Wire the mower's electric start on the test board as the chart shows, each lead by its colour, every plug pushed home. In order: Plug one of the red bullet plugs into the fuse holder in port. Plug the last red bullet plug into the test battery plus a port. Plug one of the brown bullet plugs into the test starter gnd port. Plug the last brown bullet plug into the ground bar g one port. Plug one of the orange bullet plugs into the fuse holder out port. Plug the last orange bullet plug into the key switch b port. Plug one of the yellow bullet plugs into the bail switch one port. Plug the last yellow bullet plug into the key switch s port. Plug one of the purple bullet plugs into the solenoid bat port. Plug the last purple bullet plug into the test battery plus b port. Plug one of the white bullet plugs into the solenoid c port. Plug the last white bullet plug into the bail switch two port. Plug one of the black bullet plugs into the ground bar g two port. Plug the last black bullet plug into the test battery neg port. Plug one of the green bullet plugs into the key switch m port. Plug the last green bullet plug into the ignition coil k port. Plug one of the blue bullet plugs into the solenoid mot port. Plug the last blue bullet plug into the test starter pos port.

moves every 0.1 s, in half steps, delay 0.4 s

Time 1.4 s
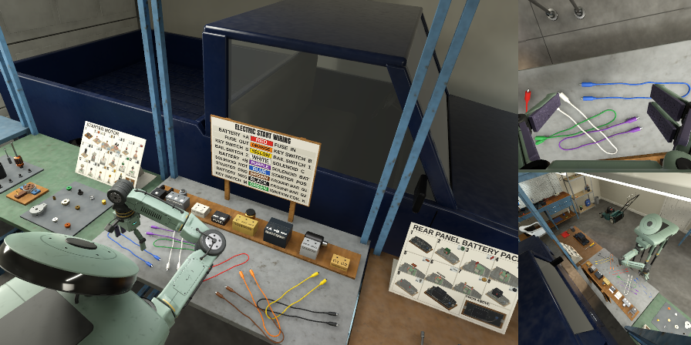C535 R393748479500600500418500557120e472725457

hold
B500499501
B500495502
B499489504
B499483506
B498477508
B498473509
B498468511
B498464512
B498461514
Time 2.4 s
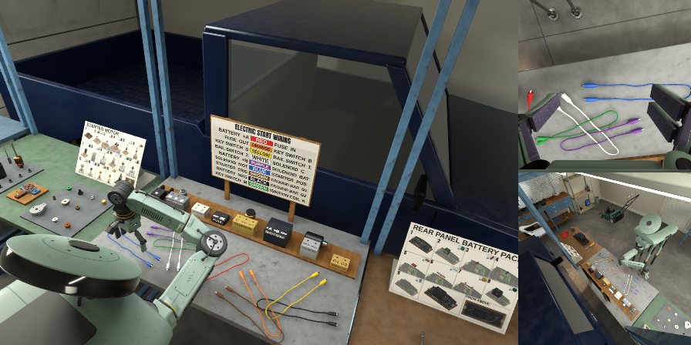C535 R394748477500600500417500556120e473725455

B498459515
B498457515
B498456515
B497455516
B497456516
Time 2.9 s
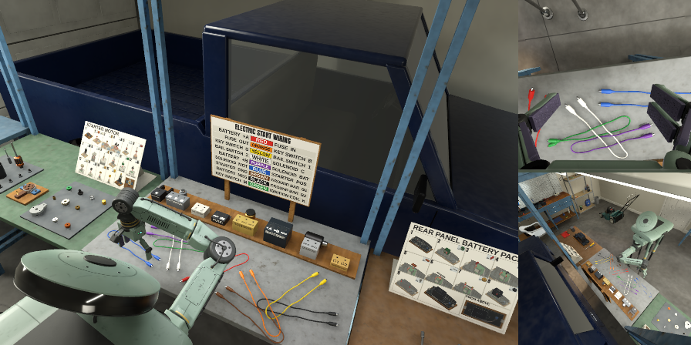C535 R402748466500600500415500553120e482725448

B497457516
B498458515
B498460514
B498464512
B498468511
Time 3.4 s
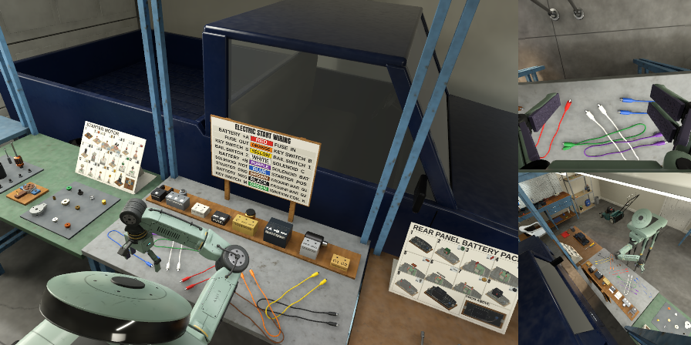C535 R412748453500600500412500548120e493725439

B498472510
B499477509
B499482507
B499488504
B499493502
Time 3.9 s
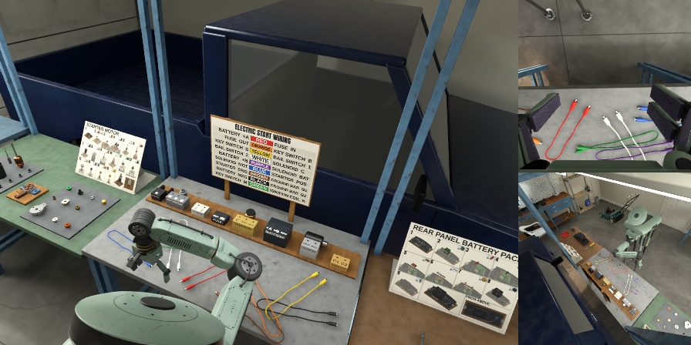C535 R422747441500600500410500543120e504725431

hold
hold
hold
hold
R500500500500496500500
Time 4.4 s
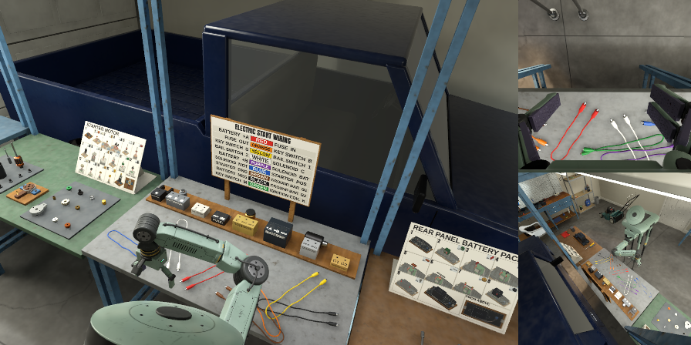C535 R427747437500600500409500542120e508725428

R502500501500492500500
R503500502500486500500e507498498
R505502504500482500500e508492496
R506502505500476500500e508494496
R508502506500470500500e511496496
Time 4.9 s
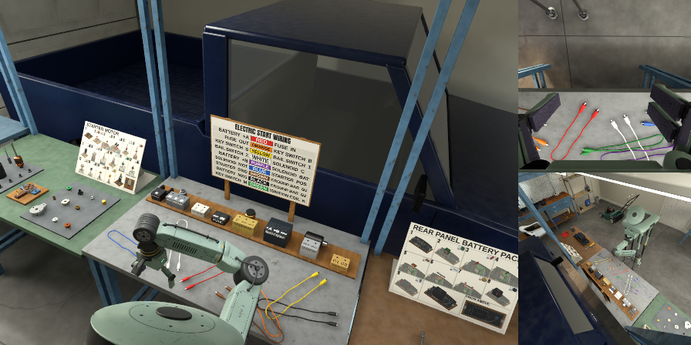C535 R427748437500600500409500541120e508725428

R509502507499464502500e512492494
R509502507499458502500e513488493
R511502509500454500500e513488493
R513502510500450500500e513488493
R513504510499448502500e517488491
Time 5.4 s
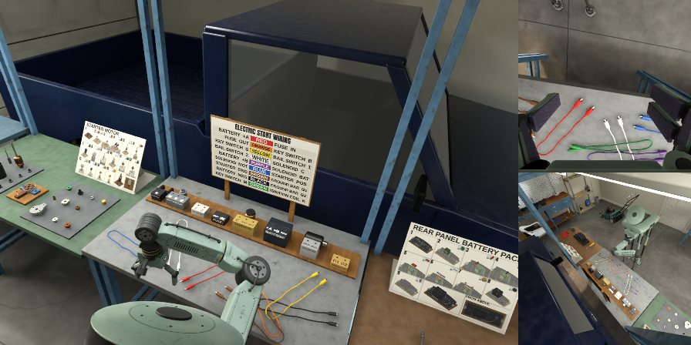C535 R428748438500600500403500523120e510724427

R514504511499444502500e517490491
R515504514499440502500e519486489
R515504514500438503500e520484488
R517504514500436503500e520486488
R519504512500436503500e520486488
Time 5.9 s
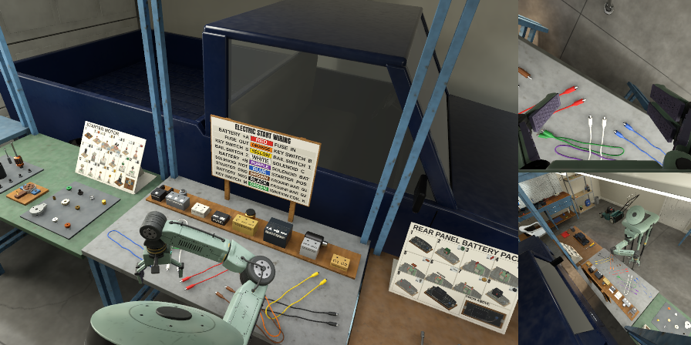C535 R431749440499600499402499482120e514721425

R519504512502436501500e518482486
R519504515502434501500e518484486
R519504515500436503500e517488488
R520504513500436503500e518488486
R519504512500436503500e518488486
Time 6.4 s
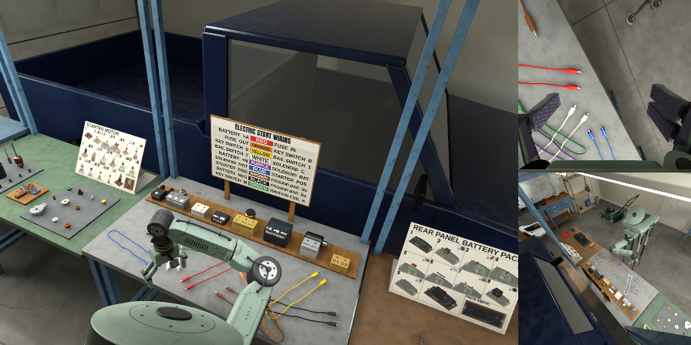C535 R435750443498600498426497433120e519718423

R519504512500440503500e515486487
R519504512502442504500e515486487
R517504511503444502500e515488487
R517504511503448502500e515488487
R515504510500454503500e513488487
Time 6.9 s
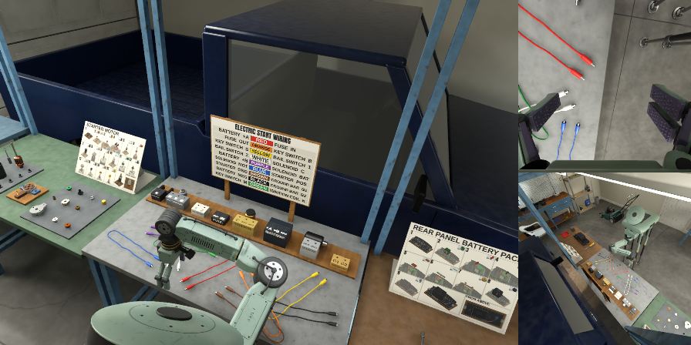C535 R440751447498600497475497403120e523714419

R515502510500456503500e511490489
R514502508502460501500e510492490
R512502507502466501500e509492492
R511502506502472501500e509494492
R509502505502478501500e509494492
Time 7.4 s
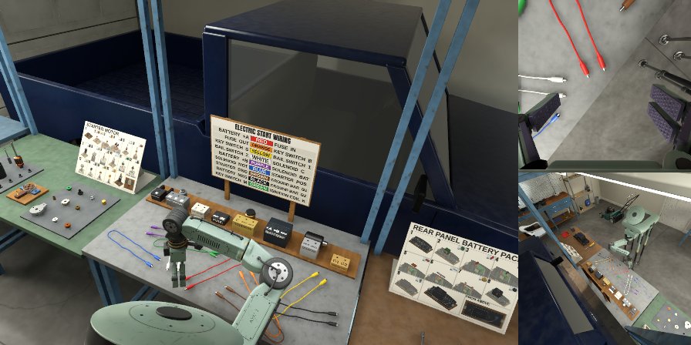C535 R444752450496600497523498403120e527711416

R506502505502482501500e505494494
R505500504502488501500
R502500501500494500500
R500500500500498500500
hold
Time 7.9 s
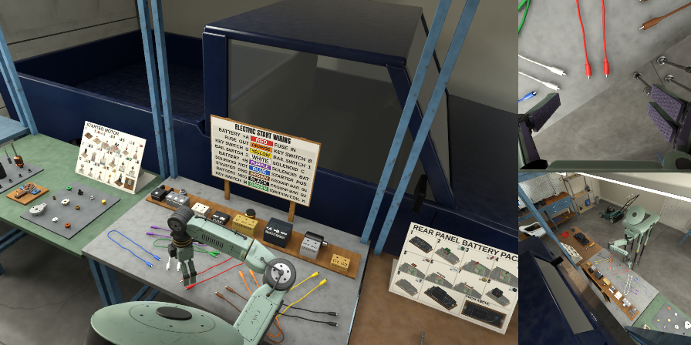C535 R447752451496600497550499413120e529709414

hold
R504510501500500500460
R508520503500500500460
R510528503500500500460
R509528502500500500460
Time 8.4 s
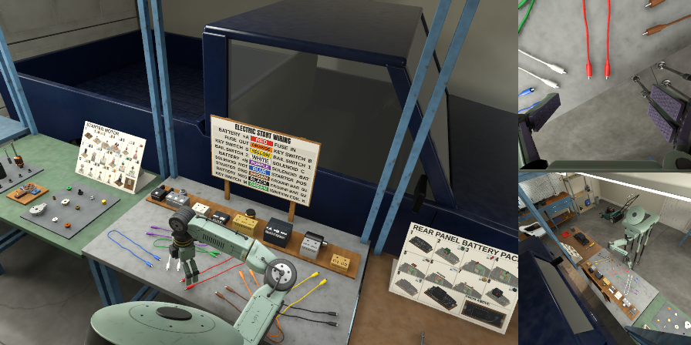C535 R448753452496600497555500417120e530709413

R509528502500500500460
R509526505500500500460
R509526505500500500460e508506496
R509526505500500500460
R510526503500500500460
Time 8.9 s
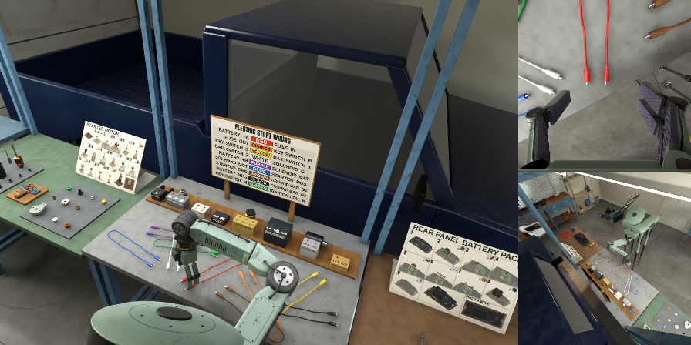C535 R450758452496600497555500417093e531712413

R509528502500500500460
R510528503
R508526503
R508526503
R506526502
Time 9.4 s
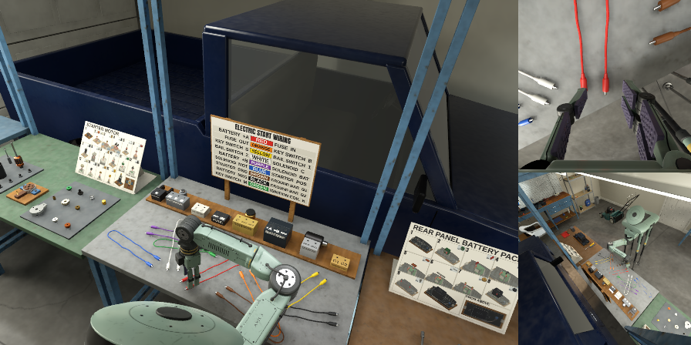C535 R452765453496600497555500417048e533715413

R504524501
R502524501
R502524501e503506500
R500520500
R500512500
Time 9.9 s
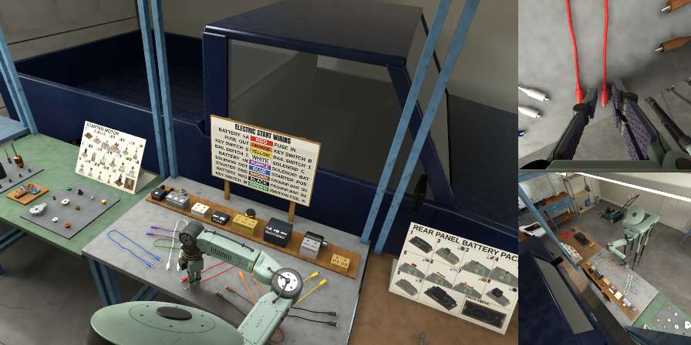C535 R454772454496600497555500417021e535719412

hold
hold
R500506500
R500502500499498502479
hold
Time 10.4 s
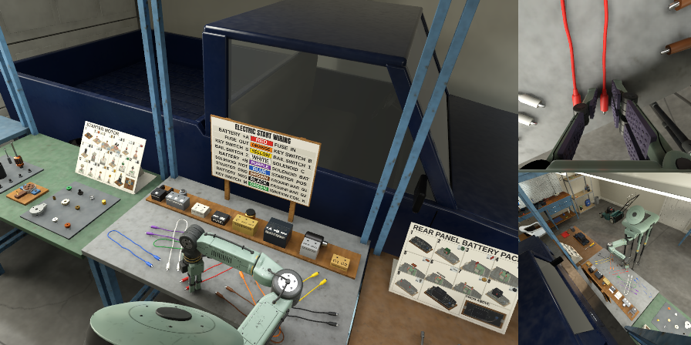C535 R454775454496600497555500417021e536721412

hold
hold
hold
hold
hold
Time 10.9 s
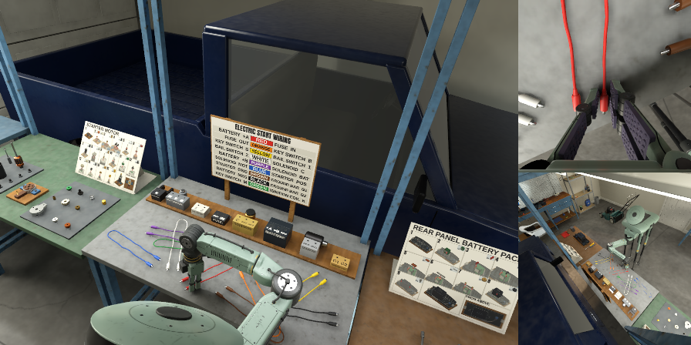C535 R454775454496600497556499417013e536721413

hold
R499496502
R501478506502500497500
R506458512506498492500
R507448526514492483500
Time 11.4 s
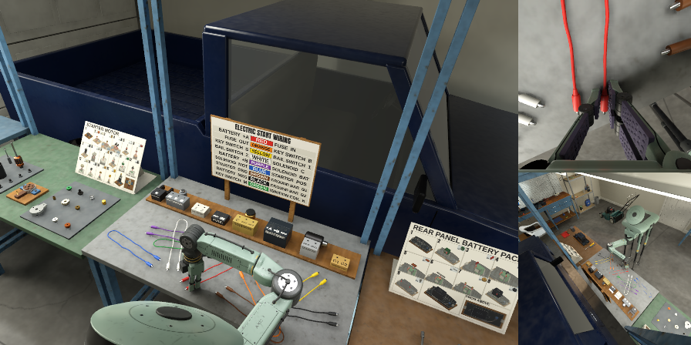C535 R454775454496600497556500417011e536721412

R512454540517488475500e463442509
R513464551521488470500
R514472560523488470500
R513478564525488471500
R517480566527486473500
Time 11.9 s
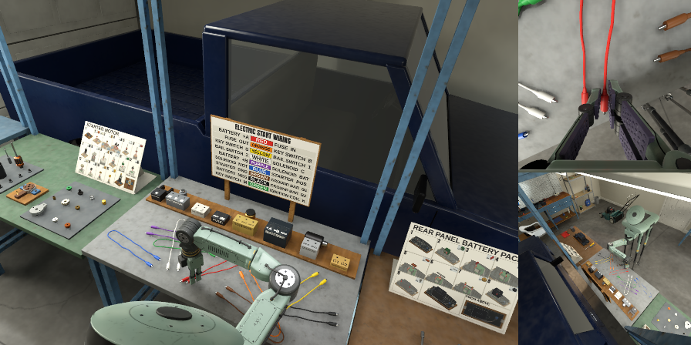C535 R455767458504600503559500419011e533716413

R515480565527486473500e469468504
R515480565527486473500e469470504
R514480567528488474500e474484507
R514482567528486474500e483508512
R514484567530486475500e486510512
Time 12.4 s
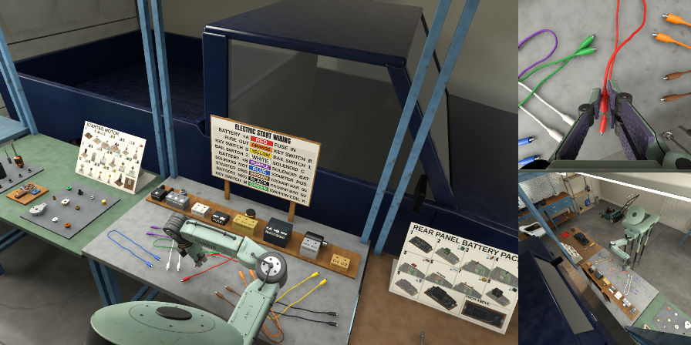C535 R459761474527593525568500426011e523706416

R515488565530486475500
R515488565530486478500
R514492567530486478500e496522512
R513496568530486478500e497528513
R514500570531486476500
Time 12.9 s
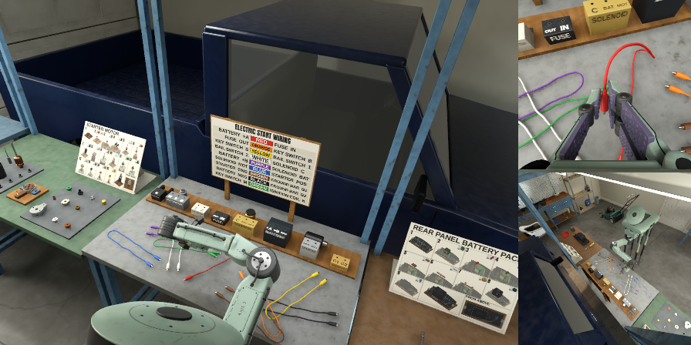C535 R463756491543576549576500435010e517703418

R515498568532486479500e495518509
R514498567533486480500e506540512
R515502568532486482500
R514504570533486480500
R513500568535486482500
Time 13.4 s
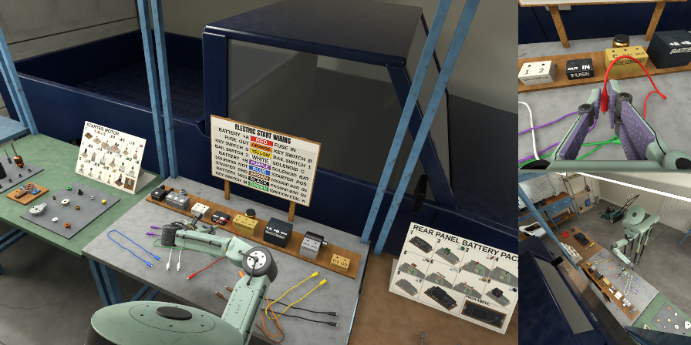C535 R466754506549553569582499443010e515706421

R513500568534484483500
R519506573527486488500
R525510578522490492500
R525512568514494495500e486526512
R520512552505496497500
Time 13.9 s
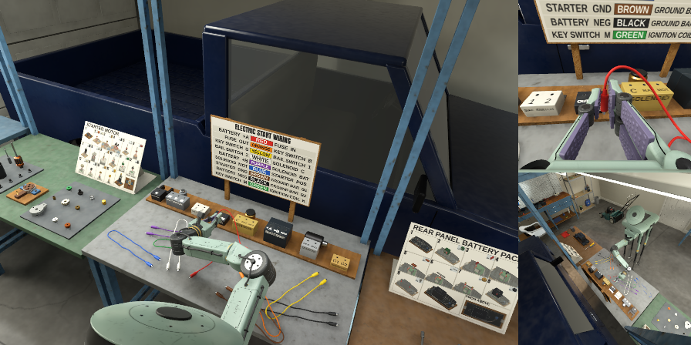C535 R470753524547523585588499452010e514714424

R512506530
R507506511
hold
hold
hold
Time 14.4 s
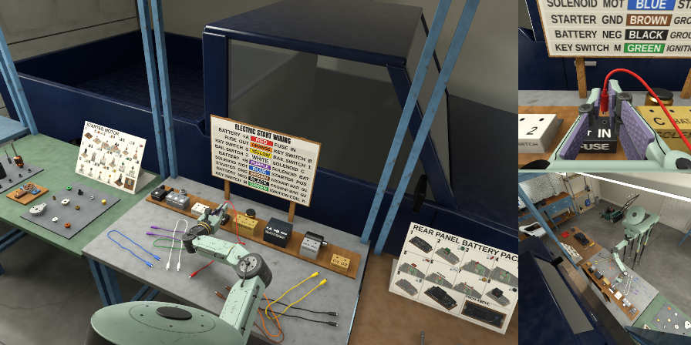C535 R476755542542505591591500458010e511721427

hold
hold
hold
R500516497
R498530496
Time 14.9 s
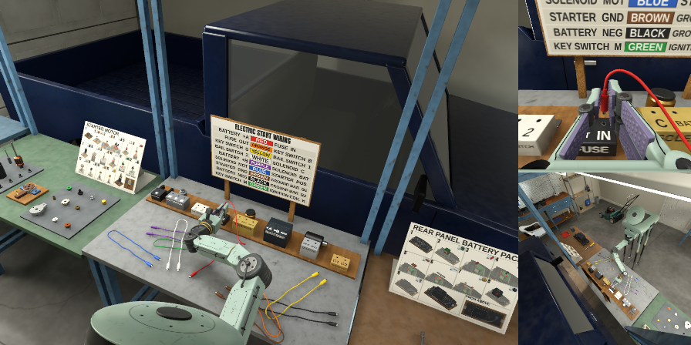C535 R476756543541505591591500459010e511721427

R497534498
R498522499
R500514500
hold
hold
hold
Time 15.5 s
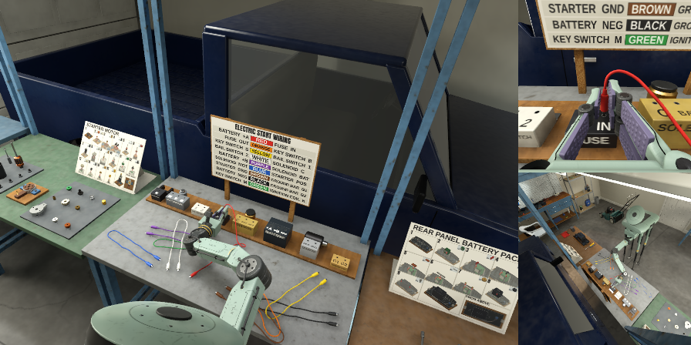C535 R476760542541505591591500459010e511724427

hold
hold
hold
hold
hold
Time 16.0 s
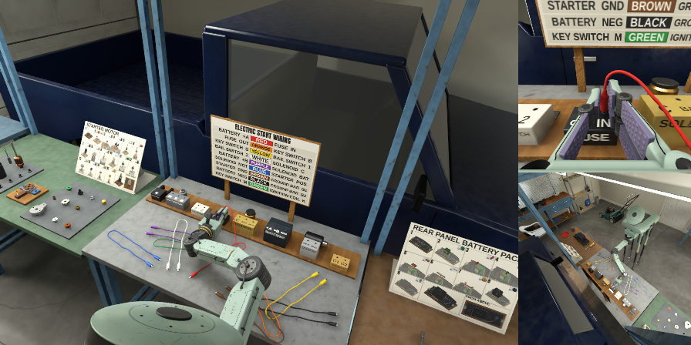C535 R476761542541505591591500459010e510725427

hold
hold
hold
hold
hold
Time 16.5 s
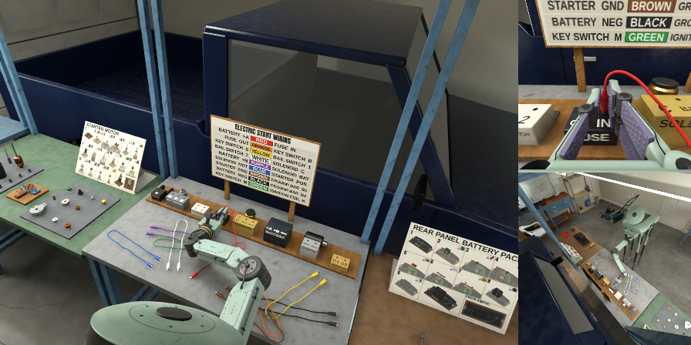C535 R476761542541505591591500459010e510725427

hold
hold
R498510499
R498514499
R500520500
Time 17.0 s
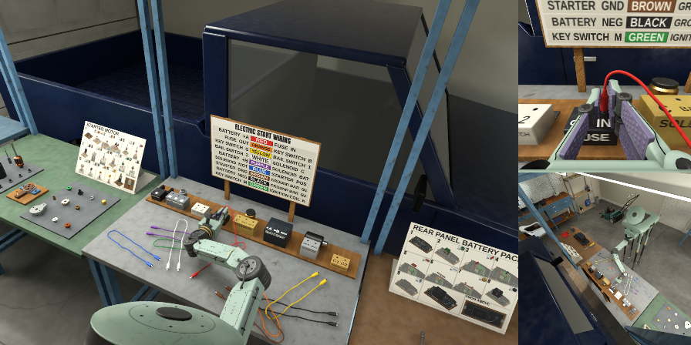C535 R476761542541505591591500459010e510725427

R500522500
hold
hold
hold
hold
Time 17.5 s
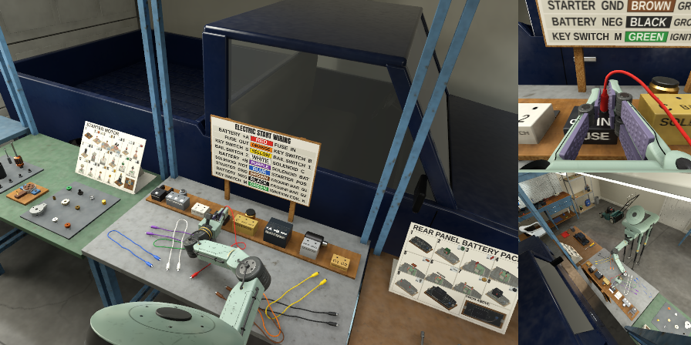C535 R476762542541504591591500459010e510726428

R498506499
R498500499
hold
hold
R498500499499500502515
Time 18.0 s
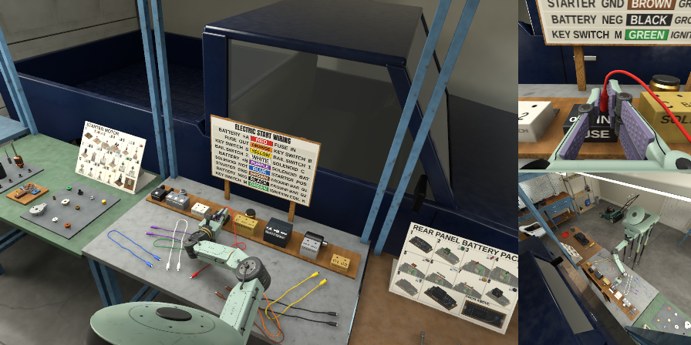C535 R476763542541504591591500459010e510727428

R498500499499500502509
hold
hold
hold
hold
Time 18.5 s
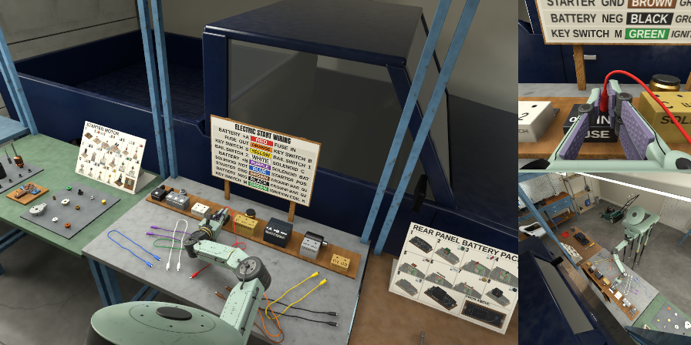C535 R476763542541505591591500459012e510726428

R495500486
R486500463
R473500438496500502505e511478493
R466498420488504506500
R467496416478506508500
R476492427469508514497
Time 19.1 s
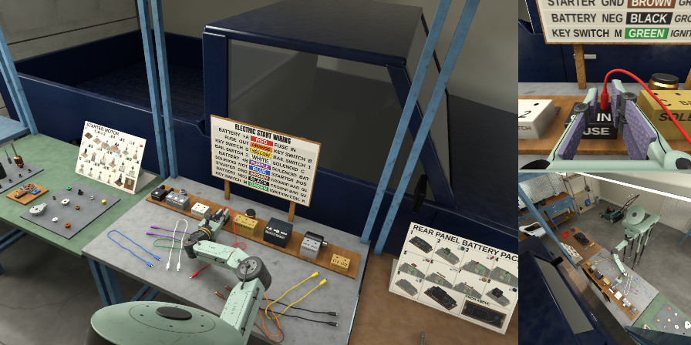C535 R475763541541506591591500459020e511726427

R486492440466508517500
R484490442465510518500
R486492443464510517500e507476491
R482492442462510519500e505476491
R484492442464508520500
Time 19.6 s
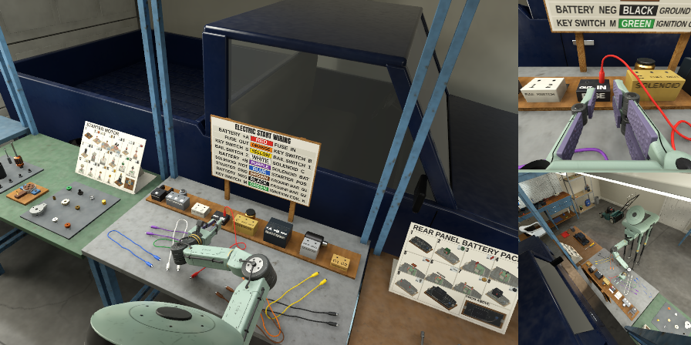C535 R468762522543524587590500456024e515719425

R483494441463508522500
R484496442463510522500
R483498444466510521500
R483498441464510523500
R483500441464508523500
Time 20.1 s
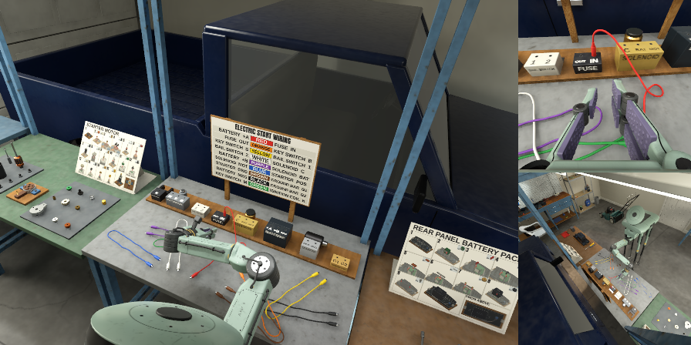C535 R464760507542556572586500450022e517714422

R483504441466508524500e506506499
R483506441467508523500
R483506441467510523500e508502496
R483508441466510524500e512492491
R482508442467508525500e513498493
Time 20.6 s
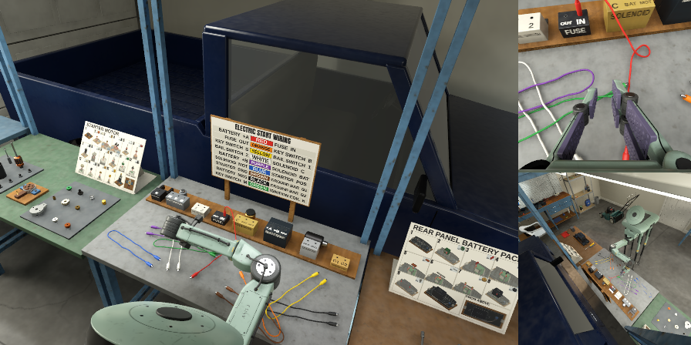C535 R459759492533581548582500443022e519715421

R482506442467508525500e518512494
R483508441467508525500e520508490
R482508442469508527500e521504489
R484506446471508523500e519512492
R486504459477506520500e517520495
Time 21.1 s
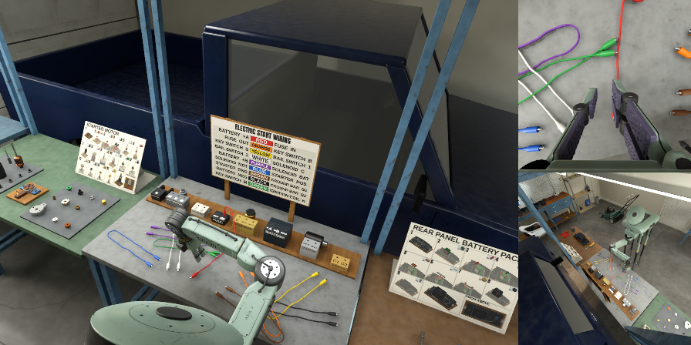C535 R455761477517596521578500438022e522714420

R491504473485504513500
R496500489492502507500
R498500496
hold
hold
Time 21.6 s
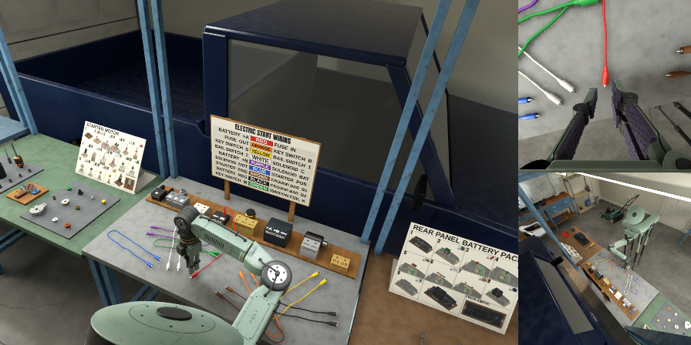C535 R451762464498600498574500433022e527717418

hold
R510514510
R520530520
R528546529
R525552530
R517550521e510522497
R507538508
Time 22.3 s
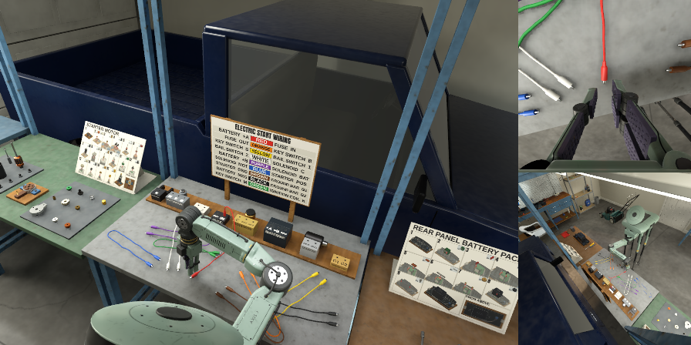C535 R451763464497600496574500433022e528719418

R502520501
hold
hold
R500504500500500500478
hold
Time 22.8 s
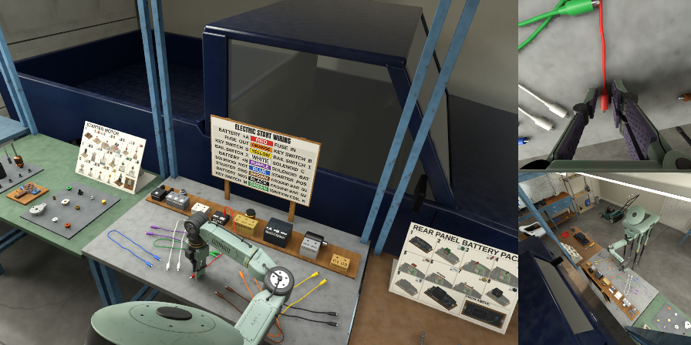C535 R456774469497600496574500432022e530725418

hold
hold
hold
hold
hold
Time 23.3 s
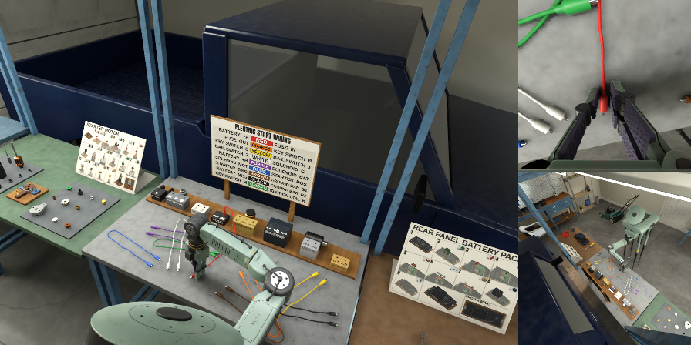C535 R456775469497600496574500432013e530726418

hold
R499498502
R503480502503500500500
R509460507507498495500
R523448513515496487500
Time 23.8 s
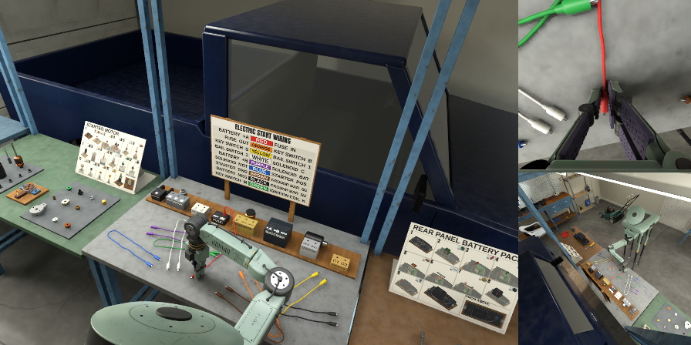C535 R456775469497600496574500432010e530726418

R532448520522494479500e500444487
R541454525527492475500
R549460528529492477500
R555464530529492477500
R554464532529494477500
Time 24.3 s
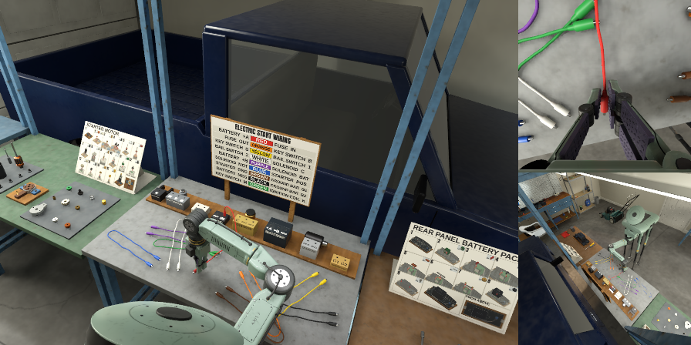C535 R459768471503600504575500434010e530721417

R554462532531494476500
R554464532530492478500e519464469
R555464530530492478500
R557464532530492478500
R555468530530492478500e529506477
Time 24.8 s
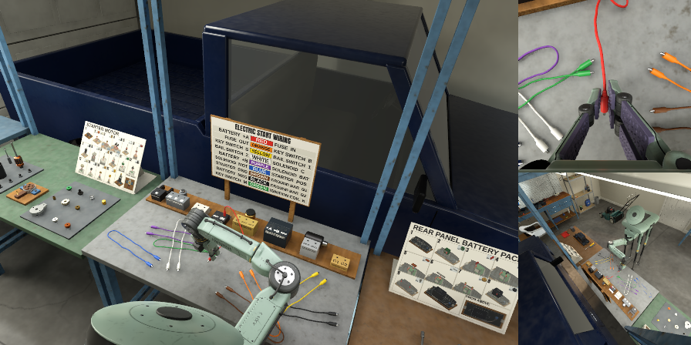C535 R471758478521594526579500439010e533710411

R554472532532492479500e532520479
R557478534532492479500e531512473
R560482534532494482500
R561484535533492480500e533510468
R560490534532492482500e538538474
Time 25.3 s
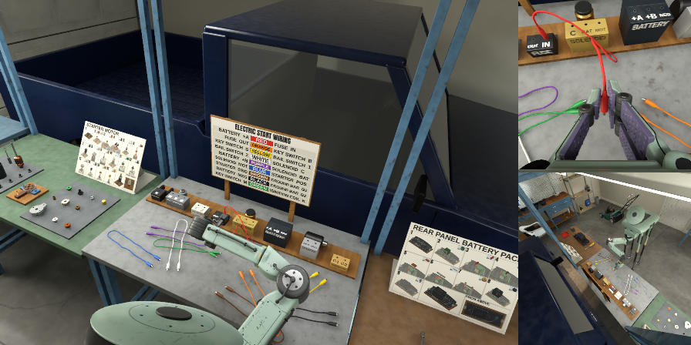C535 R486749487536576554583500445010e539705404

R560494534532492482500e537544476
R561498535532494482500
R564498538535492482500
R563500537534492483500
R564500535534492483500
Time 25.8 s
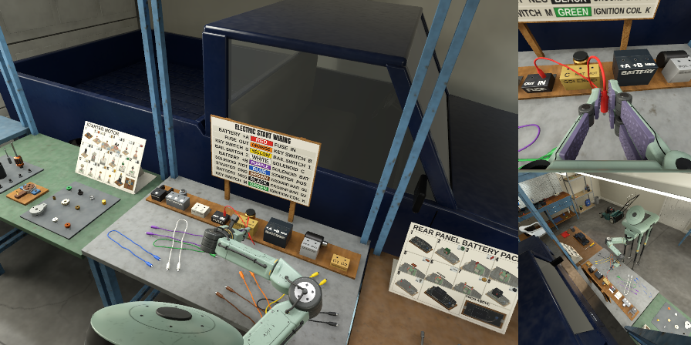C535 R502744496542551575587500451010e547709397

R563500537534492483500
R557504547528494487500
R554508558520496490500
R543510559512496494500
R527510547
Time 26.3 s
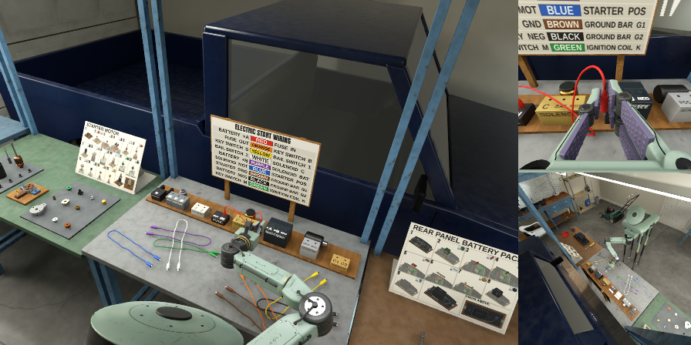C535 R516744504543523587590500455010e555718389

R515506527
R504502511
hold
hold
R499512502
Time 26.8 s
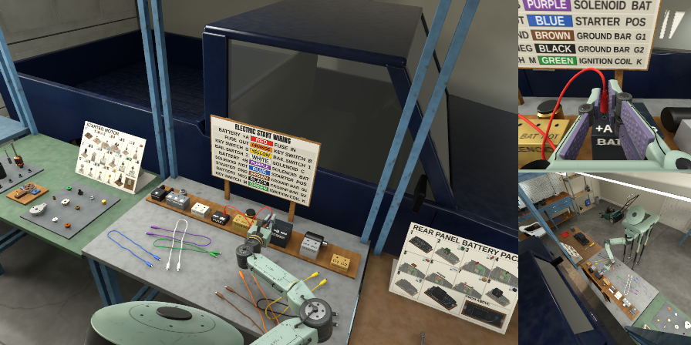C535 R529746518541506591591499459010e557726390

R500522503502500501500
R502526501e497514508
R502524501
R499524502
R499528502
R499526502497500500500
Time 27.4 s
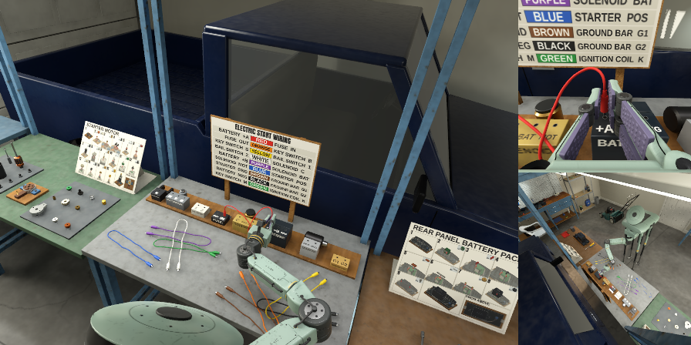C535 R529748519541506591591500459010e556728391

hold
R500508503
R500502503
R500500503
hold
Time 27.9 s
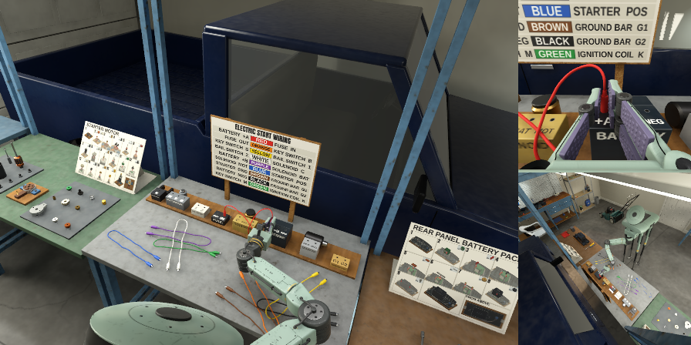C535 R529751518541504591591500459010e556730391

hold
R499500502500500500515
R499500502500500500510
hold
hold
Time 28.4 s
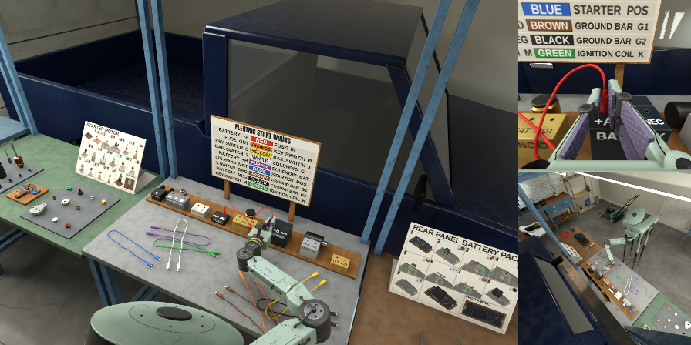C535 R529751519541505591591499459010e556729391

R495500486
R486502463
R473502441496502502500
R464502429488506506500
R463502433479510511505e502470491
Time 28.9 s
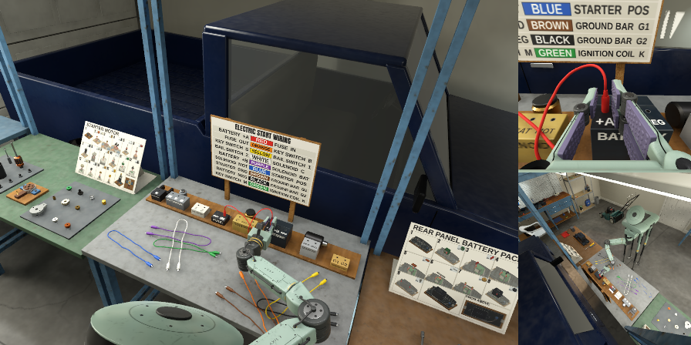C535 R529751519541505591591499459020e556729391

R470504448472514516500e491462505
R476506463468516518500
R476506469465516518497
R473504469467516520500
R473504469467516520500
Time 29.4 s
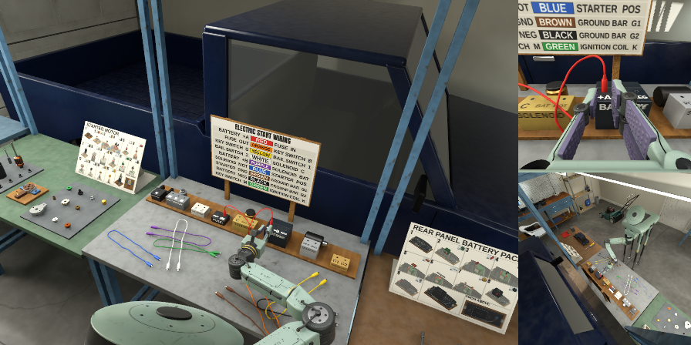C535 R523752506543511590590500457020e558726387

R476506469468516521507
R476504469467516523500
R476504469469516524500
R475504470470516525500
R476506469470516525500
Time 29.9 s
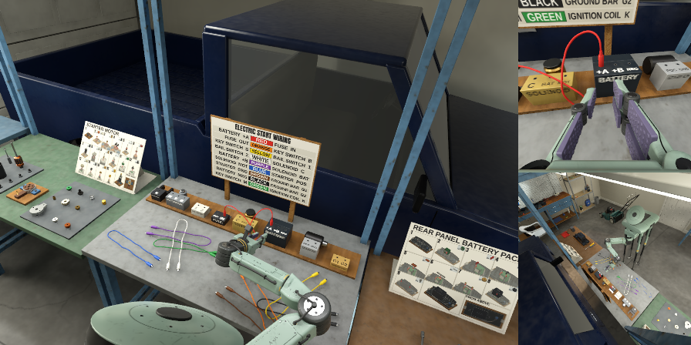C535 R516753496550545574583500444025e554719392

R475506467470514525500e484490518
R475504467472514526500e484474510
R475502467475516526500e487474507
R475504467476518527500e487478507
R475506467476520527500e486474505
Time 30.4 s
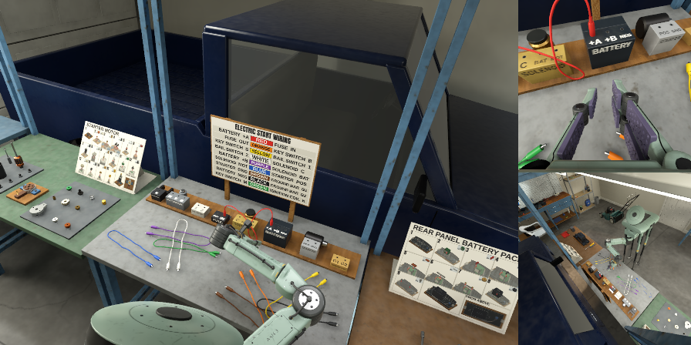C535 R510754488546572552574500433022e550719397

R475504467479524524500e491486505
R473504466481526524500e492496507
R473506466486530522500e494486501
R474506465490534520500e495480496
R474506465492536517500e498492499
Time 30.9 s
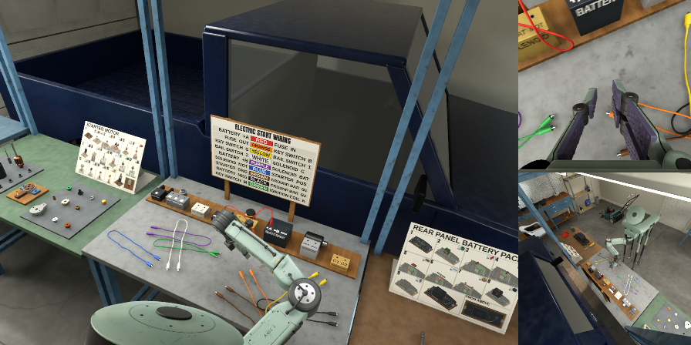C535 R503755479533591527564500423022e547713399

R475508467495536513500e500502500
R475508470496538512500e500502500
R476508469497538510500
R476508469497538510500
R475508470497538510500
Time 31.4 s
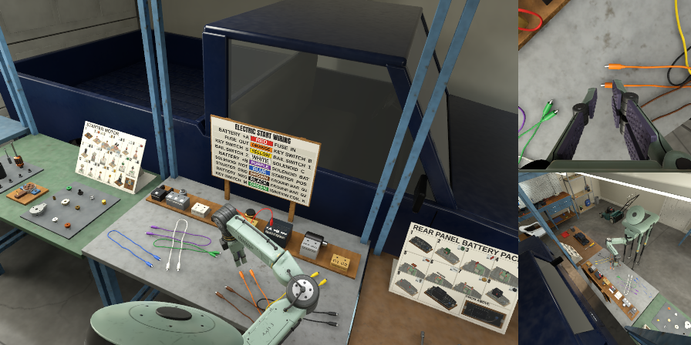C535 R497756471521597510543501410022e545710399

R475508470498540509500
R476506469500540510500e507498491
R476506469500538510500e511498486
R475506470501538511500e511500486
R475508470501538511500e511502486
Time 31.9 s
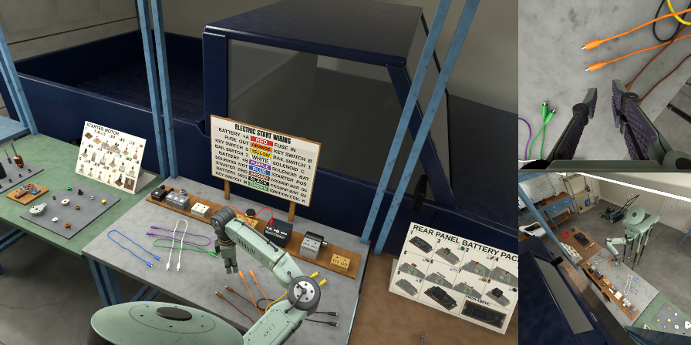C535 R490759462512599501507500400022e546711399

R475508470503540510500
R475508470503538510500
R475508470503538510500
R480506474504534508500e514514488
R485504480503526505500
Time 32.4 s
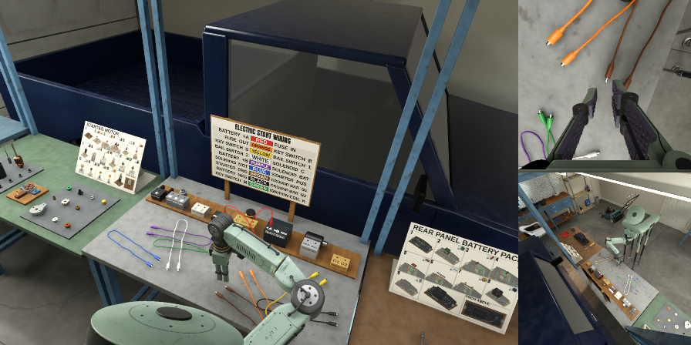C535 R484760454503600499472500404022e549711395

R490504487502516504500
hold
hold
hold
R511514493
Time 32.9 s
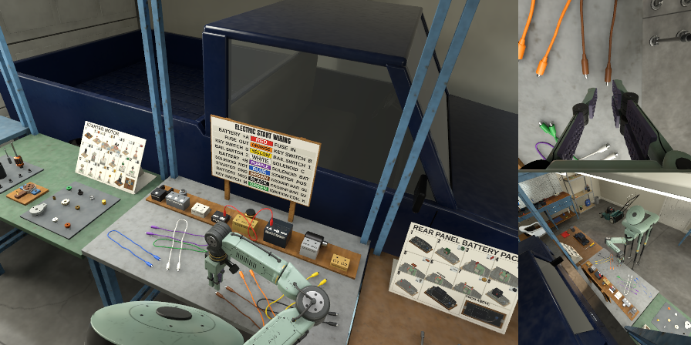C535 R478762448497600503444500417022e552712392

R520530485500502500500
R529544479
R529550479
R518546486e516518480
R508540493e506512492
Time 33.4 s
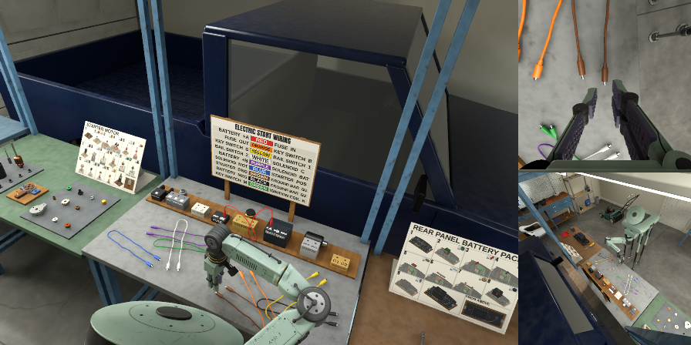C535 R478762447496600503441500419022e553713391

R501520498e504510498
Re503508500
R500502500
hold
R500502500500502500478
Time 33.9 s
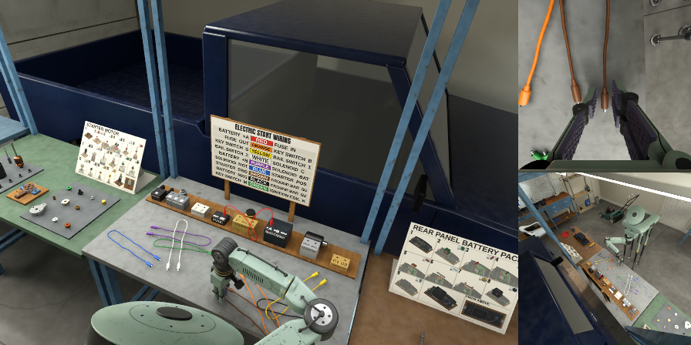C535 R483775442496600503441500419022e557719386

hold
hold
hold
hold
hold
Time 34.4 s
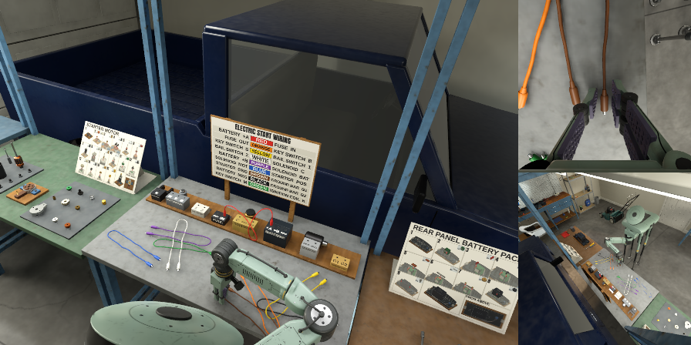C535 R483775442496600503440500420019e558720386

hold
hold
R503486500500498500500
R506460499500496500500
R514442495498488496500
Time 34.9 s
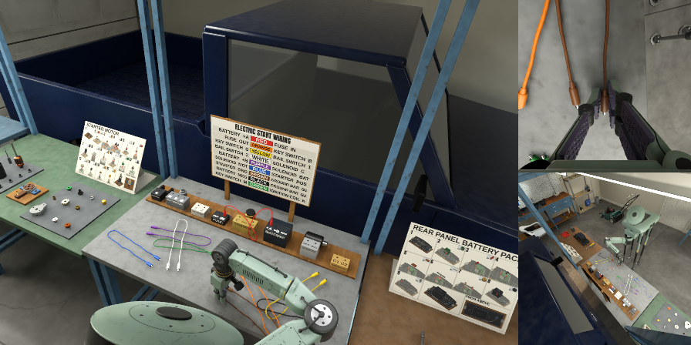C535 R483775442496600503440500420011e558720386

R525442491495476491500e495466493
R531446489493466489500e493466492
R536452490493464487500
R537456488493462487500
R537456488494462485500
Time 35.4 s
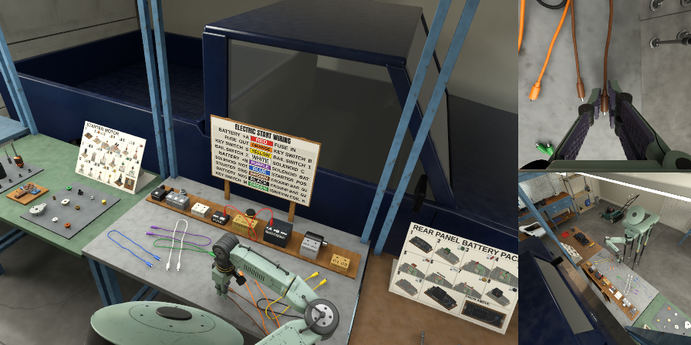C535 R485767442497600502445500417010e558717385

R539454490495462486500
R536456490497464485500e496454476
R539456490498462486500e493444467
R537456488500462484500e496458469
R539456490500462484500e503480474
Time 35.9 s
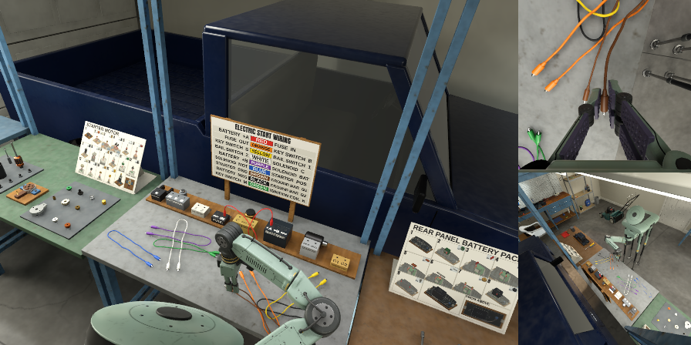C535 R495755439509600498475500403010e557711383

R537456491501464486500e504490478
R536456490501464486500e507492475
R536454490504462485500e506486467
R537454491504462485500e501468450
R537454491504462485500e502470446
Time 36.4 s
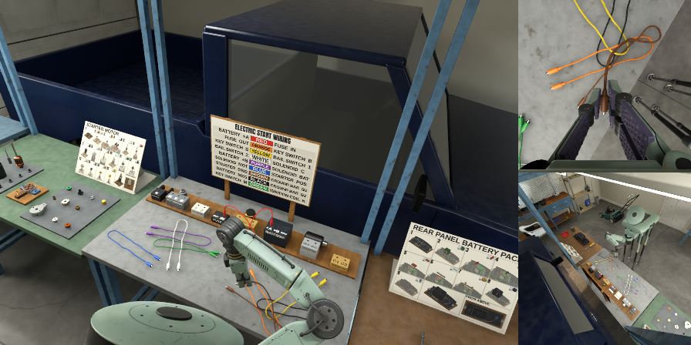C535 R505743436522598502509500400010e556702376

R536448490505464484500e506484454
R535442492508464483500e510498462
R533432493511466483500e508498463
R531422493513468480500e499480449
R528410494516472480500e490464439
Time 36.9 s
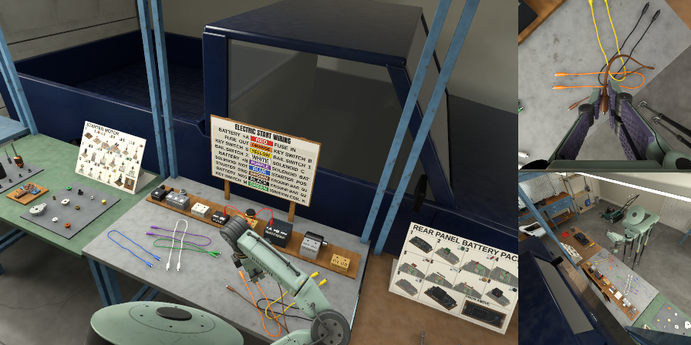C535 R514731434531594514542500409010e558697365

R524398496519474476500e489468446
R520390498521476476500e491478463
R517386498524480476500e491482473
R514384498524484479500e490482477
R513380500524484479500e490484480
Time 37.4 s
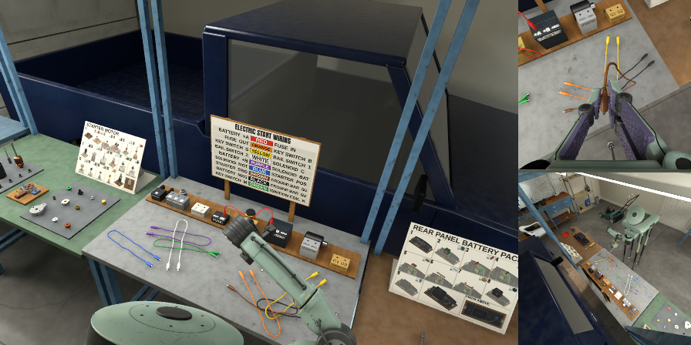C535 R522711432539585535566500425010e558693353

R511382499526484477500e491486483
R511384499527486478500e492488484
R513380500529486479500e494490485
R512382501529484482500e496492489
R510384500529484482500e496494492
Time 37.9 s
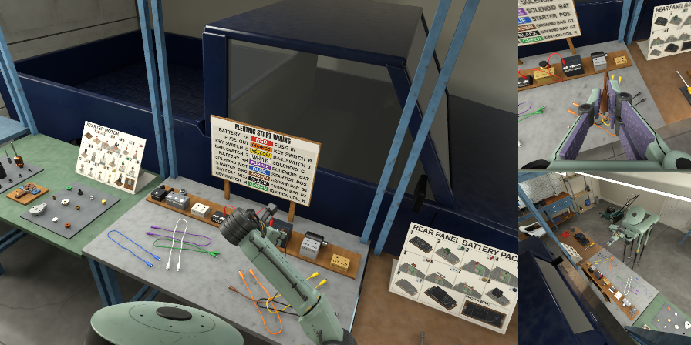C535 R526681431547567558578500437010e556688346

R511380499529484482500e497494495
R511382499531486483500e500500510
R510384500530486485500e501502518
R510398500527486488500e500502516
R507418501523490490500e499500507
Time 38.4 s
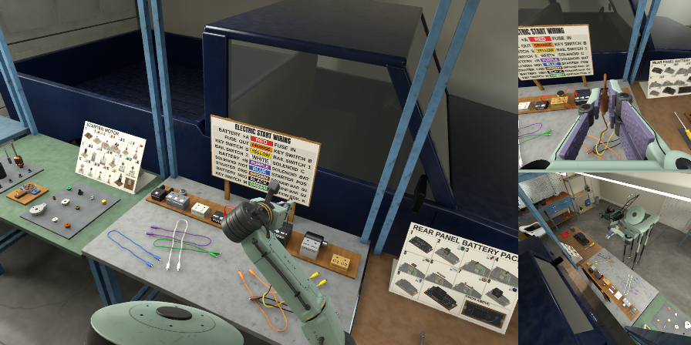C535 R529651431547543577586500448010e554685342

R506446499516494492500e500502503
R503478502e502502501
R500496503503498500500e503502500
hold
R500500500
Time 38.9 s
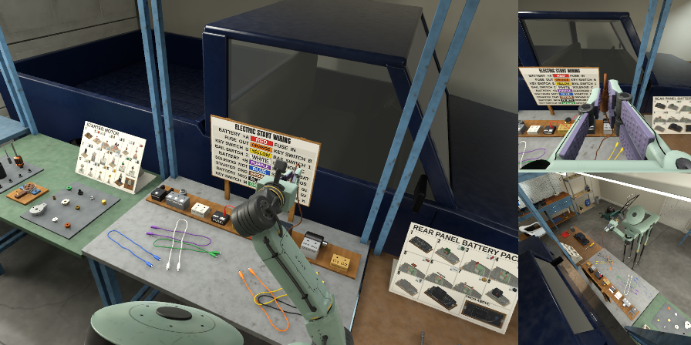C535 R531627430542521589591500458010e553684345

hold
R500500500
hold
hold
hold
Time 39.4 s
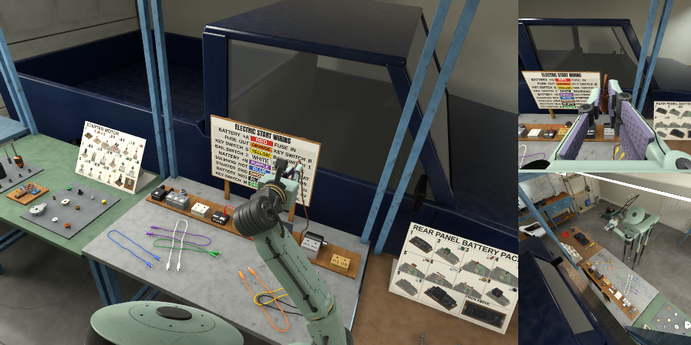C535 R531624430540517590591500459010e553684345

hold
hold
hold
hold
hold
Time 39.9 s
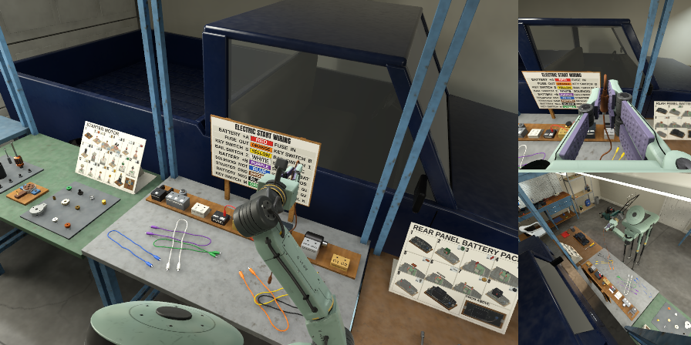C535 R531624430540517590591500459010e553684345

hold
hold
hold
hold
hold
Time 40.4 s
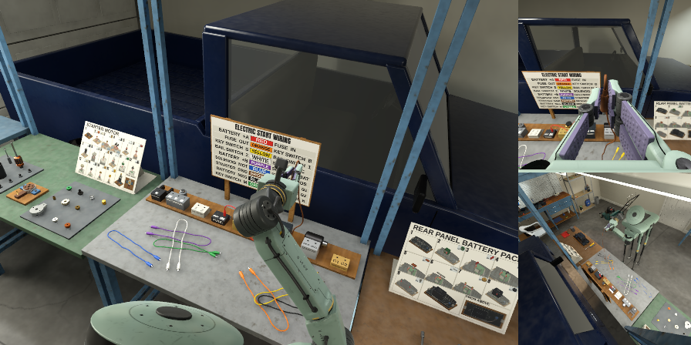C535 R531624430540517590591500459010e553684345

hold
hold
hold
hold
hold
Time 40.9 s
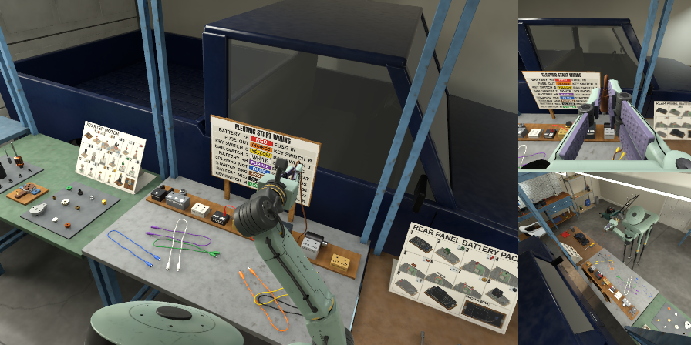C535 R531624430540517590591500459010e553684345

hold
hold
hold
hold
hold
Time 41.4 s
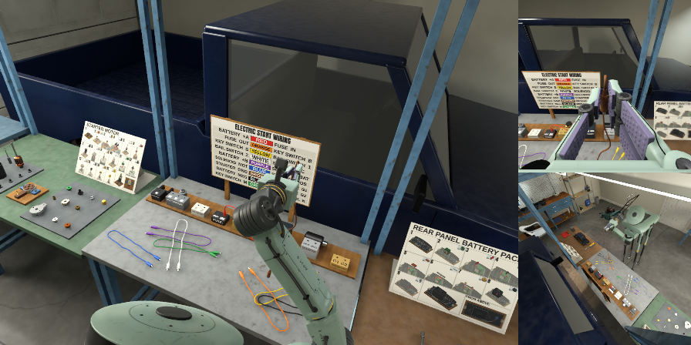C535 R531624430540517590591500459010e553684345

hold
hold
hold
hold
hold
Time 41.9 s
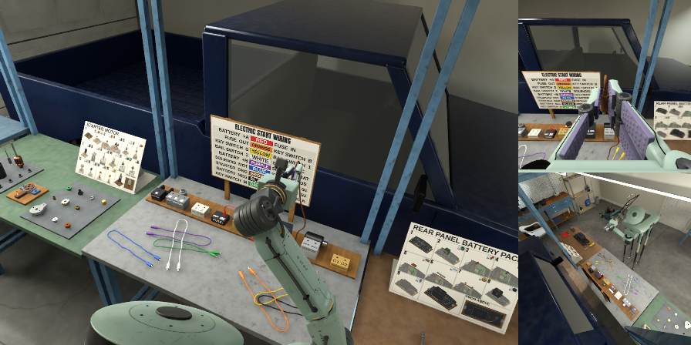C535 R531624430540517590591500459010e553684345

hold
hold
hold
hold
hold
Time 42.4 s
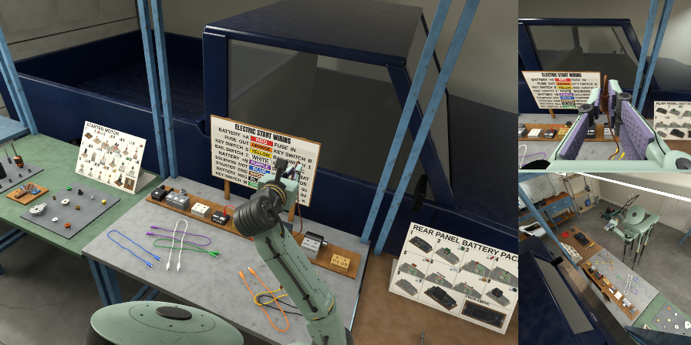C535 R531624430540517590591500459010e553684345

hold
hold
hold
hold
hold
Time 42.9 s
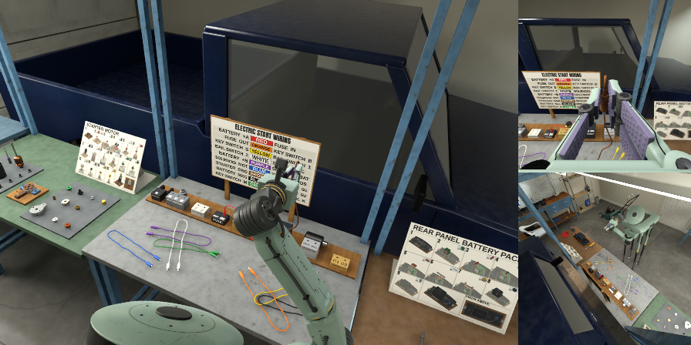C535 R531624430540517590591500459010e553684345

hold
hold
hold
hold
hold
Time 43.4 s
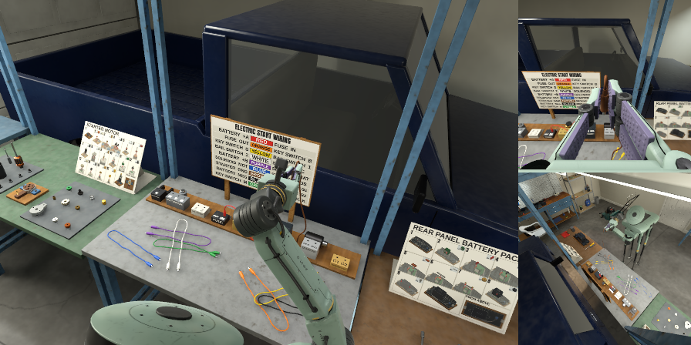C535 R531624430540517590591500459010e553684345

hold
hold
hold
hold
hold
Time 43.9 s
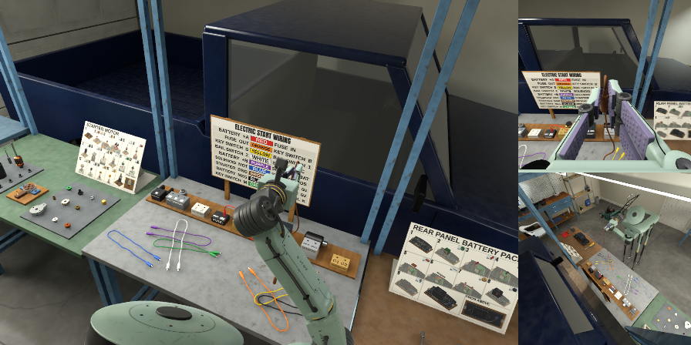C535 R531624430540517590591500459010e553684345

hold
hold
hold
hold
hold
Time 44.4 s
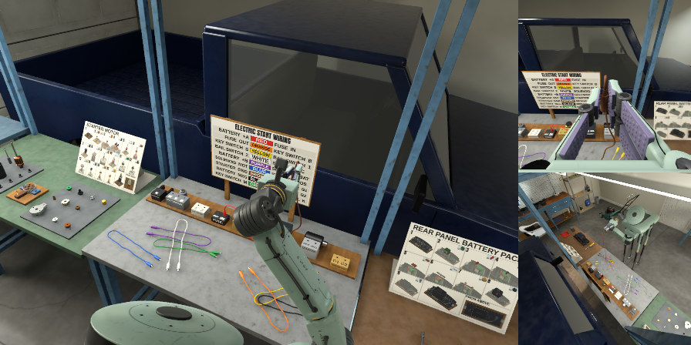C535 R531624430540517590591500459010e553684345

hold
hold
hold
hold
hold
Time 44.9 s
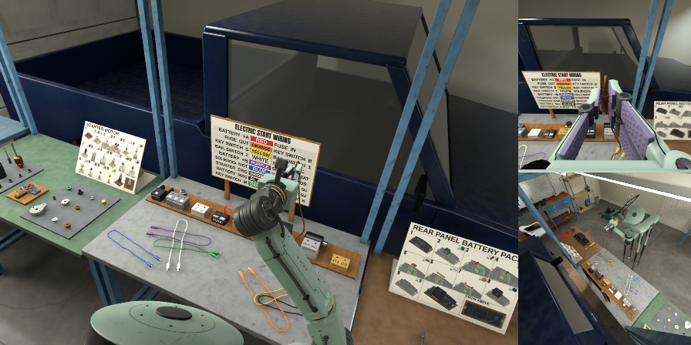C535 R531624430540517590591500459010e553684345

hold
hold
hold
hold
hold
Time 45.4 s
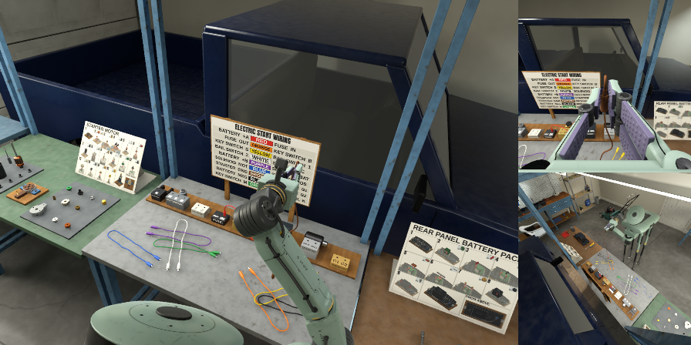C535 R531624430540517590591500459010e553684345

hold
hold
hold
hold
hold
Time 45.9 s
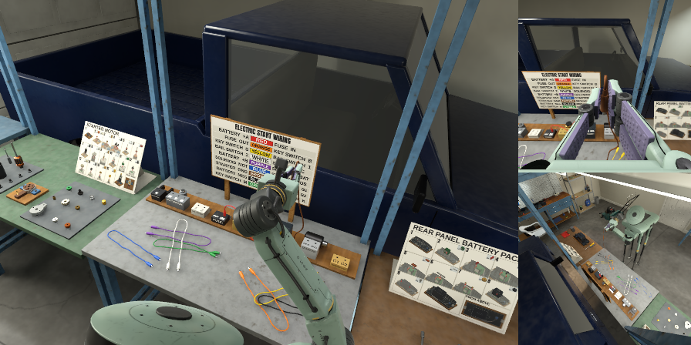C535 R531624430540517590591500459010e553684345

hold
hold
hold
hold
hold
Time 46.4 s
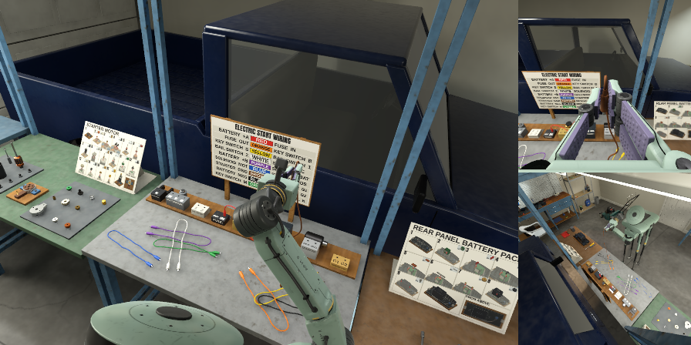C535 R531624430540517590591500459010e553684345

hold
hold
hold
hold
hold
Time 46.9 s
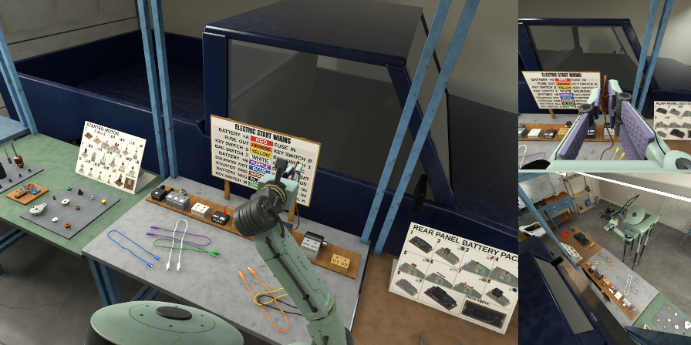C535 R531624430540517590591500459010e553684345

hold
hold
hold
hold
hold
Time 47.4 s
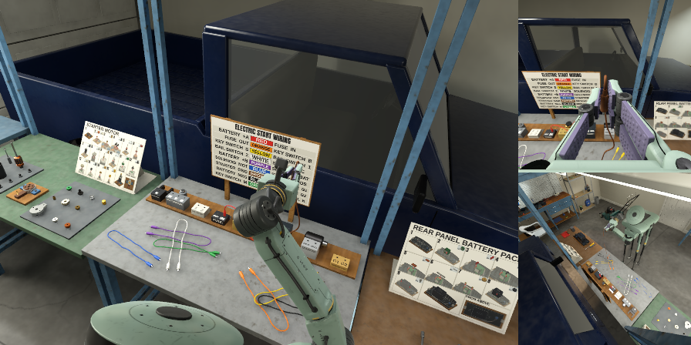C535 R531624430540517590591500459010e553684345

hold
hold
hold
hold
hold
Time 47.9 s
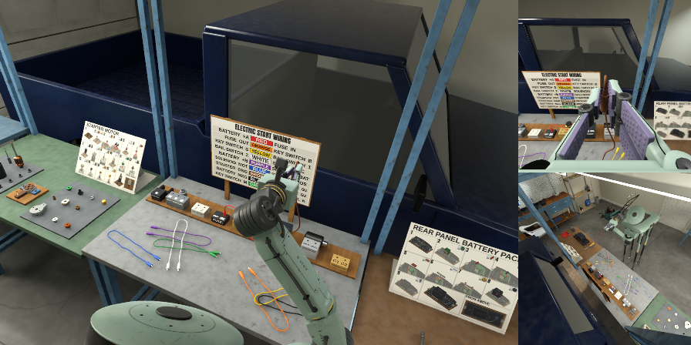C535 R531624430540517590591500459010e553684345

hold
hold
hold
hold
hold
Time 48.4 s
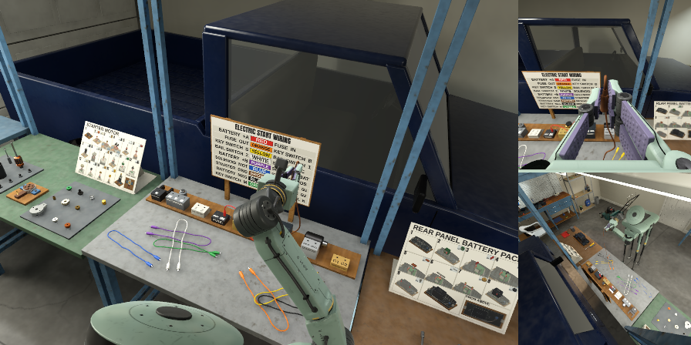C535 R531624430540517590591500459010e553684345

hold
hold
hold
hold
hold
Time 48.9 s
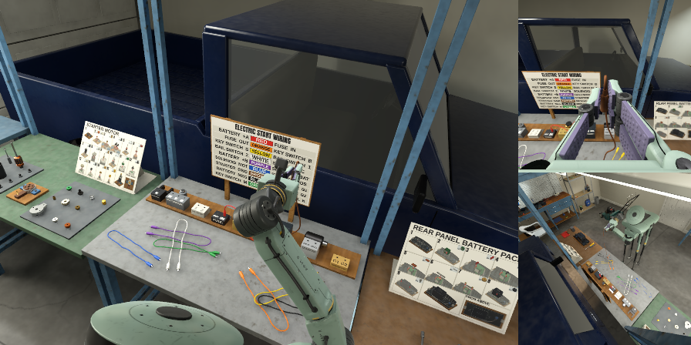C535 R531624430540517590591500459010e553684345

R480510512
R458524528
R435536543
R422544551
R415546553
R414548555e480490568
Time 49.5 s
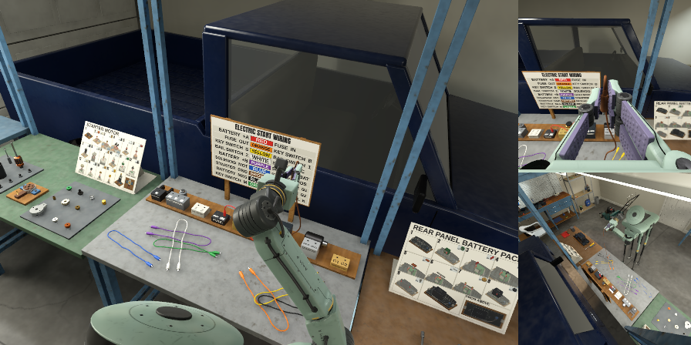C535 R530625431540517590591500459010e553684345

R414548555e479500595
R413550556e473506609
R416548556e467504601
R415548553e460504596
R418554555e459504585
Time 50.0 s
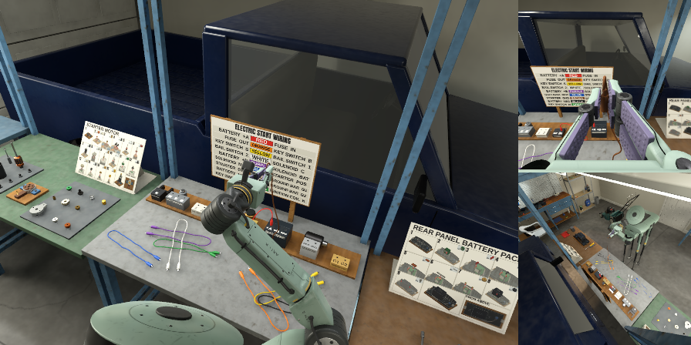C535 R511635443541517590591500459010e549680355

R430560554e464508568
R460574548
R499588537503498500500
R538592522
R565586511503500500500
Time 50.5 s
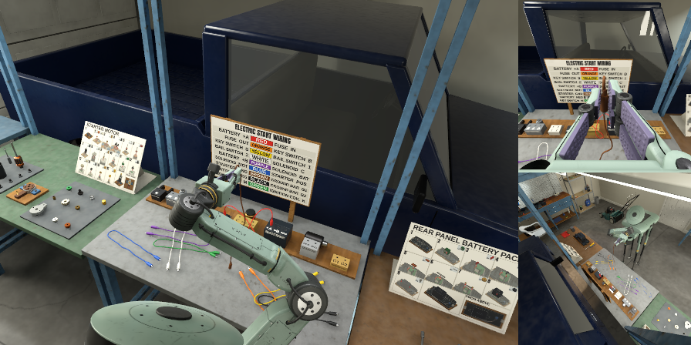C535 R489648458541517590591500459010e540681381

R579580503
R581580500501500498500
R581578500501500498500
R581580500
R578576500503500500500
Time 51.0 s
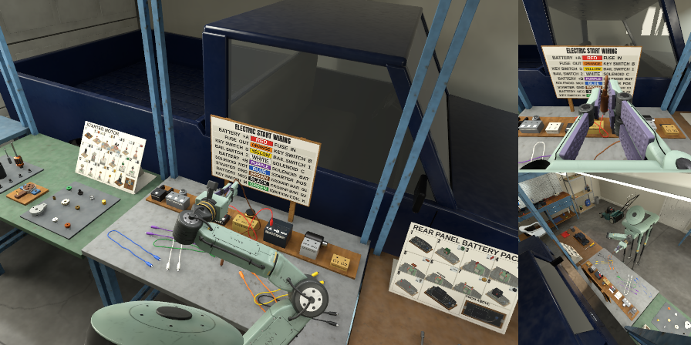C535 R491670466540515590591500459010e546692385

R581580500
R581578500503500500500
R581578500
R578576500501500498500
R581578500502500497500
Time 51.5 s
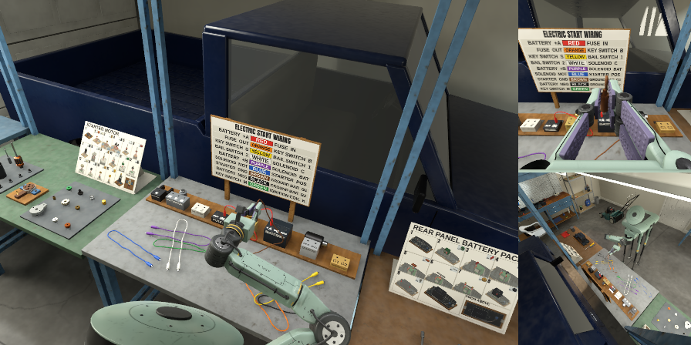C535 R511690466540513591591500459010e562713372

R581578500
R580580499503500500500
R578578500503500500500
R578578500503500500500
R583578504
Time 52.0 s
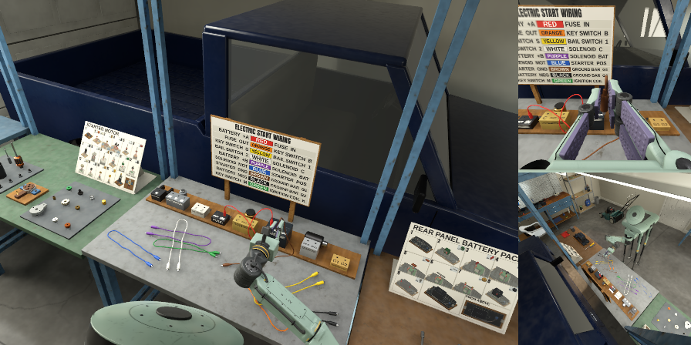C535 R532710467541510591591500459010e570735354

R580578512503500500500
R574572532
R568564553
R556552574
R547540585
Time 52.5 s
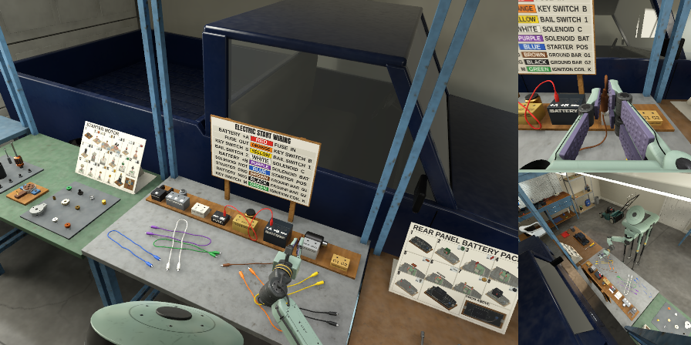C535 R551728467541508591591500459010e568756336

R539532589501500498500
R534524583
R528516568
R522510553
R514504531
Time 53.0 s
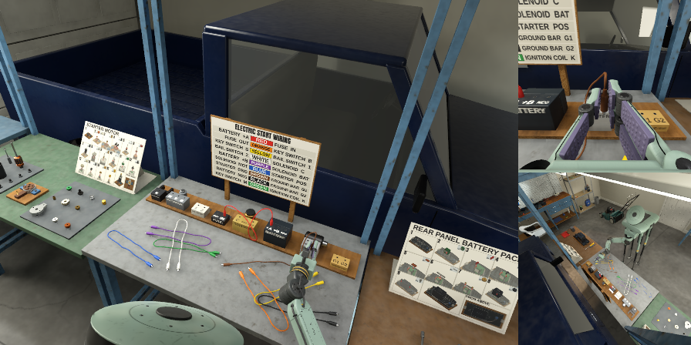C535 R569745481541507591591500459010e566765341

hold
R499496502
hold
hold
hold
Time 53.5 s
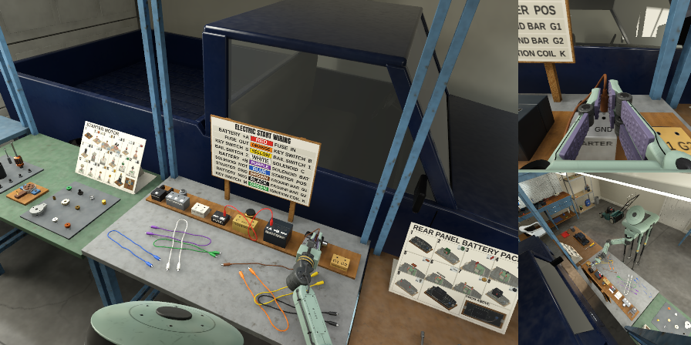C535 R576750497541506591591500459010e565765354

Re503490500
Re510468497
Re515450494
Re515446494
Re511458496
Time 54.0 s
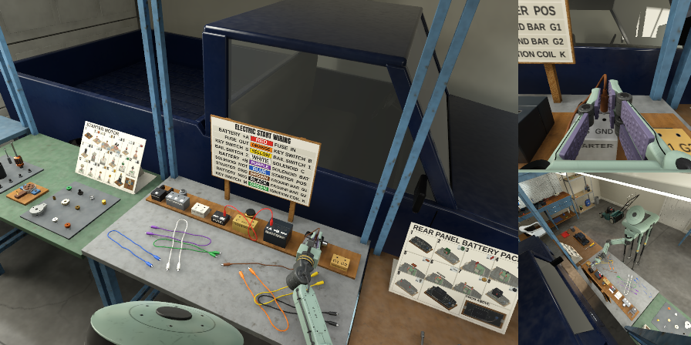C535 R576750497541506591591500459010e565765354

R500500500
hold
hold
R500512500
R499522502
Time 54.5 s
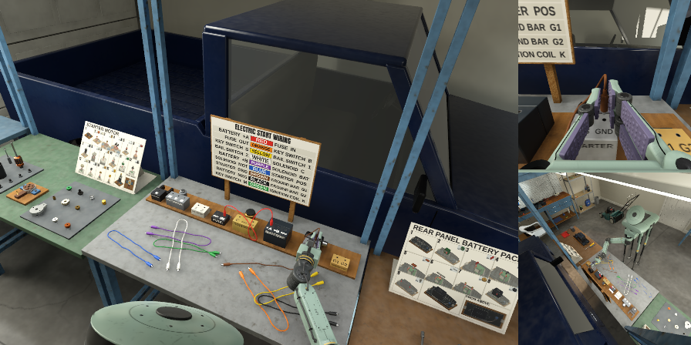C535 R576750497541506591591500459010e568755353

R502528501
R500524500
R500524500
R500528500
R502526501499500502500
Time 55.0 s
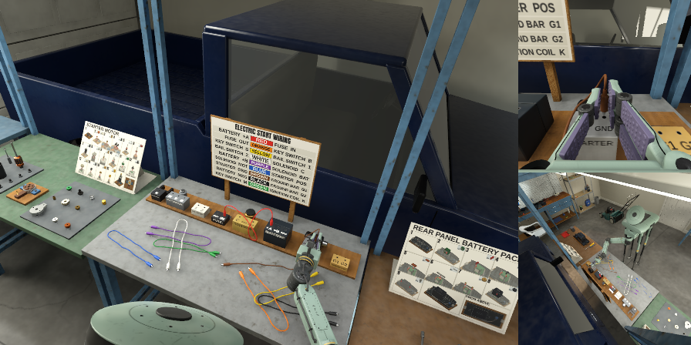C535 R576751497541506591591500459010e568756353

R502518501
R500508503
R500502503
R500500503
hold
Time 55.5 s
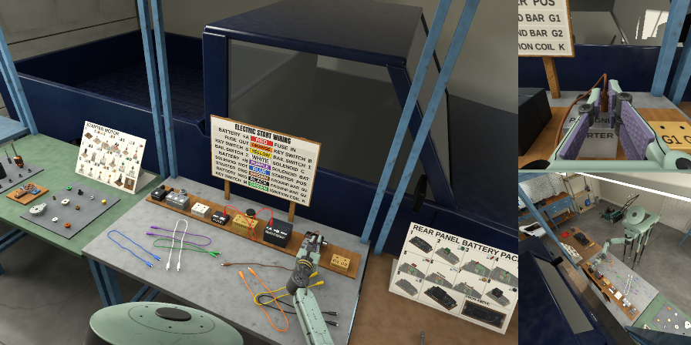C535 R576755497541504591591500459010e567761353

hold
R502500501500500500514
R502500501500500500509
hold
hold
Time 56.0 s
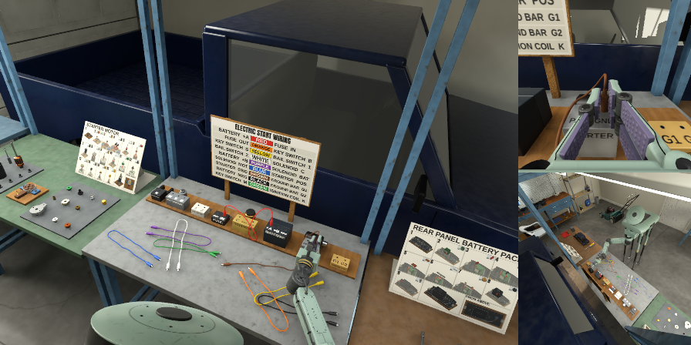C535 R576755497541505591591500459010e567760353

hold
hold
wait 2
R493500487
R483502464
R470502444496502502500
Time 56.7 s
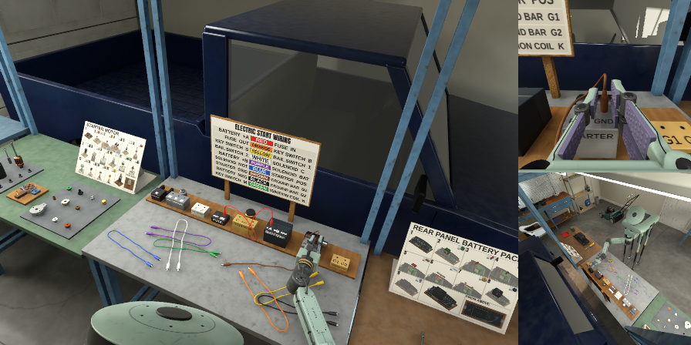C535 R576755498541505591591500459020e567759353

R457500435488504506505
R447502448477506510500
R447504471470508515500
R449504488465508518500
R451504495462510519497
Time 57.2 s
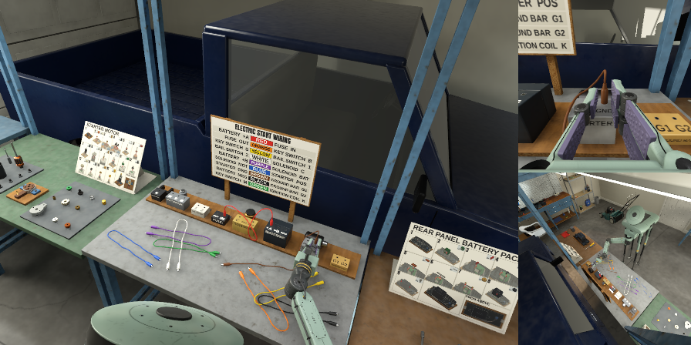C535 R573755491541506591591500459020e567760347

R449502493462510519500
R449502493465508518500
R451502495466508521500
R451504495466510521500
R451502495466510521500
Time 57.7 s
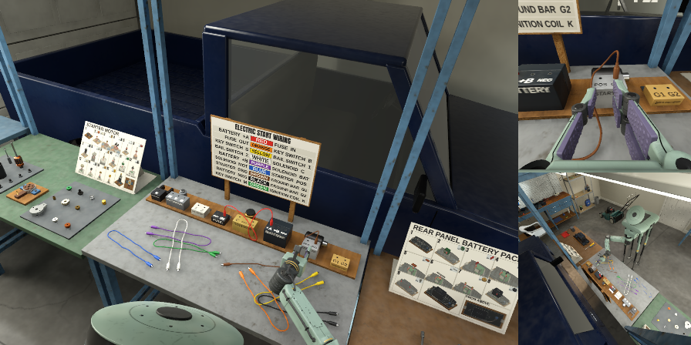C535 R560756483544534583588500453023e570742350

R451502495466510521500
R449502493466508521500
R448502492467508523500
R448502492469510524500
R449500493469510524500
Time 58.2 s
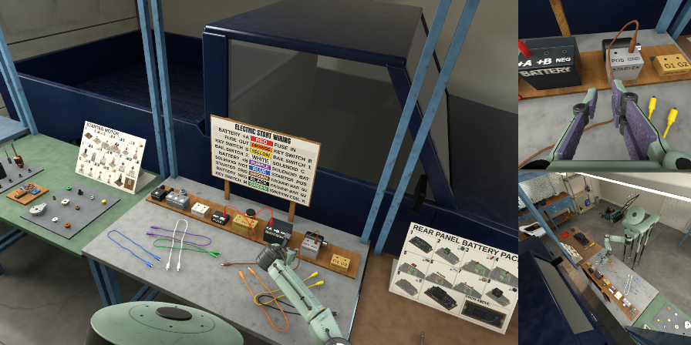C535 R548757482542564565584500446022e567728364

R447502494469512524500
R442502496471514523500
R437506496473518522500
R431506497476522521500e464488556
R426506498480526520500e462472549
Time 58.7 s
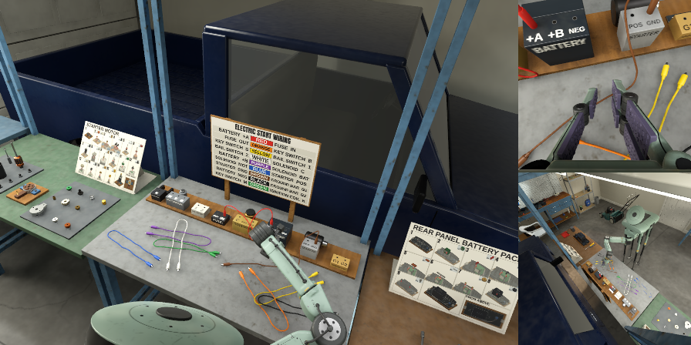C535 R534757480530586540579500439022e561722379

R423506501484530518500e462470542
R420508501486534517500e463488544
R419510503490536515500e464504546
R419510503493536515500e468510541
R421508504493536515500e466510540
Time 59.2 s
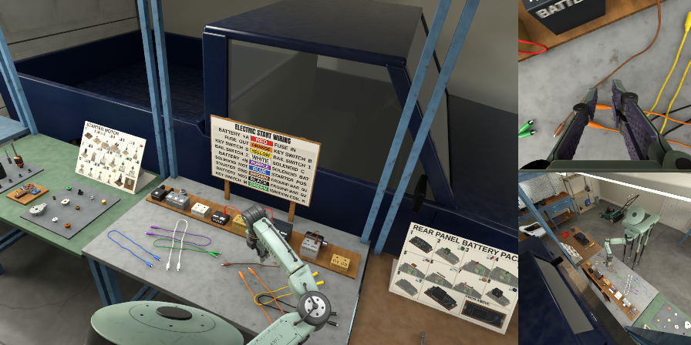C535 R519758479517597517569500428022e552719394

R421508504493536515500e467508535
R419510505495536513500e468506531
R428510504497532513500
R442506503499526512500
R464504500498516509500
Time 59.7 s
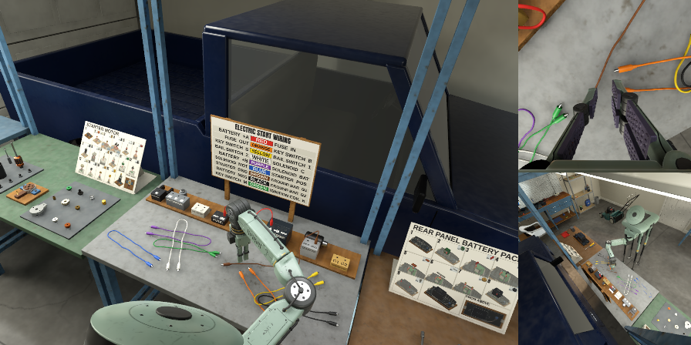C535 R497760479505600503541500409022e543718405

R486502502
hold
R500500500
hold
R507506501
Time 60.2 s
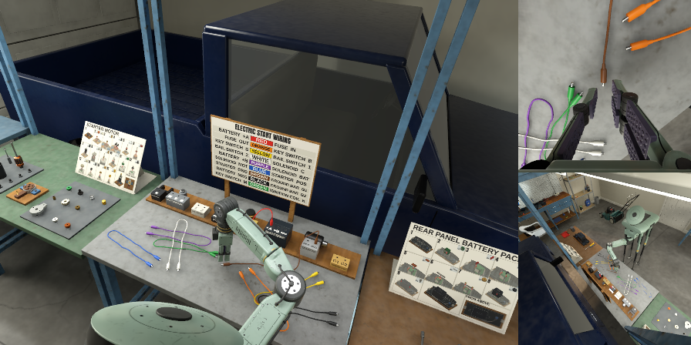C535 R481762480495600499517500401022e537720411

R520520503
R531536506
R538550507
R531552506e517520488
R518546504e512514491
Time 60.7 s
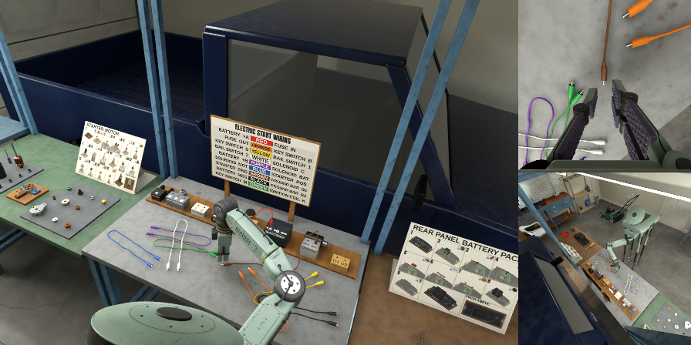C535 R480762480495600499517500401022e537721411

R504528501e505510497
Re503510500
R500504500
R500502500
hold
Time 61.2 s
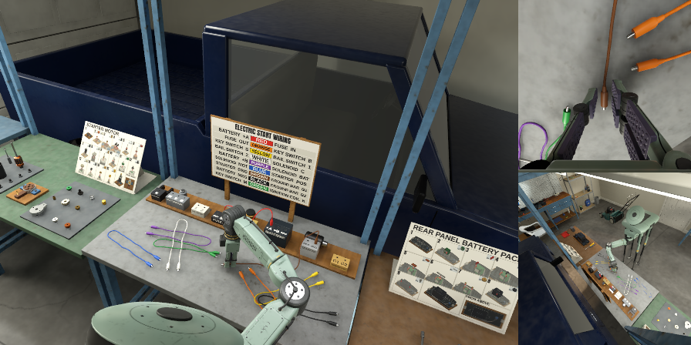C535 R488773482495600499517500401022e541726409

R500502500500500500478
hold
hold
hold
hold
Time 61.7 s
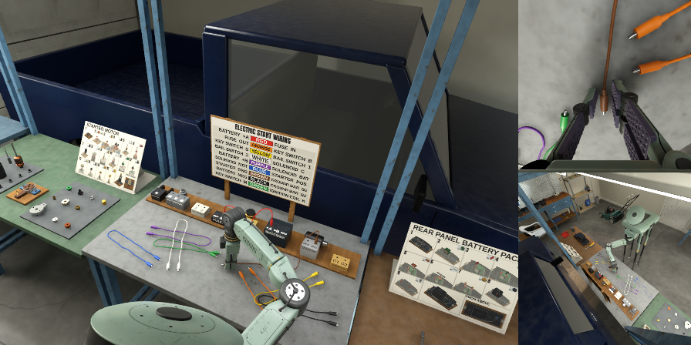C535 R488775482495600499517500401021e542727409

hold
R502498501
R507478501501498496500
R517458498502494491500
R534448496505488481500
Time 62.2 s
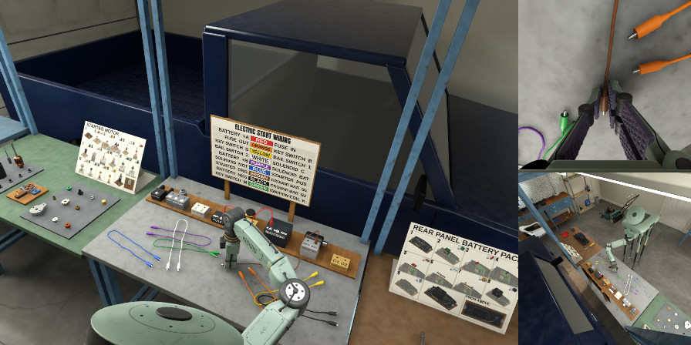C535 R488775482495600499517500401011e542727409

R553454494507482472500e505452484
R569466490507480468500e513452474
R577478489510480467500e522460466
R580484489510480467500e526470460
R583484489512478469500e530472455
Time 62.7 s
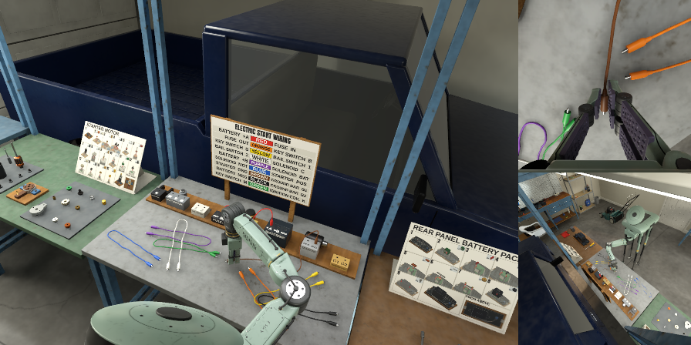C535 R493767481504600501523500403010e541723408

R584486487512478469500e532474449
R583486489513480470500e533476445
R583486489515480471500e534482440
R583486491518480471500e535486436
R584488490518480471500e534486430
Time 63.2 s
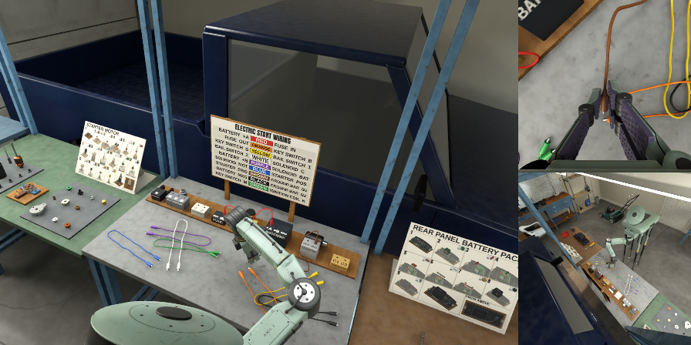C535 R513762478531594514541500409010e547713399

R582490493517480472500e531490431
R582490496519478472500e532496426
R581492497521478473500e532504423
R584496500523478474500e530512422
R583496501524480476500e529518421
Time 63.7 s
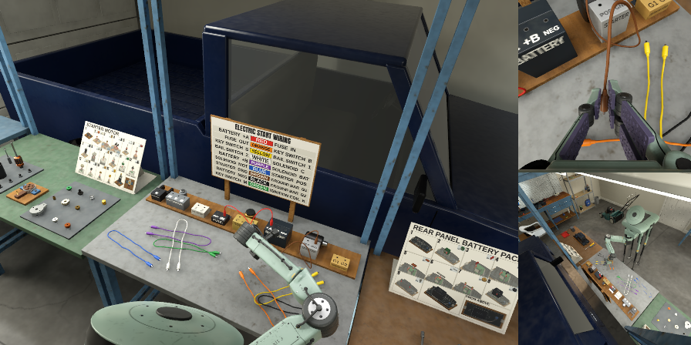C535 R535759476550580534557500418010e556708383

R582498503526480477500e526524421
R582498503526478477500
R582500503524478479500
R583500504527478478500
R583500504529478479500
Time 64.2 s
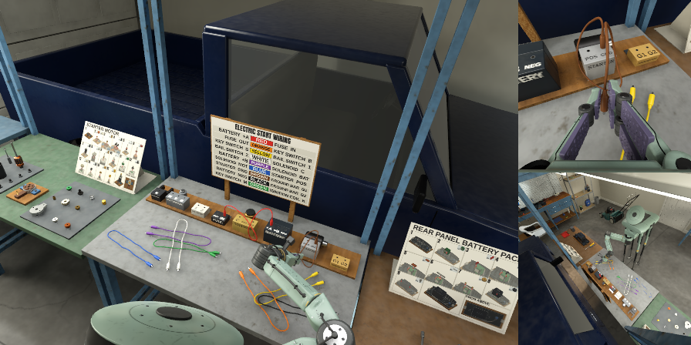C535 R556757476557558558571500430010e563710364

R582500503529480482500
R583498504531480483500
R581500507531480483500
R578504520527482485500
R571508536521484489500
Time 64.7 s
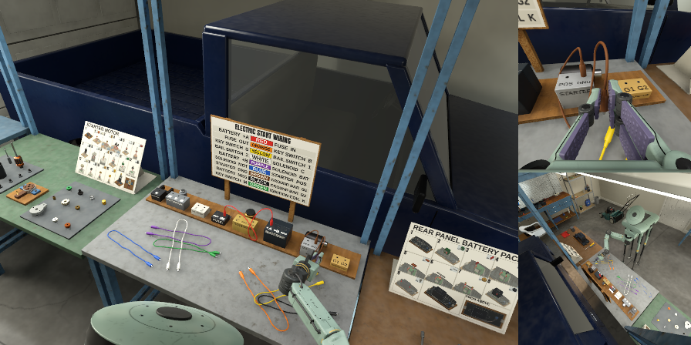C535 R575757477553535577582499443010e569721344

R553510546514490495500
R534512544
R515506530
hold
R503500502
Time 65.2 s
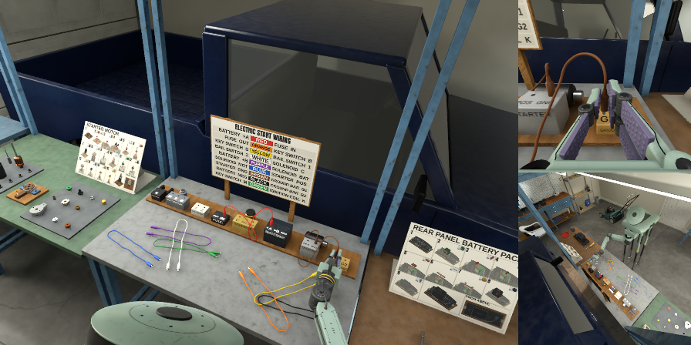C535 R596757482541508591591499459010e570744335

hold
R500502503
R499512502501500498500
R500522500504500498500
R502528501
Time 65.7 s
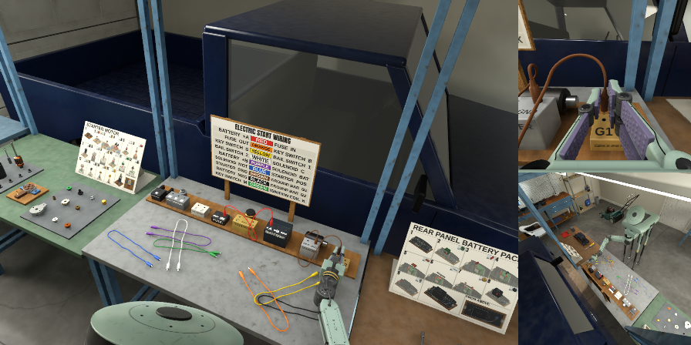C535 R599758487541506591591500459010e570748341

R502524501
R500524500
R502530501
R502526501
hold
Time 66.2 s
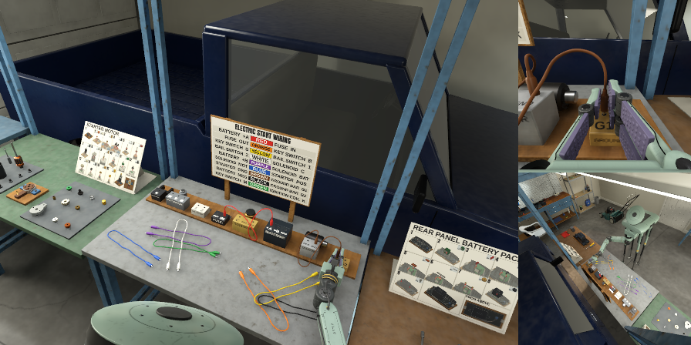C535 R599762487541504591591500459010e569754341

R500508503
R500502503
R500500503
hold
R502500501500500500500
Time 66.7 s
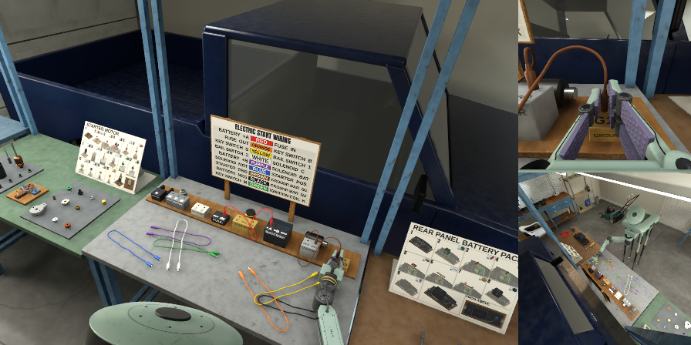C535 R599764487541502591591500459010e568758341

hold
hold
R502500501500500500514
R502500501500500500509
hold
hold
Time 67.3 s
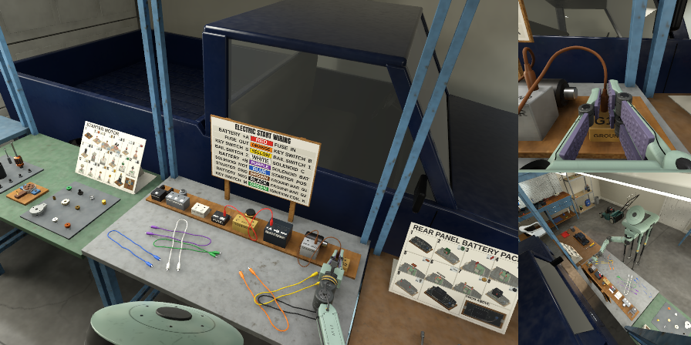C535 R599764487541504591591500459010e568756341

R498500496
R489500476
R476500453500502500500
R463496438495508503500
R451492439489516507505
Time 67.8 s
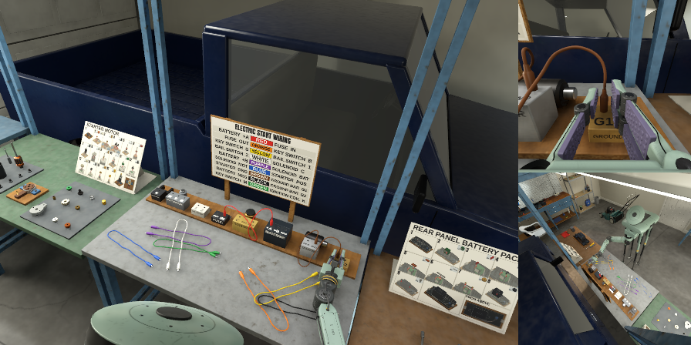C535 R599764487541504591591500459020e568756341

R451486459484524508500
R454484481481528511500
R455482493479530514497
R454482494478532516500
R454480494479534517500
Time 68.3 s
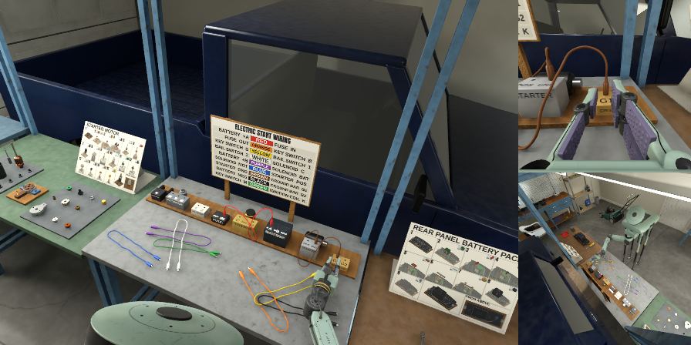C535 R591763474548510587588501452023e568751331

R454482494481534518500
R455482495482532519500
R454480494484532518500
R454480494485532519500
R454480494486534522500
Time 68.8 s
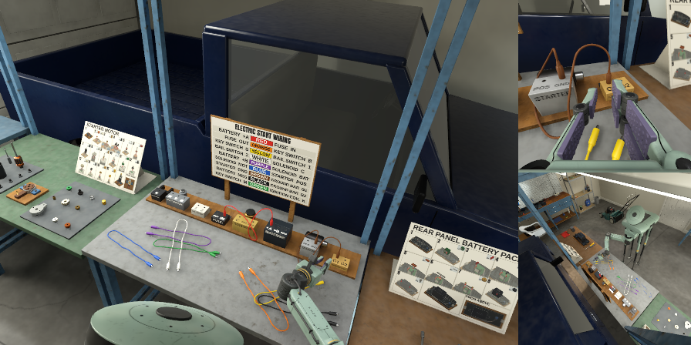C535 R580758472566531568572501430022e570734344

R452480493486534522500
R452480493488532521500e472470577
R452482493490532523500e468448567
R452480493490532523500e463428557
R451482495491532524500e459428552
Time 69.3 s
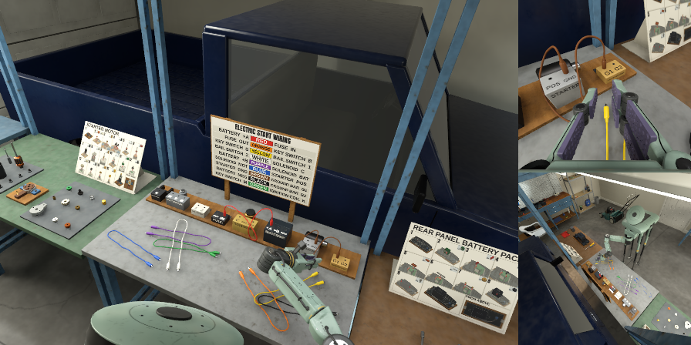C535 R568753470575551543549501413022e567726363

R452484496493532525500e459436546
R453488499495534526500e461450543
R453492499496532525500e468474541
R452498500499532524500e469478537
R453504501499532524500e473484532
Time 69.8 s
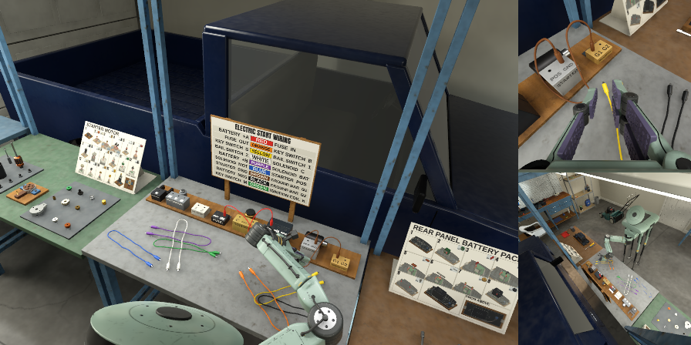C535 R557749468572566520526500403022e559713379

R453508504500532526500e475492531
R454512507503532525500e478492528
R454516510504530524500e481498524
R454518510504530524500e486510525
R453520511506532525500
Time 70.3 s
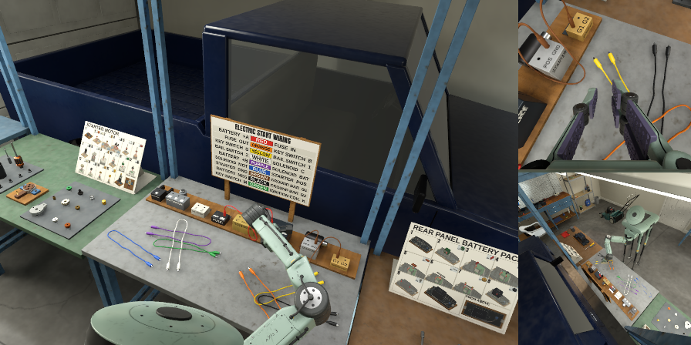C535 R545748468559581499497500400022e551705389

R453520511507532523500e493510515
R453520511510532523500e494498508
R453518511511530521500e498504506
R455518513513530523500e505516504
R455520513513532523500e509522502
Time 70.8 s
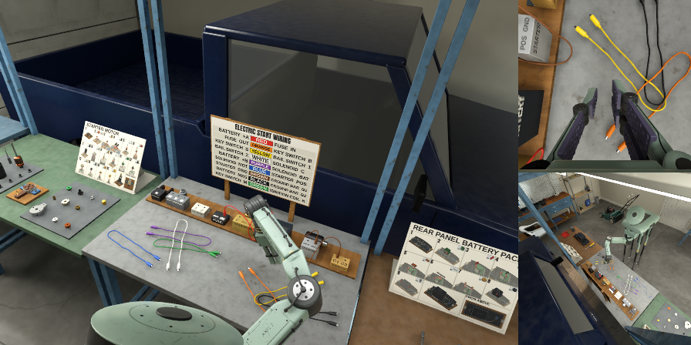C535 R532752471535593488467500406022e546706396

R453520511514532521500e511518496
R453520511515532520500
R455518513516530518500
R457518512516528518500
R464514510515524514500
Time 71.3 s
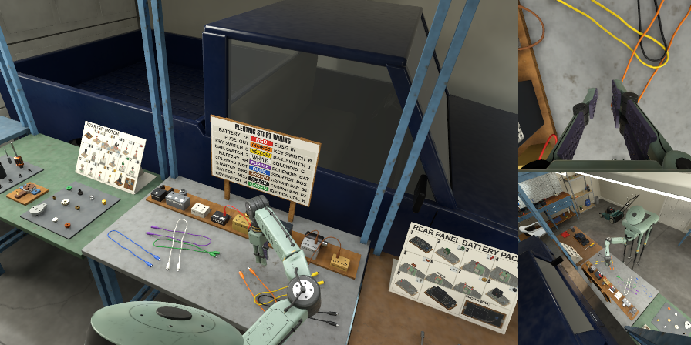C535 R520757474514599490442500419022e546708397

R474510507510518510500
R485506503505510507500
hold
hold
hold
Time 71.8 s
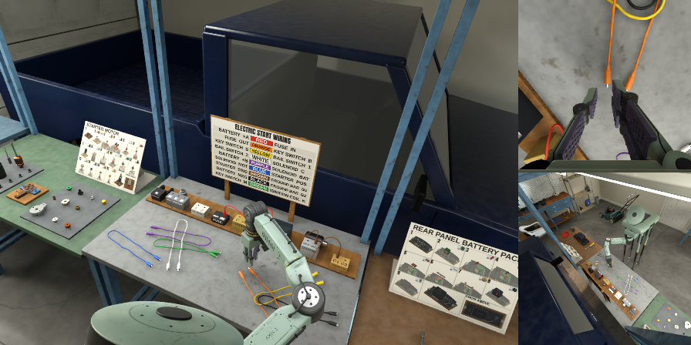C535 R509762477499600502424501435022e550713396

R509514489
R517530478
R526544470e528514464
R525550471
R517550478500502500500
R506540492
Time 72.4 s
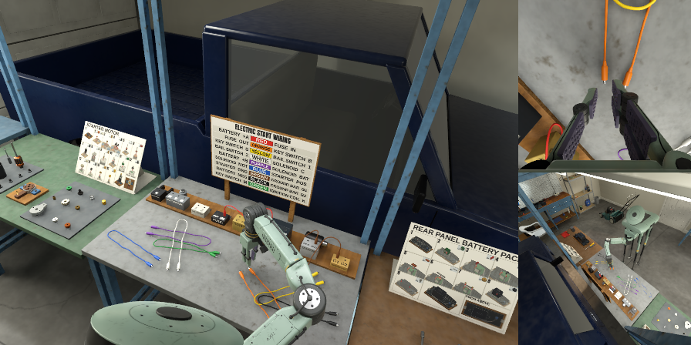C535 R508763477497600504422500438022e551715395

R501522498
hold
hold
R500502500500500500478
hold
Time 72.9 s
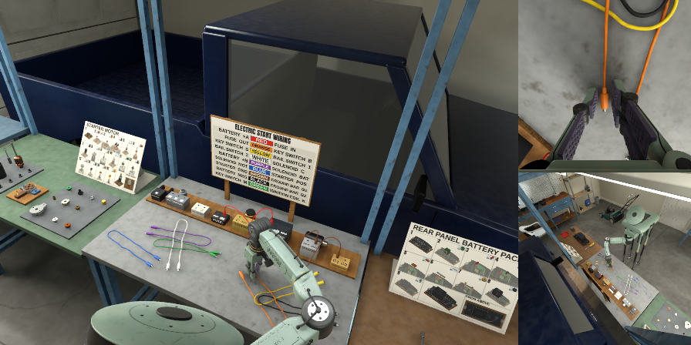C535 R513775471497600504421500438022e556720388

hold
hold
hold
hold
hold
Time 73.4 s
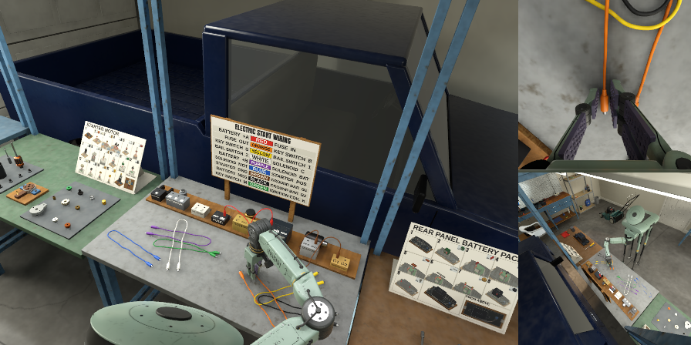C535 R513775471497600504421500438013e556721388

hold
R499490502498498499500
R498470503497494498500
R492456507493486492500
R487456510487476487500
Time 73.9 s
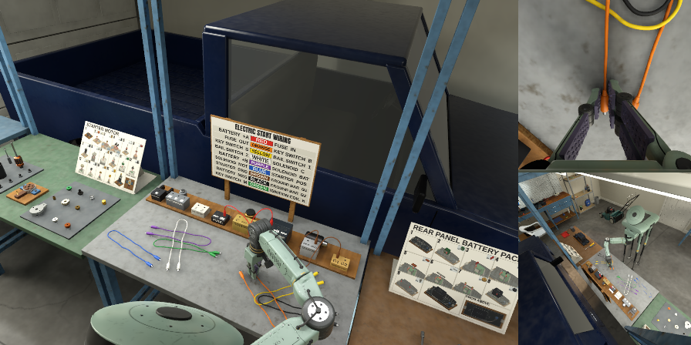C535 R513775471497600504421500438011e556721388

R481466518484470485500e451462553
R477474523484470482500e444468558
R475478526485470480500e442476558
R471484528486468479500e439484559
R471488531487468477500e435480553
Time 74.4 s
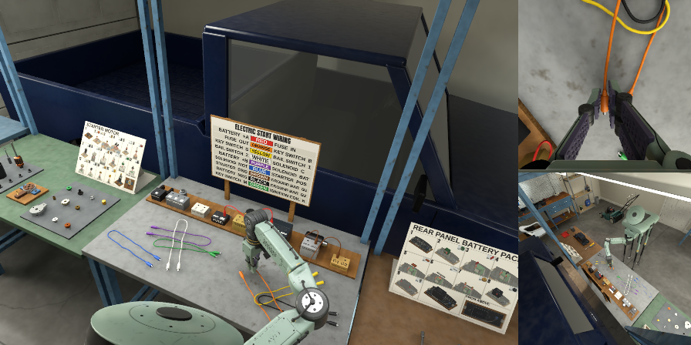C535 R511767472502600497430500429011e552716393

R468488531489468479500
R470486532492468478500
R470488532492468478500
R470488532493468477500
R470488532494468475500
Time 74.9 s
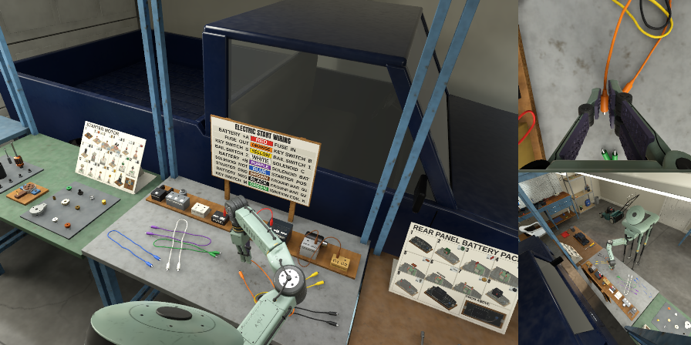C535 R504763480522597487452500412011e537710408

R470488532497468475500
R470488532497468475500
R470490532499468476500
R471490533499468476500e449488516
R470490535501468476500e452486513
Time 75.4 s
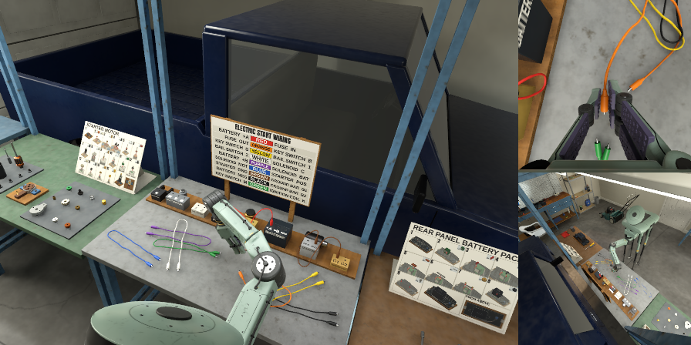C535 R497759488544589490479500402011e521708418

R472490536501468476500
R473494537504468475500
R475494539506468477500
R473496537506468477500
R474496540506468477500
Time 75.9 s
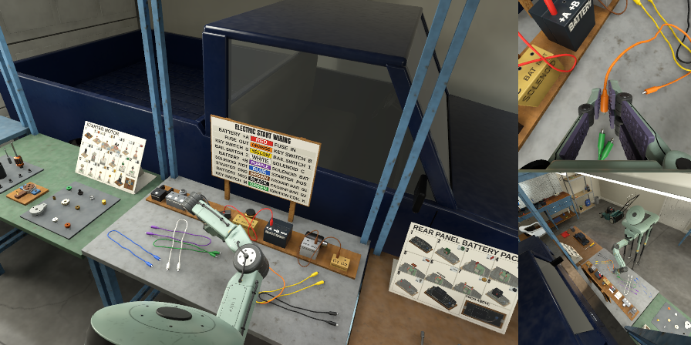C535 R489757497564577504507500400011e508706423

R476498540507468478500
R475500541510466477500
R475500541512466479500e487492500
R474500543513468480500e487492500
R474498543513468480500e496504502
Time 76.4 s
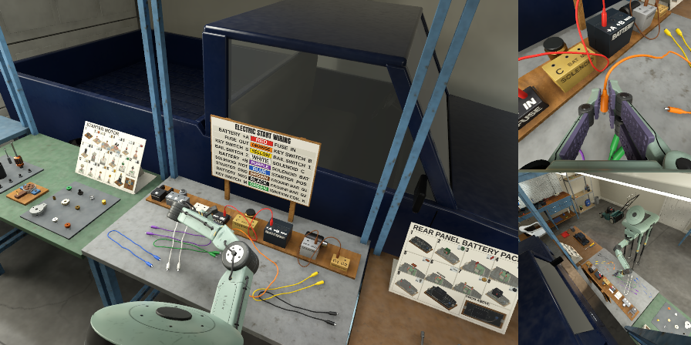C535 R482756507574562526534499406010e499705425

R475500541515468481500e509518505
R476502540516468482500e512518504
R475500541516468482500e516524505
R474498540518466481500e516524505
R474500540518468484500e518524504
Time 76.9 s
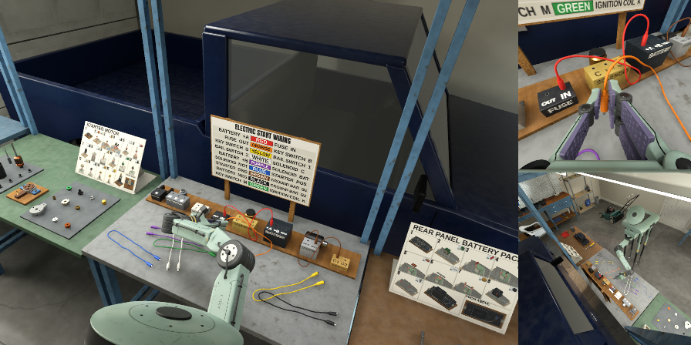C535 R476755517573543553559499419010e496705426

R474500540520468485500e520528503
R474500540521468486500e520528503
R480502548520468488500
R490504561517472491500
R503508564513480493500
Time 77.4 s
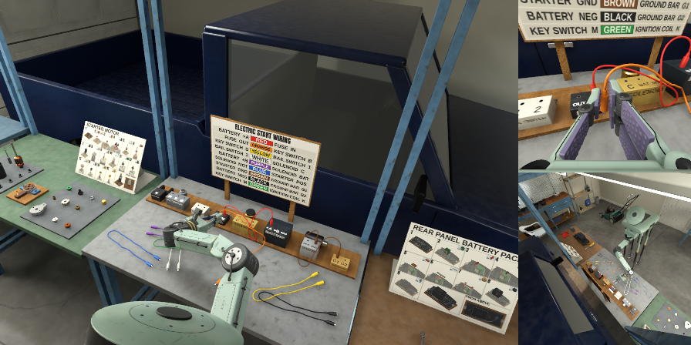C535 R469755528560523577579500439010e499711427

R514510560508488496500
R514508541
R510502520
hold
R503500500
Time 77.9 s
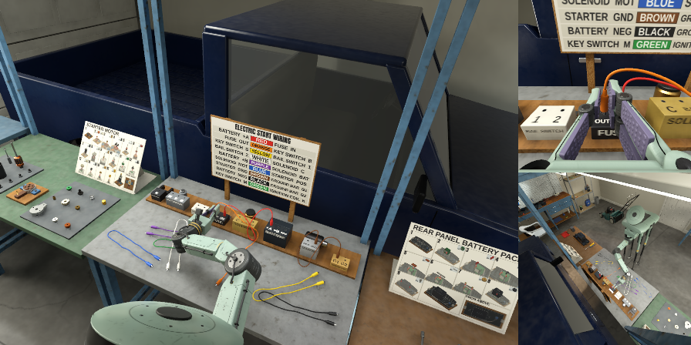C535 R466756540543507590590500457011e502718429

hold
hold
hold
hold
hold
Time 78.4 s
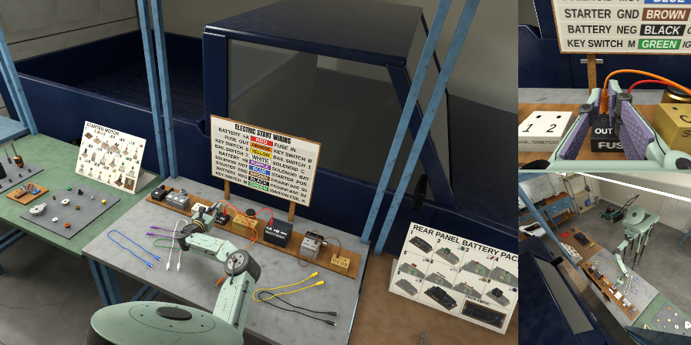C535 R468757546541506591591500459010e501720429

hold
hold
R499510502
R499522502
R499528502
R502524501e492508504
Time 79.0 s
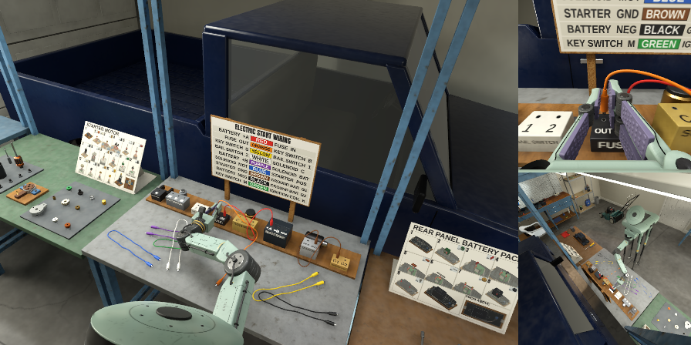C535 R468757546541506591591500459011e501720429

R498524499
R500524500
R500524500
R499520502
R499506502496500502500
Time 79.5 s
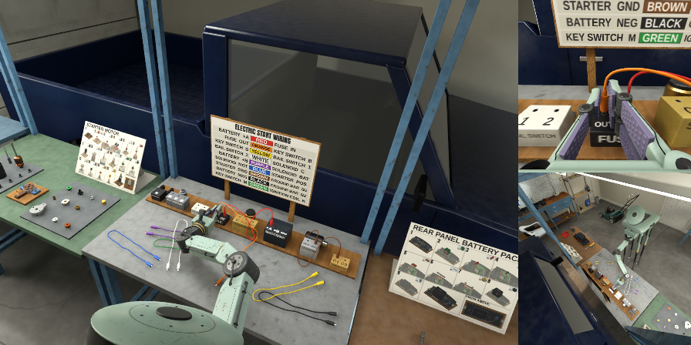C535 R468761546541505591591500459011e500723430

R500498500
R500496500
hold
hold
R498496499500500500515
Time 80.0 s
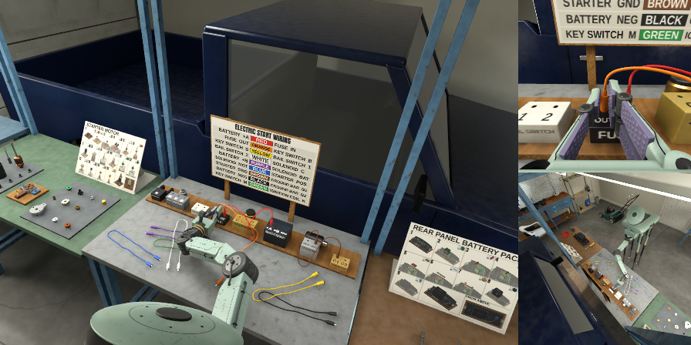C535 R468763546541505591591500459011e500723430

R498496499500500500509
hold
hold
R496502489
R486502469
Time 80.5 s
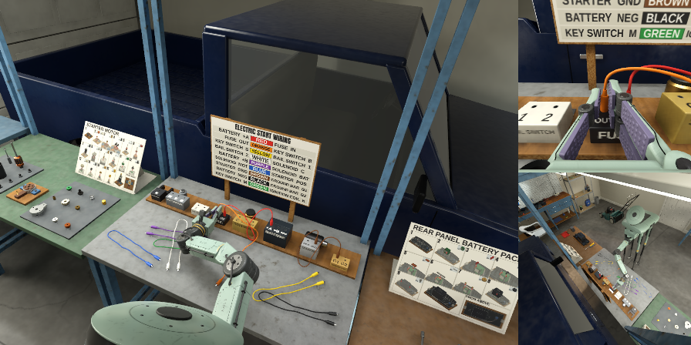C535 R468763546541506591591500459011e500723430

R475496445499500502500
R467486426492500504500
R466470423484500508505e518446484
R469452433476502511500e523440477
R473442443469502514500e529460479
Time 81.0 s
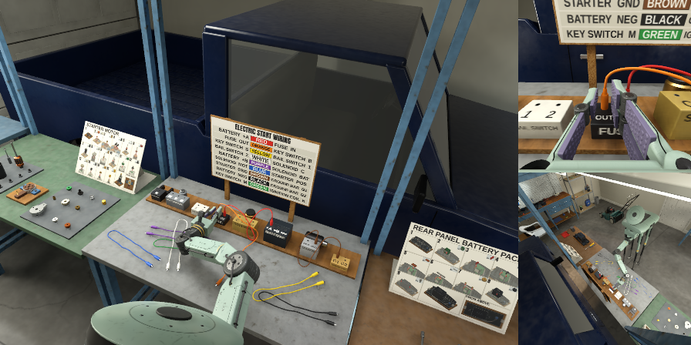C535 R467762545541506591591500459020e501722430

R476438446465502516497e536484483
R478436447465500516500e531490486
R475432447465500516500e517484488
R474434446465500516500e508492493
R475438447466500514500e500492497
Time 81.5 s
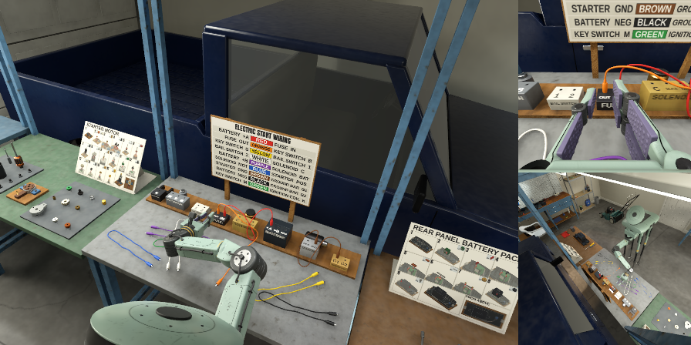C535 R459754526540524589591500459025e507711425

R482446455470500512500
R484456465477500510500
R490474477485500506500
R495488491492502504500
hold
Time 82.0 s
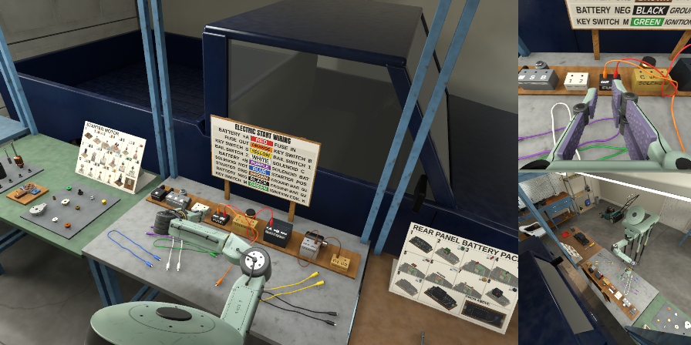C535 R453738512534554577591500459022e512709423

R500500500500500500500
R500500500
hold
R505502494496504502500
R519504482491510505500
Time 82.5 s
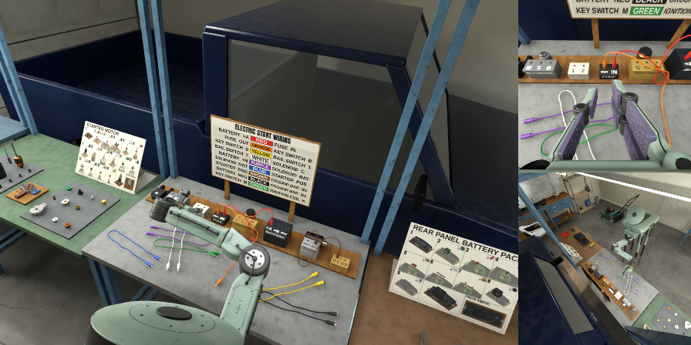C535 R450731507531565570591500459022e510706422

R536504467484516508500
R549506457479522511500
R554508451476524514500
R556508448475526516500e530502488
R558508446474528517500e532500485
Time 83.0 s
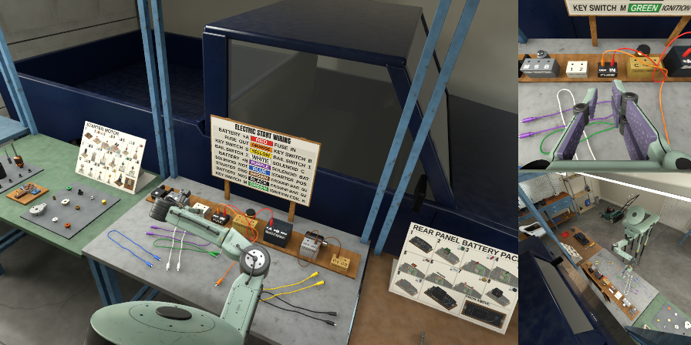C535 R452731505532567567590500456022e511706422

R555506446475528519500e534486476
R555508446477528520500e539486472
R558506446477528520500e545490469
R556508448477526523500e546486465
R556508448479528524500e551492461
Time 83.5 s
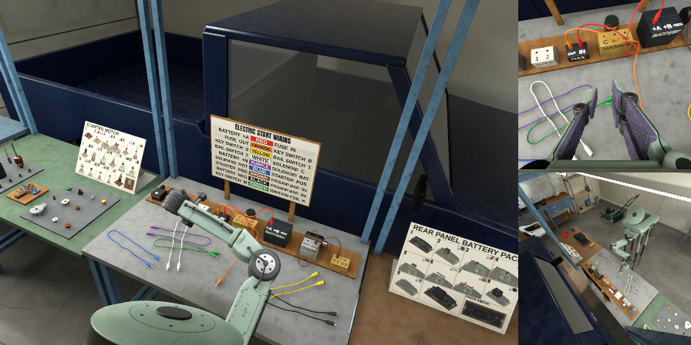C535 R465733493535582545579500439022e518707419

R555508446481530524500e551502464
R554508448484532520500e548496459
R550508453488534519500e544488453
R547508456489536517500e543494455
R545508459492536514500
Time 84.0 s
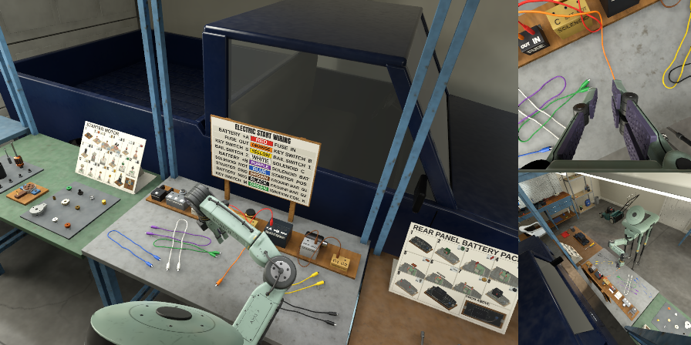C535 R479735479525594521562501422022e530704411

R541510461494538511500
R538508464495540509500
R536506467498540506500
R535508469498538506500e528500464
R535510469499540504500e528498461
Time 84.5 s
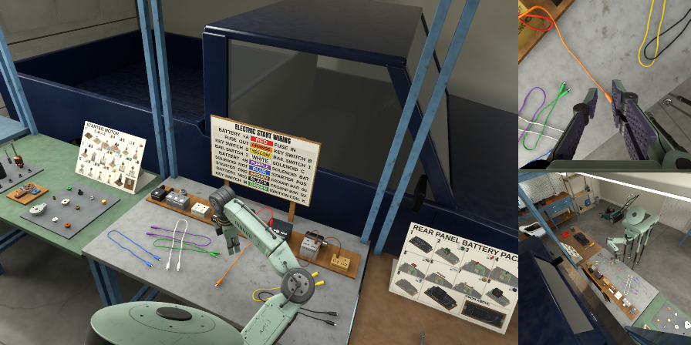C535 R492737467513599506536500407022e542703400

R535508469499540504500e526500460
R533508470499540504500e525504461
R532508469501540506500e525502459
R532508469501540506500e525500456
R532508469502538504500
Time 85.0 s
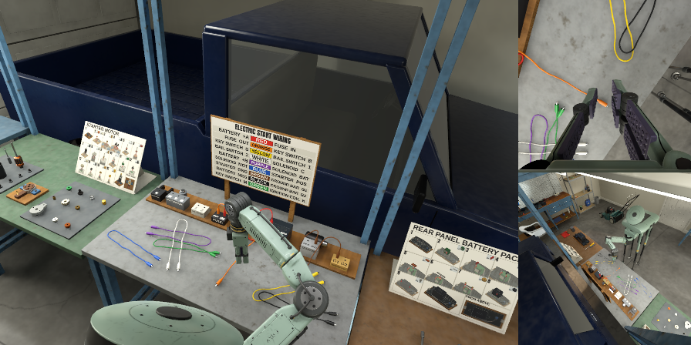C535 R501739458508600500502500400021e550705390

R533508470500538503500
R535508469500540503500
R535508469501540506500
R533508470503540505500e518500448
R532508472502538504500
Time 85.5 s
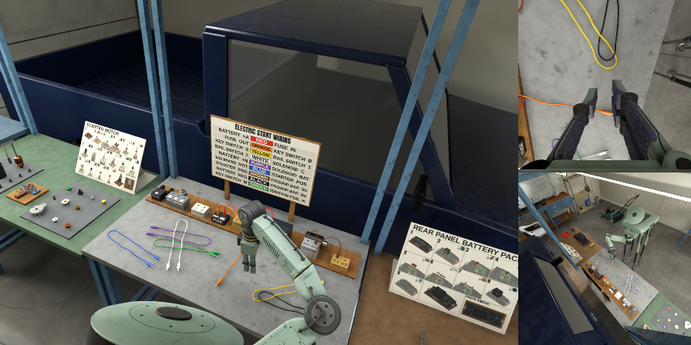C535 R509741451504600499469500405022e556705379

R533506470502538504500
R535508469502540504500
R535508469503540502500
R531508471503538502500e509496443
R528506474503534502500
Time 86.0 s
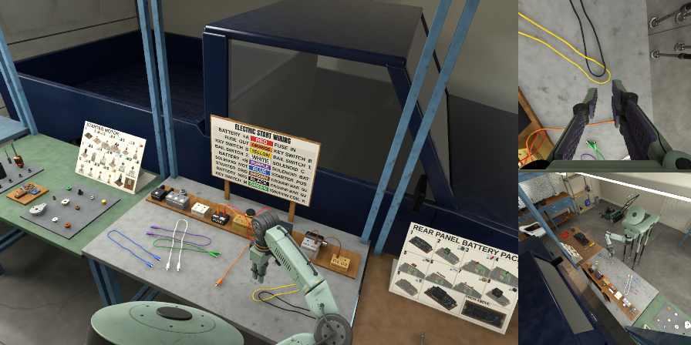C535 R518744443500600501436500424021e561706366

R524504479502528501500
R515504487502518501500
hold
hold
hold
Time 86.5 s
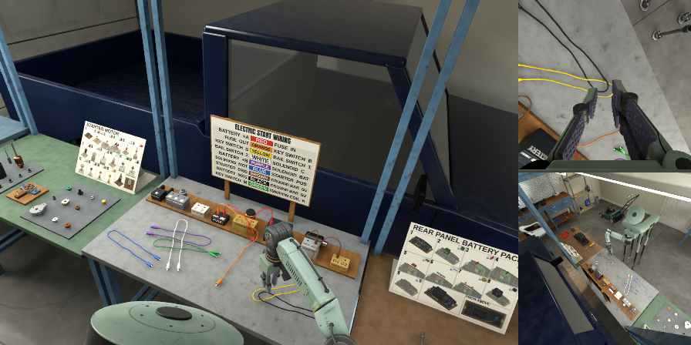C535 R526746435498600504414500449022e564706353

R500500500 B501501500
B504506500
B508514500
B512523500
B515529501
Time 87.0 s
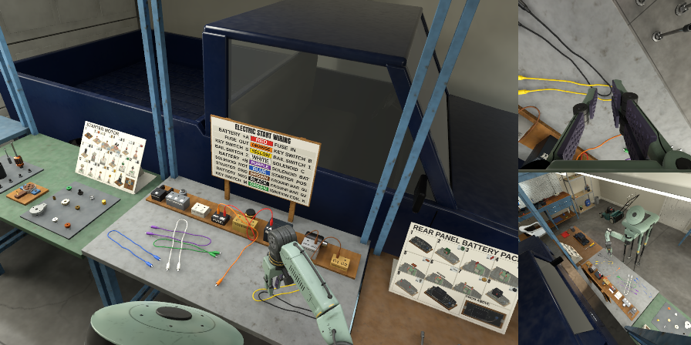C535 R528746433498600505410500456022e565707350

B518535501
B521539500
B523541500
B523542500
B522541501
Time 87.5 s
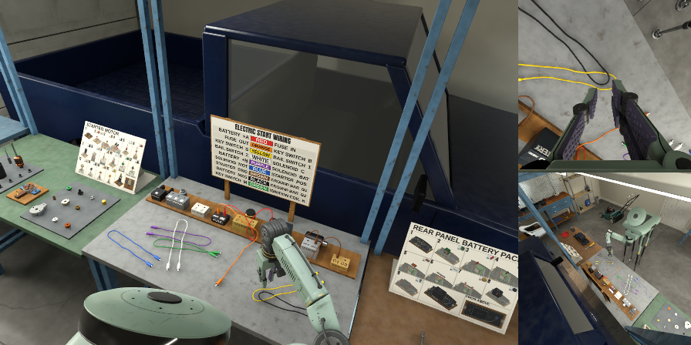C535 R522746442497600505410500456022e559707357

B520538500
B518533500
B516529500
B513522501
B508515500
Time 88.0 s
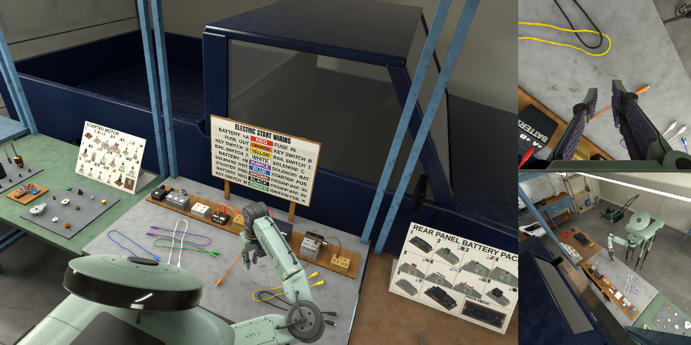C535 R507746462498600505410500456022e545707376

B504507500
hold
hold
hold
hold
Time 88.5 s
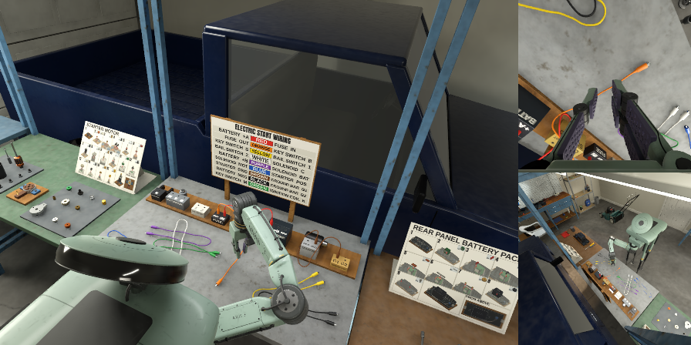C535 R498746473498600505410500456022e535707389

R496500499500490500500
R493498499500480500500
R488498499500472500500
R487496497500466500500
R485498496500462500500
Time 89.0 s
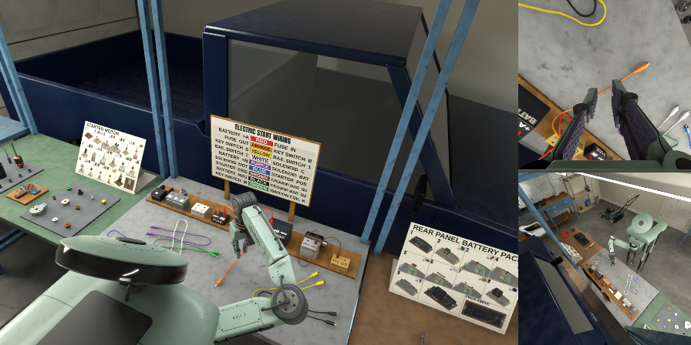C535 R499746472498600505410500456022e535707389

R485498496500460500500e501510511
R486498499500460500500e501508511
R487496497500460500500e500504510
R485496496500460500500e495486503
R485496496500462500500e493480499
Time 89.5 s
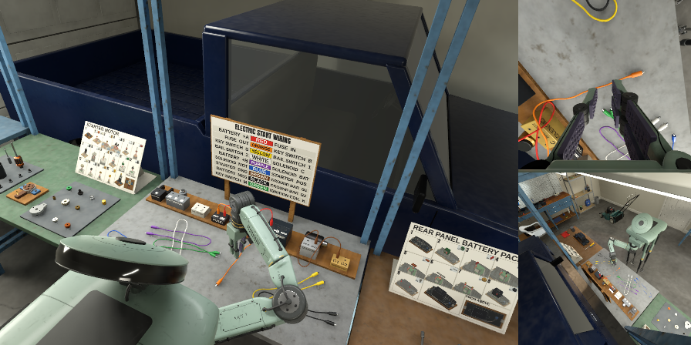C535 R495745472496600504426500432022e536710391

R485496496500462500500e496492505
R485498496500460500500e500508513
R486498499500460500500e502512517
R486498499500460500500e498496509
R485498496500460500500e494480498
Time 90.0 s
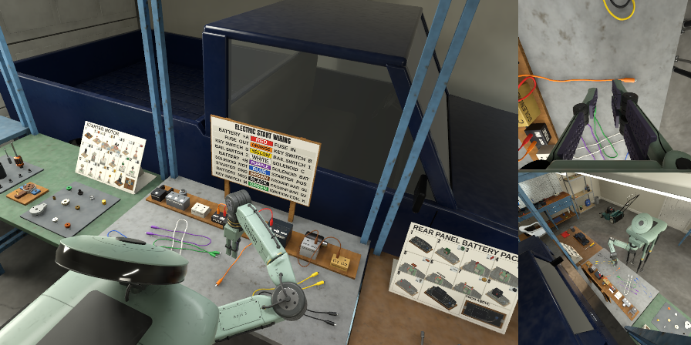C535 R492745471496600503452500412021e535709393

R485500496500462500500e496488502
R485500496500462500500e500508513
R484500498500460500500e502514517
R485502496500460500500e499504512
R487502497500462500500e494484501
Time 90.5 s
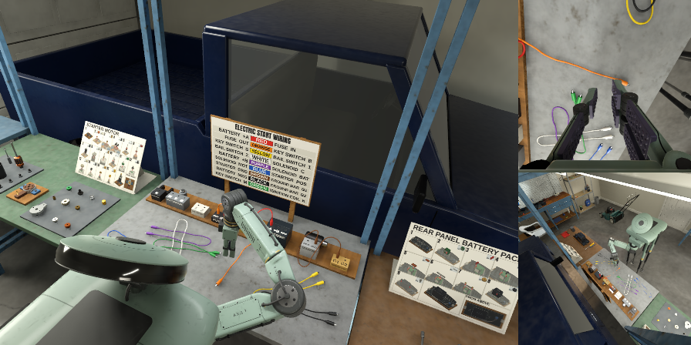C535 R488744470495600501489500401022e535708395

R487502497500462500500e495486503
R487502497500462500500e497498510
R484504498500460500500
R485504496500460500500
R485504496500462500500e496492505
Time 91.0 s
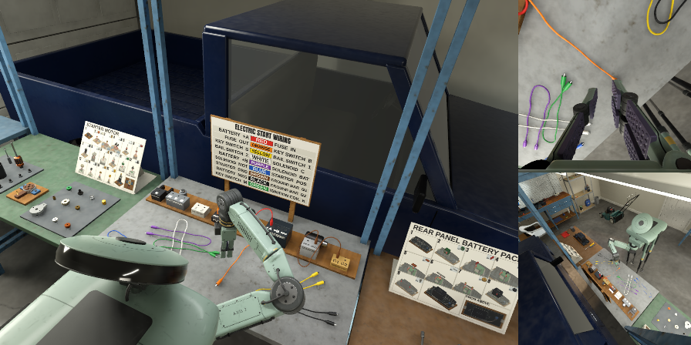C535 R484744469495600499523500403022e535708397

R485504496500460500500e493480499
R485502496500460500500e495490506
R486502499499460502500e499510517
R487504497500462500500e501514518
R487504497500464500500e500512516
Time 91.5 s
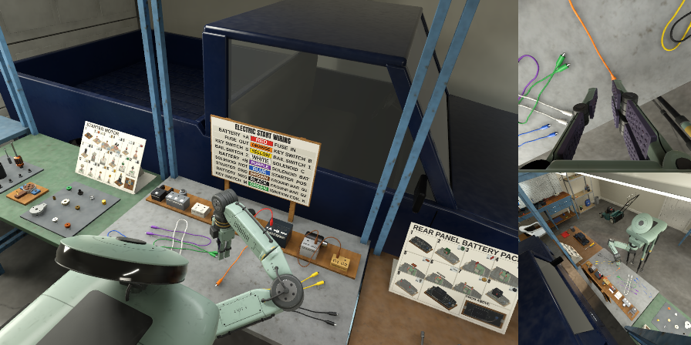C535 R480745469496600497555500417022e534709400

R487502497500470500500e499504512
R491502498500478500500e496494505
R496500499500488500500e498492499
R500500500
hold
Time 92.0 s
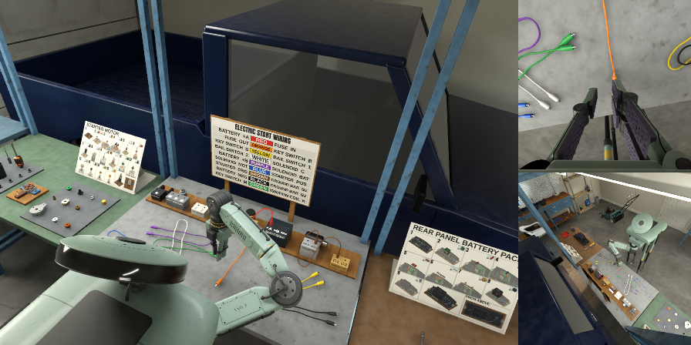C535 R477746468497600496580500440022e534709403

hold
B499499500
B492495500
B481489500
B472484500
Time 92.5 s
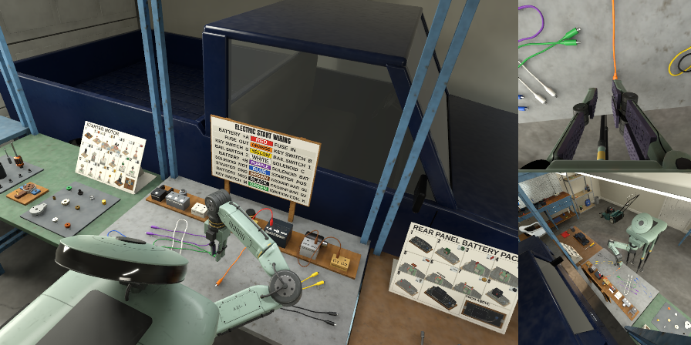C535 R476746468497600496585500447022e533709403

B474486500
B486492500
hold
hold
hold
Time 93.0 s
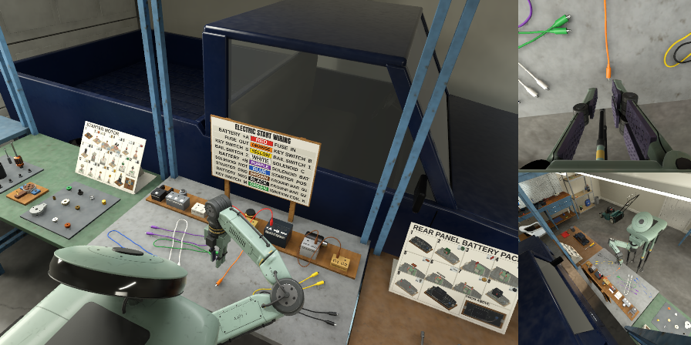C535 R477746459497600496584500446022e534709396

R500498497
hold
hold
R503522505
R507546511
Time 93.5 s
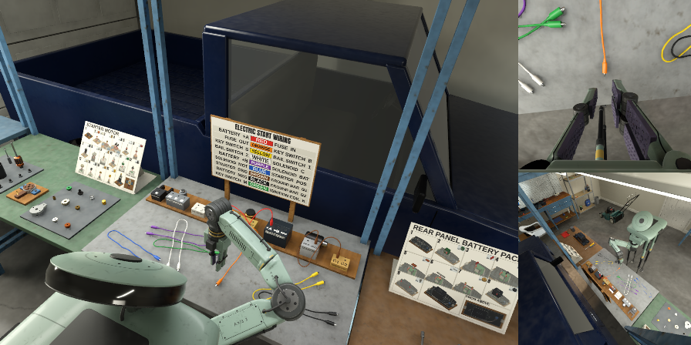C535 R477746457497600496584500446022e535709392

R511574519e509534505
R513588523e511542506
R514594521e509548507
R511590519e508544506
R507572511
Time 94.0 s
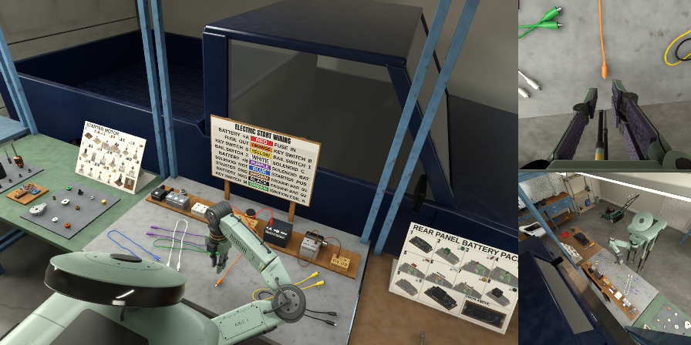C535 R478750457497600496584500446022e535711393

R502548504
R500524500
R500508500500498500500
R500504500
hold
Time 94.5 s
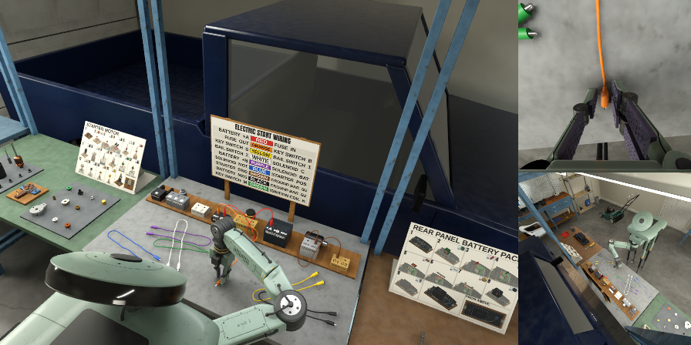C535 R481774462497600495585500447022e538722394

R500504500500500500478
hold
hold
hold
hold
hold
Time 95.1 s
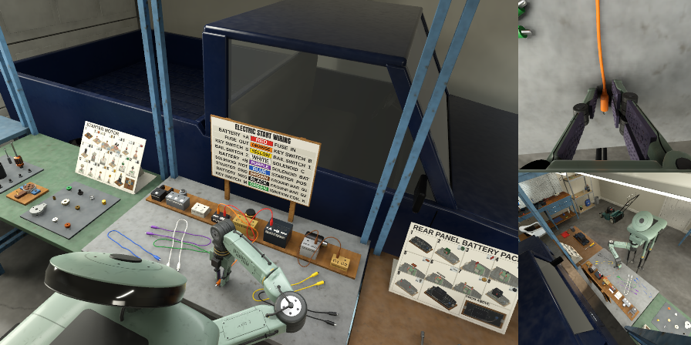C535 R481775462498600496585500447021e538723394

hold
hold
R498498503
R494480508504500498500
R491458518509500495500
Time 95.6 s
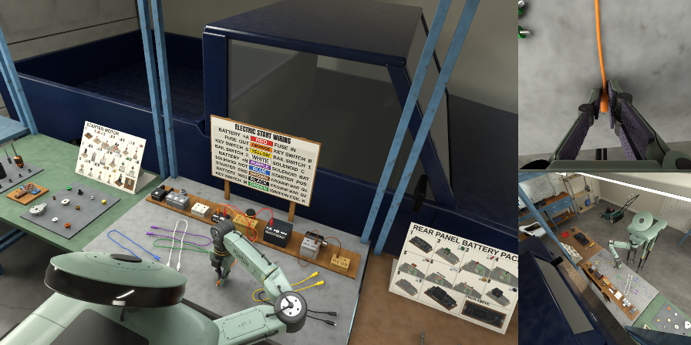C535 R481775462498600495585499447010e538723394

R480444535519498489500e487458520
R468446554528496484500e478450534
R456456569533496480500e470450548
R449462582536496480500e463456560
R445466586536496480500e457458565
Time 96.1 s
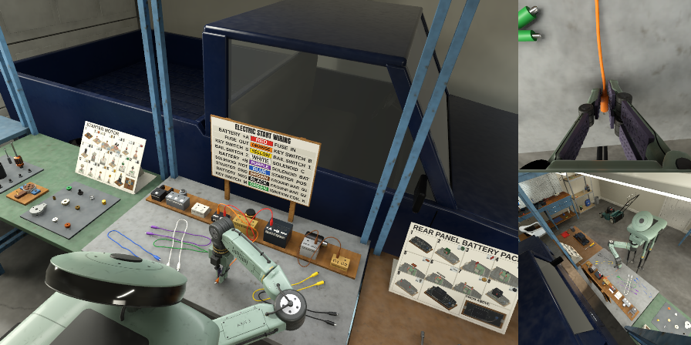C535 R480772464499600498585500447010e537721395

R445468586536498480500e454460565
R445468586536498480500e451468566
R446468585536496480500e453498573
R445470584538496481500e450504570
R443474585538496481500e444492565
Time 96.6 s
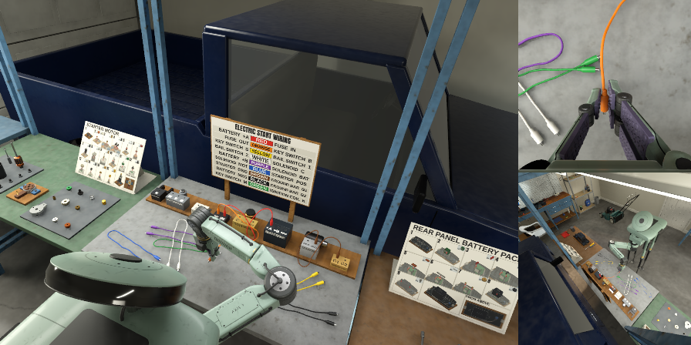C535 R470761480513597522586500450010e529709409

R444478588538496481500e441500566
R444482588538496481500e441518568
R444490588538496481500
R442492590538496481500
R443494585536496483500
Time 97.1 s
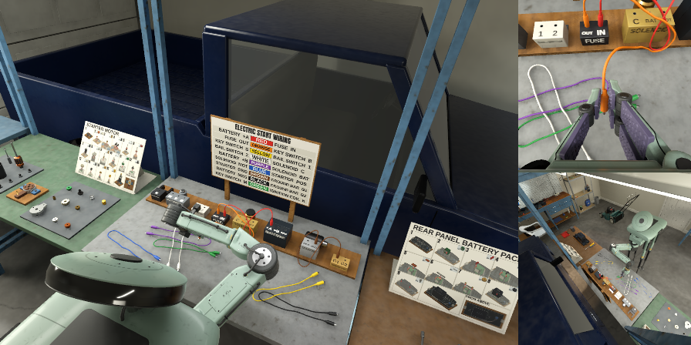C535 R455752504529579554588500452010e515705427

R445498586536496483500
R444500588538496481500
R444500588538496481500
R443500585536494483500
R447502588536494483500
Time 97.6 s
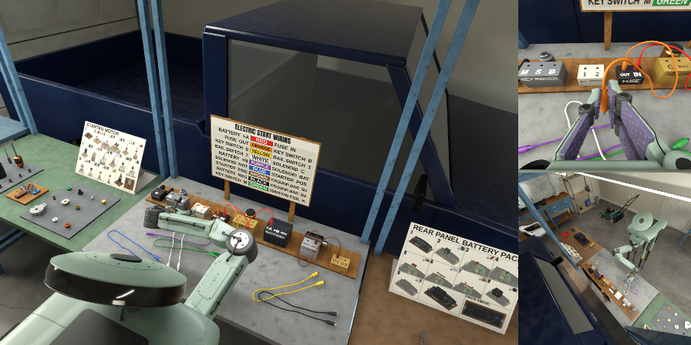C535 R440749526538553576589500455010e498708443

R461504589531496486500e427532532
R478508590526498490500e437534525
R502510575515498494500
R516512558
R515508532501498498500
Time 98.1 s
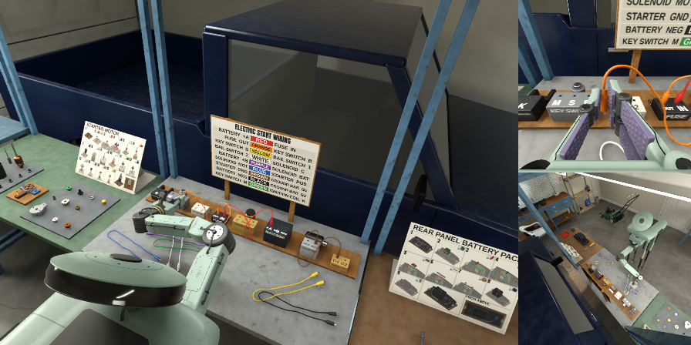C535 R425749549541520589591500458010e478714454

hold
hold
hold
hold
hold
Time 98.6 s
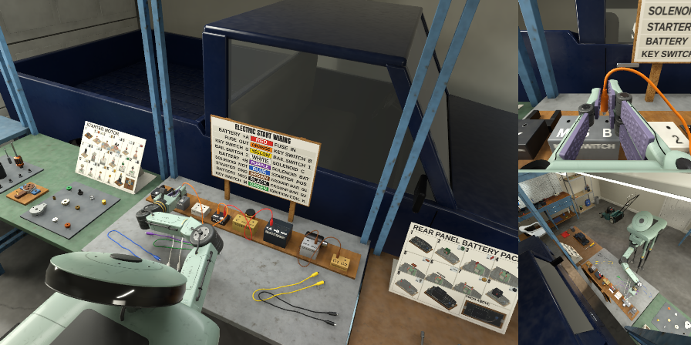C535 R424750566541507591591500459010e469721458

R502502501
hold
R502502501
hold
hold
hold
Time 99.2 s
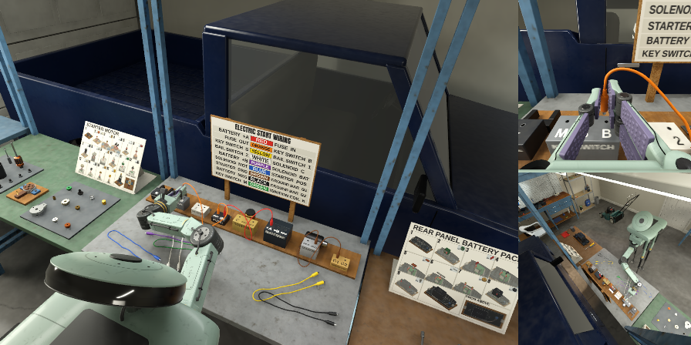C535 R424751566541507591591500459010e469721458

R503514500
R505526497501500498500
R504532498
R503526500
R500524500
R500524500500500500500
R500522500
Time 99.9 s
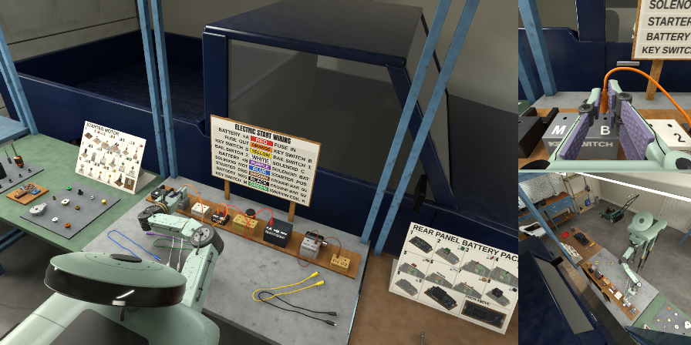C535 R425754566541507591591500459010e469723458

hold
R500506500
R500496500
R500494500
hold
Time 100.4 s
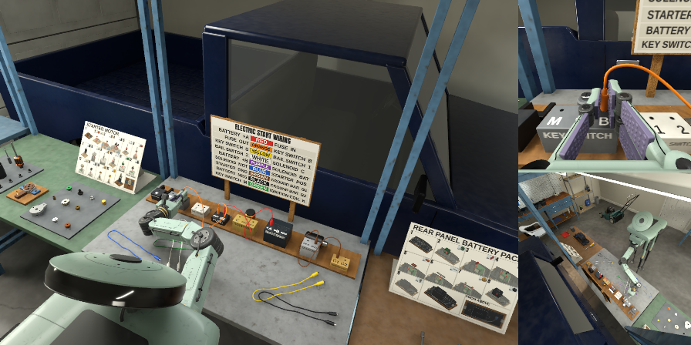C535 R425758566541504591591500459010e469726459

hold
R500494500502500501515
R500494500502500501510
hold
hold
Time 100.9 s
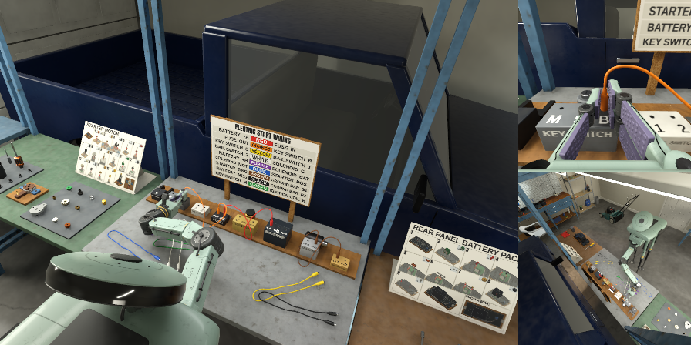C535 R425758566541506591591500459010e469725459

hold
hold
R495502486e497492500
R484502462
R483500438497504500505
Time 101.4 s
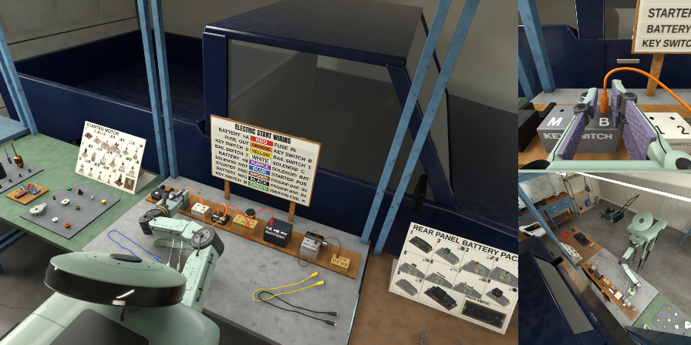C535 R425757566541506591591501459020e469725459

R496500421490510503500
R522498420484516508500
R549496431477524513497
R566494442475528516500e537478486
R570496446474530517500
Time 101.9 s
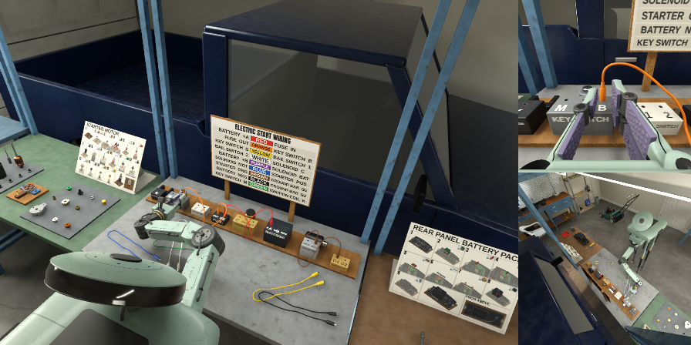C535 R423757557542507590591500458023e470723458

R572496447475530519500
R571496449475528519500
R571496449477528520500
R570494446477530520500e540472475
R570496446478530521500e541464471
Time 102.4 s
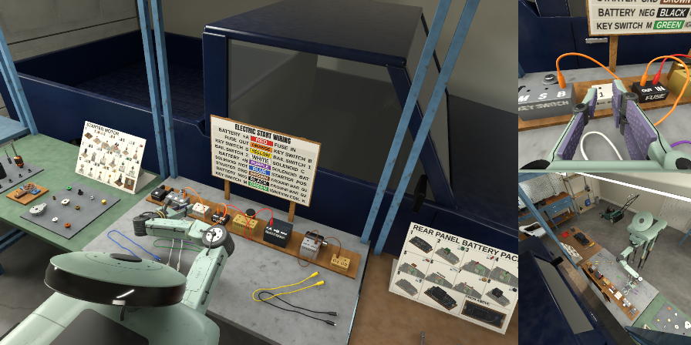C535 R434756542556527579582501442022e479718455

R570494446480530522500e542468469
R569496447481528524500e544472466
R569494447482528526500e547474463
R569494445482528526500e552488462
R568494446485528526500e549484460
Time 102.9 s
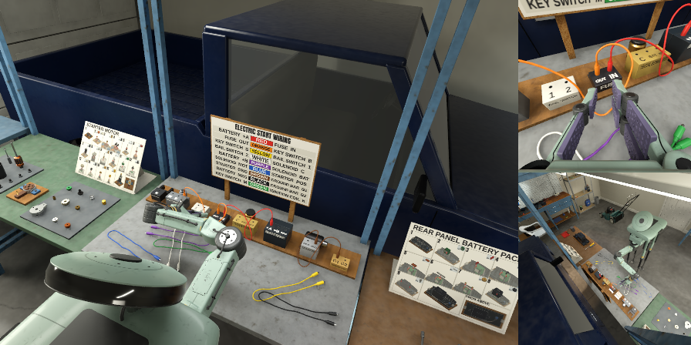C535 R454755527565553554563500423022e490714449

R569496447486530527500e549478454
R568494446488530529500e551486451
R568494446488528529500e554502451
R568494446489528530500e552492444
R569494447491528528500e548484439
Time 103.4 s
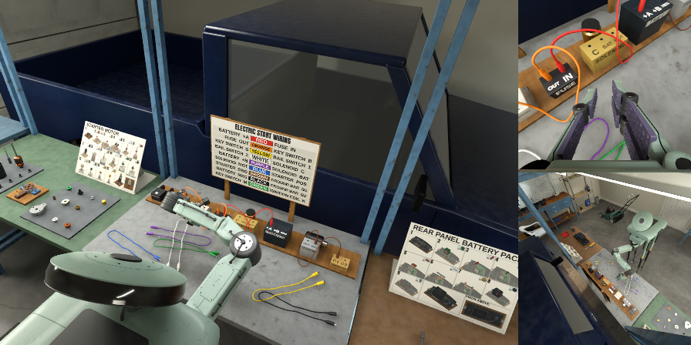C535 R471754513561574530543501410022e503709440

R566492448493528528500e549492437
R564494451495528526500e547510443
R564496454496532525500e543514445
R563496455497534523500e538514448
R561494458500536520500e528492445
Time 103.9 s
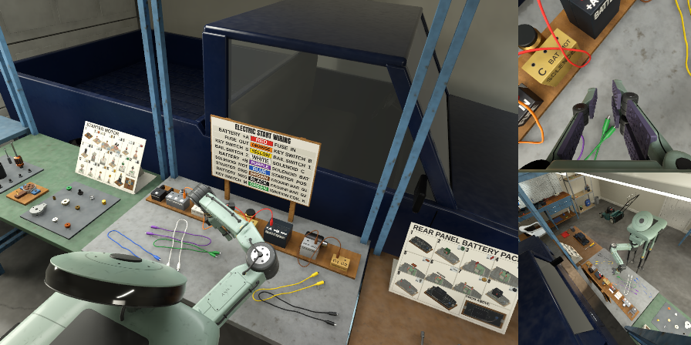C535 R489752499545589509519500402022e517705425

R558496462500538516500e519480446
R553496468501538511500e515484456
R551498471501538508500e514496465
R550498475501540506500
R547498476501540506500
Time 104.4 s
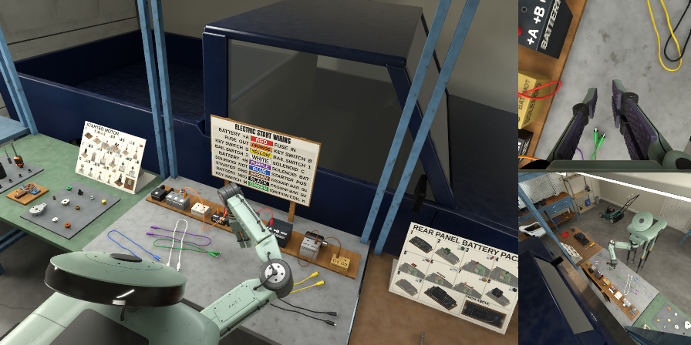C535 R504751488526596498490500400022e527707410

R546498477502540504500
R544498476502540504500
R544498476500540503500e507496475
R546498477502538501500e506494477
R546498477503540502500e507496475
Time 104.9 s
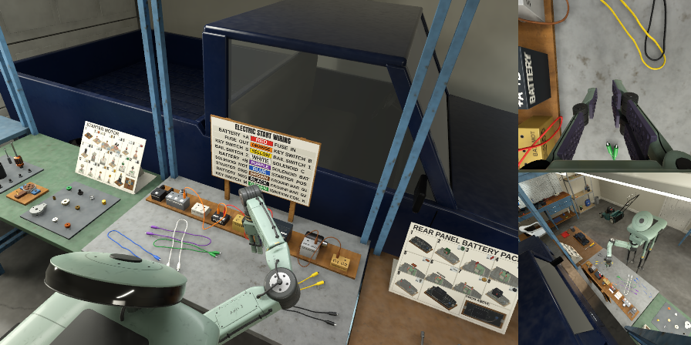C535 R517750481517598491456500410022e531705401

R544498479503540502500
R546498477503540502500
R546498477503540502500
R546498477503538502500
R546498477504538501500e506500477
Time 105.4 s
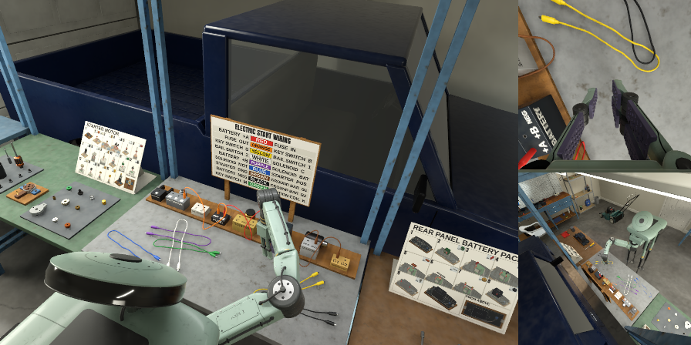C535 R529749475511599488428500431022e533705394

R544498479504540501500e504498475
R544498479504540501500e503496477
R546498477504540501500e503496477
R546498477504538501500
R547498476504540501500
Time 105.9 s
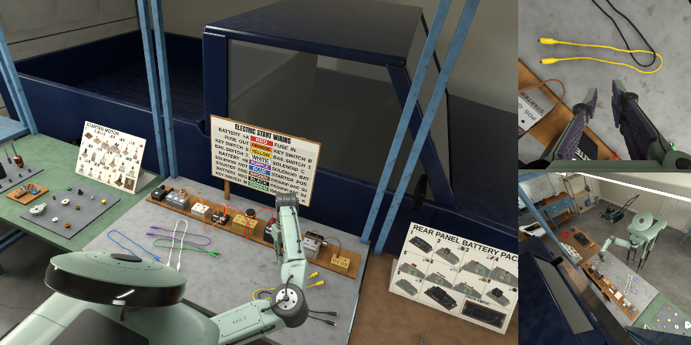C535 R540749469505599489408500460022e535706388

R544498479503540500500
R546498477503540500500
R546498477504540498500e502496478
R546498477506540499500e500494477
R546496477504540498500
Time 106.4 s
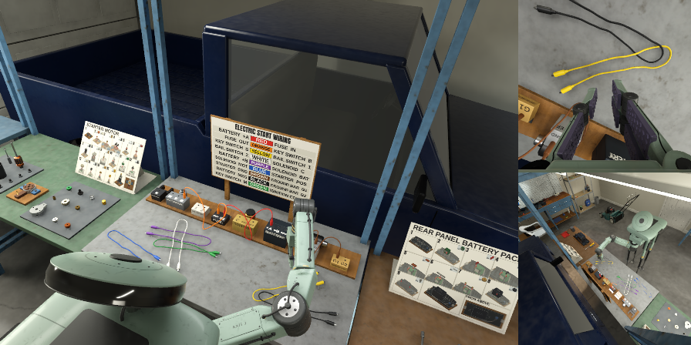C535 R552748463500600492400499495022e536706382

R546498477504538498500
R546498477504540498500
R546498477504540498500
R547498479504540498500
R547498479502540497500e497494488
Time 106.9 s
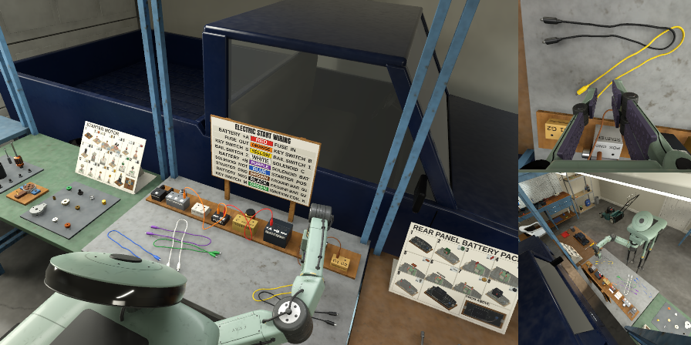C535 R563748458498600495404500527022e536706377

R546498477504540495500e501500488
R546498477504538495500
R547500476502540497500
R546498477502538497500
R544498479504540495500
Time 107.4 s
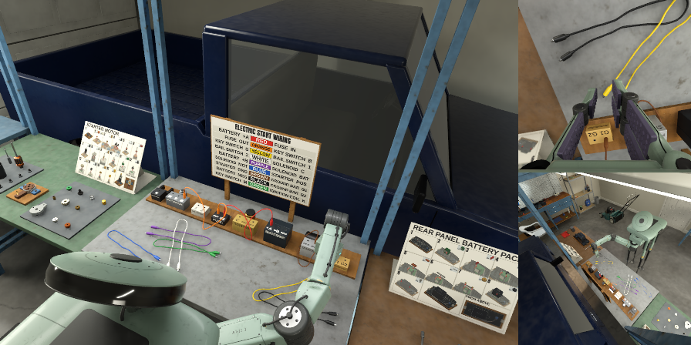C535 R576747452499600499421500562022e536706374

R546498477502538494500
R539498482501532496500
R532498485500526497500
R520498490501518498500
hold
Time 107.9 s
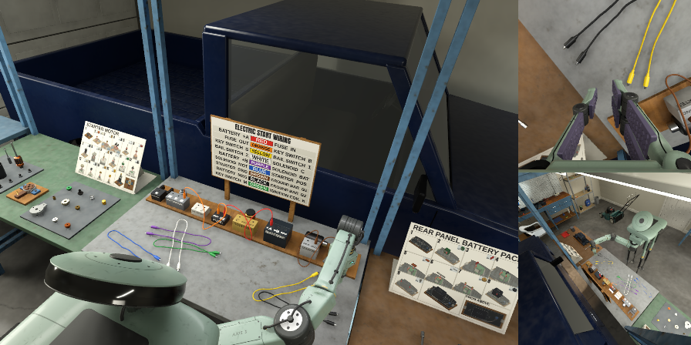C535 R588747446502600502448500585022e537707372

hold
hold
hold
hold
hold
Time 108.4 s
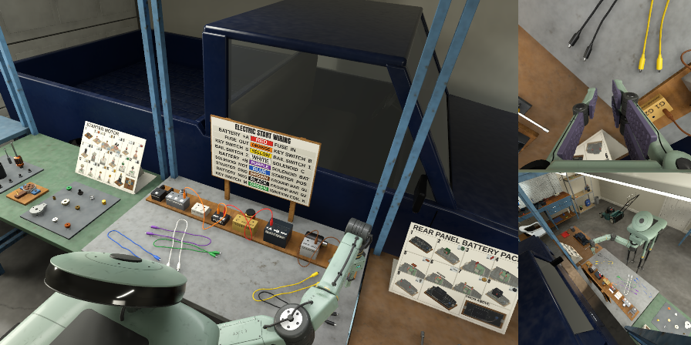C535 R593746443504600502463500593022e537707373

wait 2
B502503500
B508510500
B517520500
R498500503 B524528500
B527533501
B526532501
B521526500
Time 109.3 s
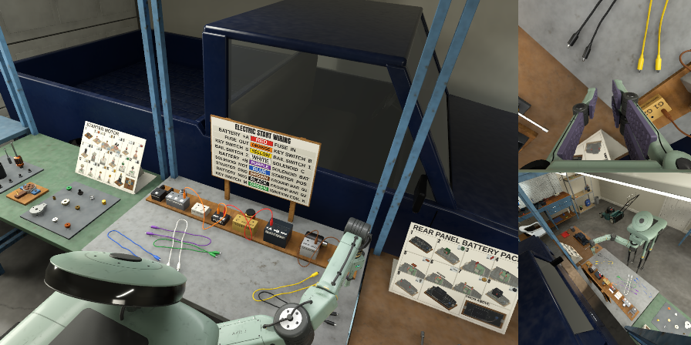C535 R593746444504600502462500593022e536707374

B515518500
hold
hold
hold
hold
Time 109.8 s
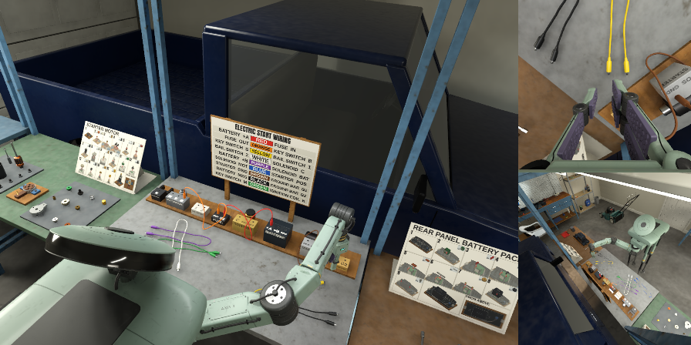C535 R583746463505600502462500593022e527707392

hold
hold
R500500500
hold
hold
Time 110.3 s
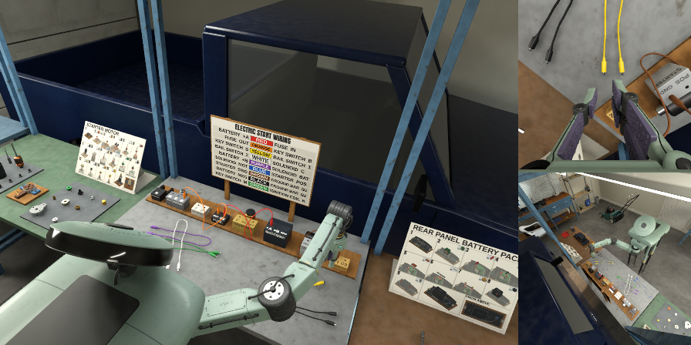C535 R583746464504600502462500593022e526707394

R492522497
R486546492
R481574488
R477586487500502500500e509534456
R475592486e506534457
R477588487500502500500e506534464
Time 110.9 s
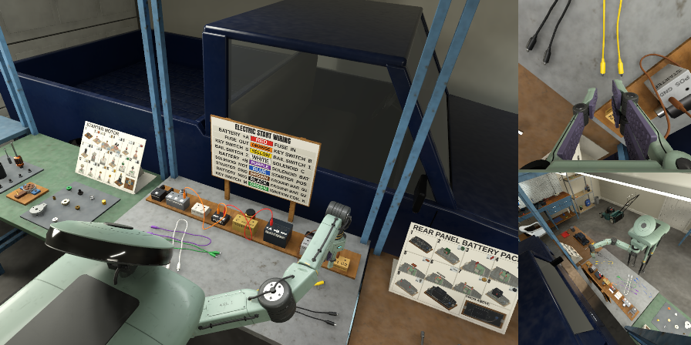C535 R581749464505600502462500593022e527708393

R486572492
R494552498
R500526500
hold
hold
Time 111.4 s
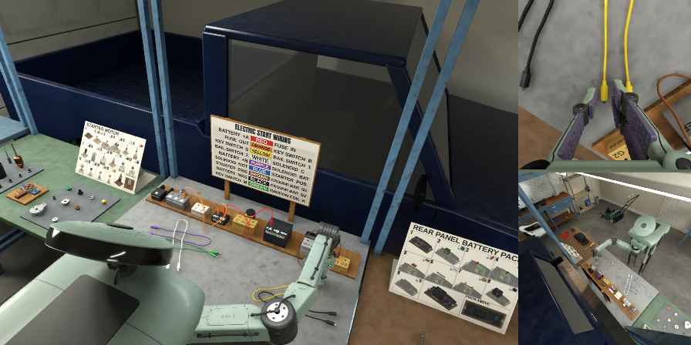C535 R576771461505600502463500593022e528717383

R500502500500500500478
hold
hold
R501502498
hold
hold
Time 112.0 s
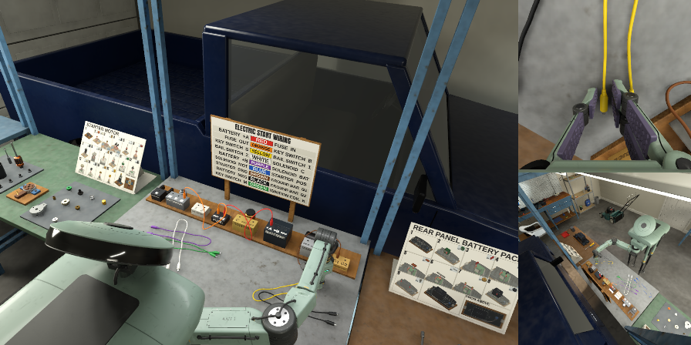C535 R576775461505600502463500593022e529720381

hold
hold
R501496498
R498476499500498500500
R494452498500494500500
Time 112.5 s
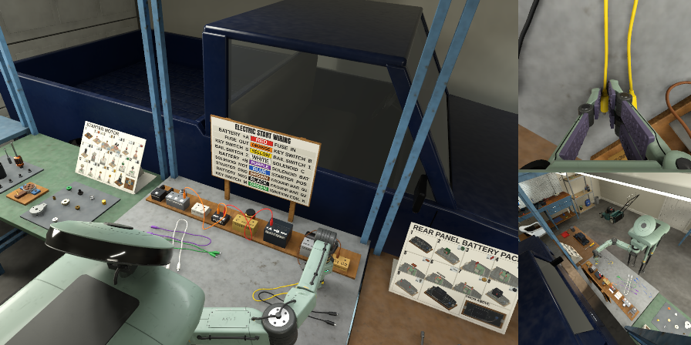C535 R576775461505600502463500593011e529720381

R488450493498482503500e494474501
R483460492498470506500e494476498
R480472490497462508500e497488498
R480476490495460506500e497494495
R480478490496462505500e500494500
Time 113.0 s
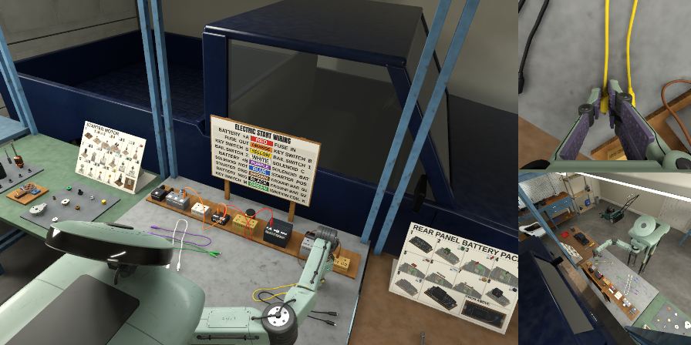C535 R575771461505600502462500592010e529718381

R479478491496462505500e498492499
R480480490495460506500e497490500
R479480488493460505500
R480480490493462505500
R480480490495462503500
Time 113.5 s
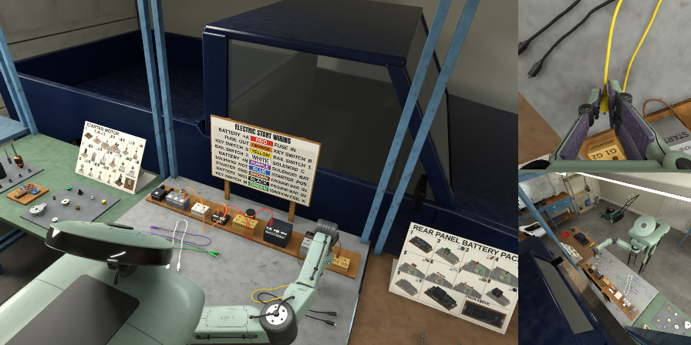C535 R571763458500600500435500576010e528715380

R480480490495462503500
R481480488493462502500
R480478490492460504500
R481478488493462502500e496482502
R480478490493462502500e494482498
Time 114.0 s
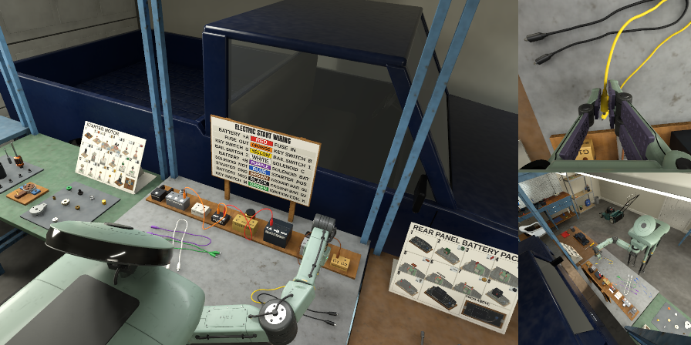C535 R565757456497600495413500549010e527713379

R481478488493462502500e494484495
R481480488492462501500
R481480488493462499500
R480480490493462499500
R482480491493462499500
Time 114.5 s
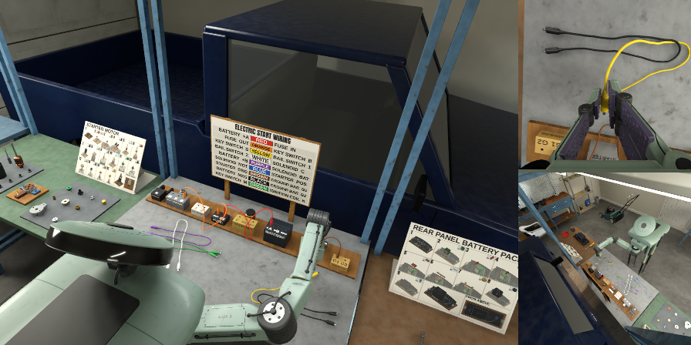C535 R560752453498599488401500517010e526710379

R482478491493460499500e493484492
R480478490493462499500e486468489
R481478488494462498500e478454486
R481480488494462498500e482466484
R482478491494460498500e493490487
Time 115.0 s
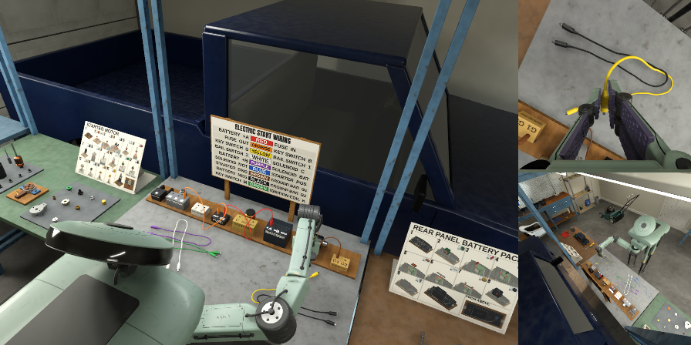C535 R555747450503598482402500482010e525707378

R482478491494462498500e500506487
R483480489494462498500e497502485
R481478488495462496500
R482478491495462496500
R482478491494460495500e498506483
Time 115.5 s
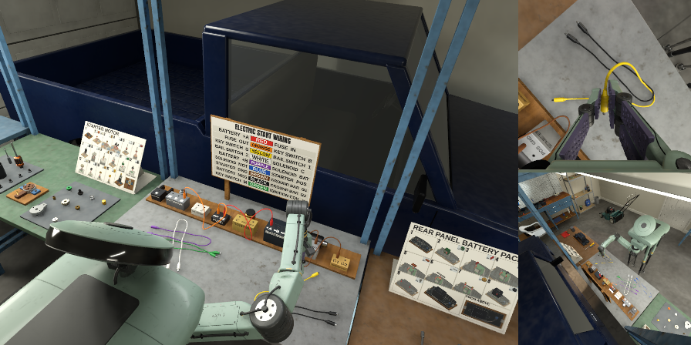C535 R551741447512597479414500450010e521700374

R482480491494460495500
R483480489497462495500
R482480491497464495500
R480478490497462495500e490496474
R480480490497462495500e483486469
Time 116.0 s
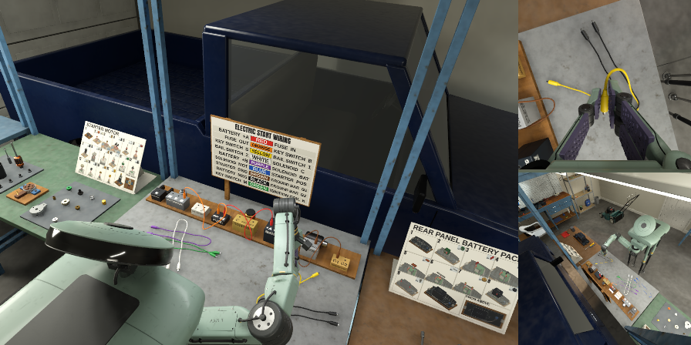C535 R546736444523595481436500423010e520700370

R482478491498462496500e483490466
R482478491499462494500e488500470
R482476491498462493500e492508471
R482470491499462492500e485498468
R483464492500462490500e480492467
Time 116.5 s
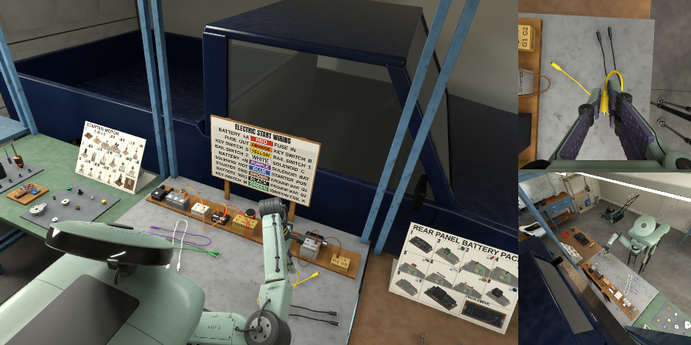C535 R541730442534593488466500406010e518700363

R483458492500464487500e481494470
R485450493501464486500e487502475
R485440493502464484500e489504476
R487432495504466482500e490504477
R488422493504468478500e480492474
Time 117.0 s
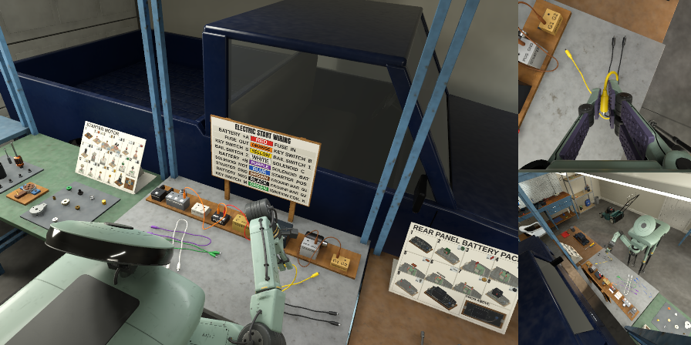C535 R536723440543591500500500400010e514699355

R489416494507470478500e475488473
R490406497510470475500e480492477
R490402497511470476500e490500484
R491402498514472475500e496504489
R492400497514472475500e488500483
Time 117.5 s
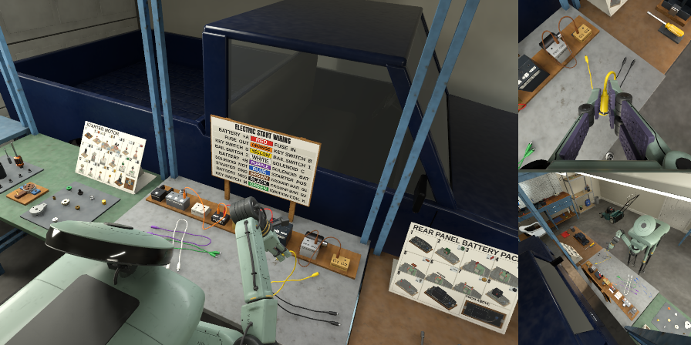C535 R533707438553583517530500405010e511699349

R491404495516472477500e488500483
R490404497517472478500e496506492
R490402497519472479500e506510499
R491402498519472479500e509508507
R490402497520472480500e513508510
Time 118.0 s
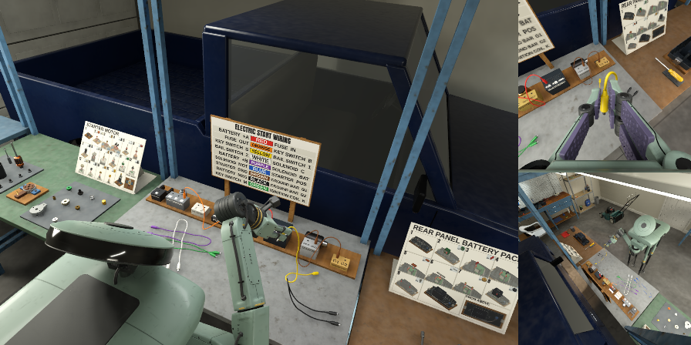C535 R530684437562569538552500415010e507698344

R488400499522472482500e515508514
R488400499522472482500e520506523
R488402499524472483500e526506535
R488402499525472484500e524504537
R490408497523474487500e518500532
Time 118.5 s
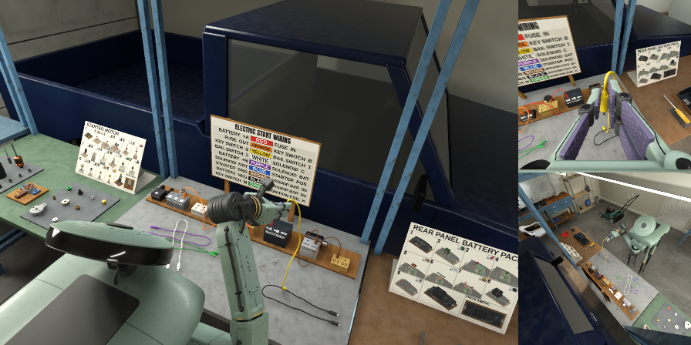C535 R527657436560548564573500432010e508699344

R491424498519478489500e513496525
R493442499516484492500e510496520
R497470500
R497490500504498498500
hold
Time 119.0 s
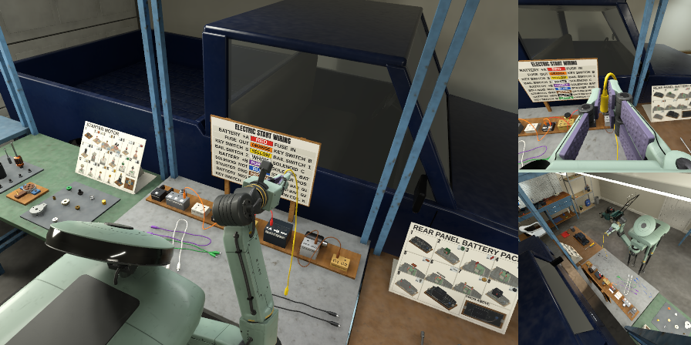C535 R524632435547525585588500452010e512699352

hold
hold
hold
hold
hold
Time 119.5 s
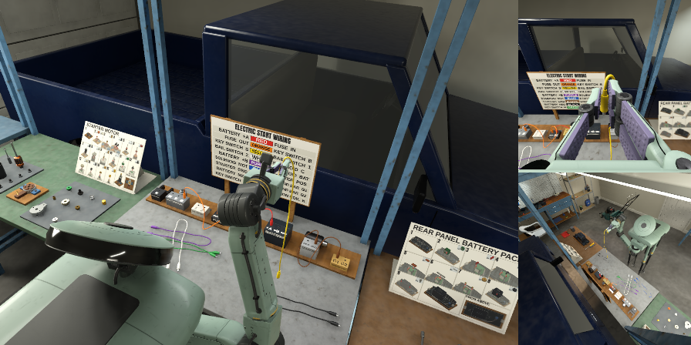C535 R523624435541517590591500458010e514699354

hold
hold
hold
hold
hold
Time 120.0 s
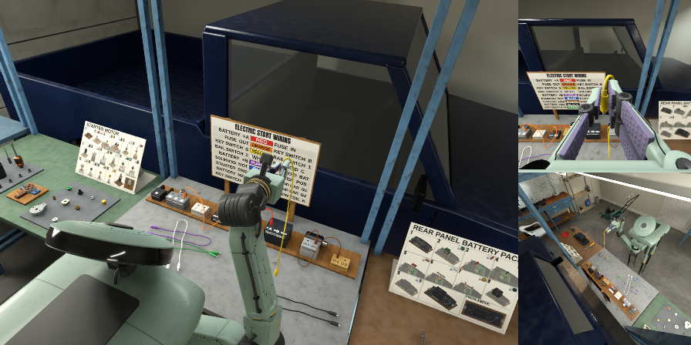C535 R523624435541517590591500458010e514699354

hold
hold
hold
hold
hold
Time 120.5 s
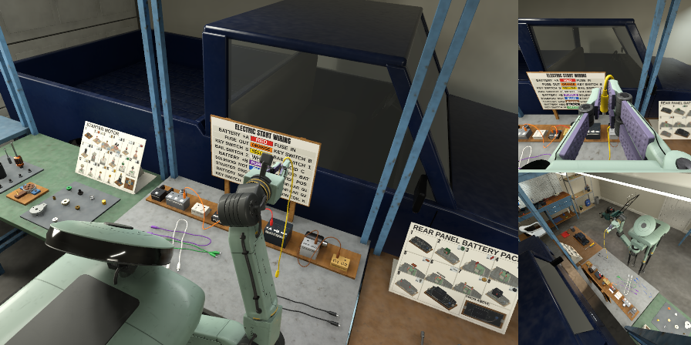C535 R523624435541517590591500458010e514699354

hold
hold
hold
hold
hold
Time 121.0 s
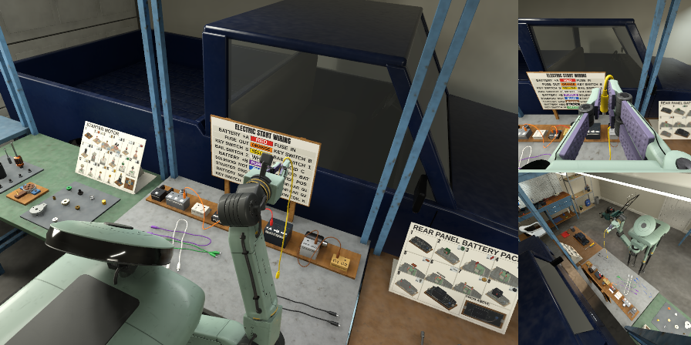C535 R523624435541517590591500458010e514699354

hold
hold
hold
hold
hold
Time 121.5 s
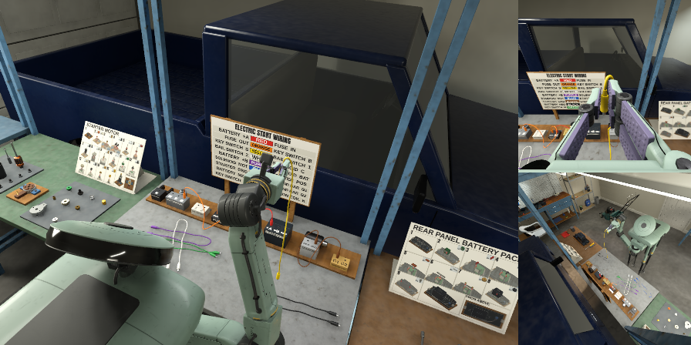C535 R523624435541517590591500458010e514699354

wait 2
Re515506527
Re526508548
Re530508559
Re526504558
R492504504e519504550
R475518513497500500500e505502514
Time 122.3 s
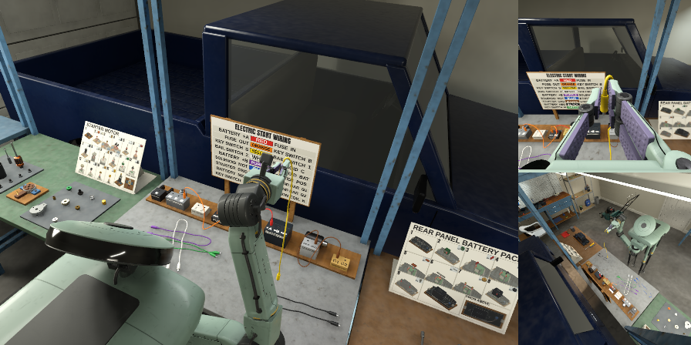C535 R523624435541517590591500458010e514699356

R451532523494500501500e494500482
R428544530493500502500e492498478
R414552535492498504500e497494495
R412556538491498505500e498490506
R411558539491498505500e497486510
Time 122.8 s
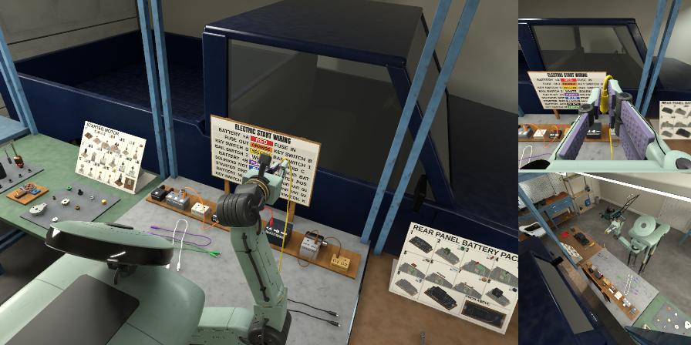C535 R521626436541518590591500459010e520701368

R411556539491500505500e493480512
R410558541489500504500
R411556539489498504500e500472546
R409556538492498504500e504472569
R412558538492498504500e501470580
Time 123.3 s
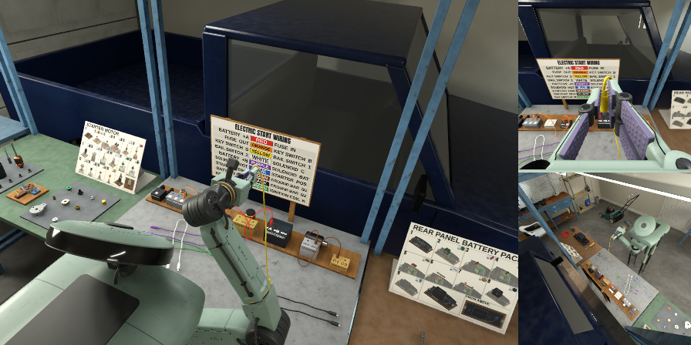C535 R501638445540525588591500459010e519699366

R415562540491500505500e493468568
R424568545489500504500e492472565
R442576548489500504500e492482539
R465586554491498505500e499496517
R487594556491498505500e508514509
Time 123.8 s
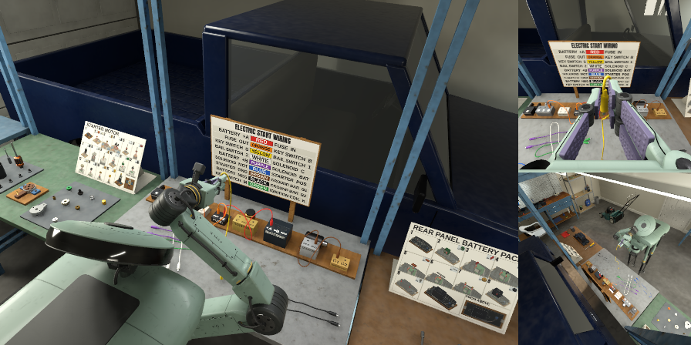C535 R478653455539532586591500459010e518692378

R508594555492498504500e520530513
R518596555492498504500e522538514
R520596556492500504500e522536514
R511594557492500504500
R497592562495500503500e513526545
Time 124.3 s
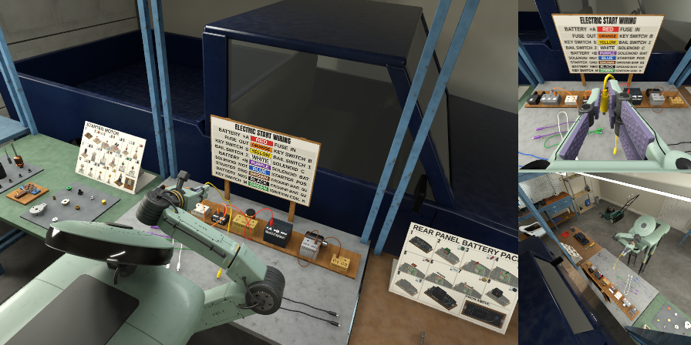C535 R465674468538541583591500458010e517688387

R483586563496498502500e506514558
R465584567e492492565
R452574564499500502500e481482579
R442570564e476494606
R438568566e471508622
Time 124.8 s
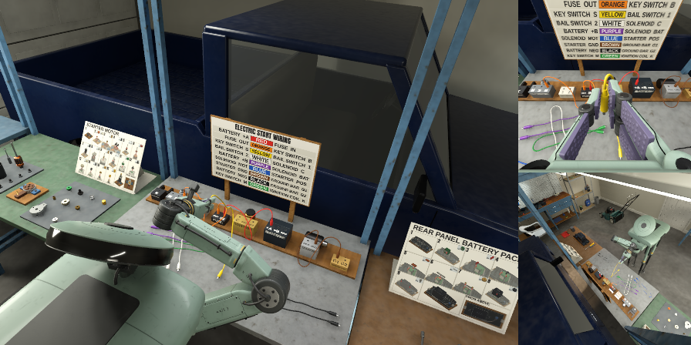C535 R468698482537548580591500458010e522696394

R438566566e467518624
R435566566e457512614
R437564565e449504597
R435566566e449528605
R437566567e449544605
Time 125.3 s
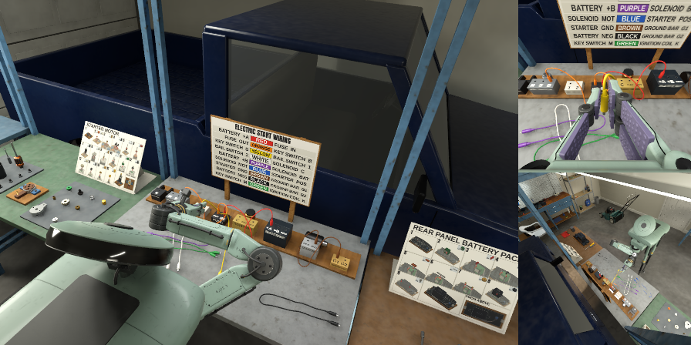C535 R457716498536549579591500458010e517695417

R442568571504498498500e447540590
R452564577511498496500
R466560582519498492500
R493548583527498488500
R514538580532498485500
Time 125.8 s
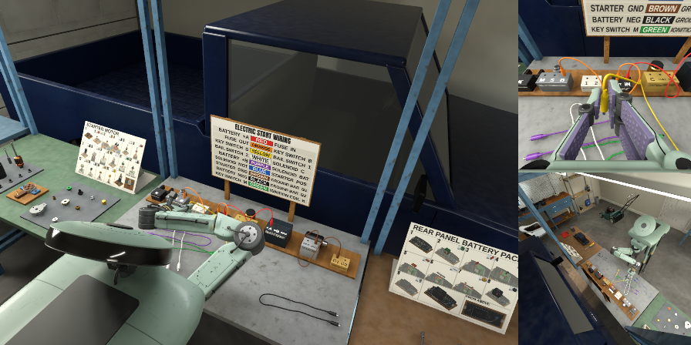C535 R439735516536549579591500458010e504700445

R526528574536498483500
R532522573535500484500
R536522577530500488500e489522517
R536520574519500492500
R533514564509500495500
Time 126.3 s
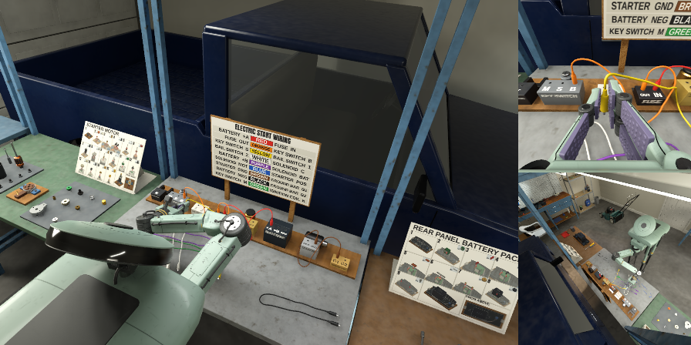C535 R433749536539531587591500459010e494707459

R524510547
R513504525
hold
hold
hold
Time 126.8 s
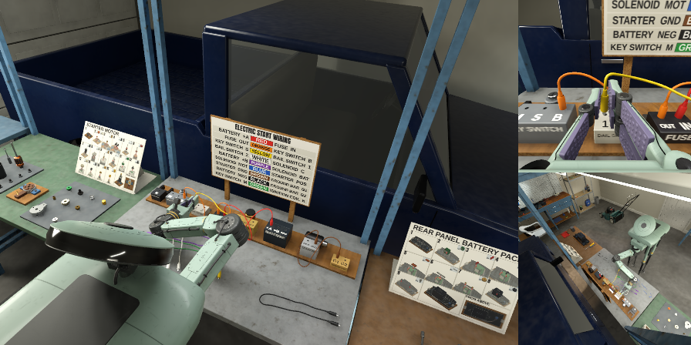C535 R441754553541508591591500458010e491712464

hold
R502514501504500498500
R503530502507500498500
R503536502
R502530501
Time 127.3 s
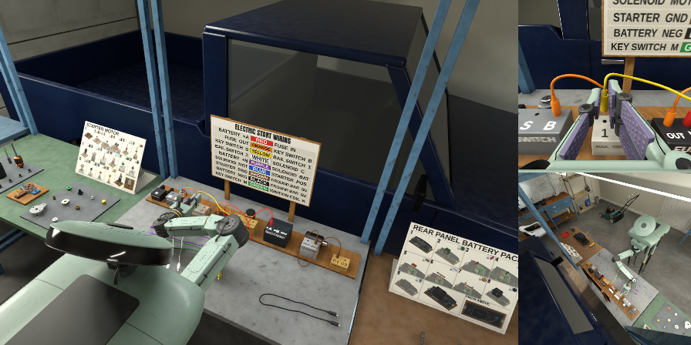C535 R443754557541508591591500459010e491713464

R500524500
R500528500
R502526501
R502518501
R502508501
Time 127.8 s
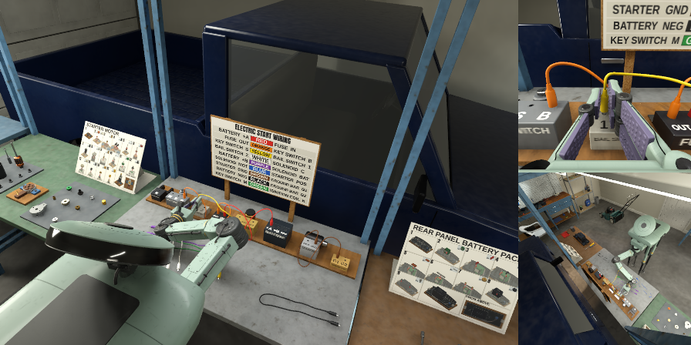C535 R443760558541504591591500459010e491718465

R502500501
hold
hold
R500500500500500500515
R500500500500500500510
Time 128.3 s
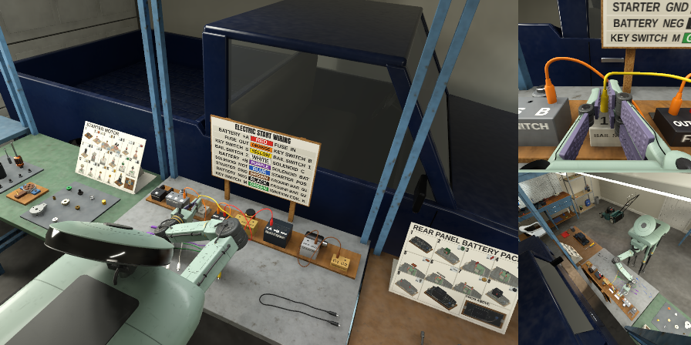C535 R443761558541503591591500459010e490719466

hold
hold
R500498497
R492500478
R482500455e498490499
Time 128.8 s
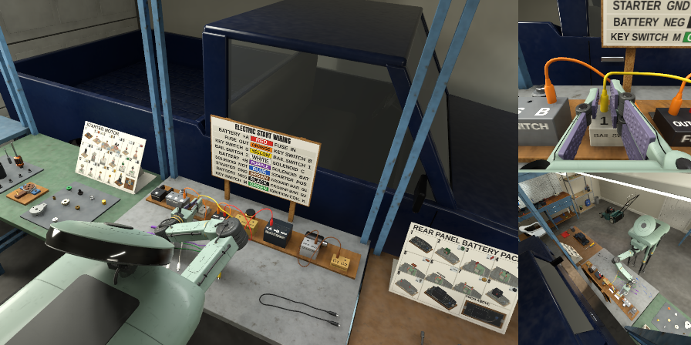C535 R443761558541504591591500459020e491719466

R479494430493498502500
R486486418485496506504
R506476424477496510500
R523472439470494512500
R532468446466492514497e575478421
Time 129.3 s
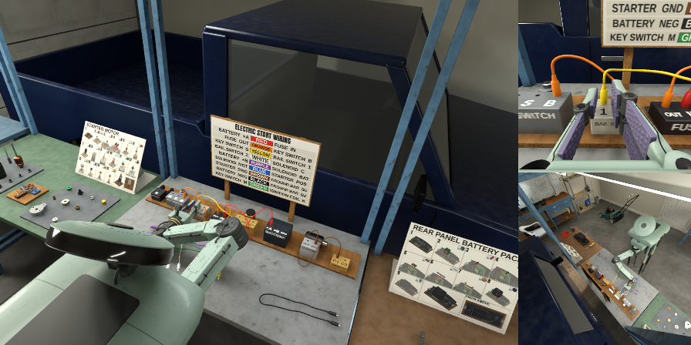C535 R441761551541505591591500459020e491718465

R535468446465492513500e575492417
R535466446465492513500
R534466448465492513500
R533466445465492513500e555506421
R534466443463492512500e550524430
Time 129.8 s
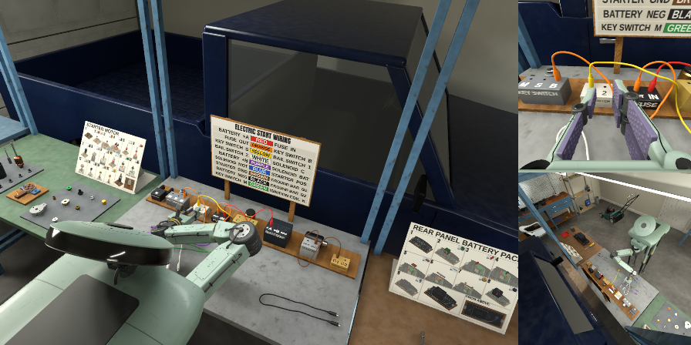C535 R443756535535527590593500464024e503710452

R535470446463492512500
R535472449464492510500
R538476448464492510500
R539482450464492510500
R541488448463490509500
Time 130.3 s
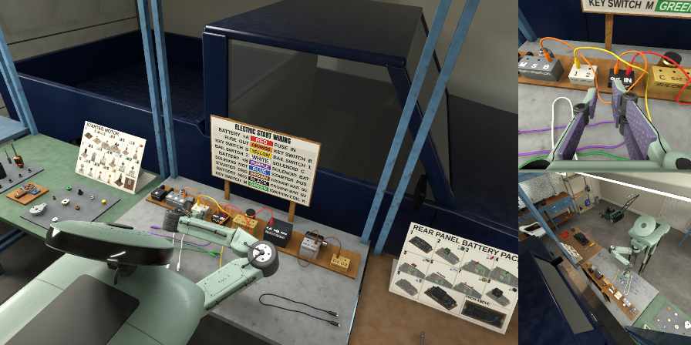C535 R453746520523560577596500471021e518710432

R542494449463490509500
R547500450461492508500
R547504453461492508500e507498472
R547508453462492506500e503486470
R550510453462492506500e503490474
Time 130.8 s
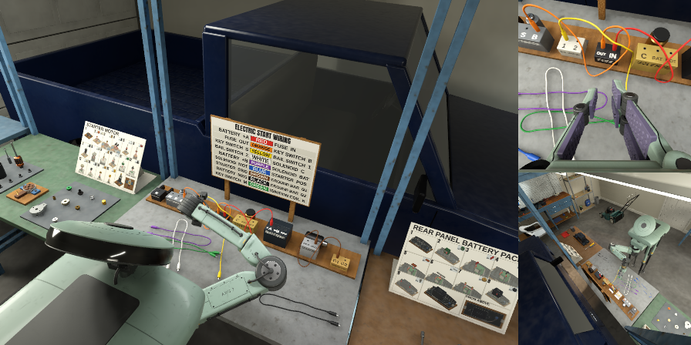C535 R463742506512582556598500479021e524711418

R549512454462492506500e504498482
R550512455461492505500
R547512456462492503500
R543510458466492501500e496484492
R536508467473494502500e491466485
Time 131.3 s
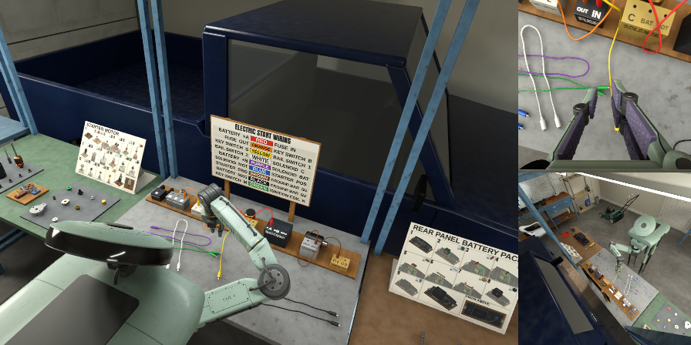C535 R473743495504595530599500486021e526711410

R527504475479496501500e493472489
R515504487487498500500e497488498
hold
hold
R500498500
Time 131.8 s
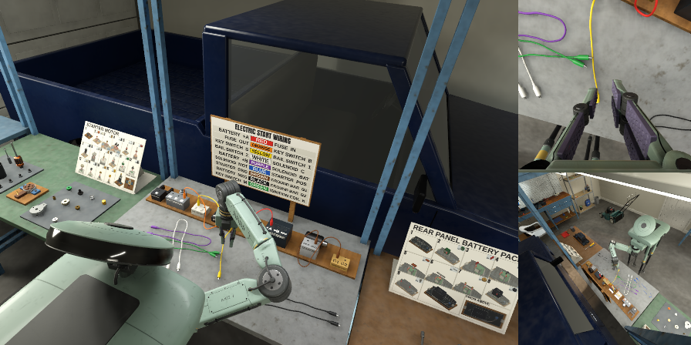C535 R486746484499600498600501493021e525708407

hold
R500500500
B495500500
B483500500
B468501500
B457502500
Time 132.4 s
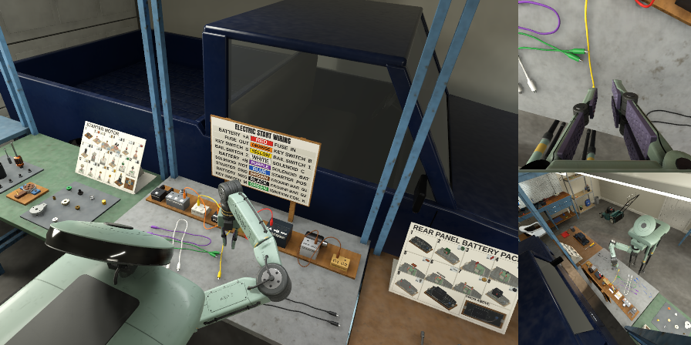C535 R487746483500600495600500493021e525707407

B456502500
B466501500
B482500500
hold
hold
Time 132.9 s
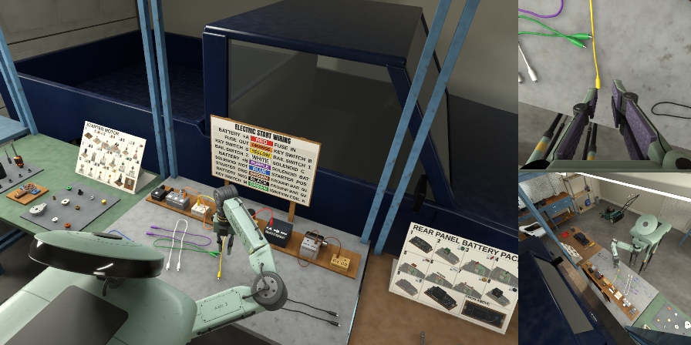C535 R482746473500600494600500493021e520707397

hold
hold
hold
hold
R501522506
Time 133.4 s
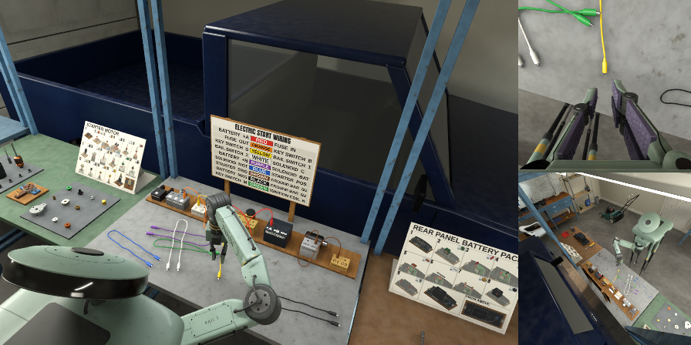C535 R478746465500600495600500493021e516707389

R500546513
R501574521e509536515
R501590524500498500500e508538516
R501594524e508540516
R501590521e506544518
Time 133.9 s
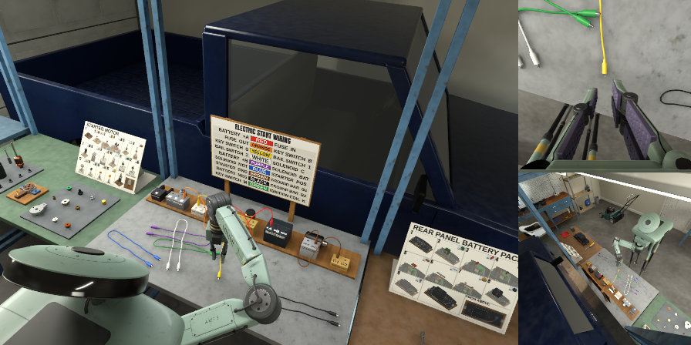C535 R478747465500600495600500493022e516708389

R500570513e505534509
R501552506e506524499
R500524500
hold
hold
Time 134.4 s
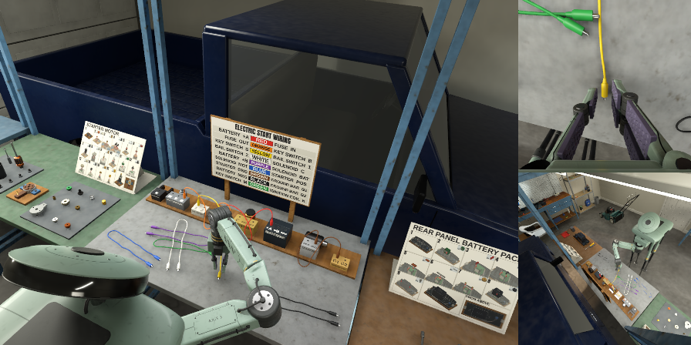C535 R478769471500600494600500494021e518718394

R500504500
hold
R500504500499500502478
hold
hold
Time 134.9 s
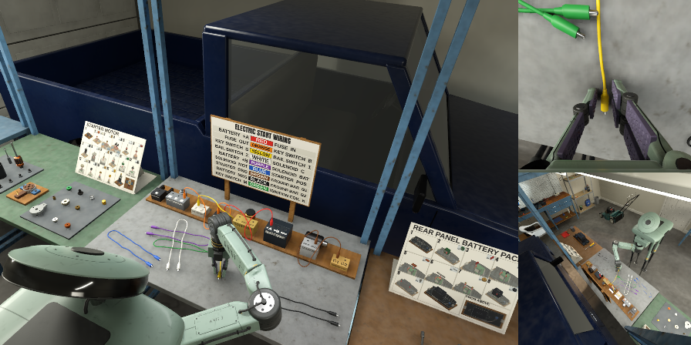C535 R478775471500600495600500494021e519721394

hold
hold
R498502499
hold
hold
R496490502502500501500
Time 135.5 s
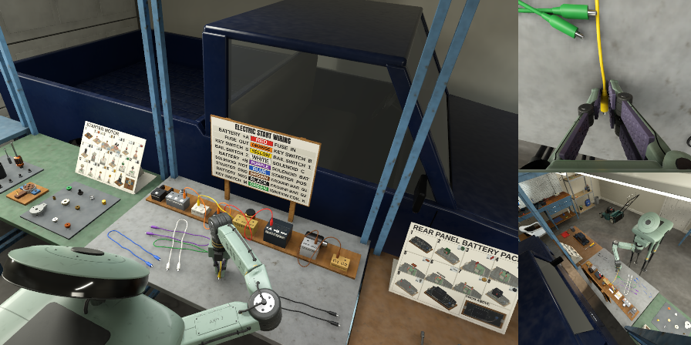C535 R479775471500600495600500494011e519721394

R493470509506500499500
R486452522514502498500
R475448539525506497500
R462454554532508497500e494480508
R454462565537508498500e491482518
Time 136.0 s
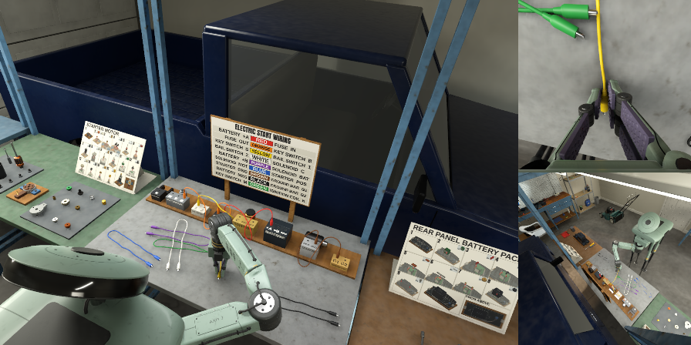C535 R478775471499600495600500494010e519721394

R447466570538508497500e489486527
R445470574539510495500e487486533
R445470574538510494500e485486539
R445470574538508494500e482486542
R444470575538508494500e477482546
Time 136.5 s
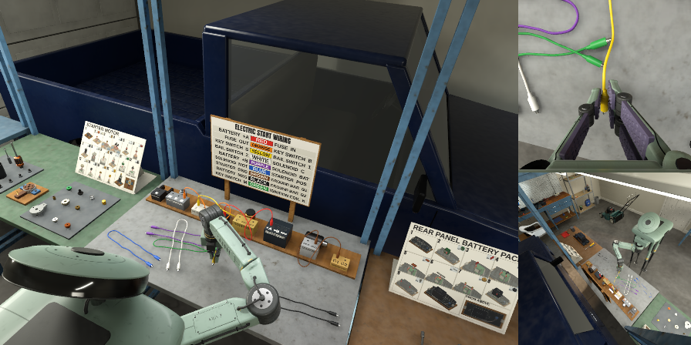C535 R472764480502599514599500490010e517716396

R444472575538508494500
R445476574539508492500
R446478575537508491500
R446482575537508491500
R445484576537510491500
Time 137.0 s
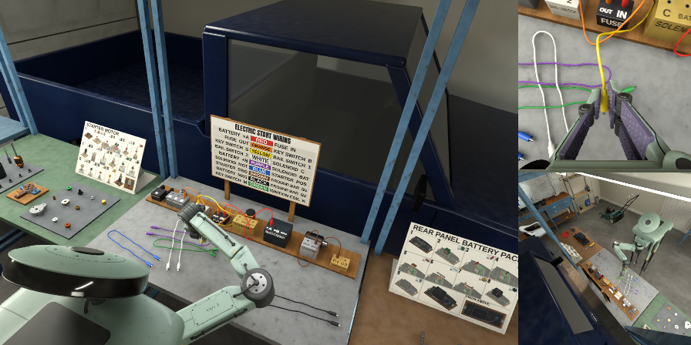C535 R457756501509588547598500481010e513712407

R444490575539510490500
R444494575537508488500
R444498575537508488500
R442498577537510488500e430514577
R442500577538510487500e421514575
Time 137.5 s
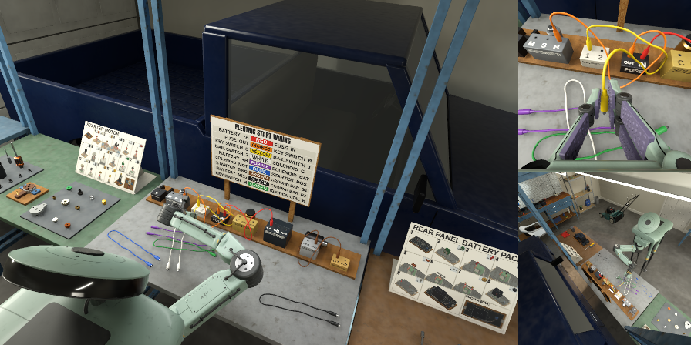C535 R443750521519567571596500474010e503710423

R444500575537508486500
R444500575537508486500
R444500575537508486500
R455502577533508487500
R473506580524506489500
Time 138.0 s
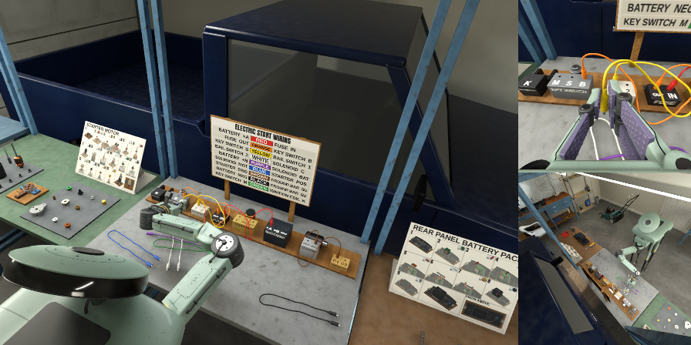C535 R428749540531540586594500466010e486712442

R495508578517504491500
R510510561509502495500
R516508541
R509506517
hold
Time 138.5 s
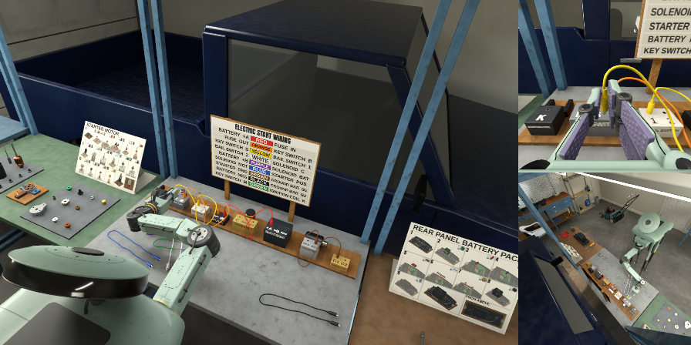C535 R416749560540510591591500460010e465721457

hold
hold
R502500501
R502502501e497494500
R502514501503500500500
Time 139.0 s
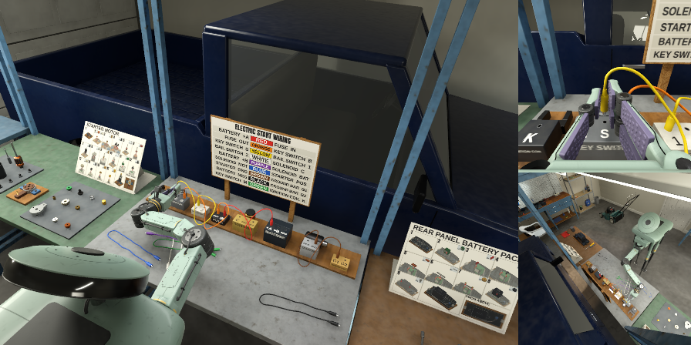C535 R417751569541505591591500459010e461725459

R502528501507500498500
R502534501
R500530500
R501524498
R500530500
R502526501
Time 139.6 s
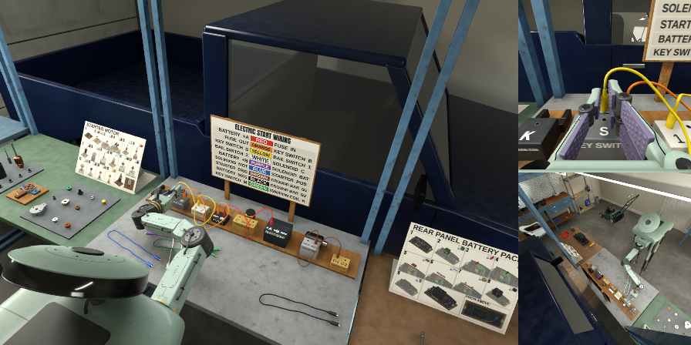C535 R418754569541503591591500459010e460726459

R502520501
R502508501
R502500501
R502498501
hold
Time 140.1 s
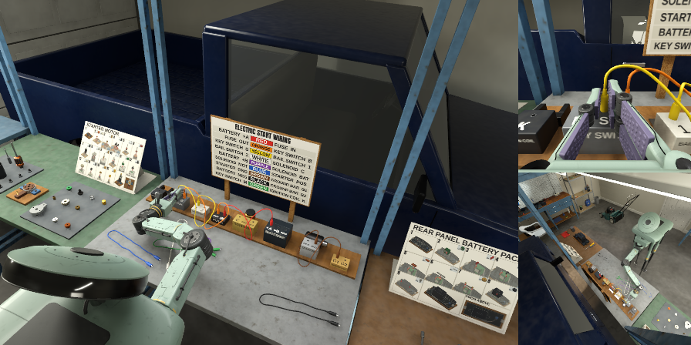C535 R418758569541501591591501459010e459729460

hold
hold
R500498500500500500515
R500498500500500500510
hold
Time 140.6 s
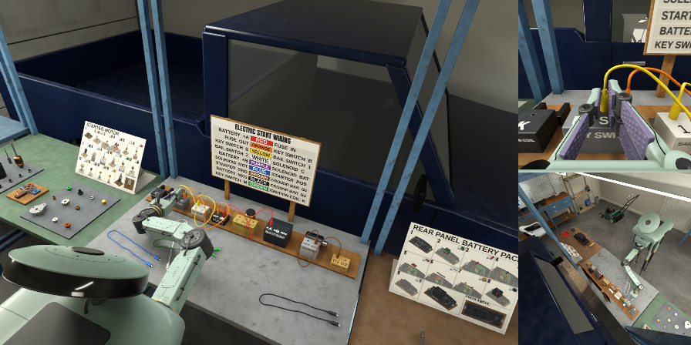C535 R418758569541502591591500459010e460729460

R500502500
R498502496
R489502476
R481500452
R480498431492504504500e513478493
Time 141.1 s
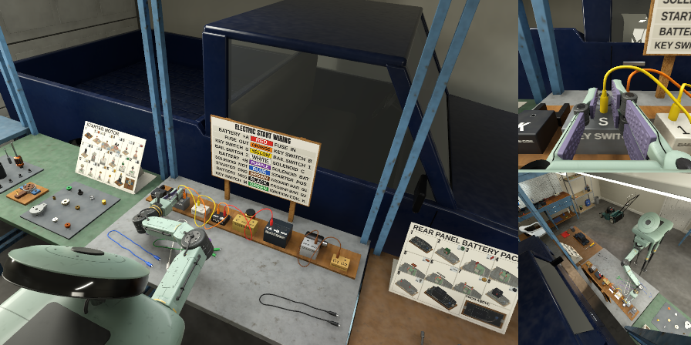C535 R418757569541503591591500459020e460728460

R488498422484508508505
R503494431475510513500
R521496450468512515500
R529492459465512518497
R528492461465512518500
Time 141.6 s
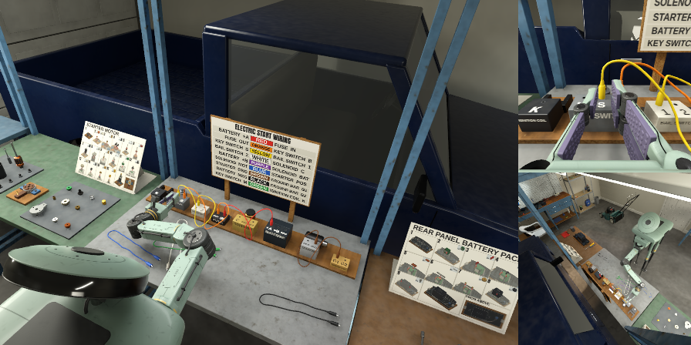C535 R414758559542507590591500458020e462727459

R529492459467514520500
R529494459467514520500
R531494461467512520500
R528494461468512521500
R528494461467514523500e521490486
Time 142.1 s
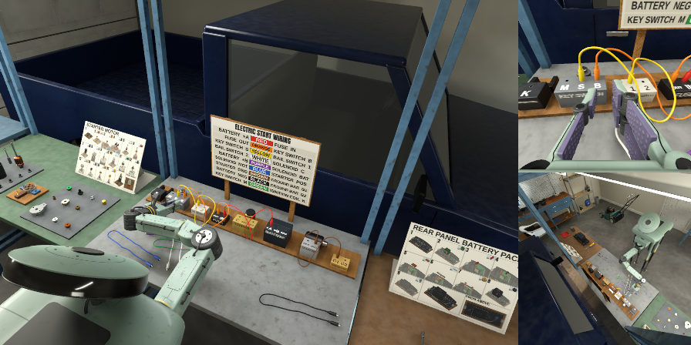C535 R420756546547537580586500449022e469722455

R528494461467514523500e520494488
R528492461469512524500e522490484
R529492459470512525500e523476480
R529492459470512525500e524476479
R528490458470512525500e522476479
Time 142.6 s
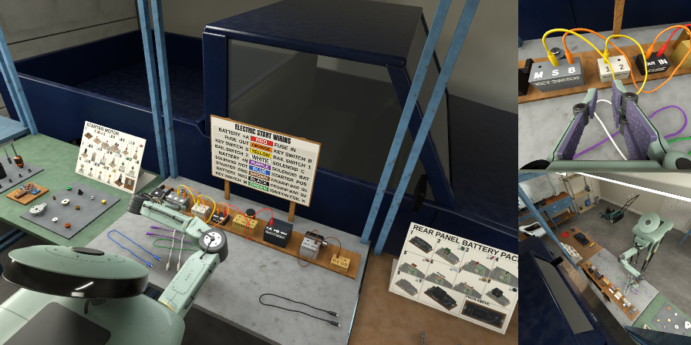C535 R426755537546563563581500441022e476720452

R528494458470514525500e522478479
R531492458473516525500e526486477
R533490455476520524500e527478473
R539492454479524524500e529480469
R541490454483528522500e532488469
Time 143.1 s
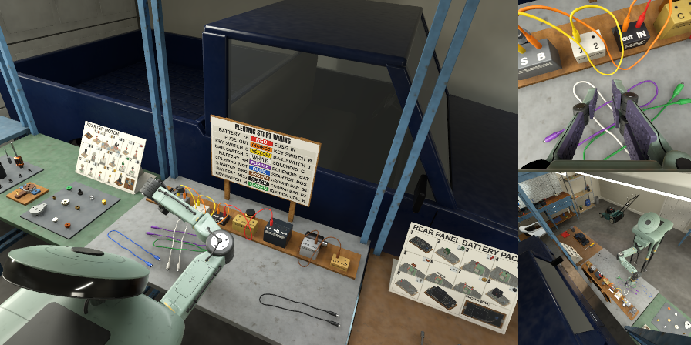C535 R433753526535585539574500433022e482715447

R543492452484530520500e534490466
R544494453488534516500e534480460
R544494453490536513500e533480458
R544494453493538512500
R546494455495538513500
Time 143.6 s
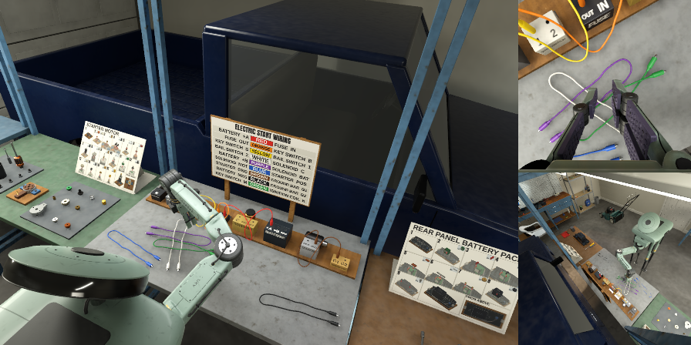C535 R443750513518597514558501419022e489711439

R546494455496538512500
R546494455496538512500
R546494455496538512500e535498449
R545494456497538510500e535500446
R543494458499536512500e533502445
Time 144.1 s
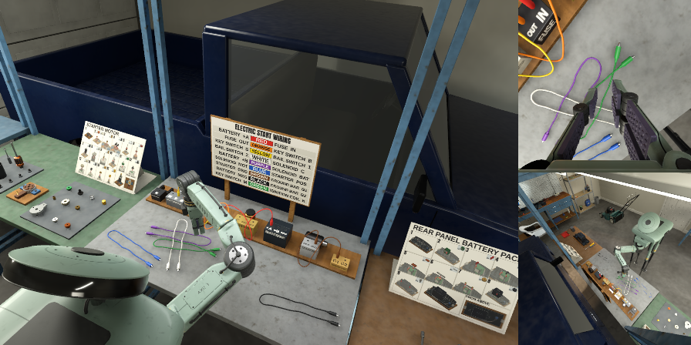C535 R453749502510599504532501405022e499709429

R543494458499536512500
R536494464500530510500
R524496476501520506500
R513498487500510503500
R505500497499504502500
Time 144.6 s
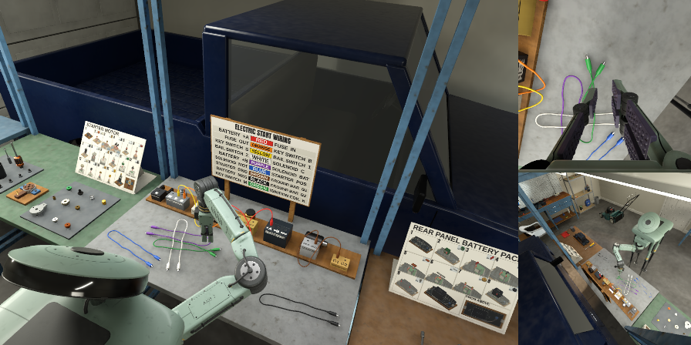C535 R466747490499600500496500400022e508710415

hold
hold
hold
B500502500
B500506500
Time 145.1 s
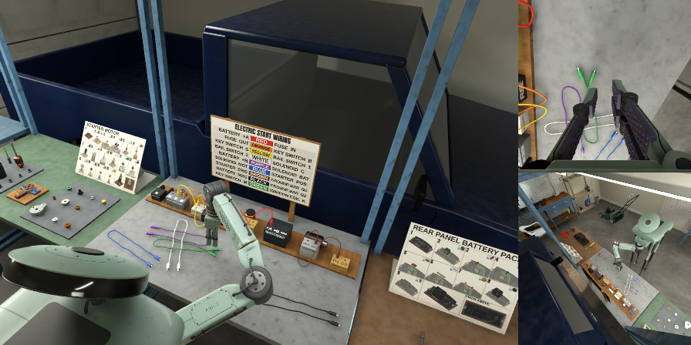C535 R471746485494600501483500402022e512711407

B500512500
B500517500
B500521500
B500525500
B500529500
B500532501
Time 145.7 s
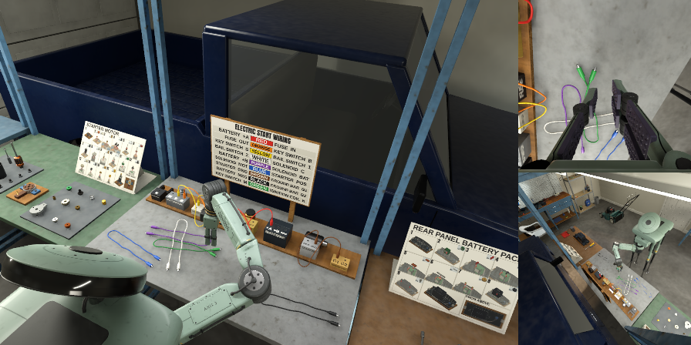C535 R469746486494600501483500401022e510711408

B500536501
B500540500
B500541500
B500543500
B500544501
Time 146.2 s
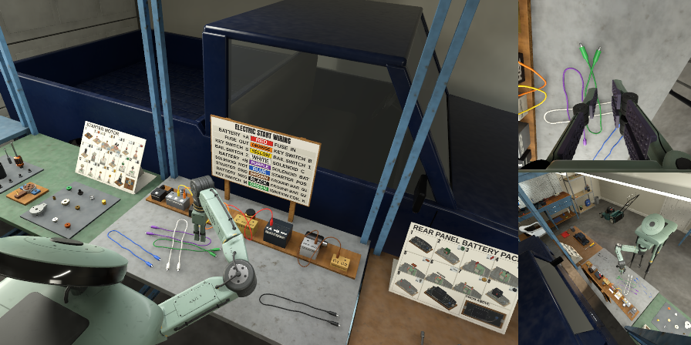C535 R457746492494600501483500401022e498711414

B501545500
B500547500
R500500500 B500546500
B500545501
B500544501
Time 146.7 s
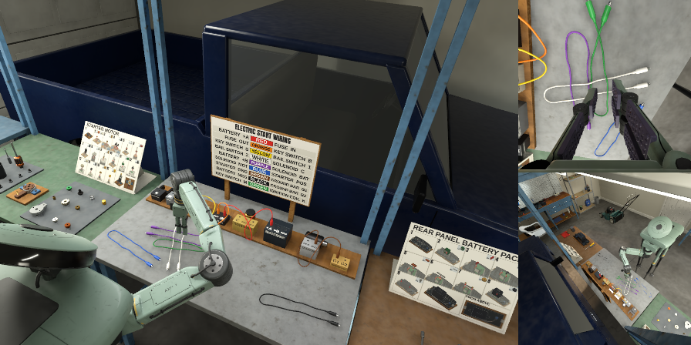C535 R437746501495600501483500401022e478711423

B500543500
B500540500
B500537500
B500534501
B500532500
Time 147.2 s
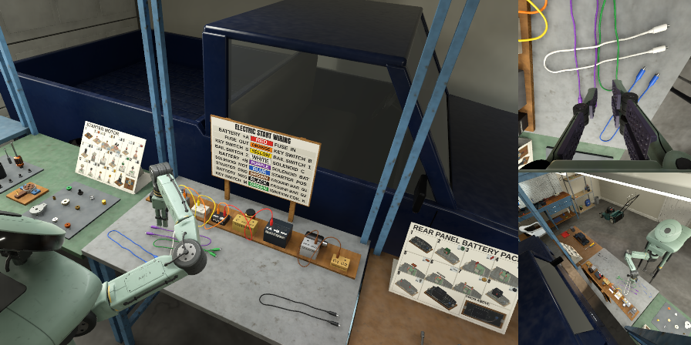C535 R415746510495600501483500401022e457711432

B500527500
B500524500
B500519500
B500514500
B500510500
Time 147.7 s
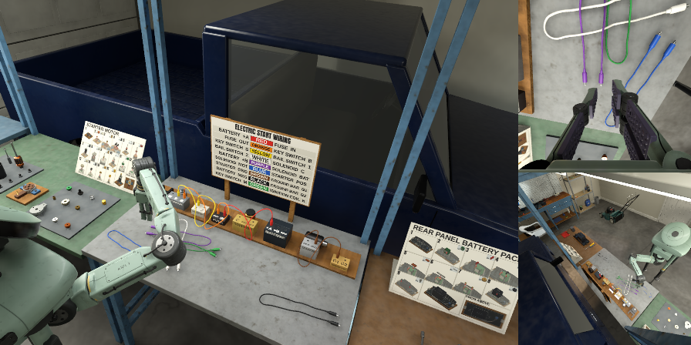C535 R397746518495600501483500401022e440711440

hold
hold
hold
hold
hold
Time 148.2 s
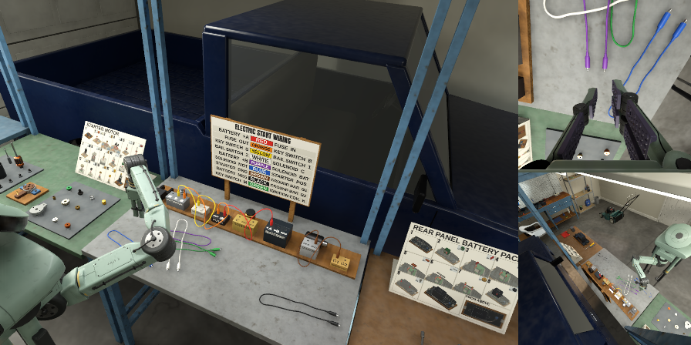C535 R389746522495600501483500401022e431711444

R508522499500502500500
R519546495
R531572493500504497500e519532476
R535584492500506497500
R536592490500506497500
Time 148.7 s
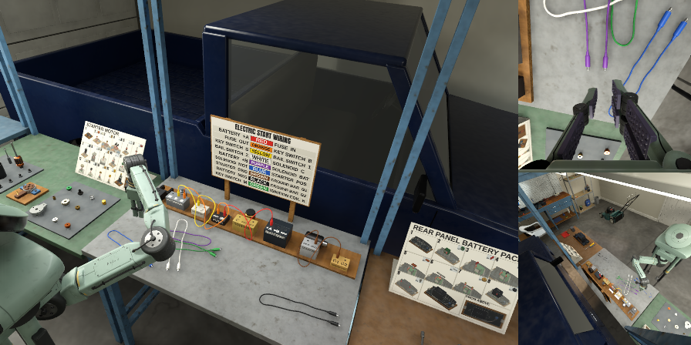C535 R389746522495600501483500401022e431711444

R532588492500506497500
R521572496e511530483
R510550497
R501526498
hold
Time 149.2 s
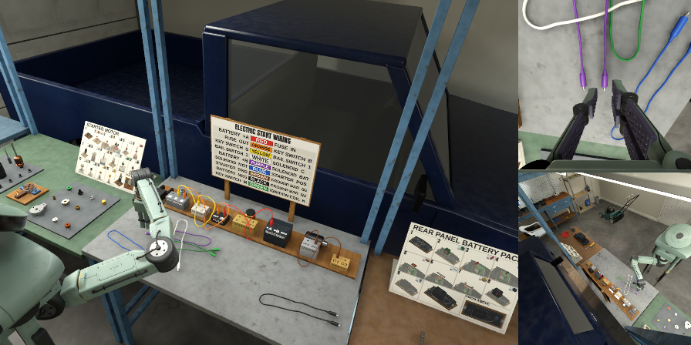C535 R395761521496600501480500402022e435720439

hold
R500498500500500500478
hold
hold
hold
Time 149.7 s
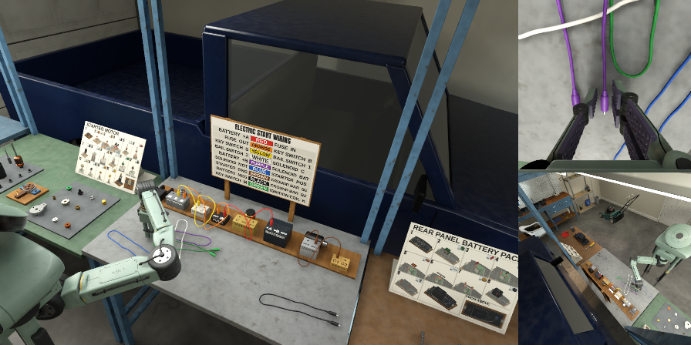C535 R399775520497600501478500402022e437725437

hold
hold
hold
hold
R500496500
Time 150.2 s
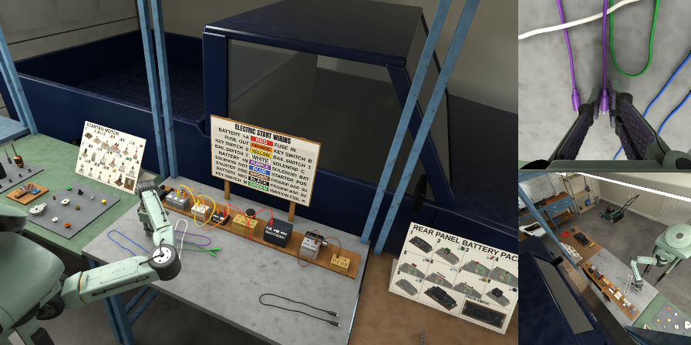C535 R399775520497600501478500402011e437725437

R501474498
R504448495500496497500
R509434489499484492500
R512436481498472486500e492450494
R516438477498464483500e488428483
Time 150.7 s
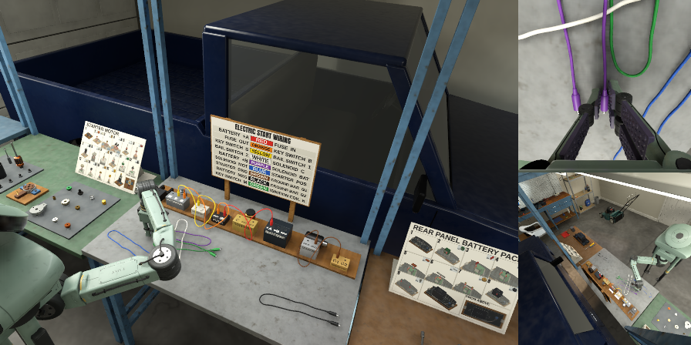C535 R399774520497600501478500402010e437725437

R517440475499462482500e486424476
R516444477499464482500e490448477
R516444477501464483500e493462477
R516446477501464483500e497470472
R516444477504464482500e497474468
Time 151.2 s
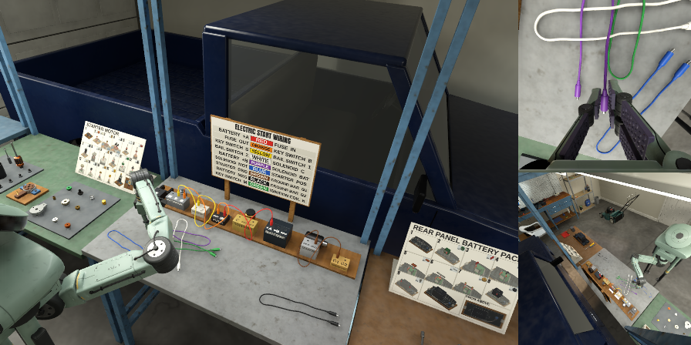C535 R401758516507600500498501400010e435714435

R516444477504464482500e499480466
R516444477505464484500e500482462
R514444478508464483500e501486457
R514442478508466483500e502490456
R514436478509466482500e501492457
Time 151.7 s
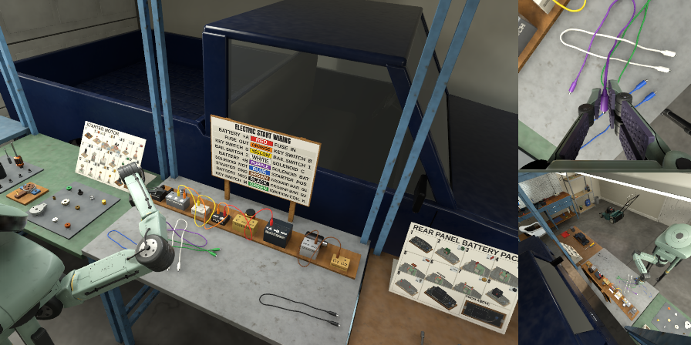C535 R405745510520598506527500404010e433704428

R515426481512466481500e500492454
R514416483515468481500e499490456
R512406484518470481500e498490458
R511396486520474478500e494488462
R509390489523478477500e492486465
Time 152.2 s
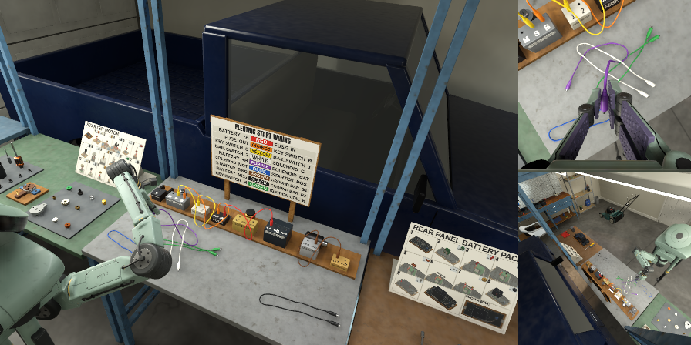C535 R409729504532592523559500419010e433701417

R506386492524482479500e490482474
R507384495525486481500e489480479
R505384497525488481500e490480484
R504384498526488480500e489480489
R504382498528490481500e489482489
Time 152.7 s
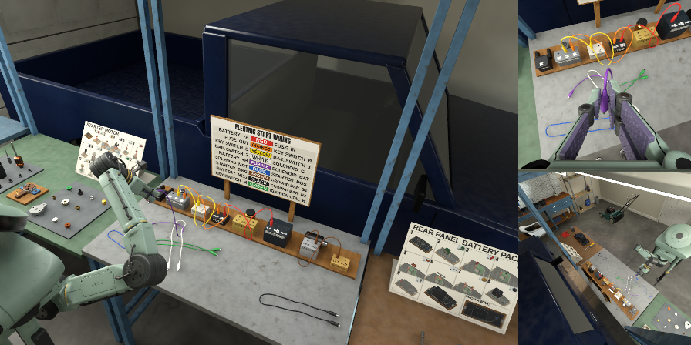C535 R412703500539579546576500435010e432698407

R505382497528490481500e490484490
R504382498529488482500e496492505
R502382497529488482500e499496512
R504384498528488484500e495494509
R505384497528488484500e493488505
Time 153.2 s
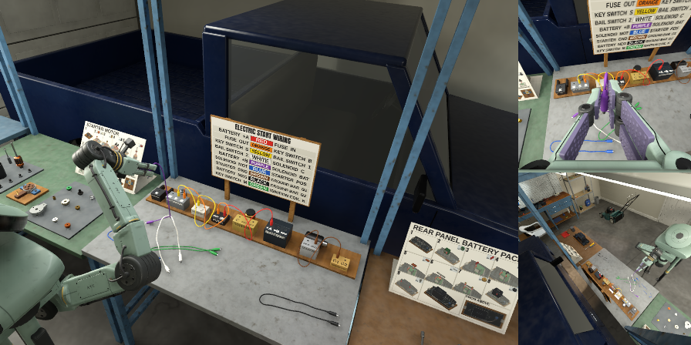C535 R413672499545560567583500444010e429693403

R502384497530488485500e493488505
R502386497530490485500e493488505
R502410497524492489500
R501432498519494492500
R502464501511496496500
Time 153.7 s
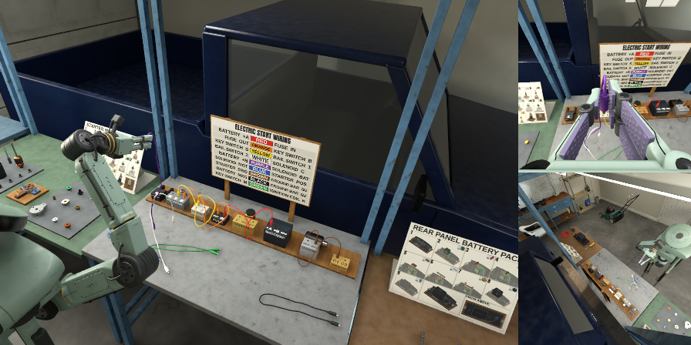C535 R414642498544535583589500453010e428690404

R502486501
R500498500503500500500
R500500500
hold
hold
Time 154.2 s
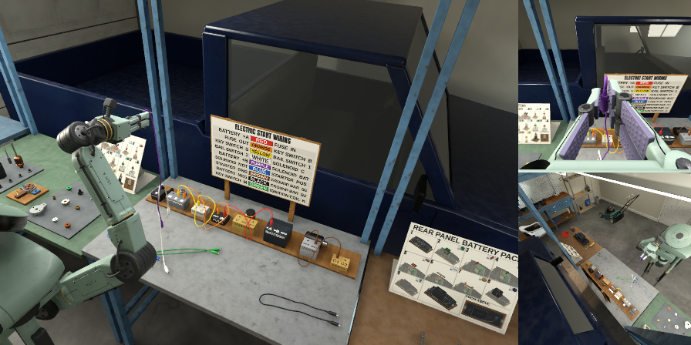C535 R414624497541518589591500459010e426687406

hold
hold
hold
hold
hold
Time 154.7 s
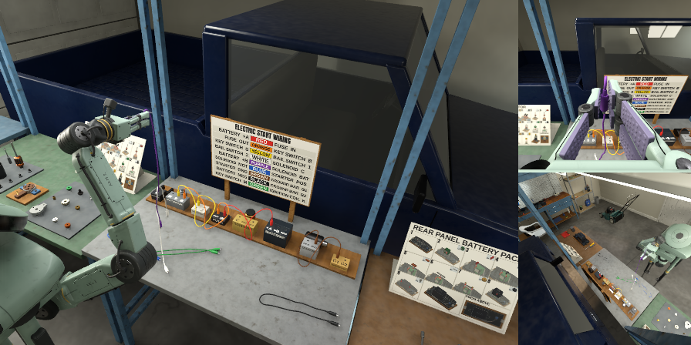C535 R414624497541517590591500458010e426687406

hold
hold
hold
hold
hold
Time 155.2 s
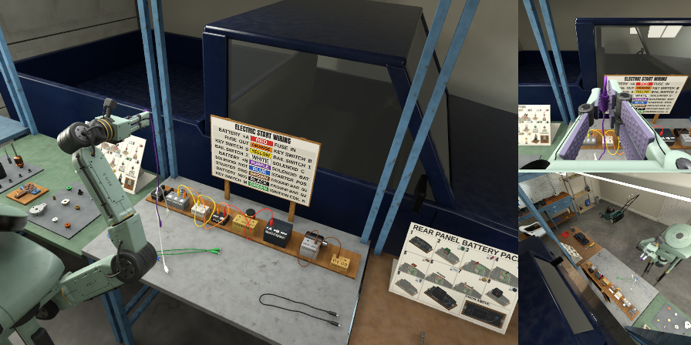C535 R414624497541517590591500458010e426687406

hold
hold
hold
hold
hold
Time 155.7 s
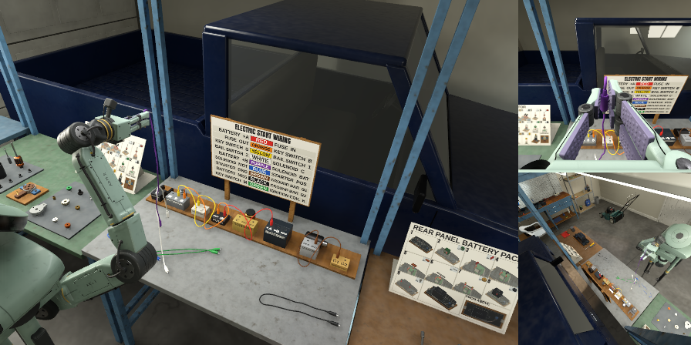C535 R414624497541517590591500458010e426687406

hold
hold
hold
hold
hold
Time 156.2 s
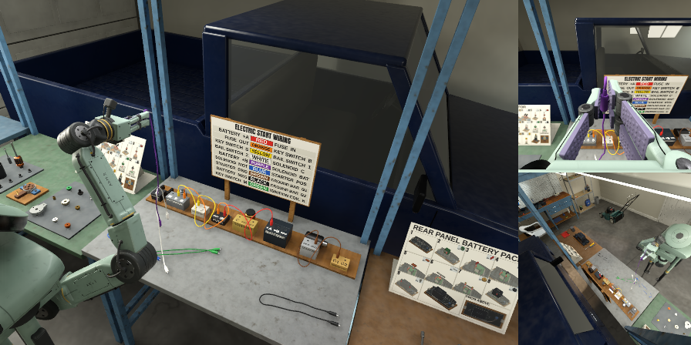C535 R414624497541517590591500458010e426687406

hold
hold
hold
hold
hold
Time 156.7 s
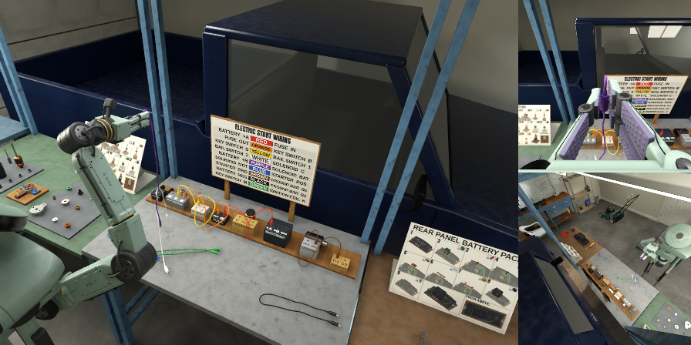C535 R414624497541517590591500458010e426687406

hold
hold
hold
hold
hold
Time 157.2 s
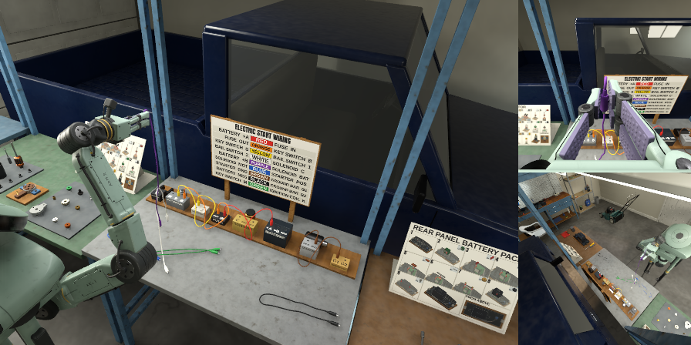C535 R414624497541517590591500458010e426687406

hold
hold
hold
hold
hold
R500482500504500498500e499498517
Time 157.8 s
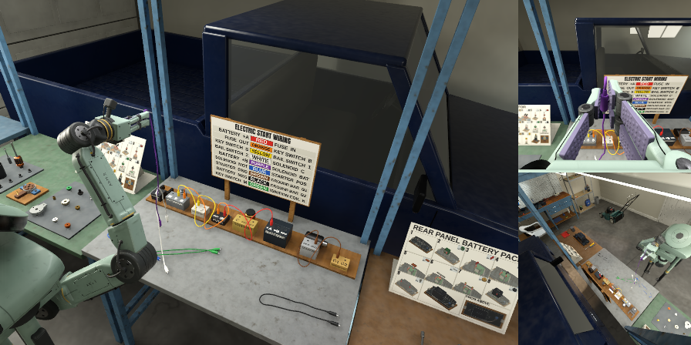C535 R414624497541517590591500458010e426687406

R500460500505500497500e497494533
R499444502508500496500
R500438500511500496500
R500432500512500494500
R501434498512500494500
R500444500511500496500e484482520
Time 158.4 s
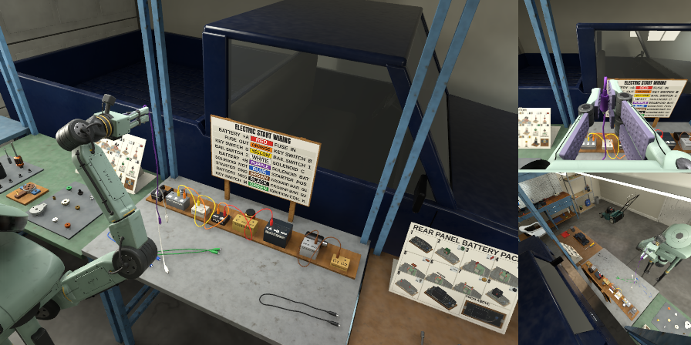C535 R414619497541515590591500459010e426687409

R500458500508500496500e491490531
R499476502e496496525
hold
hold
hold
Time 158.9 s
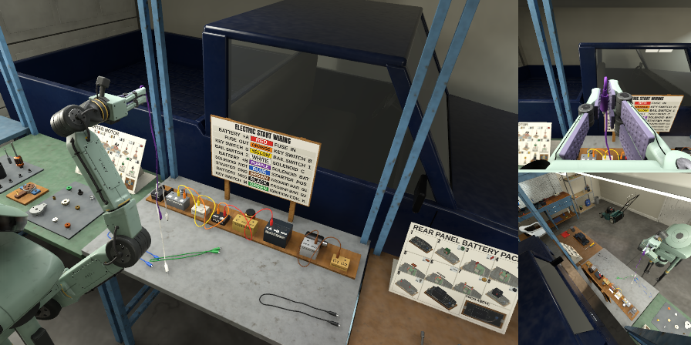C535 R414603497541505591591500459010e421680414

hold
hold
hold
hold
hold
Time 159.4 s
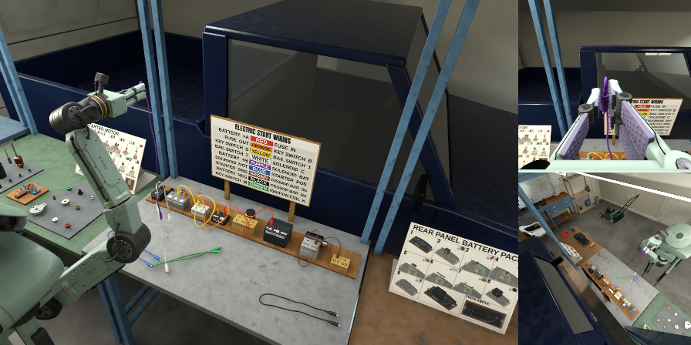C535 R414601498541504591591500459010e421680417

hold
hold
hold
hold
hold
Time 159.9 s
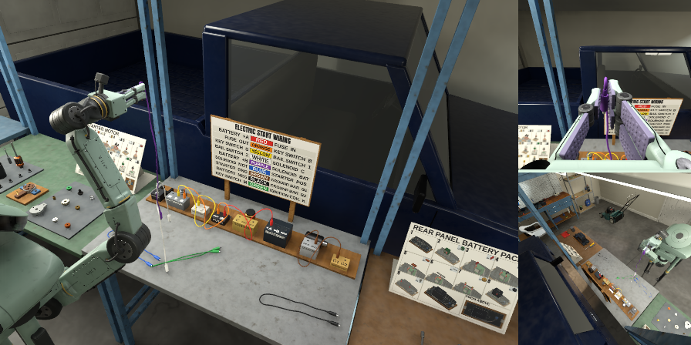C535 R414601498541504591591500459010e421680417

hold
hold
hold
hold
hold
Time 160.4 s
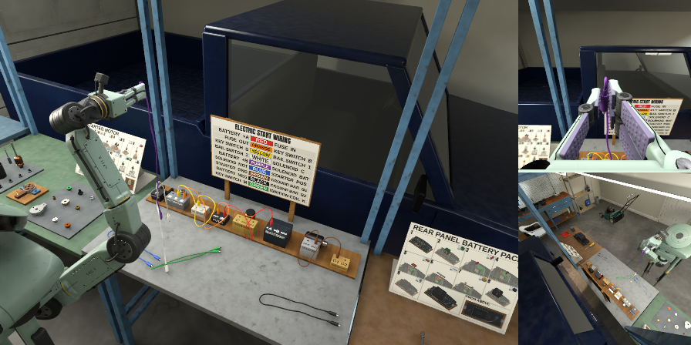C535 R414601498541504591591500459010e421680417

hold
R500480500508500496500e498500509
R500458500515500494500e496500525
R500438500520500490500e493498545
R500428500523502490500e490500558
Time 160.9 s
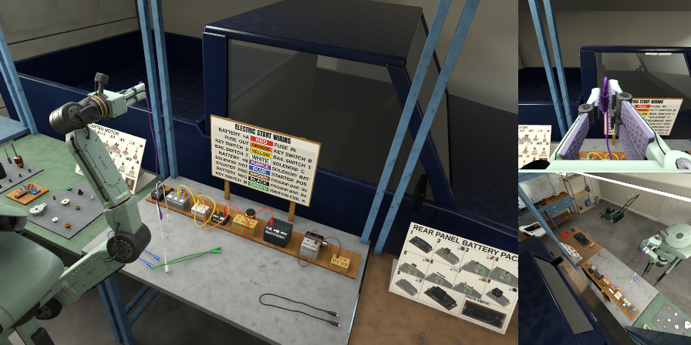C535 R414601498541504591591500459010e421680417

R500422500527502488500e484500572
R500424500527500488500e480502578
R500434500523500490500e478502574
R500452500518502494500e477502561
R500474500511502496500e486502537
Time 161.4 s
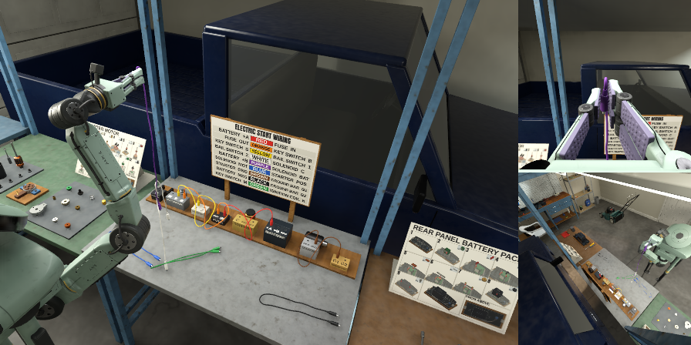C535 R414588497541489591591500459010e419679425

Re495504516
hold
hold
hold
hold
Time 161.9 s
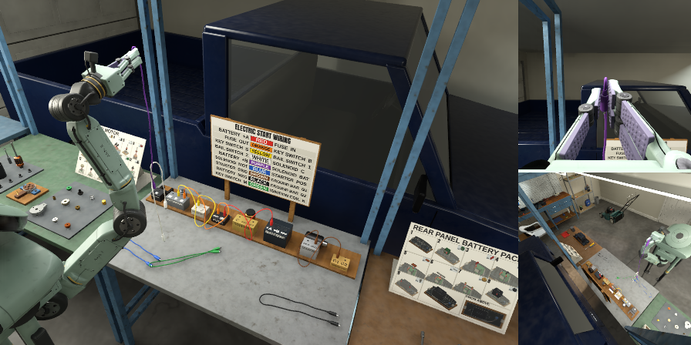C535 R414576498540473588591500459010e414679441

hold
hold
hold
hold
hold
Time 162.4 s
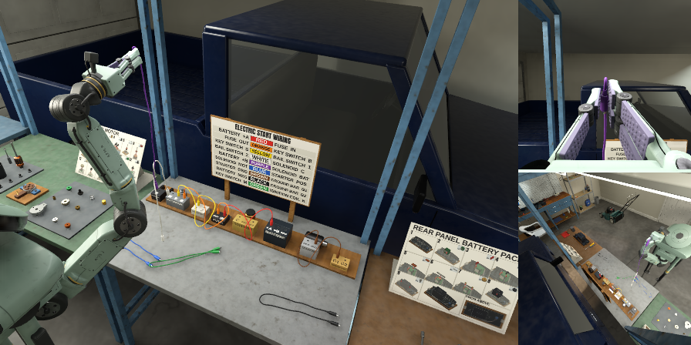C535 R414576498540472587591500459010e414680441

hold
hold
hold
hold
hold
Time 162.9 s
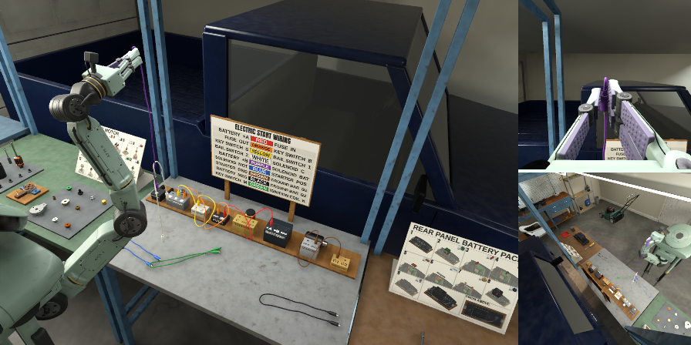C535 R414576498540472588591500459010e414680441

hold
hold
hold
hold
hold
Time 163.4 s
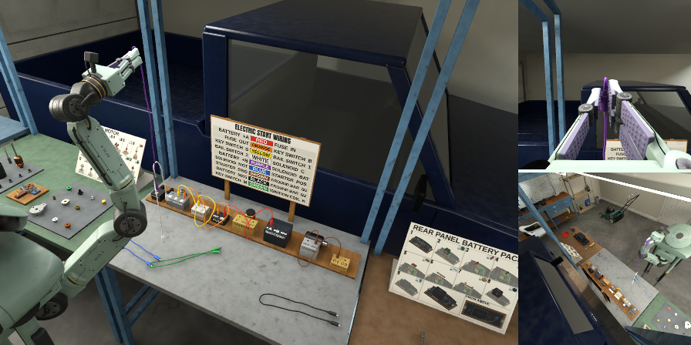C535 R414576498540472588591500459010e414680441

hold
hold
hold
hold
B500499500
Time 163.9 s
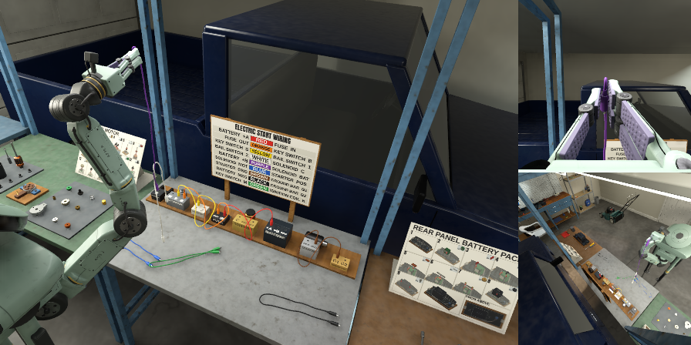C535 R414576498540473588591500459010e414680441

B499496500
B498491500
B497484500
R502498497 B496478500
B494472500
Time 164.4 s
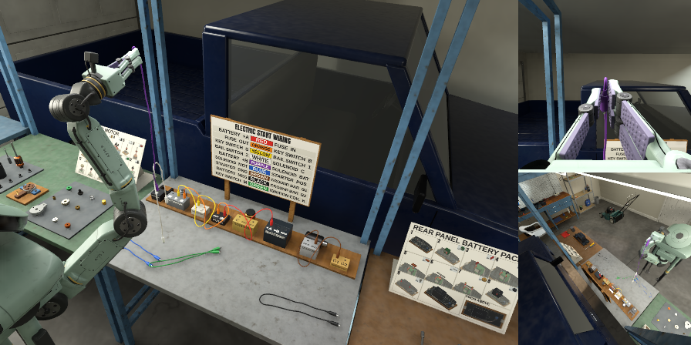C535 R414576498540473588591500459010e414680441

B493468500
B493464499
B492461499
B492459500
B491457500
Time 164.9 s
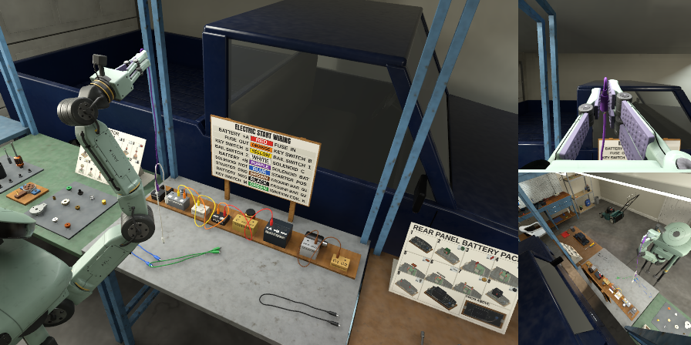C535 R423576491540473588591500459010e421679436

B491456500
B491456500
B491456500
B492459499
B492462499
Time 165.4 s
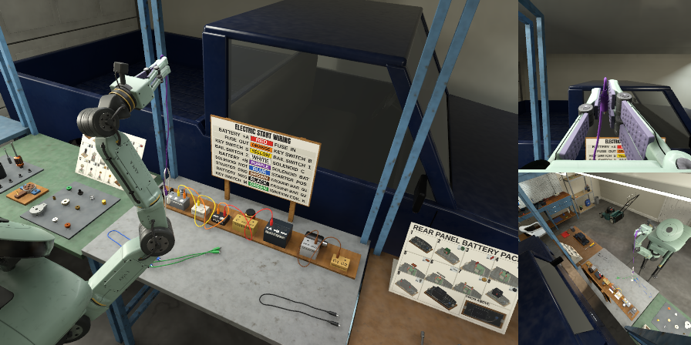C535 R439575480540472587591500458010e438679424

B493465500
B494469500
B495474500
B496480500
B497486500
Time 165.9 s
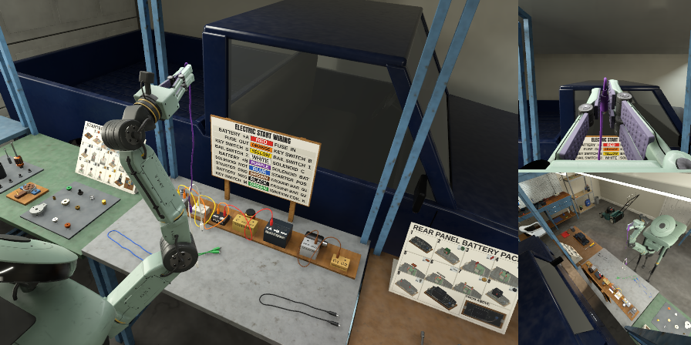C535 R459576466540473587591500458010e456679411

B498492500
hold
hold
hold
hold
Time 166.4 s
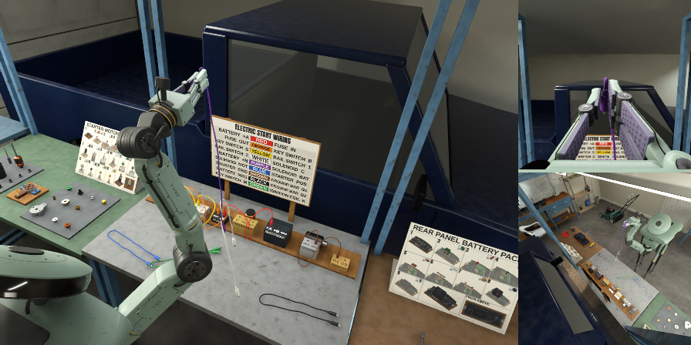C535 R468575459540472587591500458010e467679403

hold
hold
hold
hold
hold
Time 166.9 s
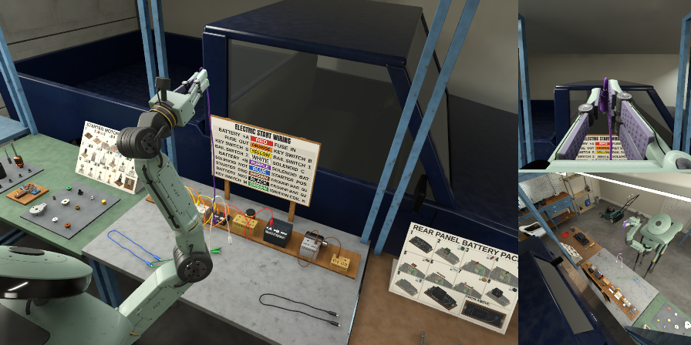C535 R468575459540473587591500458010e467679403

hold
hold
hold
hold
hold
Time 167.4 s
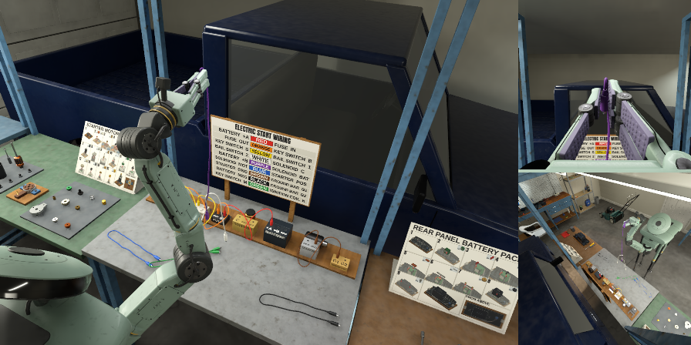C535 R468575459540472587591500458010e467679403

hold
hold
hold
hold
hold
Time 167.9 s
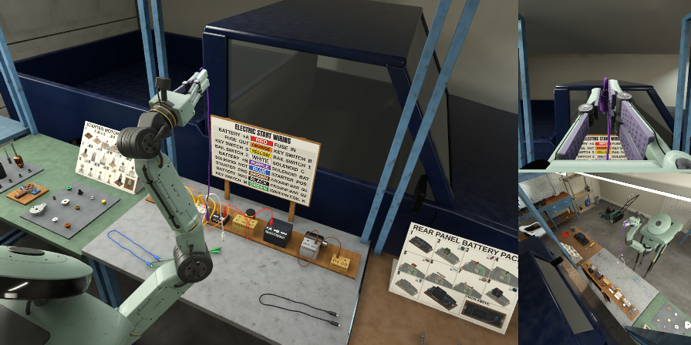C535 R468575459540473587591500458010e467679403

hold
hold
hold
hold
hold
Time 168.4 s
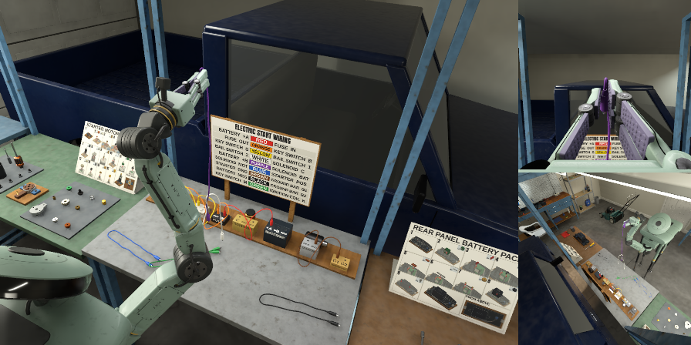C535 R468575459540473587591500458010e467679403

hold
hold
hold
hold
hold
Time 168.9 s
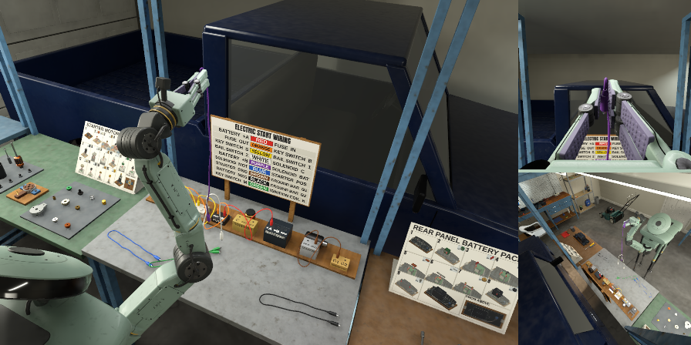C535 R468575459540473587591500458010e467679403

hold
hold
hold
hold
hold
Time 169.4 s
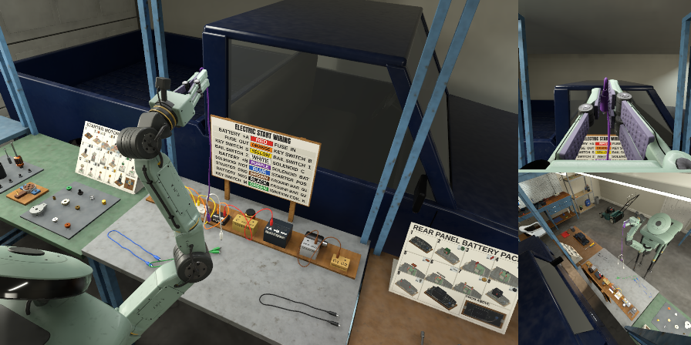C535 R468575459540473587591500458010e467679403

hold
hold
hold
hold
hold
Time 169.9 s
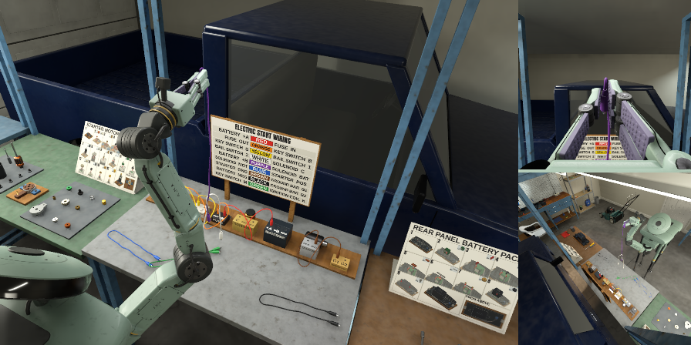C535 R468575459540473587591500458010e467679403

hold
R502526504497500500500
R505552509493500502500
R510572513491500505500
R513578513488500506500
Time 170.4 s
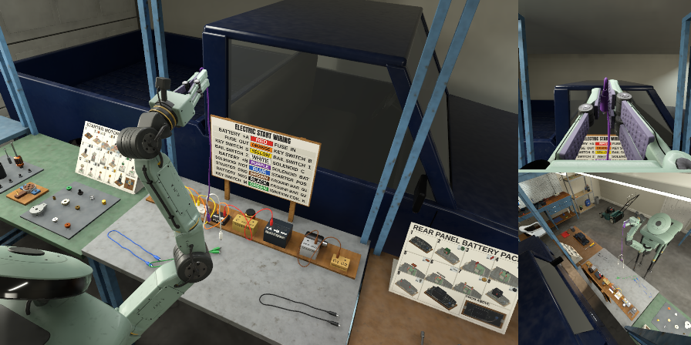C535 R468575459540473587591500458010e467679403

R515584510488502506500
R521586506485506506500
R527586498483514509500
R530586491479520511500e525522469
R532584485479522511500e526510444
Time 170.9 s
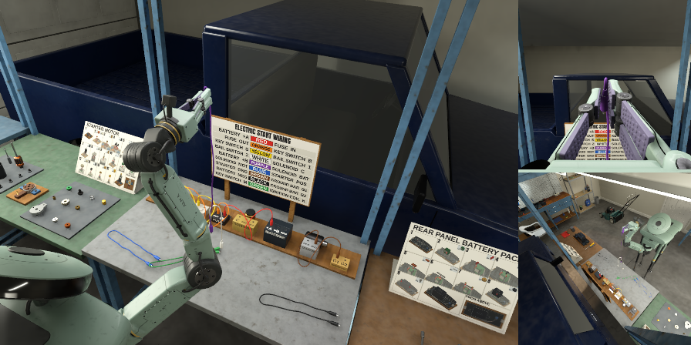C535 R470591461541479589591500458010e473688404

R535586482479524514500e526506429
R538586481480524515500e522502423
R536582483480524515500e515500433
R536584483480526515500e511498435
R534584483482524516500e505496438
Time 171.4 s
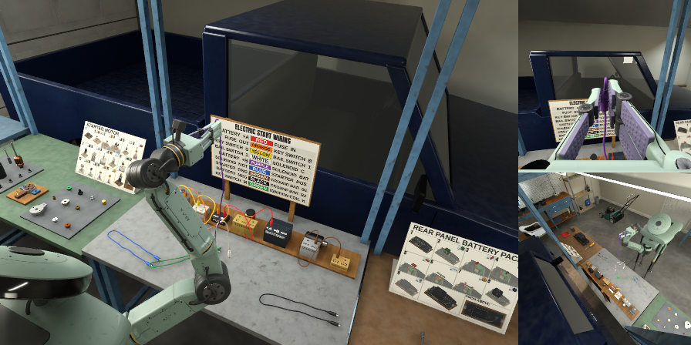C535 R477613460555496583583500445010e481696398

R535584482482524516500e503492431
R535584482484524518500e500494444
R534584483485524519500e498494448
R531590489486522517500e495494445
R524592501490516513500e497500452
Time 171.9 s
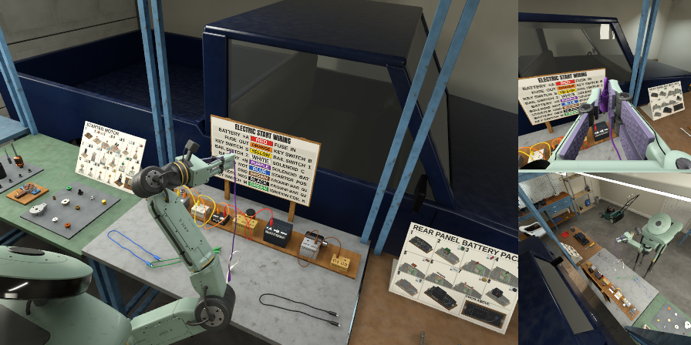C535 R486635455571517568569500428010e485697380

R515594517494510508500e509520476
R506596535498504503500e518538499
R500594546501498498500e521546509
R495590552504494495500
R494588553505492494500
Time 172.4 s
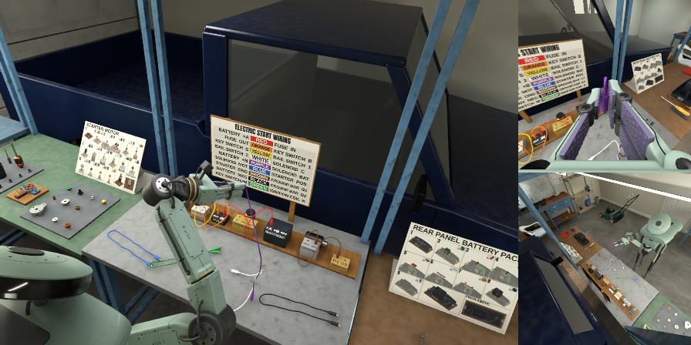C535 R494658453579533552555500416010e485696366

R492590555506492492500
R491590557506492492500
R491588554505492494500
R491590554505492494500
R492590555505492494500
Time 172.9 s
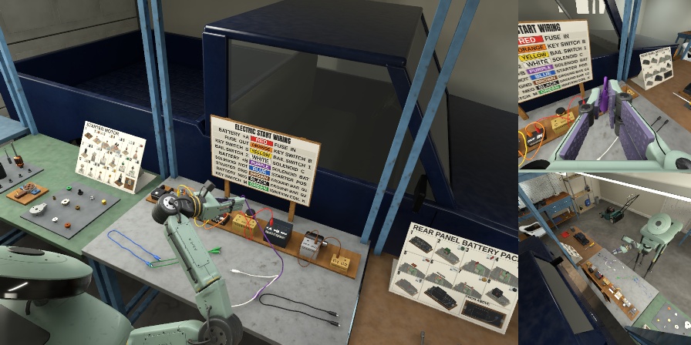C535 R494682465579529554557500418010e489707367

R492590555505492494500
R491590554505492494500
R491590554506492492500
R491588554506492492500
R492588555505492494500e502562530
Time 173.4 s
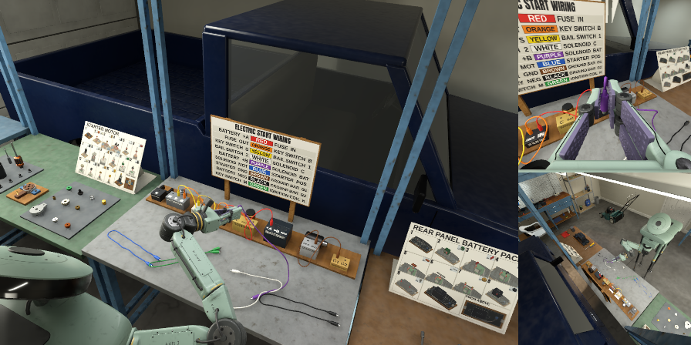C535 R492705480577521560562500421010e493720372

R496586560507488495500
R501586567507484495500
R510574574504474495500
R520562579502466497500
R530548582501462498500
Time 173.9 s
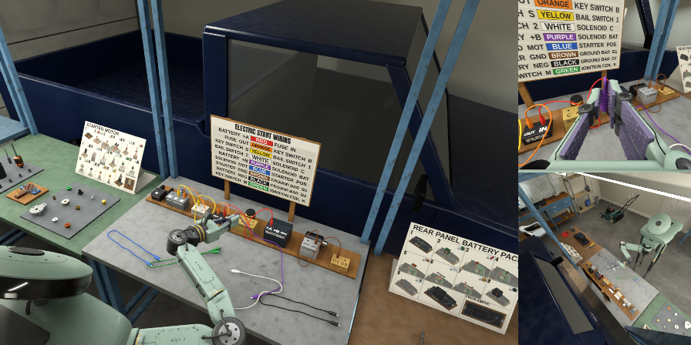C535 R490728494573513567567500426010e494734378

R531534580500460500500
R535526581500466500500
R535520578500474500500
R531516567500484500500
R526510554
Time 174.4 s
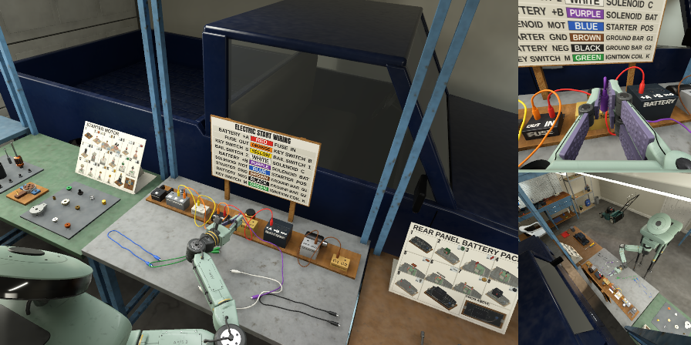C535 R494745514555509583583500445010e494746380

R517502531
hold
R503496500
hold
hold
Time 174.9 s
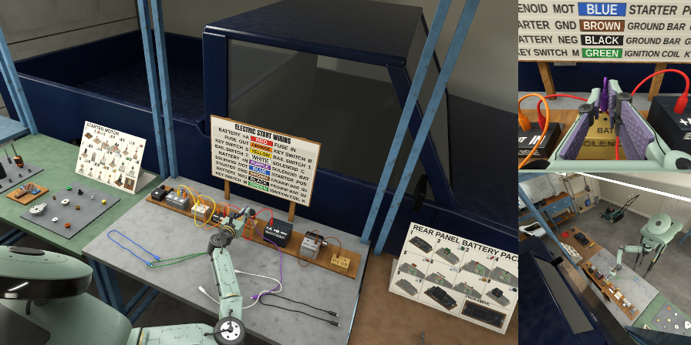C535 R501750531541509591591500459010e493747386

hold
hold
R503514500499500502500
R504530498
R504536498
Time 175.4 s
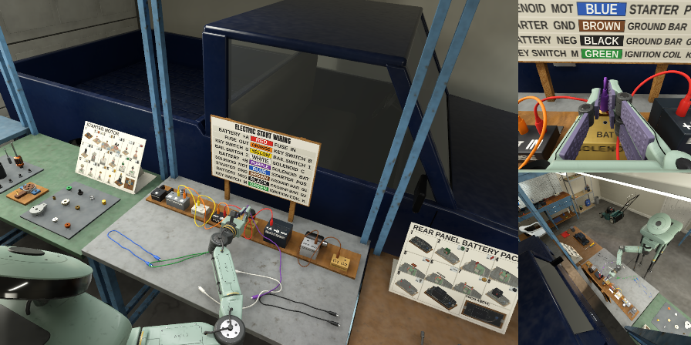C535 R501749532541509591591500459010e493747387

R503530500
R500524500
R500528500
R502526501
hold
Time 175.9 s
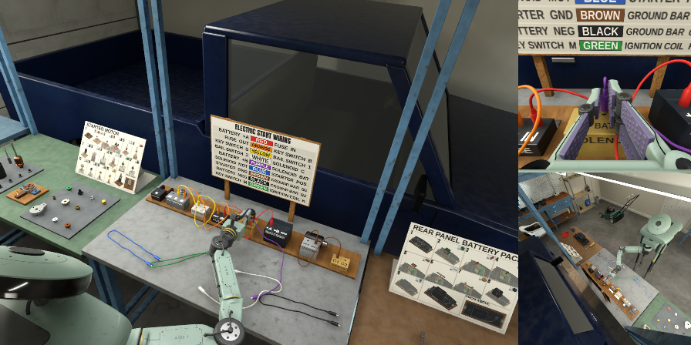C535 R502754531541510591591500459010e493750387

R502508501
R502500501
R502498501496500502500
hold
hold
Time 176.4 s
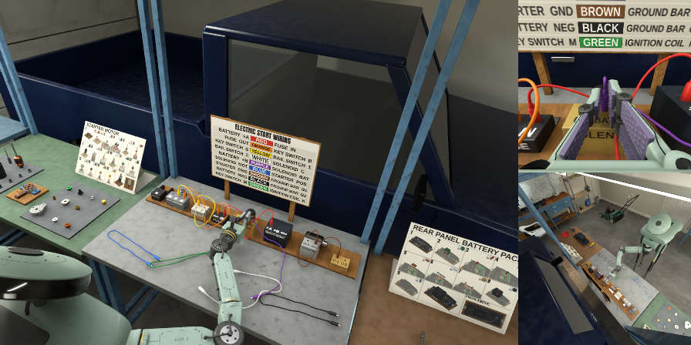C535 R502756531541508591591500459010e492754387

R500498500500500500515
R500498500500500500509
hold
hold
R500502497
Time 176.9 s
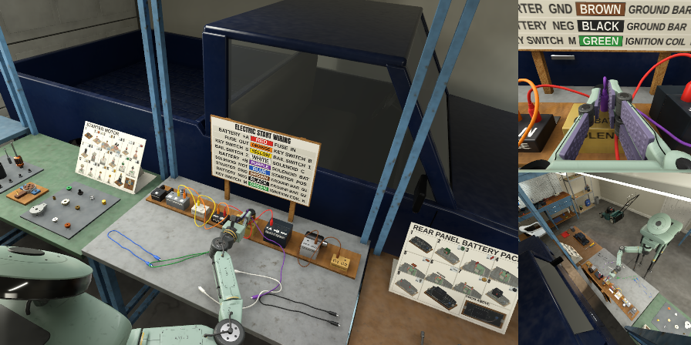C535 R502756532541511591591500459010e492751387

R490502477
R480502451
R475502425493504505500
R481502414485510509505
R495500419477514510500
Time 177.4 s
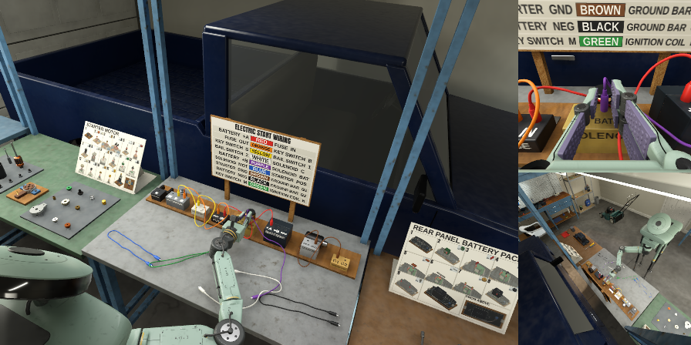C535 R502756531541511591591500459019e492751387

R506502431472516513500
R513502439468518518500
R514502440468520521505
R514500440468520521505
R514502440468520521500
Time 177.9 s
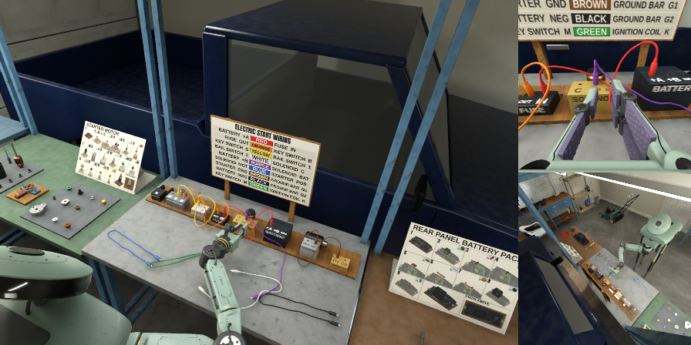C535 R498757512546523586588500453019e494744373

R513500439470518522497
R514500437471520523500
R513500439473520525500
R511502440473520525500
R513502439473518525500
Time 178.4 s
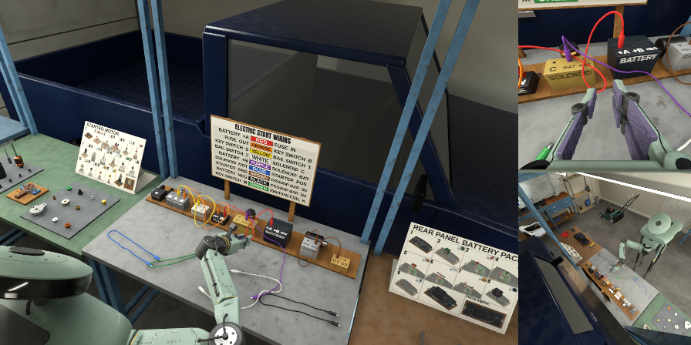C535 R502757496552552567579500438024e494725368

R511504440475518526500
R513504439476520527500
R511506437477520530500
R511506437477520530500
R511508440478520531500
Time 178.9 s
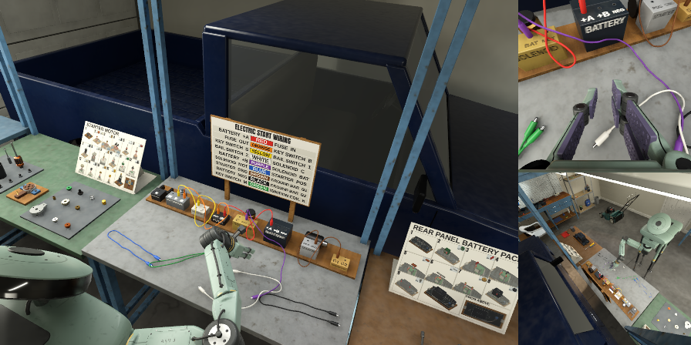C535 R505758481548576544568500426022e491714365

R511508440479518530500
R513508439481518531500
R511506437483520532500e499500492
R511508440483520532500e499500492
R510508442484518530500
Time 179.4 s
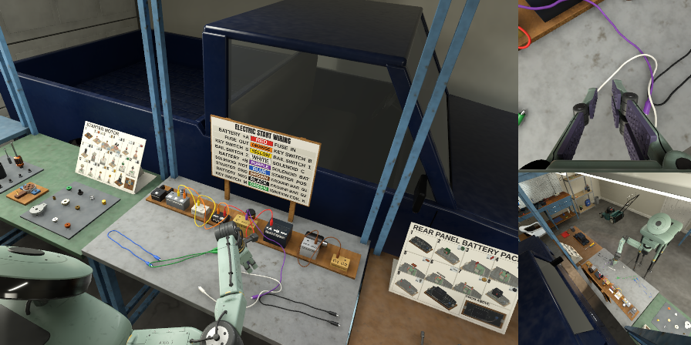C535 R508760465532593521554501416022e491712362

R510508442485518532500
R509504453489514524500
R506502467491510518500
R502502484495506509500
hold
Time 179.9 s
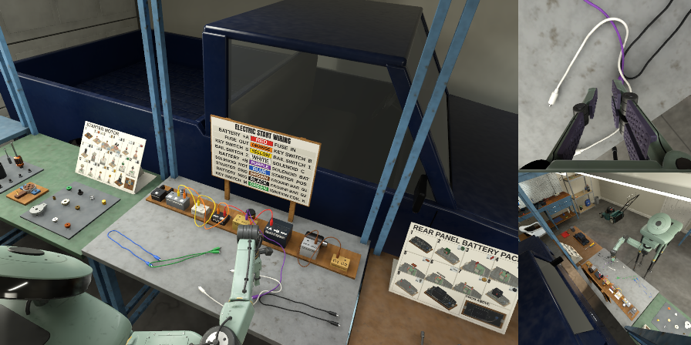C535 R510762449507600503539501408022e491714359

hold
R500500500
R502502501500500500497
R509512502501500498500
R519526505501500496500e502506501
R525540507502500494500e503512502
R525546507502502494500
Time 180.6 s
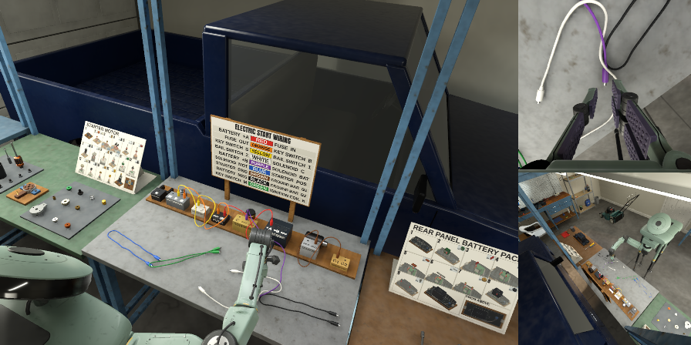C535 R512762443496600499533500405022e491716358

R516542505502502494500
R508534503
R502518501
R502506501
R497500510
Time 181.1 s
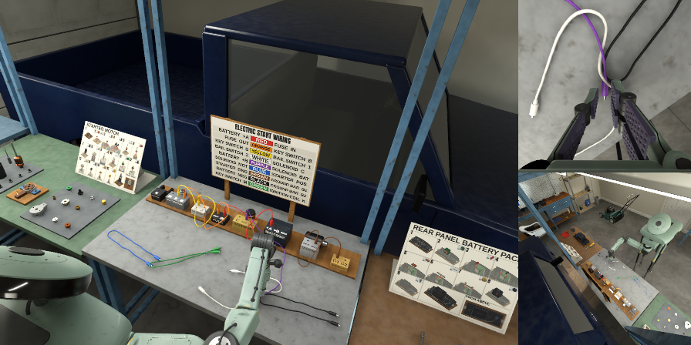C535 R516769444499600500532500405019e492718358

R492500519
R490500525
R491502528
R491502528e501494524
R491500524
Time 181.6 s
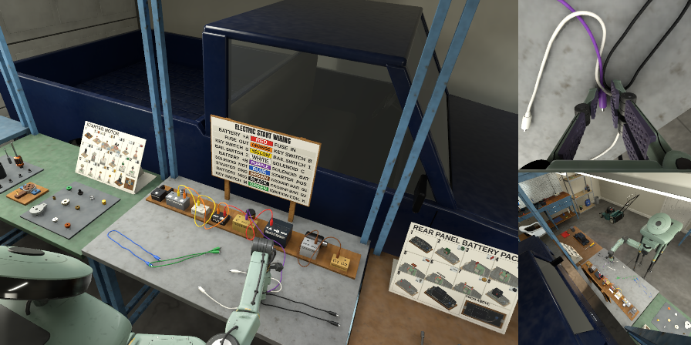C535 R517774446500600500532500405019e492721359

R495498516
hold
hold
hold
hold
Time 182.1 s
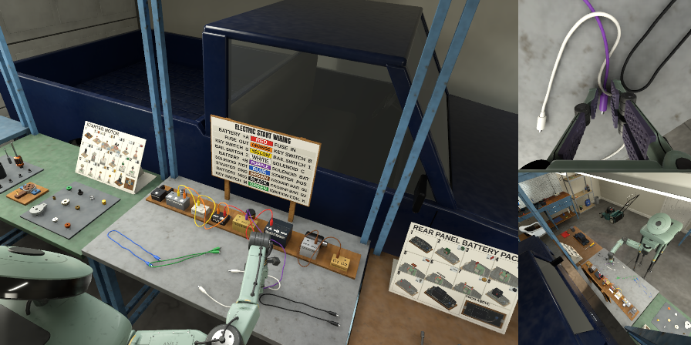C535 R514774452500600500532500405019e493720365

R500502500
R500504500500502503500
R498506499499506504500
R497508500498510506500
R497510500497512508500
R497508500498510506500
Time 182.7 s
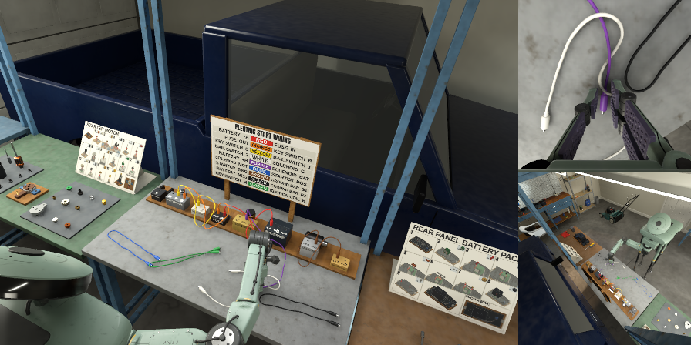C535 R514774453500600500532500405019e493720365

hold
R498508499499502502481
hold
hold
hold
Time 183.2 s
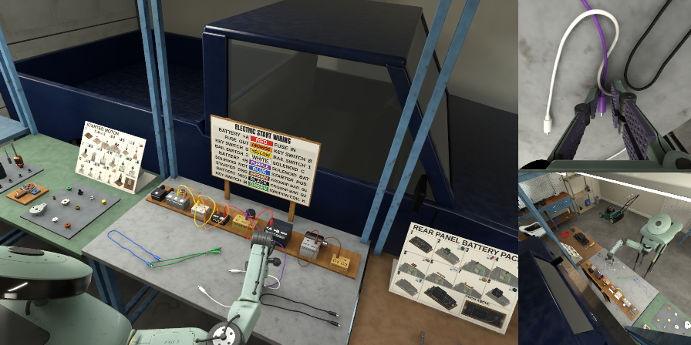C535 R514775453496600499525500403019e493721367

R498506503
hold
hold
hold
hold
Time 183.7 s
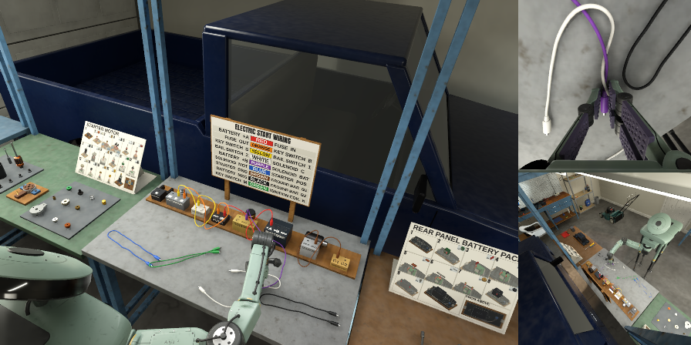C535 R514775453495600498524499403011e493721367

hold
hold
hold
hold
hold
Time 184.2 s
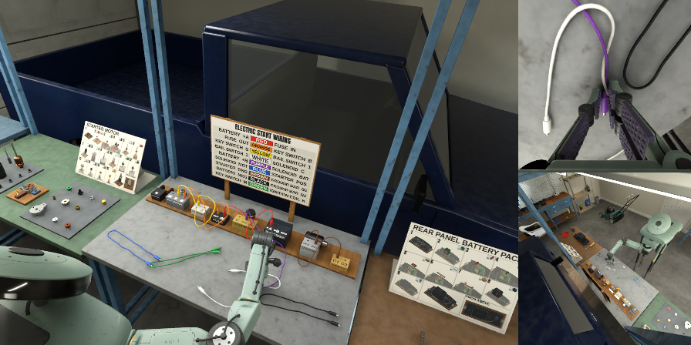C535 R514775453495600498524499403010e493721367

R502484504502496497500
R504464508505494491500
R507452513508488481500e493468492
R510454520508484473500e490460490
R510460526511482470500e492468491
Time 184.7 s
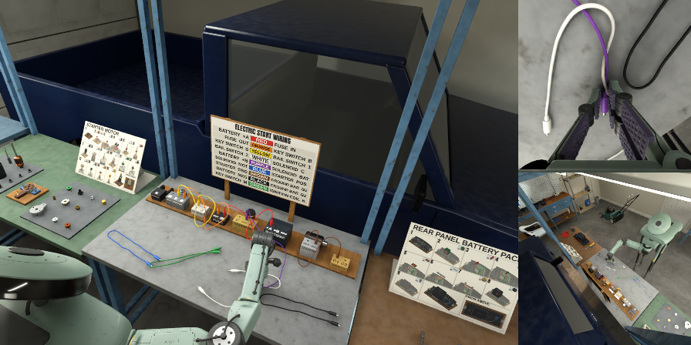C535 R514775453495600498524499403010e493721367

R512466530512480469500
R514468534515480468500
R514470534515482468500
R514470534516482470500
R514470534515480471500
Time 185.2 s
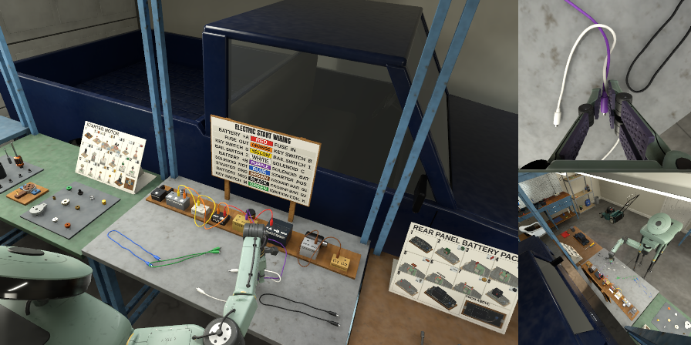C535 R516765457512599505534500406010e491714366

R513468535518480471500
R512468537518480471500e496494482
R513468535521480470500e496496479
R513470535521480473500
R513474538523480474500
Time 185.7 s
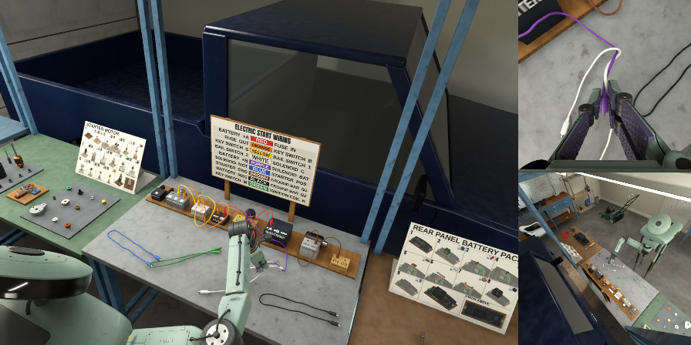C535 R519757466536591521550500413010e491712363

R515476540523480474500
R515480540524482476500
R514484541525480474500
R515488542526480477500
R514490544526480477500
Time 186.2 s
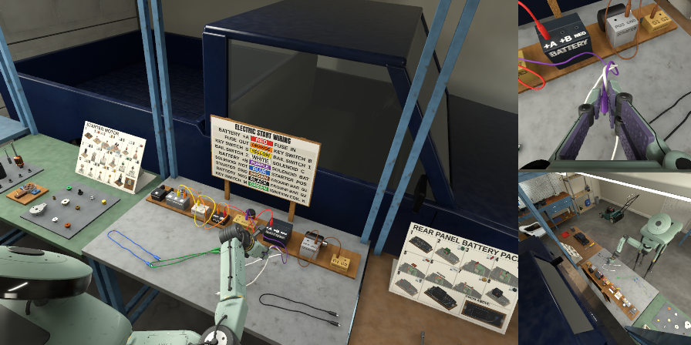C535 R523749475552574543564500423010e490712359

R515494545527482478500
R516498548527482478500
R517500549529480479500
R517502549529480482500
R517502546531480483500
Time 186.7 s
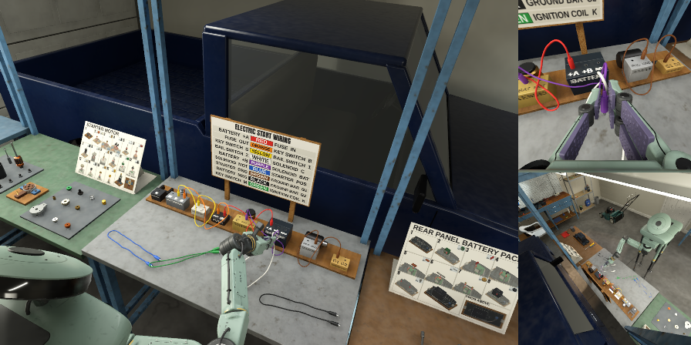C535 R526744486555550566577500436010e492722356

R516502551531480483500
R522506560527484485500
R528510568521488489500
R526514564512492494500
R522512550
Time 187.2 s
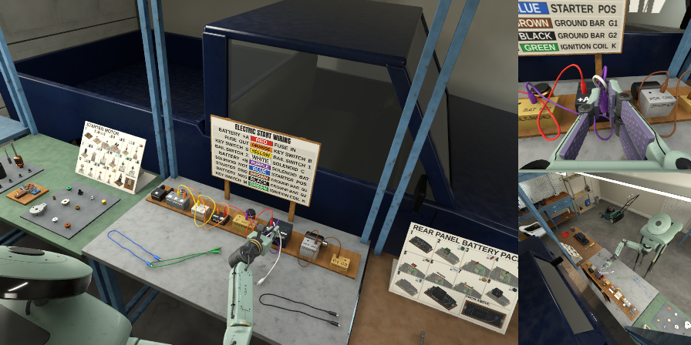C535 R531744499549522584587500450010e493741357

R513506528
hold
hold
hold
hold
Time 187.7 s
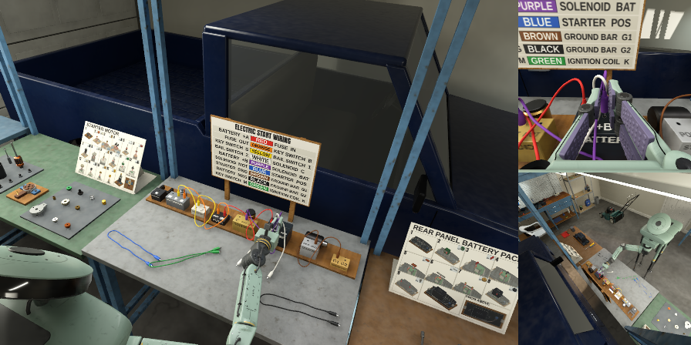C535 R536745513541505591591500459010e493753370

hold
hold
R502512501503500500500
R502522501
R502528501
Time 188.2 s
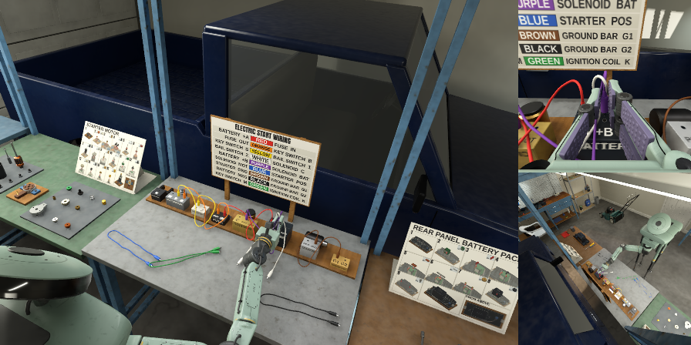C535 R537746515541505591591500459010e493753371

R500522500
R500526500
R502530501
R502528501
R502520501
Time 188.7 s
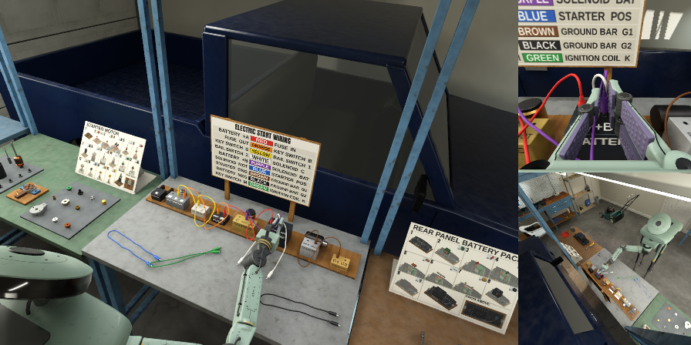C535 R537748515541504591591500459010e492757372

R503510502
R503504502
R502502501
R502502501
hold
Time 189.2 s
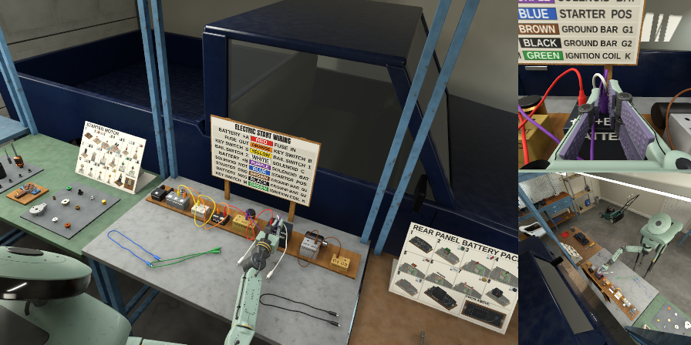C535 R537751515541502591591500459010e491761372

hold
R502502501500500500514
R502502501500500500509
hold
hold
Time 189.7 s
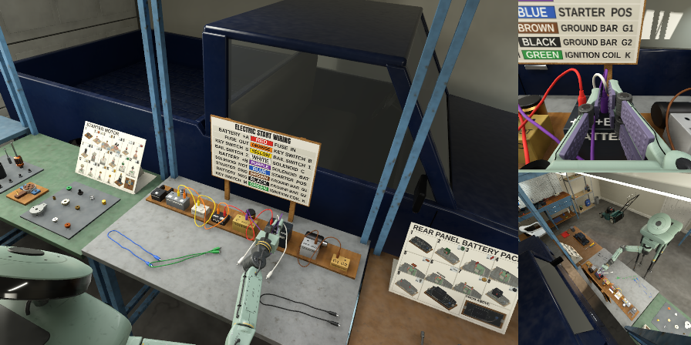C535 R537750515541504591591500459010e492759371

R494500488
R485500468
R474494442497500500500
R466482423492500504500e499470418
R466466423484500508505e506410418
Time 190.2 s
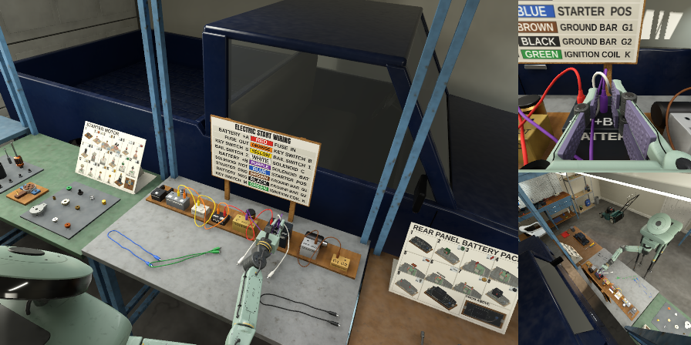C535 R537751515541504591591500459020e492759372

R471454434473500512500e509340431
R476442443466500514500e497304449
R476436446462500516497e477296461
R476436446464500517500e461314472
R475440447464500517500e458362479
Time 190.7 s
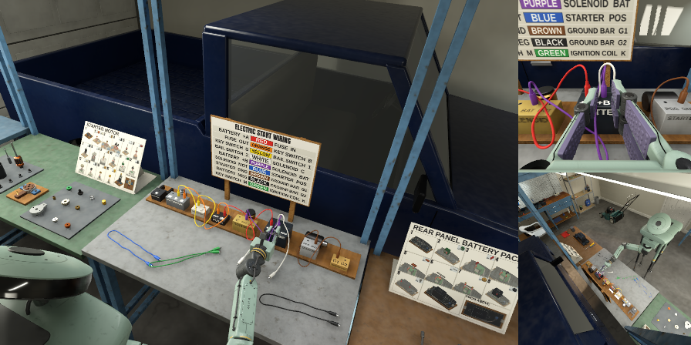C535 R531747500541510591591500459021e492753356

R475434447464500517500e469414488
R473438451465498516500e487466497
R475446457469498514500e501496506
R482456465476498511500e506506512
R489470479484498508500e506506512
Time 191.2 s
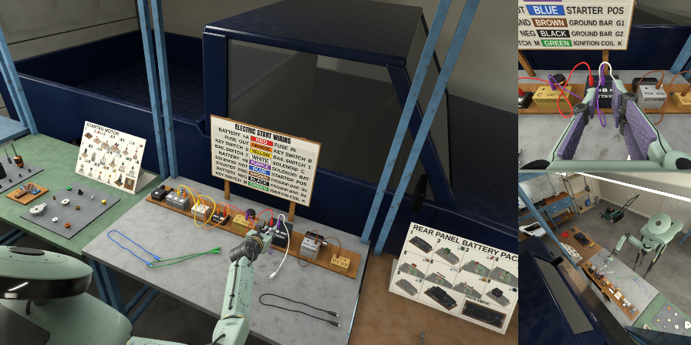C535 R525732486539541583591500458022e486709346

R495486491492500504500e504502508
hold
hold
hold
R496504502492500504500e506504518
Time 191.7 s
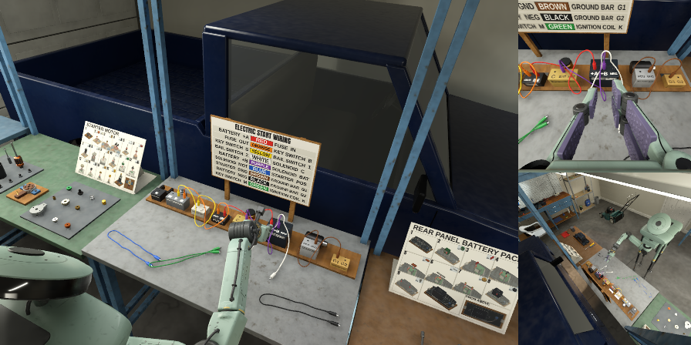C535 R519720476532563571591500459022e485706347

R489510504483502509500e512504537
R484516508475502513500e511494554
R481520508469504514500e509488563
R478520508465504516500e512498575
R477522510464504517500e513506587
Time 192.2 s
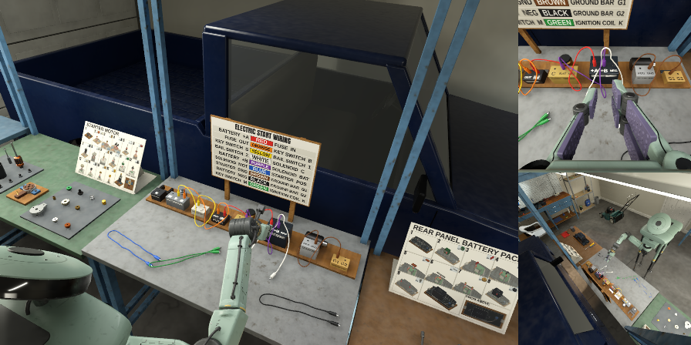C535 R519720476531567567591500458022e486706348

R477524510464504517500e506498586
R475526509464506517500e495482580
R471528511465508518500e489478575
R469534511465510518500
R466542514468512518500
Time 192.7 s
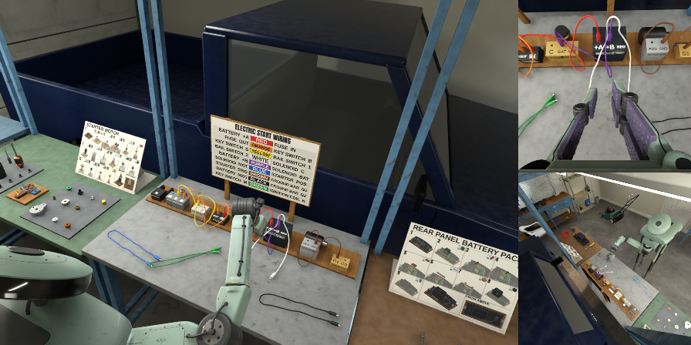C535 R514726478522587545590500456022e489706365

R464546517469516517500
R461550518471518518500
R461552518474520517500
R466546514482518514500e491508547
R474536510487514510500e491500531
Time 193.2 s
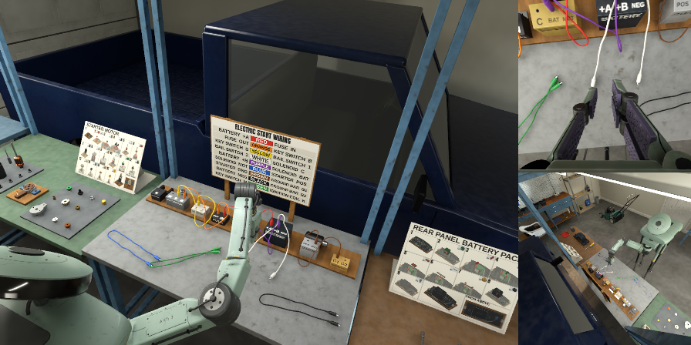C535 R506735481509598515586501448022e487703385

R485518506493508505500e494496518
hold
R500500500500500500500
hold
hold
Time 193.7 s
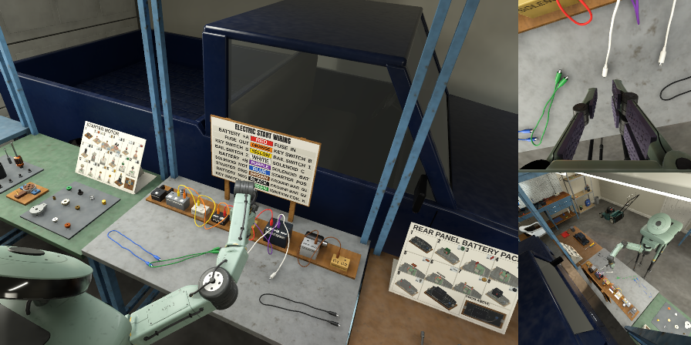C535 R497746484497600497577500436022e485705399

B500496500
B499489500
R503500500 B499480500
B498473500
B498467500
B497463500
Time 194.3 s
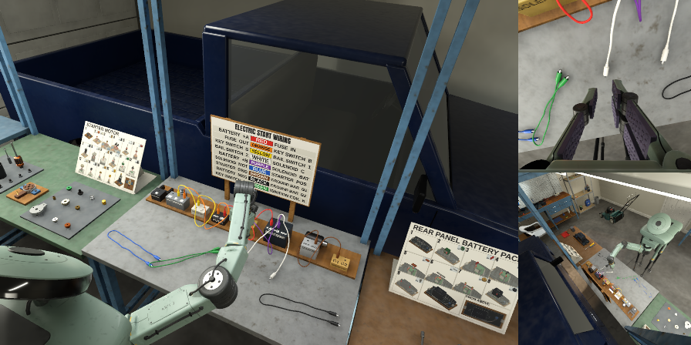C535 R498746484497600496577500436022e485705400

B498460500
B498460500
B498461500
B497465500
B498470500
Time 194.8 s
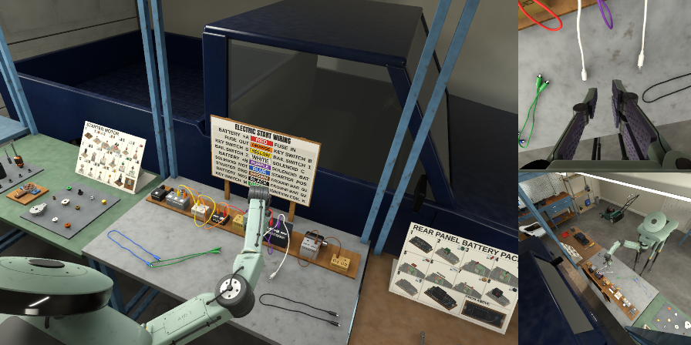C535 R512746477497600496577500436022e497705394

B498477500
B499485500
B499493500
hold
hold
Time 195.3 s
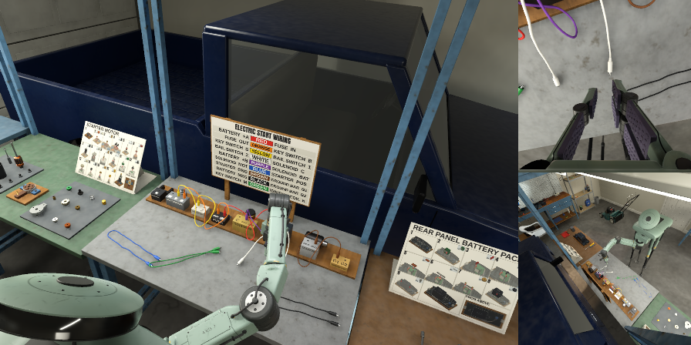C535 R527746469497600496577500436022e514705385

hold
hold
R503522505
R507548511
R513576515
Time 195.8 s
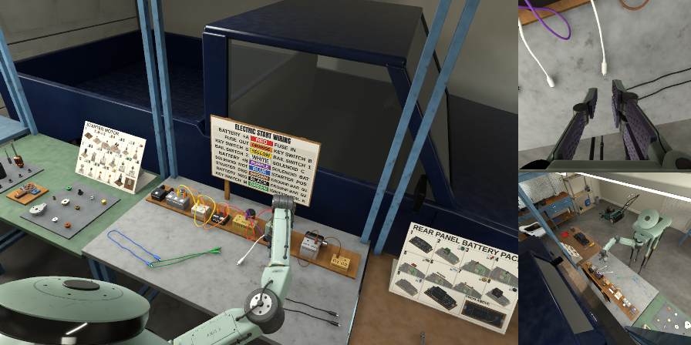C535 R530746467497600496577500436022e518705383

R515588520e509540512
R515592520e507540513
R512588517e507540511
R508570509e508534506
R503550502e507526501
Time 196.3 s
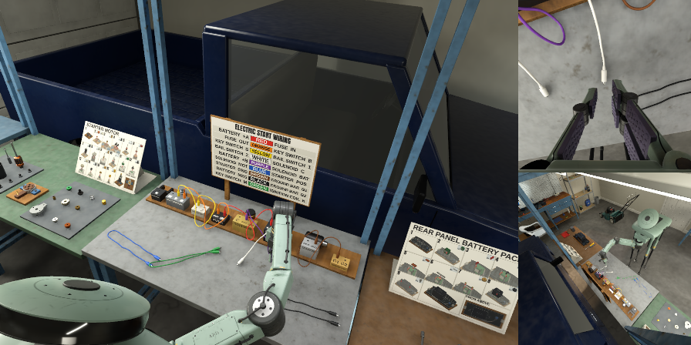C535 R532755469497600496576500436022e519710384

R500528500e504512498
hold
hold
hold
R500502500500500500478
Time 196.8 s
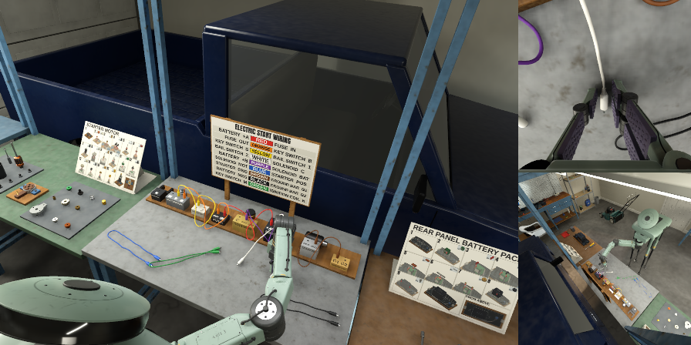C535 R535775472497600496577500436022e521719386

hold
hold
hold
hold
hold
hold
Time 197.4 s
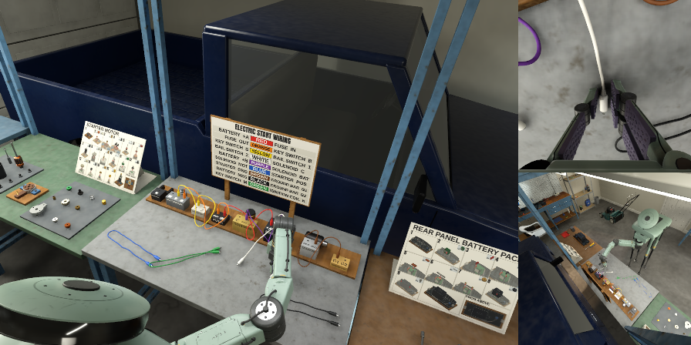C535 R535775472497600496576499435016e521719386

hold
R500486500
R499462502500498500500
R490432497507496495500
R475410490514492488500e502450456
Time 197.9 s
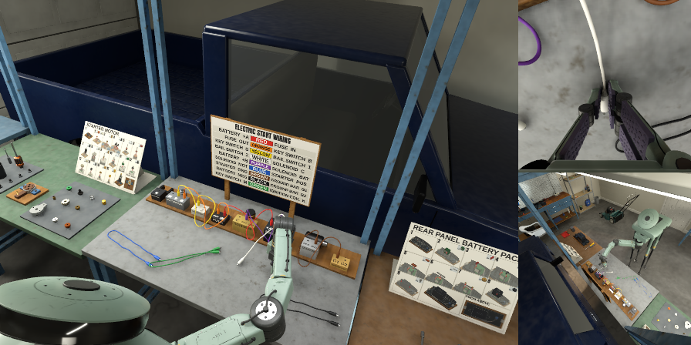C535 R535775472497600496576500436010e521720386

R462398480521490483500e503440434
R456396478524488483500e500442429
R453398479525488484500
R452398480525486484500e504478440
R456398481527488485500
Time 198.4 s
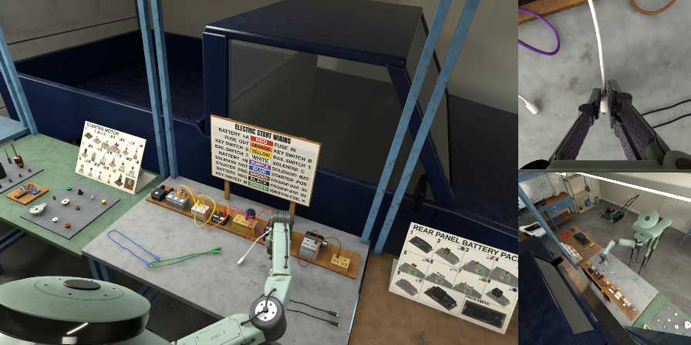C535 R532764471501600501578500438010e521714382

R462396483528488484500
R465392486528490484500e501496463
R470386487528492484500
R477390490528494487500
R482386494530494485500
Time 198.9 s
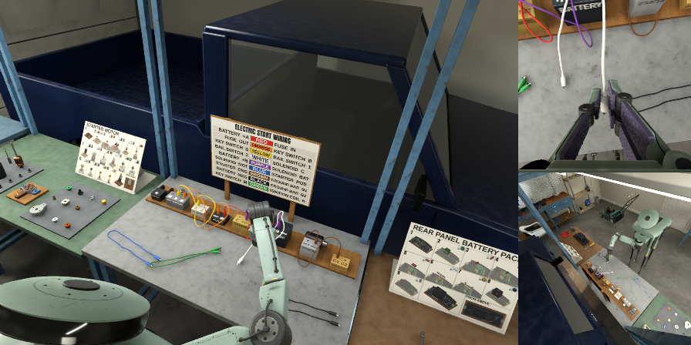C535 R520737466516596524585500447010e521703365

R485384496530494485500
R491384498528496484500e497492498
R496386499530498485500e496492502
R494386501530498485500e491482495
R496382499530498485500e488476496
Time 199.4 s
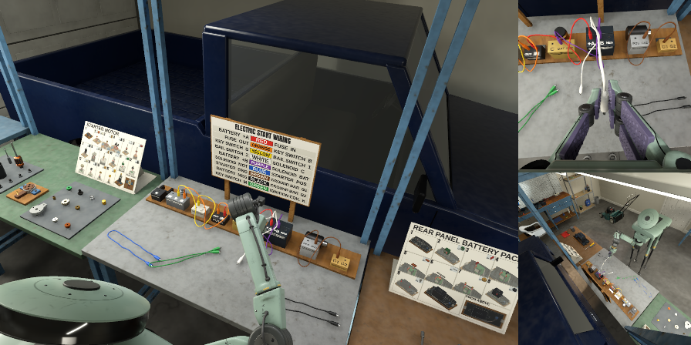C535 R514711463525585547588500452010e520700357

R493382499530498485500e495490513
R496384499530498485500e496494518
R496384499531498486500e491486511
R496382499531498486500e492486517
R493380499531498486500e492490529
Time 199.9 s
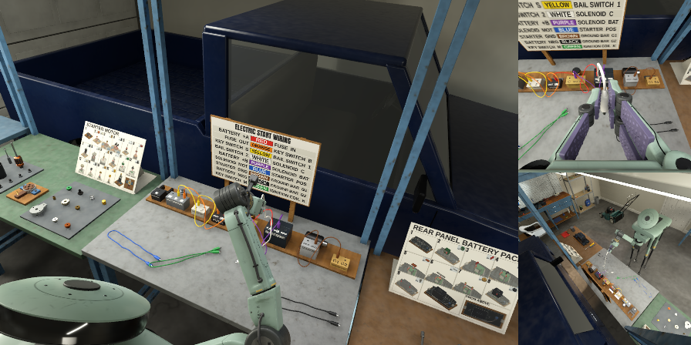C535 R511678462534564569590500455010e518695356

R494388501530498485500
R496390499530498485500
R495400496527498488500
R496422499520498490500
R499450502515500494500
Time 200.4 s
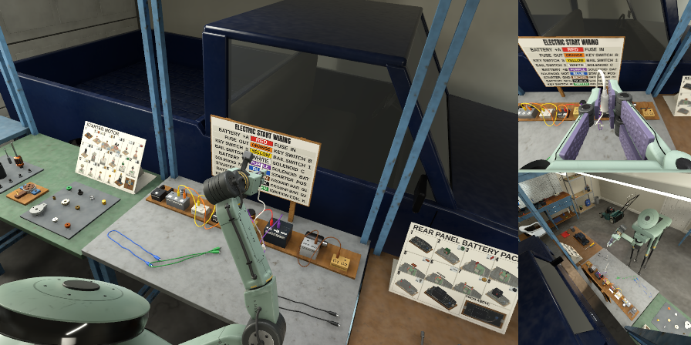C535 R510647462539540583590501457010e516692361

R499478502
hold
hold
hold
hold
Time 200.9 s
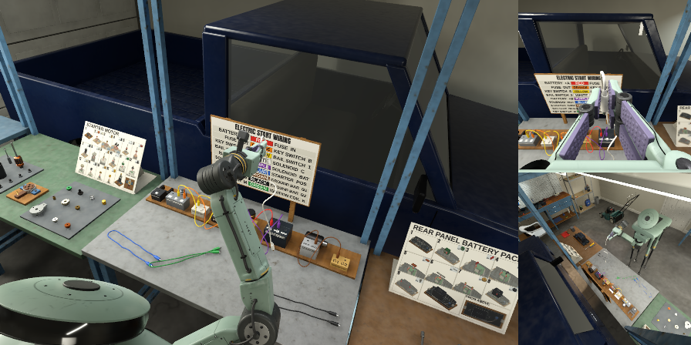C535 R509625461540519590591500459010e513687364

hold
hold
hold
hold
hold
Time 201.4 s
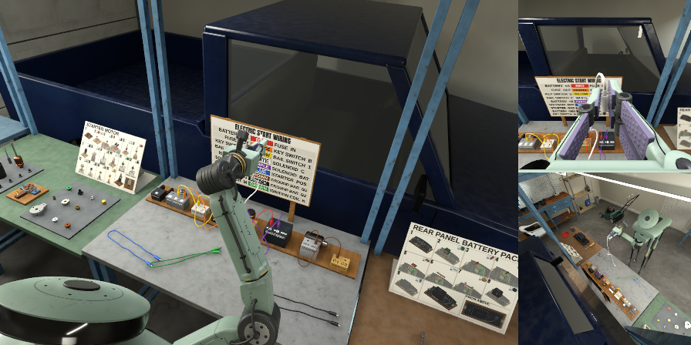C535 R509624461541517590591500459010e513688364

hold
hold
hold
hold
hold
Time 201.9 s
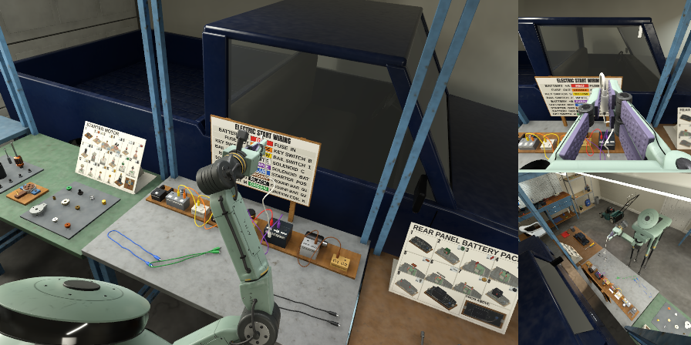C535 R509624461541517590591500459010e513688364

hold
hold
hold
hold
hold
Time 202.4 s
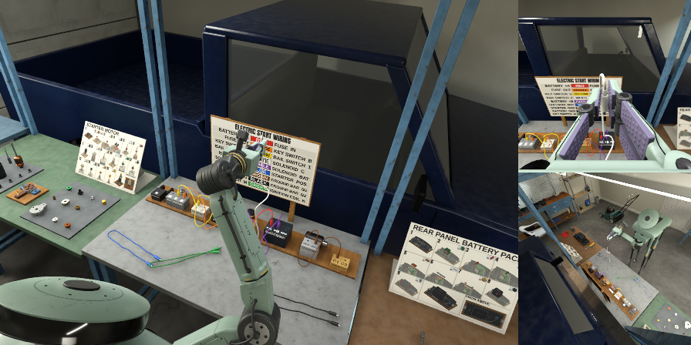C535 R509624461541517590591500459010e513688364

hold
hold
hold
hold
hold
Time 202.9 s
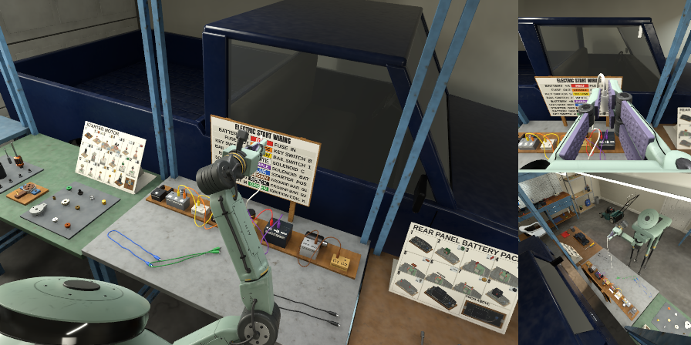C535 R509624461541517590591500459010e513688364

hold
hold
hold
hold
hold
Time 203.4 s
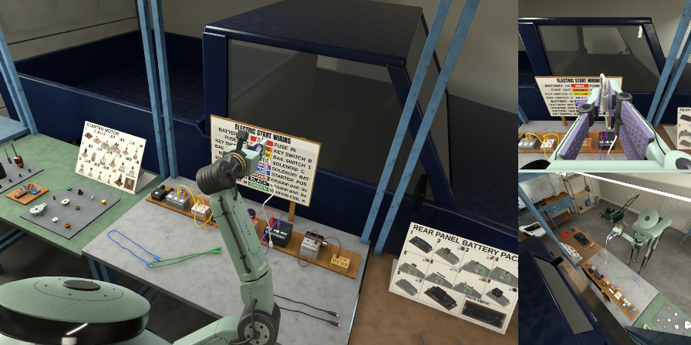C535 R509624461541517590591500459010e513688364

hold
hold
hold
hold
hold
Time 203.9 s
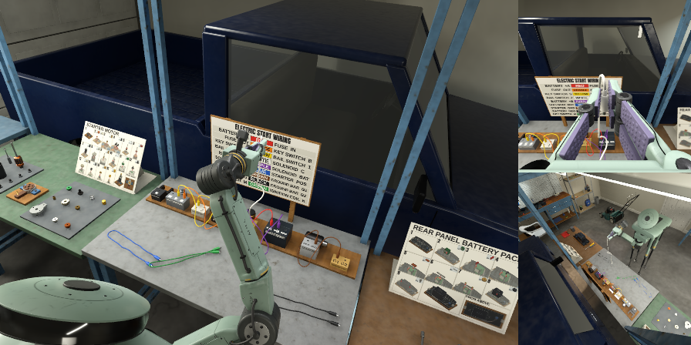C535 R509624461541517590591500459010e513688364

hold
hold
hold
hold
hold
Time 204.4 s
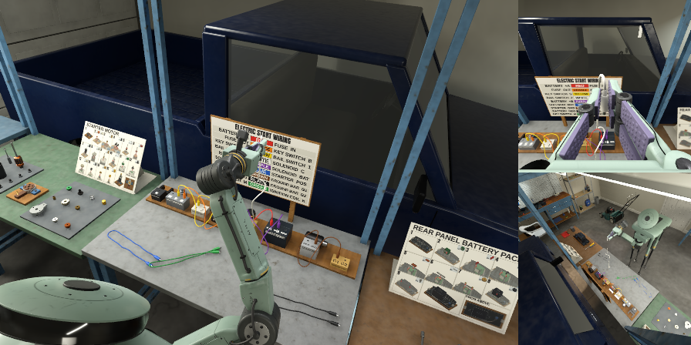C535 R509624461541517590591500459010e513688364

hold
hold
hold
hold
hold
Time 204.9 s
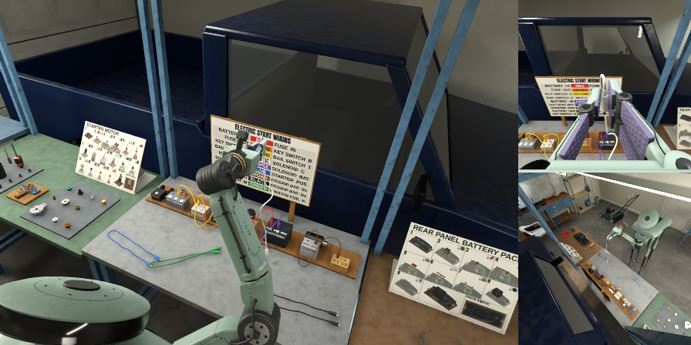C535 R509624461541517590591500459010e513688364

hold
hold
hold
hold
hold
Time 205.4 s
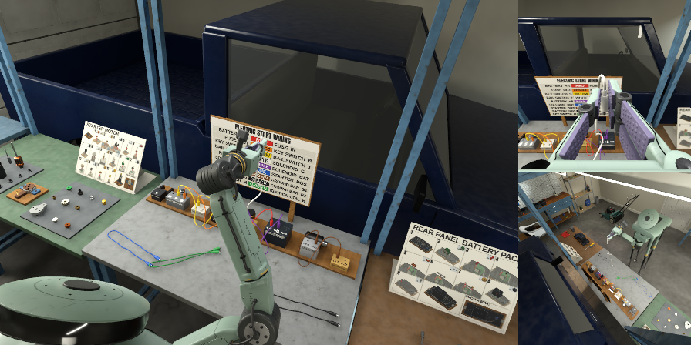C535 R509624461541517590591500459010e513688364

hold
hold
hold
hold
hold
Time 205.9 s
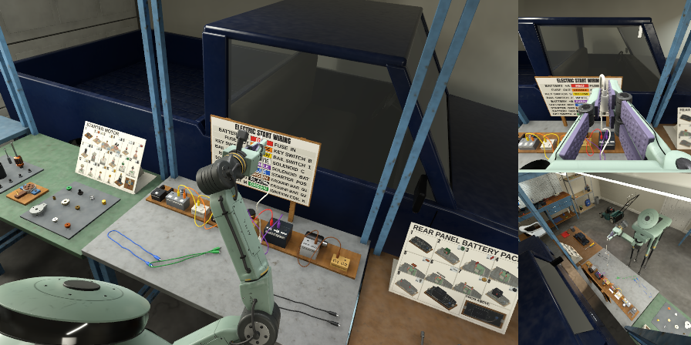C535 R509624461541517590591500459010e513688364

hold
hold
hold
hold
hold
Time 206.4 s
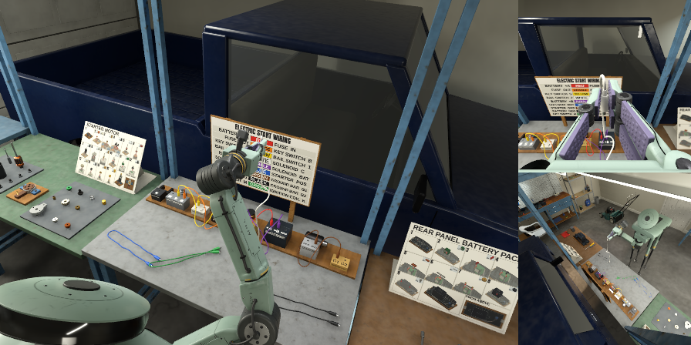C535 R509624461541517590591500459010e513688364

hold
hold
hold
hold
hold
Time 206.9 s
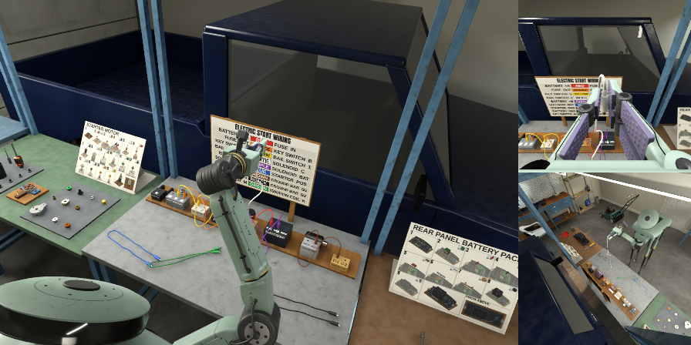C535 R509624461541517590591500459010e513688364

hold
hold
hold
hold
hold
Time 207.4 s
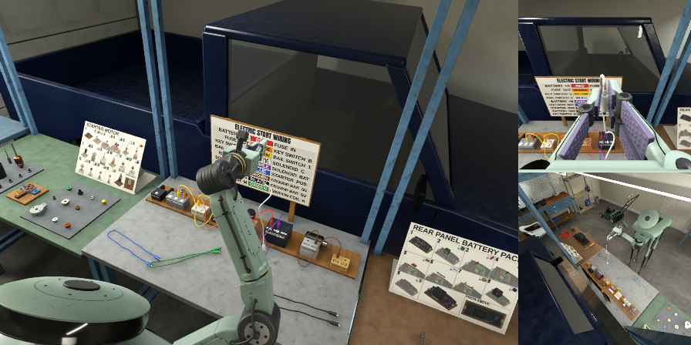C535 R509624461541517590591500459010e513688364

hold
hold
hold
hold
hold
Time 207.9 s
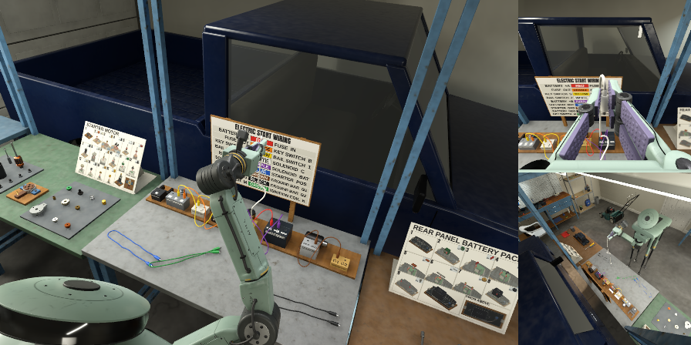C535 R509624461541517590591500459010e513688364

hold
hold
hold
hold
hold
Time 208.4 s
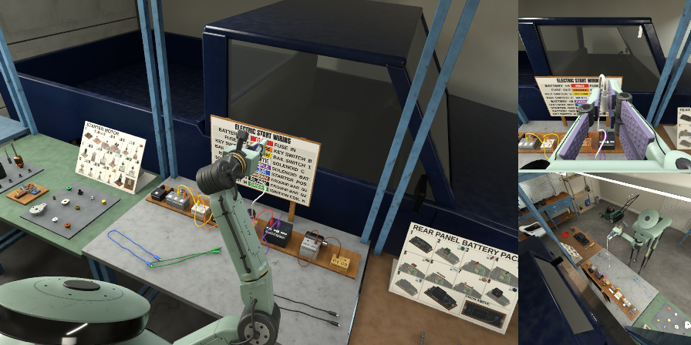C535 R509624461541517590591500459010e513688364

hold
hold
hold
hold
hold
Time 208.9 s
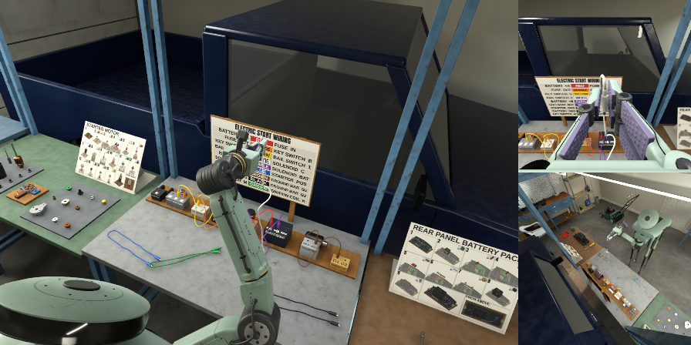C535 R509624461541517590591500459010e513688364

hold
hold
hold
hold
hold
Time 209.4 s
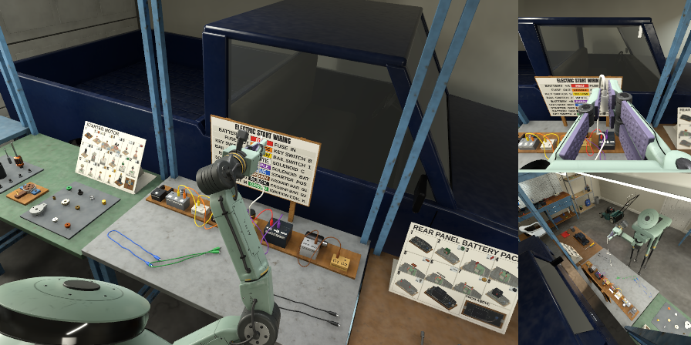C535 R509624461541517590591500459010e513688364

hold
hold
hold
hold
hold
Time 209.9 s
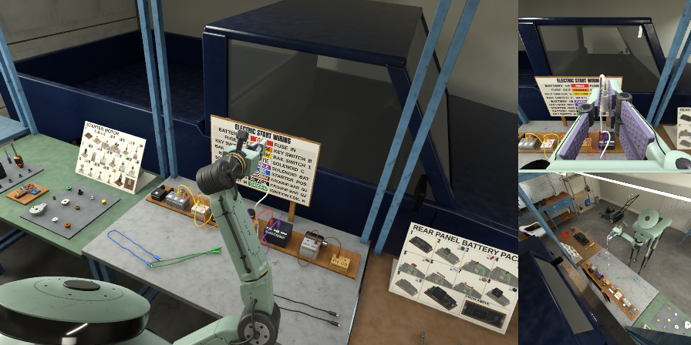C535 R509624461541517590591500459010e513688364

hold
hold
hold
R487520495497500500500
R470542489493500502500
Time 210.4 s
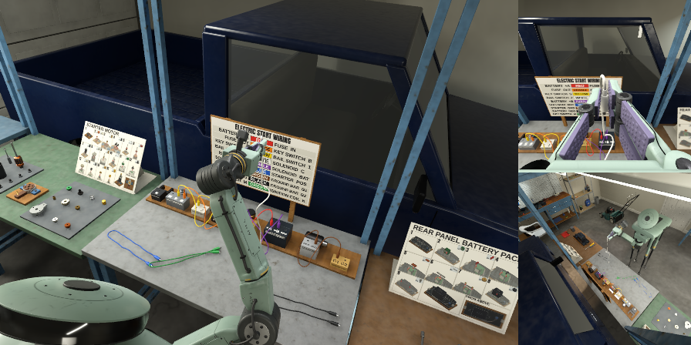C535 R509624461541517590591500459010e513688364

R455566483489500504500e510514480
R448578479488500506500e512514479
R442590477487500507500e512518481
R439590477485498506500e510516490
R441592482484498508500e509516495
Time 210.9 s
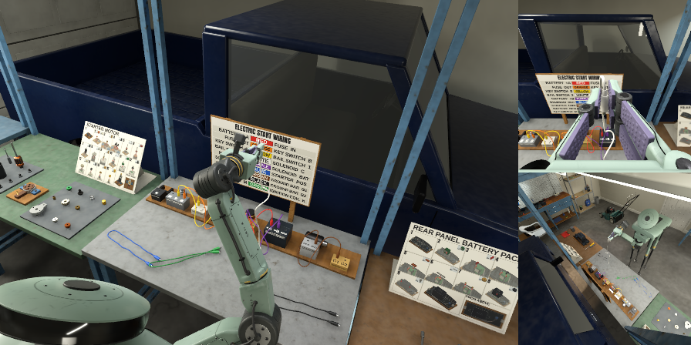C535 R506628460541519589591500458010e514689363

R446594485485500506500e508514496
R460600496485500506500e510520500
R473604512485500506500e513526505
R491604528487500507500
R506600541491500505500
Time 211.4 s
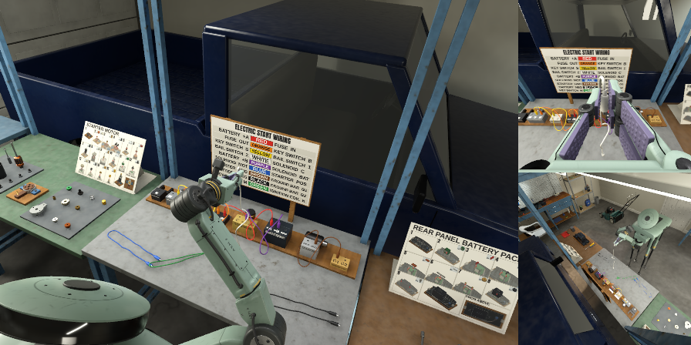C535 R491650455539530587591500459010e517693359

R516596548492498504500
R520594552492498504500
R518596555492500504500e512538517
R512592555493500502500
R506592558496500502500
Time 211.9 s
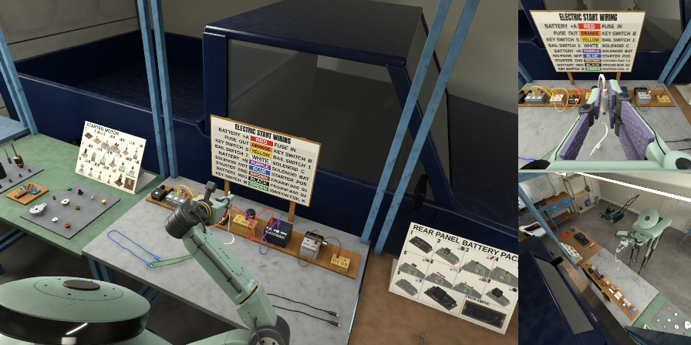C535 R486676459538541583591500458010e520701360

R499590560496500502500
R489588563
R483584563
R477584566
R475584567
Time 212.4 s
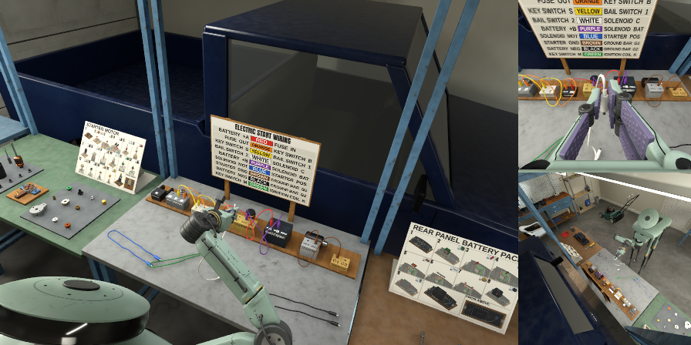C535 R489701473536547580591500459010e524712366

R475582567
R480580568504500498500
R488576574511500496500
R497570579518500494500
R510552579527500488500
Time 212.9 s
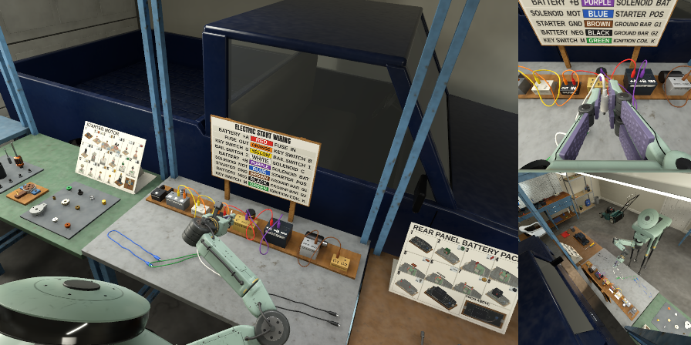C535 R485723490536549579591500459010e523720379

R520536574532498485500
R528526571535498484500
R531522567535500484500
R531520570531500486500
R533518574523500490500
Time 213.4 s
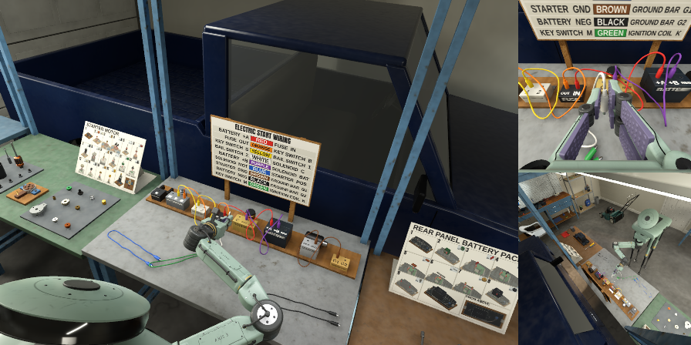C535 R483742509539538584591500458010e520731392

R532514566512500494500
R526508551505500497500e486502525
R518502529
hold
hold
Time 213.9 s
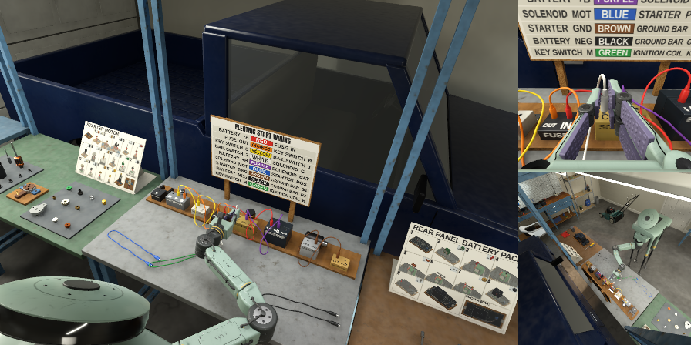C535 R490748528541510591591500459010e517745398

hold
hold
hold
R502514501503500500500
R502528501
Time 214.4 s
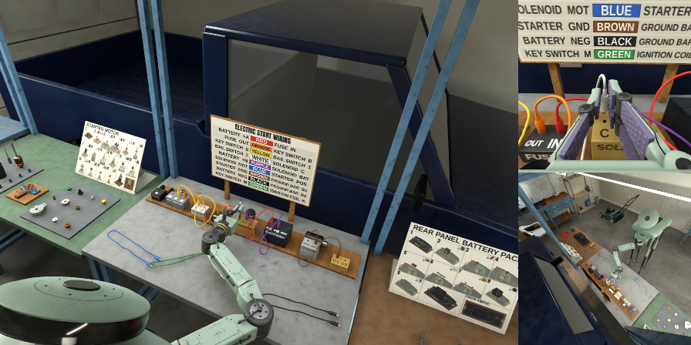C535 R494750535541507591591500459010e515745401

R502534501
R502524501
R500524500
R500528500500500500500
hold
hold
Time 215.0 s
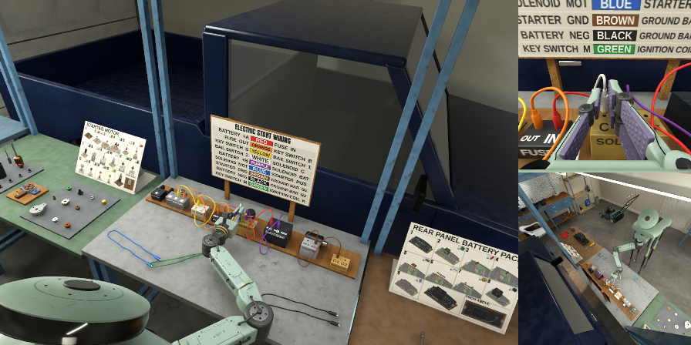C535 R494753535541506591591500459010e514749401

R502506501
R500500503
R502498501
hold
hold
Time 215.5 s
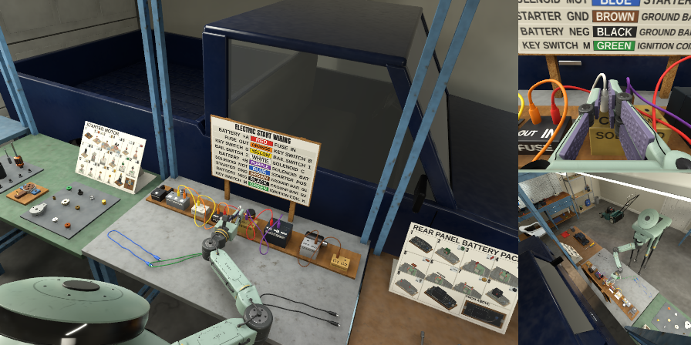C535 R494756535541504591591500459010e514751401

hold
hold
R502496501
hold
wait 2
R502496501501500498514
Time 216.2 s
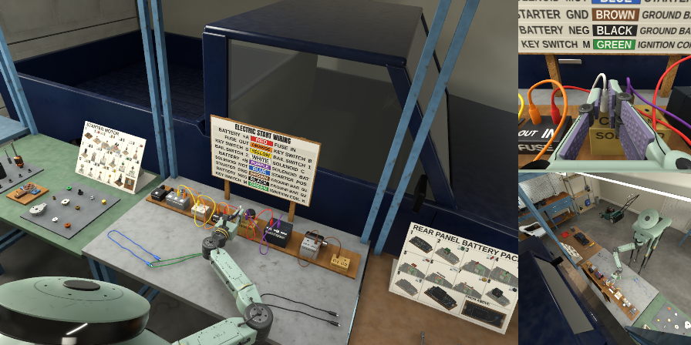C535 R494756535541506591591500459010e514750401

R502496501501500498510
hold
hold
hold
hold
R494502488
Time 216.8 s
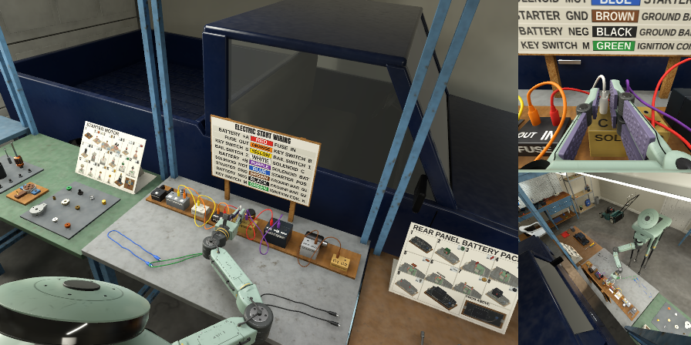C535 R494755535541506591591500459018e514750401

R485502468
R475496445496500502505
R467486426492500504500
R466470423484500508500
R471452434476500511500
R473438443468500515497
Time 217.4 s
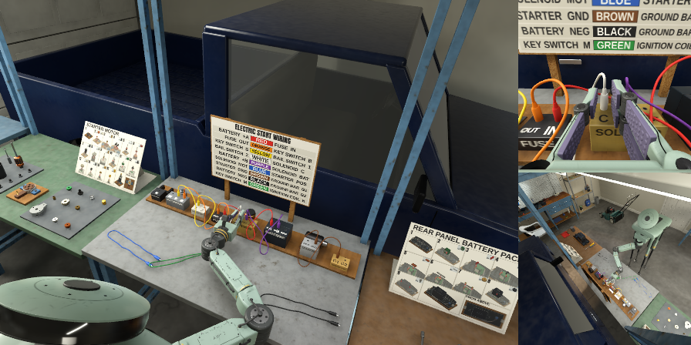C535 R493756532541506591591500459020e515751399

R475436447465502516500
R474434446465500516500
R474436446465500516500
R474436446465500516500
R475436447465500516500
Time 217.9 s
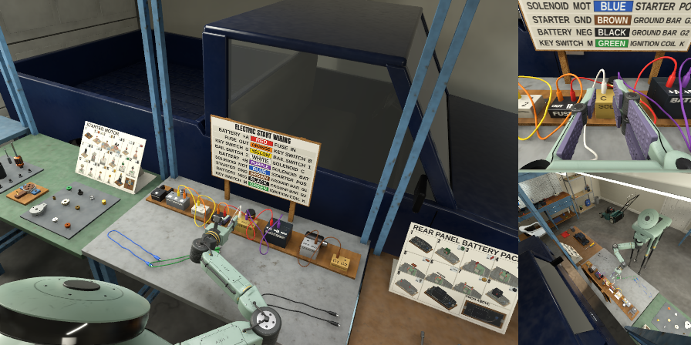C535 R486747515540523589591500459025e520740392

R476444453469500514500
R480456464476500511500
R487472477484500508500
R495486491492500504500
hold
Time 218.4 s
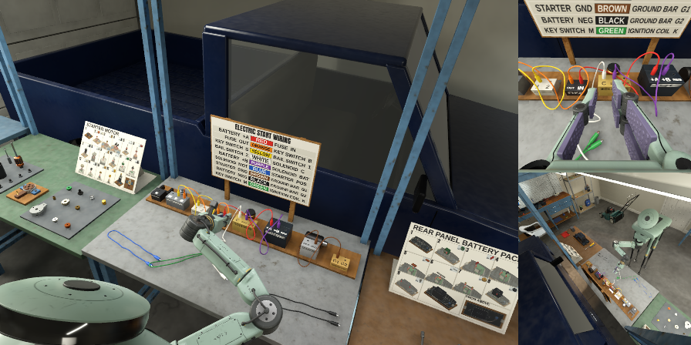C535 R479731501535553577591500459022e519721391

hold
hold
hold
R500498500
R498492503503500502500
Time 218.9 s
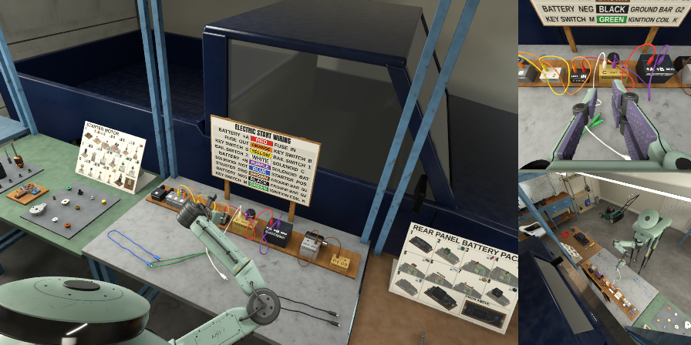C535 R476725496531564570591500459022e517716392

R491480508509502505500
R485466513515504507500
R477450520520506510500
R471434523526506515500
R467420525532506520500
R462406526539508525500e485508532
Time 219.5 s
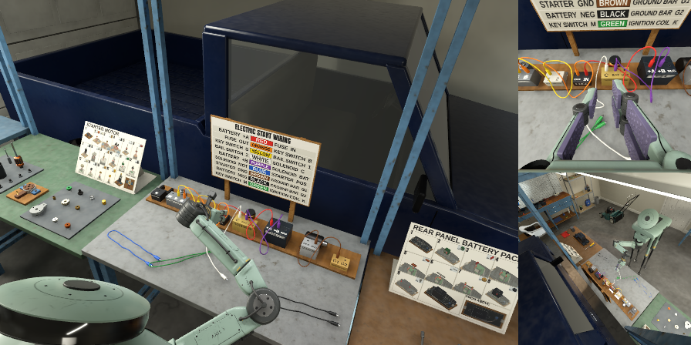C535 R475722497531562572591504458022e517716393

R457390525544508532500
R453374521549508538500
R453360514552508544500e475506541
R455350505557506550500e470506545
R461342495560504557500e466506547
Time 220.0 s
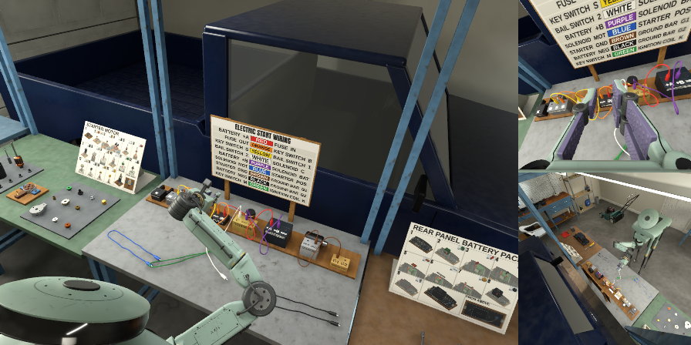C535 R467702503526546585585531457022e514715398

R470336484561500565500e463506547
R478328473563496572500e458508551
R491328460564494581500e454510553
R508336451563492585500e449510552
R527344443564488591500e442512554
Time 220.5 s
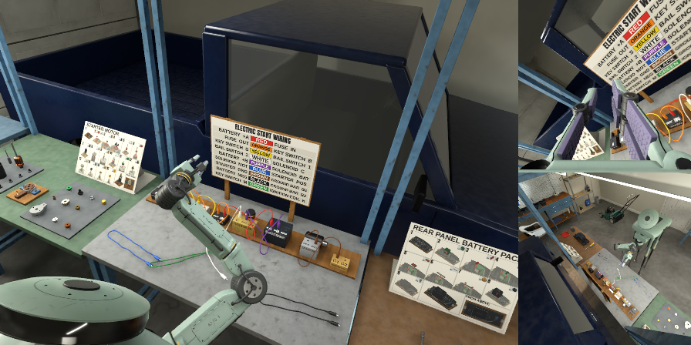C535 R456665505519511598558579480022e506715410

R547358437564484596500
R567376438562482599500
R586398443561480601500
R604422449560478605500e427514547
R618450460559478607500e419520548
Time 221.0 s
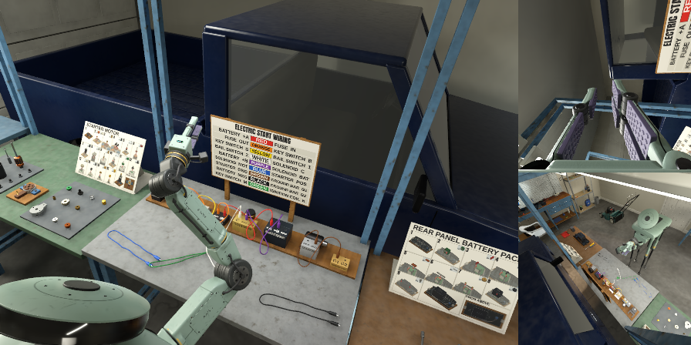C535 R458623493519471594487594531022e494717423

R625480473555478604500e418518543
R620506487554478603500e418514537
R599516494552472602500e414506532
R559514493552466596500
R532512492551462594500
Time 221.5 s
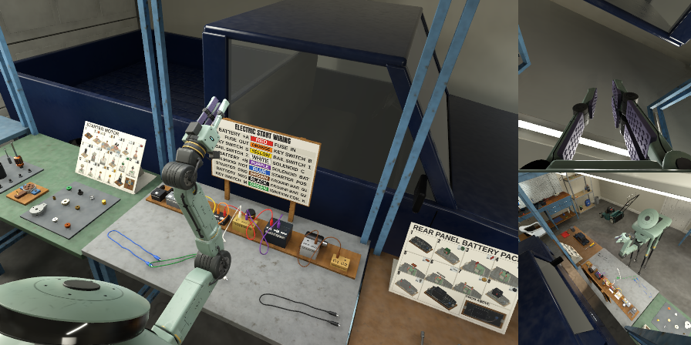C535 R482602480539452579419523554022e477719435

R518518496551460594500
R514528508547460593500
R511536519542460592500
R511542524541462590500
R510542526539466586500
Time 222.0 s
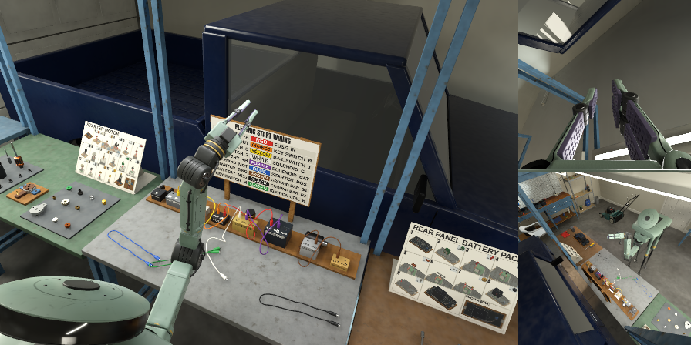C535 R500605478555460574428433518022e455719442

R509542527536470584500
R505542529531474580500
R500546533528476578500
R495550539525478575500
R489550540522480573500
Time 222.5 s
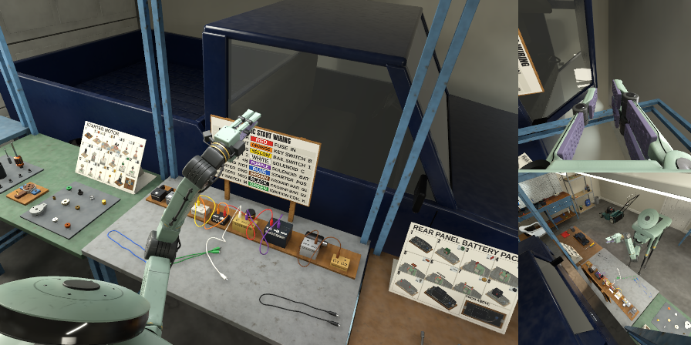C535 R503615483554475580499404471022e434712442

R484550540520480569500
R480548538515484562500e455478480
R479548537511486557500e460478479
R474544536509488553500e465480480
R474540533509490547500e470486484
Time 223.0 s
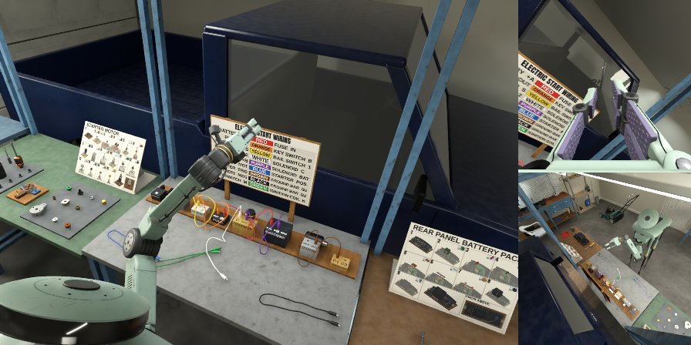C535 R502627493548491587564435458022e420706438

R475536529505490542500e474486485
R477534526504492537500e478488486
R480528522504494531500
R481522518501496524500
R485516513501496518500
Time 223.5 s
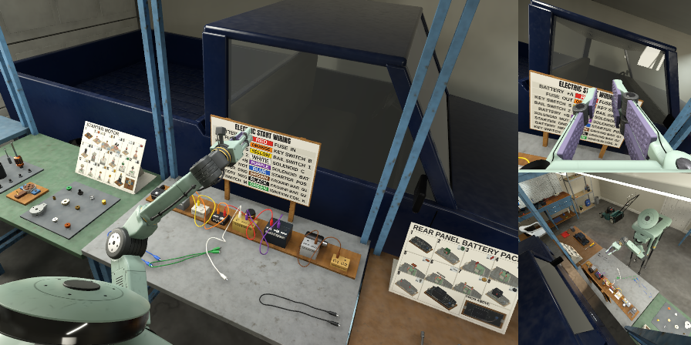C535 R496638502539502592590476462022e410701433

R491510508501498511500
R496506505501498506500
hold
hold
hold
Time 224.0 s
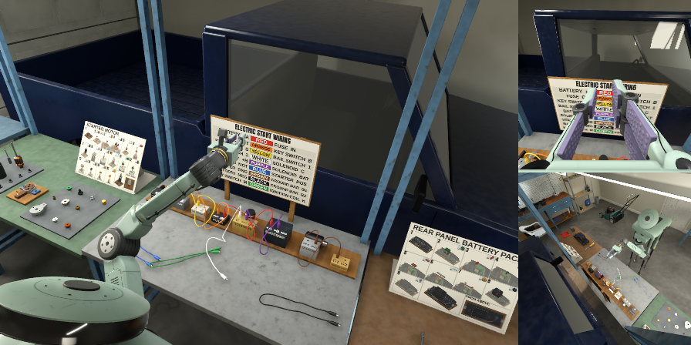C535 R492644507534508594594499466022e406699431

hold
hold
R498500499
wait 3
R499520494493496502500
R498540486486490505500e508502506
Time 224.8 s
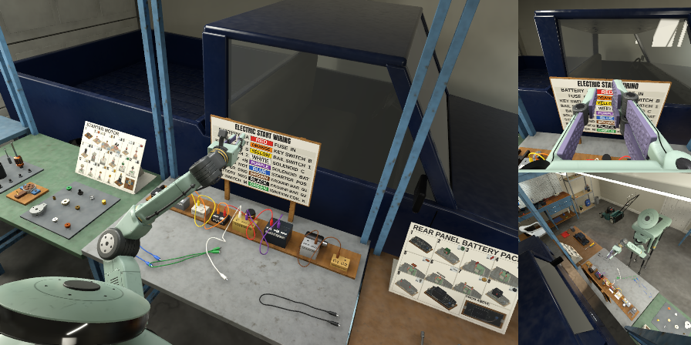C535 R491645507533509594594500467022e406699430

R497560478479484507500e519508512
R495572473474480507500e521502509
R495580471469478507500
R496580469468476505500
R497582468468476505500
R496584469468476505500
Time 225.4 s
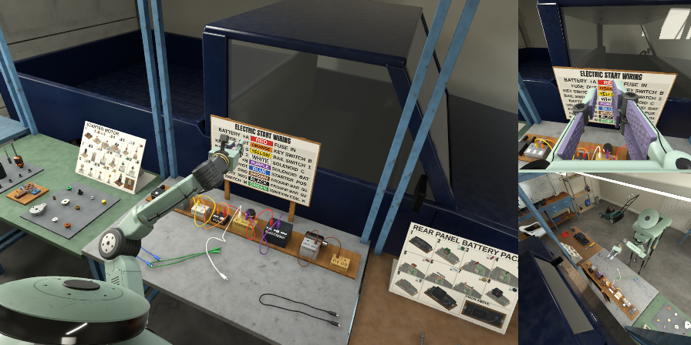C535 R491650505529515595596500471022e407700432

R493584469468476503500e519490502
R495582468469476501500e517488501
R495582468467476500500e521498506
R497582468466478498500e523506510
R496584469467478497500e515498504
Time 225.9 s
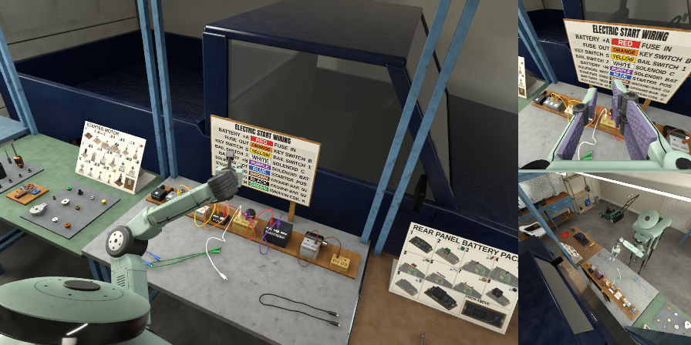C535 R489673496507543590600500493022e412698433

R496580469470476497500e507488495
R495580468469476494500e507498501
R496580469468478493500e506508505
R497582472469478491500e501510506
R495580471469478491500e499510504
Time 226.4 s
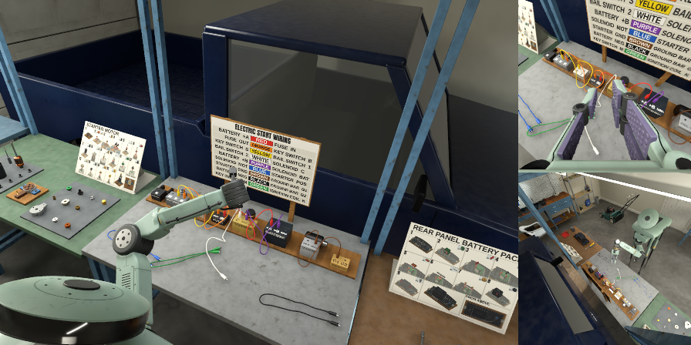C535 R488692489492564576599500511022e416698434

R496580469470478489500e495516506
R499582469469478488500e491516505
R498582470470476487500e484506498
R496580469473476486500e478500493
R496580469474478485500e474518500
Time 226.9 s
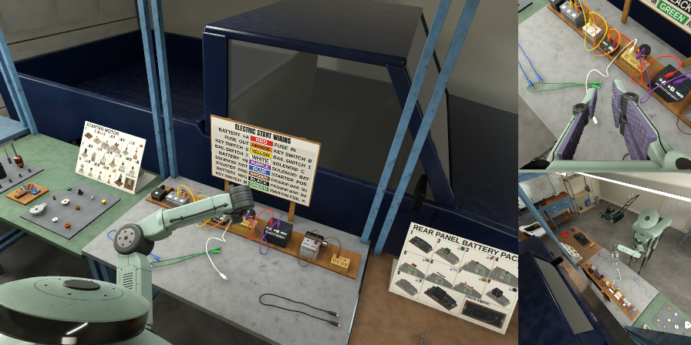C535 R487715480482584552594500533022e416699434

R498578470472478483500e474536507
R499582469472478481500e470530502
R499580472475478480500e466530498
R498576470476478481500e463544502
R498574473478478480500e463558504
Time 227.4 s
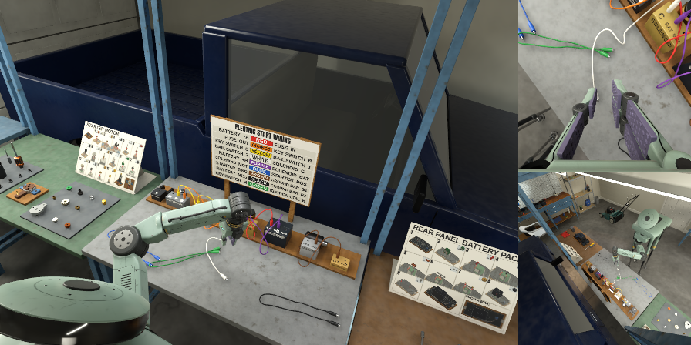C535 R486736472484595526586500552022e412702434

R499560479482482484500e470550502
R500544484487488487500e477538500
R500522490493494492500
R500508497
hold
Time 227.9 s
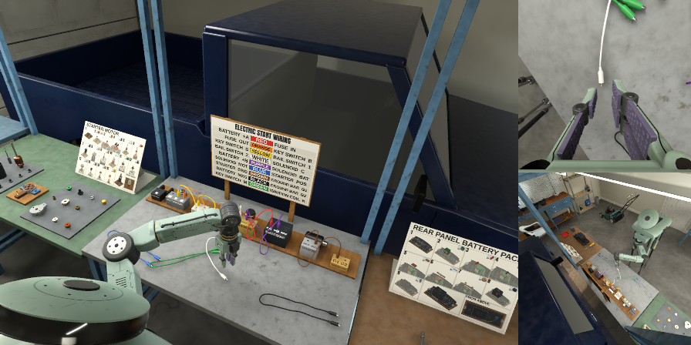C535 R486756465498600502574500568022e403712435

R500500500
R499502502
R490514510
R481528518
R473544527
R473550527
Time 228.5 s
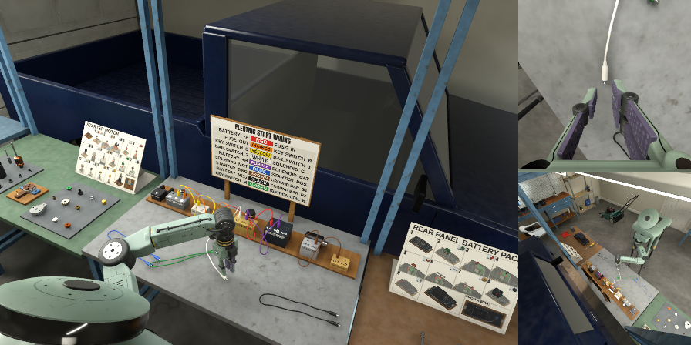C535 R486762463504600496570500572022e400718435

R482548519
R492538507e497512500
R499522502
R500508500500502500500
hold
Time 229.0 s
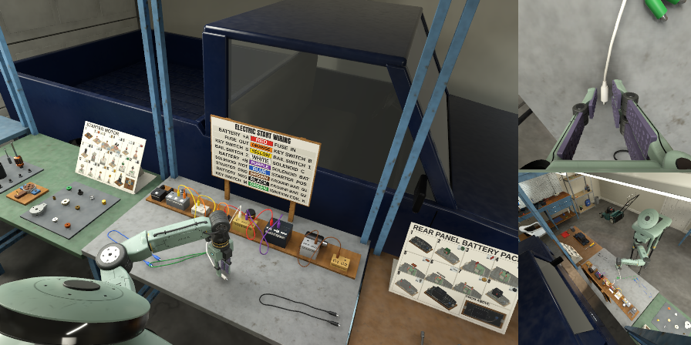C535 R481772468504600496570500572022e397723434

hold
hold
R500502500500500500478
hold
hold
hold
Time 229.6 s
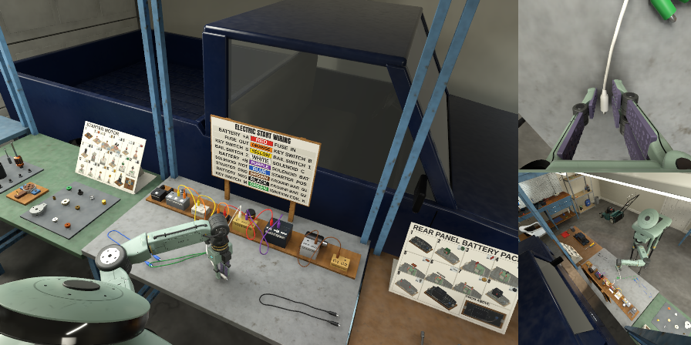C535 R480775468504600496570500571022e396725434

hold
hold
hold
hold
R499488502500502503500
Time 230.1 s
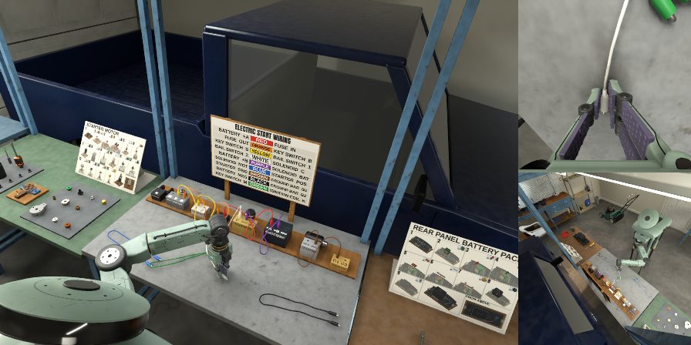C535 R480776468504600496570500571011e396725434

R495468506503504505500
R492454517511510509500
R486454527516516515500
R482460536521522519500
R480470545525524520500e509460495
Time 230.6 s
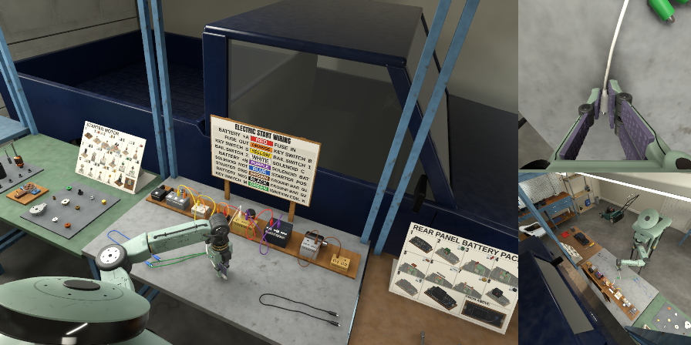C535 R480774469503600497571501570010e396725434

R475476551526526518500e502464491
R475480554526524518500e499472492
R475484554528524517500e495478491
R475486554529524515500e489482489
R475482554530524513500e484480485
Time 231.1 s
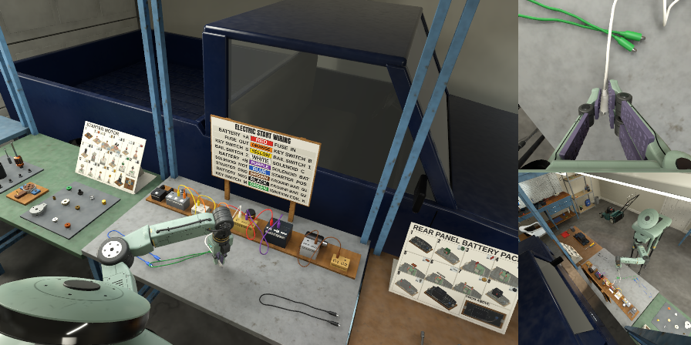C535 R476764477490599514582500558010e399716434

R476482553529524512500
R475484554530526511500
R475484554530526511500
R475486554531524509500
R476486553532524507500
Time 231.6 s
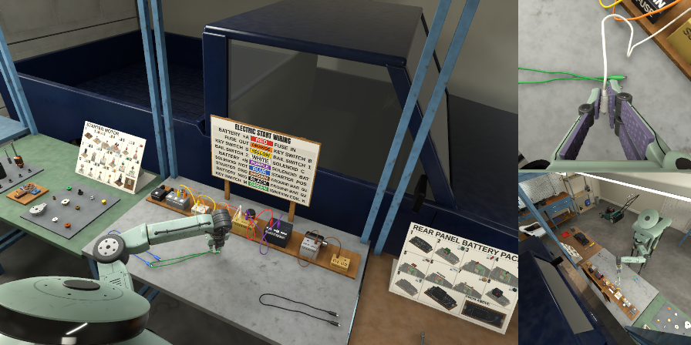C535 R470760491483590540592500539010e398710431

R475490554532524505500
R475492554530524503500
R477494556532526502500e457518474
R477496556532526502500
R474496556533524500500
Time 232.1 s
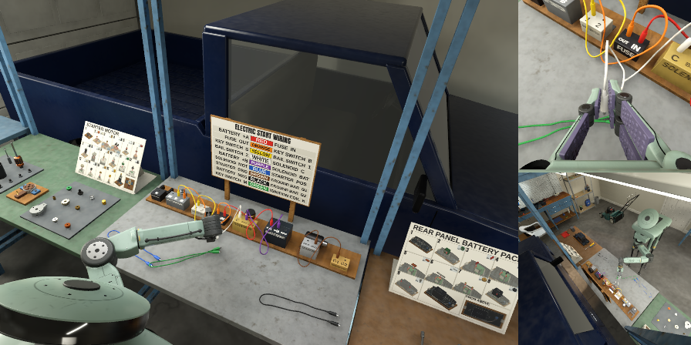C535 R463756505488574566598501518010e390709427

R474498556532524497500
R475500554532524497500
R475500554532526495500
R477500556531526493500
R474500556532526492500
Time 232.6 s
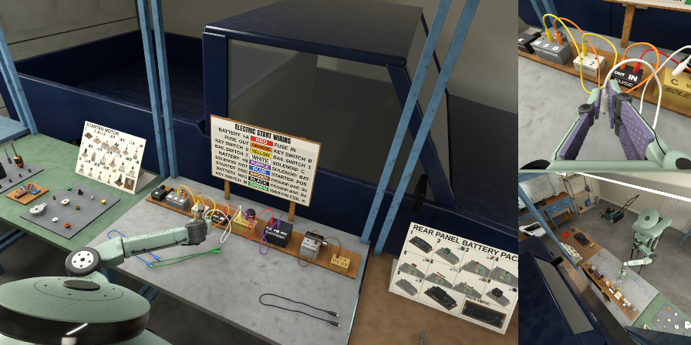C535 R457754520503553585600501496010e380715421

R475500554532524492500
R475500554531524489500
R480502561529522489500
R491506569525520491500
R504510569518514494500
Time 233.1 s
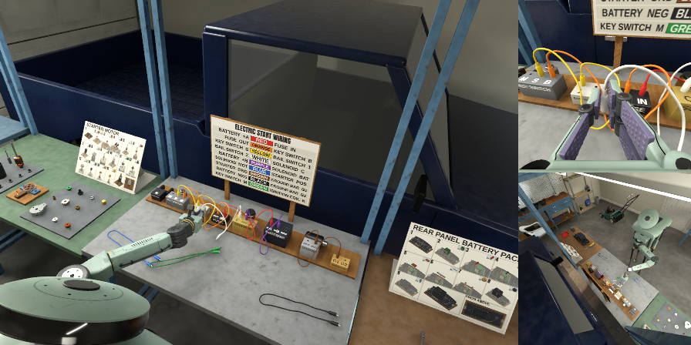C535 R452754532522531592597500476010e371730416

R515514562509508495500
R515510542
hold
hold
R500500500
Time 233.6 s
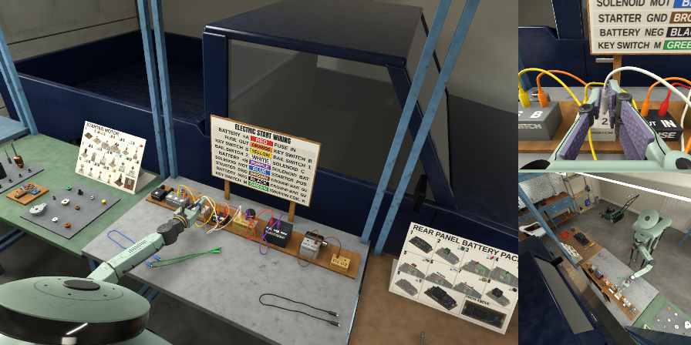C535 R449755550541507591591501458010e374749418

hold
hold
R503512500
R503522500
R503526500
R502522501
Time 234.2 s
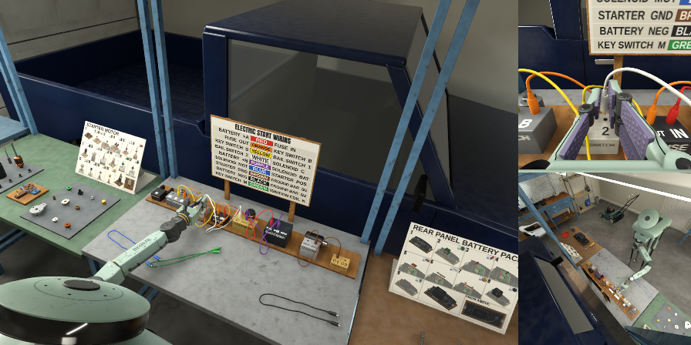C535 R451756554542506591591500458010e378751421

R500524500
R500526500
R500524500
hold
R500506500
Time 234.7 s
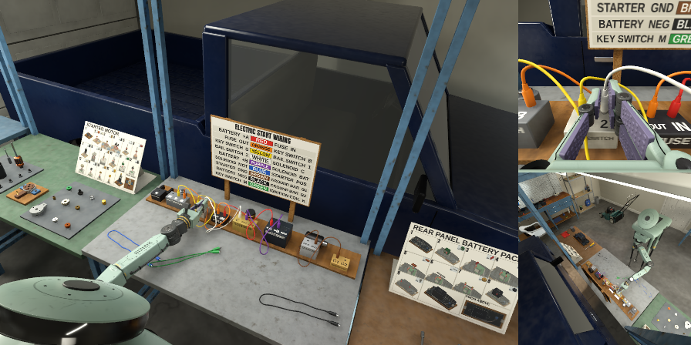C535 R451760554542505591591500458010e379755421

R502500501
R502498501
R500498500
hold
R500498500
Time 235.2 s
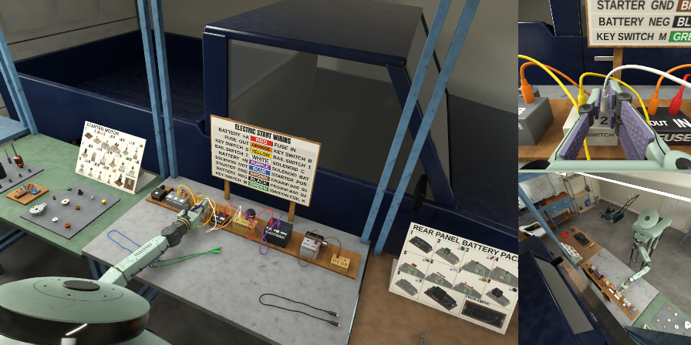C535 R451761554542505591591500458010e379758421

hold
hold
R500498500501500498514
R500498500501500498510
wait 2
R494502488
R484500465
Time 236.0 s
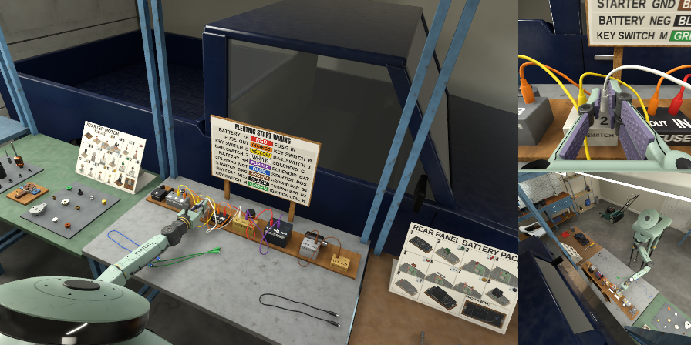C535 R451761554542506591591500458012e379756421

R484500439496498502500
R495500419491496505500
R519500414481492508505e459440471
R546498425471490511500e483408499
R568498436466488514500
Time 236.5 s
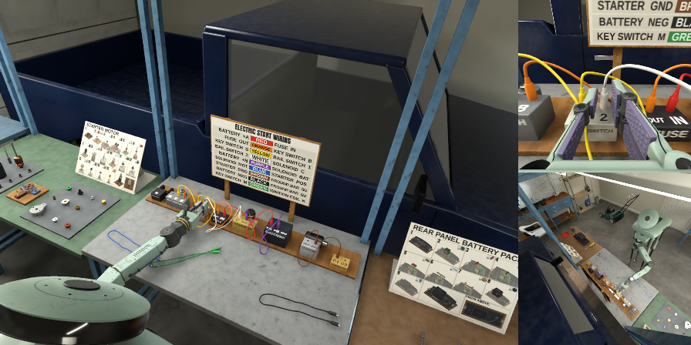C535 R450761551542506591591500458020e377757419

R575500440463486514496
R574500438465486513500
R573500436463486512500
R575500437461486510500
R575498437463486509500
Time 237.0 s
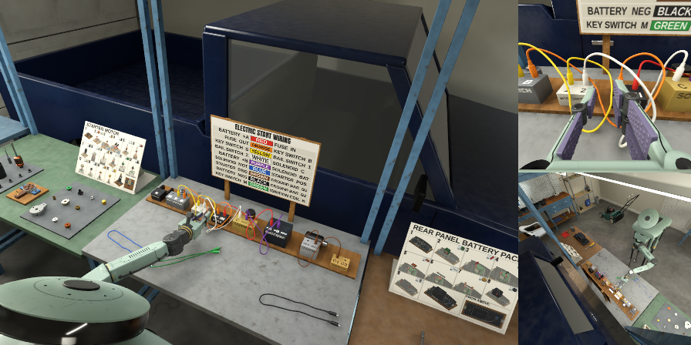C535 R457761532534525591594500465025e370741415

R576496435463486509500
R573498436464486507500
R574496438462486506500
R575498437462486506500
R576496435462486506500
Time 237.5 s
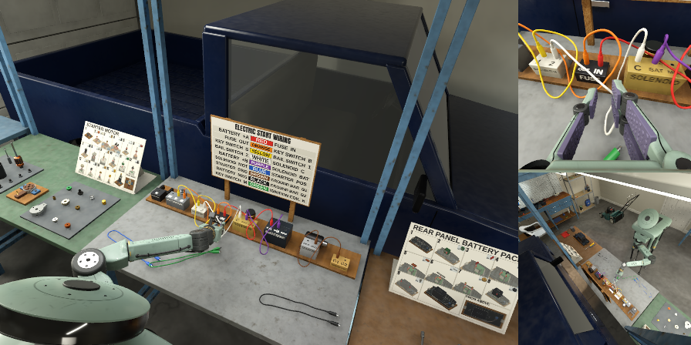C535 R475761516519555582597500477021e383717425

R573496436463486504500
R573496436463486502500e586490527
R574498438463484502500e587490522
R577498434464482500500e594494520
R580498430467480500500e592500516
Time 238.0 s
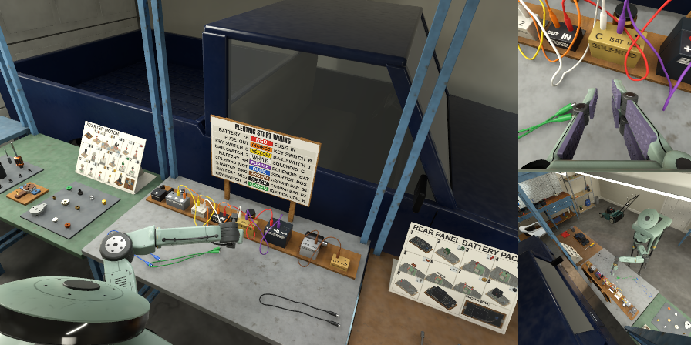C535 R494760499506579561599500489021e404709434

R585500427471476498500e593504512
R586500425475470496500e593504507
R584504429481466498500e590506502
R584504429485464496500e588504498
R583504430488464496500e585502493
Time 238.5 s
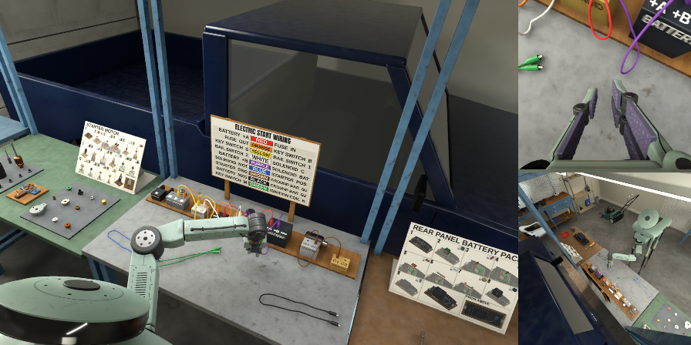C535 R513759482498594534600500505021e427707440

R581504432491464495500
R583504430491462495500
R583504430491462495500
R583504430491462495500e576508478
R581504432492462494500e571502474
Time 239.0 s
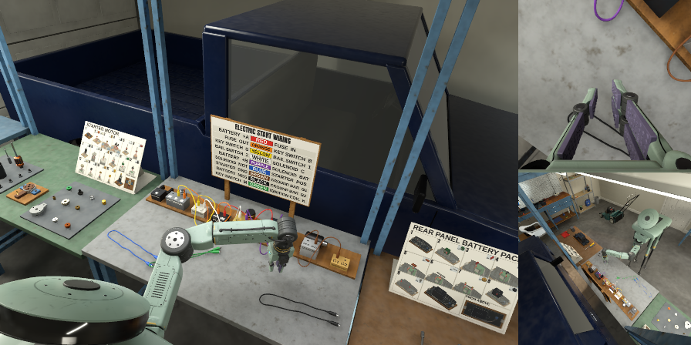C535 R535760464494598517594500534021e450708440

R580504433493464492500e567504473
R581504432493464492500e566508471
R583504430493464492500e564508467
R581504432495462491500e563510465
R580504433495464491500e557508463
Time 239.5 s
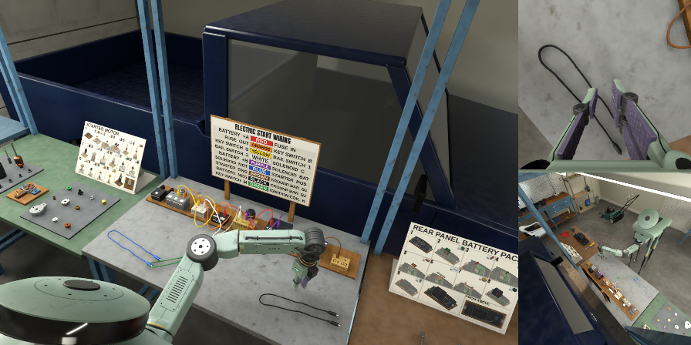C535 R556761446493600507578501563021e470710435

R579504435495464491500
R571504442495468491500
R554504454496474492500
R536502470499484494500
hold
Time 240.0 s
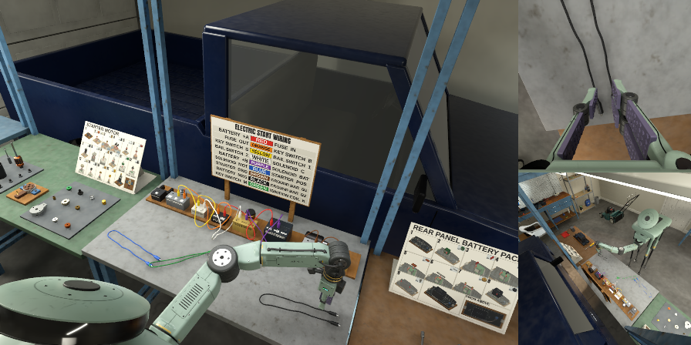C535 R575762430498600501555500583021e488712426

R504500498501498498500
hold
hold
R488514506
R474530510
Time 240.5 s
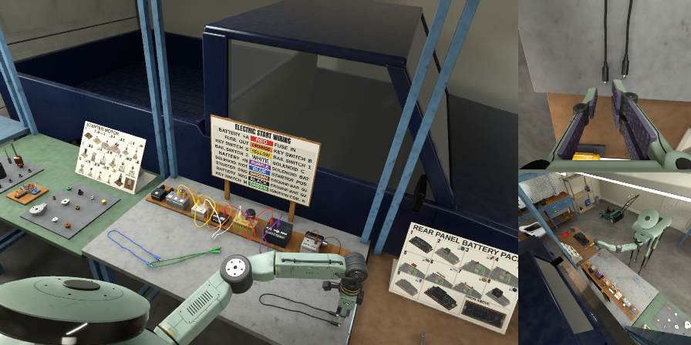C535 R589763417504600498536500593021e497714419

R465546516500500503500e468510531
R466550514
R478546508
R490540503
R500522500
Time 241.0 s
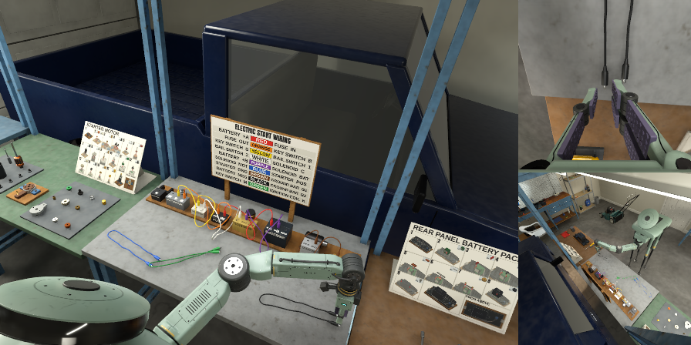C535 R587765419505600499535500594021e494715422

R500508500
hold
R500502500500500500478
hold
hold
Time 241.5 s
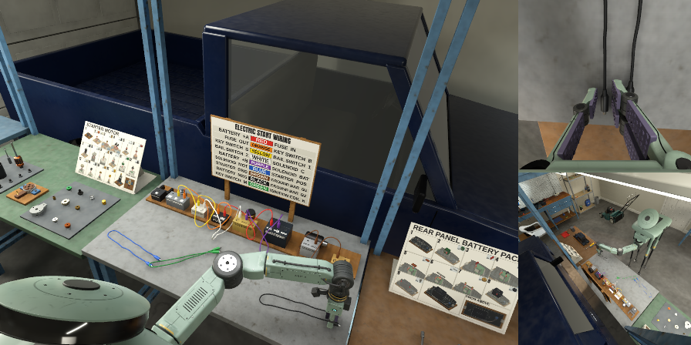C535 R582775421503600499535500594021e490719426

hold
R500500500
hold
hold
hold
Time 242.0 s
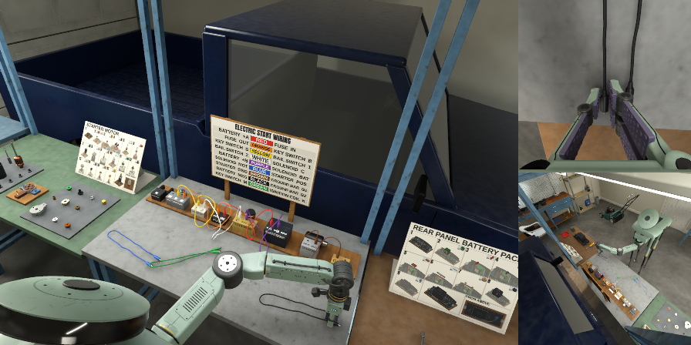C535 R582776421503600499535500594013e490719426

R500496500500502500500
R500480503500506503500
R501462506502512504500
R503458510504522508500
R503464515505530509500e528480474
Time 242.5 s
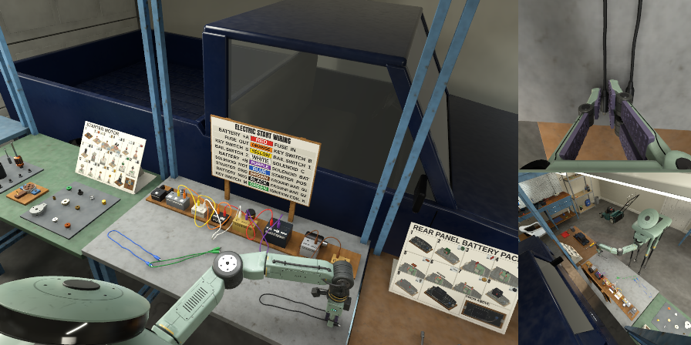C535 R582776421503600499535500594011e490719426

R506472518506536512500e529480467
R507476521509538512500e530486468
R508482522510538510500
R507488526510538510500
R509492527511538509500
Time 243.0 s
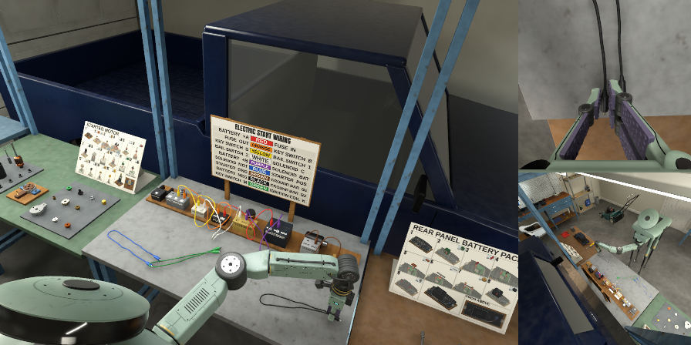C535 R583768422498600500549500587011e494716423

R509492527513536510500
R510490526514538508500
R510490526512538507500
R511492529513538505500
R511492529513538505500
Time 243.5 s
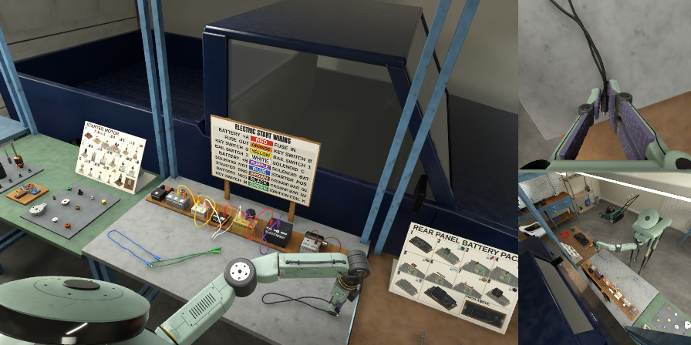C535 R585764429491599510575501566011e501714415

R512492527513538505500e501488493
R512490527515538504500
R510490526513538503500
R509490527514536501500
R512492530517536501500
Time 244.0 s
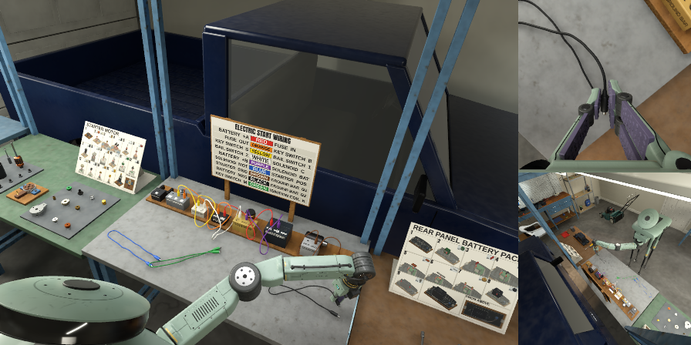C535 R587761436490597524593500538011e504713411

R512492530520534500500
R513494533523532500500
R514494534525530497500
R514494537529526495500e475482516
R514494537532522495500
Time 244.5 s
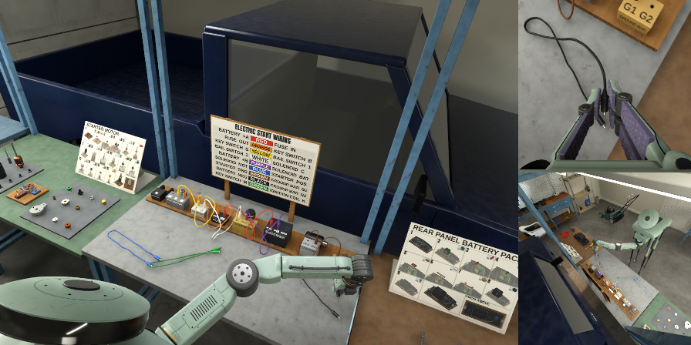C535 R590759442497593537600500508011e501711413

R513496538536516493500
R514500537537514491500e485502516
R513500535536512490500e488512519
R514500534537510488500
R516498535538510487500
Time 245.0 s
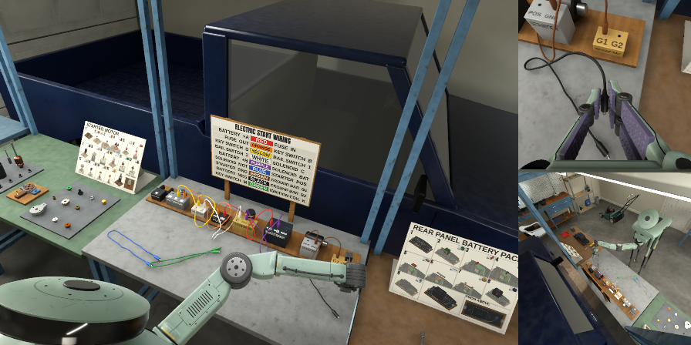C535 R594758452512580559598500480011e496707417

R516498535537510488500
R513498535537510488500
R513498535538510487500
R513498535537510486500
R514500537537510486500e499538514
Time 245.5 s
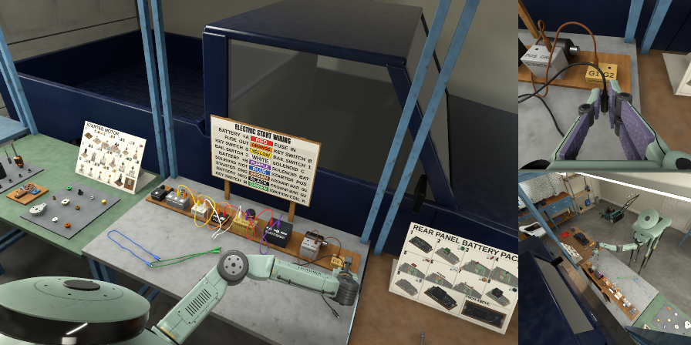C535 R598757461525555580595500470010e493709420

R521502547533510487500e502548514
R526508558527508488500e511548506
R526508558516504492500
R522510550508502496500
R513504533
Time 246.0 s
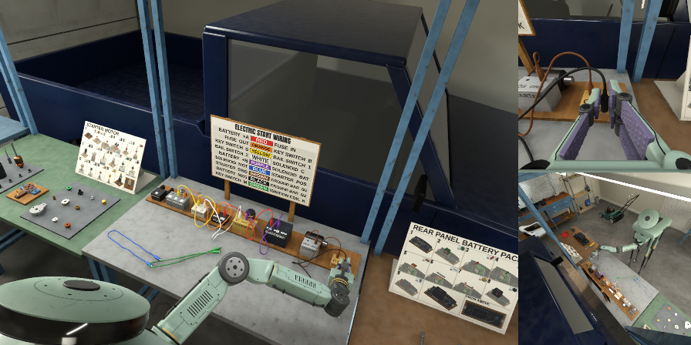C535 R601757470537523590592500462010e493714423

hold
hold
hold
hold
R503512500501500498500
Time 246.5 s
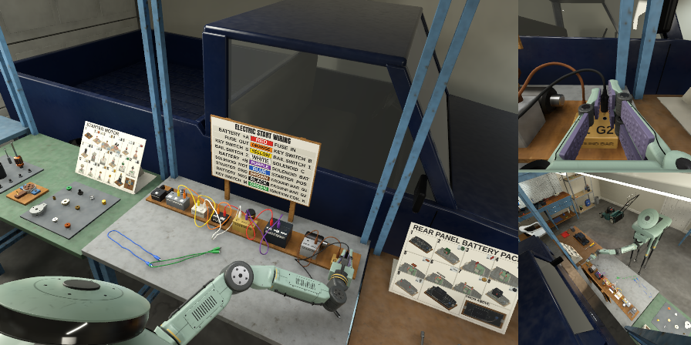C535 R607759483541509591591500459010e496723422

R504522498504500498500
R502528497
R500524500503500500500
R500522500
R500526500
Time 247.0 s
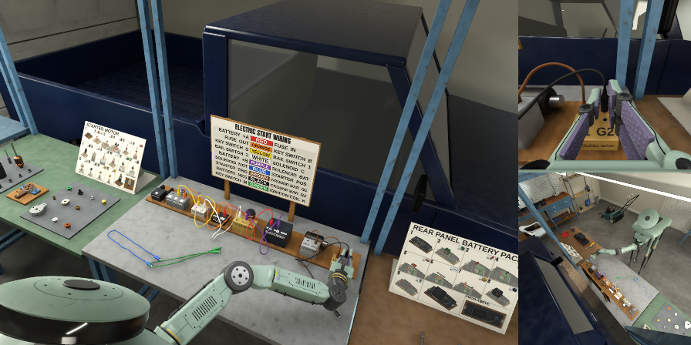C535 R607759483541509591591500459010e496724422

R502524501
hold
R502506501
R502498501
hold
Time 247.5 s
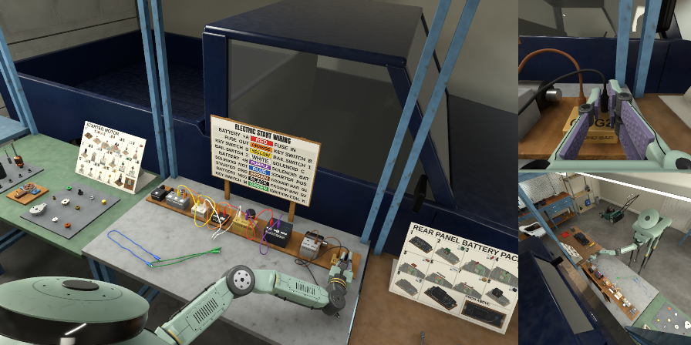C535 R607763483541505591591500459011e498728422

hold
R500498500
hold
hold
R500498500500500500515
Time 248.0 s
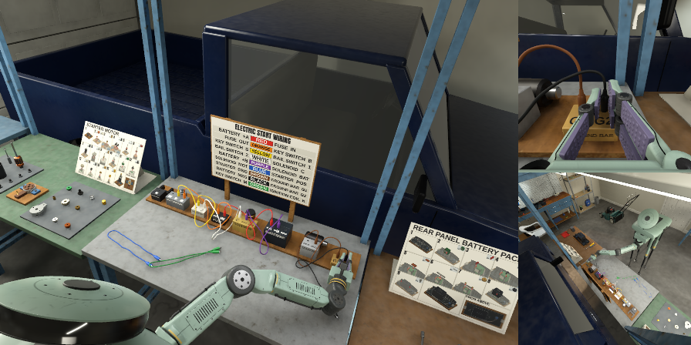C535 R607764483541507591591500459011e497728422

R500498500500500500509
hold
hold
R498500499
R490500480
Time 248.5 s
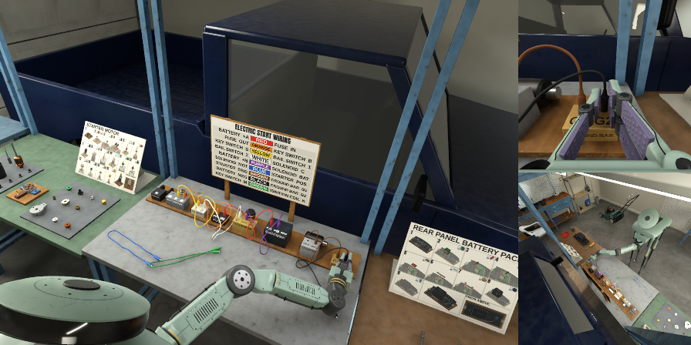C535 R607764483541507591591500458013e497728422

R481500457e485474506
R471492434494500501500
R465480422489500504505
R466460427480500510500
R473446438470500515500
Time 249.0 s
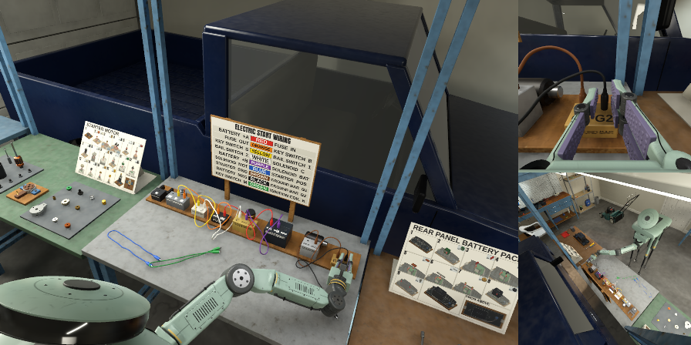C535 R606764480542507591591500458020e497727423

R475434445466498517497
R476436446465498516500e469460507
R478438444465500516500e472486513
R475438447465500516500e480490510
R477438449468500515500e491498505
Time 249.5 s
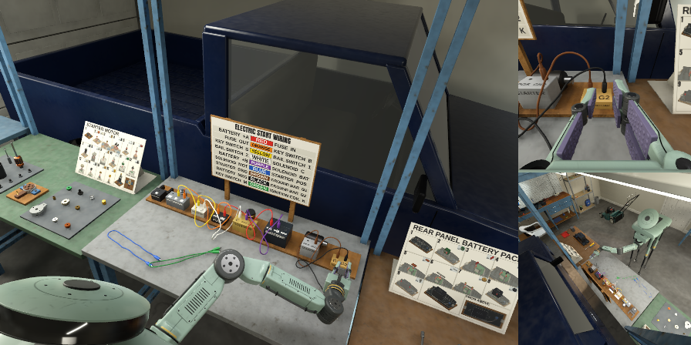C535 R598755463541524588591500458025e489713425

R478440450469500514500e497496500
R481454460475500513500
R485462470480498510500
R494480482
R499492494496500502500
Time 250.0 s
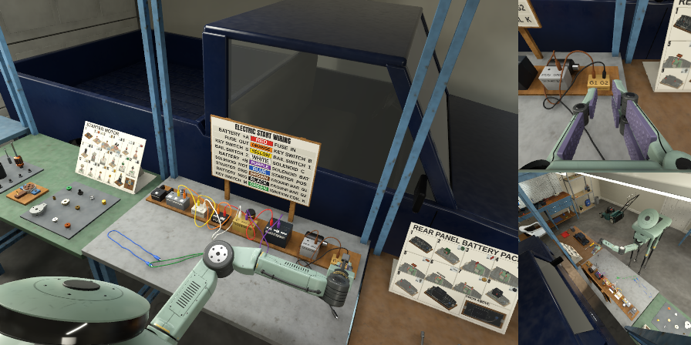C535 R592739449536554576591500458022e483707427

hold
R500500500
R500502497499498502500
R499508494495494503500
R500516490488490506500
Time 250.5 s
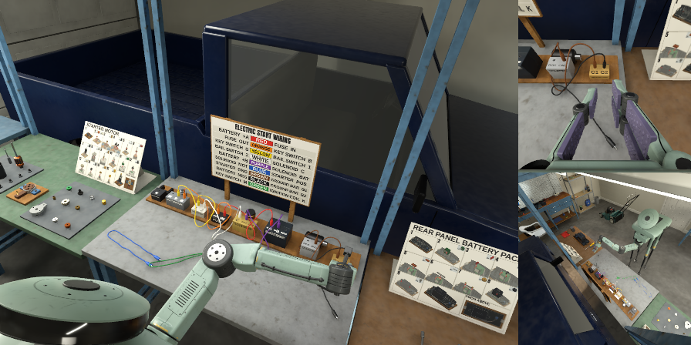C535 R589732444532564569591500458022e483705426

R500522484481484505500
R499526482477478507500
R497530478473476509500
R499534476473476509500
R497534478472476506500
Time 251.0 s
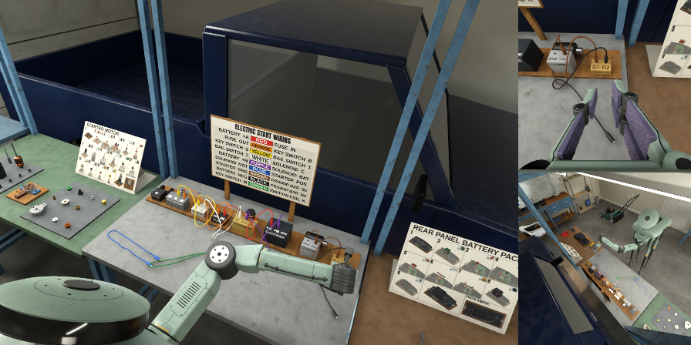C535 R589734443528568568592500462022e486706425

R497532478471476505500
R499532479471476505500
R499534479472476503500
R500534477470476502500
R499532479472478501500
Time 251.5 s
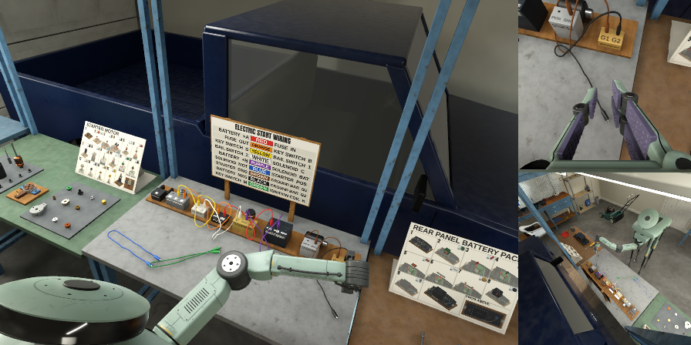C535 R589742437509585552599500483022e495710419

R499532482473478499500
R499534482471476498500
R500534480470476497500
R500532480471476495500e497518508
R501530483472476493500
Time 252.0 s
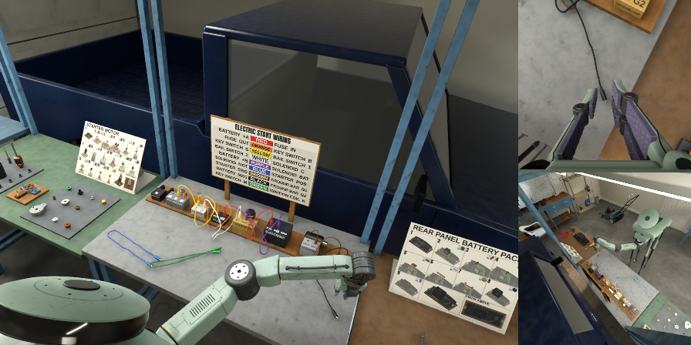C535 R588751431499596530600500504022e502716415

R500528484477478494500
R501526486479482494500
R500518490484488495500
R498510496
R500502497496498499500
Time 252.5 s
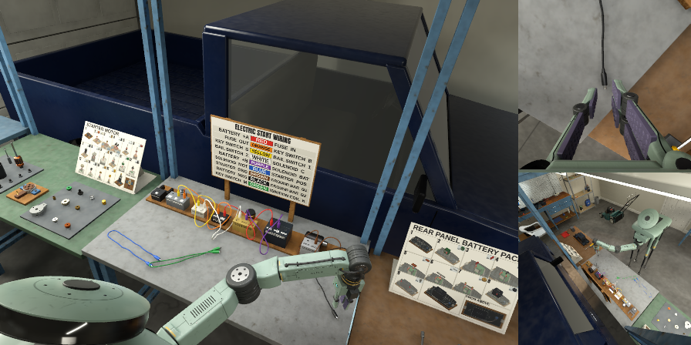C535 R588759427499600504597500525022e502721416

R501500498
hold
hold
hold
R497514513
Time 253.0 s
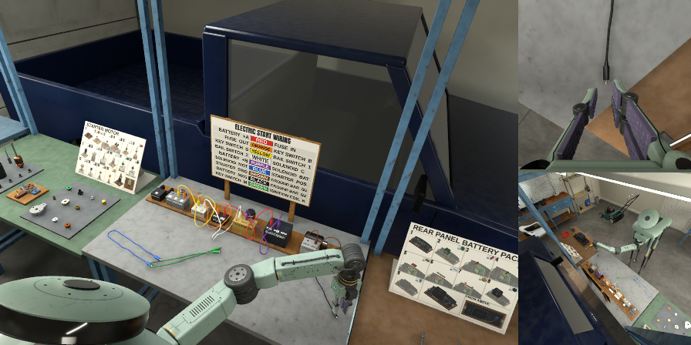C535 R588762425502600494595500532022e501726419

R493530528
R489548540
R489552540500502500500
R493548525
R498538509
R500522500
hold
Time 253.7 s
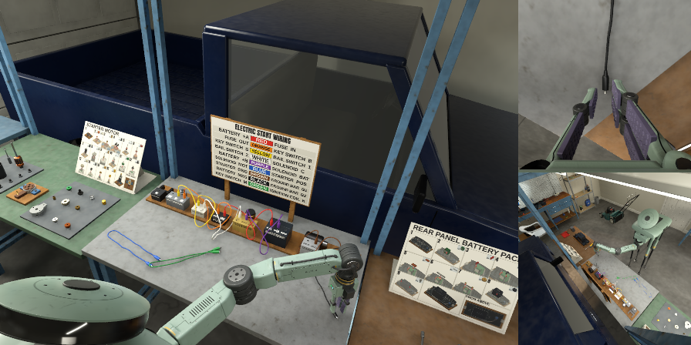C535 R587768429501600494595500532022e500728420

hold
hold
R499504502500500500478
hold
hold
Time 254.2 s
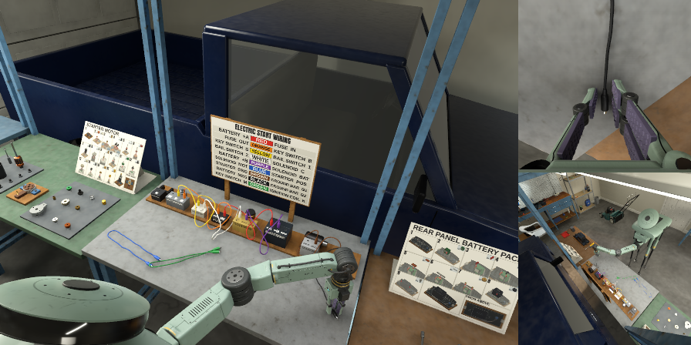C535 R586775432502600495595500531022e498733422

hold
hold
R500502500
hold
hold
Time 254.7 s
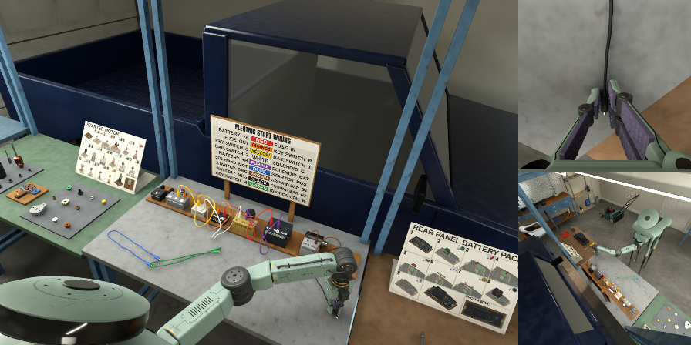C535 R586776433502600495595500531011e498733422

R498490503502500501500
R494468508506502502500
R488450516515508504500
R480446525525514507500e494456501
R470450538533516510500e485456506
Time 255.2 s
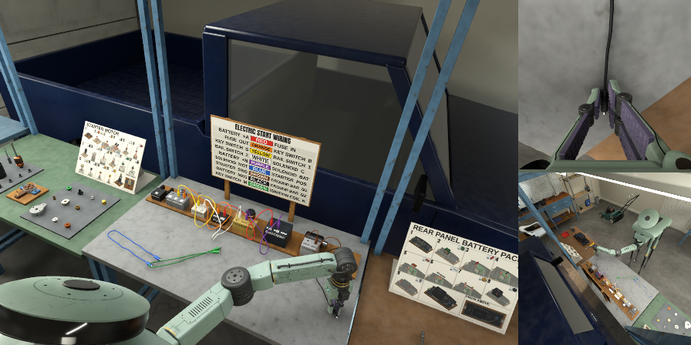C535 R586776433502600495595500531010e498733422

R464456546534516509500e475462516
R460460548535516507500
R459464549535518507500
R461462550535518507500
R459462552536516506500
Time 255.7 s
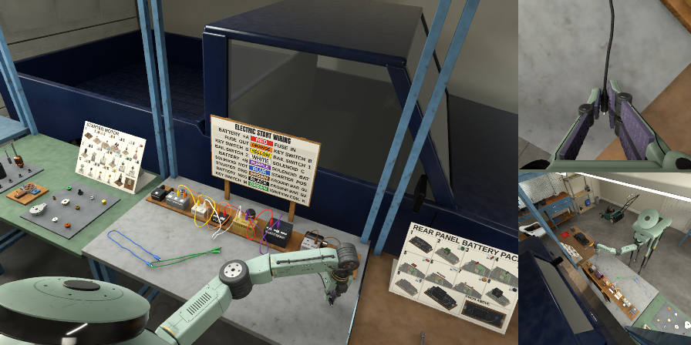C535 R582765438497599511597500523010e496725423

R459462552536516503500
R459466552536518503500e442470526
R461466553534518502500e439468523
R461472553536516500500
R462476554535516497500
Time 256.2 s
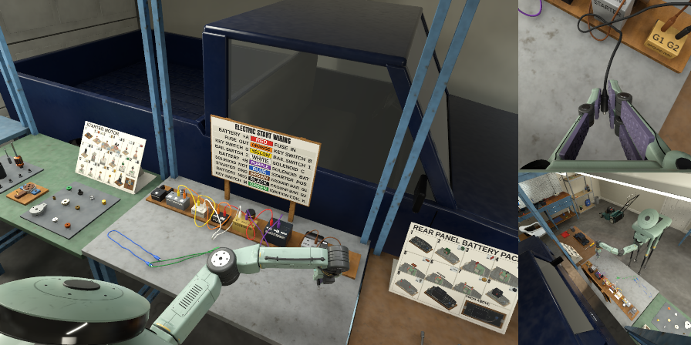C535 R572755451497591542600500508010e486718429

R463480557535518497500
R462484562535518497500
R462490562537516496500
R463494563536516493500
R462498564536518493500e420496514
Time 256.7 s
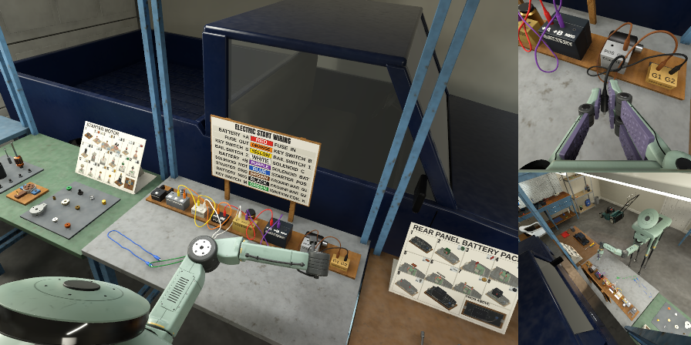C535 R562747465505573569600500493010e470711435

R461498566535518492500
R462498564533518490500
R464500566534518489500
R463500563534518489500
R470502568533516487500
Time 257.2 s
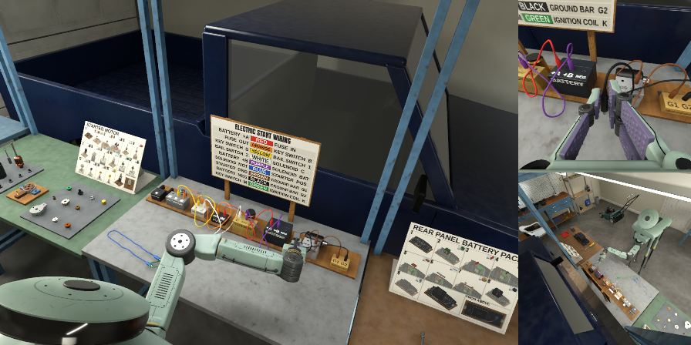C535 R551744482522544587597500476010e451710440

R481504576527514488500
R496508576519510492500
R508510567511506496500
R514508544e515512504
hold
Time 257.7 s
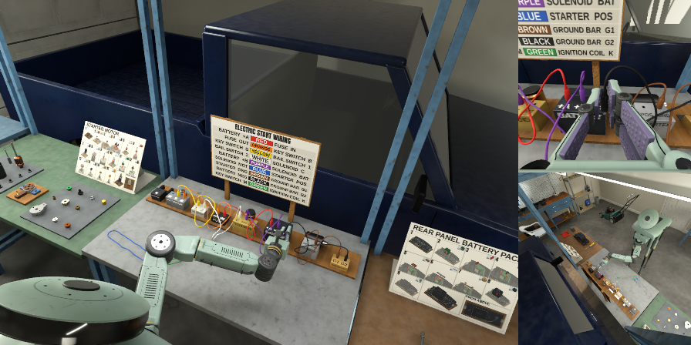C535 R543744498537518591593500463010e432715443

hold
hold
hold
R503510500
R504520501
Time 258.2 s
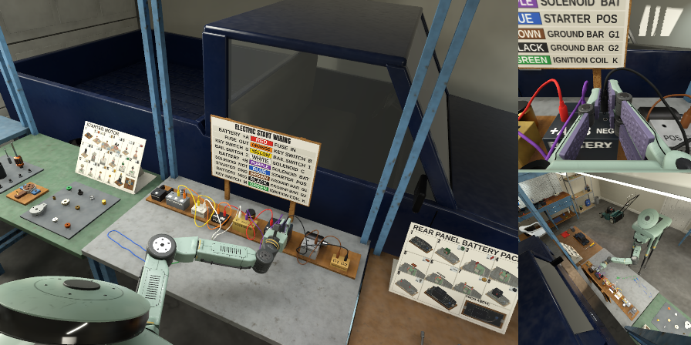C535 R545746511542508591591500458010e432720444

R503524500
R501520498
hold
hold
R500506500
hold
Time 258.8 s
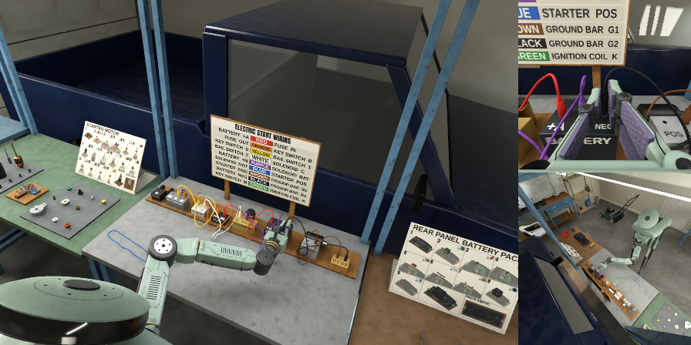C535 R545749511541508591591500458010e433722444

hold
R500510500
R500516500
R500520500
R500522500
R500522500
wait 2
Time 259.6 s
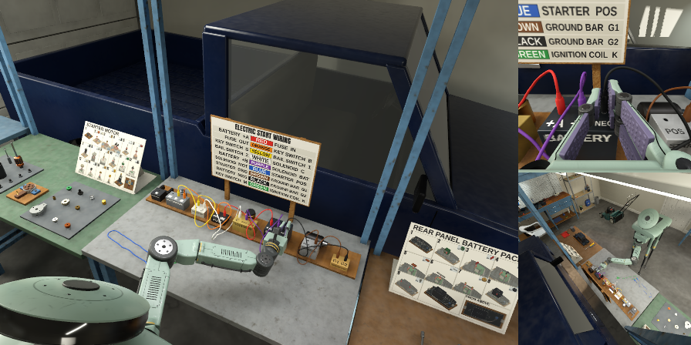C535 R545750511542507591591500458010e433724444

R500506500
R500500500
R500498500
hold
hold
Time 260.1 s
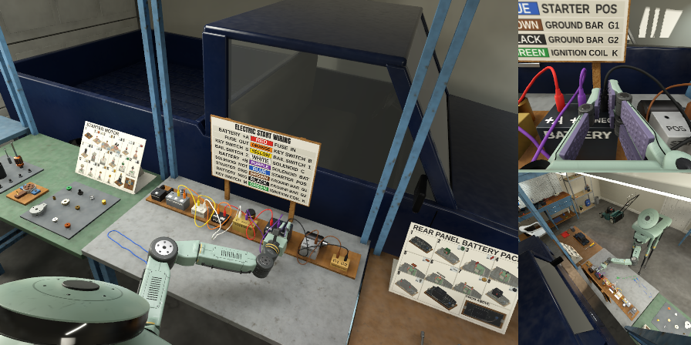C535 R545751511542506591591500458010e433725444

R501498498500500500514
R501498498500500500510
hold
hold
R494500488
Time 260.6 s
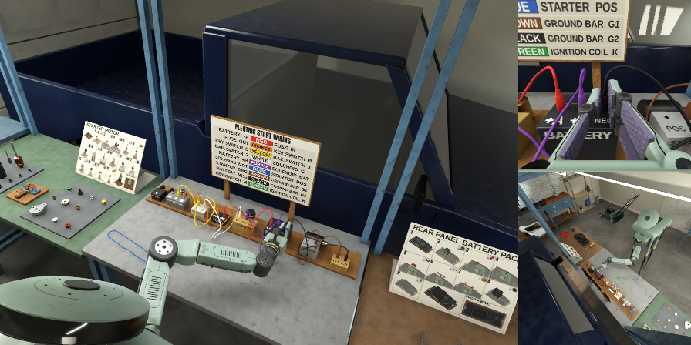C535 R545751511542508591591500458010e433724444

R482500465
R473500443496498502500
R468500434488492506500e482472494
R472500445480486510505e501464493
R480498467473480512500e515462494
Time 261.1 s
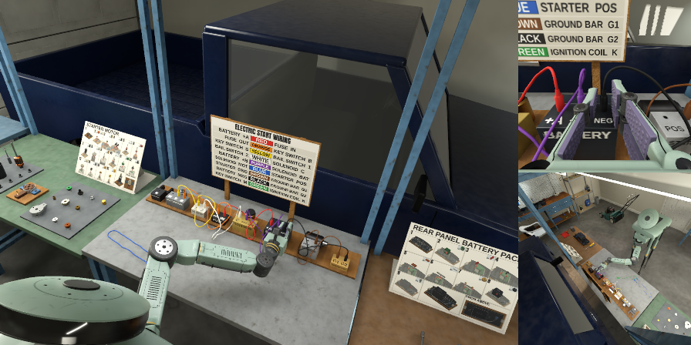C535 R545751510542508591591500458020e432724444

R490498484469478511500e527468495
R493496489465478508497
R493498489465478508500
R493496489465478508500
R491498488467480507500
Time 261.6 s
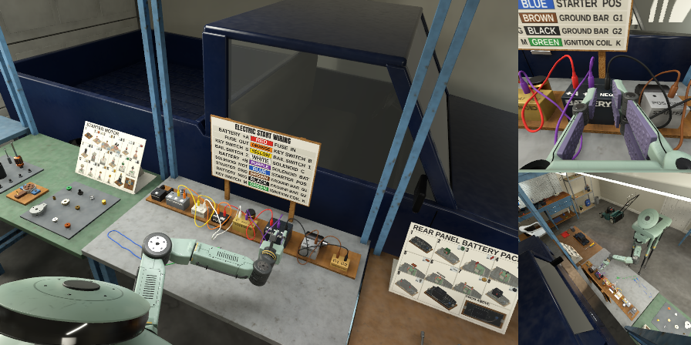C535 R538751497533521592594500466025e429717443

R493496487465480506500
R491496488465478503500
R494496488465478503500
R491498488466478501500
R491498488466480501500
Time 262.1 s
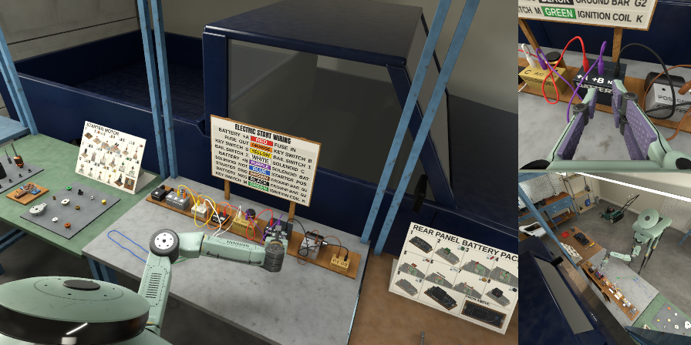C535 R536750495514549586599500484022e437712442

R493496489467480500500
R493496489466480498500
R494496488465478496500
R491496488467478494500e524498496
R493496487469478494500
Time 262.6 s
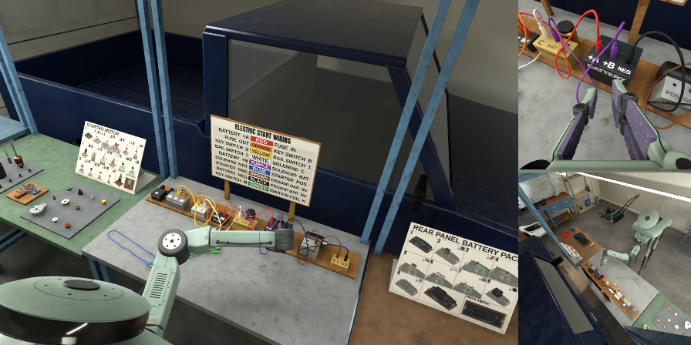C535 R534749491498574567600500503022e445712442

R491496488471474492500
R494496488473472492500
R493498489475470493500
R494498488481468492500e511486493
R494498488483464492500e508482493
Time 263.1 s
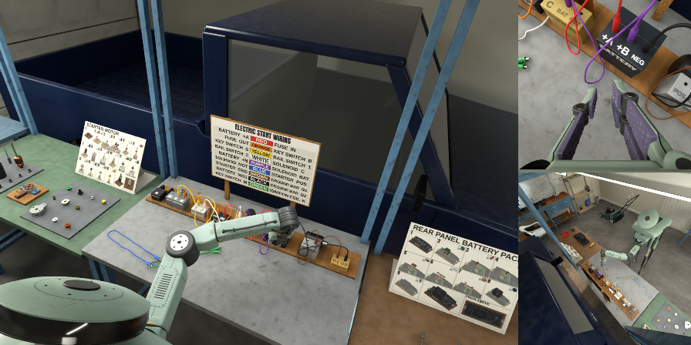C535 R532748488491591541598500522022e452712441

R493496489488462493500e504490495
R493498489489462494500e504500498
R493500489492462494500
R495498491494460495500
R495498491495460496500
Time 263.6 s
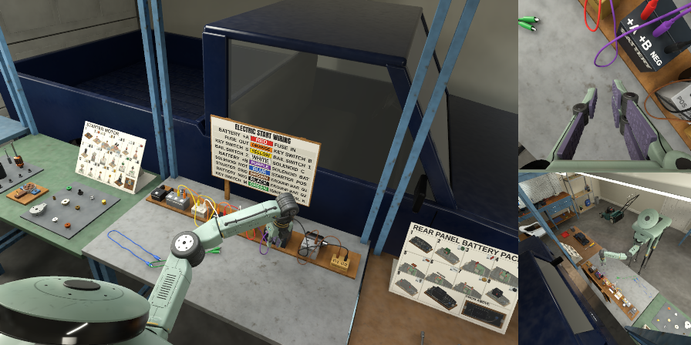C535 R530747485489598520588500548022e456711440

R496500489495462496500e497488498
R495500491497462495500e490480497
R493498492497460495500e487488497
R495498491497460495500e489498501
R495500491497462495500e488502503
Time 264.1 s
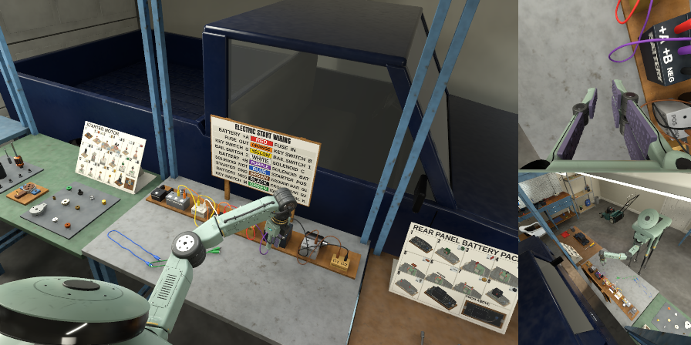C535 R529747483490599509566500575022e457712440

R495500491498462493500e483504505
R495500491498460493500e482502504
R496498492499460494500
R493498492499460494500
R495498491499462494500
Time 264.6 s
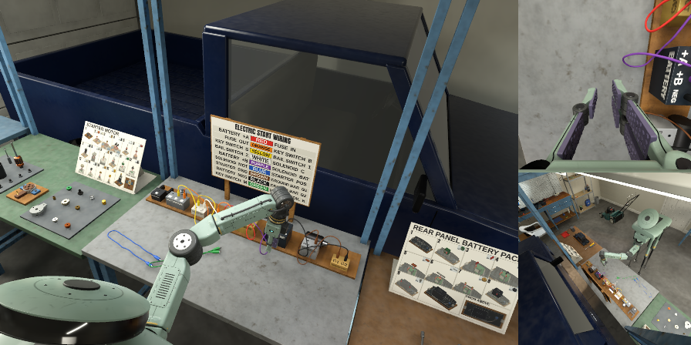C535 R527747480492600503537500593022e454709440

R493500492499462494500
R496500492501462493500
R496500492501460493500e476494501
R495498491499460494500
R495498491499462494500
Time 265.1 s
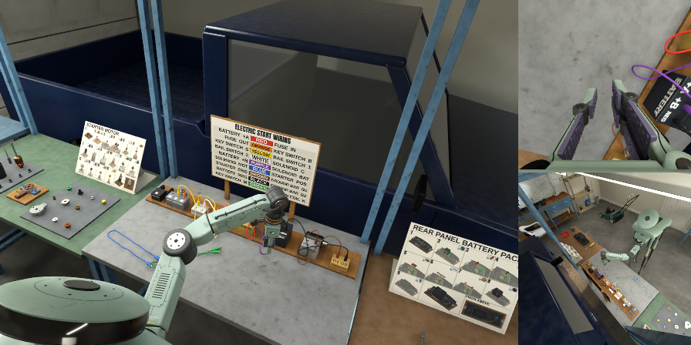C535 R526747478497600500501500600022e449710441

R495500493502468494500
R497500495502474497500
R498500496501482498500
hold
R500500500
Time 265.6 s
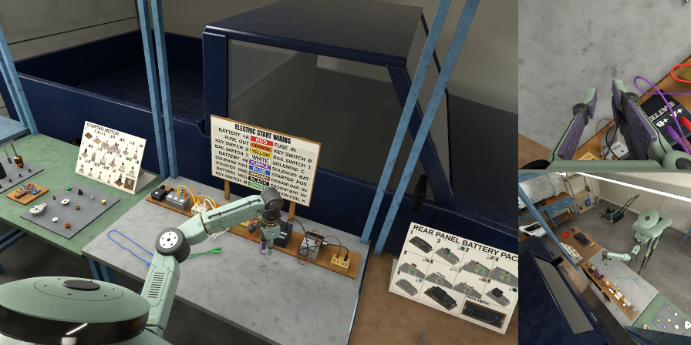C535 R525746476503600501467500594022e443710441

hold
hold
B500502500
B501506500
B501512500
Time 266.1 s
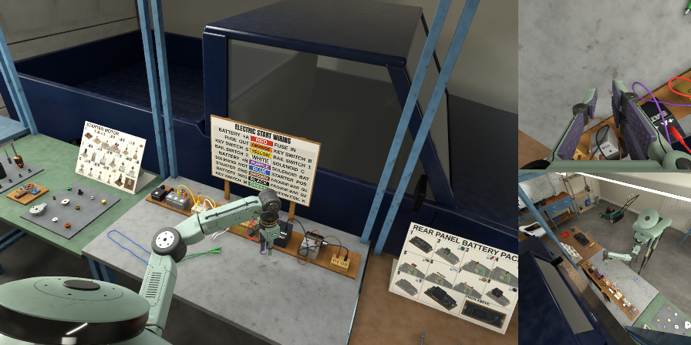C535 R524746475504600502455500589022e441709441

B502519500
B502525501
B503531501
B503535501
B503539500
B504541500
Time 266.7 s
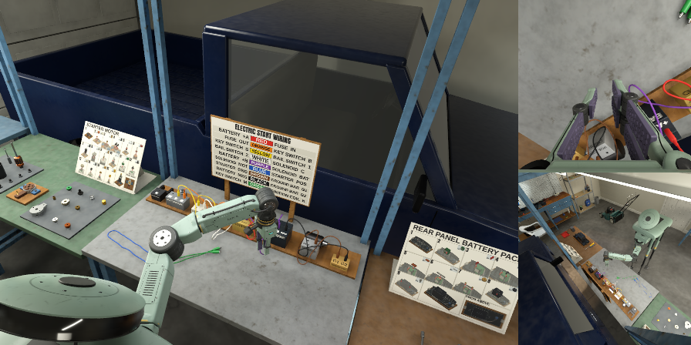C535 R521746477504600502455500589022e437709443

B504543500
B504544501
B504544501
B504541501
B503540500
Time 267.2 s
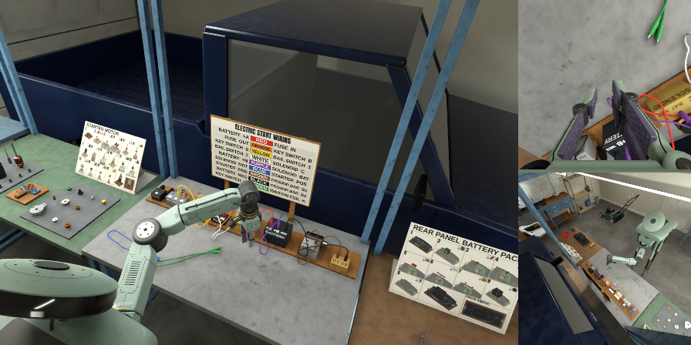C535 R504746486504600502455500589022e421709452

B503536500
B503532500
B503526501
B502521500
B501515500
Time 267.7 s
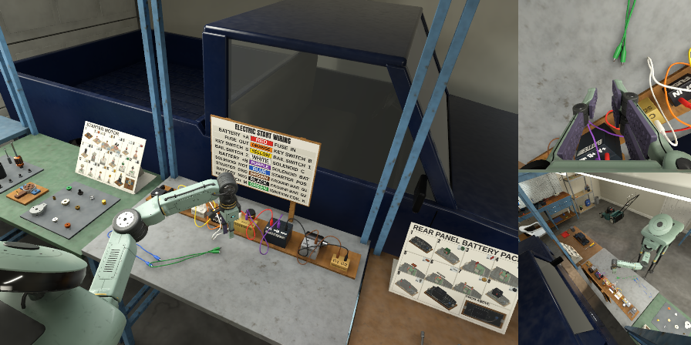C535 R485746497504600502454500589022e401709463

B500509500
hold
hold
hold
hold
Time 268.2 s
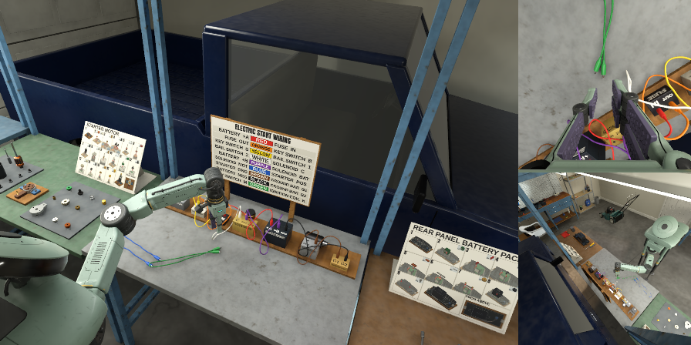C535 R473746504504600502454500589022e390710469

hold
R504522501500500500496
R512548501
R519576505500502500500
R522590504e507542511
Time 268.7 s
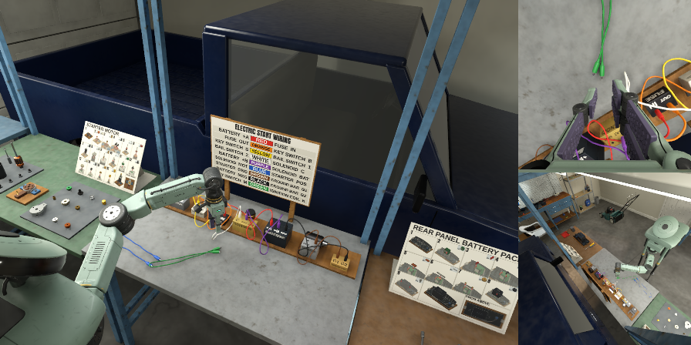C535 R472746504504600502454500589022e389710469

R522594504500502500500e508542509
R516584502500502500500e507538508
R506566499e502530507
R497546495
R482522491
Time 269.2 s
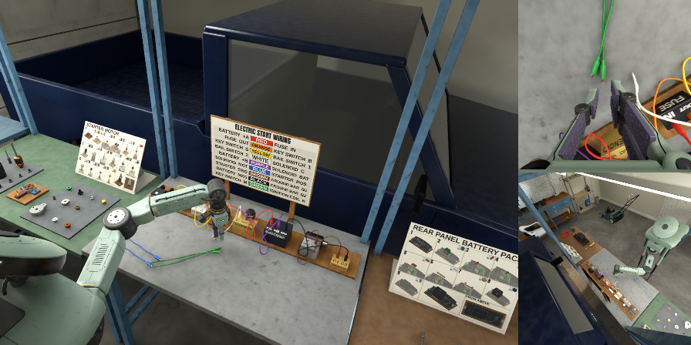C535 R476760504504600502455500589018e390717471

R470508487
R464498484
R464500482
R465500483
R468500485
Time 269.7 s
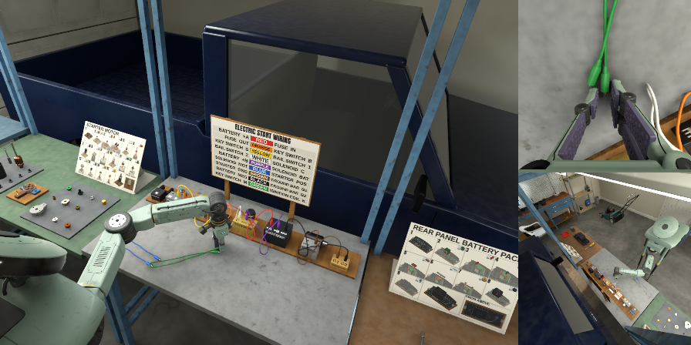C535 R475775503504600502456500590018e389724473

R480500490
R494500495
hold
hold
hold
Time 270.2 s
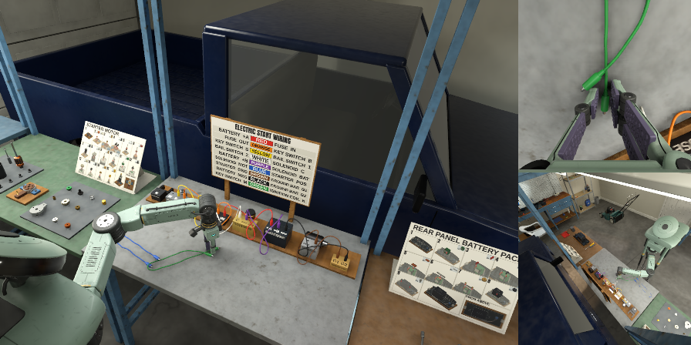C535 R467775499504600502456500590018e379724473

hold
hold
hold
hold
hold
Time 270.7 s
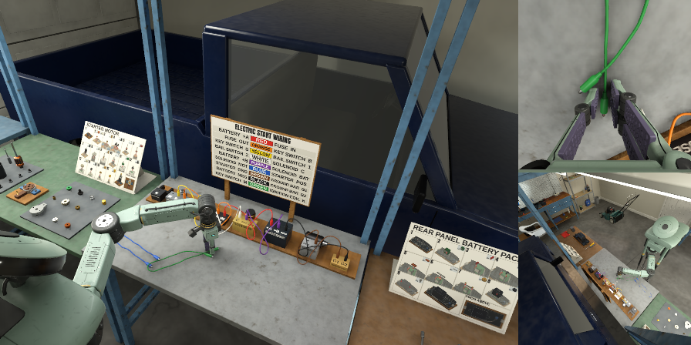C535 R466775499504600502456500590018e378724473

hold
hold
hold
hold
hold
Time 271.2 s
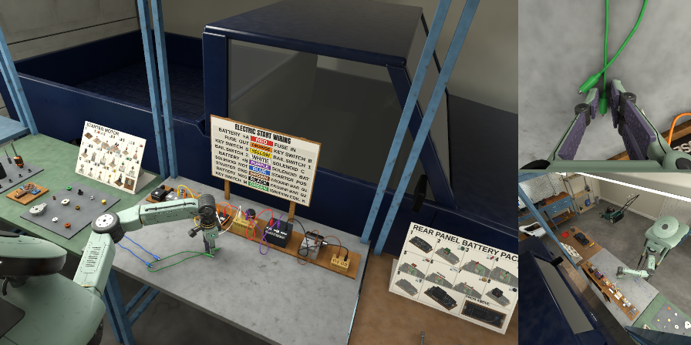C535 R466775499504600502456500590018e378724473

hold
hold
hold
hold
R503500500
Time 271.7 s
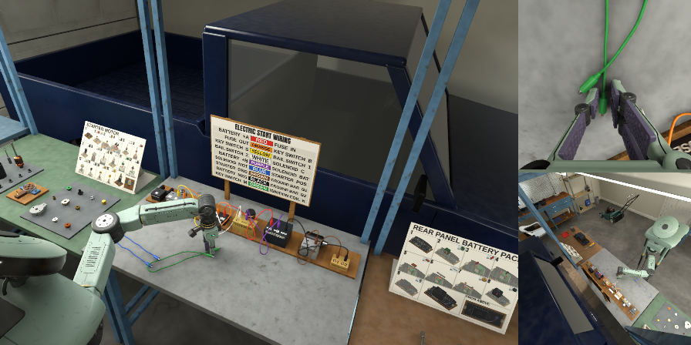C535 R466775499504600502456500590018e378724473

R506502499
R508502499
R506502499501500498500
hold
hold
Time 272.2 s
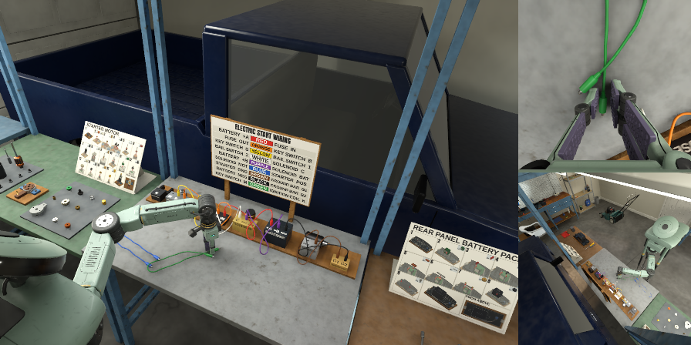C535 R467775499504600502456500590018e378724473

hold
R500502500500500500482
hold
hold
hold
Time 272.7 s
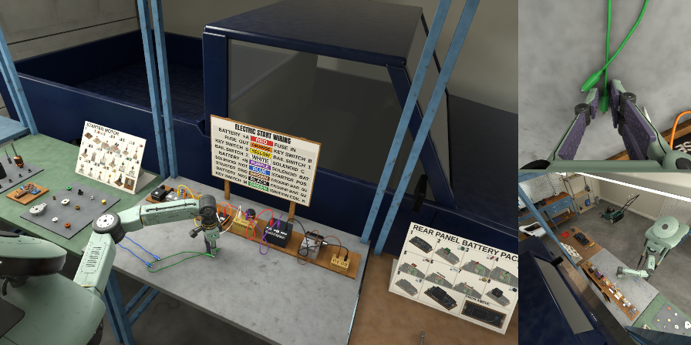C535 R468775499505600503456500590018e378724473

hold
hold
hold
hold
hold
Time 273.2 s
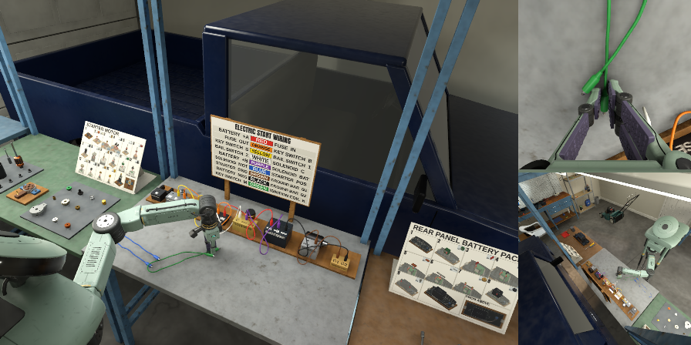C535 R468776499505600503456500590011e378725473

hold
R496480502498504503500e504486498
R492460504495510506500e508476496
R485454509494520511500e518470496
R479462511494530518500
R473470515494534521500
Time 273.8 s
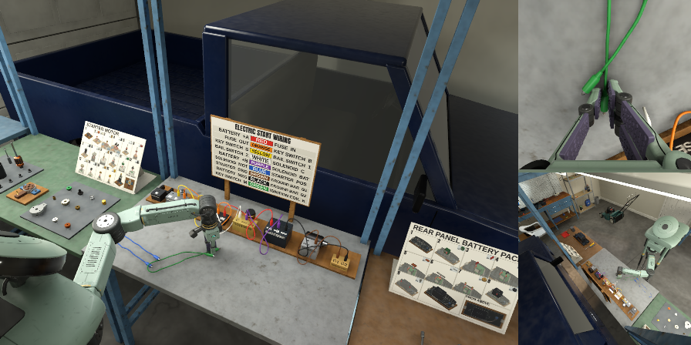C535 R468775499505600503456500590010e378724473

R469474517496534522500e528464494
R466478521497534523500e524452489
R464478523498534522500e520462490
R463482524498532522500e518478494
R465484526501534521500
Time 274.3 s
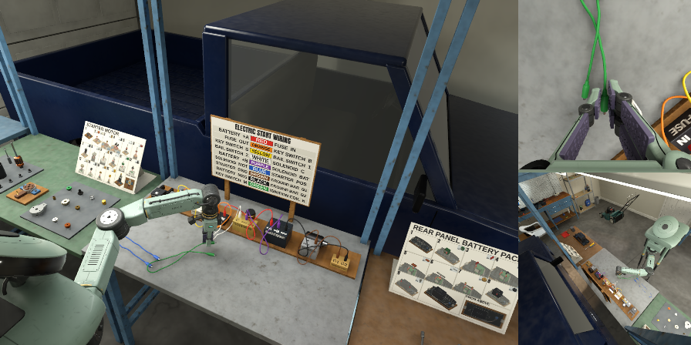C535 R463766502492600497477501597010e383718472

R463482524503534522500
R463480524503534522500
R463482524504534524500
R465482526506534522500
R463482524507534521500e489474491
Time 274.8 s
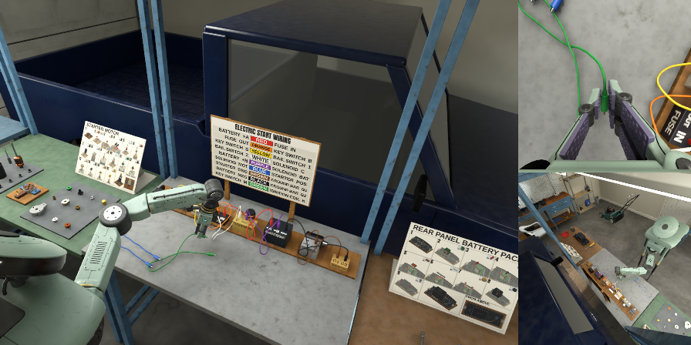C535 R453761508473596502508500600010e388710470

R462482526508534519500
R462482526510534520500
R465482526510534520500
R466482527512534520500
R466484527514532518500
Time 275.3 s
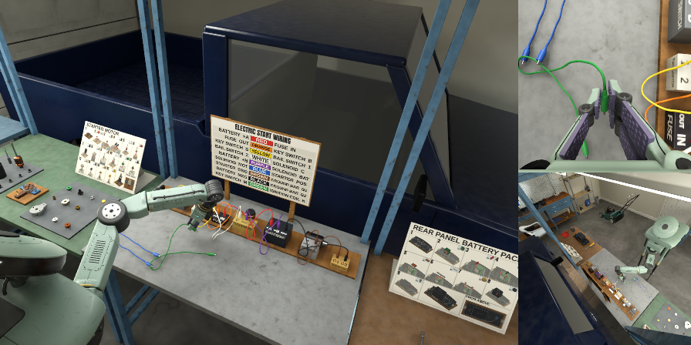C535 R445756513458590515534500594010e388706468

R467486530515532517500
R467488532515534517500
R468490534516534515500
R471492533516534515500e451500492
R473496535516534512500e445514495
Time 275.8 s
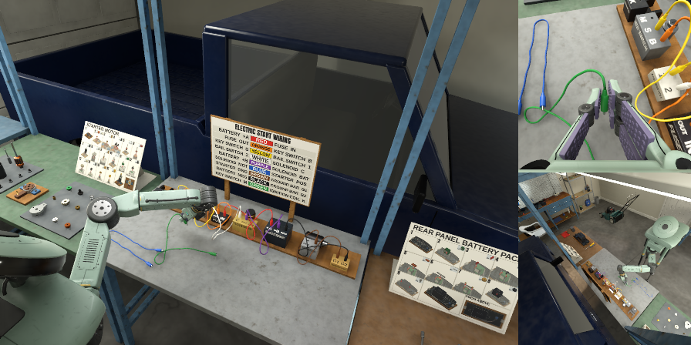C535 R435752521451578539563500578010e381700466

R473498537516534512500e438526497
R472498539519534512500e437528496
R474498540521534509500e432536495
R474500540521534509500e431538491
R475500539522534507500e424544486
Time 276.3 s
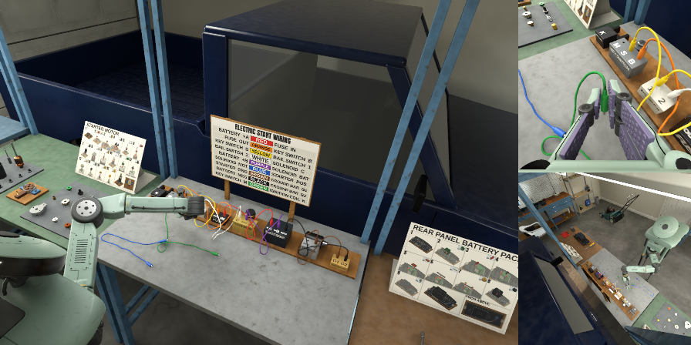C535 R427750530458565564583500555010e369699463

R474500540522534507500e426538480
R474500540522534504500e428524472
R475500541522534504500
R476500537522534502500
R475500539523536500500
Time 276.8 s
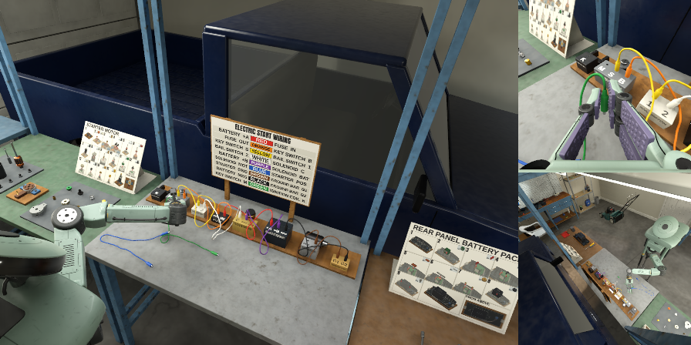C535 R420749540476548584596500528010e352708462

R475500539521536499500
R474500540521536499500
R475500539522534497500
R473500537522534494500
R474500540521534493500
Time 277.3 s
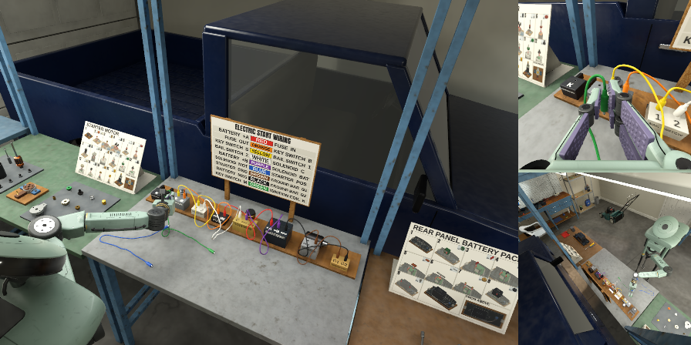C535 R415749549499532595600500501010e335714454

R483502550518532494500
R495508562518526494500
R509514563511516496500
R516514554504508498500
R513506533501502498500
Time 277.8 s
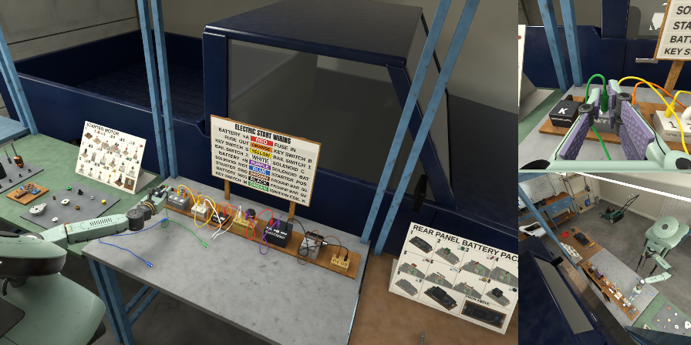C535 R408749560531512594595500468010e321727445

hold
R500500503
hold
hold
hold
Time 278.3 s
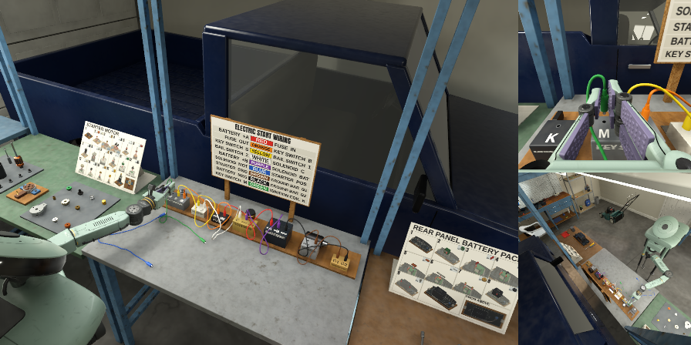C535 R410751573542505591591500458010e324740449

hold
hold
hold
R500514500
R500528500499500502500
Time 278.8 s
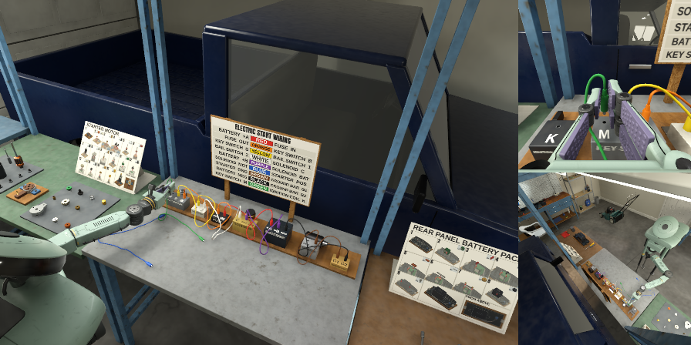C535 R410751573541505591591500459010e325740450

R500532500
R500526500
R500524500
R500528500498500499500
hold
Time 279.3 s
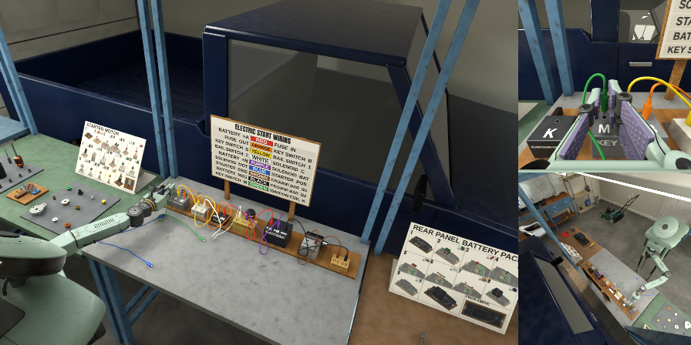C535 R410754573541506591591500459010e325742450

hold
R500506500
R500500500
R500498500
R500498500
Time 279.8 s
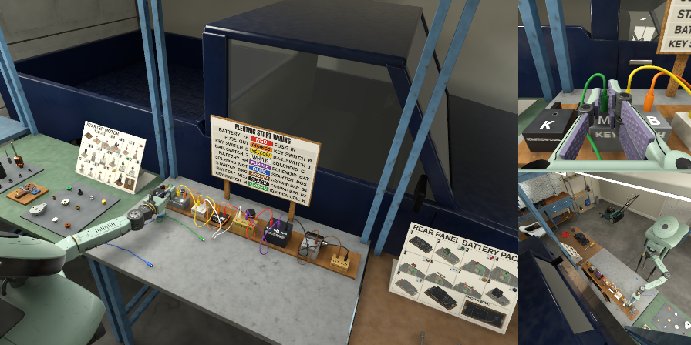C535 R410758573541504591591500459010e325748449

hold
hold
hold
hold
R500496500
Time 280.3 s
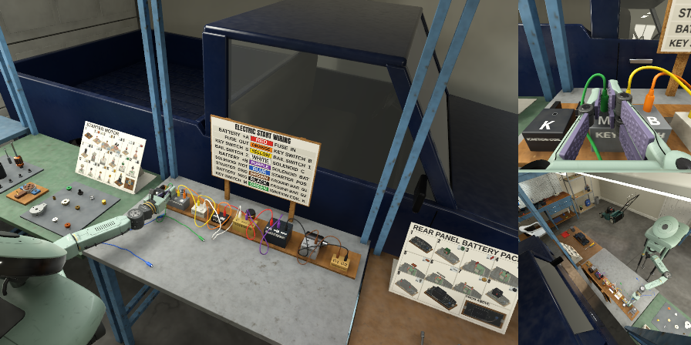C535 R410758573541506591591500459010e325746450

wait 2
R500496500502500501514
R500496500502500501510
R498498499500500500500
hold
R494502488
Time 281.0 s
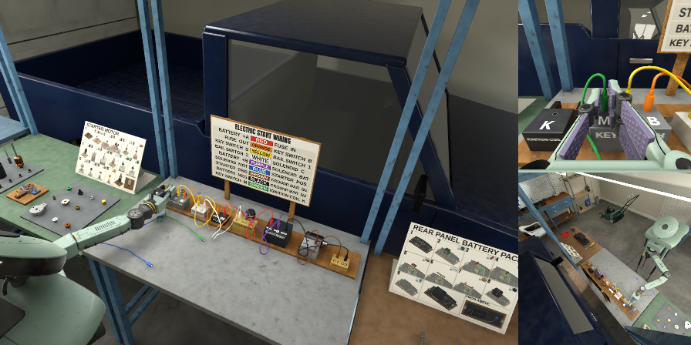C535 R410758573541506591591500459010e325745450

R484502465
R478502440497498500500
R480500421490492503500
R495500422482484506505
R512502436474480510500
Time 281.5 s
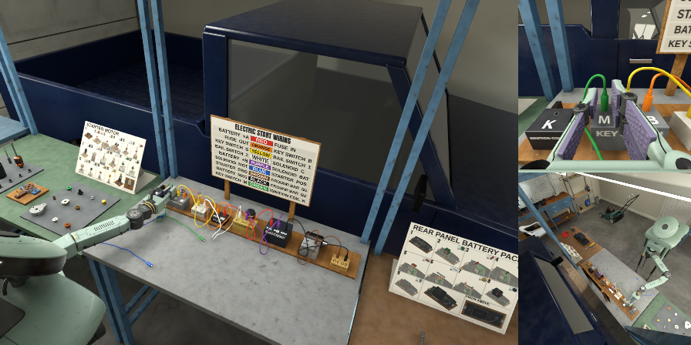C535 R409757571541506591591500459020e324745449

R523504452470476509500
R527502455467476510496
R527504455468474508500
R526502454468474508500e550428524
R526502454468474505500e545464527
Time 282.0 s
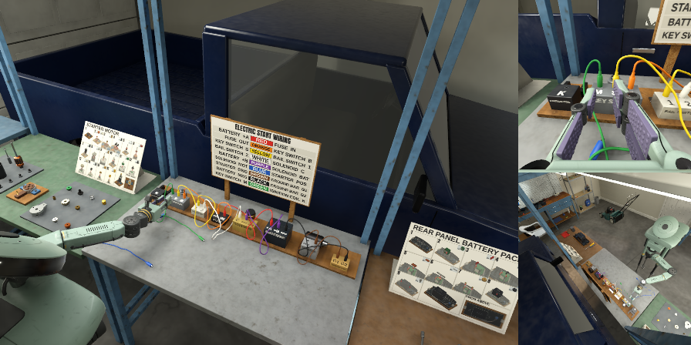C535 R408757554530520593595499469025e318731442

R527502455466476504500e541484529
R529502454466474501500e543502536
R526502454466474501500e544500535
R529502454467476500500
R530500455468476498500
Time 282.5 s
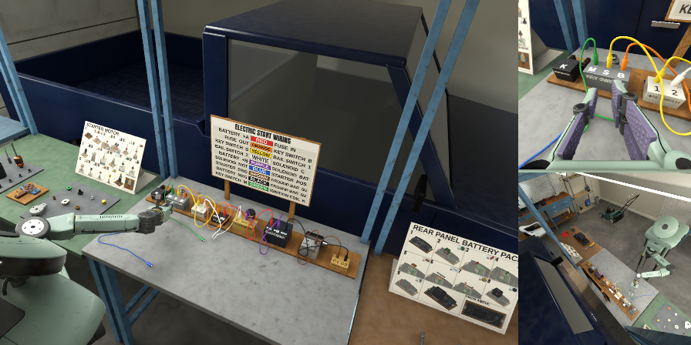C535 R414758542508546588600500491021e329710448

R532502459468474495500
R535502462467474494500
R538504464467474494500
R539504467469474494500
R541506471471476492500
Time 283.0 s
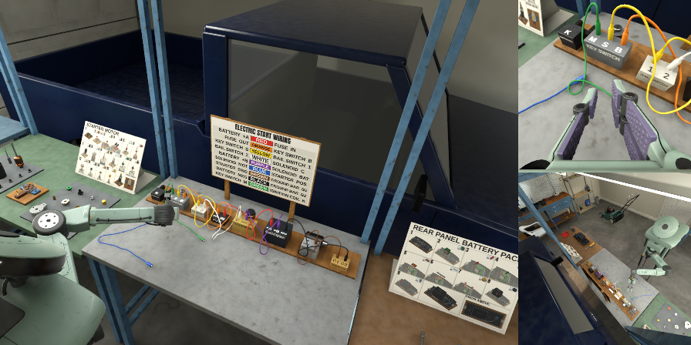C535 R420758532493567574599500510021e340709456

R543506475470476489500
R546506480471476488500e556508523
R548506481471476488500e556502519
R550506481473476486500e554500515
R552506482472476483500e547510514
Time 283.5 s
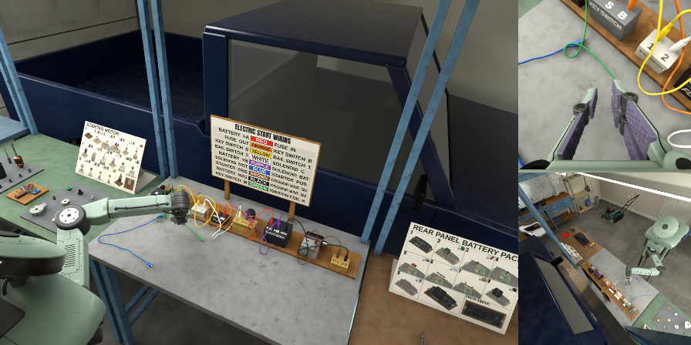C535 R430759522483587547594500534021e354709463

R551506484474476482500e546516516
R548506484475476483500
R549506483476476481500
R548506484478476480500
R544506486481478482500
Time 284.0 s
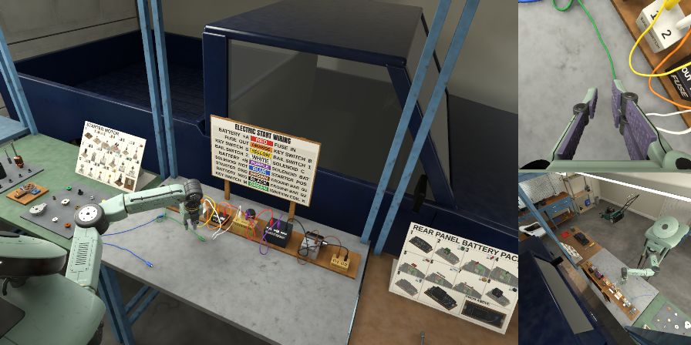C535 R443760518487597520584500554021e368710468

R534504489485484486500
R523502493490490490500
R510500497
hold
hold
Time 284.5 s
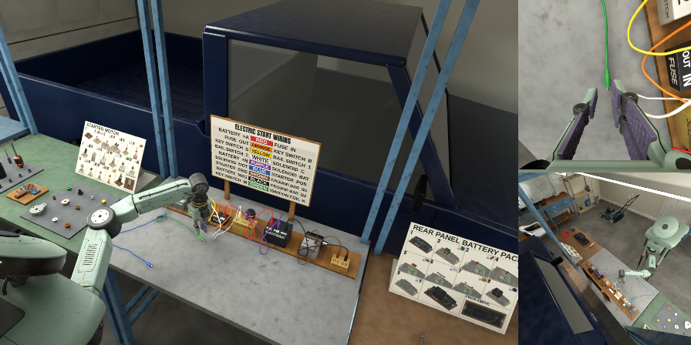C535 R455762514500600499571500570021e376717471

hold
hold
hold
R500502500
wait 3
R490514510
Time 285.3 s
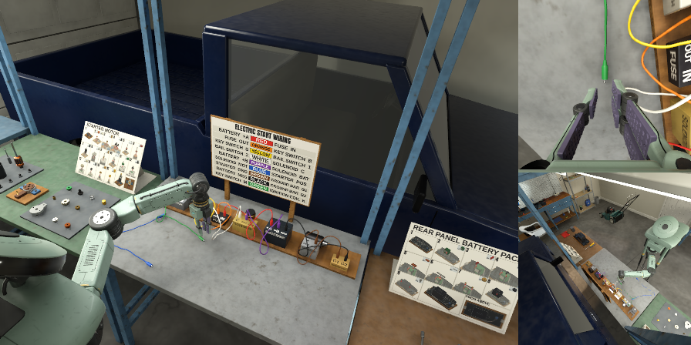C535 R457762513504600496569500572021e378718471

R480530520e489508501
R471546528
R471550528
R480548520
R493540509
R499522502
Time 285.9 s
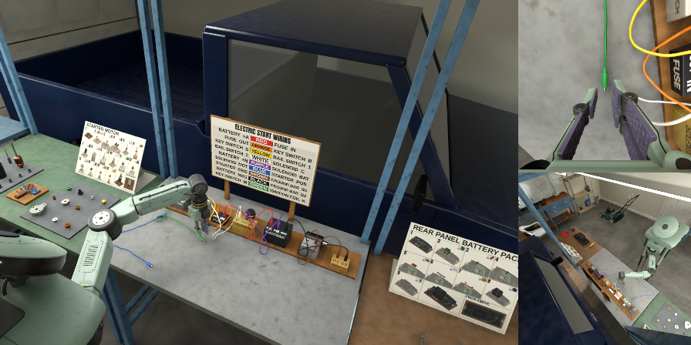C535 R454766515503600496569500572021e376720472

hold
hold
hold
R500502500500500500478
hold
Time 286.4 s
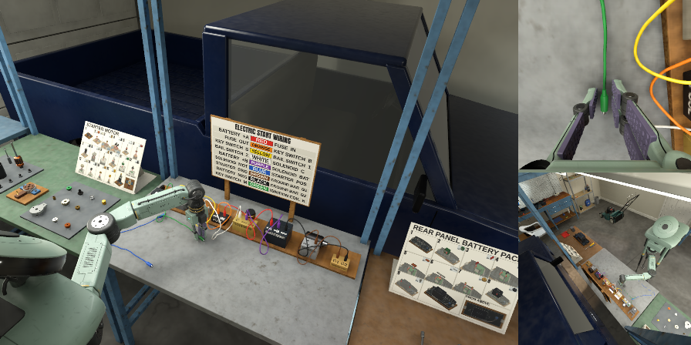C535 R451775519504600497569500572022e374725472

hold
hold
hold
hold
hold
hold
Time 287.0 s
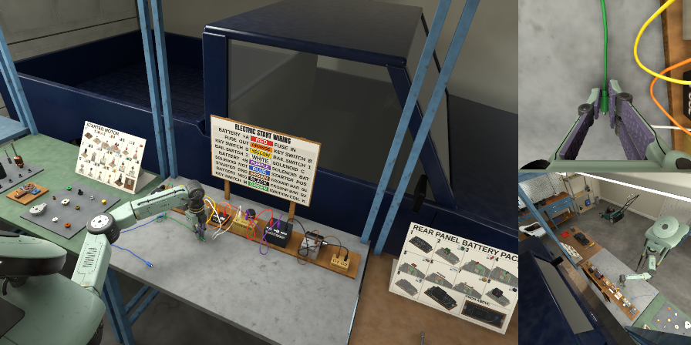C535 R451776519504600497569500572011e373725472

R497490500
R492468504502504504500
R481452508508510509500e502458494
R471450511516518515500e495452491
R459458514522522520500
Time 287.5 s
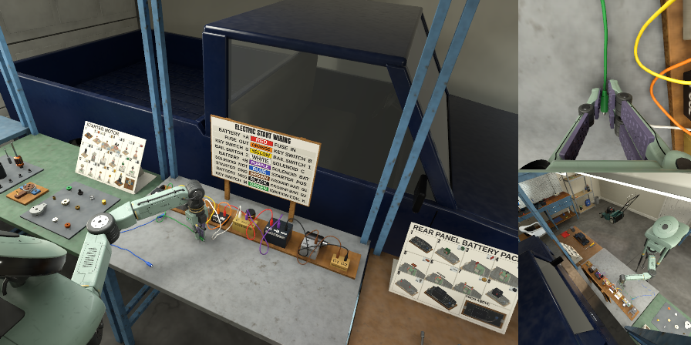C535 R451776519504600497569500572010e373725472

R451468517525524520500
R444476520525524520500
R441478520526524518500
R441480520526524518500e452468477
R443480521528524517500e449468475
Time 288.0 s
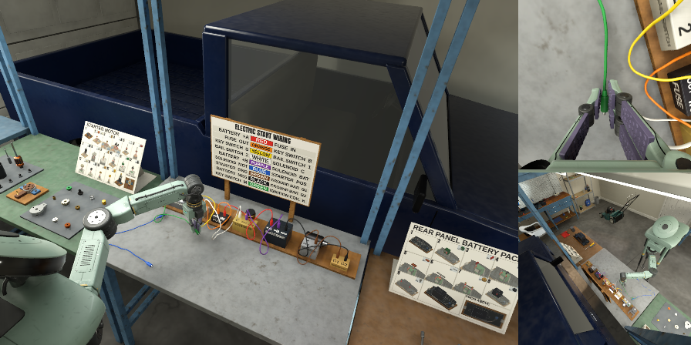C535 R445766521495600507577500564010e372717470

R443480521527524514500e443474473
R443480521529524512500e439480470
R441482523529526512500
R445482525529526512500e433510473
R451484527528524509500e434526477
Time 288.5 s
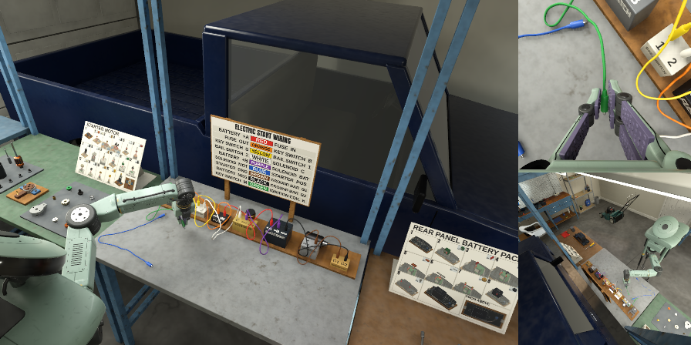C535 R431760526483593533589500546010e360709466

R451488533531524506500
R453490537531524506500
R455492541532524505500
R460496545530524503500
R463498547532524502500
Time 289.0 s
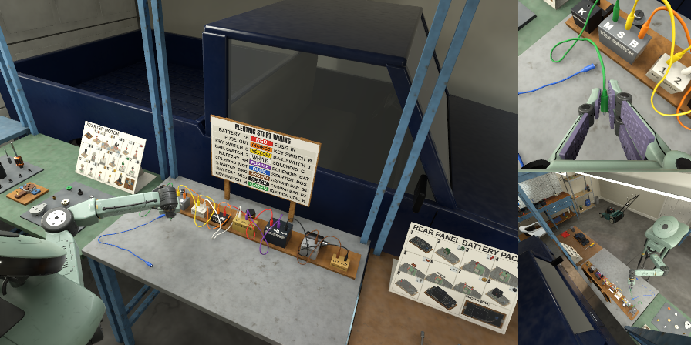C535 R417755532485580558597500525010e344709458

R465498551533524500500
R464500553532526497500
R464500556532526497500
R462498554532524497500
R464498553532524495500
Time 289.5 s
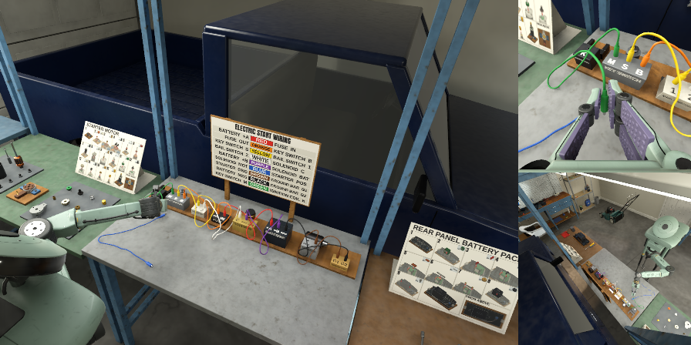C535 R406754543497560580600500504010e329715450

R464498553532526492500
R465500554532526492500
R465500554532526492500
R470502558529522489500
R481506569524520489500
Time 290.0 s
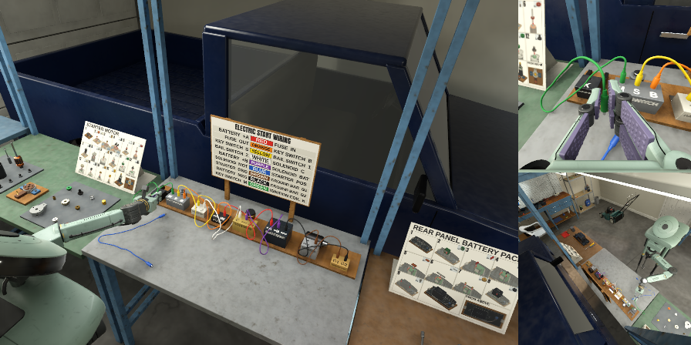C535 R398753556514538591599500484010e318729442

R499512570516514492500
R511512564511506496500
R514508544504502498500
hold
hold
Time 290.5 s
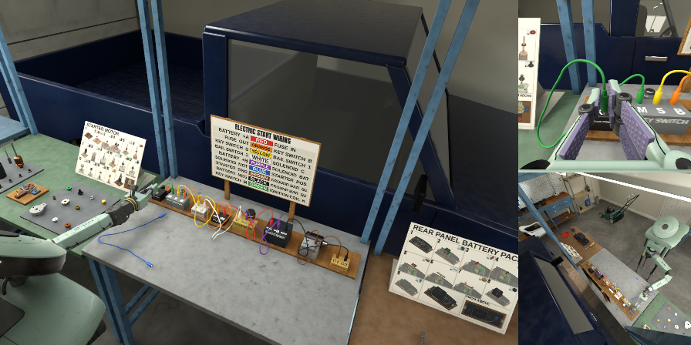C535 R390753572538510592592500462010e316747440

R500500500
hold
hold
hold
R502510501
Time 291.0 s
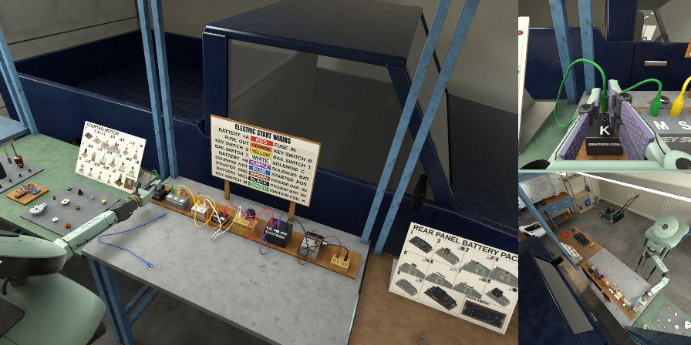C535 R391755581542506591591500458010e322751446

R503520502
R503526502
R502522501
R500522500
R500526500
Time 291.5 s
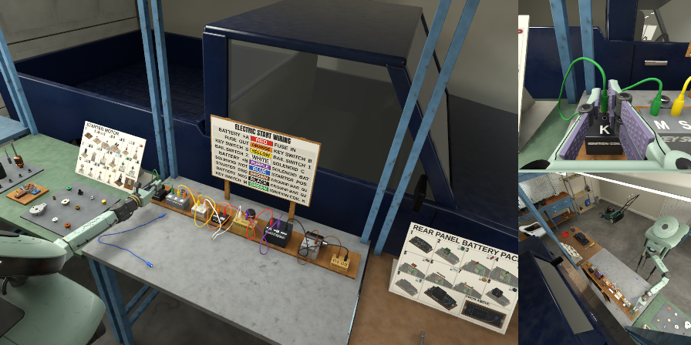C535 R392755581542506591591500458010e323752446

R500524503
R500520503
R502506501
R502500501
R502498501
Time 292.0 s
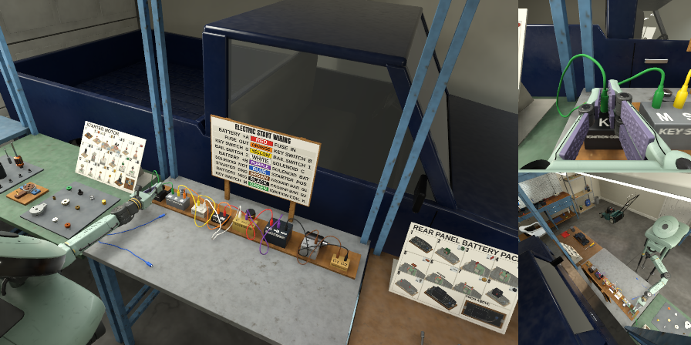C535 R392760581542504591591500458010e324757446

R500498500500500500500
hold
hold
hold
hold
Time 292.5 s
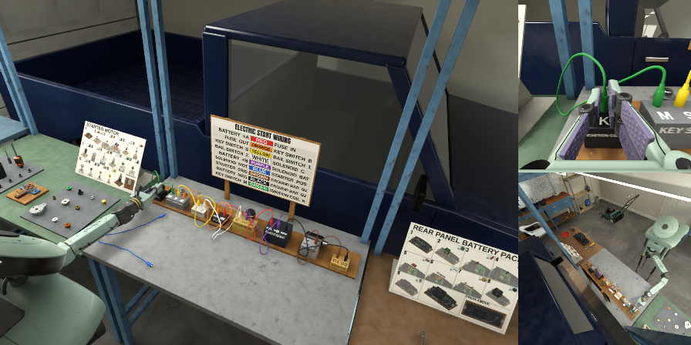C535 R392760581542506591591500458010e324755446

R500498500500500500514
R500498500500500500510
hold
hold
R494500488
R484500465
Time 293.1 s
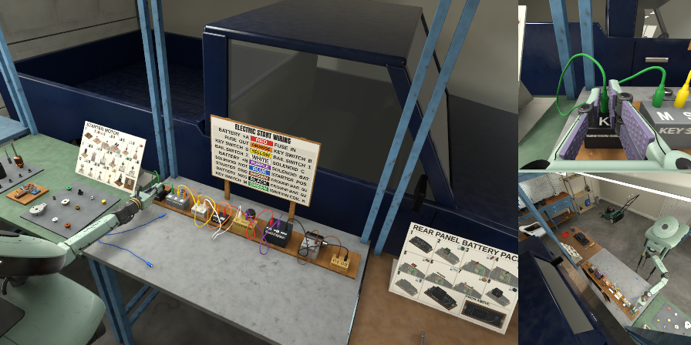C535 R392760581542505591591500458014e324756446

R475500445496496502500
R472502432489492504500
R480500441481486508505e460440466
R491500460474482510500e477410490
R500500477469478511500e499392514
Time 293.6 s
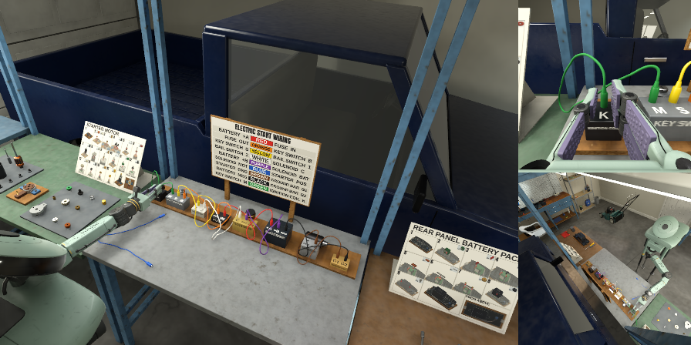C535 R390760577541506591591500459020e321756443

R502502484467478510496
R504500482465478508500
R502500481467478507500
R504498482465476506500
R502500484466476504500
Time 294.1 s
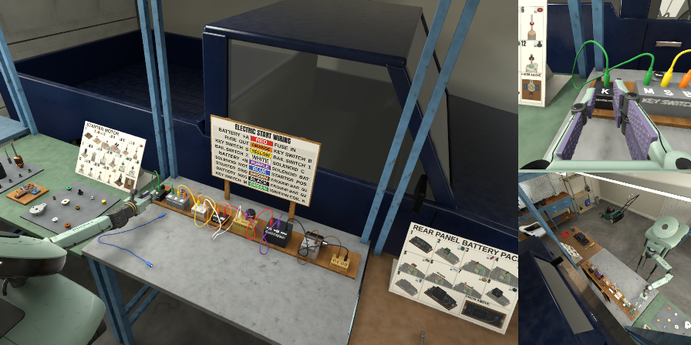C535 R387760566526526593596500473025e314741437

R502498484466478504500
R504500482466478501500
R504498482467478500500
R504498482466478498500e537478527
R502498481466478498500e532506533
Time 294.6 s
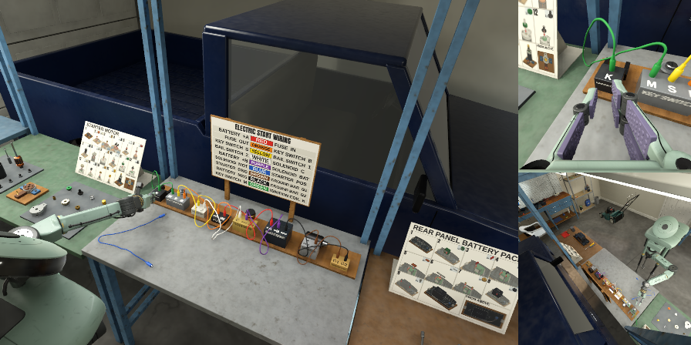C535 R387760561506553584600499493021e321717443

R502500481467476497500e532512533
R505502481468476495500
R505498481467476494500
R505498481468478493500
R504498482469478491500
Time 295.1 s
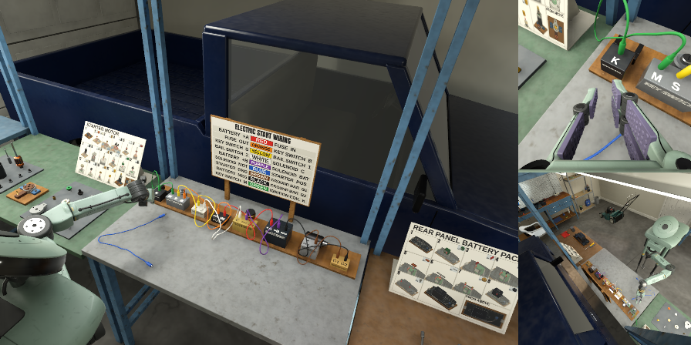C535 R388759556492576565599500512021e331709449

R505500484470476489500
R507500485472472491500
R507500488475470490500
R507500491480468490500
R508502493485466490500e533500516
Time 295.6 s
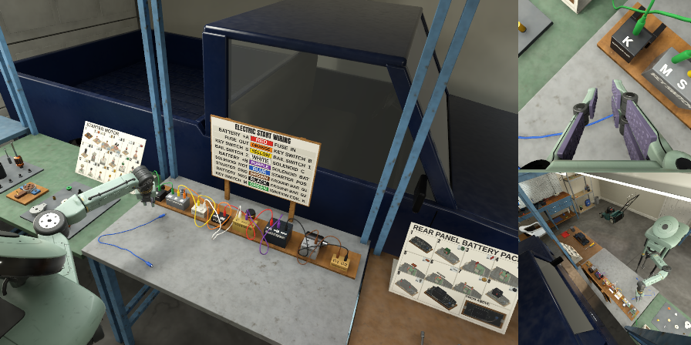C535 R389759551487591539595499532021e340709456

R509502495486464492500e535500517
R510500497489462494500e535502517
R512502501492462494500e530504513
R512502501497462495500
R510502503497460495500
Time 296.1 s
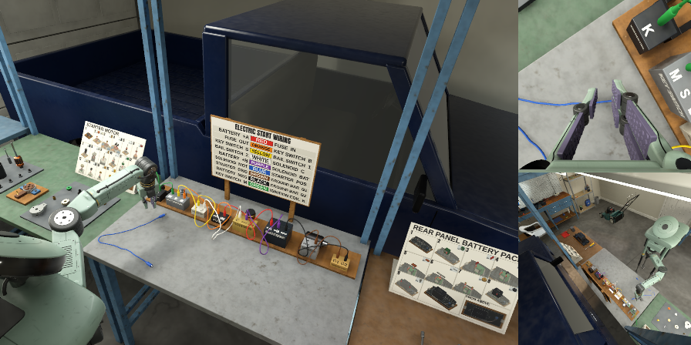C535 R390759549488598517582500557021e349710462

R510504503498460496500
R512504504498462496500
R512504504498462496500
R512502504497460495500
R513504503497460495500e525500507
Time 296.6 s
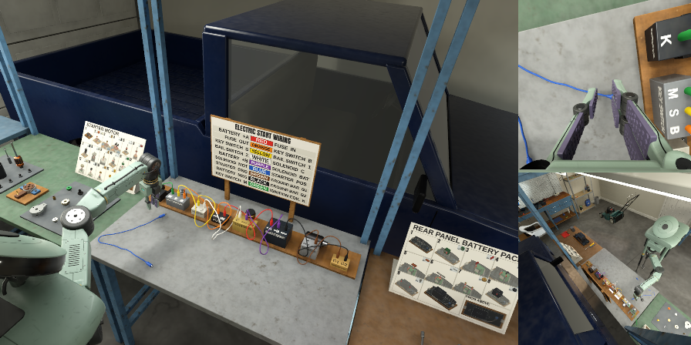C535 R393760549489599508560500580021e357711465

R513502503498462496500
R512502504501462496500
R512502504499460494500
R512504504499460494500
R512502504499462494500
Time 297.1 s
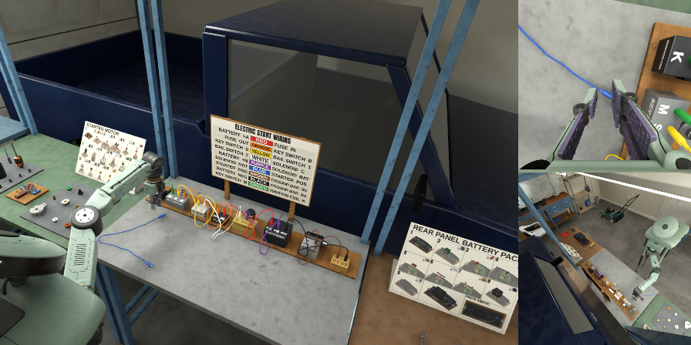C535 R397761550492600502525500597021e363713468

R512502504501462496500
R512502504501462496500
R512504504502460494500
R512504504502460494500e500500500
R512504504502460494500e502496501
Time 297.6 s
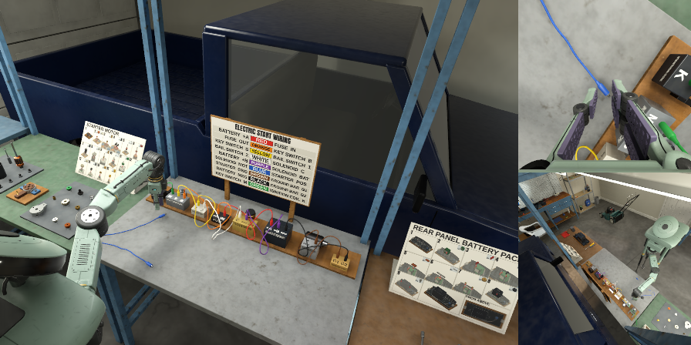C535 R399761551496600499491500600021e367714469

R512502504501462496500e502496497
R512502504504462495500
R512502504504462495500
R509502505502466497500
R508502503502474497500
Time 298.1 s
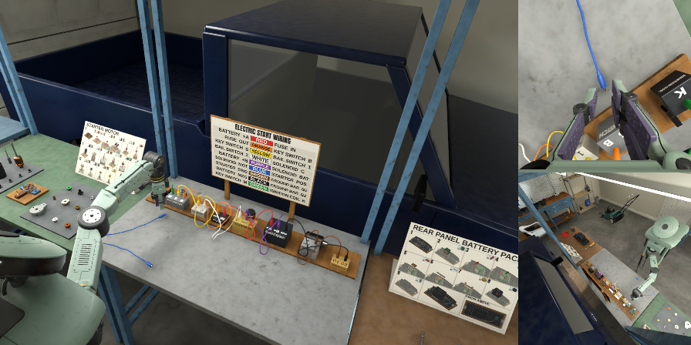C535 R403762552501600500457500590021e368715469

R506500502501484498500
R503500500501492498500
hold
hold
hold
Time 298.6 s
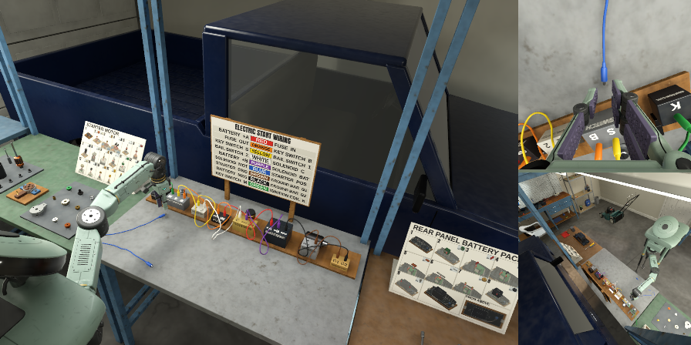C535 R405763553504600503433500574021e367715469

R489514491
R479530481500502500500
R470544477
R473550476498502499500e448510485
R480548484e465512490
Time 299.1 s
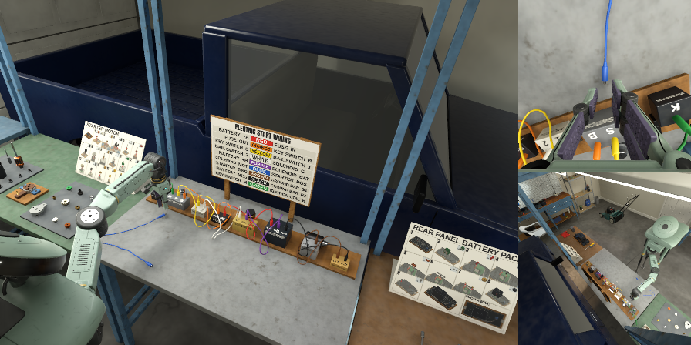C535 R405763553504600504431500573021e367715469

R491538493500502500500
R498522499
hold
R500502500500500500479
hold
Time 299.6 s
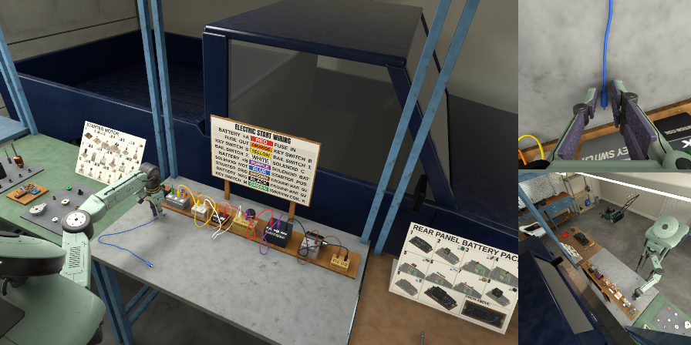C535 R400774548504600504432500574021e355718466

hold
hold
hold
hold
hold
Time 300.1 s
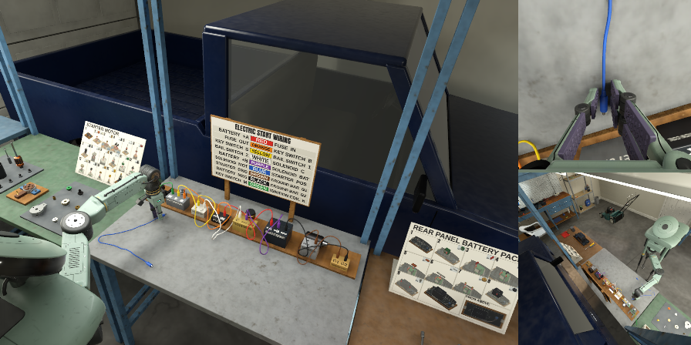C535 R399776548504600504433500574015e354719466

hold
R503498500
R505480497497504500500
R508462493496510505500
R513458487493520509500
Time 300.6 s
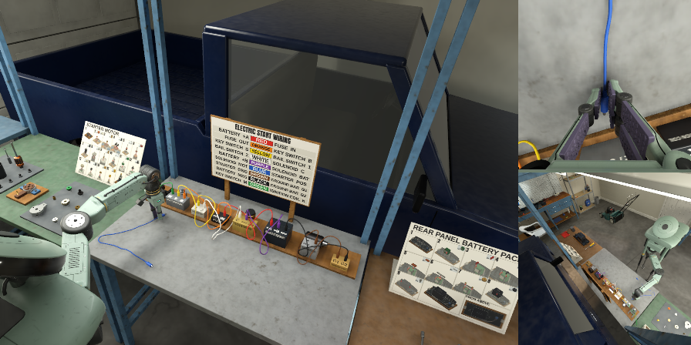C535 R399776548504600504433500574011e354719466

R519466482489528514500
R526472480489534517500
R530474478491534518500
R534478476491534518500
R538480474491534518500e546476503
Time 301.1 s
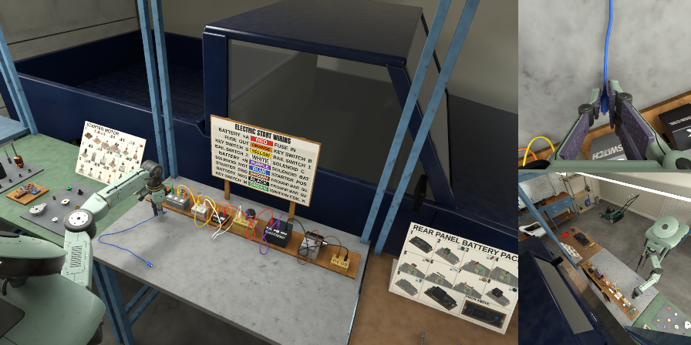C535 R402769546500600500441500580011e357716467

R539484472492534519500e540478501
R542482469495536519500e536482503
R543484471495536519500e536484500
R539484472495534519500
R541484474497534520500
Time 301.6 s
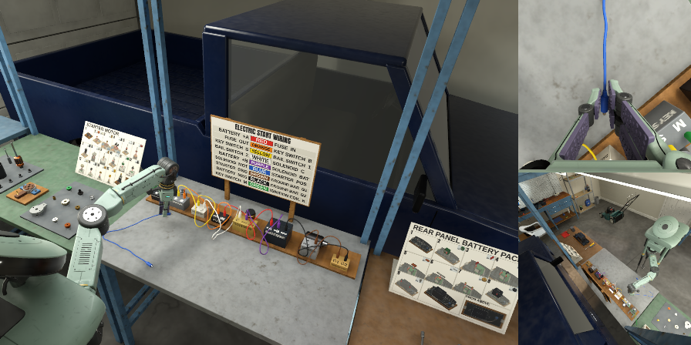C535 R410763540483598494467500595011e369712469

R542484472500534520500
R542484472501534518500
R539484472501534518500
R541482474502534520500
R542484472504534521500e530474491
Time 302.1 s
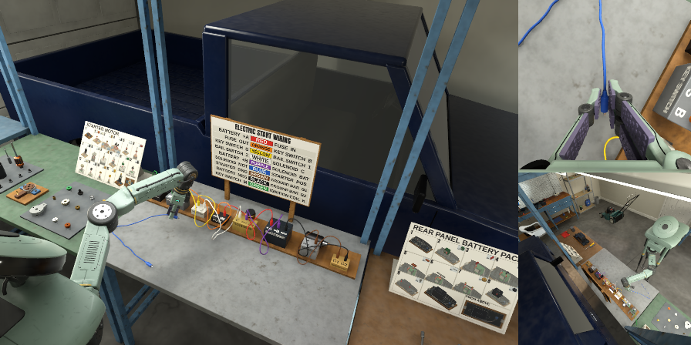C535 R421759532465594499499500600011e378708469

R542484472505534519500
R542484472506534518500
R543484475506534518500
R546486477509534517500
R545488482509534517500
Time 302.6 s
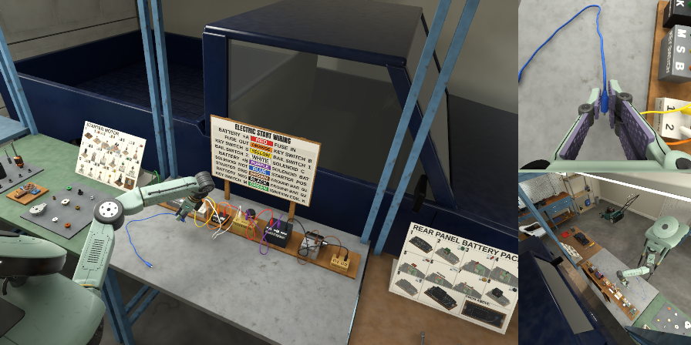C535 R431755525451586515529500596011e385703467

R547490486510534516500e524480489
R547492489512534514500
R550492491513536515500
R551494494513534513500
R552498498514534511500
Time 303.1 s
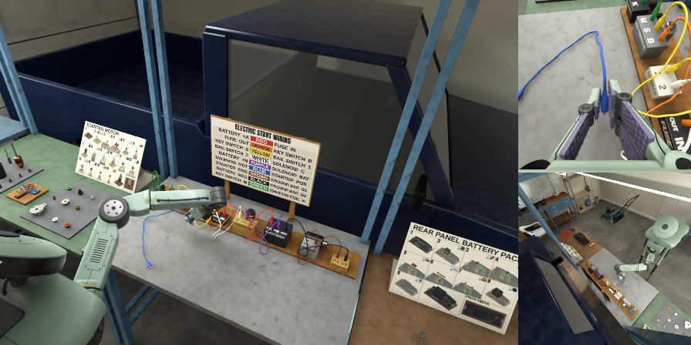C535 R442751519446576537556500583011e391698465

R553500501516536512500e516508502
R553500501516536512500e513514505
R554500502517534511500e512518507
R554500502518534509500e508520509
R556500500518536506500e505516507
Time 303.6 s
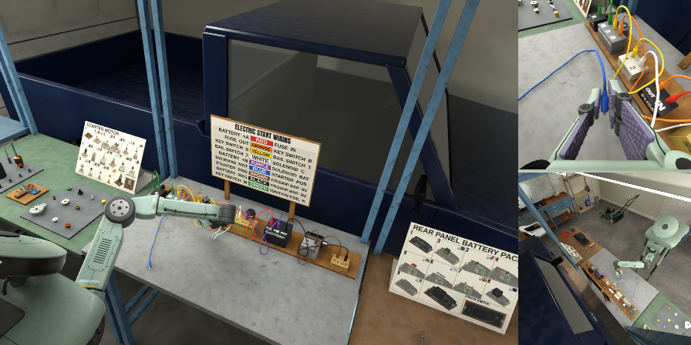C535 R455750518453564561579500561011e397695463

R556500500518536506500e502518507
R556498500521536506500e500522510
R556498500520534503500e500520510
R554500502520534503500e496526512
R554500502519536502500e491526511
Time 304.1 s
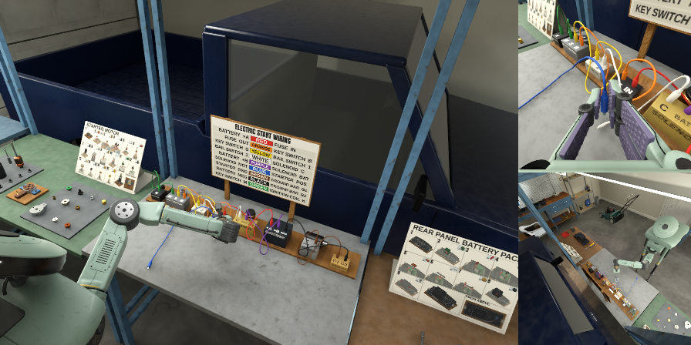C535 R469750518470549582594500534011e400699464

R554500502520536500500e489526511
R554498499520536500500e487532513
R554500499521536499500e489528511
R556500500520536498500
R556500500521536496500
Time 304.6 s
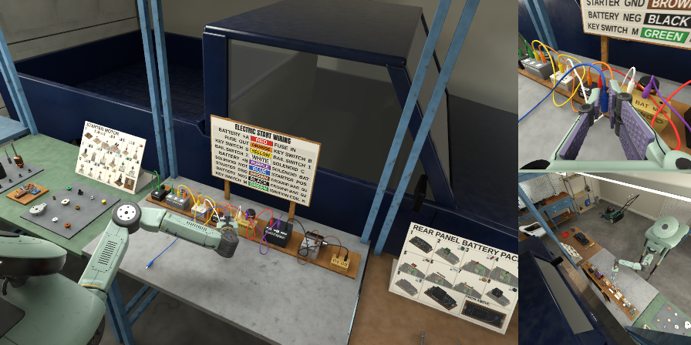C535 R484749518496533594600500504011e399705467

R556500500519534495500
R556504516517532495500
R557506534514526495500
R543510546508516496500
R530510546504508498500
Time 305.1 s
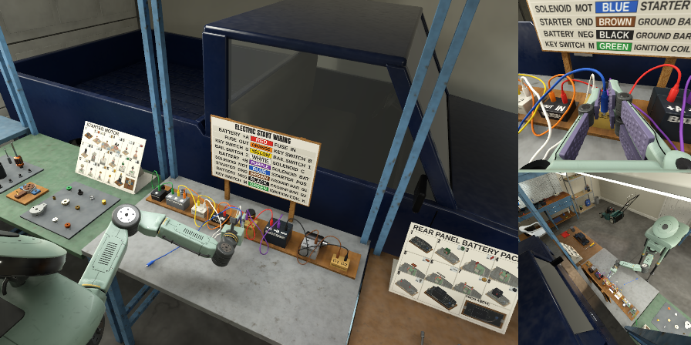C535 R498749518526516595596500474011e397710469

R514506531
hold
hold
hold
hold
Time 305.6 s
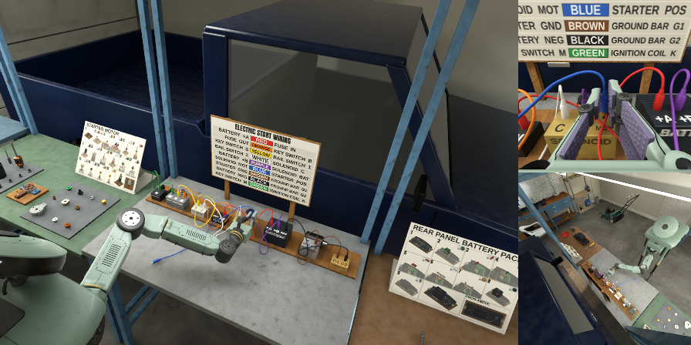C535 R510751527541507591591500459011e399716470

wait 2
R502510501
R502518501
R507516495
R513506490
R515498487
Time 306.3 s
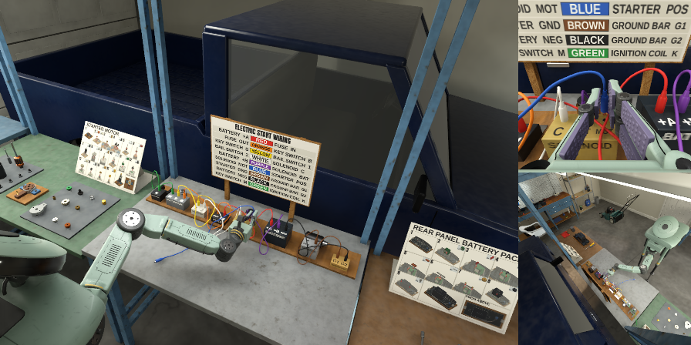C535 R510751527541507591591500459011e399716471

R509496492
R495492503e494488498
R483488515e483484499
R483490515
hold
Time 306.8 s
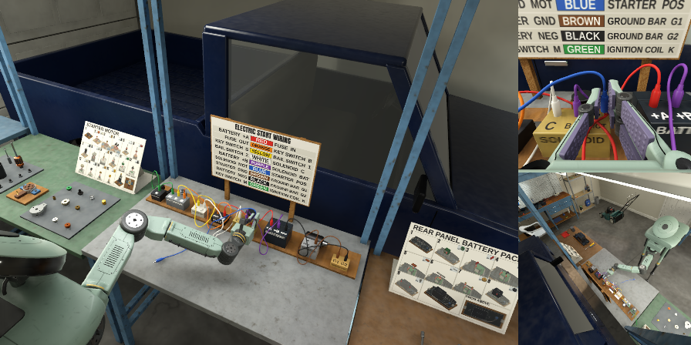C535 R512753526541507591591500459011e401718471

hold
hold
R501510498
R502520497501500498500
R502522497
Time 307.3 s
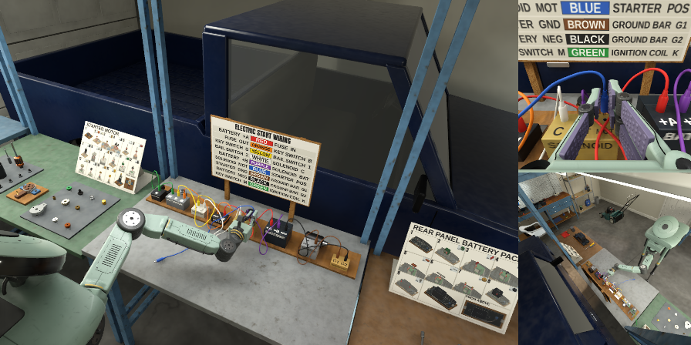C535 R510751528541507591591500459011e399716470

R501518498
R500512500
hold
hold
hold
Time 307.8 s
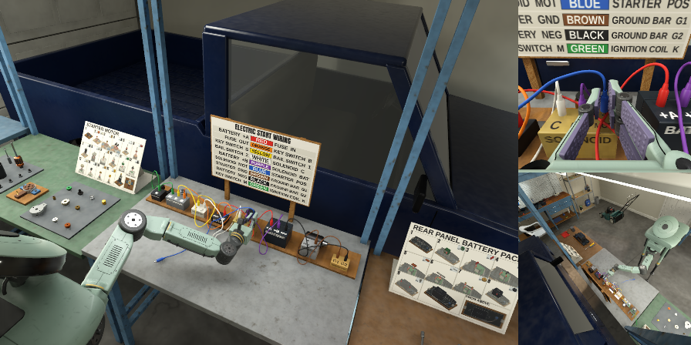C535 R510754527541506591591500459011e400718471

R500512500
R500516500
R502520501
R502524501
hold
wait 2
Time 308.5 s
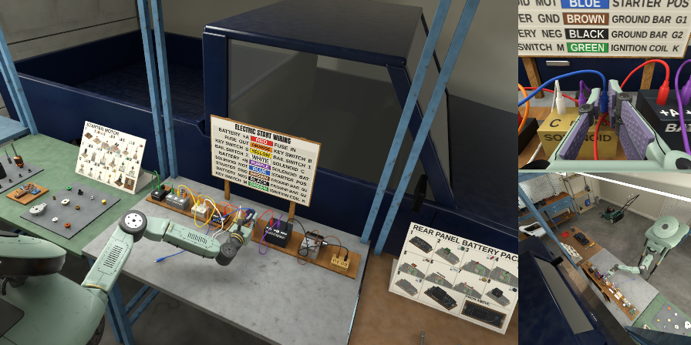C535 R510755527541505591591500459011e400719471

R502508501
R502500501
hold
hold
R501498498500500500515
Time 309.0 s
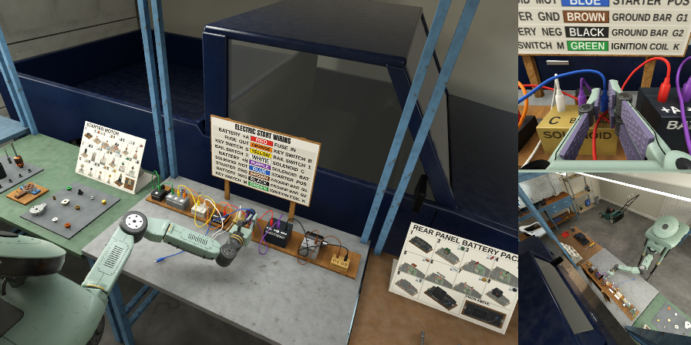C535 R510756527541505591591500459011e401720471

R501498498500500500509
hold
hold
R497502498
R489502479
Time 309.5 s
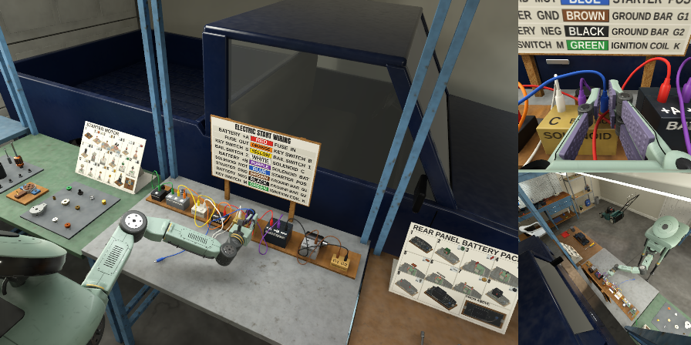C535 R510756527541506591591500459014e400720471

R477500454e483484499
R461496436495504503500e461468498
R443492430487506507505e438454495
R431488446476508511500e415454492
R429486464470510515500e394476493
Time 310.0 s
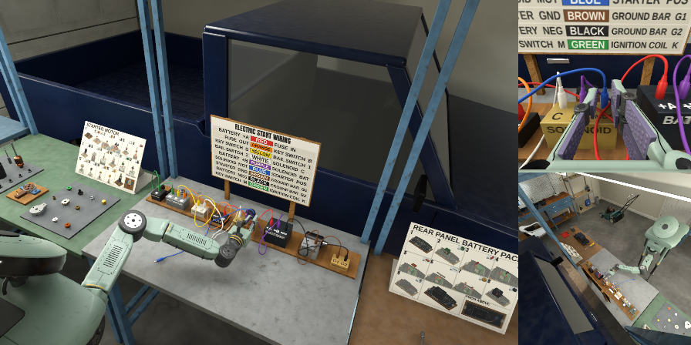C535 R509756525541506591591500459020e400719471

R426484475468512518497e381492490
R426482475468514518500e388488481
R426480475468514518500e393488475
R426480475468514518500e402486469
R426484475468514521500e412494469
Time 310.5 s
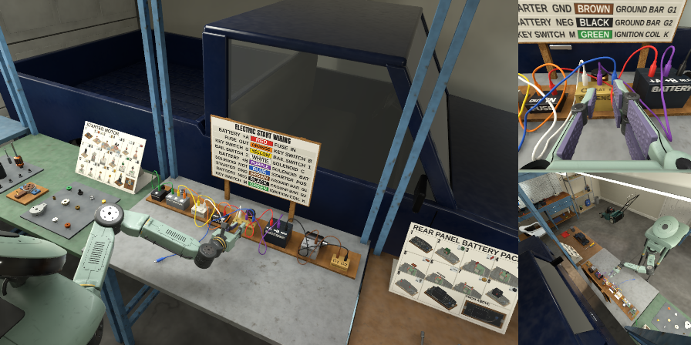C535 R493754510546525585588500453025e382711470

R424484474470514522500e420490465
R424486474470514522500e430492466
R427490473470514522500e441508474
R424496474469514524500e452512477
R423504472470514525500
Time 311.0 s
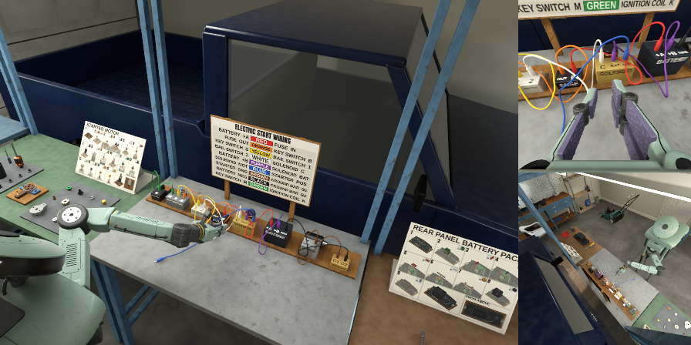C535 R474749504548555568581500442022e356708464

R424510474470514525500
R425516472472514526500
R424522474472514526500
R424526474473514527500e478502486
R423530472473512527500e481498485
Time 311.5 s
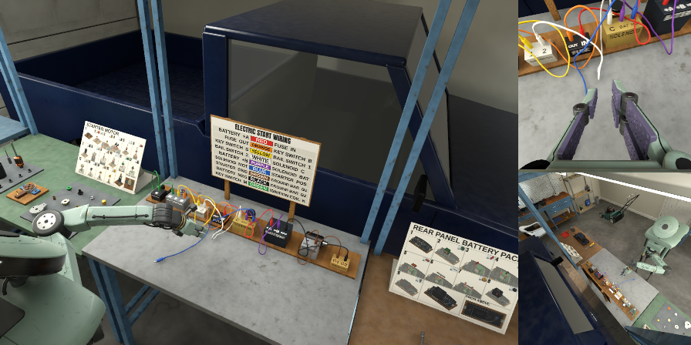C535 R454748497542578546574501433022e341709456

R423530472474512530500e487494487
R424528474474514530500e490494490
R424528474475514529500e493494492
R424528474477512530500e493494492
R427526476479512530500e495494493
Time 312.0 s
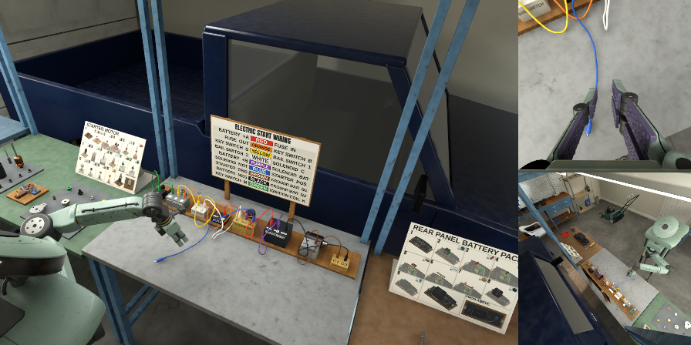C535 R437753490528593524566500425022e334709452

R439522480483510525500e498494496
R456516485488508519500e500494497
R476508491491504511500
R490502497496502505500
hold
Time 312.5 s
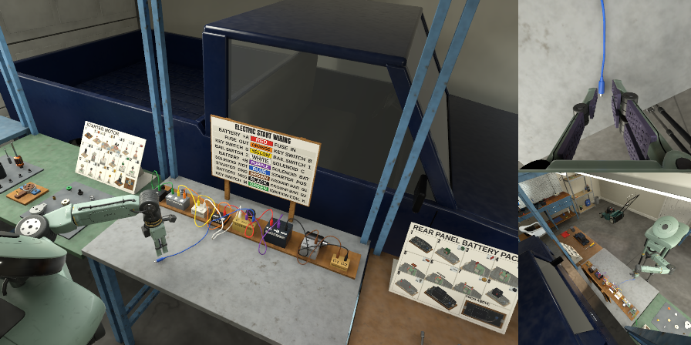C535 R416761483502600502556500417022e331708449

R500500500
R503504502
R512516507
R523528513500498500500
R531542519
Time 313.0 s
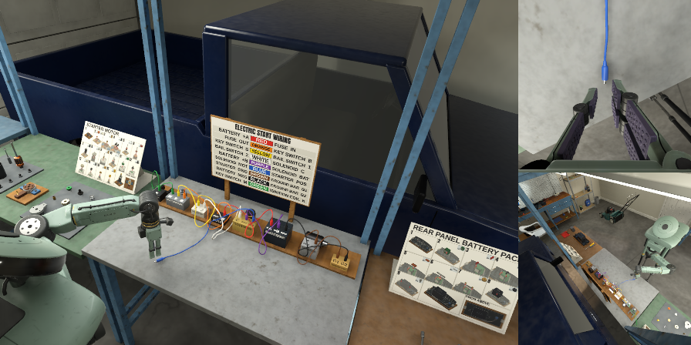C535 R411762482496600497554500416022e331708449

R532550520e529516528
R523548516
R511538506
R502522501
hold
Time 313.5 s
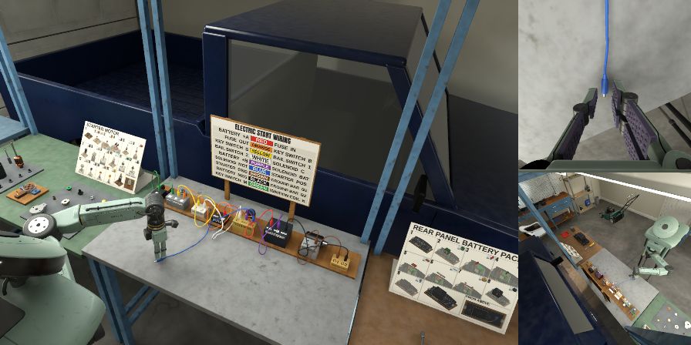C535 R416769485496600497555500416022e334711453

R500502500
hold
R500502500500500500478
hold
hold
hold
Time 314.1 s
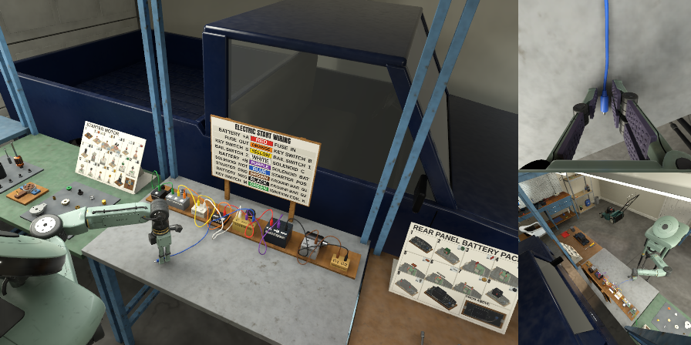C535 R419775486496600497554500416022e337714455

hold
hold
hold
hold
R504488501501498498500
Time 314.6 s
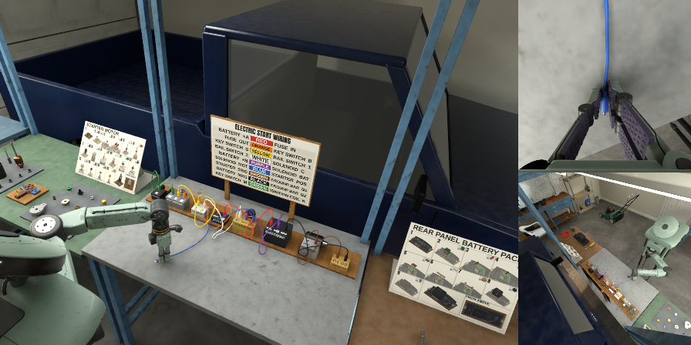C535 R419776486496600497554500416011e337714456

R514468501504496495500
R534452502509494489500e507480498
R563446504516492480500e510480500
R589452504518490474500e519486508
R604462503519488472500e529490515
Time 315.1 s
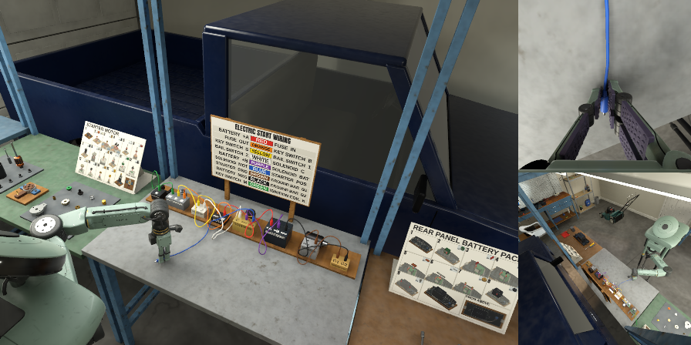C535 R419775486496600497555500416010e337714455

R610468505521488473500e538490520
R613470505522488472500e544490522
R614470503524488473500e550486521
R614472503524488473500e555484520
R614472503524488473500e562504528
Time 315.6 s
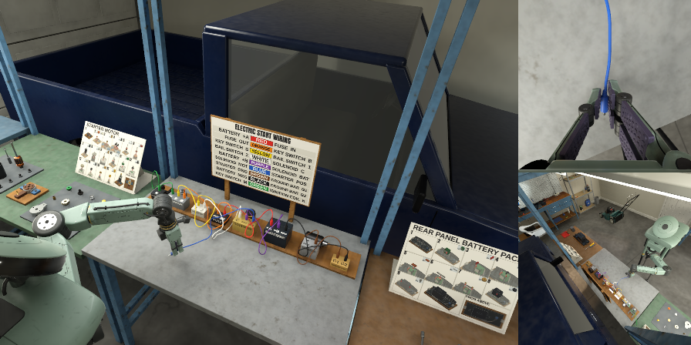C535 R433764487511599508560500420010e341710457

R612470504523488474500e568520533
R610472505524488476500
R613476505526488477500
R613478505529488477500
R612482504527488475500
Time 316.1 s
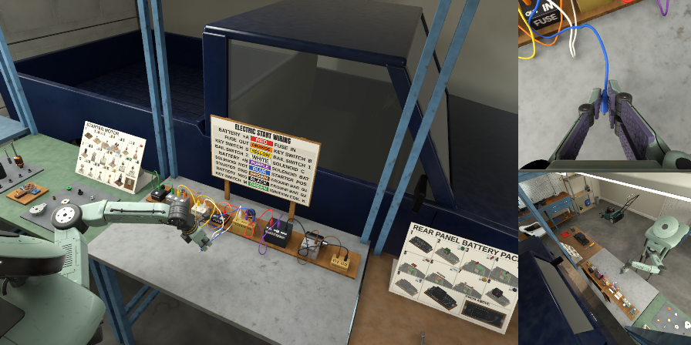C535 R465756488532589531570500428010e355707463

R616486504529488477500e601494508
R613492505527488478500e604498503
R614494503529488479500
R613498505529488479500
R616498504532488479500
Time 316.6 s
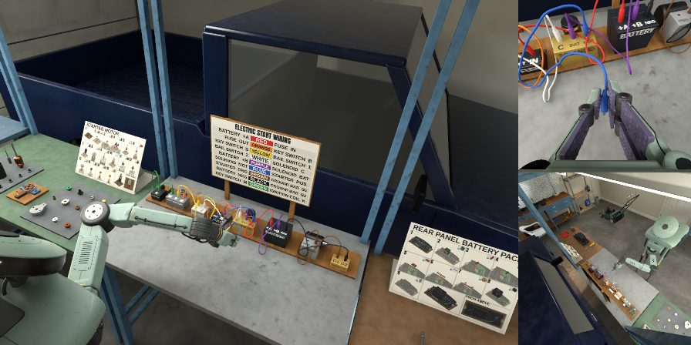C535 R494750489544572553577500436010e377707468

R613500505530488481500
R614500503530488481500
R612500504532488482500
R612500504532488482500e619538449
R612500504531488483500e619540436
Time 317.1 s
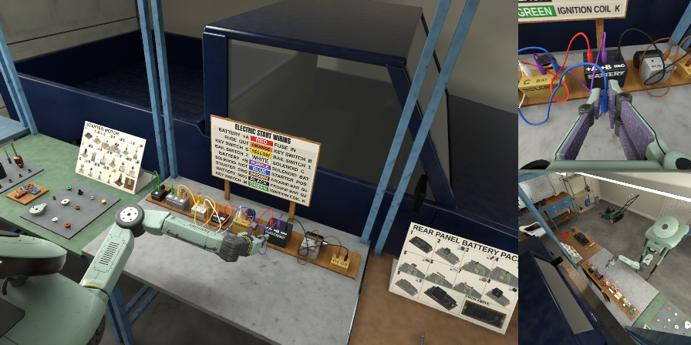C535 R523748490548549573583500445010e406710467

R603500512528490487500
R590504528524492489500
R569508541518494494500
R544512547510498497500
R523508539
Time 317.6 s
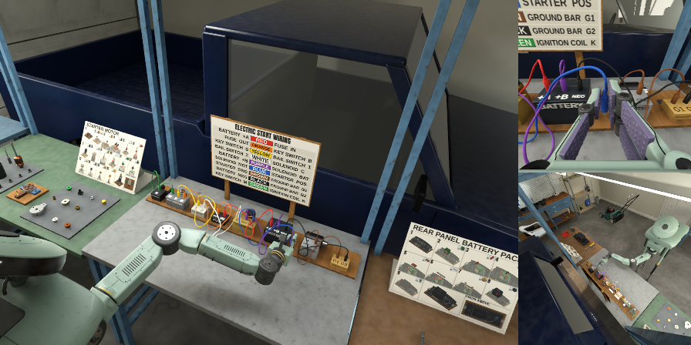C535 R549748491545523586589500454010e438719456

R508506522
hold
hold
hold
hold
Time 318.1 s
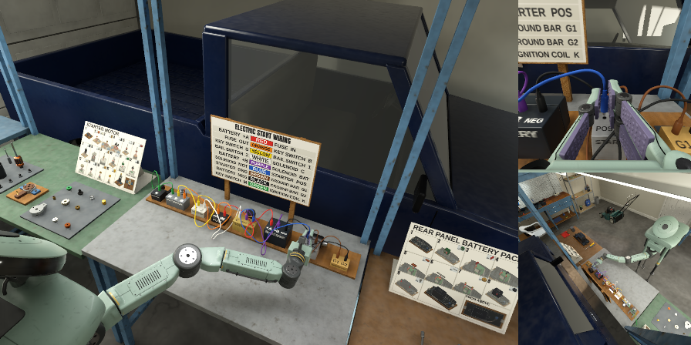C535 R568749500541507591591500459010e454730443

R500510500503500500500
R500522500504500498500
R502528501
R502526501
R499522502
R499526502
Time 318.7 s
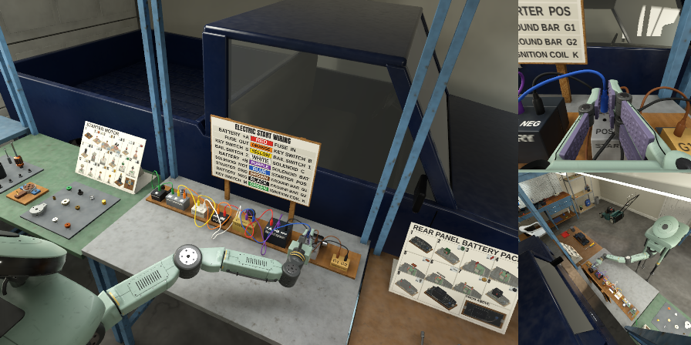C535 R568750501541507591591500458010e454731443

R500524503
hold
R500508503
R500500503
R499498502
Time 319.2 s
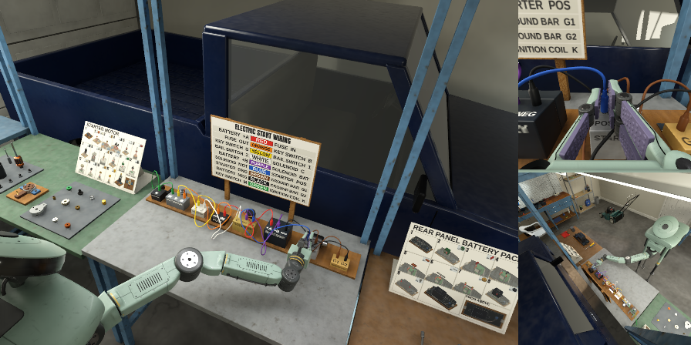C535 R568754500542504591591500458010e455734442

R499498502
hold
hold
R499498502500500500515
R499498502500500500510
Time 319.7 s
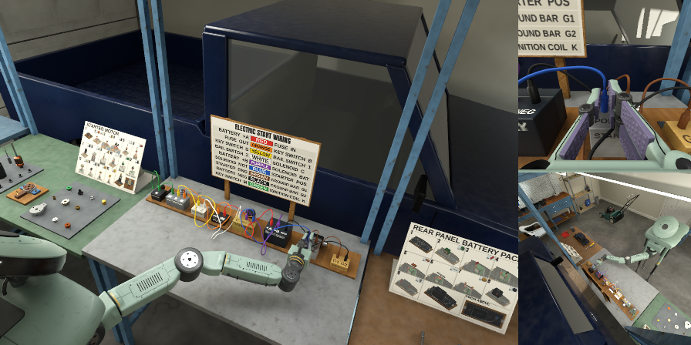C535 R569755500542505591591500458010e454734443

hold
hold
hold
hold
R497500488
R487502467e490486510
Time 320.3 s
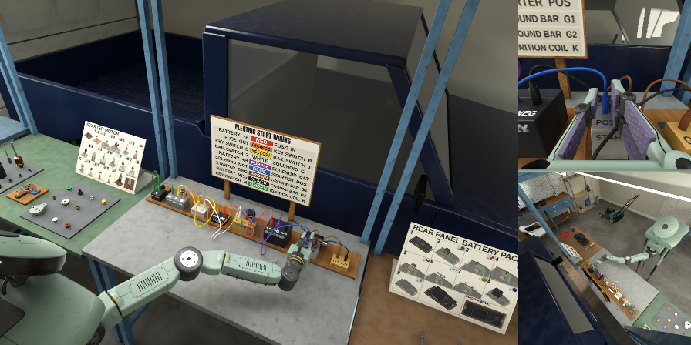C535 R568755501542505591591500458020e454734443

R474498442499500502540e485472516
R465490422495500503500
R461476414485500506500
R463460418477498510500
R463446418469498514500
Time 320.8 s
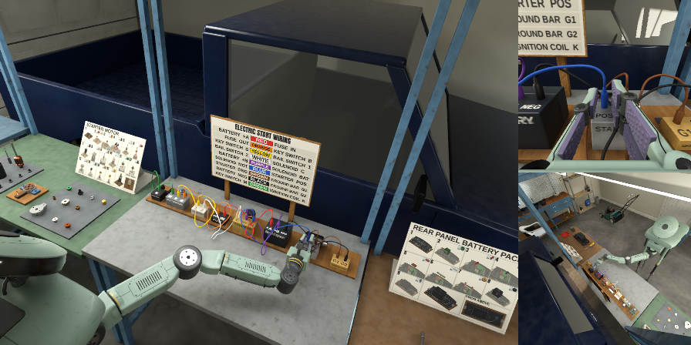C535 R567755496542505591591500458020e453732444

R463442420468498515500
R465442422468498515500e489446494
R465444422468498515500
R470450431472500513500
R475462445477500510500
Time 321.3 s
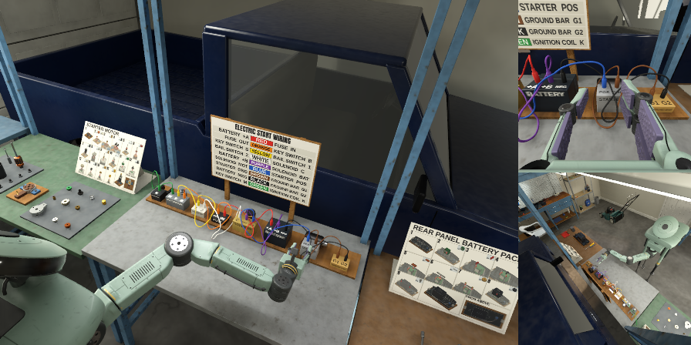C535 R557746475541524588591500458053e447721449

R485478468485498506500
R494490485
R498496496499500502500
hold
hold
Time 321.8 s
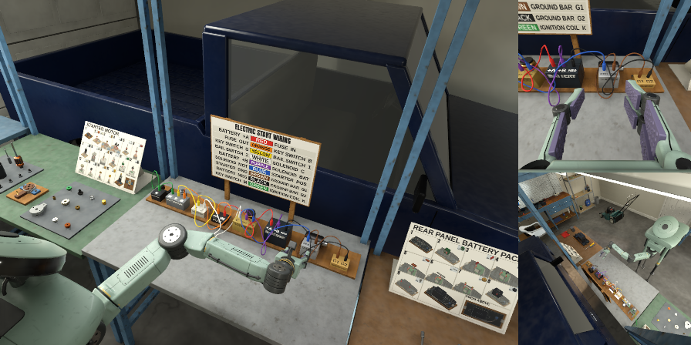C535 R549734458537548579591500458060e444711447

hold
hold
hold
hold
hold
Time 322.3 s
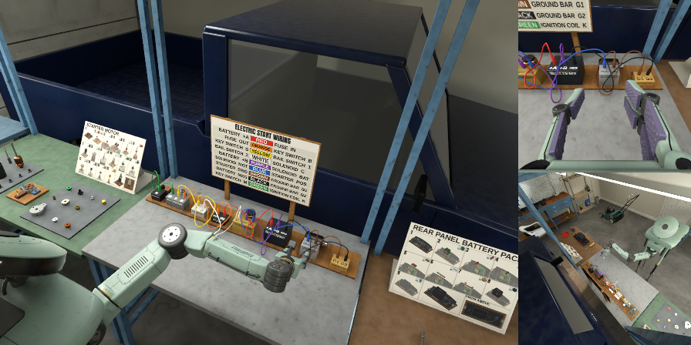C535 R548733457536550579591500458060e445710447

hold
hold
hold
hold
hold
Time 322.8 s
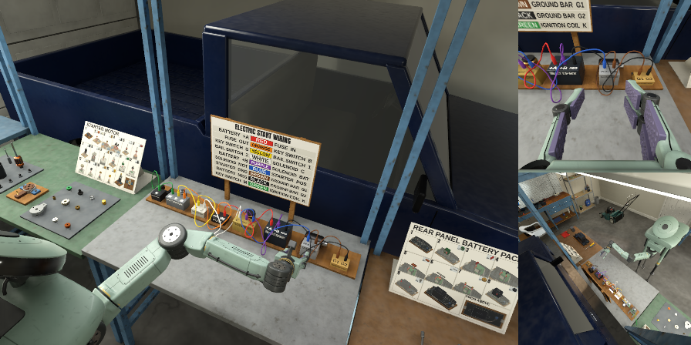C535 R549733457536550579591500458060e445710447

done
